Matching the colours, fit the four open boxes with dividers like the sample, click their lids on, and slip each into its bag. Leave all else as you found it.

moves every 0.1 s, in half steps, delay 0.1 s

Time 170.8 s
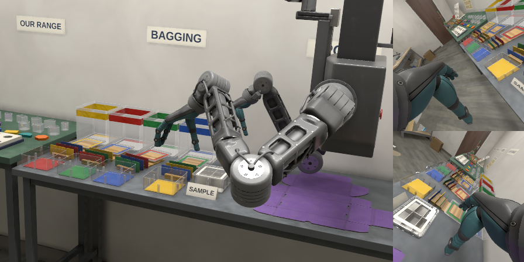C516 R541632711500600500406500535096t515488623i521606624m504606625r487607622e617655711 L493620617500600499594500466096t515512623i521394624m504394625r487393622e539613531

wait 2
Li501500500r500511501
Li502500500m501500500r500542494
Li502500500m502500500r502563467
Lr503550448
Lr502522457
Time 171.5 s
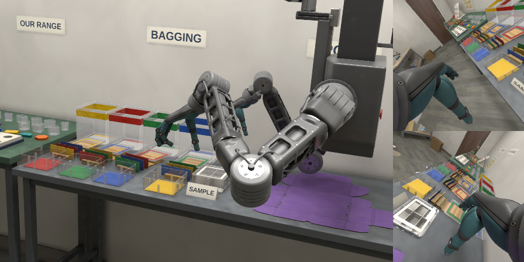C516 R541632711500600500406500535096t515488623i521606624m504606625r487607622e617655711 L493620617500600499594500466096t515512623i523395624m505394625r488451601e539613531

Lr501502477
Lr500500492
Lr500499496
R500496500 L500496500r500500499
R500488500e500488500 L500488500e500488500
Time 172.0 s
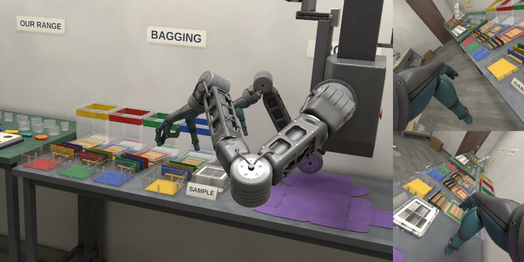C516 R541632711500600500406500535096t515488623i521606624m504606625r487607622e617655711 L493620617500600499594500466096t515512623i523394624m506394625r490460566e539613531

R500478500e503476499 L500478500e500476500
R500466500e504464500 L500466500e501464498
R500458500e500458500 L500458500e500458500
R500446500e491452500 L500446500e497454503
R500444500e488452501 L500446500e496454505
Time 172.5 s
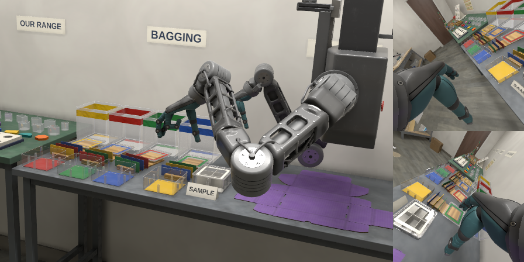C516 R541623711500600500406500535096t515488623i521606624m504606625r487607622e617648711 L493612617500600499594500466096t515512623i523394624m506394625r490460566e538607531

R500450500e495454502 L500452500e497454501
R500458500e500456500 L500456500e500456500
R500458500e500456500 L500458500e500456500
R500456500e500456500 L500456500e500456500
R500454500e500456500 L500454500e500456500
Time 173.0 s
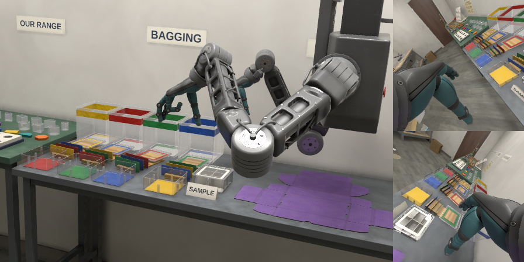C516 R541611711500600500406500535096t515488623i521606624m504606625r487607622e616636711 L493599617500600499594500466096t515512623i523394624m506394625r490460566e538595532

R500458500e503456499 L500456500e500456500
R500458500e503456499 L500458500e500456500
R500458500e502456501 L500458500e501456498
R500456500e500456500 L500456500e500456500
R500456500e498456499 L500454500e500456500
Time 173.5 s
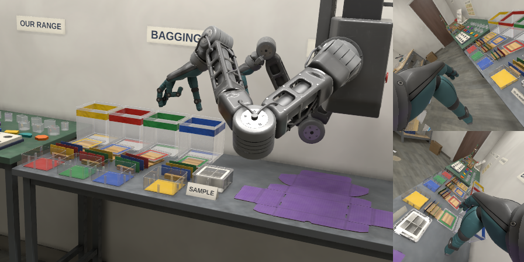C516 R541600711500600500406500535096t515488623i521606624m504606625r487607622e616625711 L493588617500600499594500466096t515512623i523394624m506394625r490460566e538584532

R500456500e500456500 L500458500e500458500
R500458500e502456501 L500458500e501458498
R500458500e502456501 L500458500e501456498
R500456500e500456500 L500456500e500456500
R500460500e503458499 L500460500e501456498
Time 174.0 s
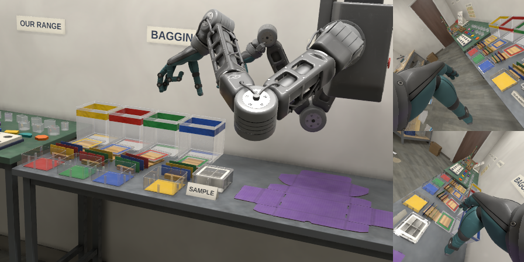C516 R541588711500600500406500535096t515488623i521606624m504606625r487607622e616613711 L493577617500600499594500466096t515512623i523394624m506394625r490460566e538572532

R500468500e510460498 L500468500e503460497
R500480500e512470499 L500480500e506470496
hold
R500498500 L500498500
hold
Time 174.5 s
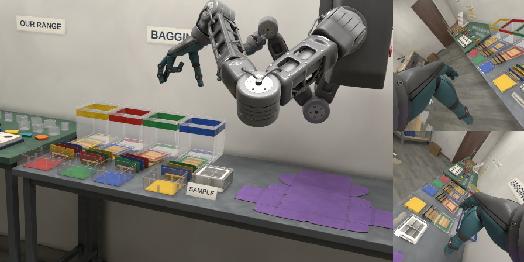C516 R541583711500600500406500535096t515488623i521606624m504606625r487607622e618605711 L493571617500600499594500466096t515512623i523394624m506394625r490460566e539564531

hold
hold
L503516517500510500500t500495501i500507501m500506500
L507536534502522501500t500488501i500515501m500512500
L510554546502532501500t500487501i501514501m500512500
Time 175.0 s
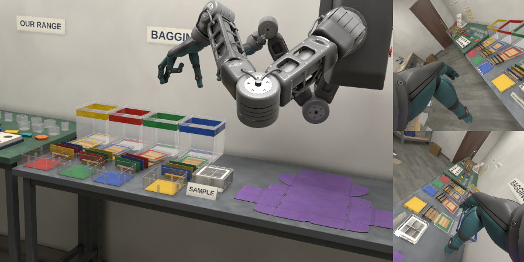C516 R541582711500600500406500535096t515488623i521606624m504606625r487607622e617605711 L493573619500600499592500461095t515509624i523400625m506397625r490460566e539565532

L509562552502536501500t500487500i501511500m500512500
L509564557502538501500t500488500i500511500m500512500
L511566558504538502500t500487500i500511500m500512500
L512566556504538502500t500487500i500511500m500512500
L509566557504538500500t500489500i500512500m500512500
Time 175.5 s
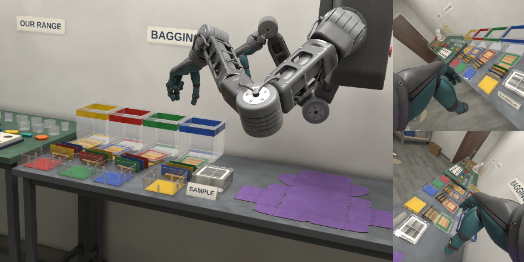C516 R541582711500600500406500535096t515488623i521606624m504606625r487607622e617605711 L496589633499600501575502434054t515488624i524420626m506418625r490460566e541571535

L509564557504538500500t500491500i500513500m500512500
L509564557504538502500t500491500i500513500m500512500
L511564558502538501500t500490500i500506500m500511500
L511564558502538501500t500491500i500504500m500505500
L508564559504538502500t500496500m500503500
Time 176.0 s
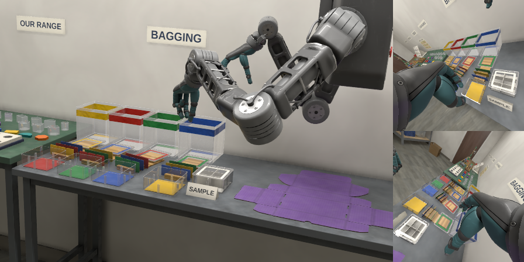C516 R541582711500600500406500535096t515488623i521606624m504606625r487607622e617605711 L498606648500600503548503413021t515473625i524436626m506436626r490460566e541578542

L509566557504538502500t500500499i500502500
L511566558504538502500t500495499i499504499m500504499r500500499
L511564558504538502500t499500500i500501500m501500500r500500499
L509564557502538501500t500496499i500502499m500502499
L509564557502538501500t500500501i500498500m500499500r500500501
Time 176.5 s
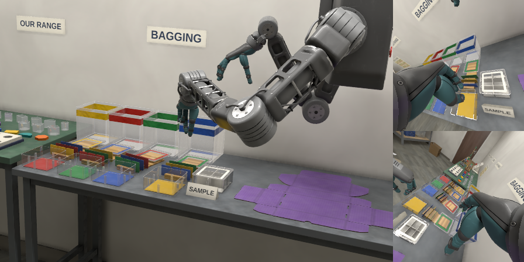C516 R541582711500600500406500535096t515488623i521606624m504606625r487607622e617605711 L501623663501600506516505401014t515468624i524440625m506439625r490460566e539583554

L509564557504538502500r500500501
L511566558504538502500
L511564558504538502500
L510564560502540501500
L509564557502540501500
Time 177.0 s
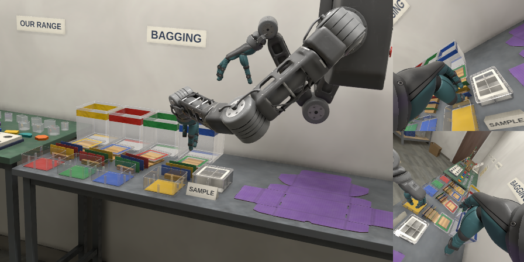C516 R541582711500600500406500535096t515488623i521606624m504606625r487607622e617605711 L503641678503600507482508402014t515468625i523438625m506438625r490460566e537586571

L509564557504538502500
L508554545504530502500
L506540536501522503500
L501522518499512502500
hold
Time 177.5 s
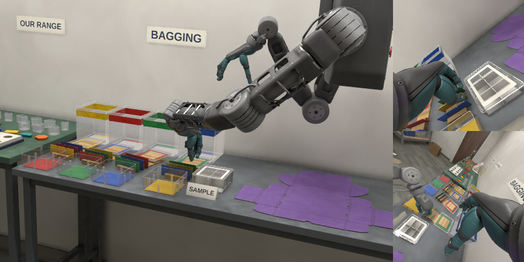C516 R541582711500600500406500535096t515488623i521606624m504606625r487607622e617605711 L505654690504600508456509411014t515468625i523438625m506438625r490460566e538585594

hold
L501500498500500500500
L500500500
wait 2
B504500500
B511500500
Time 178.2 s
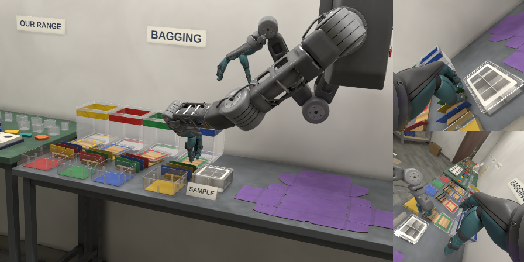C516 R541582711500600500406500535096t515488623i521606624m504606625r487607622e617605711 L505654690504600507455509411014t515468625i523438625m506438625r490460566e538584596

B520500500
B528500500
B536500500
B543499499
B549499499
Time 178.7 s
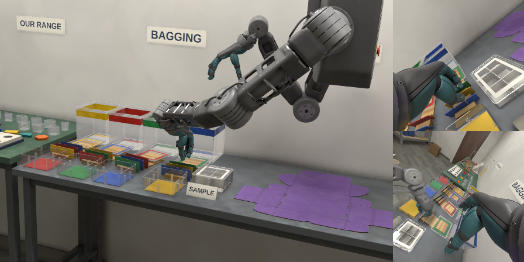C516 R531582715500600500406500535096t515488623i521606624m504606625r487607622e607605714 L495655694504600507455509411014t515468625i523438625m506438625r490460566e527584600

B555500500
B561500500
B566500500
B569500499
B572499499
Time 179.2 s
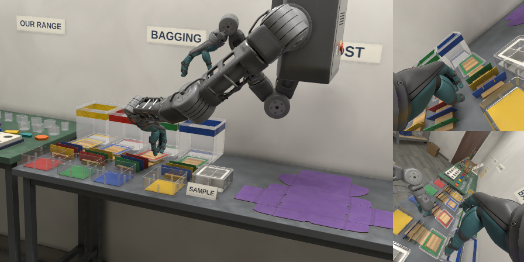C516 R504582726500600500406500535096t515488623i521606624m504606625r487607622e580605725 L468655704504600507455509411014t515468625i523438625m506438625r490460566e500584610

B574499499
B575500500
B575500500
B574500499
B573500499
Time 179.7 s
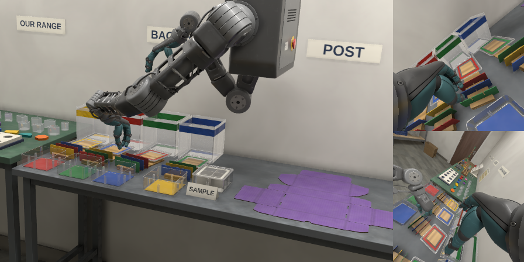C516 R468582739500600500406500535096t515488623i521606624m504606625r487607622e544605738 L432654718504600507455508411014t515468625i523438625m506438625r490460566e464584624

B570500499
B566500500
B561500500
B557500500
B551500499
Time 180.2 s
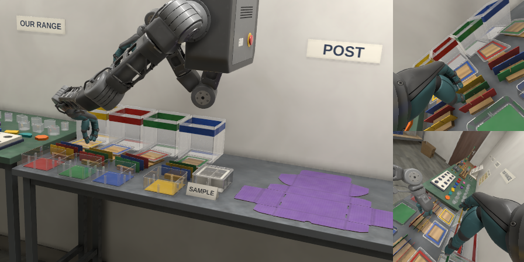C516 R435582752500600500407500536096t515488623i521606624m504606625r487607622e511605751 L399654731504600507455509411014t515468625i523438625m506438625r490460566e431584637

B544500499
B537500500
B529500500
B521500500
B513500500
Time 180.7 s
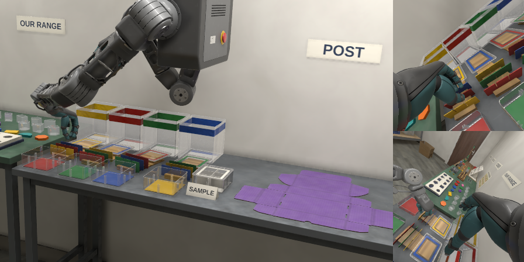C516 R415582760500600500407500536096t515488623i521606624m504606625r487607622e491605759 L379654739504600507455509411014t515468625i523438625m506438625r490460566e411584645

hold
hold
hold
hold
hold
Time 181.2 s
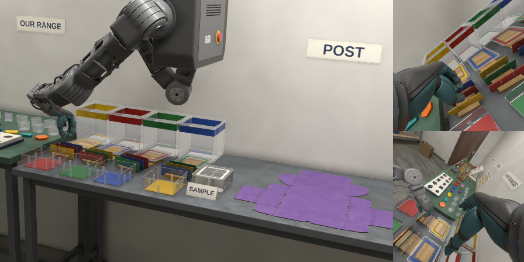C516 R412582761500600500407500536096t515488623i521606624m504606625r487607622e488605760 L376654740504600507455509411014t515468625i523438625m506438625r490460566e408584646

L488518503500498500500
L478538505
L474550508502498501500
L479552508502498501500t500493499i500505500m500504500
L488544503
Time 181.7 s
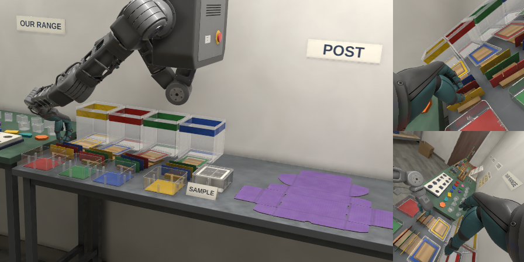C516 R412582761500600500407500536096t515488623i521606624m504606625r487607622e488605760 L372661741504600508456509411014t515468625i523438625m506438625r490460566e409583653

L497532503t500494500i500505500m500505500
L498520499t500496500i500505500m500505500
L500514500t500497500i500505500m500505500
L500512500t500496500i500506500m500505500
L500512500t500497499i500502499m500501499
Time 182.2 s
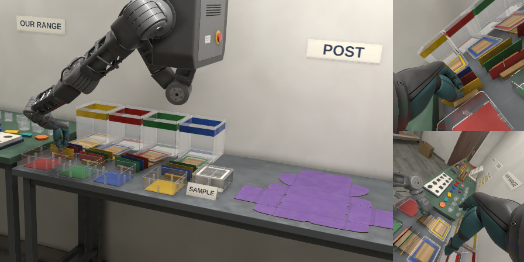C516 R412582761500600500407500536096t515488623i521606624m504606625r487607622e488605760 L371668741504600508456509411000t515460625i524445626m506445625r490460566e410578664

Lt501491497i499503498m500502498r500500498
Lt501486494i498505497m500504497r500500497
Lt502485494i498507497m500506497r500500497
Lr500500497
L498498499t502487495r500500497
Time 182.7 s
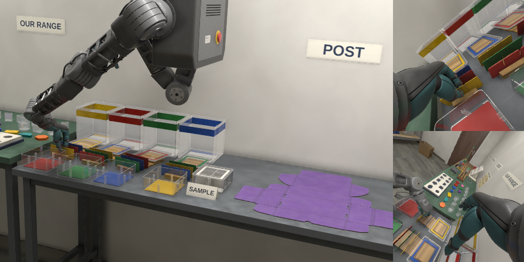C516 R412582761500600500407500536096t515488623i521606624m504606625r487607622e488605760 L371670741504600508456509411000t515458624i523446626m507446625r490460564e411575669

L498484499r500500497
L498466499r500500497
L503458497e482530424
L506442496500498500500r500499497
L511422494
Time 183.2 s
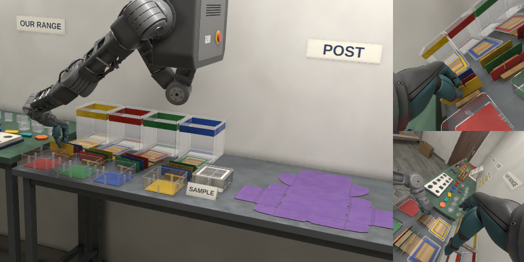C516 R412582761500600500407500536096t515488623i521606624m504606625r487607622e488605760 L371664741504600508456509411000t515458624i524446625m507446625r490460559e409580658

L526428481500490500500
L550458468500476500500r500499499
L571488455499466497500e527542383
L582498450501460498500
L582498450501460498500r500499499
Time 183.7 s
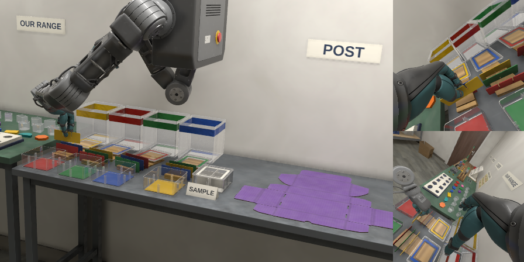C516 R412582761500600500407500536096t515488623i521606624m504606625r487607622e488605760 L380652735502600507470508405000t515458624i524446625m507446625r490458557e408587632

L585500449501460498500
L585502449501460498500
L587502449501460498500
L585502449500458500500
L583502448500458500500e604532440
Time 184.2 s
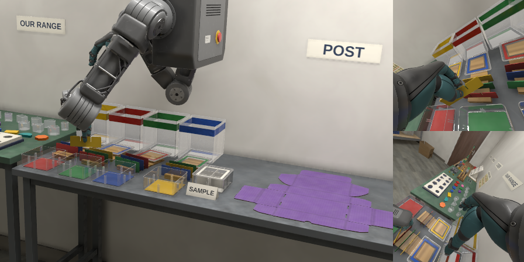C516 R412582761500600500407500536096t515488623i521606624m504606625r487607622e488605760 L402652722500600509505509401000t515458624i524446625m507446625r490457556e422595607

L583504448500460500500
L582504445500460500500
L580502444498458499500
L582502445498458499500
L583504448499460502500
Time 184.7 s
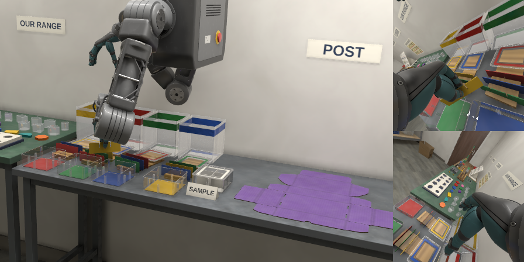C516 R412582761500600500407500536096t515488623i521606624m504606625r487607622e488605760 L423652708497600508540509409000t515458624i524446625m507446625r490457556e451600593

L583506448499460502500
L584504446498460499500
L584504446498458499500
L583504448499460502500e619448484
L583504448499460502500e598444483
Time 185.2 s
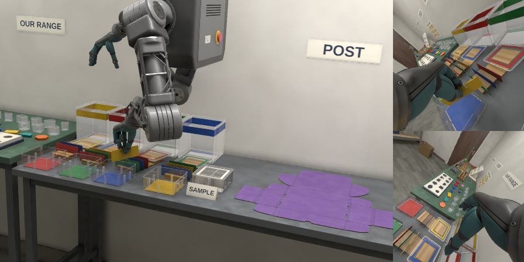C516 R412582761500600500407500536096t515488623i521606624m504606625r487607622e488605760 L445652694495600507570508429000t515458624i524446625m507446625r490457556e486594586

L583504448497460501500e585442486
L583504448497460501500e580440493
L576502453499464502500e559450492
L559502461499470502500e525472489
L536500475500480500500e502490490
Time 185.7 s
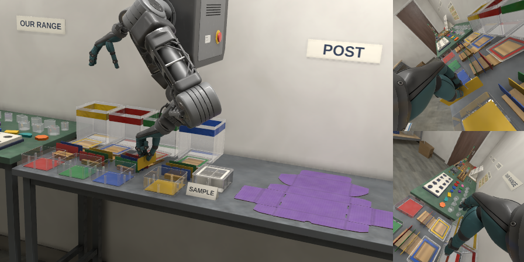C516 R412582761500600500407500536096t515488623i521606624m504606625r487607622e488605760 L466653681493600504590508457000t515458624i524446625m507446625r490457556e507579583

L516500490
hold
hold
hold
B495500500
B484500500
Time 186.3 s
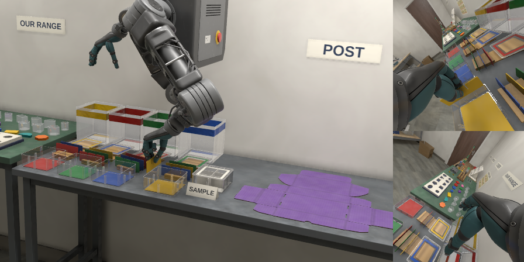C516 R412582761500600500407500536096t515488623i521606624m504606625r487607622e488605760 L471653678492600503593509465000t515458624i524446625m507446625r490457556e507578581

B472500500
B468500500
B477500500
Lt503487495m499507497
hold
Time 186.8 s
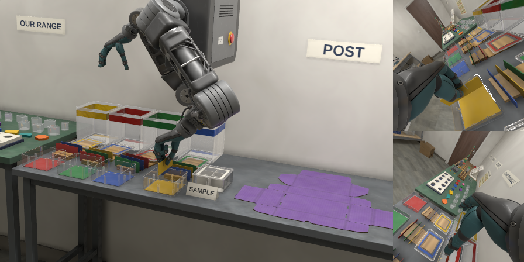C516 R424583757500600500407500536096t515488623i521606624m504606625r487607622e499605756 L483653673493600503593508465000t515458624i524446625m507446625r490457556e518578577

hold
hold
hold
hold
hold
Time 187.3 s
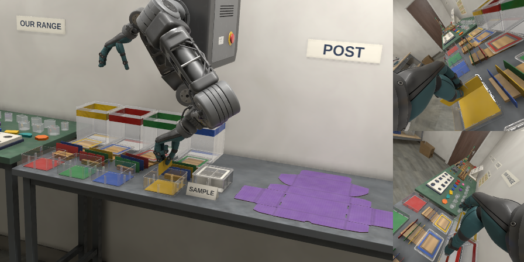C516 R423582757500600500407500536096t515488623i521606624m504606625r487607622e499605756 L482653674492600503593508465000t516458624i524446625m507446625r490457556e518578577

hold
L504500500499502506500e491504496
L508504501501506512500e481510494
L508514501e474516495
L503524499500502504500e479518502
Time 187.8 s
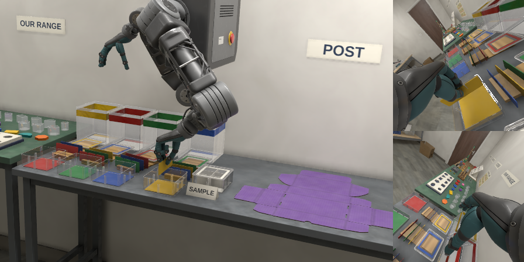C516 R423582757500600500407500536096t515488623i521606624m504606625r487607622e499605756 L482653674488599504592512463000t516458624i524446625m507446625r490457556e516579577

L500530500e487514505
L500532500
L500530500
L500528500
L500516500
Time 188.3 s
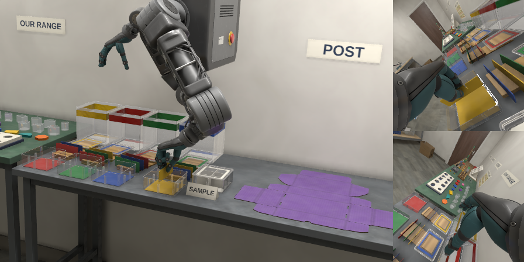C516 R423582757500600500407500536096t515488623i521606624m504606625r487607622e499605756 L483660674486599504592514463000t516458624i524446625m507446625r490457556e513582578

L500506500
hold
hold
L500514500
L500528500
L499534502
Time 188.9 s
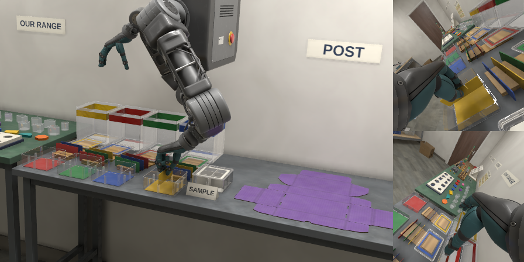C516 R423582757500600500407500536096t515488623i521606624m504606625r487607622e499605756 L483663674486599504592514463000t516458624i524446625m507446625r490457556e512583579

L499528502t502490497i499506498m499505498
L500516500t501497499i500502499m500502499
Lt500501500i500499500m500499500
L500500500501500498500t500503500i500497500m500497500
Lt500504500i500495500m500495500
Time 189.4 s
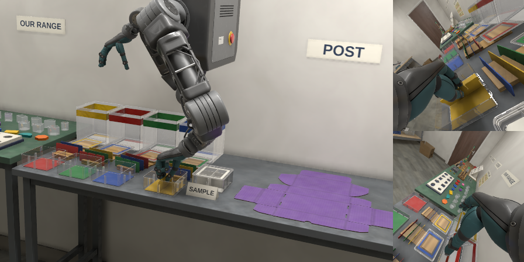C516 R423582757500600500407500536096t515488623i521606624m504606625r487607622e499605756 L483669674486599504592514463000t516460624i524445626m507446625r490457556e512585580

L500500500t500508500i500493500m500493500r500502504
Lt500506500i500495500m500495500r500503506
Lr500502508
hold
Lr500500504
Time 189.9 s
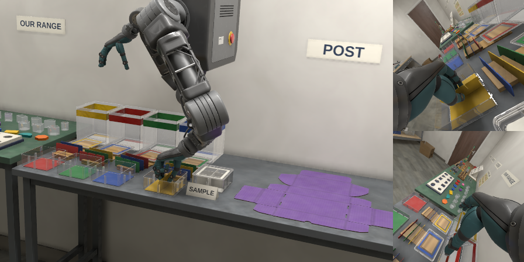C516 R423582757500600500407500536096t515488623i521606624m504606625r487607622e499605756 L483669674487599504592514463014t515467624i524438625m507438625r490460562e512585580

hold
hold
L500470500
L500442500
L497430503500504500500
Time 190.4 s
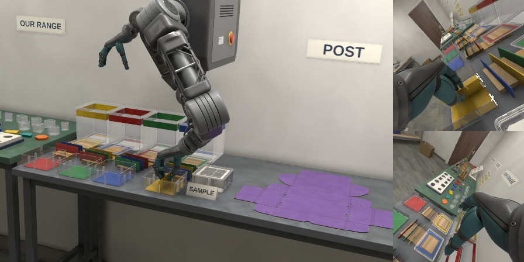C516 R423582757500600500407500536096t515488623i521606624m504606625r487607622e499605756 L483665674487599504592514463014t516468624i524438625m507438625r490460566e512584580

L490438508500510500500
L481458518500522500500
L473480525498534499500
L467494529497540501500
L466498531500540500500
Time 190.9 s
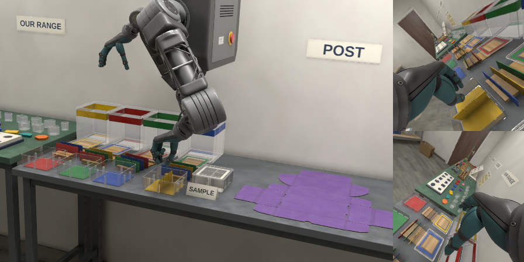C516 R423582757500600500407500536096t515488623i521606624m504606625r487607622e499605756 L479654678489599505584513447014t516468624i524438625m507438625r490460566e509582575

L466500531500540500500e432526491
L466500531500540500500
L466500531500542500500
L468500532499542497500
L468498532499542497500
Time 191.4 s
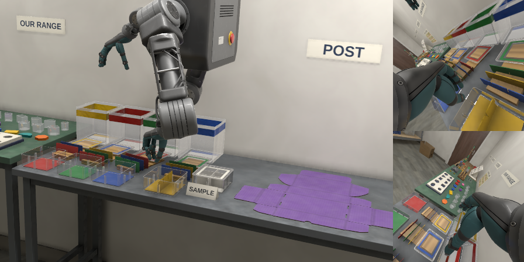C516 R423582757500600500407500536096t515488623i521606624m504606625r487607622e499605756 L470654686491599509559512420014t516468624i524438625m507438625r490460566e493588573

L466498531498540499500
L468500532500540500500
L468500532501542498500
L468500532499542497500
L466498531499540497500
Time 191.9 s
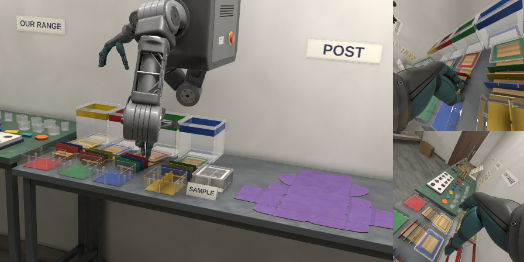C516 R423582757500600500407500536096t515488623i521606624m504606625r487607622e499605756 L462654694495599510526511404014t516468624i524438625m507438625r490460566e469593576

L468500532499540497500
L469500530499542497500
L468498532498542499500
L468500532498542499500
L470500532499540497500
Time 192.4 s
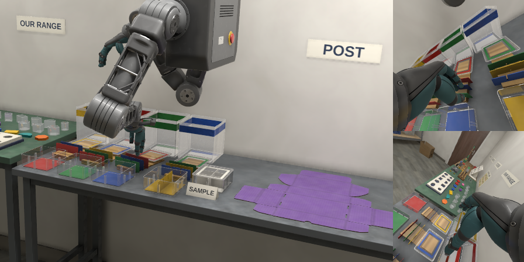C516 R423582757500600500407500536096t515488623i521606624m504606625r487607622e499605756 L453654702499600509490509401014t516468624i524438625m507438625r490460566e443592585

L468500532499540497500
L468500532499542497500
L468500532501542498500
L472498529501538498500
L476498524498532499500e455478550
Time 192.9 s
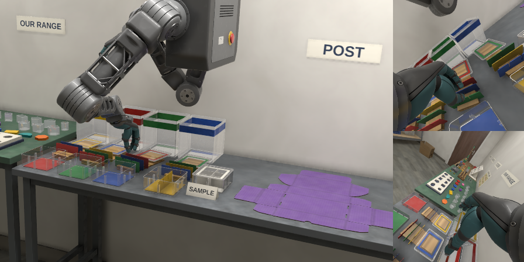C516 R423582757500600500407500536096t515488623i521606624m504606625r487607622e499605756 L445655710503600508456509411014t516468624i524438625m507438625r490460566e423585599

L486498516498520499500e473486534
Le490494513
hold
hold
L500522500500498500500
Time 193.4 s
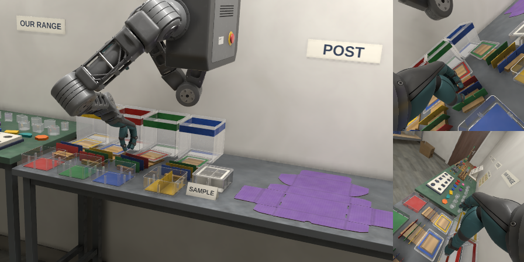C516 R423582757500600500407500536096t515488623i521606624m504606625r487607622e499605756 L442654712505600507446509416014t516468624i524438625m507438625r490460566e417582606

L499542502
L502554501500498500500
L501550503t499496500i500505500m500504500
L500540500500498500500
L500528500t500496500i500506500m500505500
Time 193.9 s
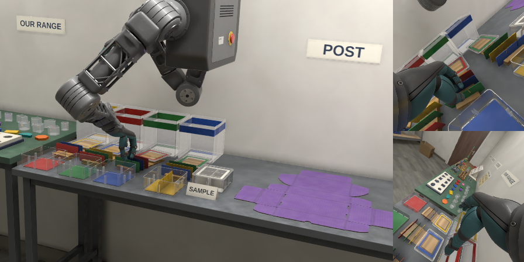C516 R423582757500600500407500536096t515488623i521606624m504606625r487607622e499605756 L442665713505600507447508416010t515466624i524441626m507440625r490460566e419585608

L500518500t500496500i500506500m500505500
L498512499t500496500i500506500m500505500
L500510500t500496500m500505500
L500510500t500499500m499500500
Lt501494498i499504498m499501499
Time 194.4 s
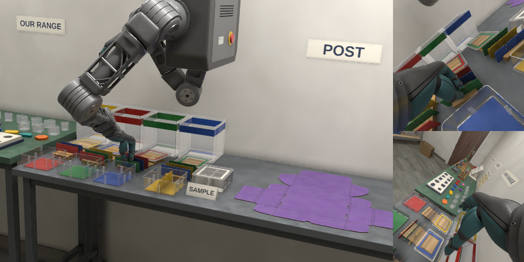C516 R423582757500600500407500536096t515488623i521606624m504606625r487607622e499605756 L442669713505600507447509416000t515462625i524447626m507447625r490460566e421587609

Lt501489495i498506497m499504497r500500497
Lt502486495i498507497m500506497
Lr500500497
L500496500i498508497r500500497
L500474500
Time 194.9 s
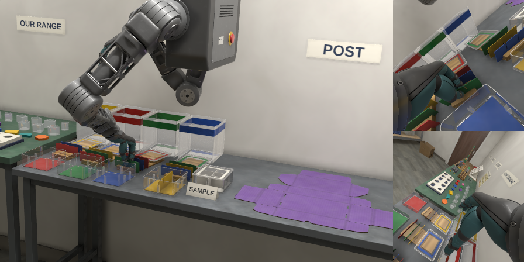C516 R423582757500600500407500536096t515488623i521606624m504606625r487607622e499605756 L442670713505600507447509415000t515460624i524448626m506447625r490460562e421587609

L498446499r500500497
L495422498
L492416499500498500500r500499497
L486438496500488500500
L481466494500476500500
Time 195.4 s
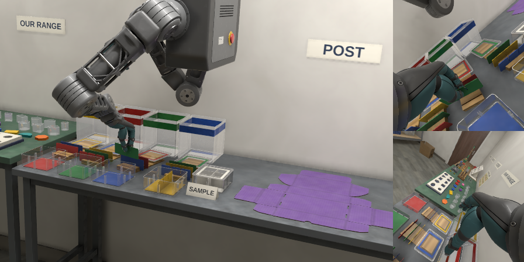C516 R423582757500600500407500536096t515488623i521606624m504606625r487607622e499605756 L441654712504600508448509415000t515460624i525448625m507447625r490459558e418583605

L477488492500466500500r500499499
L475496493500462500500
L470498493501462498500
L467500491500462500500r500499499
L467502490500460500500
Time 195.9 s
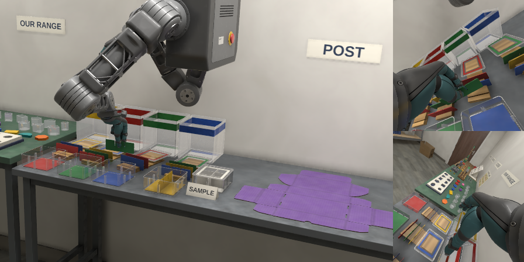C516 R423582757500600500407500536096t515488623i521606624m504606625r487607622e499605756 L434651710502600509477509403000t515460624i525448625m507447625r490458556e421583598

L469504490500460500500
L467504490500460500500
L467502491500462500500
L468502492500462500500
L468502492500462500500
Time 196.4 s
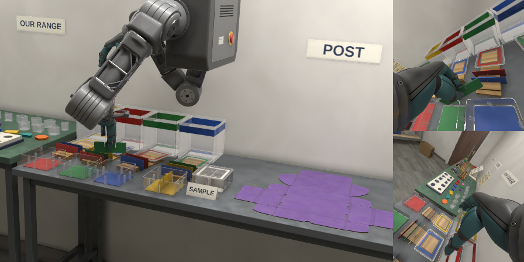C516 R423582757500600500407500536096t515488623i521606624m504606625r487607622e499605756 L426652708500600509511509401000t515460624i525448625m507447625r490457556e430588592

L468500492500460500500
L467500491499460502500e534520498
L467502490499460502500
L467502490500462500500
L469502490500462500500
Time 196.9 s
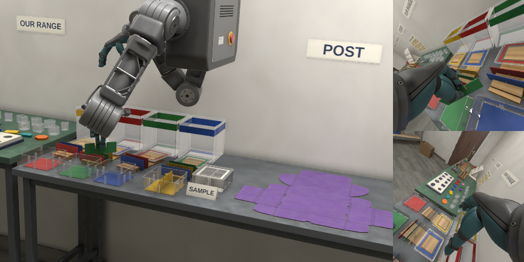C516 R423582757500600500407500536096t515488623i521606624m504606625r487607622e499605756 L417652706496600508545509411000t515460624i525448625m507447625r490457556e439593591

L468502492500460500500
L468502492500460500500
L467502491499462502500
L467502491499462502500
L468502492500460500500
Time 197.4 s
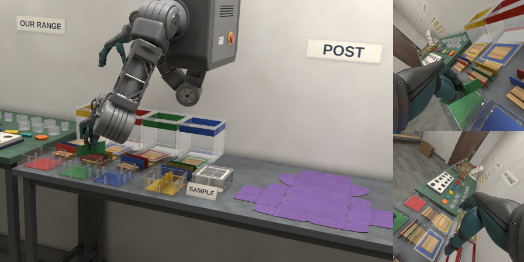C516 R423582757500600500407500536096t515488623i521606624m504606625r487607622e499605756 L409652703494600506572509431000t515460624i525448625m507447625r490457556e448599594

L468502492500460500500
L469502490500462500500
L471502491500464500500e514512528
L475502493500468500500
L484500497499482502500
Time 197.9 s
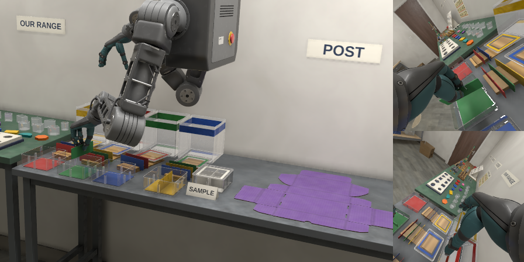C516 R423582757500600500407500536096t515488623i521606624m504606625r487607622e499605756 L401653701492600504591509460000t515460624i525448625m507447625r490457556e454603601

L494500499
hold
L500500500500500500500
L500500500500498500500
L498504504498494499500
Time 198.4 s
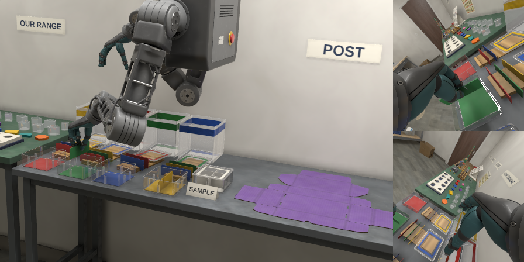C516 R423582757500600500407500536096t515488623i521606624m504606625r487607622e499605756 L399653701492600504593509465000t515460624i525448625m507447625r490457556e455604603

L497510507498490499500
L497518507498490499500
L499526502
L501530498
L500532500
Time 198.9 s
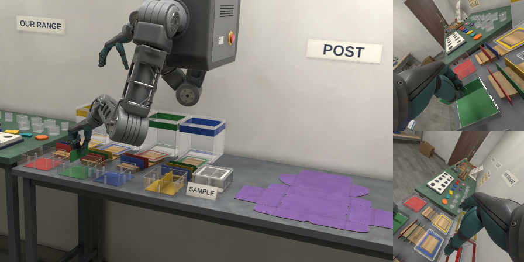C516 R423582757500600500407500536096t515488623i521606624m504606625r487607622e499605756 L399657701492600502595508470000t515460624i525448625m507447625r490457556e456605607

L499530502
L500528500
L501518498
hold
hold
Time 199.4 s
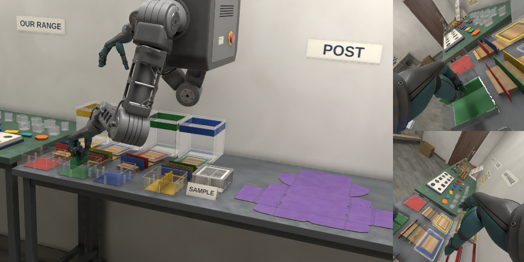C516 R423582757500600500407500536096t515488623i521606624m504606625r487607622e499605756 L399663701492600502595508470000t515460624i525448625m507447625r490457556e457606608

hold
hold
L500514500502500501500
L500526500
L500534500
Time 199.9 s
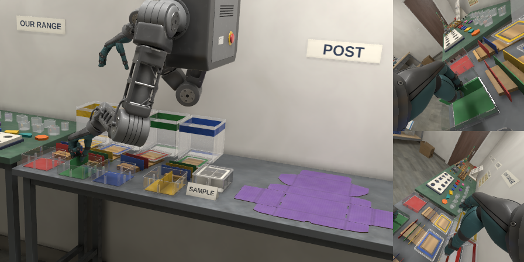C516 R423582757500600500407500536096t515488623i521606624m504606625r487607622e499605756 L399665701492600502595509470000t515460624i525448625m507447625r490457556e457606608

L499528502t502490496i498505498m499504498
L500516500t501497499i499502499m500501499
L500504500t500501500i500499500m500499500
Lt500503500i500497500m500497500
Lt500505500i500495500m500495500
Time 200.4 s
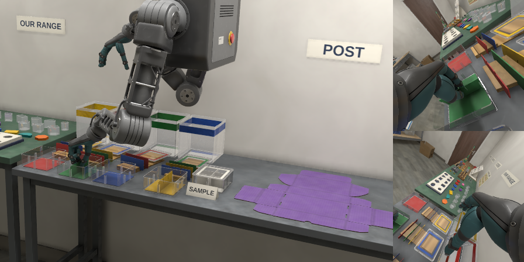C516 R423582757500600500407500536096t515488623i521606624m504606625r487607622e499605756 L399670701492600503595509470000t515462624i524447626m506446625r490457556e458606609

Lt500508500i500491500m500493500r500502504
Lt500505500i500493500r500503506
Lr500502507
Lr500500506
hold
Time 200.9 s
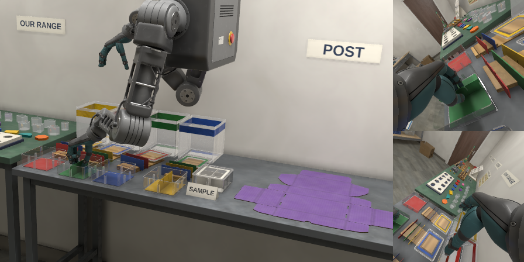C516 R423582757500600500407500536096t515488623i521606624m504606625r487607622e499605756 L399670701492600503595509470015t515468624i524438625m506438625r490460562e458606609

hold
L500472500r500500501
L500444500501502498500e489496486
L500432504501504498500e484494486
L503438508500508500500e484494491
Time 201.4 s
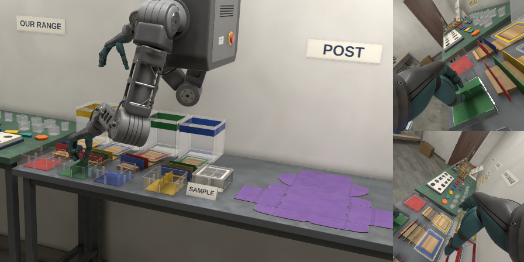C516 R423582757500600500407500536096t515488623i521606624m504606625r487607622e499605756 L399662702492600503595508469015t515468624i524438625m506438625r490460566e457606608

L505458513500520500500e480492486
L505482513500532500500e471488478
L501494512500538500500
L505496513500540500500
L505496518502540501500
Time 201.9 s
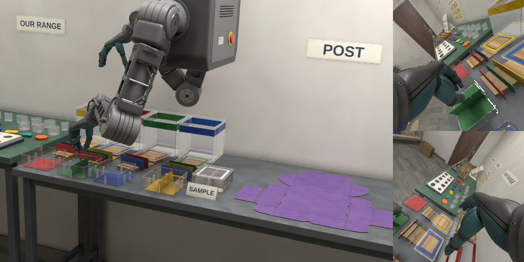C516 R423582757500600500407500536096t515488623i521606624m504606625r487607622e499605756 L400655705493600505585508448015t515468624i524438625m506438625r490460566e451603603

L505498518502540501500
L503500517500540500500
L505500518500540500500
L505500518500540500500
L507500519500540500500
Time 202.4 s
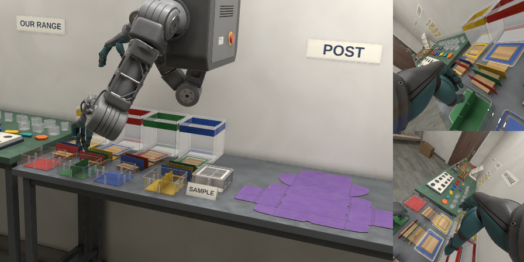C516 R423582757500600500407500536096t515488623i521606624m504606625r487607622e499605756 L401655709495600507562509422015t515468624i524438625m506438625r490460566e441598600

L505498518500540500500
L504498520501540498500
L505500518501540498500e444464507
L505500518500540500500
L505500518500540500500
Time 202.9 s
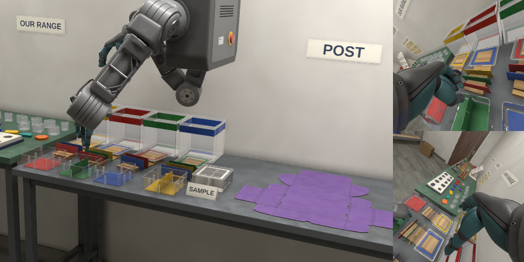C516 R423582757500600500407500536096t515488623i521606624m504606625r487607622e499605756 L403655714498600508530508405015t515468624i524438625m506438625r490460566e429591600

L505500518500540500500
L506498520500542500500
L506498520501542498500
L506498520501540498500
L507498519502540501500
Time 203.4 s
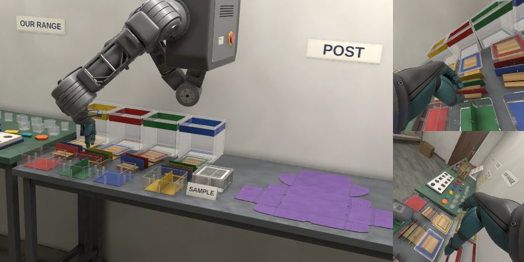C516 R423582757500600500407500536096t515488623i521606624m504606625r487607622e499605756 L404655719501600508491508401015t515468624i524438625m506438625r490460566e415582608

L507498519502540501500
L507500519500540500500
L505500518500538500500
L506500516500534500500
L504498511500522500500
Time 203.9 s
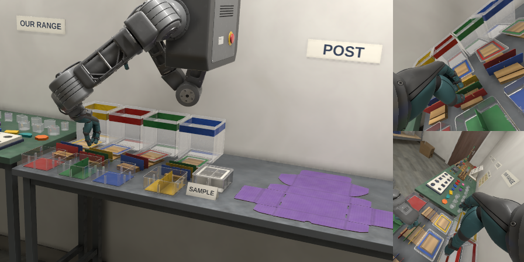C516 R423582757500600500407500536096t515488623i521606624m504606625r487607622e499605756 L405655723503600508461509408015t515468624i524438625m506438625r490460566e413580616

hold
hold
L499502497
L498506499
L497522501
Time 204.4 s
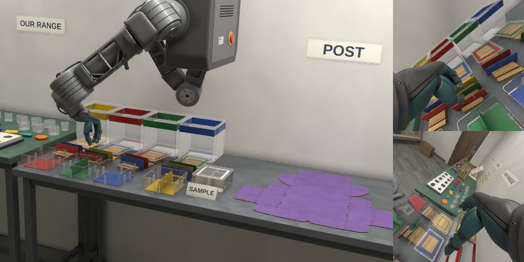C516 R423582757500600500407500536096t515488623i521606624m504606625r487607622e499605756 L406654724504600508455509411015t515468624i524438625m506438625r490460566e412580619

L498540504500498500500
L498552504
L498550504500498500500t500496500i499505500m500504500
L497540501
L500528500t500496500i500505500m500504500
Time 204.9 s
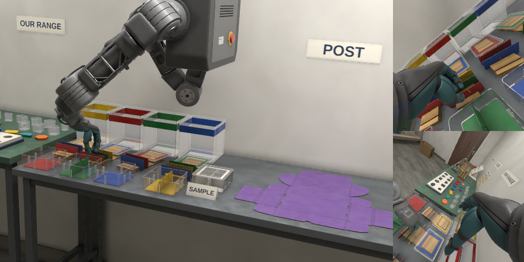C516 R423582757500600500407500536096t515488623i521606624m504606625r487607622e499605756 L405665725504600507456508410011t515467624i524441626m506440625r490460566e415584623

L500518500t500497500i500505500m500504500
L500512500t500497500i500505500m500504500e499500506
L500510500t500497500i500506499m500504500
L498510499t500496500m500504500
Lt500499500i500501500m500499500
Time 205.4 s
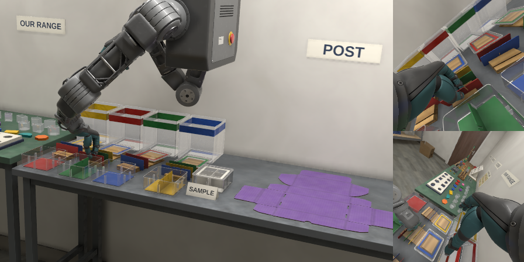C516 R423582757500600500407500536096t515488623i521606624m504606625r487607622e499605756 L405669725504600508456508410000t515462624i524448625m506447625r490460566e417585625

L500504500t500495498i499503499m500501499r500500499
Lt501489496i498506498m499504498r500500497
Lt501487495i498507497m499506497
Li498507497r500500497
Li498508497r500500497
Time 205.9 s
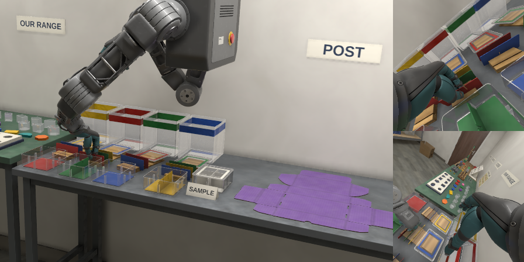C516 R423582757500600500407500536096t515488623i521606624m504606625r487607622e499605756 L405670725504600507456508410000t515460624i524448625m506448624r490460563e417586626

L500486500
L500458500r500500497
L496432498
L492414499r500499497
L488424497501492498500
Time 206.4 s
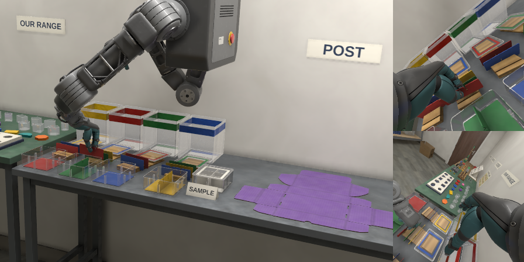C516 R423582757500600500407500536096t515488623i521606624m504606625r487607622e499605756 L405660725503600508456508410000t515461624i524449625m506448624r490459559e414583622

L481452498501480498500e482476472
L476480496500468500500t502487496r500499499
L471492496500462500500
L468498494500460500500
L466502493501460498500
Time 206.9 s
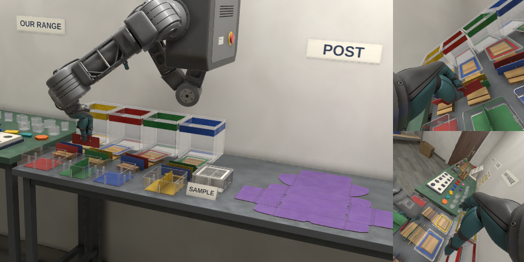C516 R423582757500600500407500536096t515488623i521606624m504606625r487607622e499605756 L399651724502600509478509403000t515461624i524449625m506447624r490458556e411578615

L465502495500460500500
L465502495500460500500
L462502496500460500500
L463504494500460500500
L463502494500460500500
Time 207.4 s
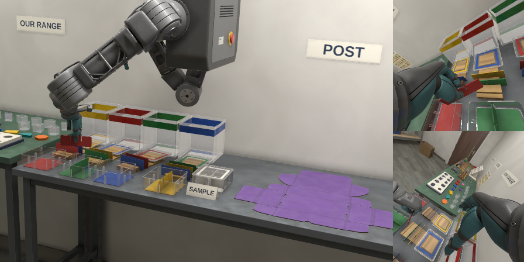C516 R423582757500600500407500536096t515488623i521606624m504606625r487607622e499605756 L389652722499600509514509401000t515460624i524449625m506447624r490458556e413580611

L465502495500460500500
L463502494500460500500
L463502494500460500500
L463502494500460500500
L463502494500460500500
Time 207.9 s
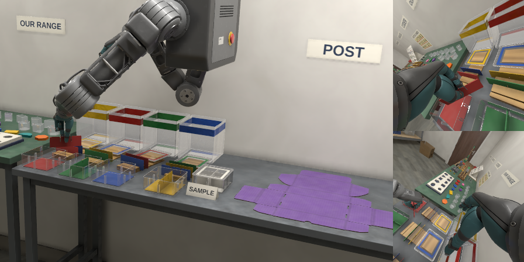C516 R423582757500600500407500536096t515488623i521606624m504606625r487607622e499605756 L380652721496600508547509412000t515460624i524449625m506447624r490458556e418585611

L465502495500460500500
L464500497500460500500
L464502497500460500500
L463502494498458499500
L465502495497460501500
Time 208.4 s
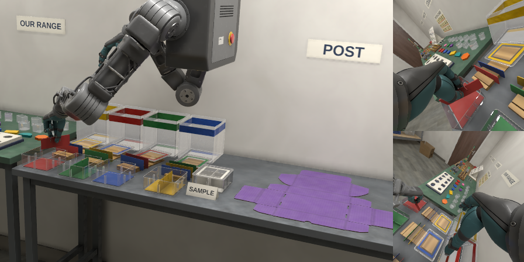C516 R423582757500600500407500536096t515488623i521606624m504606625r487607622e499605756 L370653720494600506575509434000t515460624i524449625m506447624r490458556e424591616

L463502494499460502500
L465502495500462500500
L468502494500464500500
L477500498500474500500
hold
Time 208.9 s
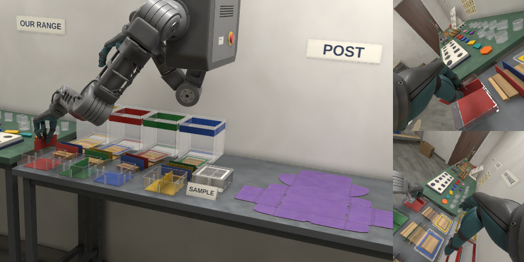C516 R423582757500600500407500536096t515488623i521606624m504606625r487607622e499605756 L361653718492600504593508463000t515460624i524449625m506447624r490458556e427594625

L498500499499496502500
L500500500
hold
hold
Lt503487495i497508496m500505498r500499499
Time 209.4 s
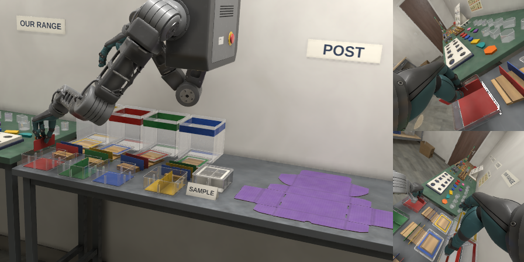C516 R423582757500600500407500536096t515488623i521606624m504606625r487607622e499605756 L361653718492600503594509466000t515460624i524449625m506447624r490458556e428595627

hold
L497504503501494498500e495496506
L491508505502490496500
L494518504502490496500
L497526501
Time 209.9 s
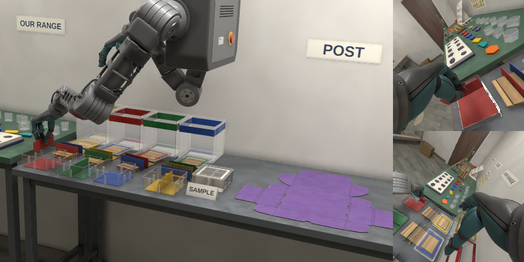C516 R423582757500600500407500536096t515488623i521606624m504606625r487607622e499605756 L360654719493600504595508470000t515460624i523449625m506447625r490457555e427594628

L501532498
L500532500
L502532501
L502528501
L500518500
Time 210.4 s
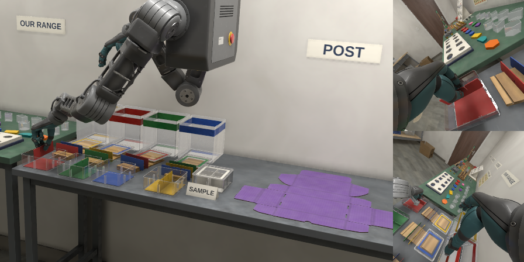C516 R423582757500600500407500536096t515488623i521606624m504606625r487607622e499605756 L360662719493600504596507472000t515460624i523449625m506447625r490457555e428595631

hold
hold
hold
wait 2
L502514501499500502500
L502526501497500503500
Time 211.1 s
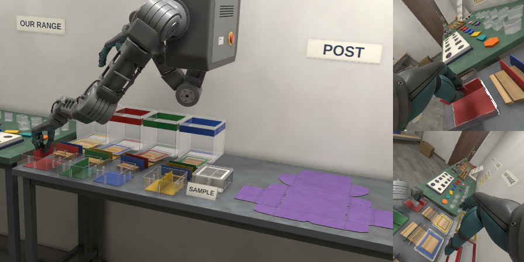C516 R423582757500600500407500536096t515488623i521606624m504606625r487607622e499605756 L360663719493600504596508472000t515460624i523449625m506447625r490457555e429595632

L504534502497500503500
L502528501497500503500t502491497i499506498m500504498
L500518500t501497499i500502499m500502499
L500506500499500502500t500501500i500499500m500499500
Lt500503500i500497500m500497500
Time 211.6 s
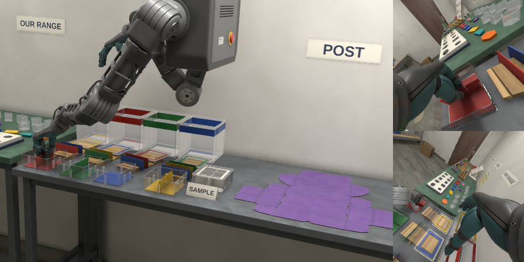C516 R423582757500600500407500536096t515488623i521606624m504606625r487607622e499605756 L360670719491600501595509471000t515461624i524448625m506447625r490457555e430595635

Lt500505500i500495500m500495500
Lt500507500i500492500m500493500r500502504
Lt500504500r500503506
Lr500502508
hold
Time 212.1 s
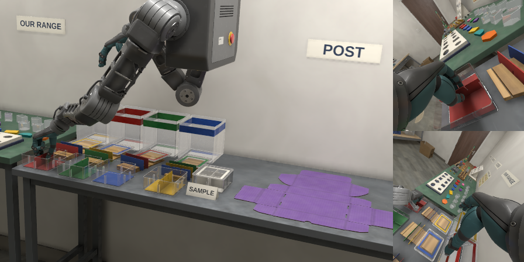C516 R423582757500600500407500536096t515488623i521606624m504606625r487607622e499605756 L360670719491600501595509471013t515468624i524439625m506439625r490459560e430596635

Lr500500504
hold
hold
L500470500r500500501
L500442500
L504430500500504500500e487494470
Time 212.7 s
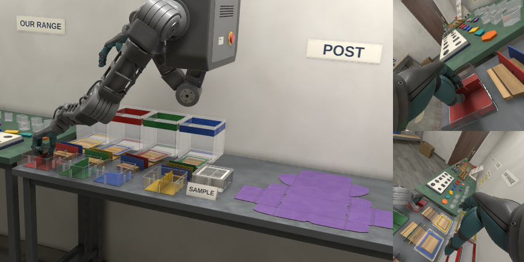C516 R423582757500600500407500536096t515488623i521606624m504606625r487607622e499605756 L360668719491600501595509471014t515468624i524439625m506439625r490460566e430596635

L514438502500510500500e485492469
L524458504500522500500
L532480506500532500500
L540496505498538499500
L542500508501540498500
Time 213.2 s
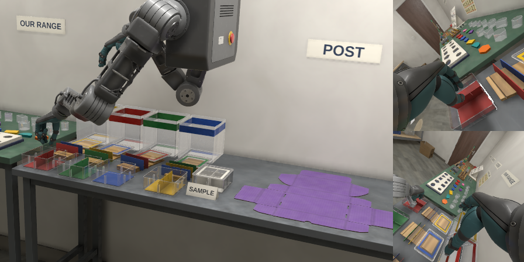C516 R423582757500600500407500536096t515488623i521606624m504606625r487607622e499605756 L364655720491600502590509458014t515468624i524439625m506439625r490460566e428594626

L542500508501540498500
L543500506500540500500
L542500508500540500500
L542500508501542498500
L541500507501540498500
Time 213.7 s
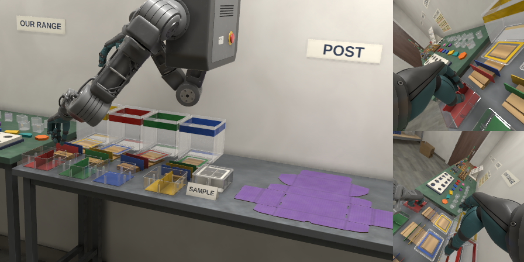C516 R423582757500600500407500536096t515488623i521606624m504606625r487607622e499605756 L376655722492600505570509429014t515468624i524439625m506439625r490460566e425593618

L542500508500540500500
L544500509500540500500e472476485
L543500506501540498500
L541500507501540498500
L542500508501540498500
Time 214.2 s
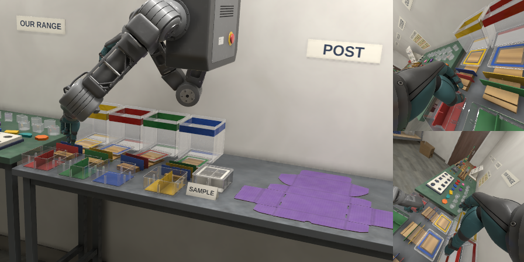C516 R423582757500600500407500536096t515488623i521606624m504606625r487607622e499605756 L387655724495600507541508409014t515468624i524439625m506439625r490460566e419587613

L544500509501540498500
L543500506501540498500
L541500506500540500500
L542500508500542500500
L544500509500542500500
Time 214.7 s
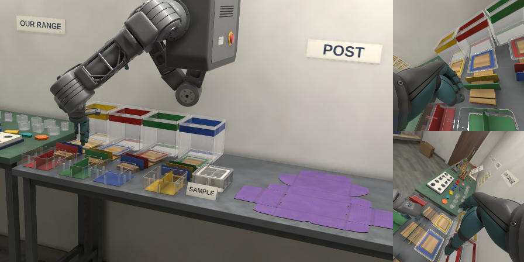C516 R423582757500600500407500536096t515488623i521606624m504606625r487607622e498605756 L398655726499600509506509401014t515468624i524439625m506439625r490460566e413581614

L544500509501540498500
L544500509501540498500
L542500508501540498500
L538500508500538500500
L534500507500532500500
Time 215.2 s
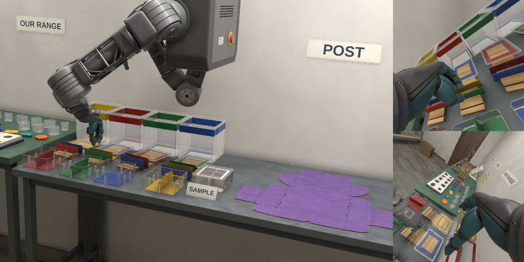C516 R423582757500600500407500536096t515488623i521606624m504606625r487607622e499605756 L409655728502600509471509405014t515468624i524439625m506439625r490460566e411578619

L521500503500520500500
hold
L500500500
hold
L500504500
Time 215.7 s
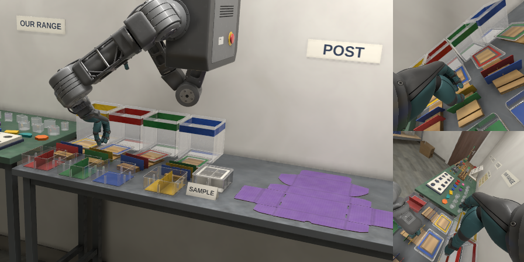C516 R423582757500600500407500536096t515488623i521606624m504606625r487607622e498605756 L414655729504600508456509410014t515468624i524439625m506439625r490460566e411579622

L500528500e504504511
L499550502
L501558503
L501550503t500496500i500505500m500504500
L500534500
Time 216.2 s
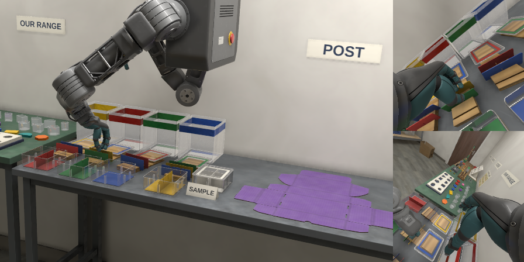C516 R423582757500600500407500536096t515488623i521606624m504606625r487607622e499605756 L414663729504600508456509410014t515468624i524439625m506439625r490460566e413582625

L498520499i500505500m500504500
L498514499t500497500i500505500m500504500
L500512500t500497500i500505500m500504500
Lt500497500i500505500m500505500
L500502500t500497500m500505500
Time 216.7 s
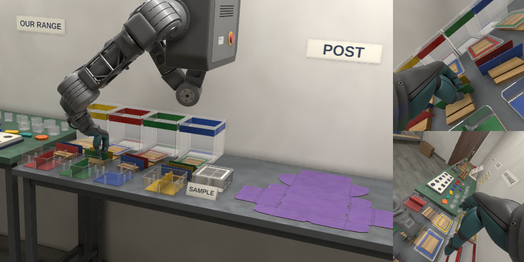C516 R423582757500600500407500536096t515488623i521606624m504606625r487607622e499605756 L414670729504600508456509410002t515463624i524446626m506445625r490460566e416584627

Lt500498499i499502499m500500499
L500502500t501492497i499504498m499501498r500500498
L500498500t501487495i498506497m499504497r500500497
L500476500i498507497r500500497
L500450500m500505498r500500497
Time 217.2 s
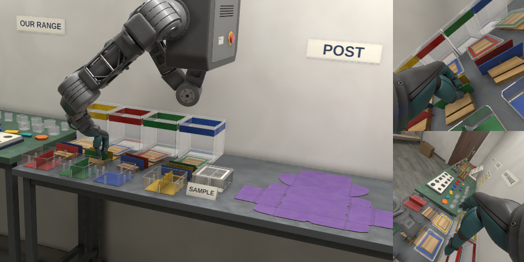C516 R423582757500600500407500536096t515488623i521606624m504606625r487607622e499605756 L414670729504600508456509410000t515461624i524448625m506447624r490460564e416584627

L498424495r500500497
L496414485r500500497e466460463
L488434455498496499500r500500497
L479466425498492499500
L472492406500490500500r500499497
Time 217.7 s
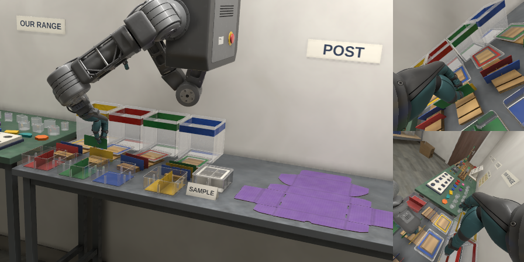C516 R423582757500600500407500536096t515488623i521606624m504606625r487607622e499605756 L413653726503600508457509410000t515460623i523448625m506447624r490460560e409577618

L472502406500490500500
L478506424
L485504447501496498500r500499499
L493502473
L498502490500498500500
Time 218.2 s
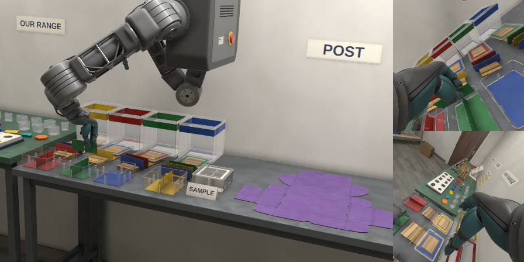C516 R423582757500600500407500536096t515488623i521606624m504606625r487607622e499605756 L407652705503600508464509407000t515460623i523448625m506447624r490458556e411573599

hold
hold
L498506499502494501500e499498497
L495516496504490500500e503502493
L497524497504492500500
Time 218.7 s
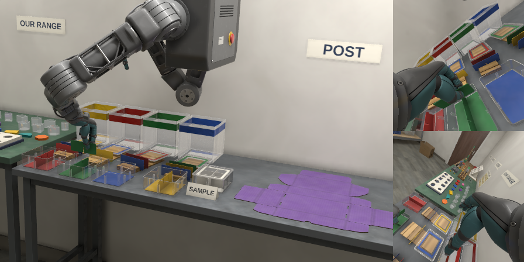C516 R423582757500600500407500536096t515488623i521606624m504606625r487607622e499605756 L406653704503600509466509406000t515460623i523448625m506447624r490458556e412573598

L498528499
L501530503
L500532500
L500532500
L499528502
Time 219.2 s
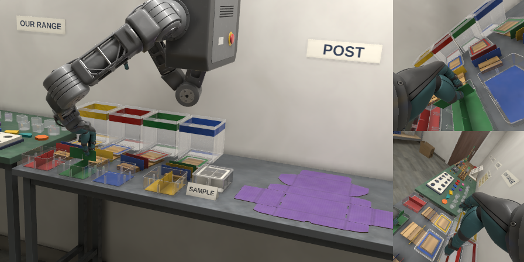C516 R423582757500600500407500536096t515488623i521606624m504606625r487607622e498605756 L406660703503599511469511406000t515460623i523448625m506447624r490458556e414576599

L500518500
hold
hold
hold
L499512502
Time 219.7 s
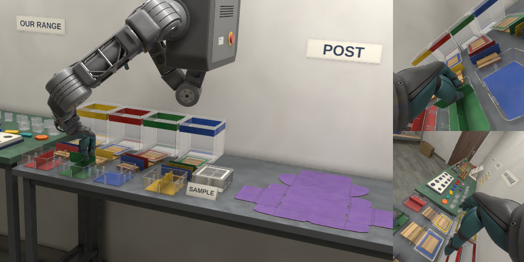C516 R423582757500600500407500536096t515488623i521606624m504606625r487607622e498605756 L406664703502599511469511406000t515460623i523448625m506447624r490458556e415578600

L500526500
L502532501
L503530499t501491497i499505498m500504498r500499500
L500518500t500497499i500502499m500501499r500499500
Lt500501500i500499500m500499500r500501500
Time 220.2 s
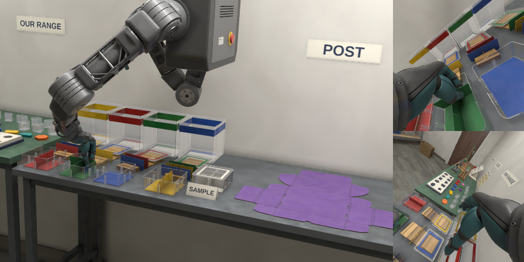C516 R423582757500600500407500536096t515488623i521606624m504606625r487607622e498605756 L406669703502599511469511406000t515461623i523448625m506447624r490457556e416581602

Lt500503500i500497500m500497500r500501500
Lt500505500i500495500m500495500
Lt500507500i500491500m500493500r500501504
Lt500504500i500493500r500502506
Lt500502501m500497501r500501507
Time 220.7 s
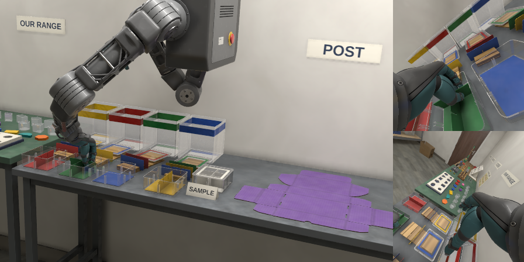C516 R423582757500600500407500536096t515488623i521606624m504606625r487607622e498605756 L406670704502599511469511406009t515466624i524443625m507442624r490458557e416581602

Lr500500506
Lr500500504
hold
hold
L500472500
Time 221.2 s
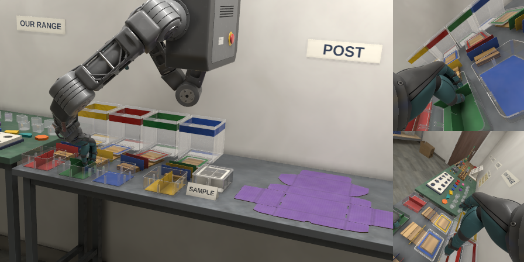C516 R423582757500600500407500536096t515488623i521606624m504606625r487607622e498605756 L406670704502599511469511406015t515468625i524438625m507439625r490460566e416581602

L501444503e481470483
L506426520500502500500e475466493
L514432542500506500500e475476515
L528454574498510499500
L534482595496512498500
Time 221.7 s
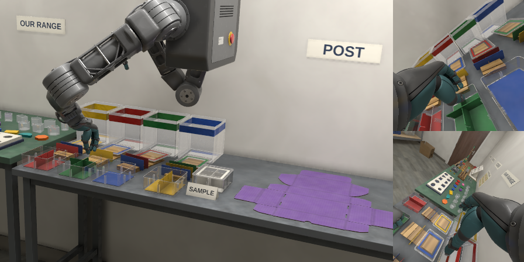C516 R423582757500600500407500536096t515488623i521606624m504606625r487607622e499605756 L408656709502599511467511406015t515468625i524438625m507439625r490460566e412575601

L537498607496512498500
L534502603497512501500
L528500583499510502500
L521498560500508500500e502502563
L511500529
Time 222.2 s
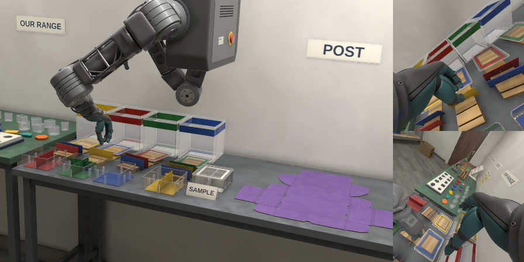C516 R423582757500600500407500536096t515488623i521606624m504606625r487607622e499605756 L416655733504600508457509410015t515468625i524438625m507439625r490460566e411579624

L504500511
hold
hold
L500526500
L500552500
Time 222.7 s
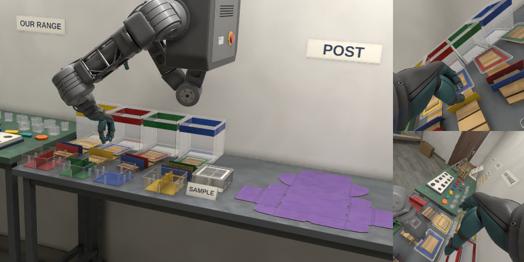C516 R423582757500600500407500536096t515488623i521606624m504606625r487607622e499605756 L417656736504600508456509410015t515468625i524438625m507439625r490460566e411579629

L504560502
L501548503t500494500i500504500m500505500
L499534502
L498522499t500494500i500505500m500506500
L500514500t500494500i500505500m500506500
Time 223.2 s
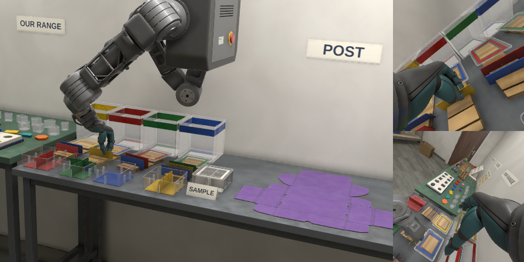C516 R423582757500600500407500536096t515488623i521606624m504606625r487607622e499605756 L417668736504600508456509410006t515463625i524442625m507443626r490460566e416584633

L500510500t500495500i500505500m500506500
L500506500t500498500i500505500m500502500
Lt501495498i500501499m499503498
Lt501489496i499502498m499505497r500500498
Lt502484494i498504497m499507496r500500497
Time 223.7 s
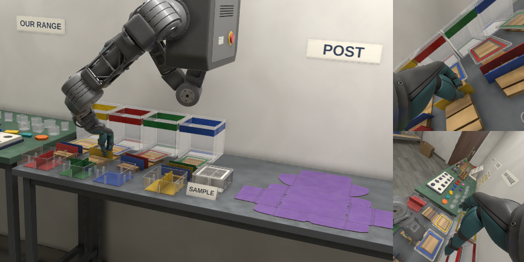C516 R423582757500600500407500536096t515488623i521606624m504606625r487607622e499605756 L417669736504600508456509410000t515460625i524446625m506447626r490460566e417585633

Lt502484494i498506498m499508496r500500497
Lr500500497
L500488500r500500497
L500464500r500500497
L501434498e469468477
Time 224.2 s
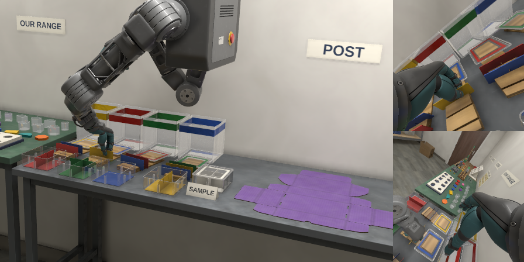C516 R423582757500600500407500536096t515488623i521606624m504606625r487607622e499605756 L417668736504600508456509411000t515459624i523446625m506447626r490460561e417585633

L504410495t502485495r500499497
L523418479
L553450456498498499500
L577482438t501486494r500499498
L583496433500498500500
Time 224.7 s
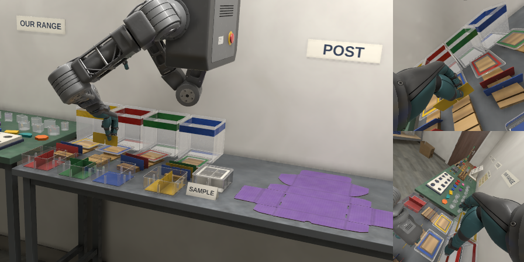C516 R423582757500600500407500536096t515488623i521606624m504606625r487607622e499605756 L424651730504600508457509410000t515459625i523446625m506447626r490459557e410577623

L582502432500498500500
L582502432500496500500
L583502433
L583502433500498500500
L581504434498498499500
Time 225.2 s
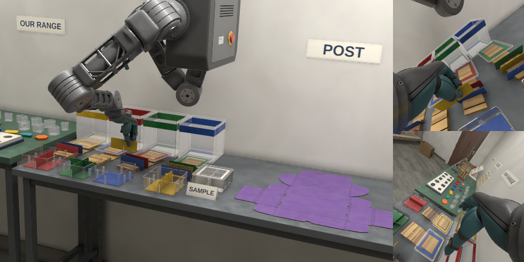C516 R423582757500600500407500536096t515488623i521606624m504606625r487607622e499605756 L446651713503600508459509409000t514459624i523446625m506447626r490458556e415580605

L581502434498496499500
L581502434
L583502433500498500500
L582504432500498500500
L582502432500496500500
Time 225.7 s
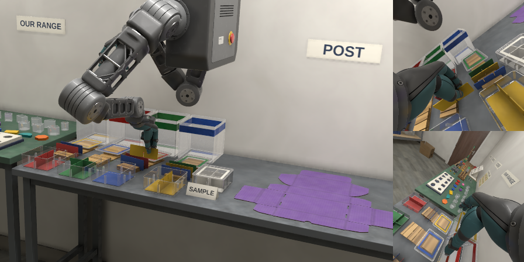C516 R423582757500600500407500536096t515488623i521606624m504606625r487607622e499605756 L467651696503600508462509408000t514459624i523446625m506447626r490458556e426583589

L581502434
L581502434500498500500
L570504442500498500500
L556502455
L534500474
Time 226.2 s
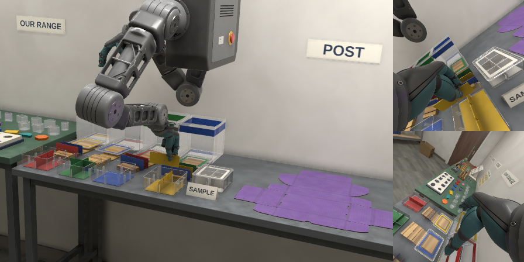C516 R423582757500600500407500536096t515488623i521606624m504606625r487607622e499605756 L487652679503600508464509407000t514459624i523446625m506447626r490458556e441583574

L514500489
hold
hold
L500500500t500486495r500499500
L500502500501500498500
L497508497504504495500
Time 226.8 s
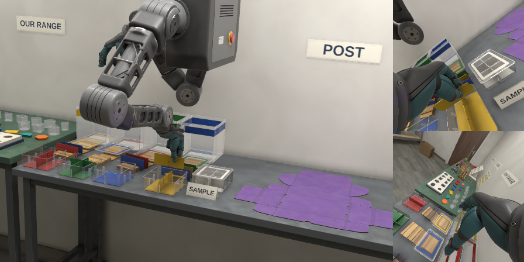C516 R423582757500600500407500536096t515488623i521606624m504606625r487607622e499605756 L490652677503600508464509407000t514459624i523446625m506447626r490458556e444582571

L494516495510508493500
L494522495
L497528497503502497500
L502530501
L499532502
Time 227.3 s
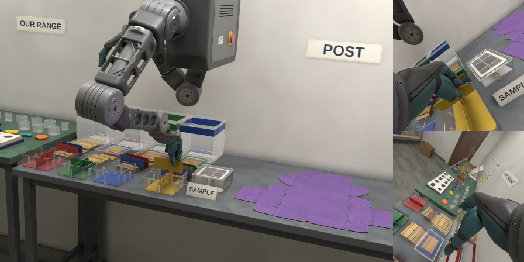C516 R423582757500600500407500536096t515488623i521606624m504606625r487607622e499605756 L489656676507599513461514409000t514459624i523446625m506447626r490457556e442580572

L500530500
L500528500
L500518500
hold
hold
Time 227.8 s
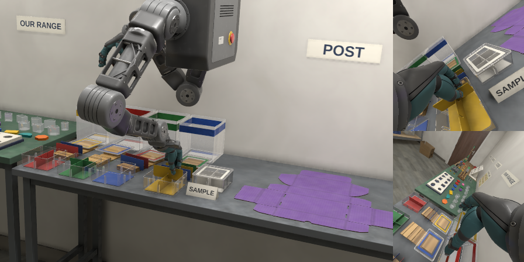C516 R423582757500600500407500536096t515488623i521606624m504606625r487607622e499605756 L489663676507599513461515409000t514459624i523446625m506447626r490457556e442583574

hold
L502512501
L502526501499498502500
L502532501501498503500
L500528500t500490496i499505498m500506497
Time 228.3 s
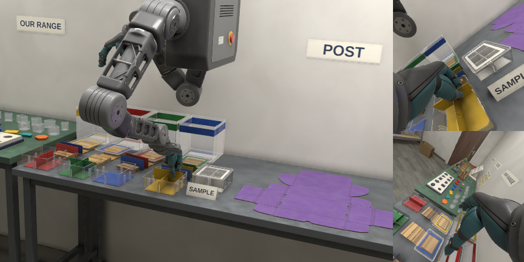C516 R423582757500600500407500536096t515488623i521606624m504606625r487607622e499605756 L490666676507599512461514409000t514459624i523446625m506447626r490457556e443584574

L500516500t500496499i500502499m500502499
Lt500501500i500499500m500499500
Lt500503500i500496500m500497500
Lt500505500i500495500m500495500
Lt500508500i500492500m500492500r500502504
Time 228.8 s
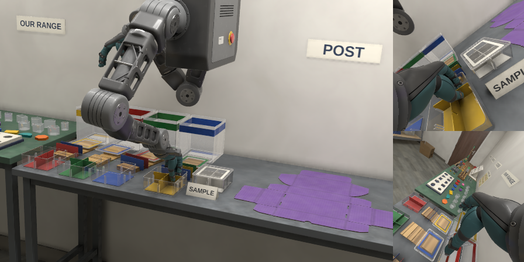C516 R423582757500600500407500536096t515488623i521606624m504606625r487607622e499605756 L490669676506599513461515409002t514462624i523444625m506445626r490457556e445585575

Lt501506500i500496500m500494500r500501505
Lt501503500r500501506
Li501500500r500501506
hold
Lr500501503
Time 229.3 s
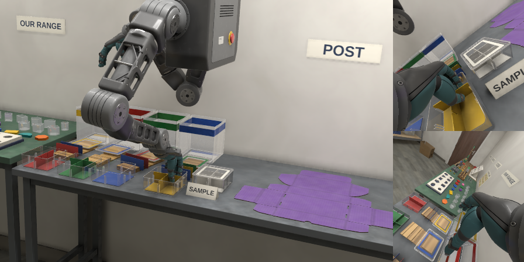C516 R423582757500600500407500536096t515488623i521606624m504606625r487607622e499605756 L490669676506599513461514409015t515468625i524439625m506438626r490459564e445585575

hold
hold
L500476500e492492494
L499448502e488484488
L500428515e486488496
L500428538497500501500
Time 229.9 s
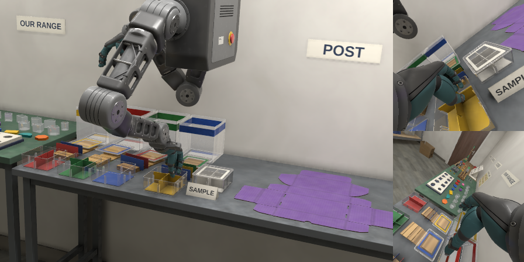C516 R423582757500600500407500536096t515488623i521606624m504606625r487607622e499605756 L490663676506599513461514409015t515468625i524438625m506438626r490460566e443583574

L502452569495502502500
L501480589494502504500
L499496583494502504500
L500498562
L499500530497502501500
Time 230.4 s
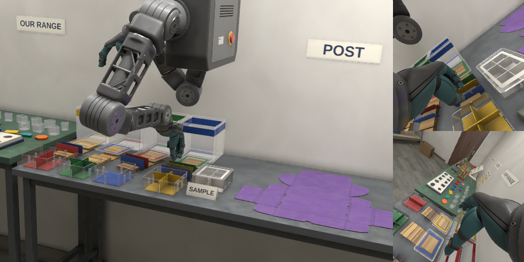C516 R423582757500600500407500536096t515488623i521606624m504606625r487607622e499605756 L490654694504600509460509409015t515468625i524438625m506438626r490460566e441591586

hold
L500500500500500500500
hold
L502502501
L502520501
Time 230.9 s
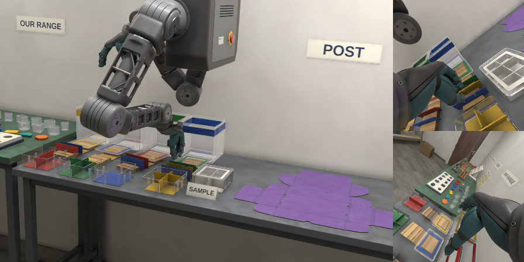C516 R423582757500600500407500536096t515488623i521606624m504606625r487607622e499605756 L489654696504600508460509409015t515468625i524438625m506438626r490460566e440594591

L504540502
L504552502500498500500
L504550502t500494500i500504500m500505500
L502538501
L500526500t500494500i500504500m500506500
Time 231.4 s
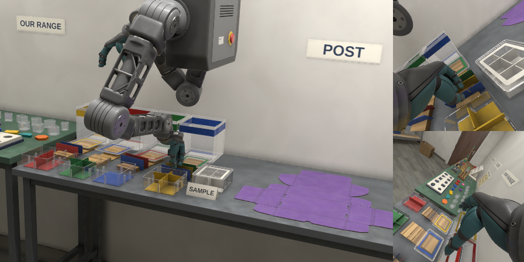C516 R423582757500600500407500536096t515488623i521606624m504606625r487607622e499605756 L490665697504600508460509409010t515465625i524440625m506441626r490460566e443595592

L500518500t500495500i500504500m500506500
L501514498t500495500i500504500m500506500
L501510498t500495499i500505500
L500510500t500499499i500505500m500500499
Lt501493498i499501499m500504498
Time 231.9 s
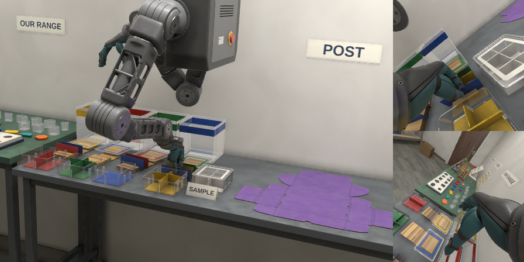C516 R423582757500600500407500536096t515488623i521606624m504606625r487607622e499605756 L490668697504600508460509409000t515460625i524446626m506446627r490460566e444596593

Lt501488496i498503498m500506497r500500498
Lt502483494i498505497m500508496r500500497
Lr500500497
L500498500t502485495r500500497
L500474500m499508496r500500497
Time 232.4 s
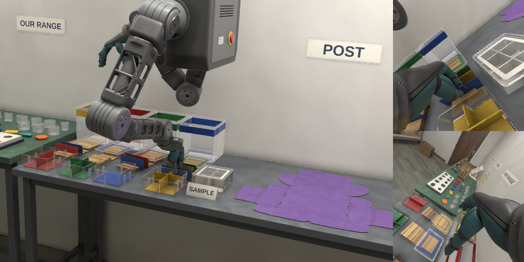C516 R423582757500600500407500536096t515488623i521606624m504606625r487607622e499605756 L490669697503600508460509409000t515459624i524446625m507447626r490460563e444596593

L500446500r500500497
L496422498
L492416499500498500500r500499497
L481436498500488500500
L471464496500474500500
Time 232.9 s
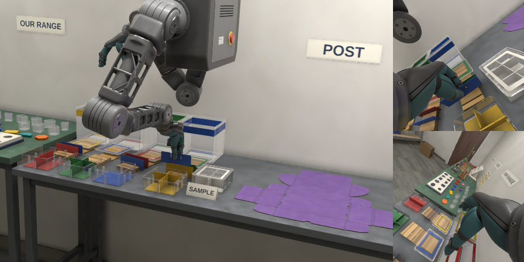C516 R423582757500600500407500536096t515488623i521606624m504606625r487607622e499605756 L489653697503600508462509408000t515458625i524446625m507447626r490459558e442594590

L464488492500466500500r500499499
L459496493500462500500
L454502494500462500500e528494471
L452502494500462500500r500499499e527494475
L451502493500462500500
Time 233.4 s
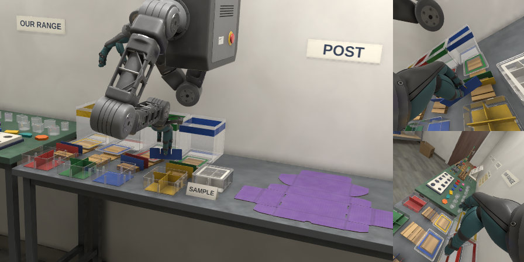C516 R423582757500600500407500536096t515488623i521606624m504606625r487607622e499605756 L479651695501600509491509401000t515458625i524446625m507447626r490458557e448592582

L453502492500460500500
L455502493500460500500
L454502494499462502500
L452502494499462502500
L452502494500460500500
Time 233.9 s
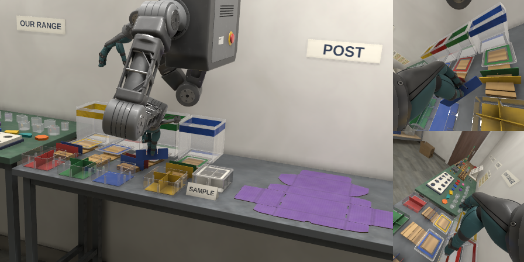C516 R423582757500600500407500536096t515488623i521606624m504606625r487607622e499605756 L467651693498600508526508404000t515458625i524446625m507447626r490457556e457592577

L453502492500460500500
L453502492500462500500
L453502492499462502500e524508504
L452502494499462502500
L454502494500462500500
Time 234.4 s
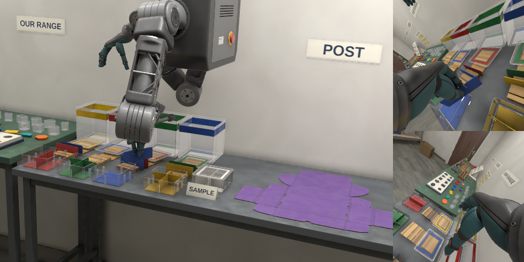C516 R423582757500600500407500536096t515488623i521606624m504606625r487607622e499605756 L454652691495600507557508418000t515458625i524446625m507447626r490457556e465593577

L454502494500460500500
L454502494500460500500
L452502494500462500500
L452502494499462502500
L453500492499462502500
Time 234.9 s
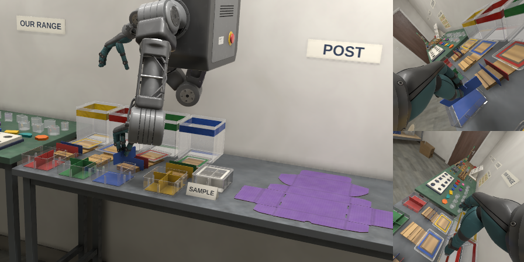C516 R423582757500600500407500536096t515488623i521606624m504606625r487607622e499605756 L442652689494600505581508443000t515458625i524446625m507447626r490457556e471597581

L459500494500466500500e514516528
L465502495500470500500e506514525
L477500498500482500500e503508517
hold
hold
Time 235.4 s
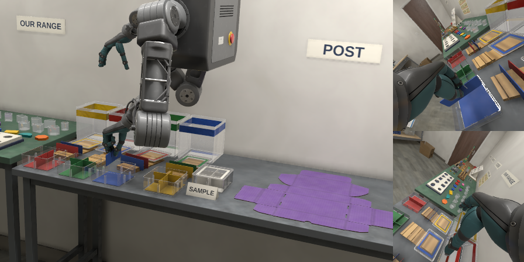C516 R423582757500600500407500536096t515488623i521606624m504606625r487607622e499605756 L433652688492600504593508464000t515458625i524446625m507447626r490457556e475600587

L503502499499500502500
hold
L500500500
hold
hold
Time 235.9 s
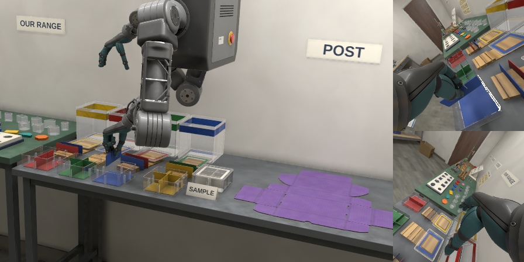C516 R423582757500600500407500536096t515488623i521606624m504606625r487607622e499605756 L433652688492600503593509464000t515458625i524446625m507447626r490457556e475600588

hold
L497498501
hold
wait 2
L504506502499506502500
L503510503498512504500
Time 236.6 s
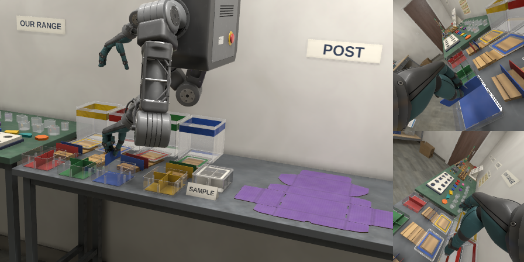C516 R423582757500600500407500536096t515488623i521606624m504606625r487607622e499605756 L433652688492600503593509464000t515458625i524446625m507447626r490457556e475600588

L501520503
L500526500
L502530501
L502532501
L500532500
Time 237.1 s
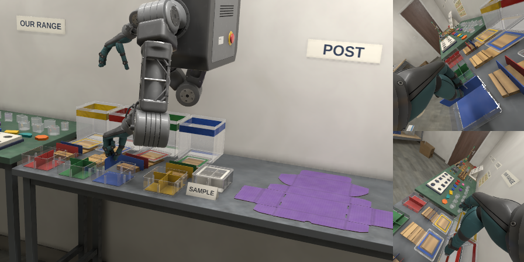C516 R423582757500600500407500536096t515488623i521606624m504606625r487607622e499605756 L433657689490599503591510459000t515458625i524446625m507447626r490457556e474600587

L500528500
L500516500
hold
hold
L500514500
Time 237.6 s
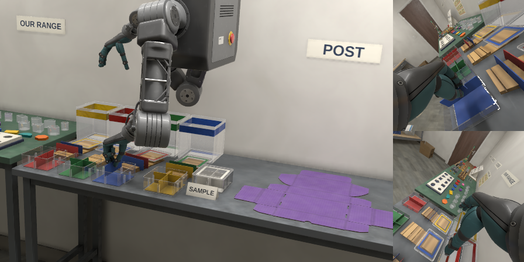C516 R423582757500600500407500536096t515488623i521606624m504606625r487607622e499605756 L433663689490599503591510459000t515458625i524446625m507447626r490457556e475601588

L500528500499502502500
L502532501
L502528501t501490496i499504498m499507497
L501518498t500496499i500501500m499502499
Lt500501500i500499500m500499500e493500501
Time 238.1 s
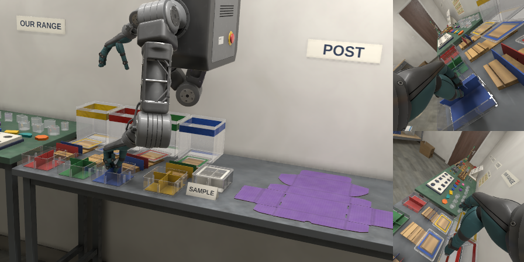C516 R423582757500600500407500536096t515488623i521606624m504606625r487607622e499605756 L434669689489599503590511458000t515458624i524445625m507446626r490457556e475601590

Lt500503500i500497500m500497500
Lt500505500i500495500m501495500
Lt500509499i500492500m500492499r500502504
Lt500507500i500496500m500494499r500503506
Lm499497500r500502508
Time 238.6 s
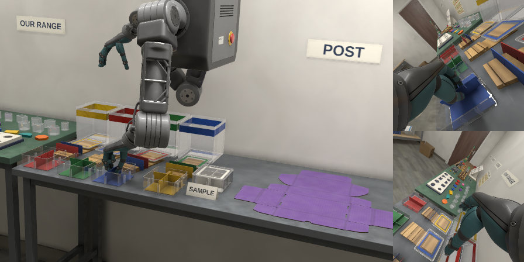C516 R423582757500600500407500536096t515488623i521606624m504606625r487607622e499605756 L434669689489599503590511458012t515466624i524438625m507439625r490459558e474601589

Lt500501500
Lr500500504
Lm500501500
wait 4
L502500501
hold
hold
hold
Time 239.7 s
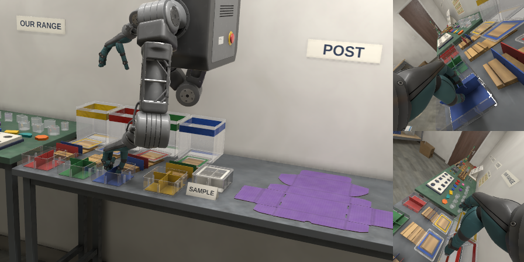C516 R423582757500600500407500536096t515488623i521606624m504606625r487607622e499605756 L434669689489599503590511458015t515468624i524438625m506438626r490460566e475601589

L500472500
L501446498
L507430499500504500500
L516434503498510499500
L532456506498520499500
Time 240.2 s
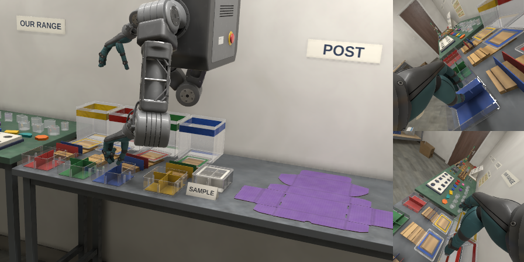C516 R423582757500600500407500536096t515488623i521606624m504606625r487607622e499605756 L435659689489599503589511457015t515468624i524438625m506438626r490460566e475600587

L545482507500532500500e480488476
L553498509500538500500e477486474
L554500511500540500500e477486478
L558500513501540498500
L559500511501540498500
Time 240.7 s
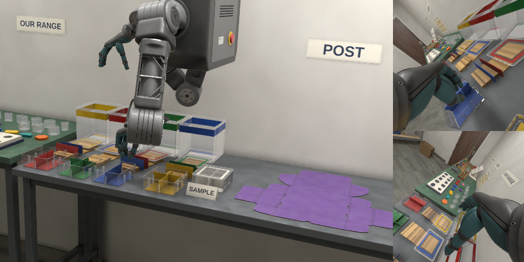C516 R423582757500600500407500536096t515488623i521606624m504606625r487607622e499605756 L447655691491599505573510432015t515468624i524438625m506438626r490460566e471597582

L557500510501538498500
L557500510500538500500
L556500512500540500500
L557500510499540497500
L555500510499540497500
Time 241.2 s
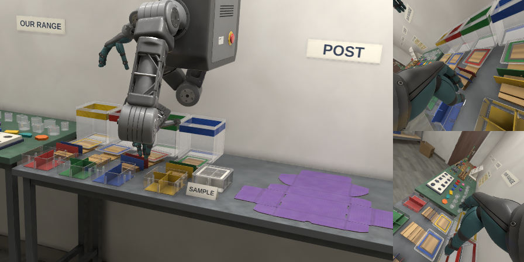C516 R423582757500600500407500536096t515488623i521606624m504606625r487607622e499605756 L462655694494600508545510411015t515468624i524438625m506438626r490460566e466595579

L557500510501540498500
L556500512500540500500
L556500512500540500500
L556500512501540498500e462504520
L557500510499538497500e461506524
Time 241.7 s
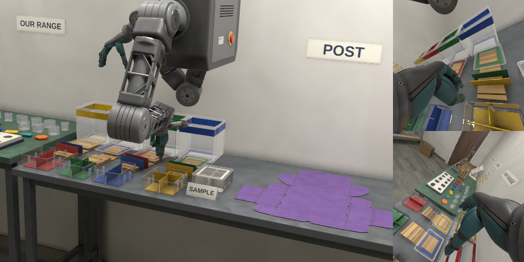C516 R423582757500600500407500536096t515488623i521606624m504606625r487607622e499605756 L477655697497600509511509401015t515468624i524438625m506438626r490460566e459595581

L557500510499538497500
L559500511499540497500
L557500510501540498500
L554500511500540500500
L550500510500536500500
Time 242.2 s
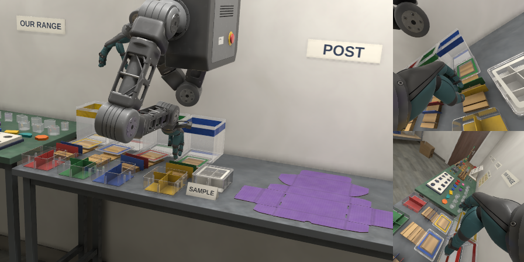C516 R423582757500600500407500536096t515488623i521606624m504606625r487607622e499605756 L492655700502600509477509403015t515468624i524438625m506438626r490460566e450597589

L542500508498528499500
L526500505499516497500
hold
hold
L498500499500500500500
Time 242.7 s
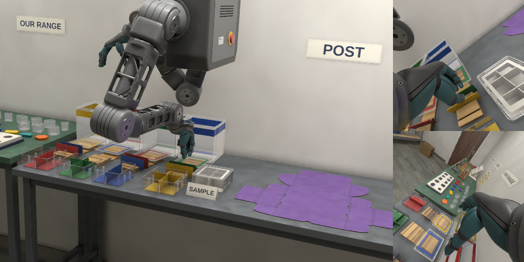C516 R423582757500600500407500536096t515488623i521606624m504606625r487607622e499605756 L499655701504600508461509408015t515468624i524438625m506438626r490460566e446599596

L498502499
L500520500
L501540503
L501550503
L501548503t500496500i500505500m500505500
L500538500
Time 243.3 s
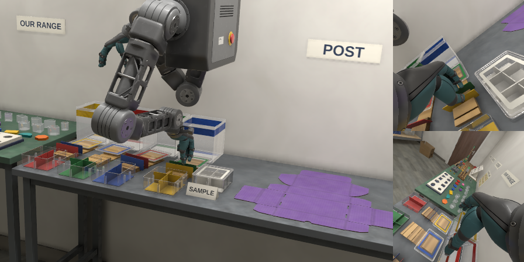C516 R423582757500600500407500536096t515488623i521606624m504606625r487607622e499605756 L499662701503600508461508409015t515468624i524438625m506438626r490460566e447599597

L500526500t500496500i500505500m500506500
L500518500t500496500i500505500m500506500
L499512502t500496500i500505500m500506500
L499510502t500496500i500506500
L500510500t500499500i499501500m500502499
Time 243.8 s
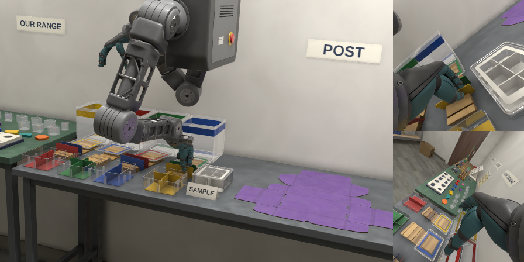C516 R423582757500600500407500536096t515488623i521606624m504606625r487607622e499605756 L499668701504600508461509409001t515462624i524446626m506447626r490460566e448600598

Lt500494498i499502499m499504498r500500499
Lt501488495i498504497m499506496r500500497
Lt501486494i499505497m499507496
Lr500500497
Li499506498r500500497
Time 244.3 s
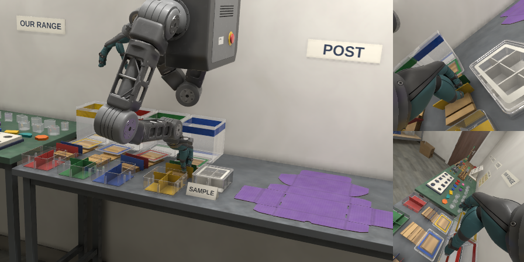C516 R423582757500600500407500536096t515488623i521606624m504606625r487607622e499605756 L499670701503600508460509409000t515460624i524448625m506448625r490460563e448600598

L500488500t501487496m500507497
L500466500r500500497
L499440497
L498416495r500499497
L491418476e479480473
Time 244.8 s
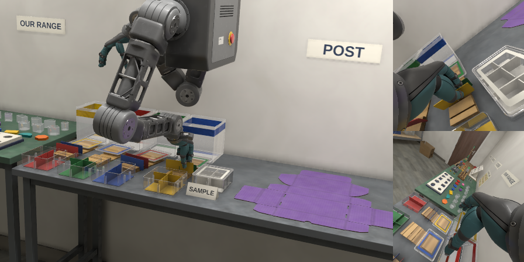C516 R423582757500600500407500536096t515488623i521606624m504606625r487607622e499605756 L499663701503600508461509409000t515461624i524448625m507448625r490460559e448600597

L479446444500498500500e476464443
L468478415500496500500r500499499e478446418
L465496403500496500500
L464502405500496500500
L465506407500496500500r499499499
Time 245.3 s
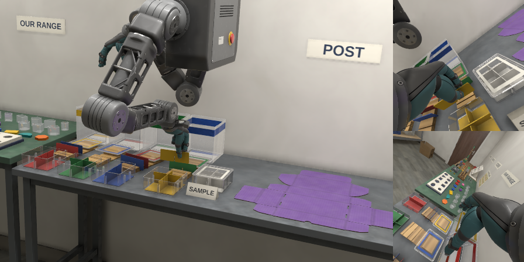C516 R423582757500600500407500536096t515488623i521606624m504606625r487607622e499605756 L493651686503600508463509408000t515460624i524448625m507448625r490458557e443589581

L468506415
L476504432500498500500
L484502458500498500500
L493502481
hold
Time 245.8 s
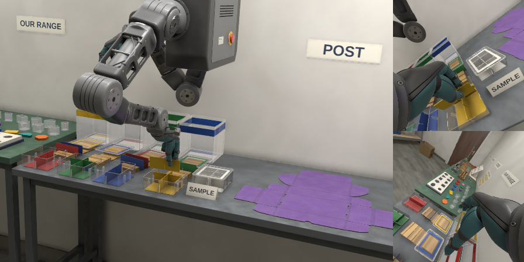C516 R423582757500600500407500536096t515488623i521606624m504606625r487607622e499605756 L486652667503600509465509407000t515460624i524448625m507448625r489457556e442573565

hold
hold
L500506500501500503500
L502514501504502506500
L502522501
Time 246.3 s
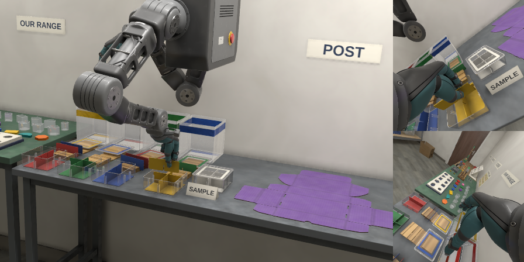C516 R423582757500600500407500536096t515488623i521606624m504606625r487607622e499605756 L486653667502600509465509407000t515460624i524448625m507448625r489457556e442572564

L499528502
L499530502
L499532502
L500530500
L500528500
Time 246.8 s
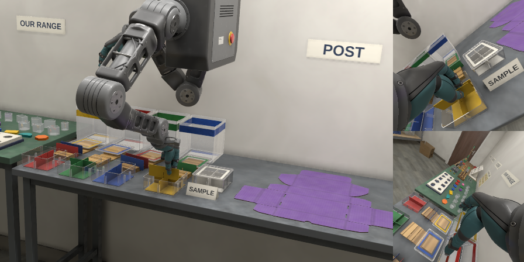C516 R423582757500600500407500536096t515488623i521606624m504606625r487607622e499605756 L486660667501599510464510407000t515460624i524448625m507448625r489457556e443575566

L500516500
L500506500
Lt502486495i498505498m499508496
hold
L500502500
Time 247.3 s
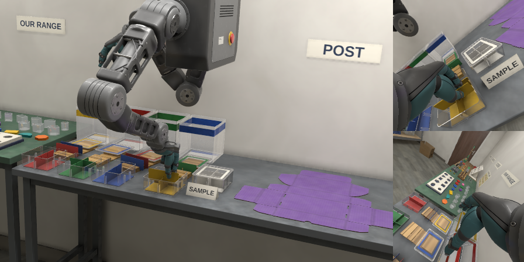C516 R423582757500600500407500536096t515488623i521606624m504606625r487607622e499605756 L486663667500599510464510407000t515460624i523448625m507448625r489457556e444577567

L500514500
L500526500
L500532500
L501530498t501490496i500504499m499506497
Lt500497499i500501500m500502499
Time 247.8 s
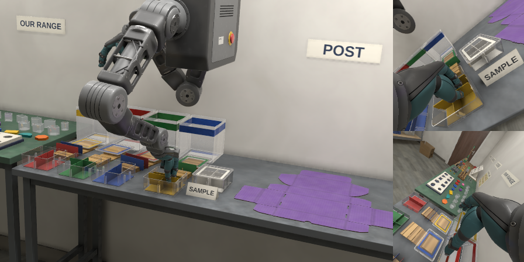C516 R423582757500600500407500536096t515488623i521606624m504606625r487607622e499605756 L486669667500599510464510407000t515460624i523448625m507448625r489457556e445579568

Lt500501500i500499500m500499500
Lt500503500i500497500m500497500
L500500500t500505500i500494500m500495500
Lt500508500i500492500m500490500r500502504
Lt500504500i500494500m500493500r501503506
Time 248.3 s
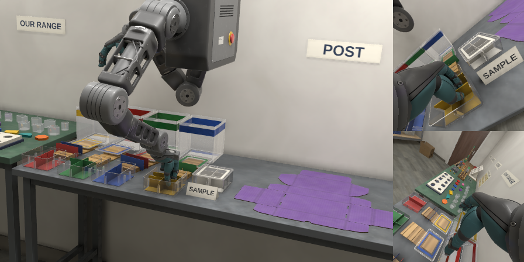C516 R423582757500600500407500536096t515488623i521606624m504606625r487607622e499605756 L486670667501599510464510407006t515465624i524443625m507444626r489457556e445579569

Lr501502507
Lm499499500r500500506
hold
hold
Lr500500501
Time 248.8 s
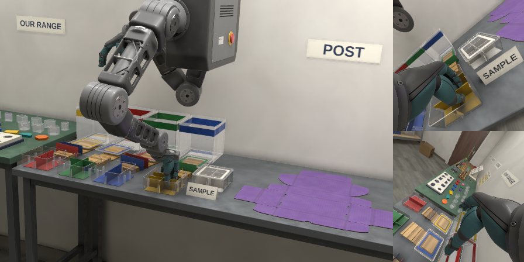C516 R423582757500600500407500536096t515488623i521606624m504606625r487607622e499605756 L486670667501599510464510407015t515468624i524438625m506438626r490459565e445579569

hold
L500496500
L500474500
L501448503
L508430517
L516430538
L526454569501502498500e494542543
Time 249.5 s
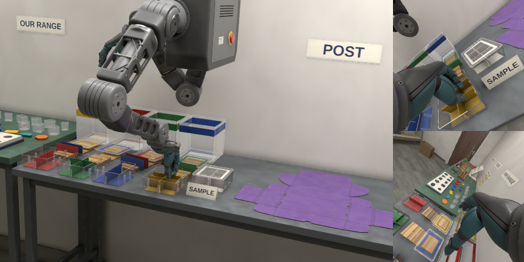C516 R423582757500600500407500536096t515488623i521606624m504606625r487607622e499605756 L487661668500600510464509407015t515468624i524438625m506438626r490460566e444577567

L533484592499504497500e496570575
L539498603e506580593
L540500606498502499500
L539500602499502497500
L537500598499502497500
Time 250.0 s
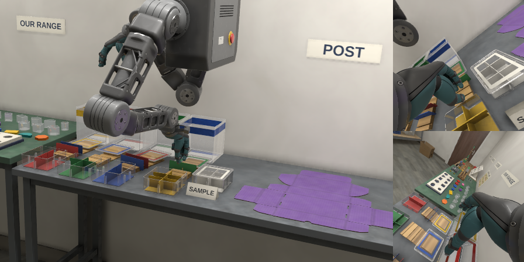C516 R423582757500600500407500536096t515488623i521606624m504606625r487607622e499605756 L495655690502600509462509408015t515468624i524438625m506438626r490460566e445593585

L530498579498502499500
L522500558498502499500
L511500529
hold
hold
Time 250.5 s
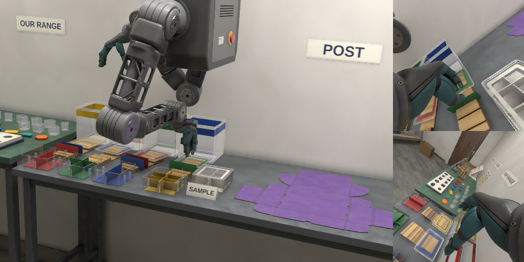C516 R423582757500600500407500536096t515488623i521606624m504606625r487607622e499605756 L502655708503600508461508408015t515468624i524438625m506438626r490460566e449602603

hold
L500526500
L500552500
L500560500
L502548501t500496500i500505500m500505500
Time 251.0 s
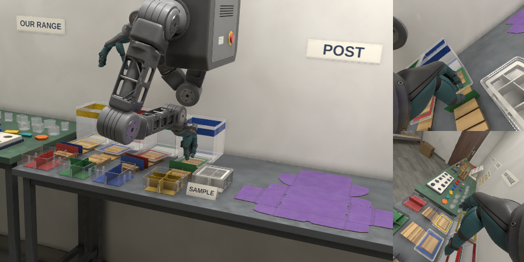C516 R423582757500600500407500536096t515488623i521606624m504606625r487607622e499605756 L502660708503600508461508408015t515468624i524438625m506438626r490460566e450602603

L500532500
L500520500t500496500i500505500m500506500
L500514500t500496500i500505500m500506500
L500512500t499496500i500505500m500506500
Lt499496500i500505500
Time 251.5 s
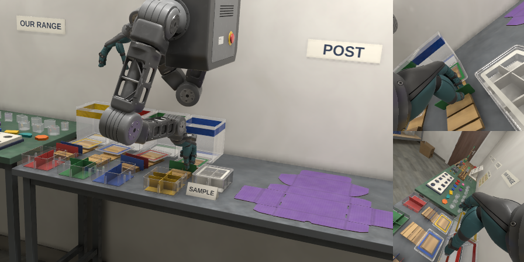C516 R423582757500600500407500536096t515488623i521606624m504606625r487607622e499605756 L502669708503600508461508408004t516463624i524444626m506445626r490460566e451603604

Lt499500500i500501500m500501499
L500502500t501495498i499503499m500503498
Lt502489496i498505498m500505497r500500497
L500496500t502486495i498506497m500507497
L500472500r500500497
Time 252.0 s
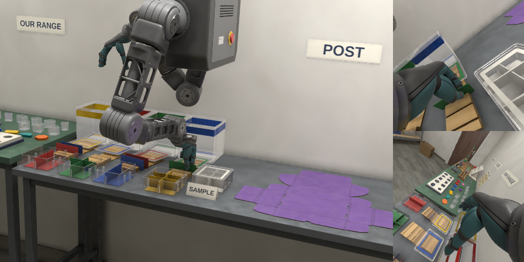C516 R423582757500600500407500536096t515488623i521606624m504606625r487607622e499605756 L502669708503600508461508408000t515461624i524448626m506448625r490460565e451603604

L498444499i499506497r500500497
L492418499m499507496e477490494
L477410496r500499497
L442434491
L410470485t501487495r500499497
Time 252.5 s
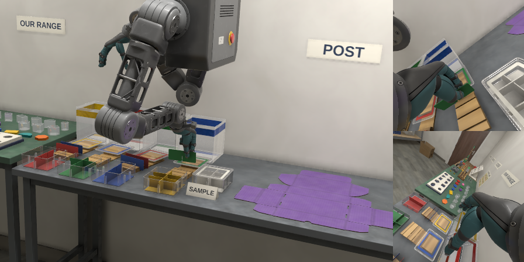C516 R423582757500600500407500536096t515488623i521606624m504606625r487607622e499605756 L500654708503600508461509408000t515461624i524448625m507448625r490459560e447601603

L391496483500498500500
L386502485
L388502484r500499498
L388502484
L388504484500498500500
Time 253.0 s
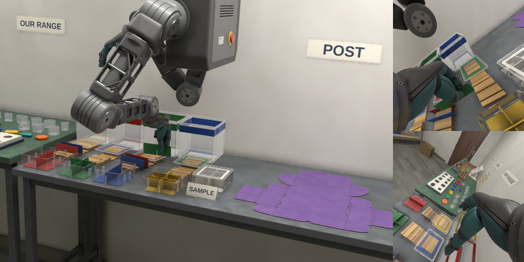C516 R423582757500600500407500536096t515488623i521606624m504606625r487607622e499605756 L474651704503600508462509408000t515460624i524448625m507448625r490458557e431590596

L390504485
L390504485500498500500
L388504484
L389502483500498500500
L390502485
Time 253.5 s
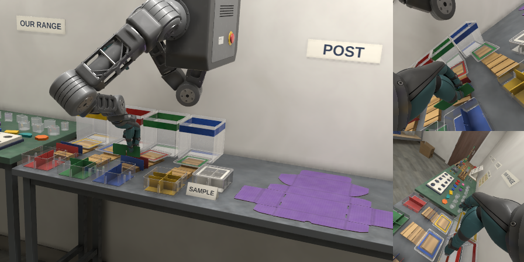C516 R423582757500600500407500536096t515488623i521606624m504606625r487607622e499605756 L445652700503600508463509407000t515460624i524448625m507448625r490457556e419577591

L390502485
L390502485500498500500
L391502483e481474502
L396502483e485482504
L413502489500498500500
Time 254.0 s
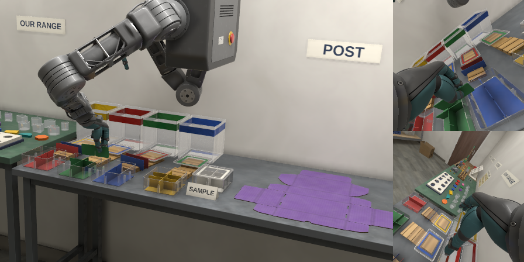C516 R423582757500600500407500536096t515488623i521606624m504606625r487607622e499605756 L417652696503600508465509407000t515460624i524448625m507448625r490457556e412568590

L437500493
L471502496
L490500498
hold
L500500500t502487495i498506498
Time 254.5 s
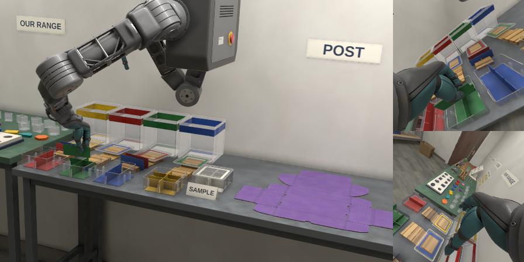C516 R423582757500600500407500536096t515488623i521606624m504606625r487607622e499605756 L403653694503600508465509407000t515460624i524448625m507448625r490457556e411567591

L500502500
L499508502503502503500
L501514503504504506500
L501522503
L499528502
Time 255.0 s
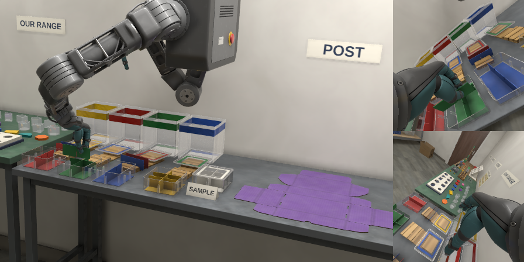C516 R423582757500600500407500536096t515488623i521606624m504606625r487607622e499605756 L403654694501600510464509407000t516460624i523448625m507449625r490457556e411568592

L499532502
L500532500
L500530500
L500528500
hold
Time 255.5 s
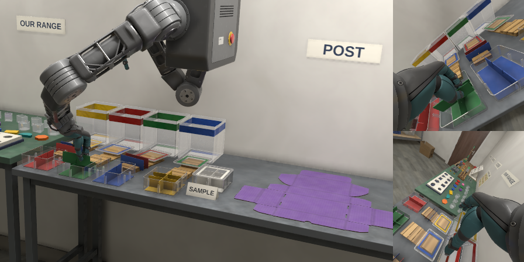C516 R423582757500600500407500536096t515488623i521606624m504606625r487607622e499605756 L402662694500600510463509407000t516460624i523447625m507449625r490457556e413572594

L500506500
hold
hold
L500488500
L500478500
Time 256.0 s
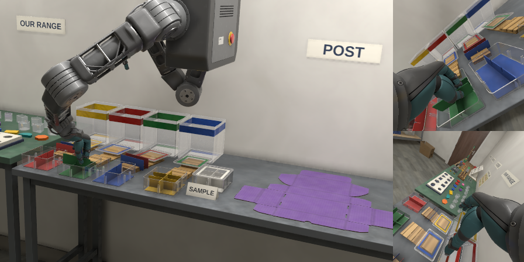C516 R423582757500600500407500536096t515488623i521606624m504606625r487607622e499605756 L403664694500600510463509407000t516460624i523448625m507449625r490457556e413573595

L498472499e491480491
L500474500501500498500
L497484503501504492500
L497498503500506487500
L497508503501506489500
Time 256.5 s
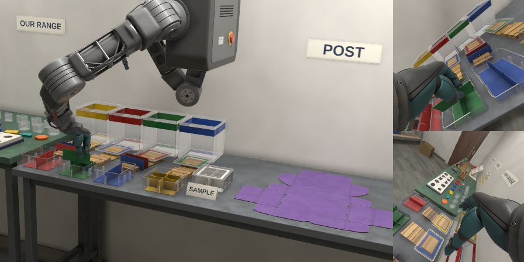C516 R423582757500600500407500536096t515488623i521606624m504606625r487607622e499605756 L402658694502599510463510408000t516460624i523448625m507449625r490457556e412570594

L499514502
L501518498
L502516501
L499516502
L500514500
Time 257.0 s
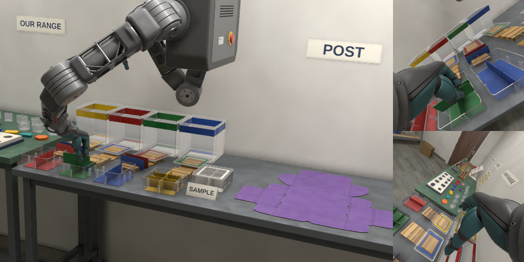C516 R423582757500600500407500536096t515488623i521606624m504606625r487607622e499605756 L402662694507599510461512409000t516460624i523448625m507449625r490457556e413573596

L500510500
hold
hold
hold
L500514500499500502500
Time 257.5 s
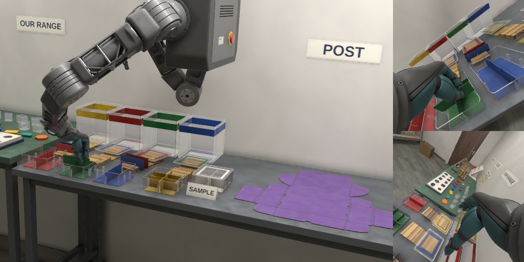C516 R423582757500600500407500536096t515488623i521606624m504606625r487607622e499605756 L402664695507599510461512409000t516460624i523448625m507449625r490457556e413574597

L500528500500500504500
L502534501
L500530500501502503500t501490497i499505498m499505498
L500518500t500497499i500502499m500502499
L500506500501500503500t500501500i500499500m500499500
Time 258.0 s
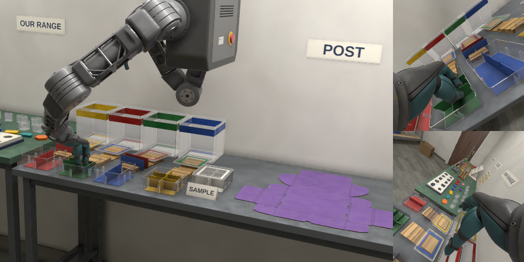C516 R423582757500600500407500536096t515488623i521606624m504606625r487607622e499605756 L402670695505599510460512409000t516460624i523447625m507448625r490457556e415577599

Lt500503500i500497500m500497500
Lt500505500i500495500m500495500
Lt500508500i500491500m500490500r500502504
Lt500504500i500494500m500493500r500503506
Lm499496500r500502508
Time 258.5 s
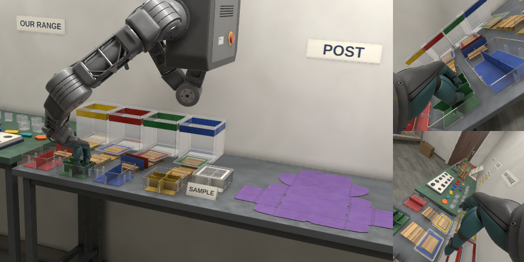C516 R423582757500600500407500536096t515488623i521606624m504606625r487607622e499605756 L402671695504599511460511409009t516466624i524442625m507442625r490458556e415578599

hold
Lr500500504
hold
hold
L500474500e489482491
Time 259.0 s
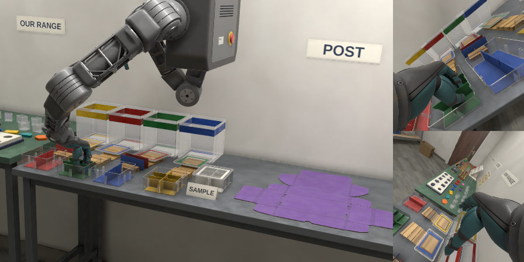C516 R423582757500600500407500536096t515488623i521606624m504606625r487607622e499605756 L402670695504599511460511409014t516468624i524439625m506439625r490460565e415578599

L502448501e482468481
L513428506500502500500
L534428513498504499500
L565452525498506499500
L585482536498506499500
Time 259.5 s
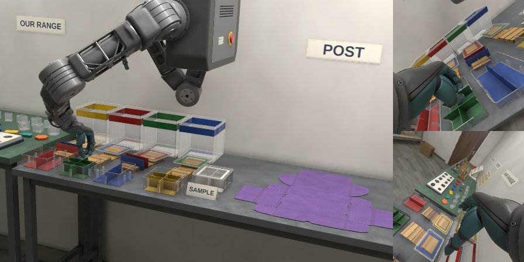C516 R423582757500600500407500536096t515488623i521606624m504606625r487607622e499605756 L407656697504599510459511410014t516468624i524439625m506438625r490460566e411571595

L600500541498508499500
L601500544499508502500
L599498543499510502500e495514540
L597498542498510499500
L595500541498508499500
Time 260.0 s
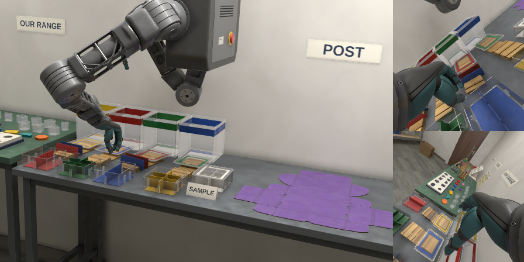C516 R423582757500600500407500536096t515488623i521606624m504606625r487607622e499605756 L432655707504600509452510413014t516468624i524439625m506438625r490460566e410573601

L594500539498508499500
L577500533500506500500
L553498524500504500500
L525500512
hold
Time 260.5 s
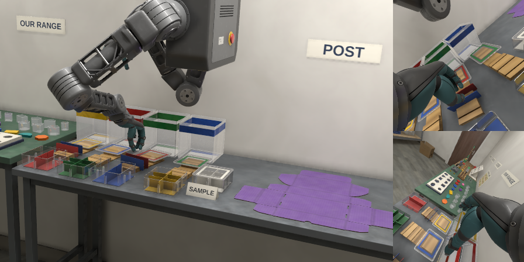C516 R423582757500600500407500536096t515488623i521606624m504606625r487607622e499605756 L451655716505600508447509415014t516468624i524439625m506438625r490460566e413579611

L500500500
hold
L500504500
L500526500
L500550500
L500558500
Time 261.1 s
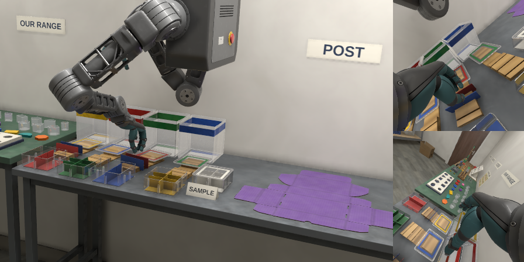C516 R423582757500600500407500536096t515488623i521606624m504606625r487607622e499605756 L451659716505600508448509415014t516468624i524439625m506438625r490460566e413580612

L502550501t499497500i500505500m500504500
L499534502
L499520502t500497500i500505500m500505500
L500514500t500497500i500505500m500505500
L501512498t500497500i500505500m500505500
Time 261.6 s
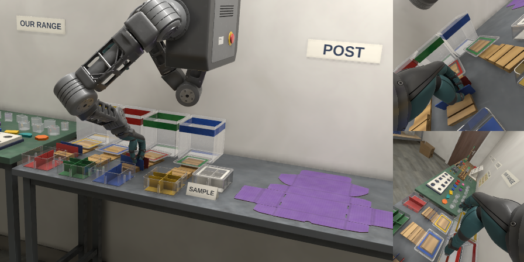C516 R423582757500600500407500536096t515488623i521606624m504606625r487607622e499605756 L451668716505600508447509415006t515465624i524444625m506443625r490460566e416584615

L500508500t500497501i500505500m500505500
Lt500497501
Lt500499499m500500499
Lt501493497i499504498m500502498r500499499
L498496499t501488495i498506497m500505497r500500497
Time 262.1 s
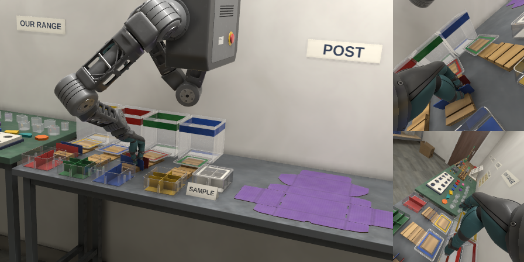C516 R423582757500600500407500536096t515488623i521606624m504606625r487607622e499605756 L451670716505600508447509415000t515463625i524448626m506447625r490460565e416584615

L500476500t501486495i498506497
L501450498i498507497m499506497r500500497
L498424495m499506498r500500497
L493412486e477464470
L482434457500492500500r500499497e484464442
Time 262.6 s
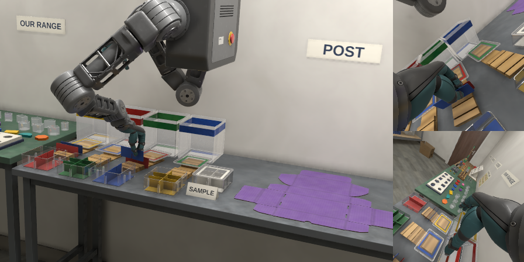C516 R423582757500600500407500536096t515488623i521606624m504606625r487607622e499605756 L451658715505600508448509415000t515461624i524449625m506448625r490460561e414582612

L470468427500484500500
L464494406498478499500r500499497
L463502408498480499500
L470506427500484500500
L479504449500488500500t502487496i498506498r500499499
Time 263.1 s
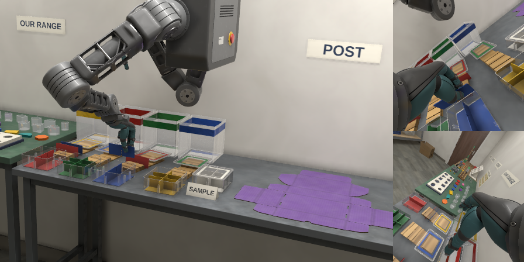C516 R423582757500600500407500536096t515488623i521606624m504606625r487607622e499605756 L443652696504600508460509409000t515461624i524449625m506449625r490459557e415573592

L490502474
hold
hold
hold
L498508499502500501500
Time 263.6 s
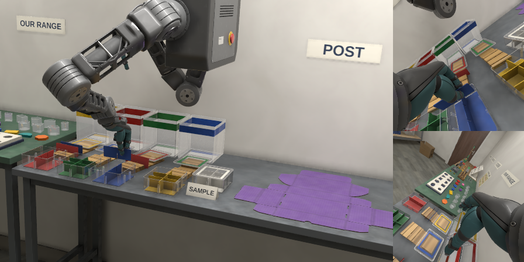C516 R423582757500600500407500536096t515488623i521606624m504606625r487607622e499605756 L441652691503600508464509407000t515461624i523449626m506448625r490458556e417570585

L496516498504498502500
L499524497
L500528500
L499532502
L499532502
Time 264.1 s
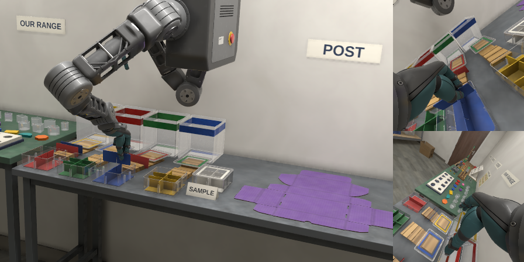C516 R423582757500600500407500536096t515488623i521606624m504606625r487607622e499605756 L441657691502600510464510407000t515461624i523449626m506448625r490458556e418572585

L500530500
L500526500
L500518500
hold
L500500500
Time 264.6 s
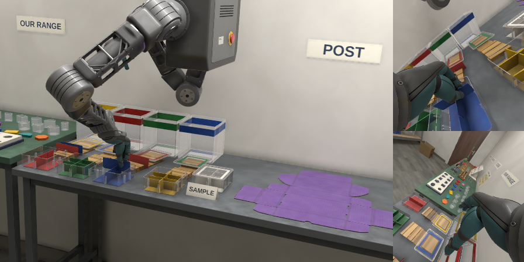C516 R423582757500600500407500536096t515488623i521606624m504606625r487607622e499605756 L441664691503600510464510407000t515461624i523449626m506448625r490458556e418574588

hold
L500502500
L500514500
L500526500
L500530500502500501500
L500528500t501490496i499505498m499504497r500499500
L500518500t500497499i500502499m500502499r500499500
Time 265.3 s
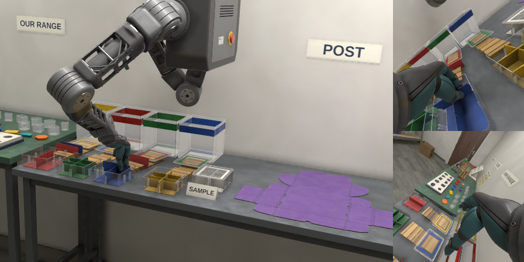C516 R423582757500600500407500536096t515488623i521606624m504606625r487607622e499605756 L441668691502599510464510407000t515461624i523449626m506448625r490458556e419576589

L500506500t500501500i500499500m500499500r500501500
Lt500503500i500497500m500497500r500501500
Lt500505500i500494500m500495500
Lt500508500i500490500m500491500r500501504
Lt500504500i500493500r500502506
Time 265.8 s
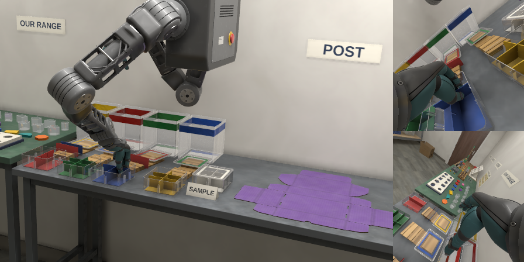C516 R423582757500600500407500536096t515488623i521606624m504606625r487607622e499605756 L441670691502599510464510407004t515464624i523446625m506445625r490458556e419577590

Lr500502506
Lr500501505
Lr500500504
hold
hold
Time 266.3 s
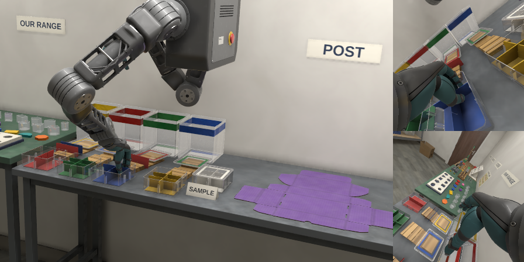C516 R423582757500600500407500536096t515488623i521606624m504606625r487607622e499605756 L441670691502599510464510407015t515469624i523439625m506438625r490460565e419577590

L500472500
L503444503
L509426519500504500500
L519432540498508499500
L533454572498512499500
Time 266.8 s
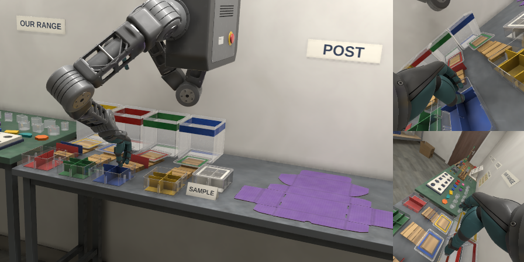C516 R423582757500600500407500536096t515488623i521606624m504606625r487607622e499605756 L441661692502599510464510407015t515469624i523439625m506438625r490460566e419574587

L544482592498516499500e479530589
L548498603498518499500
L545500600498518499500
L539500579498514499500
L529498557498510499500
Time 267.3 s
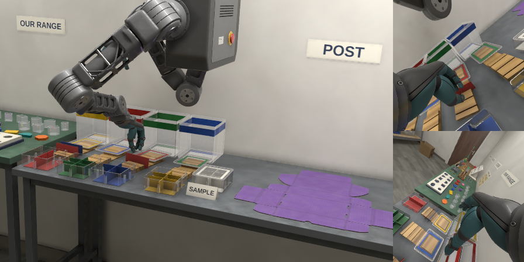C516 R423582757500600500407500536096t515488623i521606624m504606625r487607622e499605756 L451655715504600508451509413015t515469624i523439625m506438625r490460566e414581609

L514500528500506500500
L504500511
hold
hold
L500526500
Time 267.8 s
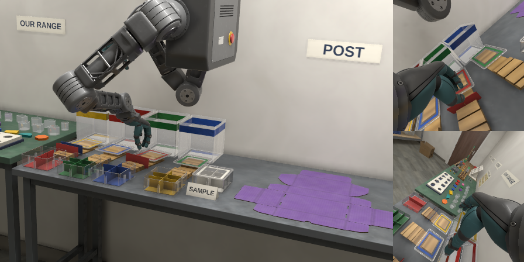C516 R423582757500600500407500536096t515488623i521606624m504606625r487607622e499605756 L455655722505600507447509416015t515468624i523439625m506438625r490460566e414583618

L500552500
L502560501
L501550503t500496500i500505500m500505500
L502534501
L500520500t500496500i500505500m500505500
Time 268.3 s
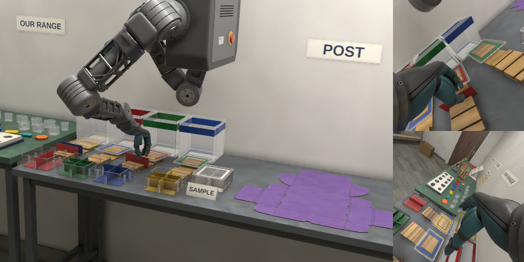C516 R423582757500600500407500536096t515488623i521606624m504606625r487607622e499605756 L455666723505600507447509416013t515468624i523440626m506439625r490460566e417586620

L500514500t500496500i500506500m500505500
L500512500t500496500i500506500m500505500
L500506500t500496500m500505500
L500502500t500498500
Lt501496499i499503499m500501499
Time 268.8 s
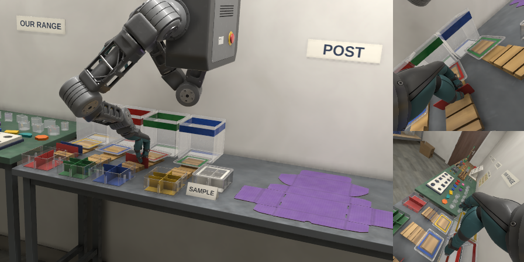C516 R423582757500600500407500536096t515488623i521606624m504606625r487607622e499605756 L455669723505600508447509416000t515462624i524448626m506447625r490460566e418587621

Lt501490496i499506497m500503497r500500497
L500496500t502486495i498507497m500505497
L500474500r500500497
L498444499i498508497m499506497r500500497
L490418498
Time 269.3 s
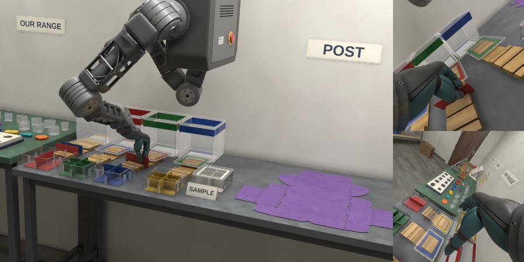C516 R423582757500600500407500536096t515488623i521606624m504606625r487607622e499605756 L455668722505600507447509416000t515461624i523448625m507448625r490460563e418586620

L476410496r500499497
L444434492500496500500e466458478
L412470486500492500500i498507497r500499497
L391496483498488499500
L388502484500488500500
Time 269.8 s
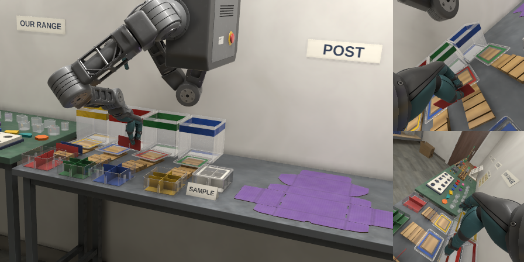C516 R423582757500600500407500536096t515488623i521606624m504606625r487607622e499605756 L445651721504600508450509414000t515461624i524449625m506448625r490459559e411578615

L390504485500490500500r500499498
L389504483500490500500
L389504483500490500500
L388504484500490500500
L390502485500490500500e493490501
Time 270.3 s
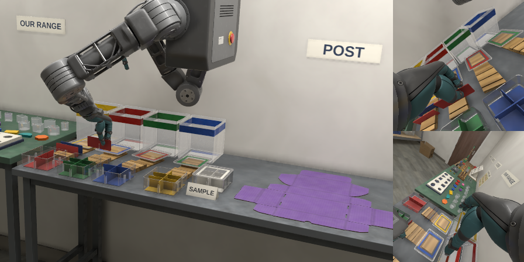C516 R423582757500600500407500536096t515488623i521606624m504606625r487607622e499605756 L416652716504600508458509410000t515461624i524449625m506448625r490458556e408573610

L395502485500490500500e494492504
L414502487500492500500e495496506
L439504490500494500500
L469502497
hold
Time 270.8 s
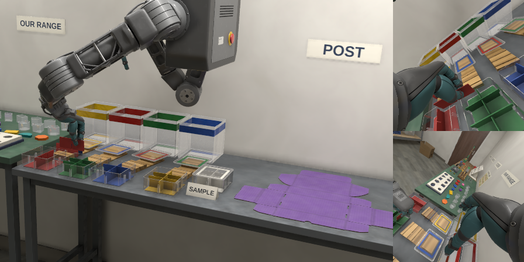C516 R423582757500600500407500536096t515488623i521606624m504606625r487607622e499605756 L392652713504600508465509407000t515461624i524449625m506448625r490458556e407572611

L500500500
hold
B501500500
B510500500
B525500500
B541500500
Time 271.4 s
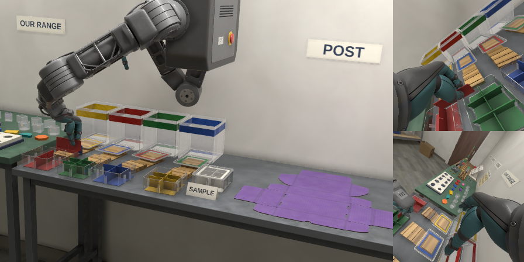C516 R422583757500600500407500536096t515488623i521606624m504606625r487607622e497605756 L390653713503600508466509407000t515461624i524449625m506448625r490458556e406572611

B550500500
B549500500
B539500500
B522500500
hold
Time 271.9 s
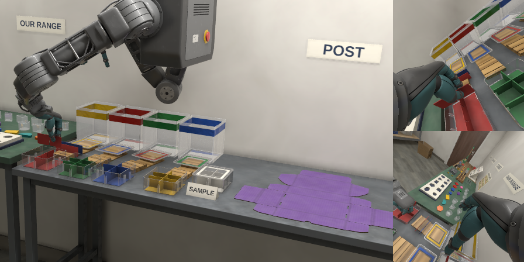C516 R400582766500600500407500536096t515488623i521606624m504606625r487607622e477605764 L368652721503600508466509407000t515461624i524449625m506448625r490458556e385572619

hold
hold
hold
hold
hold
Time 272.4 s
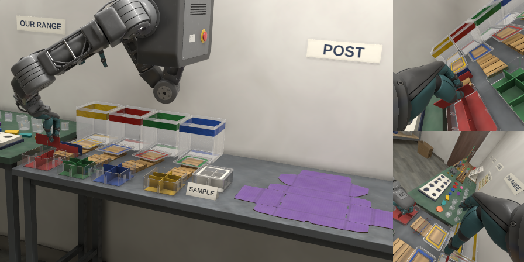C516 R399582766500600500407500536096t515488623i521606624m504606625r487607622e475605765 L368652721503600508466509407000t515461624i524449625m506448625r490458556e384572620

hold
L500506500503494499500
L500514500506488501500t501487495m500505498r500499500
L501524498
L500528500502496501500
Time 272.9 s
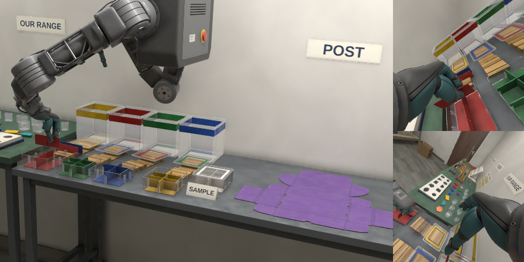C516 R399582766500600500407500536096t515488623i521606624m504606625r487607622e475605765 L367654721503599510469511405000t515461624i524449625m506448625r490457556e385573619

L499532502
L502532501
L501530498
L500526500
L499516502
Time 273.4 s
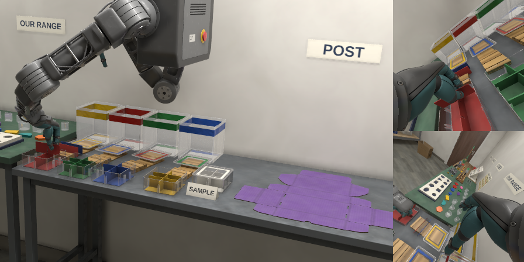C516 R399582766500600500407500536096t515488623i521606624m504606625r487607622e475605765 L368662721503599511471511405000t515460624i524449625m507447625r490457556e387577621

L500508500
hold
hold
L500490500
L500478500
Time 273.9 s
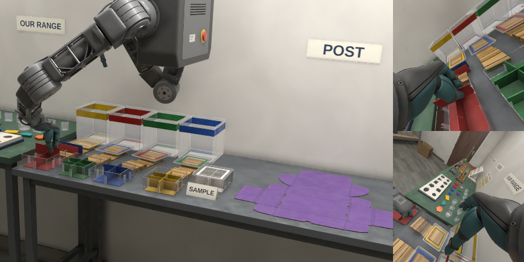C516 R399582766500600500407500536096t515488623i521606624m504606625r487607622e475605765 L368664721502599511471511405000t515460624i524449625m507447625r490457556e388578622

L498472499
L499476497t502487495m499506497
L500486500499496493500
L497498501498494490500
L497508501500496491500
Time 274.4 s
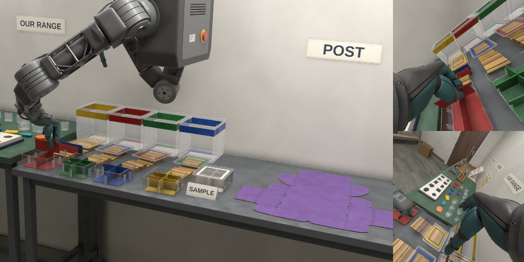C516 R399582766500600500407500536096t515488623i521606624m504606625r487607622e475605765 L367658721504599511472511405000t515460624i524449625m506447625r490457556e386576619

L500514500500498496500
L502516501e499502508
L500516500e499500508
L498516499e501504507
L500514500e506506507
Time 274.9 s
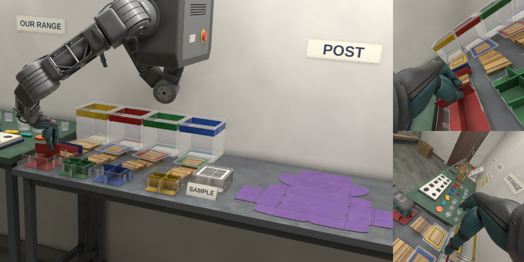C516 R399582766500600500407500536096t515488623i521606624m504606625r487607622e475605765 L367662721508599510474512404000t515461624i524449625m506447625r490457556e387577622

L500510500e505506504
hold
hold
hold
L502514501500500504500
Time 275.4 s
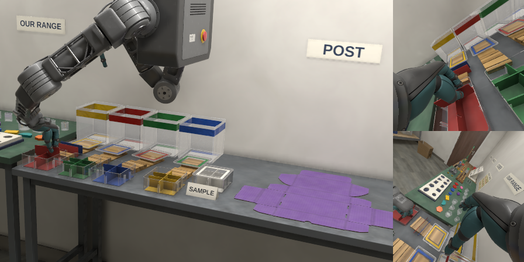C516 R399582766500600500407500536096t515488623i521606624m504606625r487607622e475605765 L367664721507599510475512404000t515461624i524449625m506447625r490457556e388578622

L502526501501500507500
L504534500501500507500
L503528499502500505500t502490496i498505498m499505497
L503516499502500505500t501497499i499502499m500502499
L500506500501500503500t500501500i500499500m500499500
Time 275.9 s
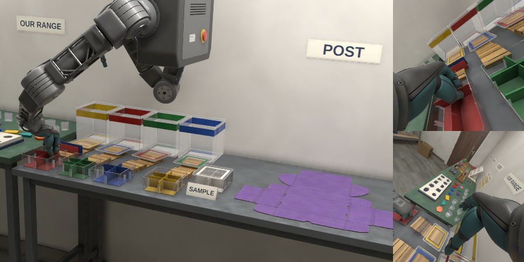C516 R399582766500600500407500536096t515488623i521606624m504606625r487607622e475605765 L368670721503599511474512404000t515461624i524449625m506448625r490457556e390581623

Lt500503500i501497500m500496500
Lt500504500i501494500m500495500
Lt500507500i500490500m500492500r500502504
Lt500504500i499492500r500503506
Li499496500m500497500r500503507
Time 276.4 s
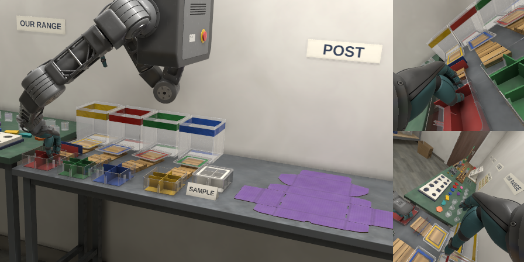C516 R399582766500600500407500536096t515488623i521606624m504606625r487607622e475605765 L368670721502599512474512404012t515467624i524441625m506440625r490458558e390581623

Lr500501506
hold
hold
L501478498r500500501
L502452501
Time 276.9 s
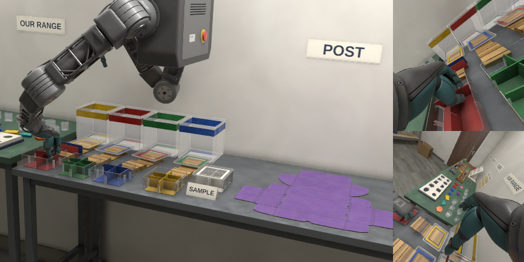C516 R399582766500600500407500536096t515488623i521606624m504606625r487607622e475605765 L368670721502599512474512404014t515468624i524439625m506439625r490460565e390581623

L503430508500502500500
L511428520498506499500e472462494
L526448549498512499500
L538478575496516498500
L546498587496518498500
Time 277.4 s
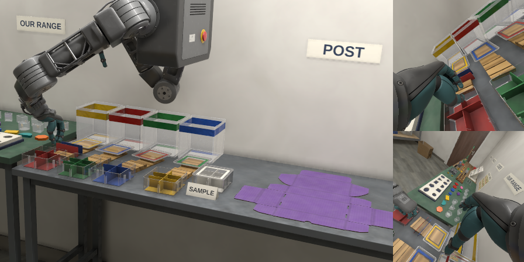C516 R399582766500600500407500536096t515488623i521606624m504606625r487607622e475605765 L371655728502599511468511406014t515468624i524439625m506439625r490460566e385574622

L541502583497518501500
L533500563497516501500
L523500546498510499500e503498552
L512500523500504500500
L503500508
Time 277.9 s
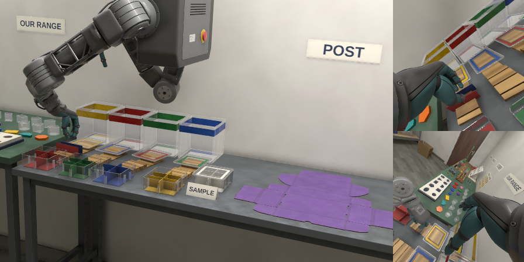C516 R399582766500600500407500536096t515488623i521606624m504606625r487607622e475605765 L380655745504600508457509410014t515468624i524439625m506439625r490460566e385576641

hold
hold
L501526503
L501552503
L504560502
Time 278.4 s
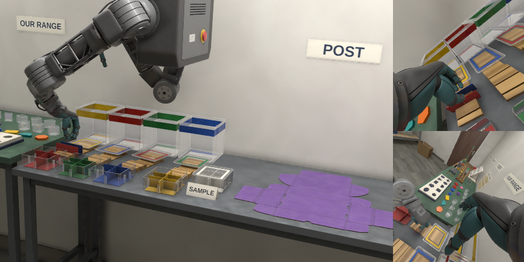C516 R399582766500600500407500536096t515488623i521606624m504606625r487607622e475605765 L380659745504600508457509410014t515468624i524439625m506439625r490460566e386576642

L501550503t500497500i500504500m500504500
L498534499
L500520500t500497500i500504500m500504500
L498512499t500497500i500505500m500504500
L499512502m500504500
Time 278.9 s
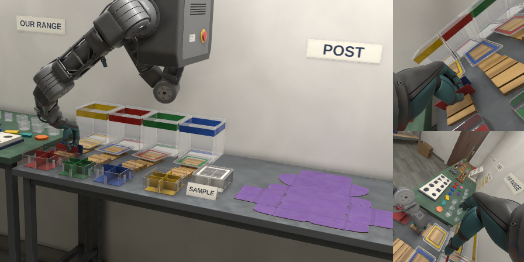C516 R399582766500600500407500536096t515488623i521606624m504606625r487607622e475605765 L380669745504600508457509410007t515465624i524443625m506443625r490460566e391582647

Lt500497500i500505500m500505500
Lt500497500i500504500m500505500
Lt500497500
Lt500498499m500501499
L501498498t501492497i499503498m500502498r500500498
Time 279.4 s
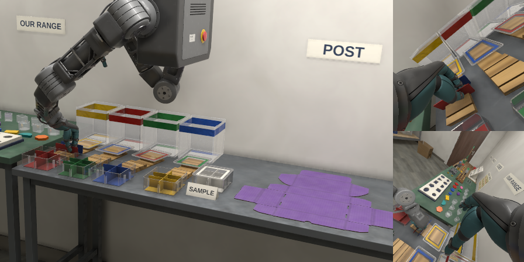C516 R399582766500600500407500536096t515488623i521606624m504606625r487607622e475605765 L380670746504600508457509410000t515463624i524448626m506448626r490460566e392582648

L501478498t502487495i498506497m499505497r500500497
L499450497m499506497
L495422496r500500497e460462467
L492412488r500500497
L480434458498498499500t501488496
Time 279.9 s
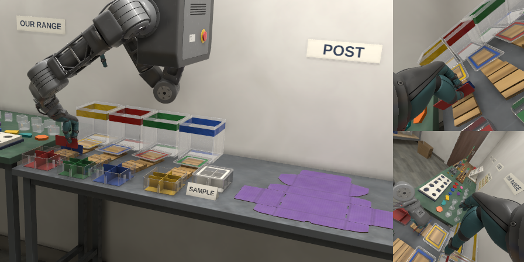C516 R399582766500600500407500536096t515488623i521606624m504606625r487607622e475605765 L380658745503600508457509410000t515461623i523449625m506448625r490460562e388578643

L468466426498494499500r500499497
L458492408500492500500
L457502406501490498500e498488418
L456506408501492498500r500499498e502488424
L457506412500492500500e506488430
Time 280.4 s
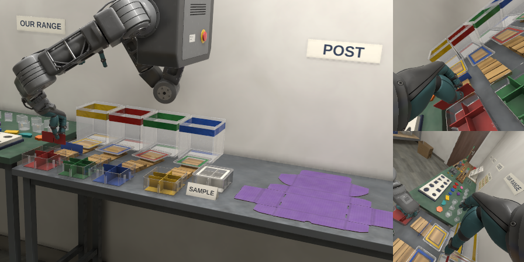C516 R399582766500600500407500536096t515488623i521606624m504606625r487607622e475605765 L371652725503600508463509408000t515461623i523449625m506448625r490459558e383572625

L465506427500494500500
L477504450500496500500m500506497r500499499
L487502474
hold
hold
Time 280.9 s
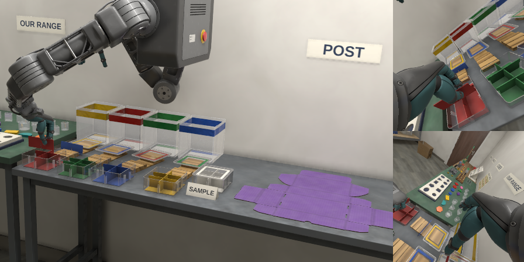C516 R399582766500600500407500536096t515488623i521606624m504606625r487607622e475605765 L364653711503600508466509406000t515461623i523449625m506448625r490457556e385571612

hold
hold
L499506502504496502500
L501514503505494502500
L502524501505496502500
L499528502
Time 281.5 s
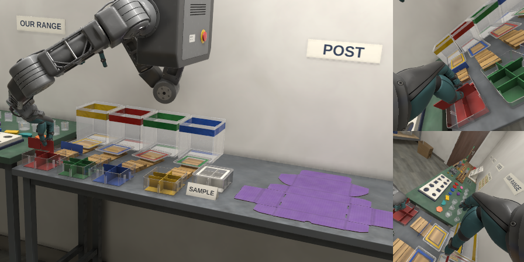C516 R399582766500600500407500536096t515488623i521606624m504606625r487607622e475605765 L364655712502599511468511406000t515461623i523449625m506448625r490457556e386572612

L499532502
L500532500
L502530501
L500528500
L500518500
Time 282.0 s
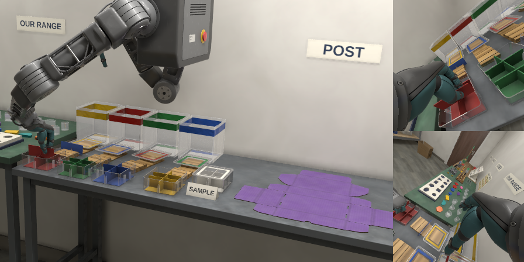C516 R399582766500600500407500536096t515488623i521606624m504606625r487607622e475605765 L364663712501599512468511406000t515461623i523449625m506448625r490457556e388577615

hold
hold
hold
L500512500
L500526500
L502534501502498501500
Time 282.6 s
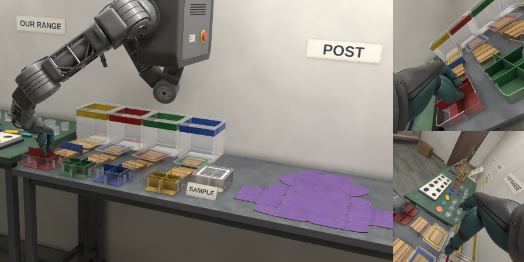C516 R399582766500600500407500536096t515488623i521606624m504606625r487607622e475605765 L364665712501599512468511406000t515461623i523449625m506448625r490457556e389577615

L502530501t501491497i499504498m499505497e506510511
Lt500497499i500501499m500502499
L497504501t500501500i500499500m500499500
Lt500503500i500497500m500497500
Lt500505500i500495500m500495500
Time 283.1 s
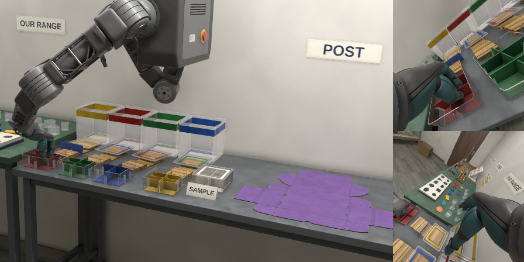C516 R399582766500600500407500536096t515488623i521606624m504606625r487607622e475605765 L364670712500599512469512406000t515462624i524448625m507448625r490457556e390580618

Lt500507500i500491500m500491500r500502504
Lt500504501i500493501r500502506
Lr501502507
Lm500499500r500501506
Lr500500504
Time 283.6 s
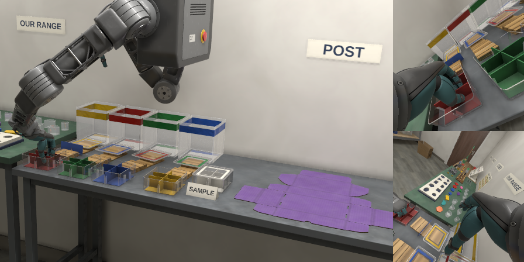C516 R399582766500600500407500536096t515488623i521606624m504606625r487607622e475605765 L364670712500599512469512406015t515468624i524438626m506438625r490460562e390580618

hold
hold
L500474500
L501446503
L506426516500502500500
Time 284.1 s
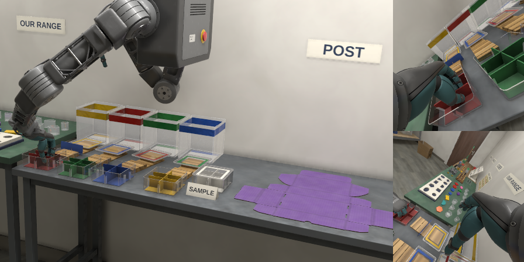C516 R399582766500600500407500536096t515488623i521606624m504606625r487607622e475605765 L364669712501599512469512406015t515468625i524438626m506438625r490460566e390579617

L518430537498504499500
L534454566498508499500
L543482588496508498500e483496567
L547498599496510498500e489504587
L546498602498510499500e495506592
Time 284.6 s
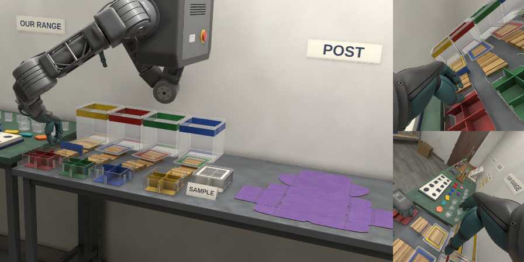C516 R399582766500600500407500536096t515488623i521606624m504606625r487607622e475605765 L370656724502599511465511407015t515468625i524438626m506438625r490460566e385574621

L546500598498510499500
L545498593496508498500
L538500577496508498500
L527498556
L514500528500502500500
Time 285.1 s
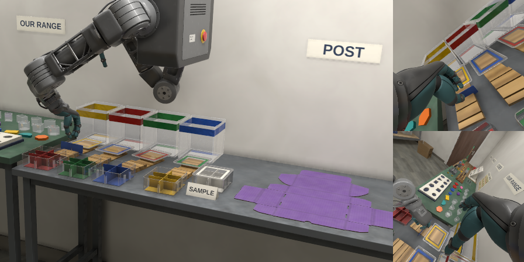C516 R399582766500600500407500536096t515488623i521606624m504606625r487607622e475605765 L381655748504600508457509410015t515468625i524438626m506438625r490460566e386576644

hold
hold
hold
L500526500
L501552503
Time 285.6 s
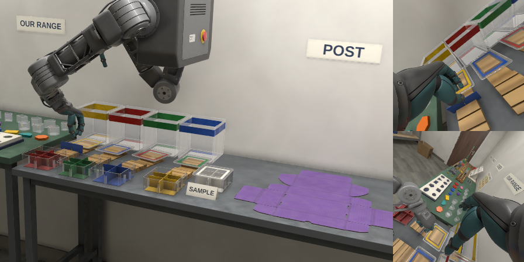C516 R399582766500600500407500536096t515488623i521606624m504606625r487607622e475605765 L383655752504600508457509410015t515468625i524438626m506438625r490460566e387576648

L503562503
L503550503t500494500i500506500m500504501e521516525
L500534500
L498520499t500494500i500507500m500505500
L499512502t500495500i500507500m500506500
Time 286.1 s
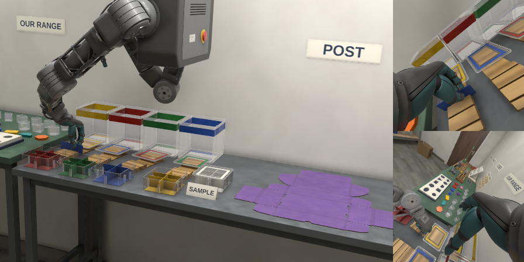C516 R399582766500600500407500536096t515488623i521606624m504606625r487607622e475605765 L383668752504600508456509410007t515464625i524443626m506441626r490460566e392581653

L500510500t500495500m500506500
L500508500t500497500m500506500
Lt501494498i499505498m500502498
Lt501488495i498507497m499503497r500500497
Lt502483493i498508496m499504496
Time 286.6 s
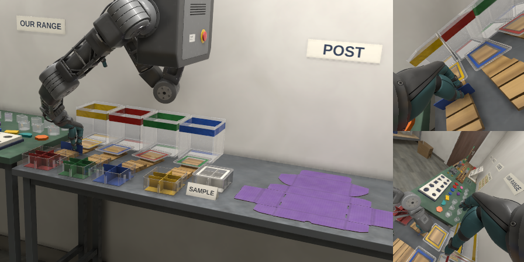C516 R399582766500600500407500536096t515488623i521606624m504606625r487607622e475605765 L383670752504600508457509410000t515461625i524448626m507447626r490460566e394582654

L500496500t502485494r500500497
L500472500r500500497
L501444498i497509497
L503416493r500500497
L514408480e452456445
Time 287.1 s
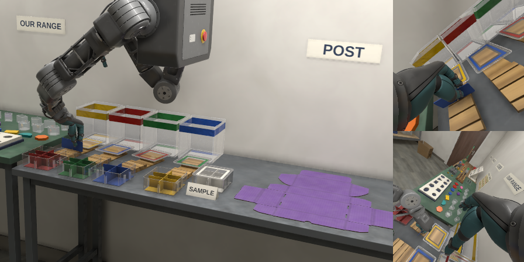C516 R399582766500600500407500536096t515488623i521606624m504606625r487607622e475605765 L383664752504600508457509410000t515459624i524448626m506446625r490459561e391580651

L535436452m500506497r500499497e461464427
L554472426498498499500
L567498410
L568502408501496498500r500499498
L567504410501496498500
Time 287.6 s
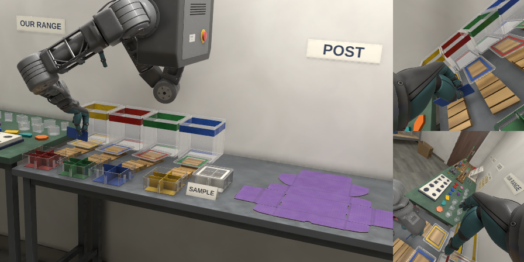C516 R399582766500600500407500536096t515488623i521606624m504606625r487607622e475605765 L393651739503600507458508410000t514459624i524448626m507446625r490459557e383572632

L567504410500496500500
L569504411
L569502411500498500500
L567504410498496499500
L567504410
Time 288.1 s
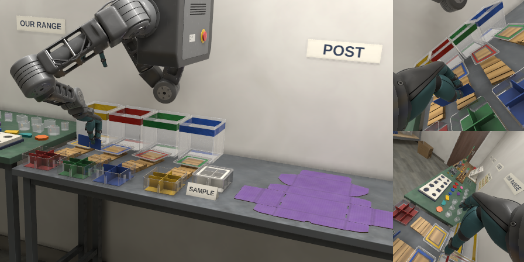C516 R399582766500600500407500536096t515488623i521606624m504606625r487607622e475605765 L411651716503600508460509409000t514459624i524448626m507446625r490458556e387572609

L567502410501496498500
L567502410
L565504411500496500500
L562504416
L554502430498498499500
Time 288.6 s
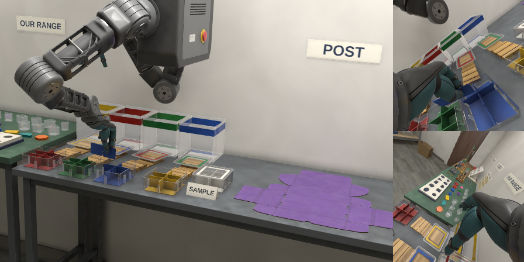C516 R399582766500600500407500536096t515488623i521606624m504606625r487607622e475605765 L428652693503600509464509407000t514459624i524448626m507446625r490458556e399570587

L538502449498498499500
L519502473
hold
L500500500
hold
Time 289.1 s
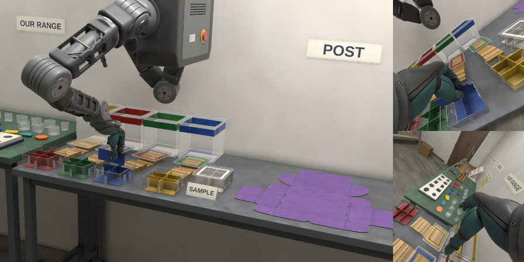C516 R399582766500600500407500536096t515488623i521606624m504606625r487607622e475605765 L437652681503600508465509407000t514459624i524448626m507446625r490458556e406567578

L500500500501498498500
L499506502504490495500
L497512501508480493500
L499522502506484492500
L500528500
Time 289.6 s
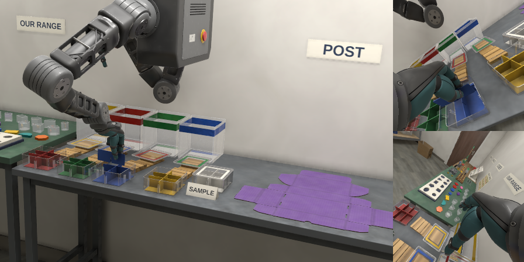C516 R399582766500600500407500536096t515488623i521606624m504606625r487607622e475605765 L437653682505599511472512405000t514459624i524448626m507446625r490458556e408567577

L499530502
L500530500
L500530500
L499528502
L499518502
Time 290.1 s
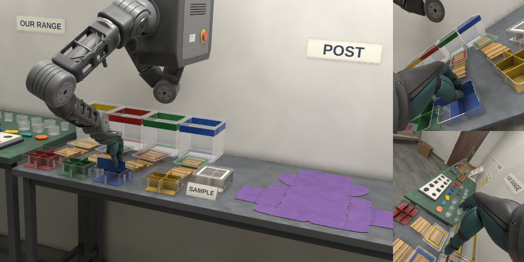C516 R399582766500600500407500536096t515488623i521606624m504606625r487607622e475605765 L437661682507599512475514404000t514459624i524448626m507446625r490458556e409571578

hold
L501500498t503486495m499505498r500499500
hold
hold
hold
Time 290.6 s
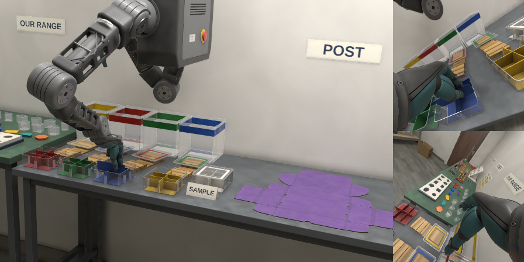C516 R399582766500600500407500536096t515488623i521606624m504606625r487607622e475605765 L437663682507599512475514404000t514459624i524448626m506446625r490457556e409572579

L499514502501498503500
L499528502
L502534501501498503500
L502528501t503489496i498507497m500504498
L502516501t501496499i499502499m500501499
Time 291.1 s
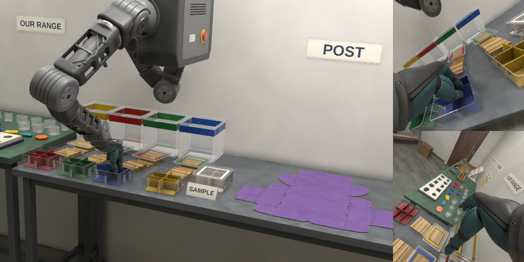C516 R399582766500600500407500536096t515488623i521606624m504606625r487607622e475605765 L437668682505599513475514404000t514459624i524448626m506446625r490457556e410574580

Lt500501500i500499500m500499500
Lt500503500i500497500m500497500
L498500499t500505500i500494500m500495500
Lt501508500i500489500m500493500r500502504
Lt501506500i500493500m500496500r500501505
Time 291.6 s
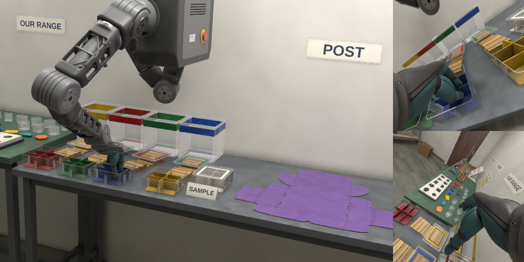C516 R399582766500600500407500536096t515488623i521606624m504606625r487607622e475605765 L437670682505599513475514404004t514462624i524445626m506442625r490457556e411575581

Lr500501505
Lr500501505
Lr500501505
Lr500501504
hold
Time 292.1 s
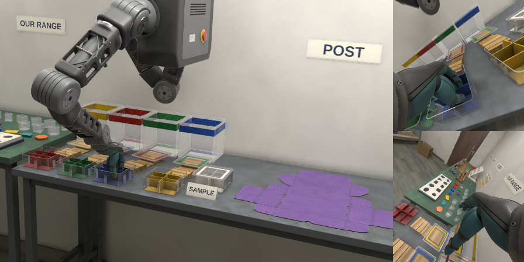C516 R399582766500600500407500536096t515488623i521606624m504606625r487607622e475605765 L437670682505599513475514404015t515468624i524438626m506438625r490459564e411575581

Li500501499
L500496500
L500476500
L501452503
L506432511499502502500
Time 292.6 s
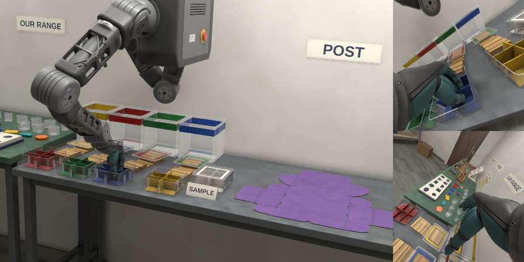C516 R399582766500600500407500536096t515488623i521606624m504606625r487607622e475605765 L437667682505599513475514404015t515468624i524439625m506438625r490460566e411575580

L515428529499506502500e488492501
L526450558497510501500e482524536
L536480585495512502500e482556569
L544496597495514502500
L546500598495516502500
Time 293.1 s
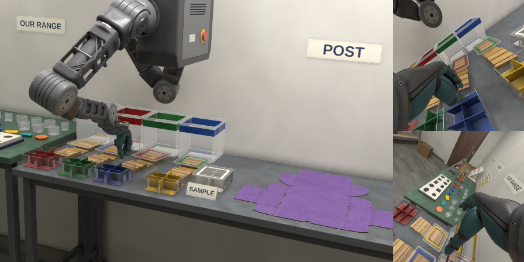C516 R399582766500600500407500536096t515488623i521606624m504606625r487607622e475605765 L443655695504599510469511406015t515468624i524439625m506438625r490460566e408577585

L544500592495516502500
L543500594496516505500
L545500595496516505500
L545500595495516502500
L543500594495516502500
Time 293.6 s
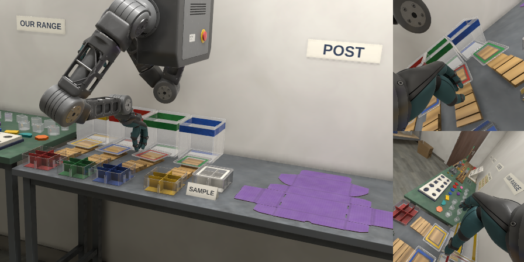C516 R399582766500600500407500536096t515488623i521606624m504606625r487607622e475605765 L454655720502600505455505411015t515468624i524439625m506438625r490460566e406592612

L538500590497514503500
L533498572497512503500
L523498550497508501500
L513500526
hold
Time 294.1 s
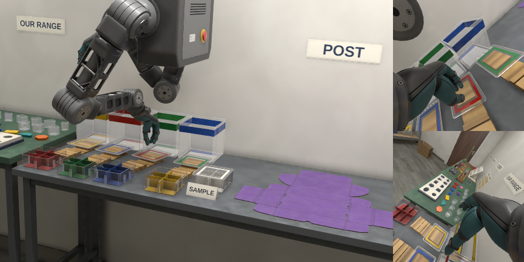C516 R399582766500600500407500536096t515488623i521606624m504606625r487607622e475605765 L462655738501600501446501416015t515468624i524439625m506438625r490460566e408597637

hold
hold
Li500499500
Lt499508502i501489502m500496501r500500501
Lt498529502i501466500m500477502r499498515
Lt498548495i500447490m499453495r498475542
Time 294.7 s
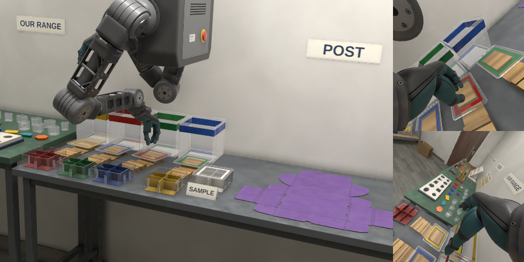C516 R399582766500600500407500536096t515488623i521606624m504606625r487607622e476605765 L462655738501600501446502416018t515470625i524436625m506437625r490460566e409597638

Lt500555483i498448482m498443485r497439546
Lt500539481i496467484r499414519
Li497484489
Lt501507494m499491493
Lt501503497i500498498r500491494
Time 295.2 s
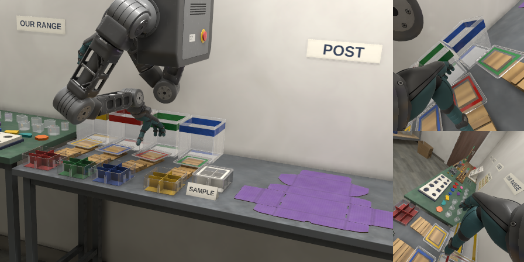C516 R399582766500600500407500536096t515488623i521606624m504606625r487607622e475605765 L462655738501600501446502416096t514534609i521372609m505375612r488378610e409597638

L499502502t501498503i500505504m500503503r500504504
L504516511t501496504m500504504r500504504
L508532521t500495504i500504504m500505504r500504504
L510546531i500500501m500501500r500502502
L510554535500498500500t500491505i500504502m500503501
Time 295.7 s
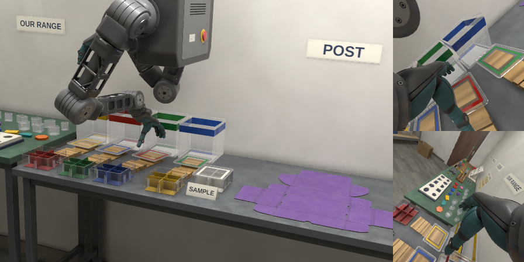C516 R399582766500600500407500536096t515488623i521606624m504606625r487607622e475605765 L463659740501600501446502416096t515532611i521375611m504375613r488375609e410598640

L507550527t500499501i500502501m500500501
L506542516t500495503i500506503m500503502
L503536508t500504498i500499501m500500501
L501532503t500500501i500500501m500501500r500505504
L501518503t500490505i500505502m500504501r500506504
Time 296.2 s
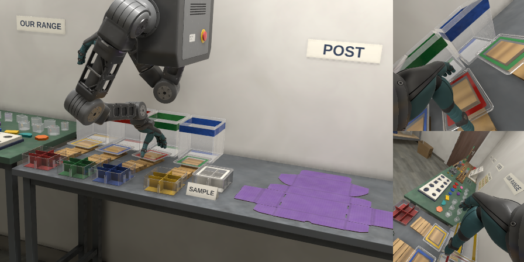C516 R399582766500600500407500536096t515488623i521606624m504606625r487607622e475605765 L465671746501600501447501415096t515527614i521379614m504378614r488376611e416600647

L500508500t500496503i500506505m500510508r500506504
Lt500497503i500506505r500506504
Lt500496501i500503501m500499499r500502502
Lt501481506i500509502m500501497r500501501
Lt501468508i500515504m500505499r500503501
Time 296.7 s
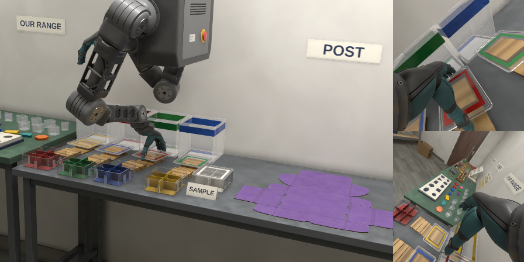C516 R399582766500600500407500536096t515488623i521606624m504606625r487607622e476605765 L465673747501600501447501415096t515525617i521383618m504384620r488384617e417600647

Lt501469508i499516505m500507501
L500502500t501469507i499519506m500509502r500508503
L501488498t501469507m500509503e490496498
L500462496e481494494
L488434492t500469507
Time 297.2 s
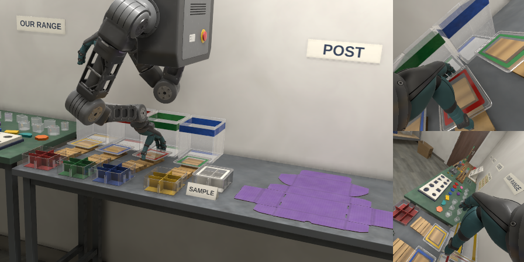C516 R399582766500600500407500536096t515488623i521606624m504606625r487607622e475605765 L465671746501600501447501415096t516521618i520383617m504383618r488384616e416600647

L472418485500498500500
L447432476500496500500
L421464471501494498500
L401492466499494497500t498469507i500519507
L393502464498492499500
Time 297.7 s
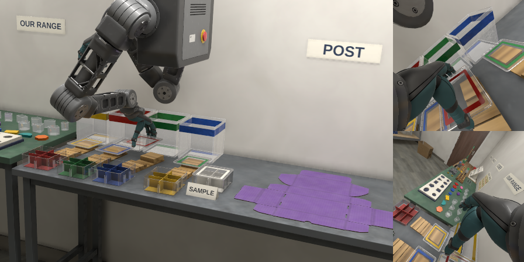C516 R399582766500600500407500536096t515488623i521606624m504606625r487607622e475605765 L452657741501600502450502414096t517520618i520383617m504383618r487384617e406596639

L393504464498492499500
L395504465499492497500
L393504464501492498500
L393502464500492500500
L393502464498492499500
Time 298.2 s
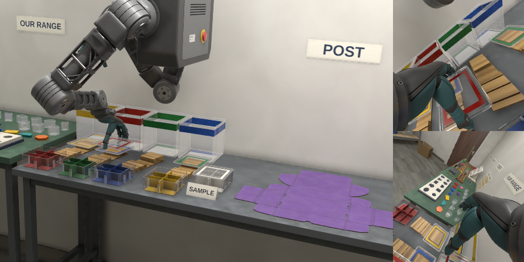C516 R399582766500600500407500536096t515488623i521606624m504606625r487607622e475605765 L425658731503600502456502410096t516520618i521383617m504383618r487384617e396588627

L395502465498492499500t498469507i501519506
L393504464498492499500e477466470
L395504465498492499500e479470473
L395504465500492500500e484474477
L397502466500492500500
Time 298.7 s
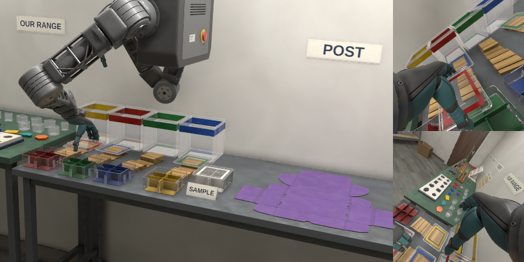C516 R399582766500600500407500536096t515488623i521606624m504606625r487607622e475605765 L395658721503600501463502407096t515521618i521384617m504383618r488384616e389578617

L407502468500492500500
L428502476498494499500
L456500485
L481500494500498500500
hold
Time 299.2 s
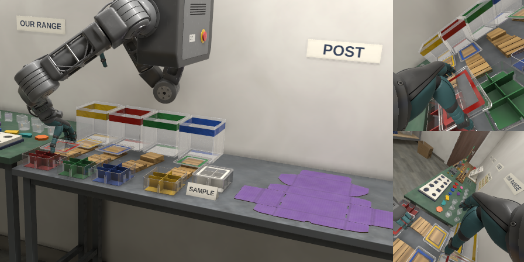C516 R399582766500600500407500536096t515488623i521606624m504606625r487607622e475605765 L379659716504600500467501406096t515521618i521384617m504383618r488384616e388576615

hold
hold
hold
Lt499470507i499518506r501508503
L502500501
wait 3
B504500500
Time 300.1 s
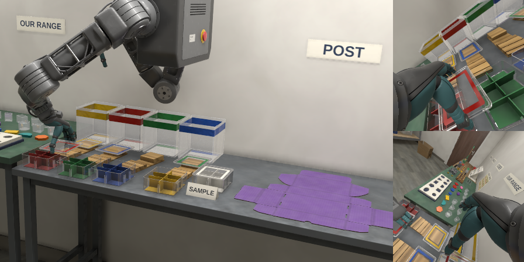C516 R399582766500600500407500536096t515488623i521606624m504606625r487607622e475605765 L379659716504600500467501405096t515521618i521384617m504383618r488384617e388576615

B516500500
B533500500
B546500499
B548500499
B540500500
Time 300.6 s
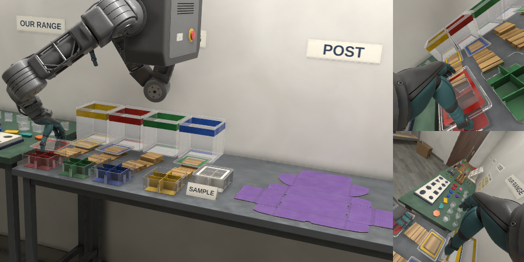C516 R386582771500600500407500536096t515488623i521606624m504606625r487607622e465605769 L366659721503600500467502406096t515521618i521384617m504383618r488384617e378576619

B524500500
hold
hold
hold
hold
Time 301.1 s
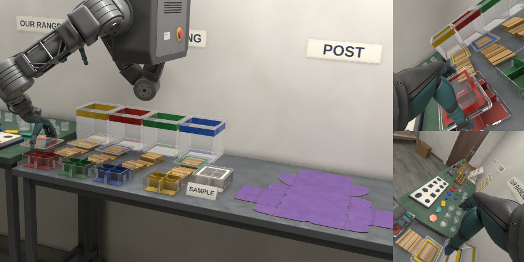C516 R379582774500600500407500536096t515488623i521606624m504606625r487607622e454605773 L358659724504600500467501406096t515521618i521384617m504383618r488384617e367576623

hold
hold
hold
L508510486
L516520474
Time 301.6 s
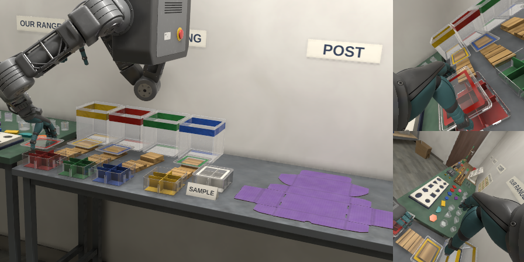C516 R379582774500600500407500536096t515488623i521606624m504606625r487607622e455605773 L358659724504600500467502406096t515521618i521384617m504383618r488384617e367576623

L520526470498502499500
L514526478
L507524490
L502522496t500477506i500514504m501506501r500506502
Lt500493503i500504502m500502501r500502501
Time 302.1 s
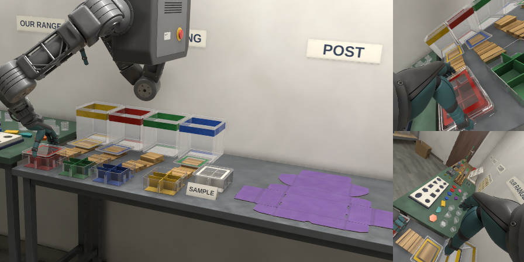C516 R379582774500600500407500536096t515488623i521606624m504606625r487607622e455605773 L361665718504600500466501406096t515521618i521384617m504383618r488384617e369578620

Lt499501499i500499499m500499499r500499499
Lt502503499i500497498m500496498r500496498
Lt500503498i500496497m500495497r500496497
Lt502503498m500497497r500497497
L500500500t498503498m500499499r500495496
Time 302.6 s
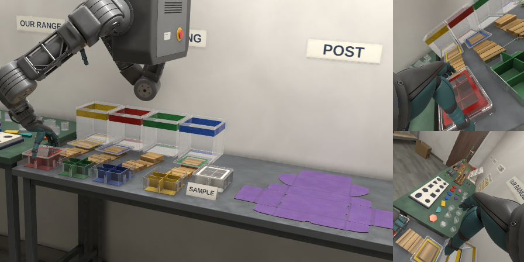C516 R379582774500600500407500536096t515488623i521606624m504606625r487607622e455605773 L362666718504600500466501406096t516525616i521380615m504379616r488380614e370578620

Lt499503498m500499500r500497497
Lm500499500
Li500499500
L500496500t500501499
L500482500
L500470500t500496502i500507505m500505504r500505504
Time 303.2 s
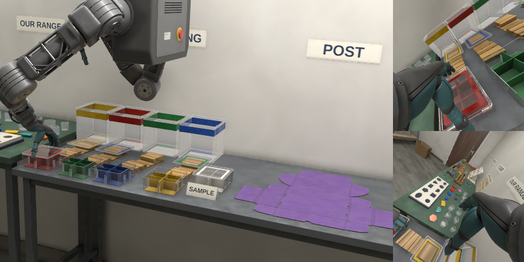C516 R379582774500600500407500536096t515488623i521606624m504606625r487607622e455605773 L362666718504600500466501406096t515529613i521378614m504378615r488377611e370578620

L500472500t500488507i500514509m500512508r500511508
L500484500499498502500i500514509m500512508r500511508
L500492500t500492505i500514507m500512507r500512507
L499494502501500503500i500507503m500511503r500512504
L499494502501500503500t500496502i500505501m500505501r500505502
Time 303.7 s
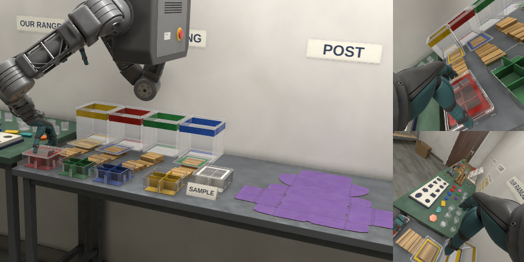C516 R379582774500600500407500536096t515488623i521606624m504606625r487607622e455605773 L362660718503600499467500406096t515517620i521395624m504393625r488391620e369576618

L499496502501498503500t500495502i500503500m500504500r500505500
L500496500501498503500t500496502i500501500
L500496500t500497501
L500498500499500502500t500497501
Lt500497501
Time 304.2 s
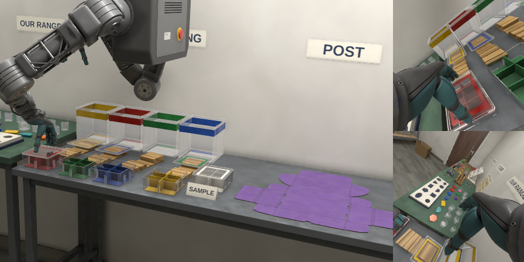C516 R379582774500600500407500536096t515488623i521606624m504606625r487607622e455605773 L361659719501600500468500405096t515511623i521398625m504398625r488398621e369576617

Lt500497501
hold
hold
L499510502
L499522502
L500528500
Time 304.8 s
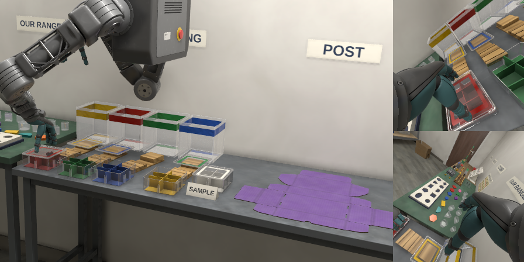C516 R379582774500600500407500536096t515488623i521606624m504606625r487607622e455605773 L361660719500600500468500405095t515508624i521398625m504398625r488398621e369576618

L499526497
L499528493
L501534492
L502536490m499498500
L502534490t497497501
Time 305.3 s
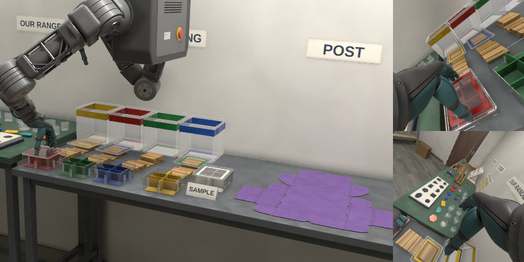C516 R378582774500600500407500536096t515488623i521606624m504606625r487607622e455605773 L361663720500600500468500405095t517510624i522399625m505400625r488398621e369577619

L502526490t496497501i498499500
L504516491t496496501m498497500
L505508494t496497500i498499500e497496497
L503498497t496497501
L501486498
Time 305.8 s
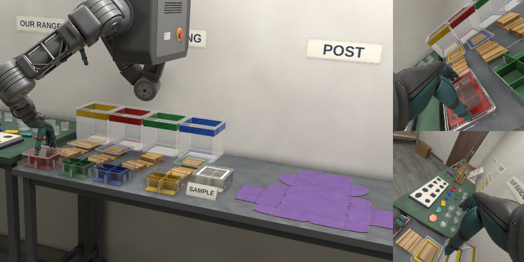C516 R379583774500600500407500536096t515488623i521606624m504606625r487607622e455605773 L361663719500600500468500405094t515508624i521398626m503399625r488398621e369577619

L502478501m501499500
L500482500t501501500i501501500m501501500
L501492498t502502500
hold
hold
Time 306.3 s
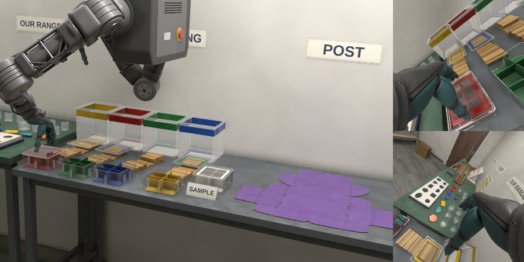C516 R379582774500600500407500536096t515488623i521606624m504606625r487607622e454605773 L361659719500600500468500405093t514507625i521399626m504398625r488398621e368575617

L512500523500502500500t501506498i500494498m500494499r500493500
L526498549500504500500t501515494i500482491m500482492r500486495
L542494576502506501500t502521489i500480488m500479489r500483491
L548492588502506501500t499516490i500485490
L553492592500508500500t497509494r500491494
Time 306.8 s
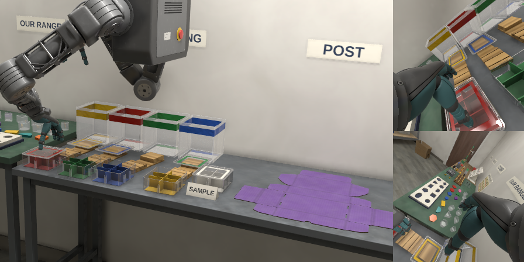C516 R379582774500600500407500536096t515488623i521606624m504606625r487607622e454605773 L366659727500600500466500406096t516521619i521384618m504382618r488385617e368578624

L554492595500508500500t499503498e500512586
L554490595502508501500e504510588
L554490595503508499500e510510588
L554492593501508498500e517510589
L552492589500508500500e519506588
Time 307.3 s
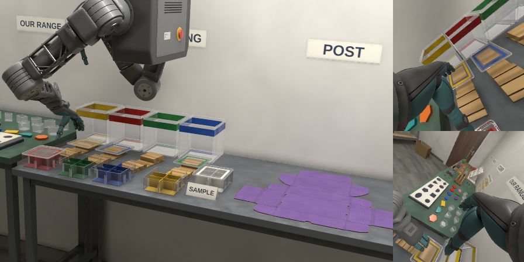C516 R379582774500600500407500536096t515488623i521606624m504606625r487607622e455605773 L379657752500600501459501409096t515530613i521377613m504376614r488377611e369581646

L541494574502506501500e520504573
L529496553
L514498526
hold
hold
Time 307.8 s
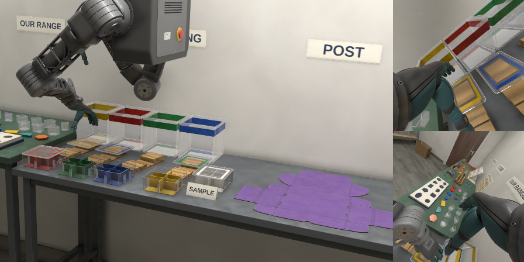C516 R379582774500600500407500536096t515488623i521606624m504606625r487607622e455605773 L389655768501600501455502411096t515530613i521377613m504376614r488377611e373582662

L498500499500502500500
L500500500
L500500500500500500500
hold
hold
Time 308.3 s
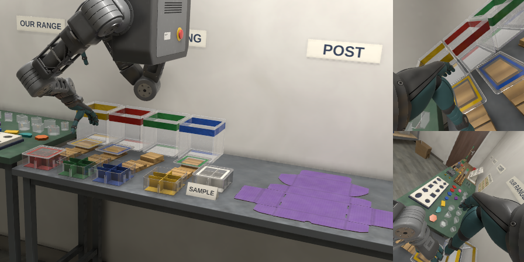C516 R379582774500600500407500536096t515488623i521606624m504606625r487607622e455605773 L389655768501600501455502411096t515530613i521377613m504376614r488377611e373582662

L503516512
L504534524
L508548536
L507554538500498500500
L506552531
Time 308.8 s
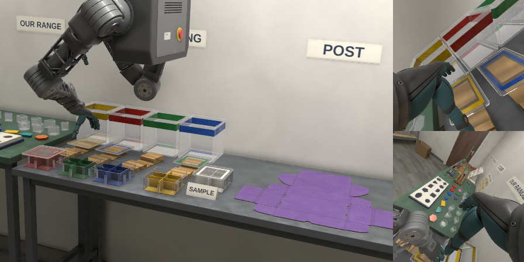C516 R379582774500600500407500536096t515488623i521606624m504606625r487607622e455605773 L390663774501600501455501411096t515530613i521377613m504376614r488377611e377584668

L505546518
L500538509
L500530504t500496502i500506504m500507504r500506504
L501518503t500489506i500512508m500512508r500511508
L500508500i500503501m500502500r500505504
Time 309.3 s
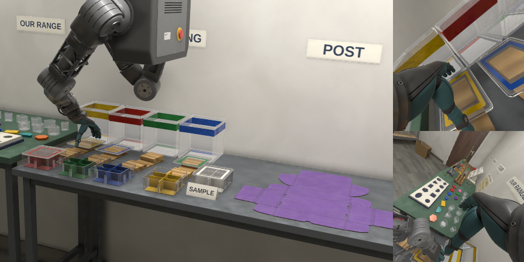C516 R379582774500600500407500536096t515488623i521606624m504606625r487607622e455605773 L390673777501600501456501410096t515528614i521380615m504380616r488380613e386586676

Lt501492503i500502500m500500499r500503502
Lt501491504i500503501m500500499r500503501
Lt500491503r500503501
Lt500491504i500505503
L500498500t500488504i500507503m500503501
L501474498t500487505m500504502
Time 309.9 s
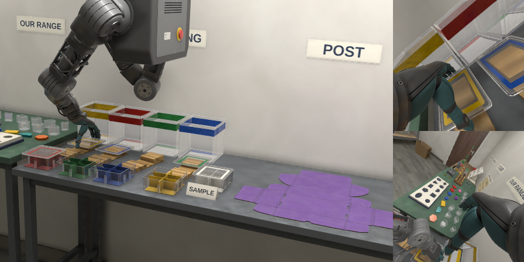C516 R379582774500600500407500536096t515488623i521606624m504606625r487607622e455605773 L390673777501600501456501410096t516522617i521382617m504383618r488383616e386587677

L501446494t500486505i500508504
L504424477t500485505i500509504m500504502e445480451
L513422462t500484505i500510504m500505501
L535448437498498499500t500483505r500503501
L553480418499496497500t500482505i499511504
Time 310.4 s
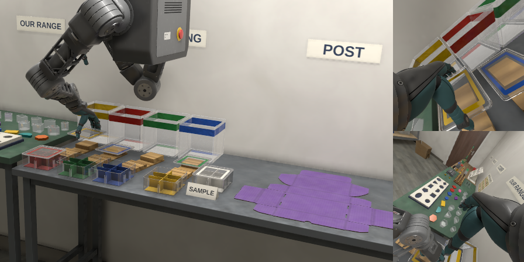C516 R379582774500600500407500536096t515488623i521606624m504606625r487607622e455605773 L391660773500600502456502410096t516521617i521383617m504383619r488383616e377583668

L565500406t500481506m500505501
L563502406499498497500t500480507i500512505m500506502
L562502407498496499500t499478507r500503501
L561504409
L562504407499498497500t500476507i500514505m501507502
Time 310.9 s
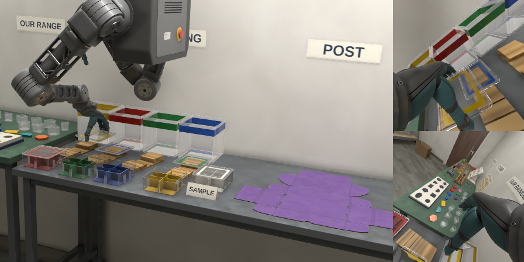C516 R379582774500600500407500536096t515488623i521606624m504606625r487607622e455605773 L406657751501600501459502409096t516521618i521383617m503384619r488383616e374587645

L559502408499498497500
L559502408499496497500t500474506i499515505r500504502
L562502407
L562504407500496500500t500472507i499516506m500508502
L561502409500496500500t500471507i500518506m500509502r500505502
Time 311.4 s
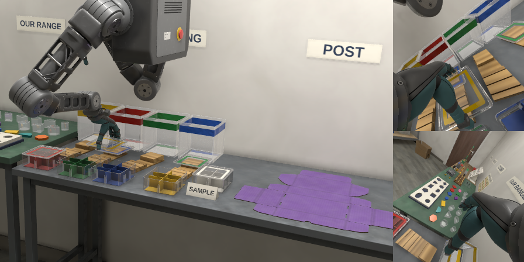C516 R379582774500600500407500536096t515488623i521606624m504606625r487607622e455605773 L423658727503600501461502408096t516520618i521383617m504384619r487383616e381590623

L561502409498496499500
L561502409t500469507i500519506r501506502
L559504408498498499500
L558504412499496497500e538476427
L548502428e531476442
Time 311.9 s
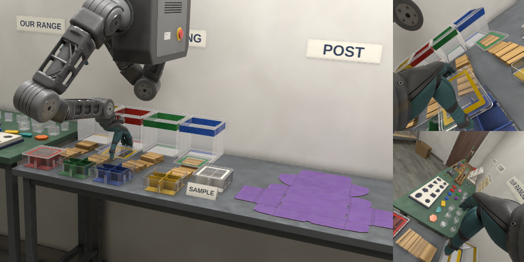C516 R379582774500600500407500536096t515488623i521606624m504606625r487607622e455605773 L438658703503600501464502407096t516521618i521383617m504384619r488384616e392588601

L535500448e524482458
L519500473e514490478
Lt499468507m500509502r500505502e503496493
hold
hold
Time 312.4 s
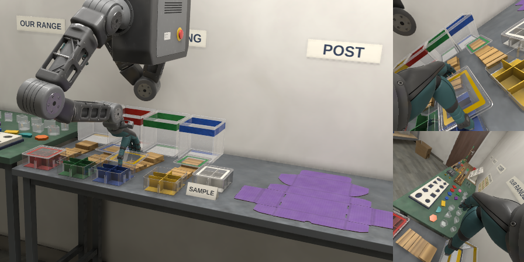C516 R379582774500600500407500536096t515488623i521606624m504606625r487607622e455605773 L446658691504600500465502406096t516521618i521383618m504384619r488384616e397584592

hold
hold
B496500500
B484500500
B468500500
B454500500
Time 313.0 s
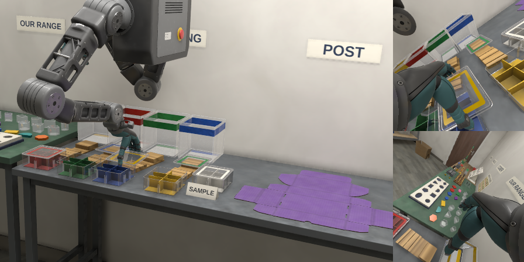C516 R380582774500600500407500536096t515488623i521606624m504606625r487607622e457605772 L447658691504600500465502406096t516521618i521383617m503384619r488384616e399584591

B445500500
B443500500
B448500500
B458500500
B473499500
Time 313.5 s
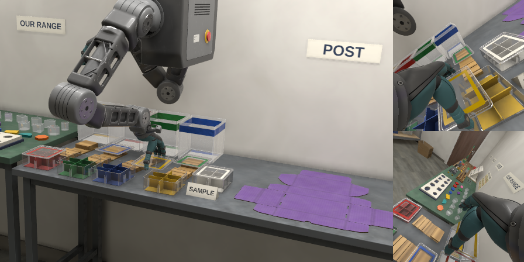C516 R406583764500600500407500536096t515488623i521606624m504606625r487607622e481605762 L473658681504600500465502406096t516521618i521383617m503384619r488384616e424584582

hold
hold
hold
hold
hold
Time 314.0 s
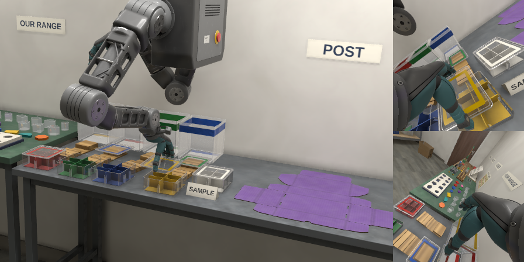C516 R411582762500600500407500536096t515488623i521606624m504606625r487607622e488605760 L479658679504600500465502406096t516521618i521383617m503384619r488384616e430584580

hold
L498500499
hold
hold
hold
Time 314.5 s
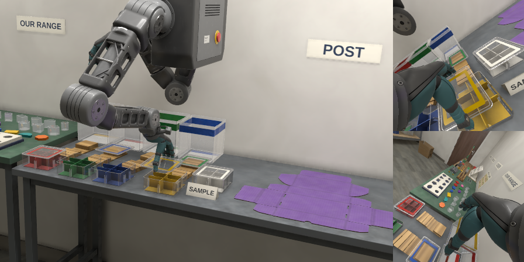C516 R411582762500600500407500536096t515488623i521606624m504606625r487607622e487605760 L479658679504600500465502406096t516521618i521383617m503384619r488384616e430584580

L508510486498500499500
L517520473497500497500
L519526467495500496500
L516526474
L508526486498498499500t498469507i499519506m501509502r500506502
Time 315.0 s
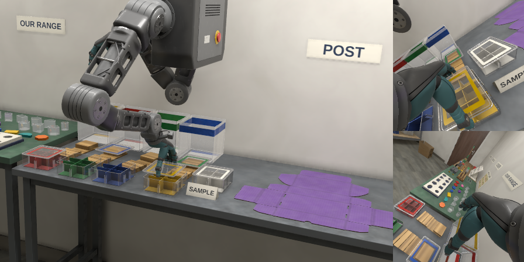C516 R412582762500600500407500536096t515488623i521606624m504606625r487607622e488605760 L482662674506600498465500406096t516521618i521383617m503384619r488384616e431583578

L502522495t500477506i500514505m501507501r500505502
L500512500t499492503i500505502m500502501r500501501
Lt497501499i500499499m500499499r500499499
Lt501503498i500497497m500497498r500497497
Lt500504497i500495496m500495496r500497497
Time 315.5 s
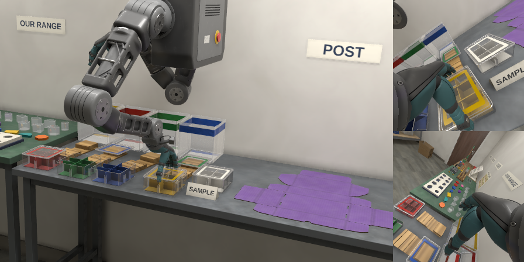C516 R412582762500600500407500536096t515488623i521606624m504606625r487607622e488605760 L483665673506600498466500406096t515523617i521382616m504382618r488382615e433584578

Lt501503498r500496497
L500500500t500503498i500498499r500496497
Lt499502498r500497498
Lt499502499
L500498500t500502499m500499500
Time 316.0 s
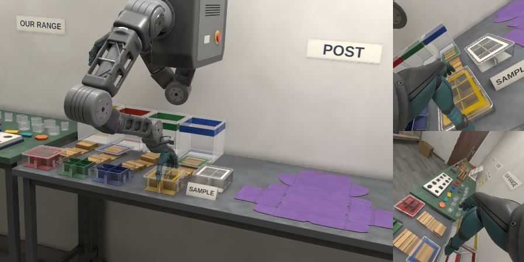C516 R412582762500600500407500536096t515488623i521606624m504606625r487607622e488605760 L483666673506600498466500406096t514527614i521378613m504378615r487377611e433584578

L500496500t501502499
L500482500
L500470500t500497502i500506504m500506504r500505504
L500472500t500488507i500512508m500512508r500511508
L500484500501500503500i500511508m500512508r500512508
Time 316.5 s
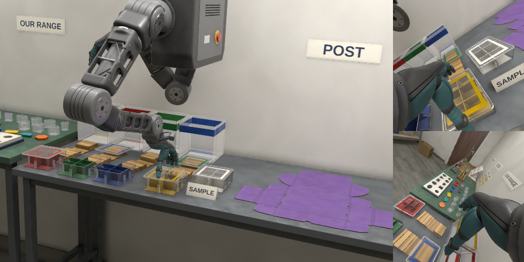C516 R412582762500600500407500536096t515488623i521606624m504606625r487607622e488605760 L483661673506600498466500406096t515527614i521381616m504380617r487380613e433583577

L502492501t500492505i500511507m500512506r500512507
L502494501502498505500i500511505m500511503r500512504
L499494502502498505500t500496502i500507503m500505502r500505502
L500496500502498505500t500494503i500504502m500504501r500504500
L500496500502500505500t500496502
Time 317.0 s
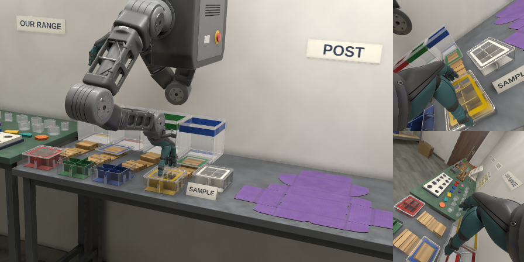C516 R412582762500600500407500536096t515488623i521606624m504606625r487607622e488605760 L483659673503600499467500406096t515515622i521397625m504396625r488396622e434582575

L500496500502500505500t500496502
Lt500496501
Lt500496501
Lt500496501i500501500
L502500501t500499501
L502502501
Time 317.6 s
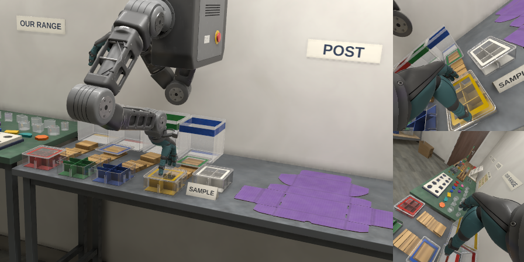C516 R412582762500600500407500536096t515488623i521606624m504606625r487607622e488605760 L483659673500600500467500406094t515507624i521399625m504398626r488398621e435582575

L500512500i500499500
L500522500
L498526499
L499524497
L498528495
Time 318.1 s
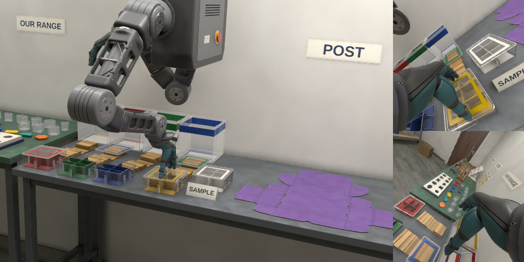C516 R412582762500600500407500536096t515488623i521606624m504606625r487607622e488605760 L483662674500600500467500406094t515508624i521399626m504399626r488398621e436583576

L496536494
L496536494
L497534492t501497501m501497499
L496526494i500497499
L496516494t501496501m501496499
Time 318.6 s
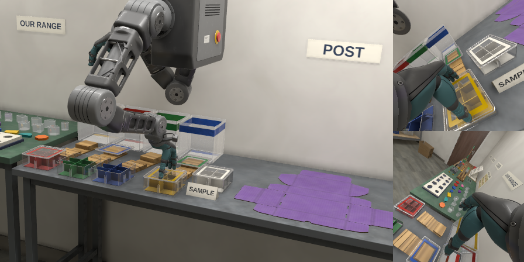C516 R411583762500600500407500536096t515488623i521606624m504606625r487607622e488605760 L483662674501600501467501406094t514510624i521400626m504400625r488398621e436583576

L497506497i500497499
L498498499t501497501
L500486500
L500478500m500500501
L500482500t500501500i500501501m500501501
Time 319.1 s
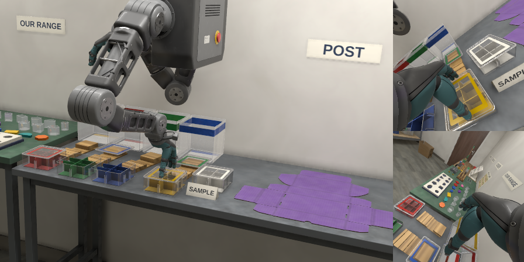C516 R412582762500600500407500536096t515488623i521606624m504606625r487607622e487605760 L483660674500600500467500406094t515506625i521397625m505397625r488398621e436583575

hold
hold
Lt500501500
hold
hold
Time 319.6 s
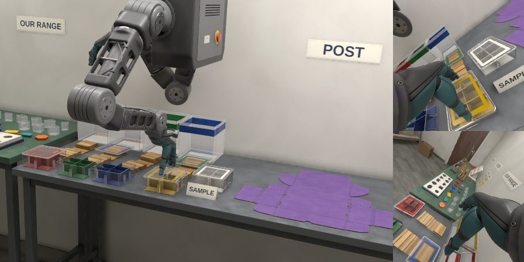C516 R412582762500600500407500536096t515488623i521606624m504606625r487607622e487605760 L483659673500600500467500406093t515507625i521400626m505398626r488398621e436582575

hold
hold
L498500499
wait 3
L511498525t500510496i500486494m499488495r500487495
L521498551500502500500t500519491i500477487m499479489r500482492e503542546
L532494578t499520489e508560570
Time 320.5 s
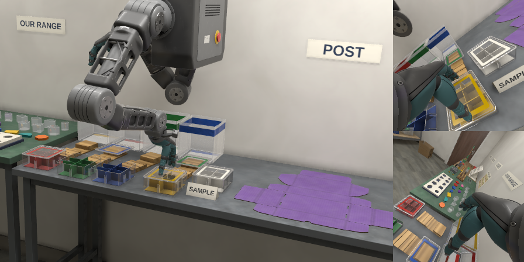C516 R411582761500600500407500536096t515488623i521606624m504606625r487607622e488605760 L483659675500600500467500406096t515510624i521398625m504395625r488395620e436583576

L537494592500504500500r500490494
L541492598500504500500t498505496r500494496
L540492600503506499500t500501499
L540492600
L538492599500504500500
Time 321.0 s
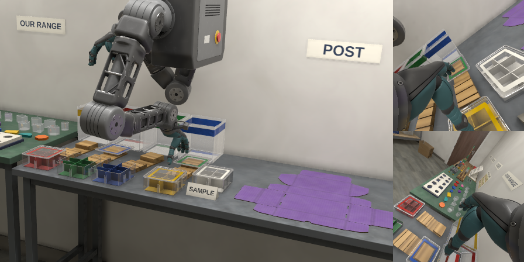C516 R412582762500600500407500536096t515488623i521606624m504606625r487607622e488605760 L494657700500600501463501407096t514529613i521377613m504377615r487376611e441601602

L541492598500504500500
L538492594503506499500
L531494576e519516579
L521496556
L511498529
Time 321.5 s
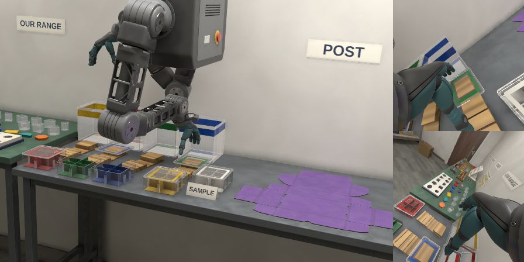C516 R412582762500600500407500536096t515488623i521606624m504606625r487607622e488605760 L502656722501600501460502408096t514529613i521377613m504377615r487376611e447607621

hold
L501500498
hold
L502502501
L504516511
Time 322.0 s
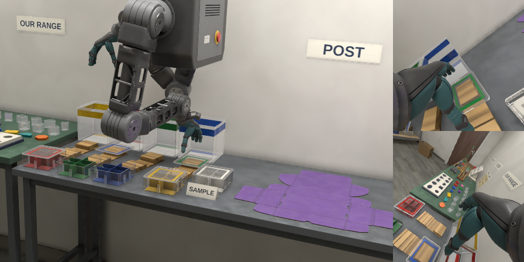C516 R412582762500600500407500536096t515488623i521606624m504606625r487607622e488605760 L504655725501600502460502408096t514529613i521377613m504377615r487376611e448608625

L509532519
L513546530
L516552533
L512550527
L508544517
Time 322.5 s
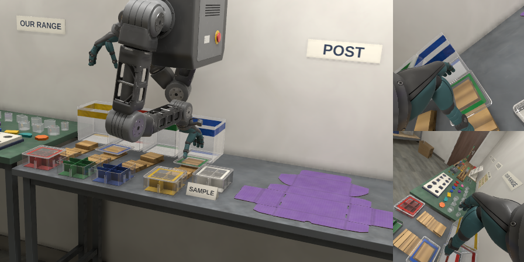C516 R412582762500600500407500536096t515488623i521606624m504606625r487607622e488605760 L506664731501600502460502408096t514529613i521377613m504377615r487376611e452608630

L503536508500498500500
L501530503t501496502i500506504m500506504r500507505
L502518501t501489507i500511508m500511508r500512508
L500510500t500491505i500503502m500502501r500506504
Lt500486506i500507502m500503500r500503502
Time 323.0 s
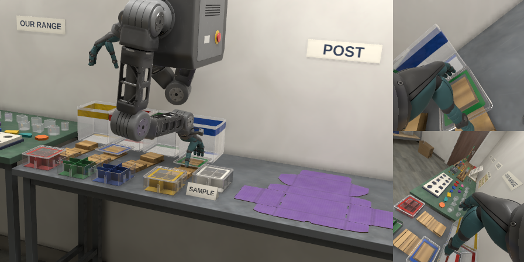C516 R412582762500600500407500536096t515488623i521606624m504606625r487607622e488605760 L507673733501600501461502408096t515525616i521382617m504382619r488382615e454609633

Lt500483506i500508503m500504500r500504501
Lt500483505i500509503r500504501
Lt500482506i500509504
L498496499t500481506i500511504m500506502r500503501
L497474497t500480507
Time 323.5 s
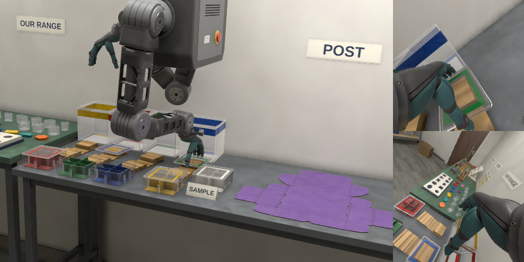C516 R412582762500600500407500536096t515488623i521606624m504606625r487607622e488605760 L507673733501600502461502408096t516522617i521384617m504383619r487384616e455609633

L496446494t500478507i500512505m500507502
L481424489
L461420484t500476506i500514505e458494481
L429448478
L405480477498500499500t500474507i500515505m501508502
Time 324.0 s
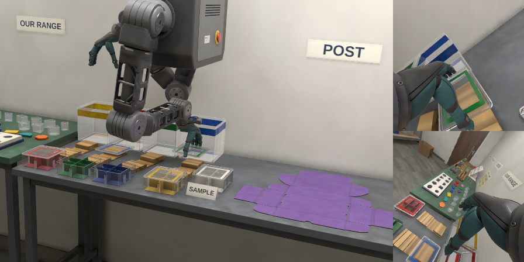C516 R412582762500600500407500536096t515488623i521606624m504606625r487607622e488605760 L504659731501600502461502408096t516521618i521384618m503383619r487383616e450608629

L390500476498498499500
L389502478t499472507i500516505m500509502r500504502
L390504476
L391504474501498498500t500470507i500517506r500505502
L388502475t500468507i500518506m500510502
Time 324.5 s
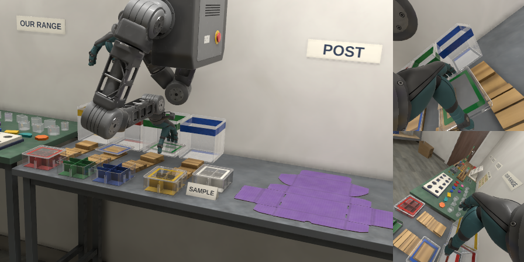C516 R412582762500600500407500536096t515488623i521606624m504606625r487607622e488605760 L477657725501600501462502408096t516521618i521384618m504383619r487383616e432603620

L390502476498498499500
L390502476498498499500t500467507i499519506m501511503
L390504476
L390504476e445454475
L390504476498498499500
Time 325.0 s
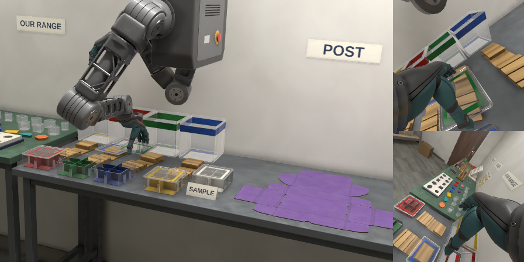C516 R412582762500600500407500536096t515488623i521606624m504606625r487607622e488605760 L448658719502600501463502407096t516521618i521384618m504384619r487383616e418593611

L390502476
L390502476
L390502476501498498500
L392502477
L392502477500498500500
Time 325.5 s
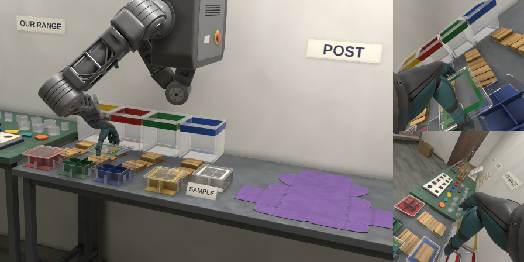C516 R412582762500600500407500536096t515488623i521606624m504606625r487607622e488605760 L420658712503600501465502406096t516520618i520384618m504384619r487383616e407582606

L396502477498498499500
L414502481
L438502487500498500500
L468502494
hold
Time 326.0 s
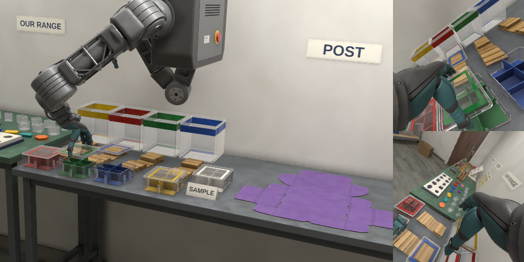C516 R411582762500600500407500536096t515488623i521606624m504606625r487607622e488605760 L396659707504600500466502406096t516520618i520384618m504384619r487383616e403578605

hold
Lt499467507i500520506m500511502r501505502
L501500498
L510508487501502498500
L521518474
L522524471500502496500
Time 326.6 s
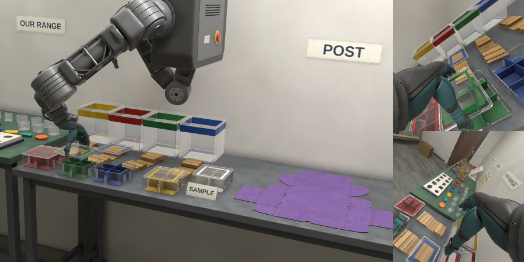C516 R411582762500600500407500536096t515488623i521606624m504606625r487607622e488605760 L395659706504600501466502406096t516521618i521384618m503384619r488383616e403578604

L518524475
L508522488
L504522495t500475506i500515505m500508501r500504502
L502514501t499492503i500505502m500503501r500501501
Lt497501499i500499499m500499499r500499499
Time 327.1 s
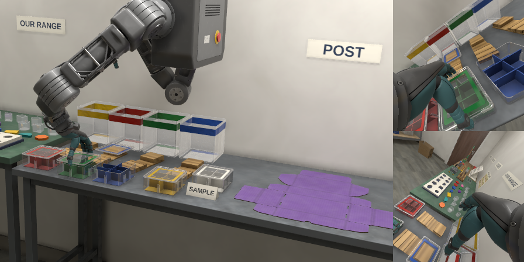C516 R412582762500600500407500536096t515488623i521606624m504606625r487607622e488605760 L399665701506600501465503406096t516521618i521384618m503384619r488383616e406579602

Lt500503498i500497498m500497498r500497497
Lt500504497i500495496m500495496r500497497
Lt500505497i500495496m500495496r500494495
Lt499505497i500497498m500497498r500496497
hold
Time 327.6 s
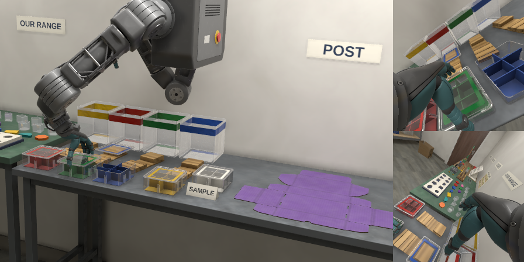C516 R412582762500600500407500536096t515488623i521606624m504606625r487607622e488605760 L399666701506600500465502406096t516526615i521378614m503378615r487379612e406580602

hold
Li500501500
L500496500e494492499
L500482500
L498468499t500496503i500505504m501506505r500505504
L500472500t500489507i500510508m501512508r500511508
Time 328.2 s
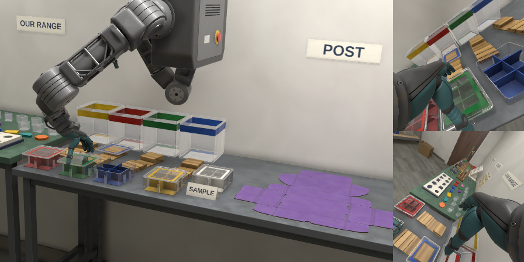C516 R412582762500600500407500536096t515488623i521606624m504606625r487607622e488605760 L399663701506600500465502406096t515529613i521378613m503377615r487377611e405578602

L500484500498500504500t500489507i500511508m500513508r500512508
L502492501499500506500i500513507m500513506r500512507
L501494503499498506500t501496502i500512505m500511503r500512504
L502494501500498504500t501496502i500506503m500504502r500505502
L501494503500498504500t500494502m500503500r500504500
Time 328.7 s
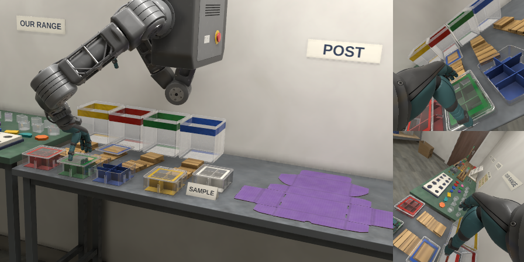C516 R412582762500600500407500536096t515488623i521606624m504606625r487607622e488605760 L399660701502600500466501406096t515517621i521396624m504397625r487395622e404576600

Li500502501m500502500r500502500
L500500500499500502500t500496502
hold
L500500500t500495502i500499500
L500502500t500497501i500501500
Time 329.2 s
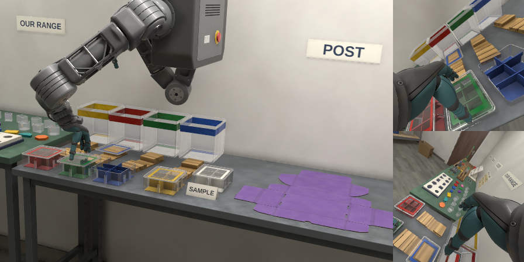C516 R412582762500600500407500536096t515488623i521606624m504606625r487607622e488605760 L399659701500600500466500406096t515510624i521398626m504398625r488398622e404576599

L499512502
L499522502500502500500
L500526500i500497499
L499524497
L499528493
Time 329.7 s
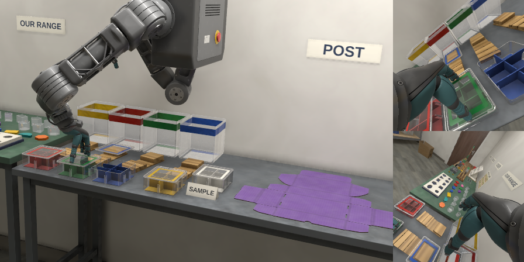C516 R411582762500600500407500536096t515488623i521606624m504606625r487607622e488605760 L399662702500600500466500406093t516509624i521403627m504400625r488398622e405577601

L500534491
L501534489i501495498m499496500
L501532487t498496501m499497500
L501524487t498492502i500497499m499498500
L502514490t498488503i500499500m499500501
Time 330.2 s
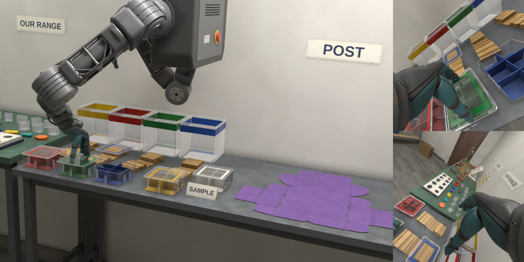C516 R411582762500600500407500536096t515488623i521606624m504606625r487607622e488605760 L399663702499600499466499406092t517510624i521403627m505402625r488398621e405578602

L503504493
L502496495t498492502m500500501
L503484497i500499500
L503476499503498497500t499504499i500496499m500497499
L500482500
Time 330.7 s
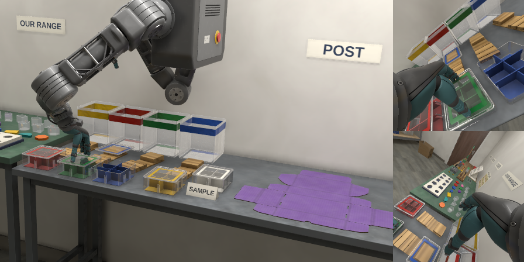C516 R412582762500600500407500536096t515488623i521606624m504606625r487607622e487605760 L399661701500600499466499406084t515501626i521402627m504401626r488398622e405577601

hold
hold
hold
L512498523t501505498i500494497m500493499r500494499
L522496548500504500500t501514494i500479490m500485494r500485493
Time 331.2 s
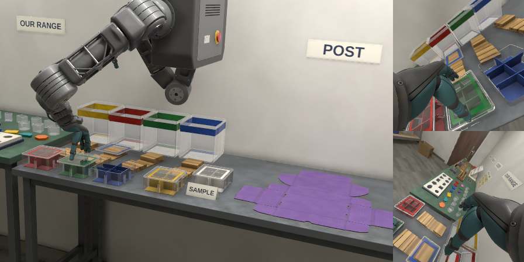C516 R412582762500600500407500536096t515488623i521606624m504606625r487607622e488605760 L399659701500600500466500406095t514508624i521399626m504399625r488398622e405576599

L535494577502506501500t502521489i500480488m500482491r500481490
L540492591502506501500t499516491i500484490e488518574
L546492596500506500500t497508494i500493493m500491494r500492495
L544492597500508500500t499502498i500497497
L546492598500508500500
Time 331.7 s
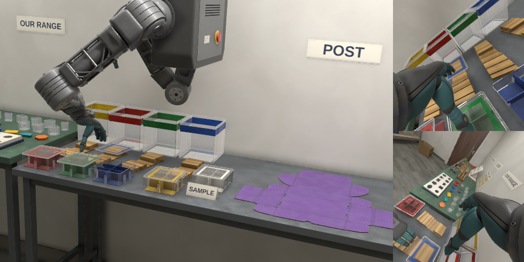C516 R411582762500600500407500536096t515488623i521606624m504606625r487607622e487605760 L409658723500600500462500408096t514529613i521378613m504378615r487377611e403581615

L546492598502506501500
L545492595503506499500
L542492592503506499500
L534492575500506500500
L525494555500504500500
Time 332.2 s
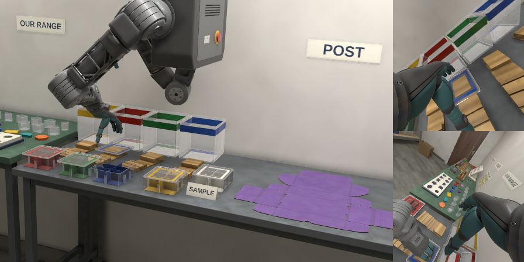C516 R412582762500600500407500536096t515488623i521606624m504606625r487607622e487605760 L421656749501600501456501410096t515529613i521377613m504376614r487376611e406585642

L512498527
hold
hold
hold
hold
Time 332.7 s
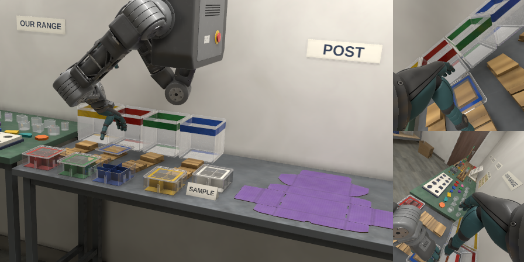C516 R412582762500600500407500536096t515488623i521606624m504606625r487607622e487605760 L422655752501600501455501411096t515529613i521377613m504376614r487376611e407585645

L502516510
L505534522
L508550535500498500500
L509554539
L506552529
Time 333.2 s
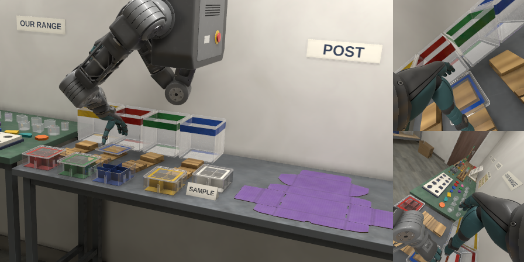C516 R412582762500600500407500536096t515488623i521606624m504606625r487607622e488605760 L423663757501600501456501410096t515529613i521377613m504376614r487376611e411586650

L503542517502498501500
L501536507
L501532503t500496502i500506504m500506504r500507505
L501520503t500489507i500511508m500512509r500511508
Lt500491505i500503501m500501500r500505503
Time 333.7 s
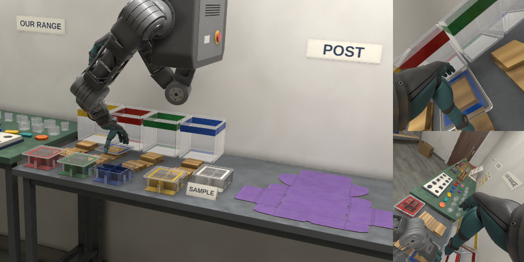C516 R412582762500600500407500536096t515488623i521606624m504606625r487607622e487605760 L424673761501600501456502410096t515527614i521380615m504379616r487380614e418589658

L498502499t501488505i500504501m500500499r500501500
Lt500488504i500504500m500499497e495496502
Lt500487505i500508504m500503501r500503501
Lt499487504i500510504m500504501r500504502
L500496500t499486505i500511505m500505502
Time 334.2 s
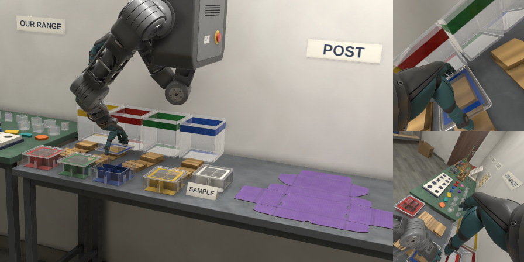C516 R411582762500600500407500536096t515488623i521606624m504606625r487607622e488605760 L424673761501600501456501410096t515522617i521382616m504382617r487382615e417588659

L499474497t499485505i500512505m500505502r500504502
L499448493t500484506r501505502
L498426479t500482506i500512505
L500422461t500481506i499513505
L504446429498498499500
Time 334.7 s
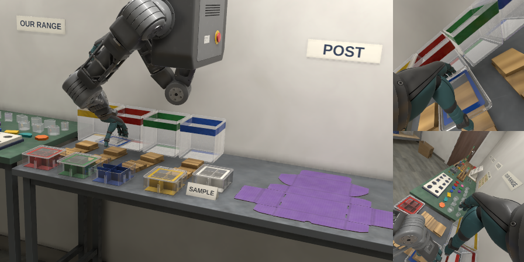C516 R412582762500600500407500536096t515488623i521606624m504606625r487607622e487605760 L424662758500600502457502410096t515522618i521383617m504383618r488383616e412587654

L506480404499496497500t499479506i499514505m500505502r500505502
L510502390499496497500e481500392
L511504389499496497500t499477506i500515505m500506501r500506502
L510502392499496497500
L510504392499496497500t500475506i500517505m500507501
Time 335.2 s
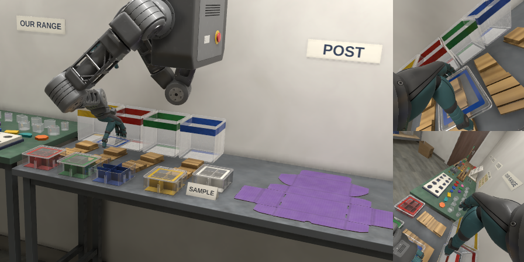C516 R412582762500600500407500536096t515488623i521606624m504606625r487607622e488605760 L426657733502600502460502409096t515521618i521384617m504383618r487384616e406586628

L512506391497496497500
L510504390498494499500t500473507i500517505
L510504392498494499500t500472508i500518506r500506502
L510504397499496497500t499471507m500507502
L507502417499498497500
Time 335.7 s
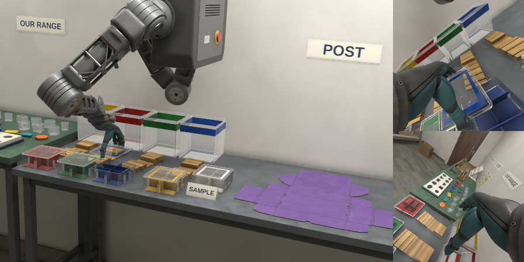C516 R412582762500600500407500536096t515488623i521606624m504606625r487607622e487605760 L429658705503600501464502407096t515522618i521384618m504384618r487384616e408582601

L506502439
L503502469
hold
hold
hold
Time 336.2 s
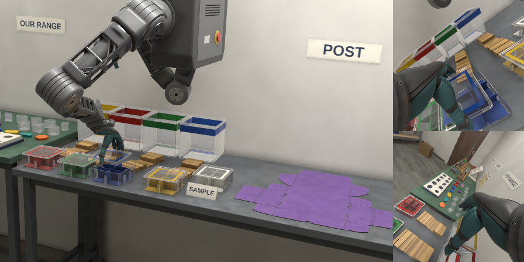C516 R412582762500600500407500536096t515488623i521606624m504606625r487607622e488605760 L430658694504600501464502407096t515521618i521384618m504384618r487384616e411577590

L508510488498498499500
L518522475499498497500
L521528472
L516526479499500497500t499472507i499519506m501507502r501507503
L508524488
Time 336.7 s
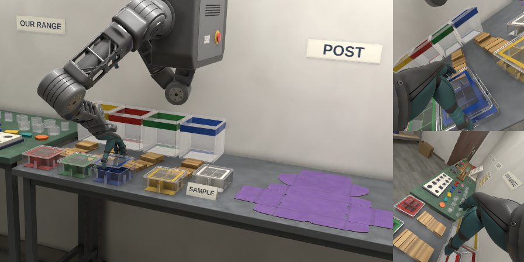C516 R412582762500600500407500536096t515488623i521606624m504606625r487607622e487605760 L433662690505600500465502406096t515521618i521384618m504384618r487384616e413577588

L504522495t499479506i499514504m500505501r500505502
L503514499t500493503i500505502m500502501r500502501
Lt497501499i500499499m500499499r500499499
L500502500t501503498i500496497m500496497r500496497
Lt500503498i500496497m500495497
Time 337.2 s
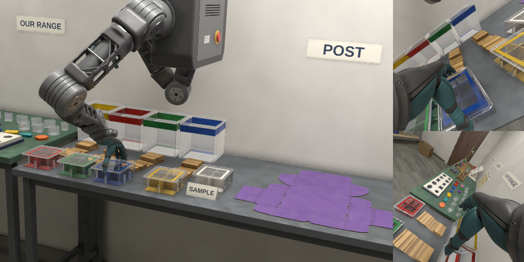C516 R411582762500600500407500536096t515488623i521606624m504606625r487607622e487605760 L434666689506600500465502406096t514523617i521383616m504382618r487383615e414578588

Lt499503498i500497498m500497497r500497497
Lt500503498i500499499m500500499r500497498
Li500499500m500499500
Lt501502499i500499500r500498499
L500498500
L500494500
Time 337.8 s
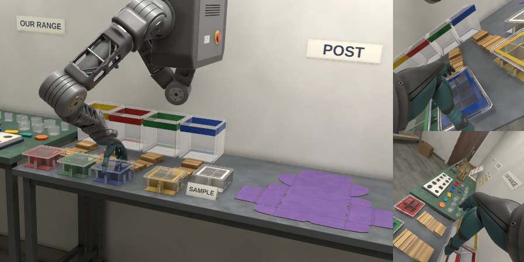C516 R412582762500600500407500536096t515488623i521606624m504606625r487607622e487605760 L434666689506600500465502406096t515528614i521378614m504378615r487377611e414578588

L500482500
L500470500t500497502i500506504m500505504r500506504
L498474499499500502500t500488507i500512508m500512508r500512508
L498484499i500512508m500512508r500511508
L500492500501500503500i500512507m500512506r500511506
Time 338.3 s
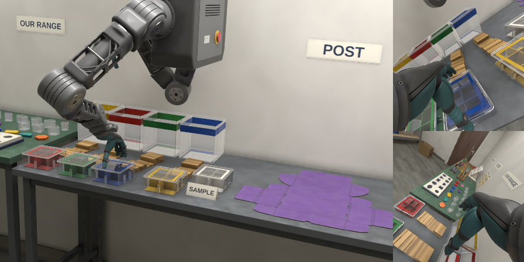C516 R411582762500600500407500536096t515488623i521606624m504606625r487607622e487605760 L434661689505600499465501406096t515522618i521386620m504386621r487385617e413577587

L502494501500500504500i500507503m500511503r500511503
L502496501500500504500t500496502i500506502m500505501r500505502
L501496503500500504500t500495503i500503501m500504501r500504501
L499494502500500504500t500497502i500503501
L500494500500500504500t500496502
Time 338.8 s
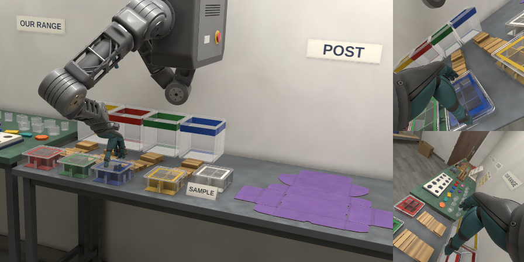C516 R412582762500600500407500536096t515488623i521606624m504606625r487607622e487605760 L434660689502600500465500406096t515513622i521397625m504398625r487397622e414577586

Lt500496502
Lt501500500m500499500
Lt500494502i500504501m500502500
Lt500497501i501500500m500500499
L500502500i500499500
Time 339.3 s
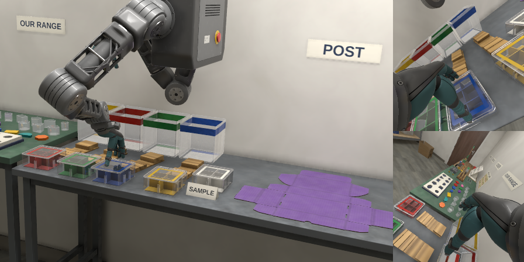C516 R412582762500600500407500536096t515488623i521606624m504606625r487607622e487605760 L434659689500600500465500406093t515508624i521401626m504399626r487398622e414577585

L500512500m500499500
L498522499
L498526499
L499524497
L498528495
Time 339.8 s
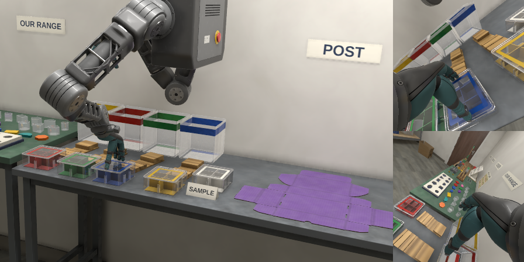C516 R411582762500600500407500536096t515488623i521606624m504606625r487607622e487605760 L433662689500600500465500406094t515508624i521399626m504399625r487398622e415578586

L499534493
L499536493
L500534491m499498500
L500526491i499498499
L501518494t498497501i499497499
L500508496
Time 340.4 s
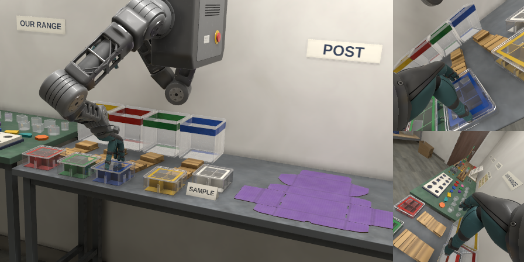C516 R411583762500600500407500536096t515488623i521606624m504606625r487607622e488605760 L433662690501600500465501406094t516509624i521400626m504400626r487398622e414578587

L501498498i500498499m499498499
L501486498
L501478498m500499500e494488495
L501482498t500501499i500501500m501501500
Lt501501500i500501501
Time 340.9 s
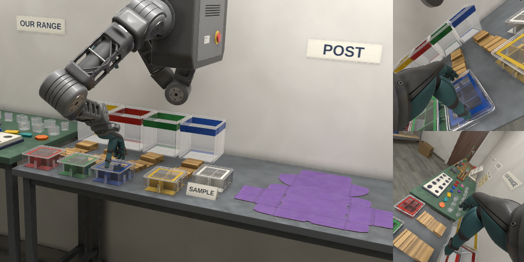C516 R412582762500600500407500536096t515488623i521606624m504606625r487607622e487605760 L434660689500600500465500406094t514506625i521397625m503397625r487398622e414577586

hold
Lt501501500
L497496501
L497474501
L493446501
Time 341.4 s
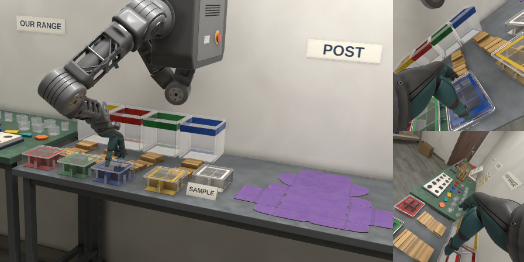C516 R412582762500600500407500536096t515488623i521606624m504606625r487607622e487605760 L434659689500600500465500406094t515508624i521398626m504398625r487398622e414576585

L478420501500498500500
L461408504500496500500
L448404507500496500500
L443406509500496500500
L441408508500494500500
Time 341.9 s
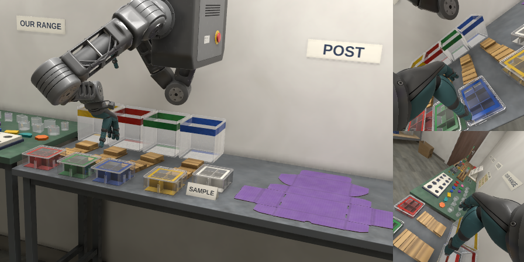C516 R412582762500600500407500536096t515488623i521606624m504606625r487607622e487605760 L427639690500600500467500405094t515508624i521398626m504398625r487398622e410568582

L441408508500494500500
L441408508500494500500
L439406509
L439406509498496499500
L439408508498494499500e477462507
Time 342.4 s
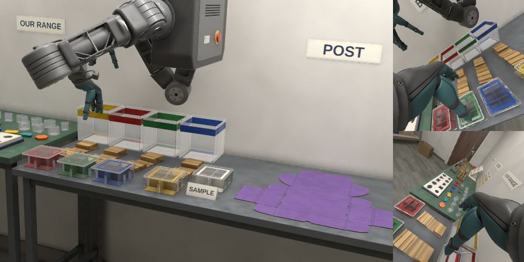C516 R412582762500600500407500536096t515488623i521606624m504606625r487607622e487605760 L411615692500600500472500404094t515508624i521398626m504398625r487398622e404558581

L441408508500494500500e477462512
L441408508500494500500e478464510
L440408510500496500500
L440408510500494500500
L440408510500494500500
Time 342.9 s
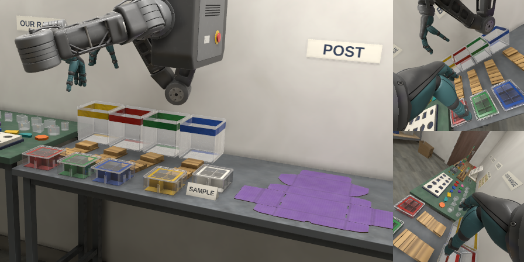C516 R412582762500600500407500536096t515488623i521606624m504606625r487607622e487605760 L395591695500600500477500403094t515508624i521398626m504398625r487398622e398549584

L444412507
L453426507500496500500
L467446505
L483474503
hold
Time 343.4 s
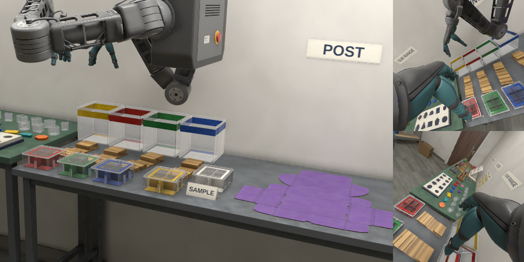C516 R411582762500600500407500536096t515488623i521606624m504606625r487607622e487605760 L383571697500600500481500402094t515508624i521398626m504398625r487398622e394543589

L500500500
L500500500
hold
B497500505
B492500513
B485500522
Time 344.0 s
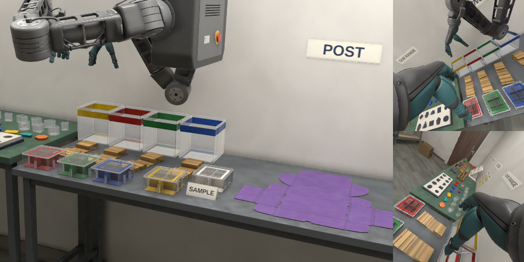C516 R411582761500600500406500535096t515488623i521606624m504606625r487607622e487605760 L382570696500600500481500402094t515508624i521398626m504398625r487398622e394543589

B478501531
B471501541
B465502549
B459504557
B453506564
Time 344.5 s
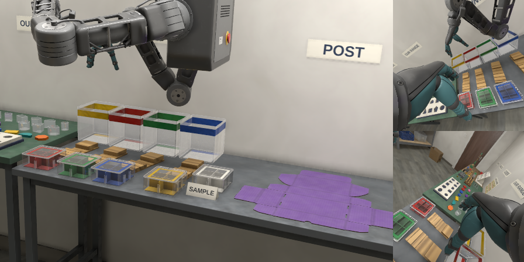C516 R414582746500600500403500524096t515488623i521606624m504606625r487607622e489605754 L392570678500600500493500400094t515508624i521398626m504398625r487398622e417543573

B448508570
B444512575
B441516579
B439520583
B438524585
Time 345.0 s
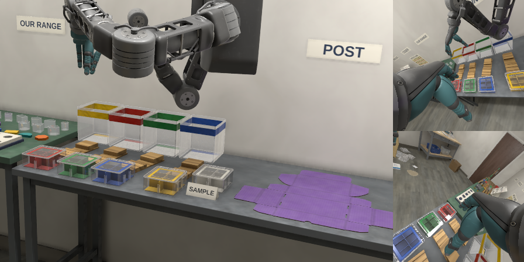C516 R425582711500600500400500499096t515488623i521606624m504606625r487607622e496605738 L422570640500600500518500402094t515508624i521398626m504398625r487398622e472543544

B439529586
B441533586
B444535585
B448537583
B453539580
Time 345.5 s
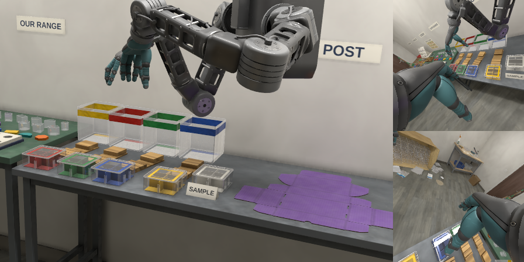C516 R453582660500600500406500466096t515488623i521606624m504606625r487607622e513605706 L473570592500600500550500413094t515508624i521398626m504398625r487398622e560543517

B458539576
B464537570
B470535564
B475532557
B479528550
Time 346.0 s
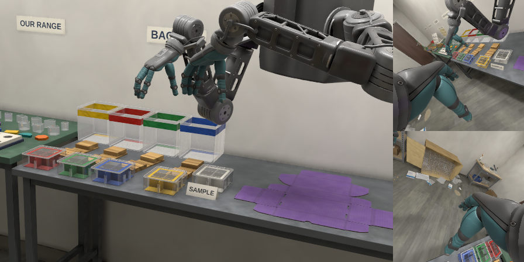C516 R479582624500600500417500445096t515488623i521606624m504606625r487607622e524605685 L515570563500600500569500428094t515508624i521398626m504398625r487398622e609543510

B484524542
B489519533
B493514524
B496508514
hold
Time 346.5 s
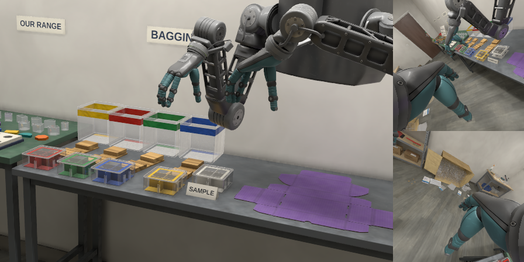C516 R496582604500600500425500433096t515488623i521606624m504606625r487607622e532605671 L540570547500600500578500438094t515508624i521398626m504398625r487398622e641543509

hold
hold
hold
hold
hold
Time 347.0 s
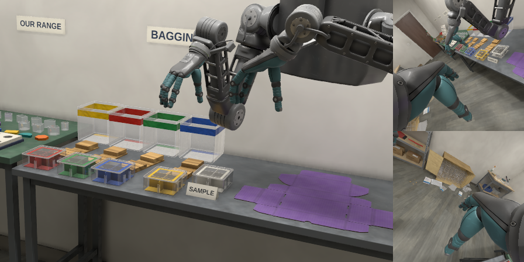C516 R497582603500600500426500433096t515488623i521606624m504606625r487607622e532605670 L542570547500600500579500439094t515508624i521398626m504398625r487398622e643543509

hold
R500506500 L500506500
R500518500e500518500 L500518500e500518500
R500534500e498536499 L500534500e500536500
R500548500e500546500 L500548500e500548500
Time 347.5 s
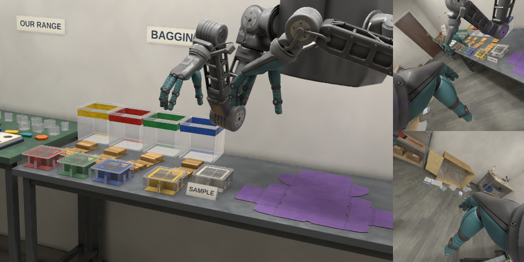C516 R497585603500600500426500433096t515488623i521606624m504606625r487607622e533606670 L542573547500600500579500439094t515508624i521398626m504398625r487398622e643544509

R500552500e506546507 L500552500e502548501
R500552500e506546507 L500552500e502546501
R500546500e501544503 L500546500e500544500
R500542500e498544499 L500542500e500542500
R500542500e500544500 L500542500e500544500
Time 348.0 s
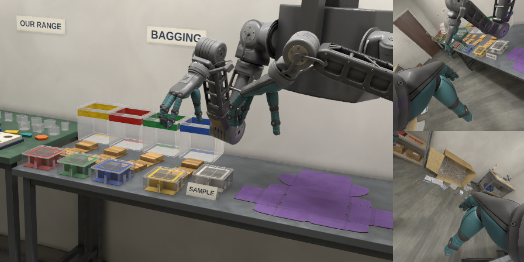C516 R497598603500600500426500433096t515488623i521606624m504606625r487607622e534618671 L542585547500600500579500439094t515508624i521398626m504398625r487398622e643556509

R500544500e500544500 L500544500e500544500
R500542500e499544497 L500542500e500542500
R500532500e493542490 L500532500e498540499
R500516500e492528488 L500516500e498526499
L500504500
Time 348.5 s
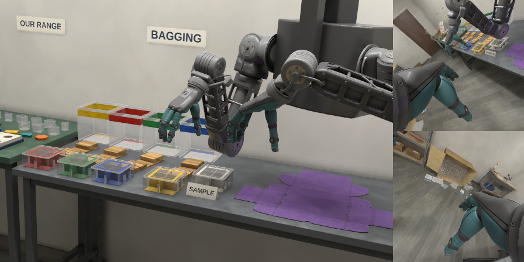C516 R497608603500600500426500433096t515488623i521606624m504606625r487607622e533630671 L542595547500600500579500439094t515508624i521398626m504398625r487398622e643567509

hold
R500502500
hold
hold
R488506512500504500500e487498525
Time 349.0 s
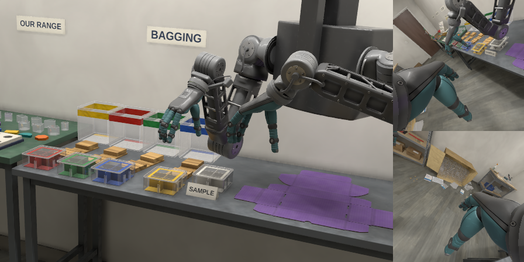C516 R497608603500600500426500433096t515488623i521606624m504606625r487607622e533631670 L542595547500600500579500439094t515508624i521398626m504398625r487398622e643569509

R471514531500510500500e470496557
R451522555500516500500e466494584
R438530568500520500500e486496584
R433532575500522500500
R433534575500522500500
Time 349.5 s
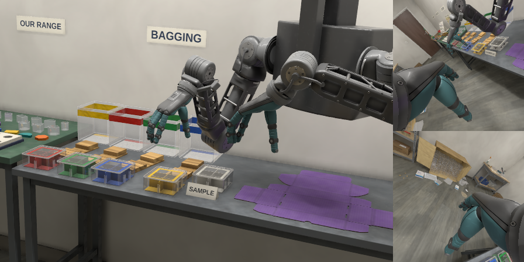C516 R487613614500600500418500442096t515488623i521606624m504606625r487607622e527630684 L542595547500600500579500439094t515508624i521398626m504398625r487398622e643569509

R430534576500524500500
R429534578500524500500
R430534576500524500500
R430534576500524500500
R430534576500524500500
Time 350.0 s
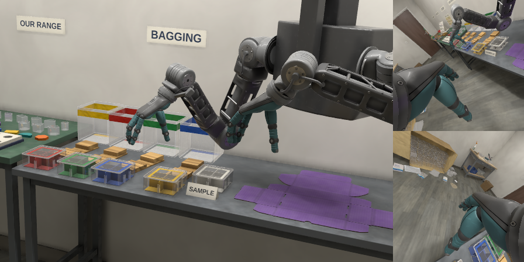C516 R469621633501600500408500460096t515488623i521606624m504606625r487607622e533630697 L542595547500600500579500439094t515508624i521398626m504398625r487398622e643569509

R430532576501522503500
R430532576501522503500
R430534576502524501500
R430534576500524500500
R430532576500524500500
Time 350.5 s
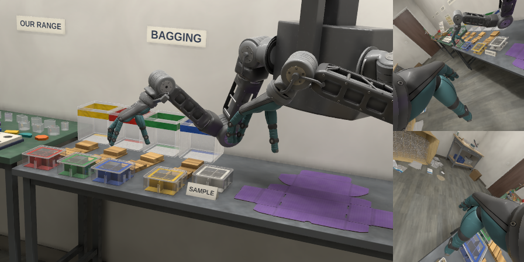C516 R451630653501600500402501480096t515488623i521606624m504606625r487607622e536629703 L542595547500600500579500439094t515508624i521398626m504398625r487398622e643569509

R430532576500524500500
R430532576501524503500
R430534576501522503500
R430534576500522500500
R430532576500524500500
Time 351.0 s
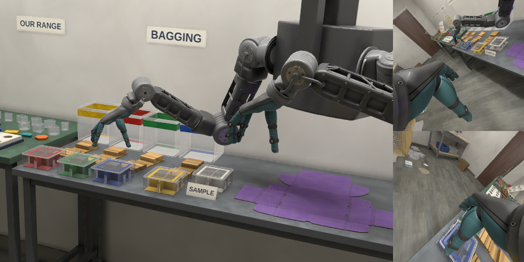C516 R431639675501600500400501502096t515488623i521606624m504606625r487607622e532628704 L542595547500600500579500439094t515508624i521398626m504398625r487398622e643569509

R431530574502524501500
R433532575502524501500
R430534576501524503500
R430534576499524502500
R433532575500522500500
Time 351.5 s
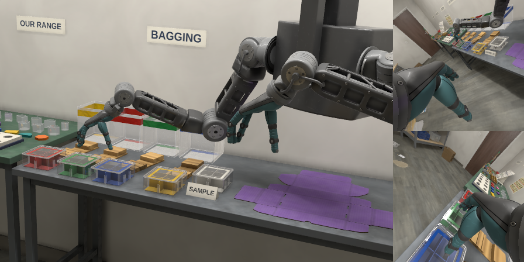C516 R415647693500600500402500522096t515488623i521606624m504606625r487607622e524625704 L542595547500600500579500439094t515508624i521398626m504398625r487398622e643569509

R443526562502518501500
R457518546502514501500
R477512527501508503500
hold
R499502502
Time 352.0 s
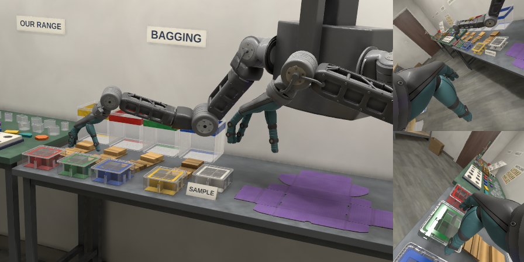C516 R403652705500600500406500534096t515488623i521606624m504606625r487607622e515620703 L542595547500600500579500439094t515508624i521398626m504398625r487398622e643569509

hold
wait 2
Ri500501500
Rt500496498i500506497m500503498r500501500
Rt499488494i500514492m500510494r500506497
Rt499482489i500520487m500516490r500511494
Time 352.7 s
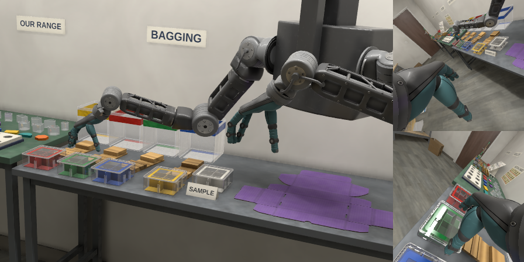C516 R403652705500600500406500533096t515486622i521607624m504608624r487608621e515620704 L542595547500600500579500439094t515508624i521398626m504398625r487398622e643569509

Rt499481486i500520485m500516488r500519487
Rt500488490i500512489r500514489
Rt501495495i500506494m500509493
Rt501498497r500506494
Ri500501499
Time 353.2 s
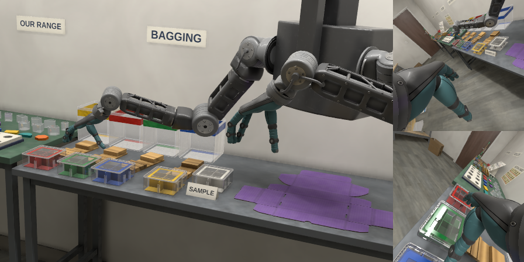C516 R403652705500600500406500533096t515465608i521629608m504629609r487627607e515620703 L542595547500600500579500439094t515508624i521398626m504398625r487398622e643569509

R496506498t500504504i500494505m500495504r500496504
R485524493r500496504
R478542490500502500500i500494505m500495505r500495504
R478550490t500503503i500497502m500497503r500497502
R486548492500500500500t500501500i500498501m500499500
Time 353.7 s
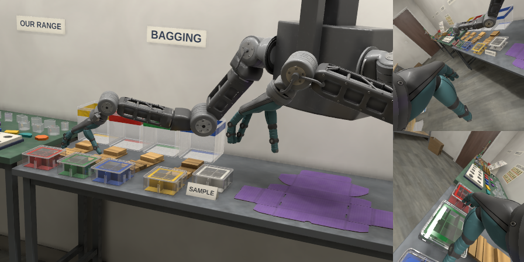C516 R400658704500600500406500534096t515469611i521623613m504625614r487625610e514620702 L542595547500600500579500439094t515508624i521398626m504398625r487398622e643569509

R493544497t500505502i500495502m500497500r500499501
R498536499t500501501i501500500m500499500
R500520500t500502501i500499501m500499501
Rt500506503i500496502m500497501
Rt500512506i499492504m500495502
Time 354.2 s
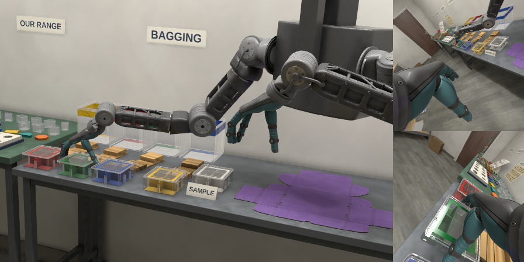C516 R399667703500600500406500534096t515472613i521620614m504622615r487623611e512620700 L542595547500600500579500439094t515508624i521398626m504398625r487398622e643569509

Rt500513506i499492503r500494504
R500502500t500510505
Rt500510504i500491504m500497502r500494505
Rt500511504i500489505m500495503r500496503
Rt500513504i500487505m500494503r500496503
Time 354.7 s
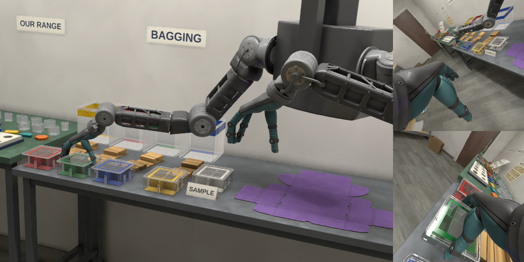C516 R399667703500600500406500534096t515481618i521616617m504617617r488617616e512620700 L542595547500600500579500439094t515508624i521398626m504398625r487398622e643569509

Rt500515505i500486506m500493503r500495502
Rt500517505i500485506m500493503r500495502
R503496499t500519505i500484506m500493503
R504474502t500522505i500483506m500492503
R503444503t500524506i500482506
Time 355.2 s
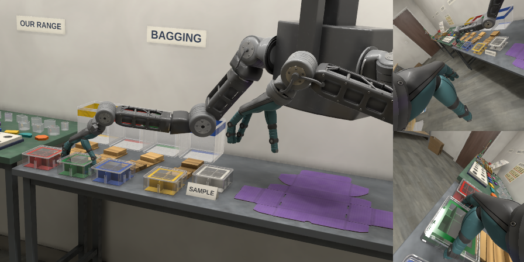C516 R399666703500600500406499534096t515481619i521614619m504614620r488614618e513620700 L542595547500600500579500439094t515508624i521398626m504398625r487398622e643569509

R500412509t500526506r500497501
R506398516
R522402530e505490533
R539416544t499523505i499484505
R554434560t499520505i499485505m500494501
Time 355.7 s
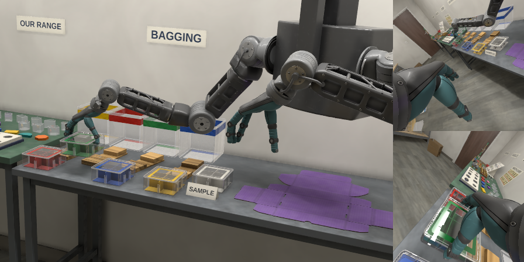C516 R404642709500600500406500534096t515481619i521613619m504613620r488614618e514618707 L542595547500600500579500439094t515508624i521398626m504398625r487398622e643568509

R561448569t499518505i499486505m500495502
R565456574t499517504m500495501
R567458575t499516504i500487504m500496501
R565458574t499514504i500488504
R565458574t499513504
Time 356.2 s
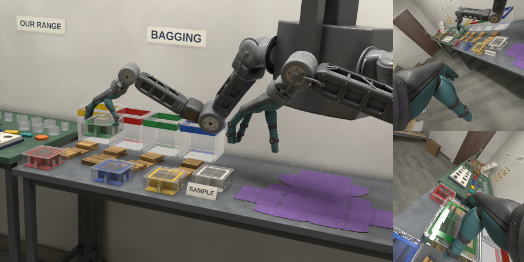C516 R419631725500600500406499534096t515481619i521614619m504614620r487614618e522620714 L542595547500600500579500439094t515508624i521398626m504398625r487398622e643568509

R565460574m501496501
R567464575t499512504i500489504m501497501
R568472577r500498501
R570480578t499512503
R572488579498502499500t499512503i499491503m500498500
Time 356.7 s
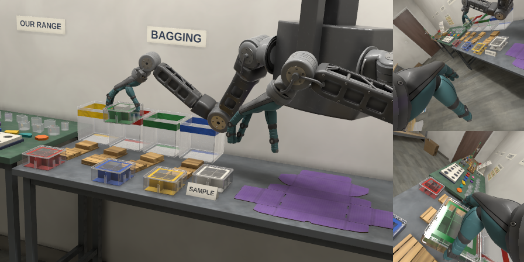C516 R436622745500600501406500534096t515480619i521613620m504614621r488614618e533620720 L542595547500600500579500439094t515508624i521398626m504398625r487398622e643568509

R574494580t499511503r500497501
R573498582t499511503i499490503
R571500581t499513504i500488504m500496501r500496501
R571502581t499515504i500487504
R572500579t499516504
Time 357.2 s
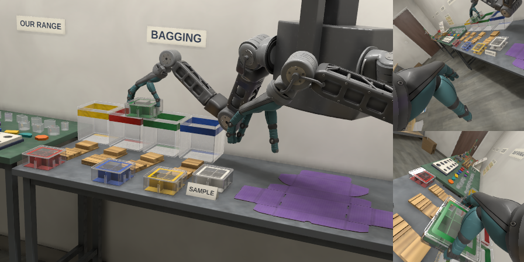C516 R455620765500600500406500535096t515481619i521614619m504614620r487614618e543621724 L542595547500600500579500439094t515508624i521398626m504398625r487398622e643568509

R572500579500502500500
R567500575m500496501
R552500559t499517505i499486505
R536500541
R518500519
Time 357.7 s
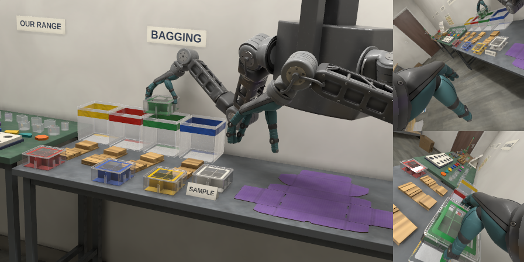C516 R471620783500600500406500535096t515481619i521613619m504614620r487613618e551620728 L542595547500600500579500439094t515508624i521398626m504398625r487398622e643568509

R506500507t499516504i500487504
Rt499515504i500488504m501497500
Rt499514504i500489504
hold
Rm500497501
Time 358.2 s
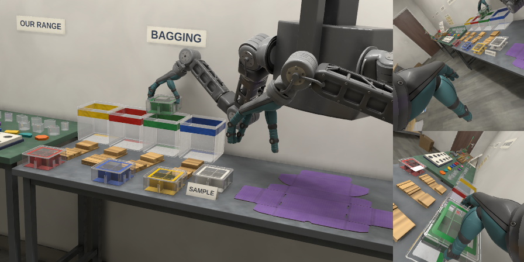C516 R473620785500600500406500535096t515481619i521614620m504614620r487613618e552619728 L542595547500600500579500439094t515508624i521398626m504398625r487398622e643568509

R509512504
R523530513
R523548513
R513556506
R502562501
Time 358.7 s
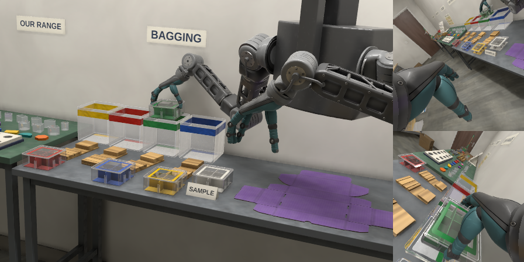C516 R476627787500600500406500535096t515481619i521614620m504614620r487613618e555620726 L542595547500600500579500439094t515508624i521398626m504398625r487398622e643568509

R498564499
R500574500t499513504m500498501
R501584498
R501594498t500517505i499488505m500493503r500498501
R499596497
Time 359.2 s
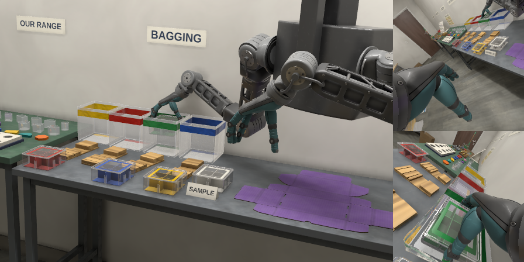C516 R476647787500600500406500535096t515481619i521614620m504614621r487613618e558624720 L542595547500600500579500439094t515508624i521398626m504398625r487398622e643568509

R498582499t500516504
R501562498t500515504
R500542500t500511504i500490504
R500534500t500509503i500491503m500495501
R500524500t499508503i500493503m500497501r500499500
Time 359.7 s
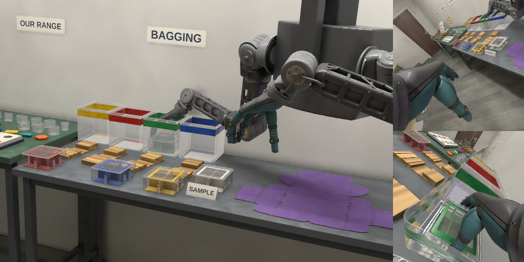C516 R476664787500600500406500535096t516480619i521614620m504613622r487613618e559627715 L542595547500600500579500439094t515508624i521398626m504398625r487398622e643568509

Rt500502501i500498500m500501499r500503498
Rt500497498i500503497m500505496r500505497
Rt501495498i500503497m500505496r500505497
Rt498496497i500503497m501505497
Rt497498498m500502499
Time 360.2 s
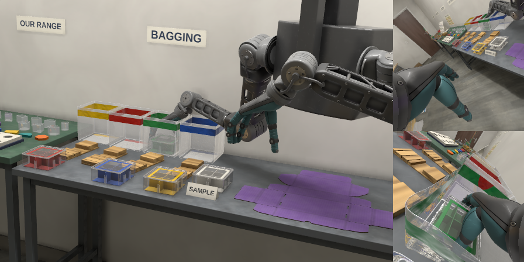C516 R476666787500600500406500535096t516476617i521618617m504618618r487618615e559627714 L542595547500600500579500439094t515508624i521398626m504398625r487398622e643568509

Rt499500499i500501500
R500500500
hold
Ri500499500
hold
R500484500
R500460500
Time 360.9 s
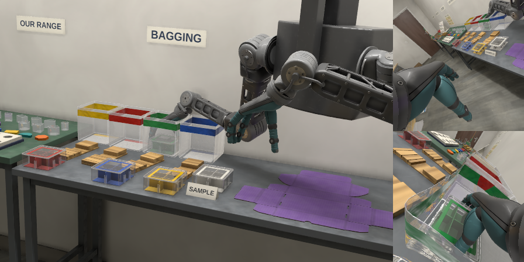C516 R476666787500600500406500535096t515475616i521618616m504619618r487619614e559627715 L542595547500600500579500439094t515508624i521398626m504398625r487398622e643568509

R499436502
R499422502
R499408502e494490523
R499396502e489486528
R499388502e487482534
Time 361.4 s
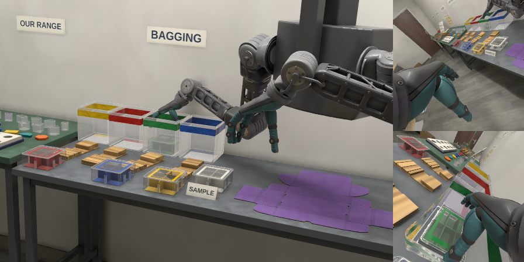C516 R476650787500600500406500535096t515475616i521618616m504619618r487619614e559625718 L542595547500600500579500439094t515508624i521398626m504398625r487398622e643569509

R498388499
R490410474
R475438438
R464468409
R461486397
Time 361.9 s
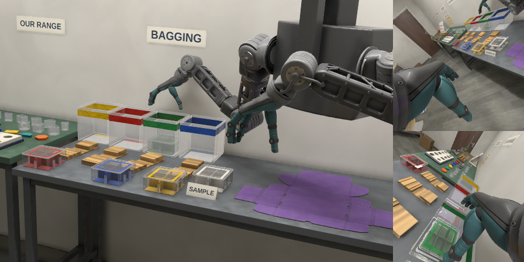C516 R474626781500600500406500535096t515475616i521618616m504619618r487619614e556622724 L542595547500600500579500439094t515508624i521398626m504398625r487398622e643569509

R462496395500498500500
R460498394
R460502396
R460506396t500498499i500503498m500503498r500503497
R459516398t500496497i500504497m500504497r500504497
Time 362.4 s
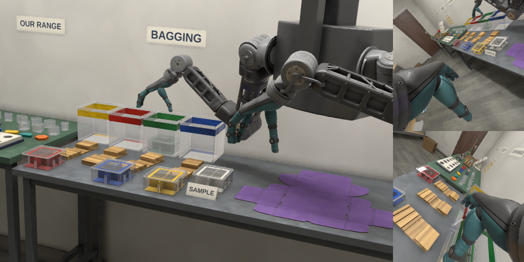C516 R464624754500600501406500535096t515475616i521618616m504619618r487619614e553627716 L542595547500600500579500439094t515508624i521398626m504398625r487398622e643569509

R458526399
R459536402t500498499
R462544406
R462548406
R461550407e498504486
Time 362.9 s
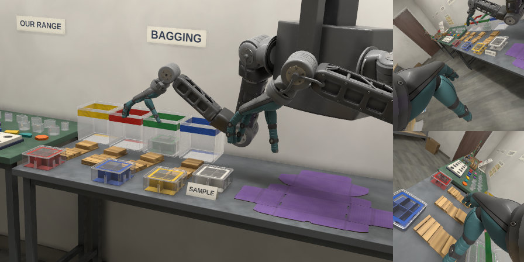C516 R453632729500600500406500535096t515471613i521622613m504623615r487623611e551630706 L542595547500600500579500439094t515508624i521398626m504398625r487398622e643569509

R461550407e501492522
R464552411e495492522
R464552411500498500500e482502492
R463550408e476508467
R466542421e475504478
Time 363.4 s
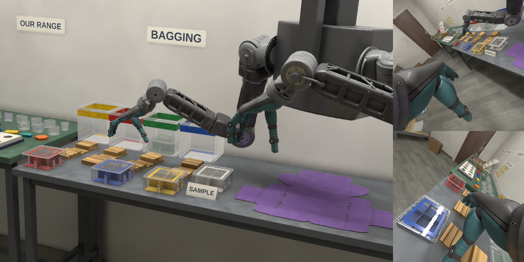C516 R443645705500600500406500535096t515471614i521622613m504623615r487623611e549631706 L542595547500600500579500439094t515508624i521398626m504398625r487398622e643569509

R474532442500500500500e479500488
R485518469e486500496
R495508487
hold
hold
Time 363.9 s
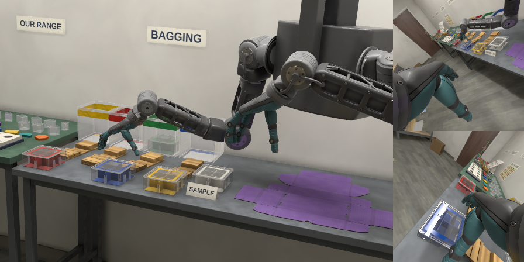C516 R438652692500600500406500535096t515471614i521622613m504623615r487623611e545631702 L542595547500600500579500439094t515508624i521398626m504398625r487398622e643569509

hold
hold
R489520495
R478542490
R479552488
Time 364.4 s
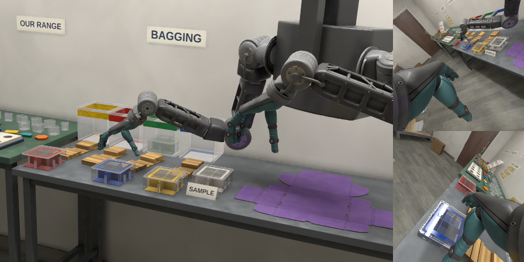C516 R437653692500600500406500534096t515471613i521622613m504623615r487623611e545631702 L542595547500600500579500439094t515508624i521398626m504398625r487398622e643569509

R484550491
R493546497
R496540498t500504502i500495504m500494504r500495504
R500524500t500511506i500490507m500490507
R500510500t500509505i500498501m500498500r500495503
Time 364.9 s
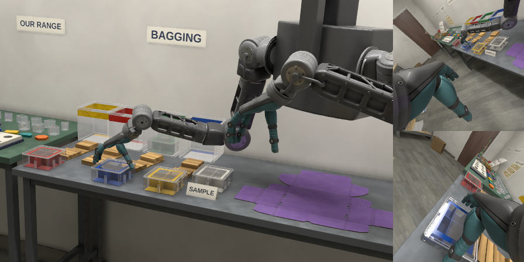C516 R433665690500600500406500534096t515472614i521621614m504622616r487622612e544632699 L542595547500600500579500439094t515508624i521398626m504398625r487398622e643569509

Rt500499500i500499500m500497502r500495503
Rt500502500i500495502m500497501r500493504
Rt501514505i500487506m500492503
Rt502529508i499481507m500489503
R502496501t501529507i499483505r500494502
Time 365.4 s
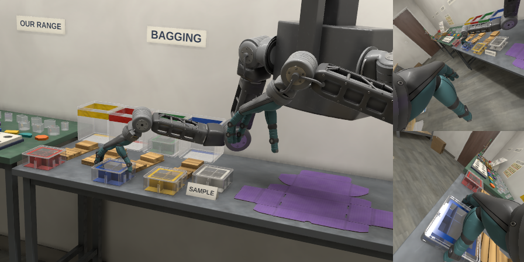C516 R433667690500600500406500534096t515478617i521614619m504614620r487614618e544632699 L542595547500600500579500439094t515508624i521398626m504398625r487398622e643569509

R502474501t501531507i499481506m500489503
R501446503
R500414509t498529506
R503398517t497526506i500483505m501491502r501496501
R509398537t497523506i500485505m501492502
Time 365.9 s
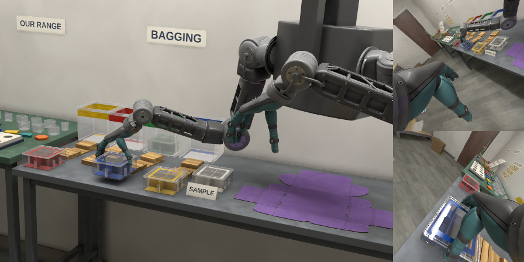C516 R434657691500600500406500534096t516480619i521613620m503612622r487612619e543631700 L542595547500600500579500439094t515508624i521398626m504398625r487398622e643569509

R516410558t497520505i500487504m501493501r501497501
R523428579t498517505i500489504
R528442592500498500500t498515504i500490504m501494502r500498501e512486547
R530452597t498512503i500491503m500495501
R528452598500498500500t498511503i499492503r500497501
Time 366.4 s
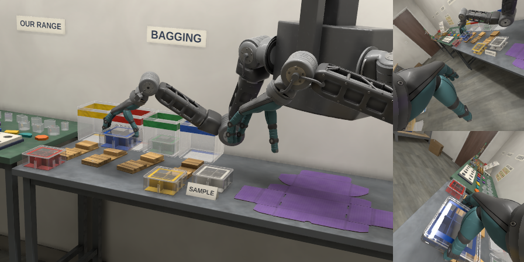C516 R439636706500600500406500534096t515480619i522614620m504613621r488613618e541629708 L542595547500600500579500439094t515508624i521398626m504398625r487398622e643569509

R529452597t498509502i499492503m500495501
R526454593t498508502
R522464576500498500500
R516474556
R509486528
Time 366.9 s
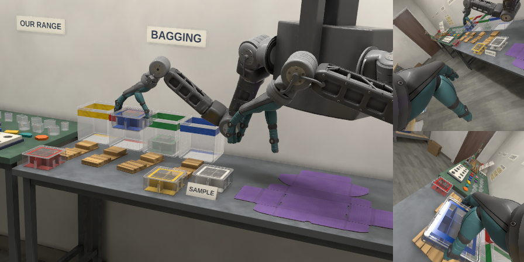C516 R446624730500600500405500532096t515481619i521614619m504613621r487613618e543625717 L542595547500600500579500439094t515508624i521398626m504398625r487398622e643569509

R502494510
hold
R500500500
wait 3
B499501500
B498503500
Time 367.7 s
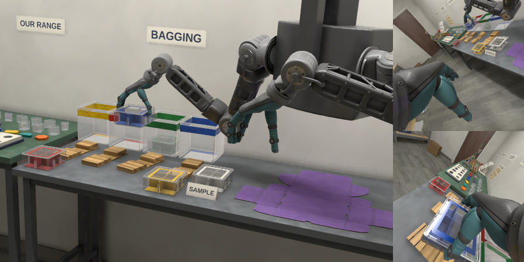C516 R447622734500600500405500532096t515481619i521614619m504613621r487613618e544624719 L542595547500600500579500439094t515508624i521398626m504398625r487398622e643569509

B498504500
B498504500
B498504500
B498505500
B497506500
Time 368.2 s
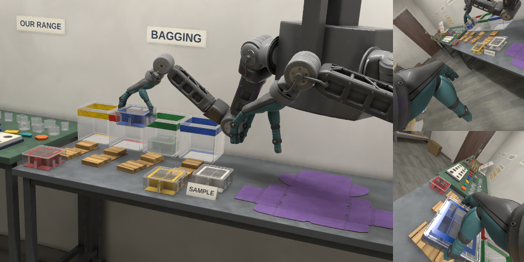C516 R449622733500600500405500532096t515481619i521614619m504613621r487613618e545624718 L544595546500600500579500439094t515508624i521398626m504398625r487398622e645569508

B496506500
B496507500
B497507500
B497508500
B496508500
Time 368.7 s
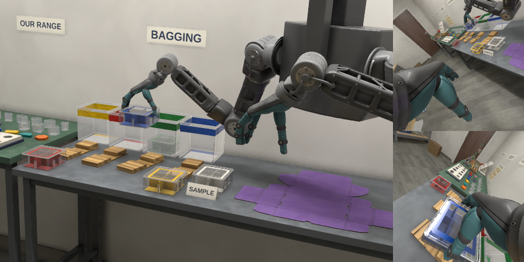C516 R452622732500600500405500532096t515481619i521614619m504613621r487613618e549624716 L547595545500600500579500439094t515508624i521398626m504398625r487398622e648569507

Rr500495502 B495509500
B495509500
B495509500
B495510500
B495510500
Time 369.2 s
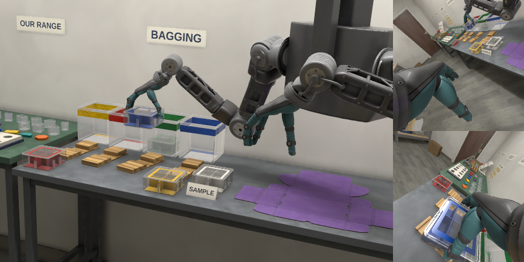C516 R457622730500600500405500532096t515480619i521614619m504613621r487613619e554624715 L552595543500600500579500439094t515508624i521398626m504398625r487398622e653569505

B495510500
B495510500
B495510499
B495510499
B495510500
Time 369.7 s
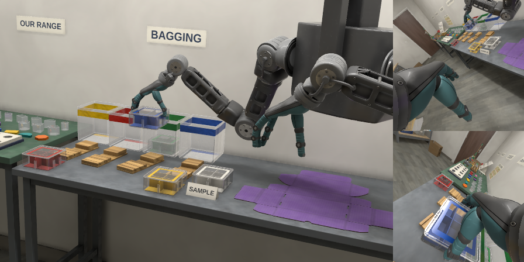C516 R462622728500600500405500532096t515480619i521614619m504613621r487613619e559624713 L557595541500600500579500439094t515508624i521398626m504398625r487398622e658569503

B495510500
B495510500
B495510500
B495510500
B495510500
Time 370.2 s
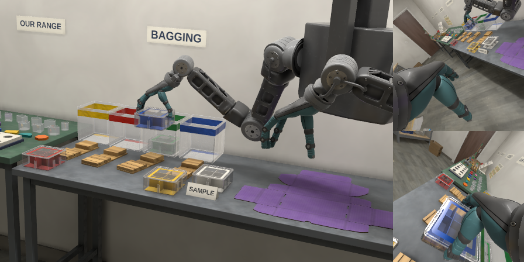C516 R468622726500600500405500532096t515480619i521614619m504613621r487613619e564624711 L563595539500600500579500439094t515508624i521398626m504398625r487398622e663569501

B495509500
B495509500
B496508500
Rt497509503i500493503r501495502 B496508500
B496507500
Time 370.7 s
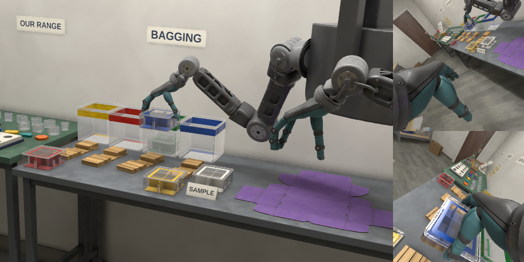C516 R473622724500600500405500532096t515480619i521614619m504613621r487613619e570624709 L568595537500600500579500439094t515508624i521398626m504398625r487398622e668569499

B497507500
B497507500
Rt499508502i500495502r500495502 B497506500
Rt499507502m501496501 B497505500
B498504500
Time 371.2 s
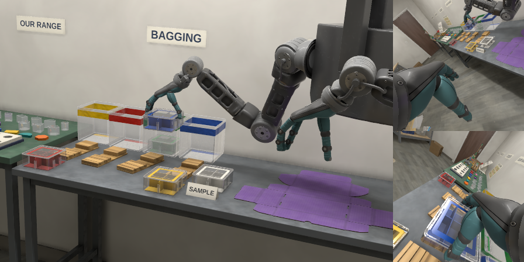C516 R476622722500600500405500532096t514480618i521614620m504613622r487613619e573624707 L571595536500600500579500439094t515508624i521398626m504398625r487398622e672569498

Rr501494502 B498504500
B498503500
B499503500
hold
hold
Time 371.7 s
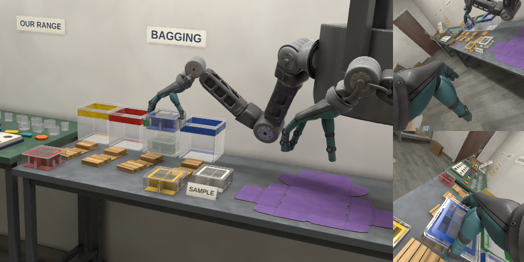C516 R479622722500600500405500532096t515480618i522615619m504613622r488613619e575624706 L573595535500600500579500439094t515508624i521398626m504398625r487398622e674569497

B498502500
B494511500
B488525500
B483535500
B482534500
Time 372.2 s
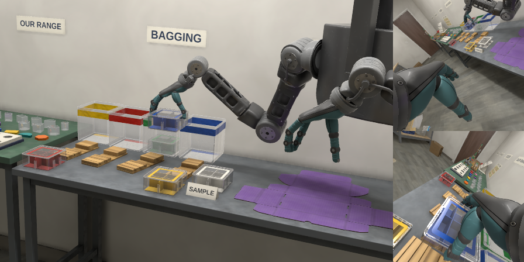C516 R482622721500600500405500532096t515480618i522615619m504613622r488613619e580624705 L577595534500600500579500439094t515508624i521398626m504398625r487398622e679569495

B487523500
hold
hold
hold
hold
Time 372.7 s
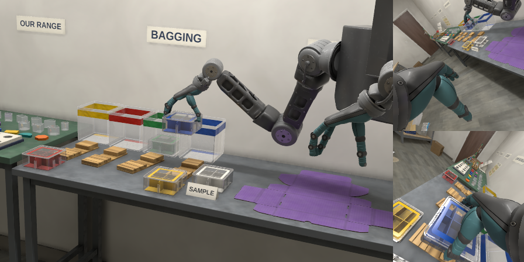C516 R494622716500600500405500532096t515480618i522615619m504613622r488613619e591624701 L589595529500600500579500439094t515508624i521398626m504398625r487398622e690569491

Rt499507502i499495502m500495501r500494502
hold
hold
hold
hold
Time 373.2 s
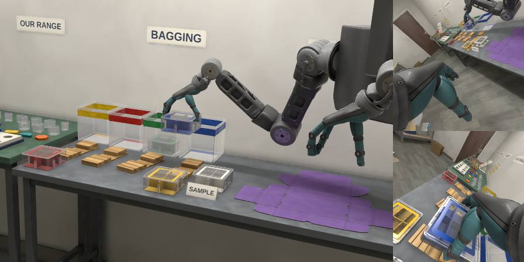C516 R493622716500600500405500532096t516480618i521615619m504613622r487613619e590624701 L588595529500600500579500439094t515508624i521398626m504398625r487398622e689569491

hold
R507498523
R516498547
R524498573t498508502
R529496586
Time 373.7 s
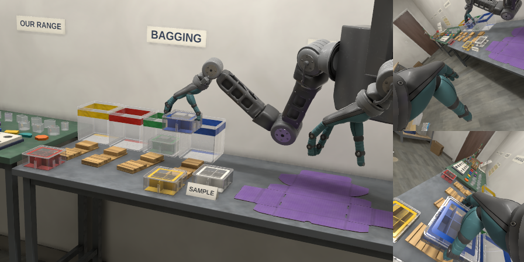C516 R495622721500600500405500532096t516480618i521615619m504613622r487612619e591624702 L588595529500600500579500439094t515508624i521398626m504398625r487398622e689569491

R532496594
R531496596
R531496596t497509503i500494503
R531496596
R531496596
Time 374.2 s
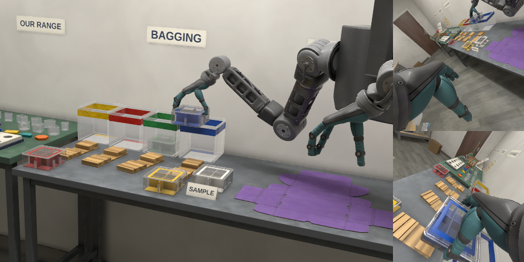C516 R503621744500600500405500532096t516480619i521615619m504613622r487613619e595621708 L588595529500600500579500439094t515508624i521398626m504398625r487398622e689569491

R531496596t497509502i500494502
R532496594t497507502i500495502
R532496589t498505501m501496501r501495502
R524498573t498506502
R516498551
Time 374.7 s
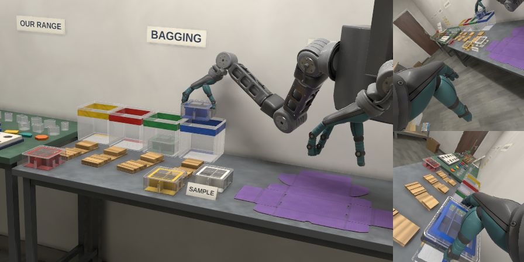C516 R511620768500600500405500532096t515480618i521615619m504613622r487613619e596616715 L588595529500600500579500439094t515508624i521398626m504398625r487398622e689569491

R508500526t498507502r500494502
Rm500496501
hold
hold
R500498500
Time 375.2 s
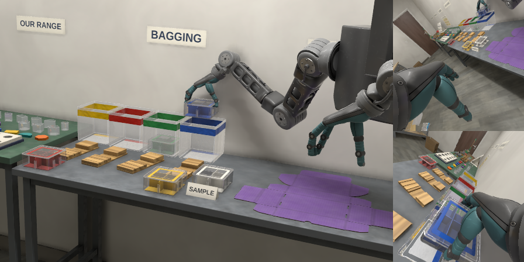C516 R513620775500600500405500532096t515480618i521615619m504613622r487612619e596614718 L588595529500600500579500439094t515508624i521398626m504398625r487398622e689569491

R503502499
R511518494
R520538489500498500500
R518554490
R506560496
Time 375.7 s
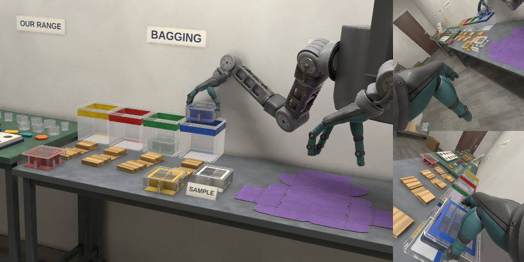C516 R516625774500600500405500531096t515480618i521615619m504613622r487612619e598616716 L588595529500600500579500439094t515508624i521398626m504398625r487398622e689569491

R500562500
R500566500
R501576498
R501588498
R499594497t500508503i500490504m500494502r500496501
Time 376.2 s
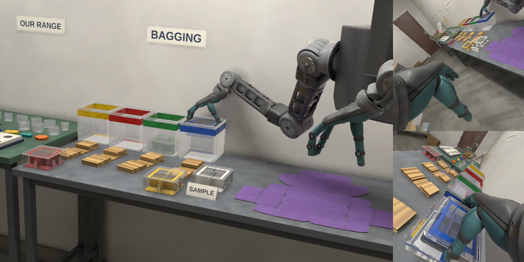C516 R516645774500600500405500531096t515480618i521615619m504613622r487612619e601621709 L588595529500600500579500439094t515508624i521398626m504398625r487398622e689569491

R500592500
R500574500
R500556500r500497501
R498540499t499507502
R498532499t499506502i499493503r500498501
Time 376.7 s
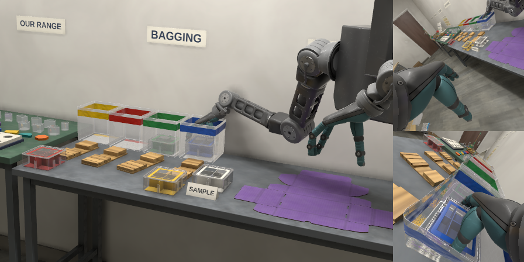C516 R516663774500600500405500531096t516479618i521613620m504612623r487612619e601623705 L588595529500600500579500439094t515508624i521398626m504398625r487398622e689569491

R500518500t498504501i499496502m500498500r500500499
Rt498500500i500501499m500503498r500503497
Rt500496498i500503497m500506496r500506496
Rt502496498i500503497m500506496
Rt501496497i500503497r500505497
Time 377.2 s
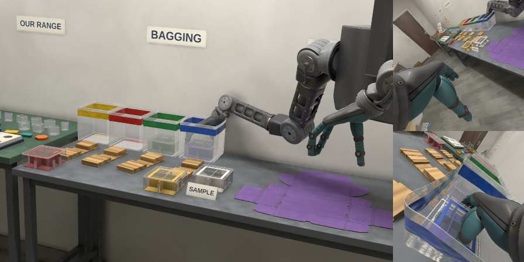C516 R516666774500600500405500531096t516476617i521617618m504616620r487616616e601624704 L588595529500600500579500439094t515508624i521398626m504398625r487398622e689569491

Rt498499499i500501499
hold
Rt499501500
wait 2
R500478500
R500452500
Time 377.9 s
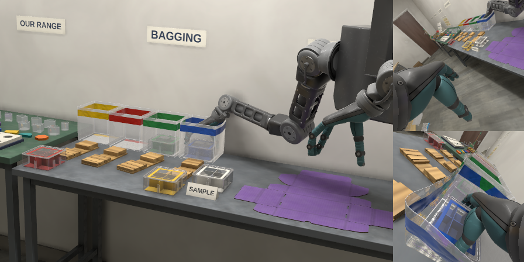C516 R516666774500600500405500531096t515475616i521618616m504619618r487620614e601624704 L588595529500600500579500439094t515508624i521398626m504398625r487398622e689569491

R499430502
R499418502
R499404502e495486522
R501394503e491484524
R500388500
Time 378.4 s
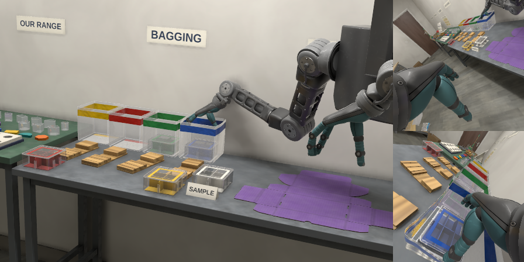C516 R516648774500600500405500531096t515475616i521618616m504619618r487620614e602621708 L588595529500600500579500439094t515508624i521398626m504398625r487398622e689569491

R497392492
R484418462
R472448430
R464476405
R461490397
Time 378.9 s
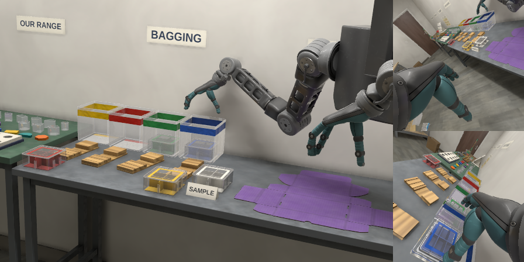C516 R513625766500600501405500531096t515475616i521618616m504619618r487620614e599618712 L588595530500600500579500439094t515508624i521398626m504398625r487398622e689569491

R460496396
R460498396
R462502395
R465510394t500496497i500504497m500503497r500503497
R467520395
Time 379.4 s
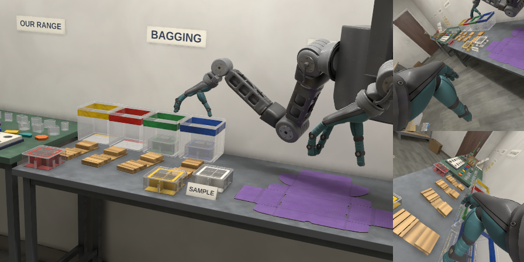C516 R504624740500600501405500531096t515475616i521618616m504619618r487620614e597623705 L588595529500600500579500439094t515508624i521398626m504398625r487398622e689569491

R468530397i500503498
R473538400t500498499
R477546401
R477548401500502500500
R477550401
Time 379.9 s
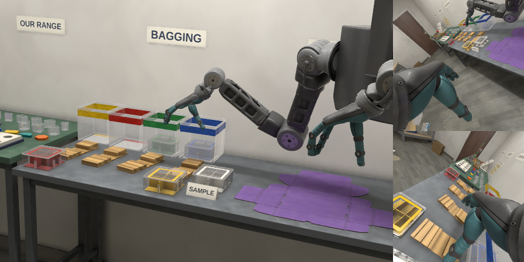C516 R496632713500600500405500532096t515471613i521622613m503622615r487623611e596628695 L588595529500600500579500439094t515508624i521398626m504398625r487398622e689569491

R477550401e506504487
R479550402e502502495
R479550407e495504487
R479548407e490502493
R483540422500502500500e489498499
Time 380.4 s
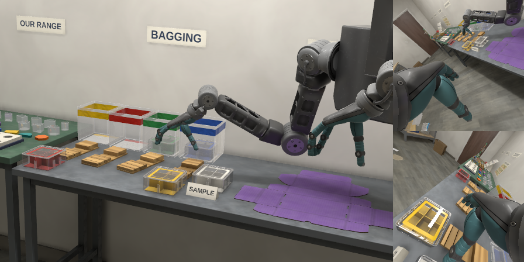C516 R490645689500600500405500533096t515472613i521622613m503622615r487623611e596630689 L588595530500600500579500439094t515508624i521398626m504398625r487398622e689569491

R488530449
R493514473
hold
R500500500
hold
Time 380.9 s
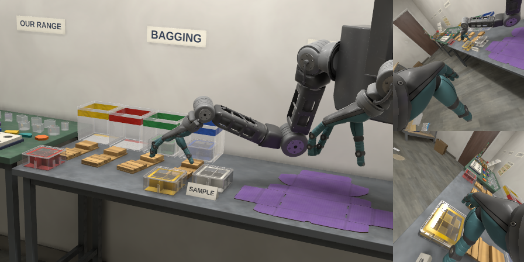C516 R487651676500600500406500534096t515472613i521622613m504622615r487623611e594631688 L588595529500600500579500439094t515508624i521398626m504398625r487398622e689569491

hold
hold
R488522497
R477544492
R476554489
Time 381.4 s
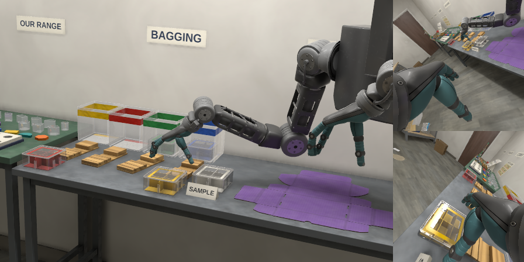C516 R486653676500600500406500533096t515472613i521622613m504622615r487623611e594631687 L588595530500600500579500439094t515508624i521398626m504398625r487398622e689569491

R483550490
R491546496
R496538498t500503502i500494504m500495504r501495504
R500524500t500510506i500490507m500490507r501490507
Rt501509505i500497501m500498500r500495504
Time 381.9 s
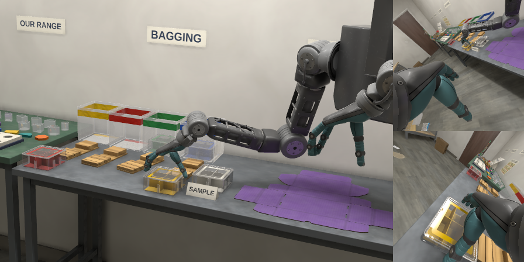C516 R482665674500600500406500533096t515472614i521621614m504621616r487622612e593631685 L588595529500600500579500439094t515508624i521398626m504398625r487398622e689569491

Rt501500500i500501500m500496502r500497502
R500502500t500502500i500495502r500495503
R500502500t500514505i499487506m500493503
Rt501529508i499479507m500489503r500495503
R502496501t502530507m500490502r500495502
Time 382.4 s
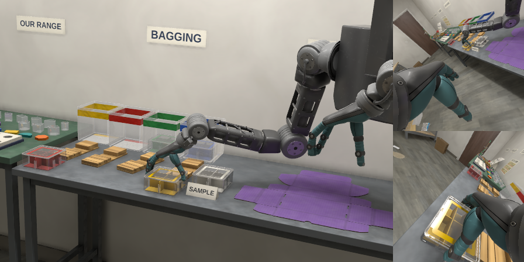C516 R482666674500600500406500533096t515479617i521614619m504614620r488613618e593631685 L588595529500600500579500439094t515508624i521398626m504398625r487398622e689569491

R502474501t502531507i500481506m500489503r500494502
R501444503t500529507
R499412508t498527506i500482506
R498396519t497524506i500484505m501492502r500496501
R496396542t497520505i500488504m501494501r500497501
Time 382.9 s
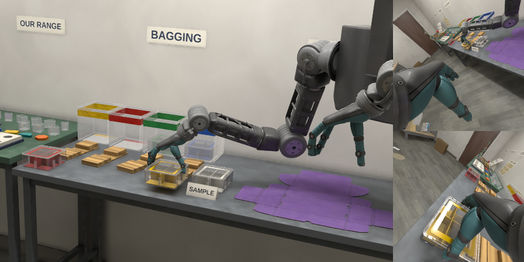C516 R483656675500600500406500533096t517480619i521612620m503612622r487611619e592631686 L588595529500600500579500439094t515508624i521398626m504398625r487398622e689569491

R495410564t497516504i500490503m501495501r500498501e469482539
R491428586t497512503i500492503m501496501
R490442599500498500500t497509502i500492503
R488452602t498507501i500492503m500495501
R488454602t498505501i500492503
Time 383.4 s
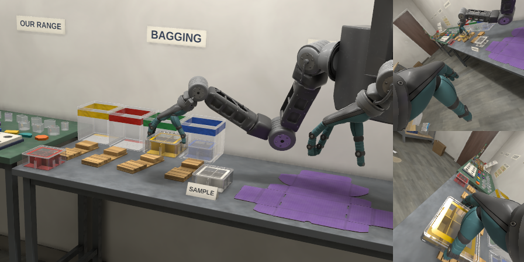C516 R481635692500600500406500533096t516481619i521614619m504613622r488613619e585627694 L588595530500600500579500439094t515508624i521398626m504398625r487398622e689569491

R488454602
R489454601t498507502
R491462582t498509503i500491504r501496501
R495472559
R497486531i500491503
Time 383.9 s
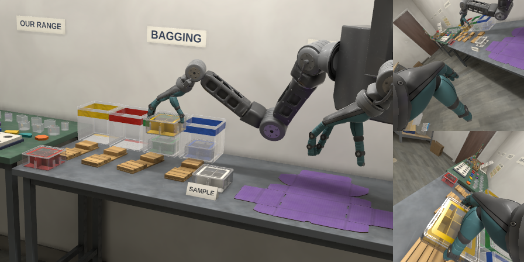C516 R479624717500600500405500532096t515480618i521614620m504613622r488613619e579620703 L588595530500600500579500439094t515508624i521398626m504398625r487398622e689569491

Rt498509502i500492502r500498501
Rt498507502i500494502m500496501
hold
Rt498509503i499491504m500494502r500496501
Rt499510503
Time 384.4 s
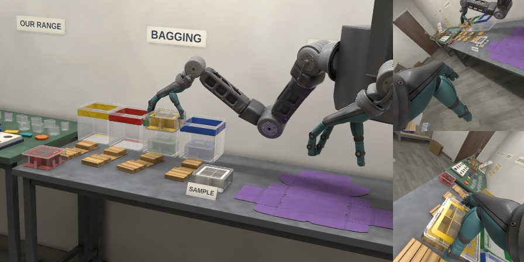C516 R478622721500600500405500532096t515480618i522614619m504613622r488613619e578619705 L588595529500600500579500439094t515508624i521398626m504398625r487398622e689569491

R500498500 B502498500
Rt499508503i500493503m501496501r500498501 B505491500
Rt498506501i500494502 B509481500
Rt498505501i500495502m501497500 B514471500
Rt499503500i500496501 B520462500
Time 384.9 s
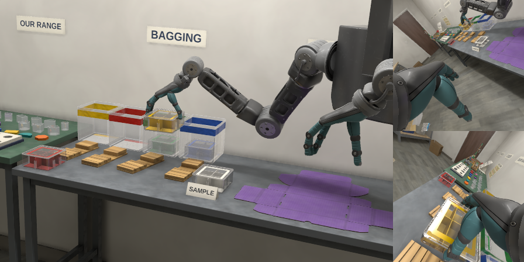C516 R475622722500600500405500532096t515480618i521614620m504613622r488613619e574619706 L585595530500600500579500439094t515508624i521398626m504398625r487398622e686569493

Rt499504501i500495502r500497501 B524454501
Rt499508503i500493503m500496501 B527448501
Rt499511504i499492503m500495501r500497501 B529443501
Rt499512504i499491503 B531439500
Rt499511503i499492503 B532437500
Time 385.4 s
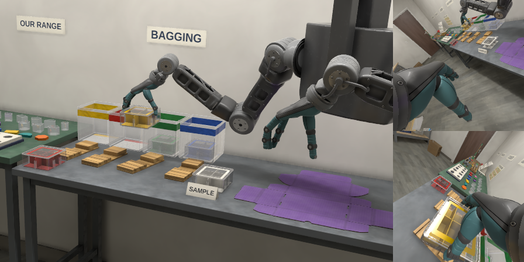C516 R449622731500600500405500532096t515480618i521614620m504613622r488613619e549619715 L560595540500600500579500439094t515508624i521398626m504398625r487398622e661569502

Rt499509503i500493503 B532436500
B531438501
Rt498508502 B529442501
Rt498507502i500493502m500496501 B527447500
Rt498506502i500494502 B524452500
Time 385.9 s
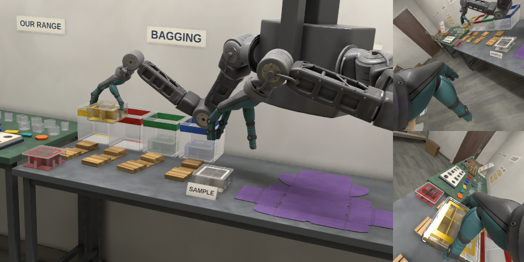C516 R415622744500600500405500532096t516480619i521614620m504613622r488613619e515619728 L526595553500600500579500439094t515508624i521398626m504398625r487398622e627569515

B520460500
Rt498507502i500494503 B516468501
B511478500
B506488500
Rt498506501
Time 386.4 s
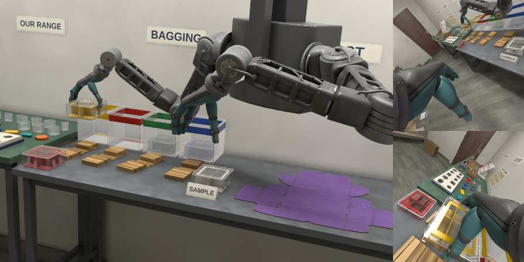C516 R394622752500600500405500532096t516480619i521614620m503613622r488613619e494619736 L505595561500600500579500439094t515508624i521398626m504398625r487398622e606569523

Rt498505501i500494502
Rt498504501
Rt498505502r501497501
Rt498509503i500493503m501495501
R500500500t498510503i500492503
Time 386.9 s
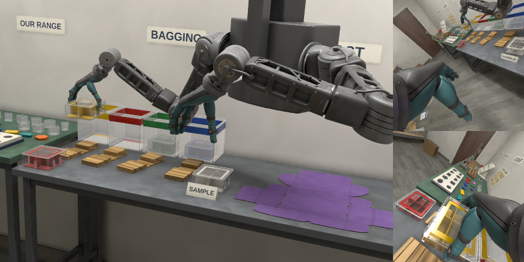C516 R394622752500600500405500532096t515480618i521614620m504613622r488613619e494619736 L505595561500600500579500439094t515508624i521398626m504398625r487398622e606569523

Ri499493503r500497501
Rt499508502m500495501
Ri499494502
Rt499506502
R500500504i500494502
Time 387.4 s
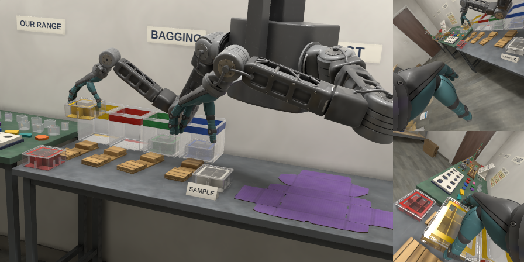C516 R394622752500600500405500532096t516481619i521614620m504613622r488613619e494619736 L505595561500600500579500439094t515508624i521398626m504398625r487398622e606569523

R501498527t498507502
R500498553t498508502
R502496582
R504496598i500493503
R504496607t498508502
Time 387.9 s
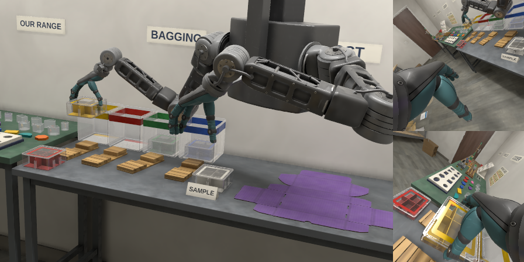C516 R395622764500600500405500532096t516481619i521614619m504613622r488613619e493616740 L505595561500600500579500439094t515508624i521398626m504398625r487398622e606569523

R501498608t498509502i500492503m500494501
R501496608
R504496607
R504496607
R504496607t498509503
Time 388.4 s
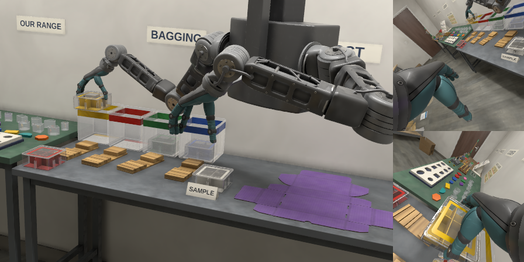C516 R395621789500600500405500532096t516481619i521614619m504613622r488613619e490610746 L505595561500600500579500439094t515508624i521398626m504398625r487398622e606569523

R502496606500502500500t497510503i500491504m501493502
R502496602
R502498582i500492503
R502498558502500501500t499509502i499493502m500494501
R502498529t499507502i499494502m500495501
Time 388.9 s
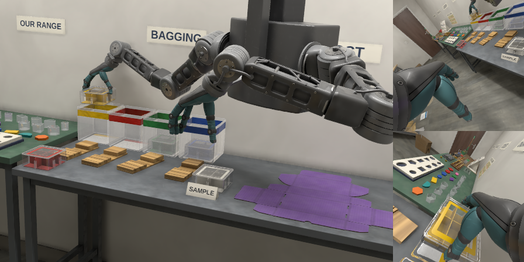C516 R396620815500600499405501532096t515480619i522614620m504613622r488613619e484597754 L505595561500600500579500439094t515508624i521398626m504398625r487398622e606569523

Rt499506502
R499500502t499507502
Ri500493503
hold
R503502499
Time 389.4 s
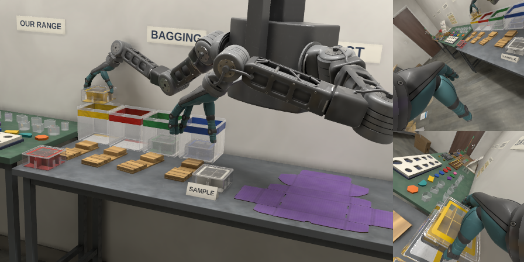C516 R396620819500600500405500532096t515481619i521614619m504613622r488613619e483595755 L505595561500600500579500439094t515508624i521398626m504398625r487398622e606569523

R511520496
R518540495500498500500
R515554496t498506502i500494502
R505558498
R498562499
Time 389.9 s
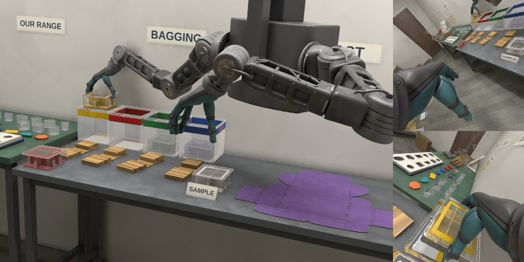C516 R398627818500600500405500531096t515480619i521614620m504613622r488613619e485599754 L505595561500600500579500439094t515508624i521398626m504398625r487398622e606569523

R498566499
R501576498t499507502
R503588499
R500594500t500509503i500490505m500494502r500497501
R500588500
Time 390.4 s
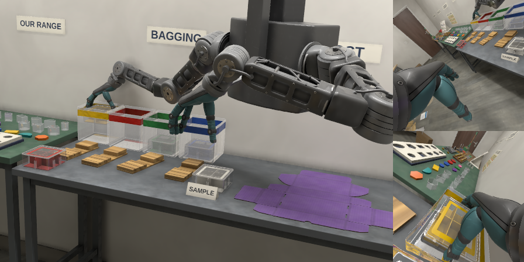C516 R398646818500600500405500531096t515480619i521614619m504613622r488613619e486602751 L505595561500600500579500439094t515508624i521398626m504398625r487398622e606569523

R500570500t500510503i500489504m500493502
R500554500t499509503i499489504
R498538499t499507502i499491504
R500530500t499506502m501495502r500498500
R500518500t499503501i500495502m501498500r500501499
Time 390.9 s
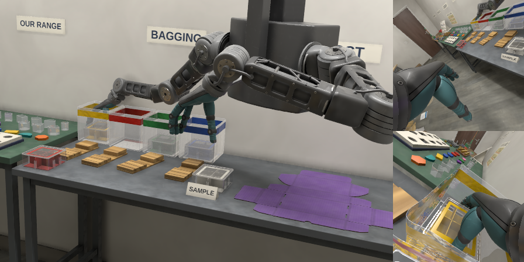C516 R398663818500600500405500531096t516479619i521614621m503612623r488612619e483603749 L505595561500600500579500439094t515508624i521398626m504398625r487398622e606569523

Rt499499499i500500499m501503497r500504497
Rt500496498i500503497m500506495r500505497
Rt498496497i500504496m500506495r500506496
Rt498497498
Rt499499499m500502499
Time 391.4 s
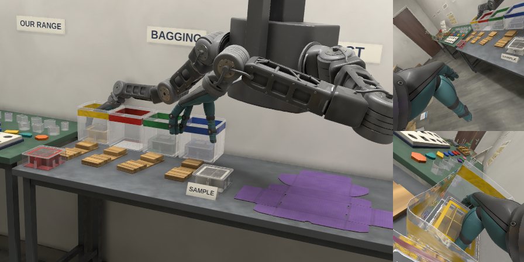C516 R398665818500600500405500531096t516476617i521617618m504617619r488617615e483602749 L505595561500600500579500439094t515508624i521398626m504398625r487398622e606569523

hold
hold
hold
R500478500
R499454502
R499430502
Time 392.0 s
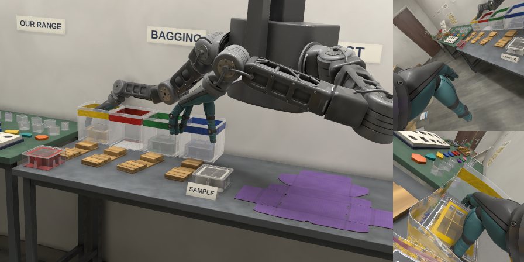C516 R398663818500600500405500531096t515475616i521619616m504619617r488620614e483603749 L505595561500600500579500439094t515508624i521398626m504398625r487398622e606569523

R499416502
R499402502
R499394502
R498388499
R495392491
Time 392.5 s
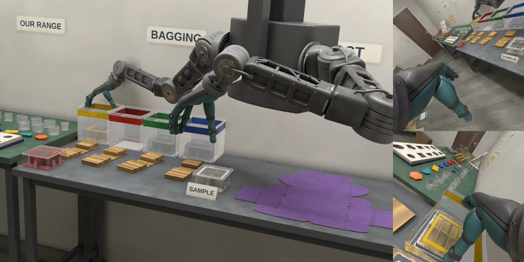C516 R398639818500600500405500531096t515475616i521619616m504619617r488620614e486602752 L505595561500600500579500439094t515508624i521398626m504398625r487398622e606569523

R484418462
R473450428
R464478405
R461490397
R460496396
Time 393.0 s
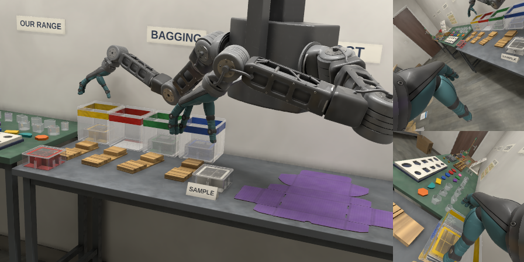C516 R393624803500600500405500532096t515475616i521619616m504619617r488620614e486603751 L505595561500600500579500439094t515508624i521398626m504398625r487398622e606569523

R460498396
R460504394
R462510395t500496497i500503497m500503497r500504497
R463522398
R465530398i500503498m500503498
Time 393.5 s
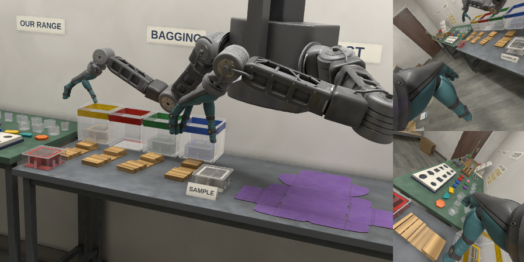C516 R382625776500600500405500532096t515472614i521620614m504621616r488622612e484609743 L505595561500600500579500439094t515508624i521398626m504398625r487398622e606569523

R468540402
R470546403
R471550405e495518472
R471552405
R472552406500500500500
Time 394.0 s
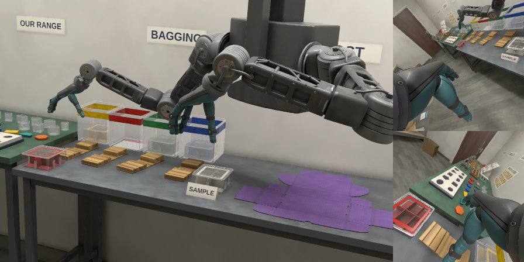C516 R374636751500600500405500532096t515471613i521623613m504623615r488624611e483615735 L505595561500600500579500439094t515508624i521398626m504398625r487398622e606569523

R471552405
R471552405
R473550411
R479540426
R483528446
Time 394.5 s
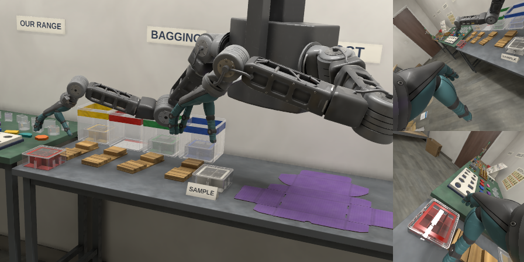C516 R367649727500600500405500532096t515471613i521623613m504623615r488624611e479618725 L505595561500600500579500439094t515508624i521398626m504398625r487398622e606569523

R491514472
R498506490
hold
hold
R488520497
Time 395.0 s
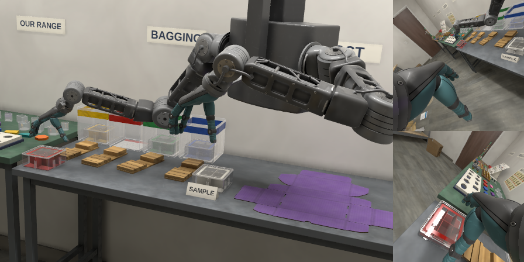C516 R365652722500600500405500532096t515471613i521623613m504623615r488624611e478619721 L505595561500600500579500439094t515508624i521398626m504398625r487398622e606569523

R477542492
R478554490
R484550491
R493546497
R498538499t500503502i500494504m500495504r500494504
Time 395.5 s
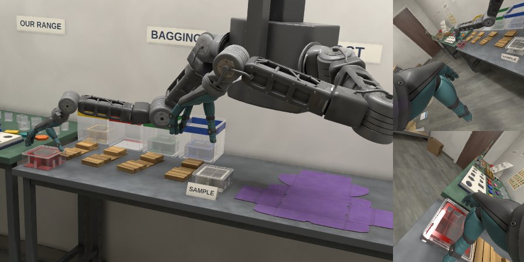C516 R361663720500600500405500532096t515471613i521623613m504623615r488624611e475619718 L505595561500600500579500439094t515508624i521398626m504398625r487398622e606569523

R500522500t500509506i500489508r500489508
R500510500t500510506i500495504m500494504r500495504
Ri500499500m500494503r500495503
Rt501503502i500495502m500498500r500495503
Rt501509503i499486505m500495500
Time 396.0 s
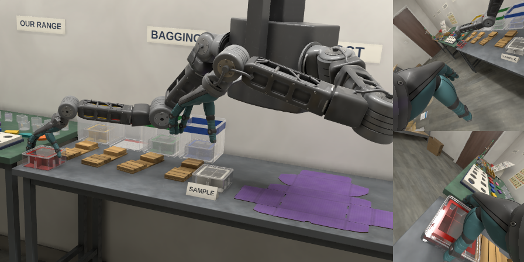C516 R361667720500600500405500532096t515478618i521617618m504616620r488615617e475619717 L505595561500600500579500439094t515508624i521398626m504398625r487398622e606569523

Rt501522506i499479507m500492501r500495502
R502498501t500527507i499479506m500492502r500494502
R502476501t500528507i500477507m500490503
R503448503t499530507
R501416507t499529506i500479506m500492502
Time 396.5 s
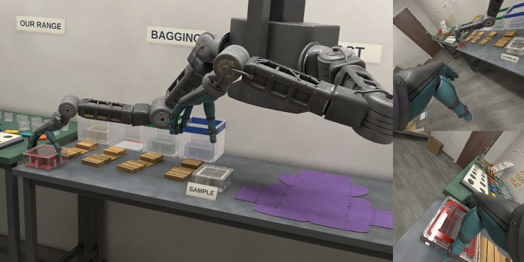C516 R361664720500600500405500532096t516479618i521612621m504611621r487611619e475619717 L505595561500600500579500439094t515508624i521398626m504398625r487398622e606569523

R505400513t499526506i499482505m500494502r500497501
R519400526t499520506i499484505m500495502r500498501
R536412543t498516504i500486504m500496501
R551432561t498512503i500488504m500496501
R559446569t498509503i500490504m500498501r501498501
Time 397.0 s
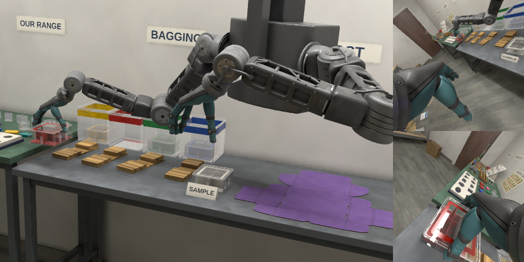C516 R367641727499600500405499532096t515480619i521613620m504612621r487612619e476617723 L505595561500600500579500439094t515508624i521398626m504398625r487398622e606569523

R563456573t498506502i500490504
R565458574t498505501i500490504
R567458575t499504500i499491503m501498500r500497501
R566458576t499502500i499493503m501499500
R566460576
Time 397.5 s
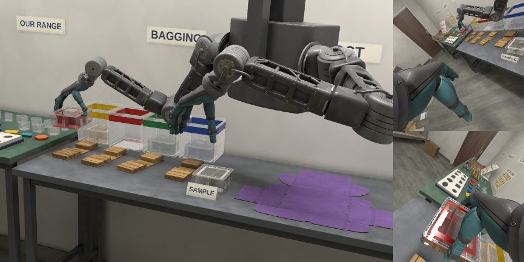C516 R384629746499600500405499532096t515479618i521613620m504613622r488612619e487619732 L505595561500600500579500439094t515508624i521398626m504398625r487398622e606569523

R566464576t499506502i500491503m500498500
R566470576r500498500
R568478577e541498525
R571486581498502499500t499508503i499490504r500499500e545498523
R571492581t499510503i499489504m500497501
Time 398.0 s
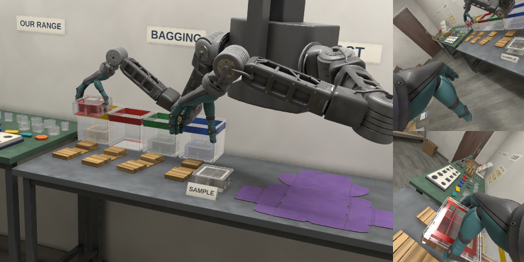C516 R401621765500600500405500532096t515479618i522613620m504613621r488612619e497619738 L505595561500600500579500439094t515508624i521398626m504398625r487398622e606569523

R571498581500504500500t499511503i499488504m500496501r500499500
R571500581t499509503i500488504
R573500582t499507502i500489504m500496501
R573500582501502498500t499506502m500497501r500499500
R571502581i499490504
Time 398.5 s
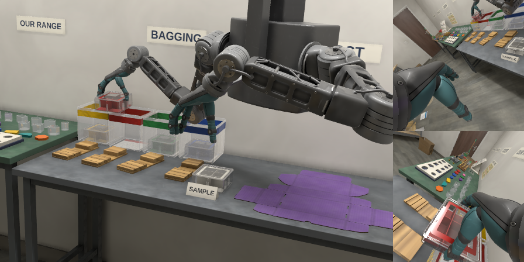C516 R420620786499600500406499534096t515480618i522614620m504613621r488613618e508619742 L505595561500600500579500439094t515508624i521398626m504398625r487398622e606569523

R566502576500504500500t499505502
R555500562t499505501i499490503r501500500
R541500545t499504501i500491503m500498500
R520500524t499503501i500493503m500499500
Rt499504501i500491503m500498500
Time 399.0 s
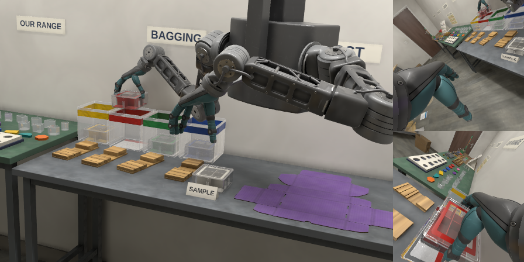C516 R434620802500600500407500535096t515479618i521613620m504613621r488614618e515617745 L505595561500600500579500439094t515508624i521398626m504398625r487398622e606569523

R500498500t499508502i499489504m500497501r499499500
Rt499507502i499490504r499498501
Rt500508503i499489504
Rm500496501
R503510497500498500500
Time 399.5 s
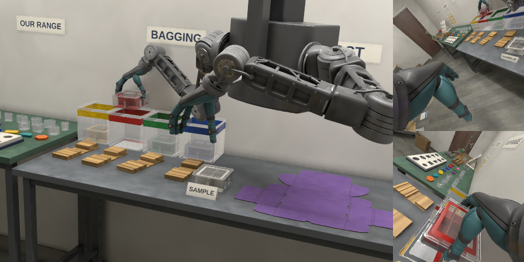C516 R434620803500600500407500536096t515479618i521613620m504613621r488613618e515617745 L505595561500600500579500439094t515508624i521398626m504398625r487398622e606569523

R515530491500494500500t499507502i500491503m500498500
R518548489500494500500t499506502i500492503r501499501
R510558492500496500500t499504501m500499500
R501560498r501497501
R499562502r500496501
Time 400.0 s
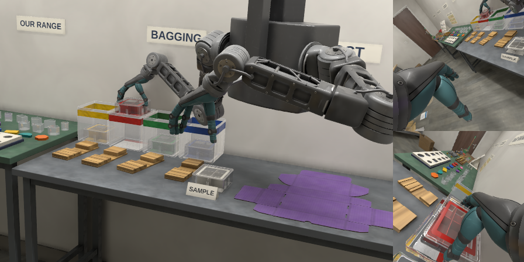C516 R437630801500600500405500532096t515479618i521614620m504613621r488613619e519620741 L505595561500600500579500439094t515508624i521398626m504398625r487398622e606569523

R500570500t499505501
R501584498t499508503i499490504m500497501r500498501
R499592497t500510504i499487505m500494502
R500594500t500511504
R500584500m500495502r500497501
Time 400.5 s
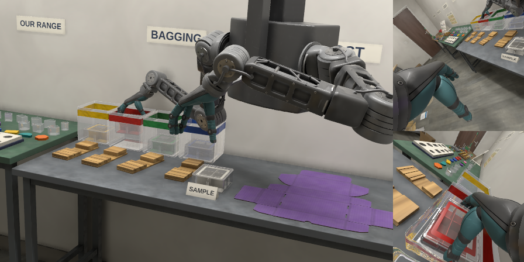C516 R437651801500600500405500532096t515478618i521612621m504612622r488612619e521624735 L505595561500600500579500439094t515508624i521398626m504398625r487398622e606569523

R501566498t500509503i500489505
R500546500t500506502i500490504m500496501r500498501
R500534500t499505501i500490504r500499500
R500526500t499504501i500492503m500497500
Rt498501501i500497501m500502499r500503498
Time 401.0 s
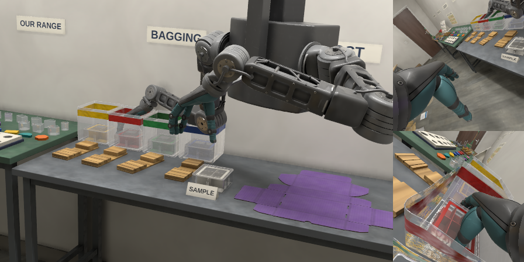C516 R437665802499600500405499532096t516478618i521614621m504611623r488612619e521626732 L505595561500600500579500439094t515508624i521398626m504398625r487398622e606569523

Rt499498499i500504497m500506496r500507496
Rt501497498i500504496m500507496r500507495
Rt501497498i500503496m500505496
R500502500t499499498i500502497
Ri500501499
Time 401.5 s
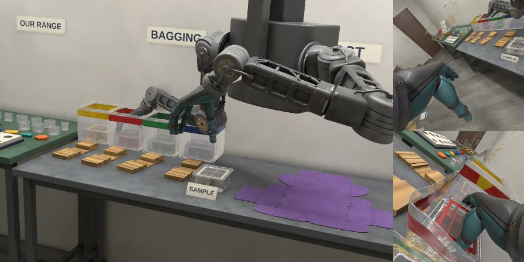C516 R437666801500600500405500532096t516475616i521618616m504619618r488619614e521626731 L505595561500600500579500439094t515508624i521398626m504398625r487398622e606569523

Rt499500500
Rt500501501i500502499r500497503
Rt500504502i500499500m500499500r500496503
Rt500509504i500497502m500498501
Ri500497502
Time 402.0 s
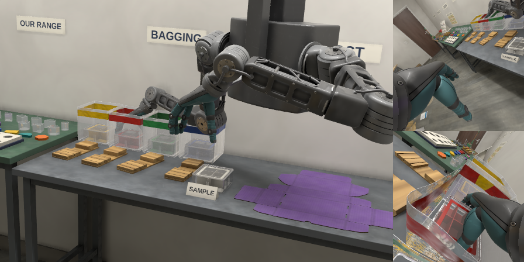C516 R437666801500600500405500532096t515477617i521619615m504618617r488616616e521626731 L505595561500600500579500439094t515508624i521398626m504398625r487398622e606569523

Rt500505502
Rt500503501
R500484500t500501500i500499500
R500462500t500499500
R499438502e497496507
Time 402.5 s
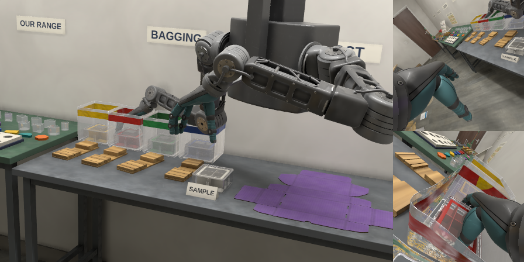C516 R437664801500600500405500532096t515481618i521618616m504617618r488616616e521626731 L505595561500600500579500439094t515508624i521398626m504398625r487398622e606569523

R499424502t500498500i500501500
R499410502t500498499
R501400503t500498499
R501392503
R498392499
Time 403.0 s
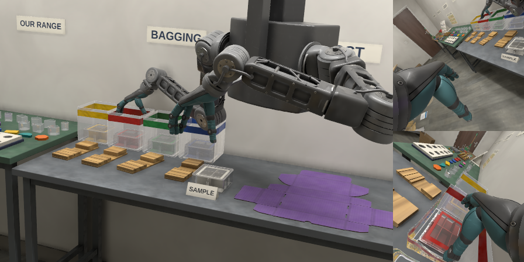C516 R437642801500600500405500532096t515478617i521619616m504617618r488615616e521624736 L505595561500600500579500439094t515508624i521398626m504398625r487398622e606569523

R491408476t500499499m500502499r500503498
R478432446t498498498r500504497
R469462418t500498499
R463482404t500498499
R461494398
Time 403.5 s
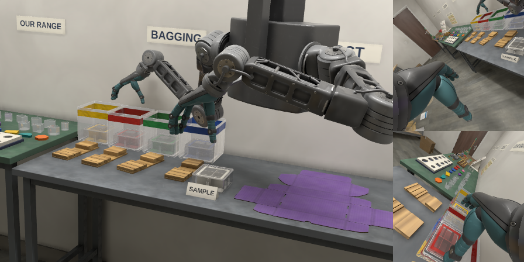C516 R432624789500600500405500532096t515476616i521619616m504619617r488619614e518621739 L505595561500600500579500439094t515508624i521398626m504398625r487398622e606569523

R461496397
R462496399
R462496399t500498499i500503498m500503498r500503498
R468494415t500490492i500511491m500511491r500508493
R476490436t500489490r500508493
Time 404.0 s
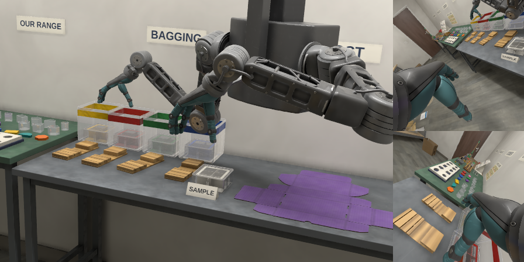C516 R422623763500600500405500532096t515474615i521621615m504621616r488621612e515626732 L505595561500600500579500439094t515508624i521398626m504398625r487398622e606569523

R486490467t500493493m500507494r500508493
R494494489
hold
R500500500r500501500
hold
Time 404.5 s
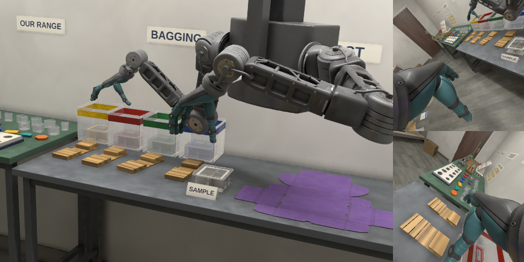C516 R420622757500600500405500532096t515464607i521630607m504630608r488631604e513626731 L505595561500600500579500439094t515508624i521398626m504398625r487398622e606569523

hold
hold
hold
hold
hold
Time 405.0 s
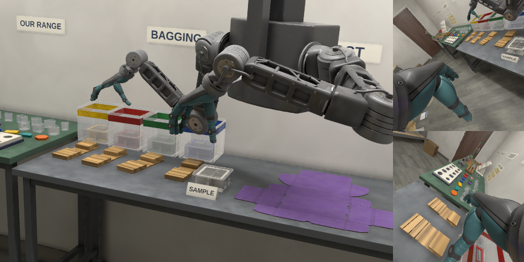C516 R420622757500600500405500532096t515464607i521630607m504630608r488631605e513626730 L505595561500600500579500439094t515508624i521398626m504398625r487398622e606569523

done
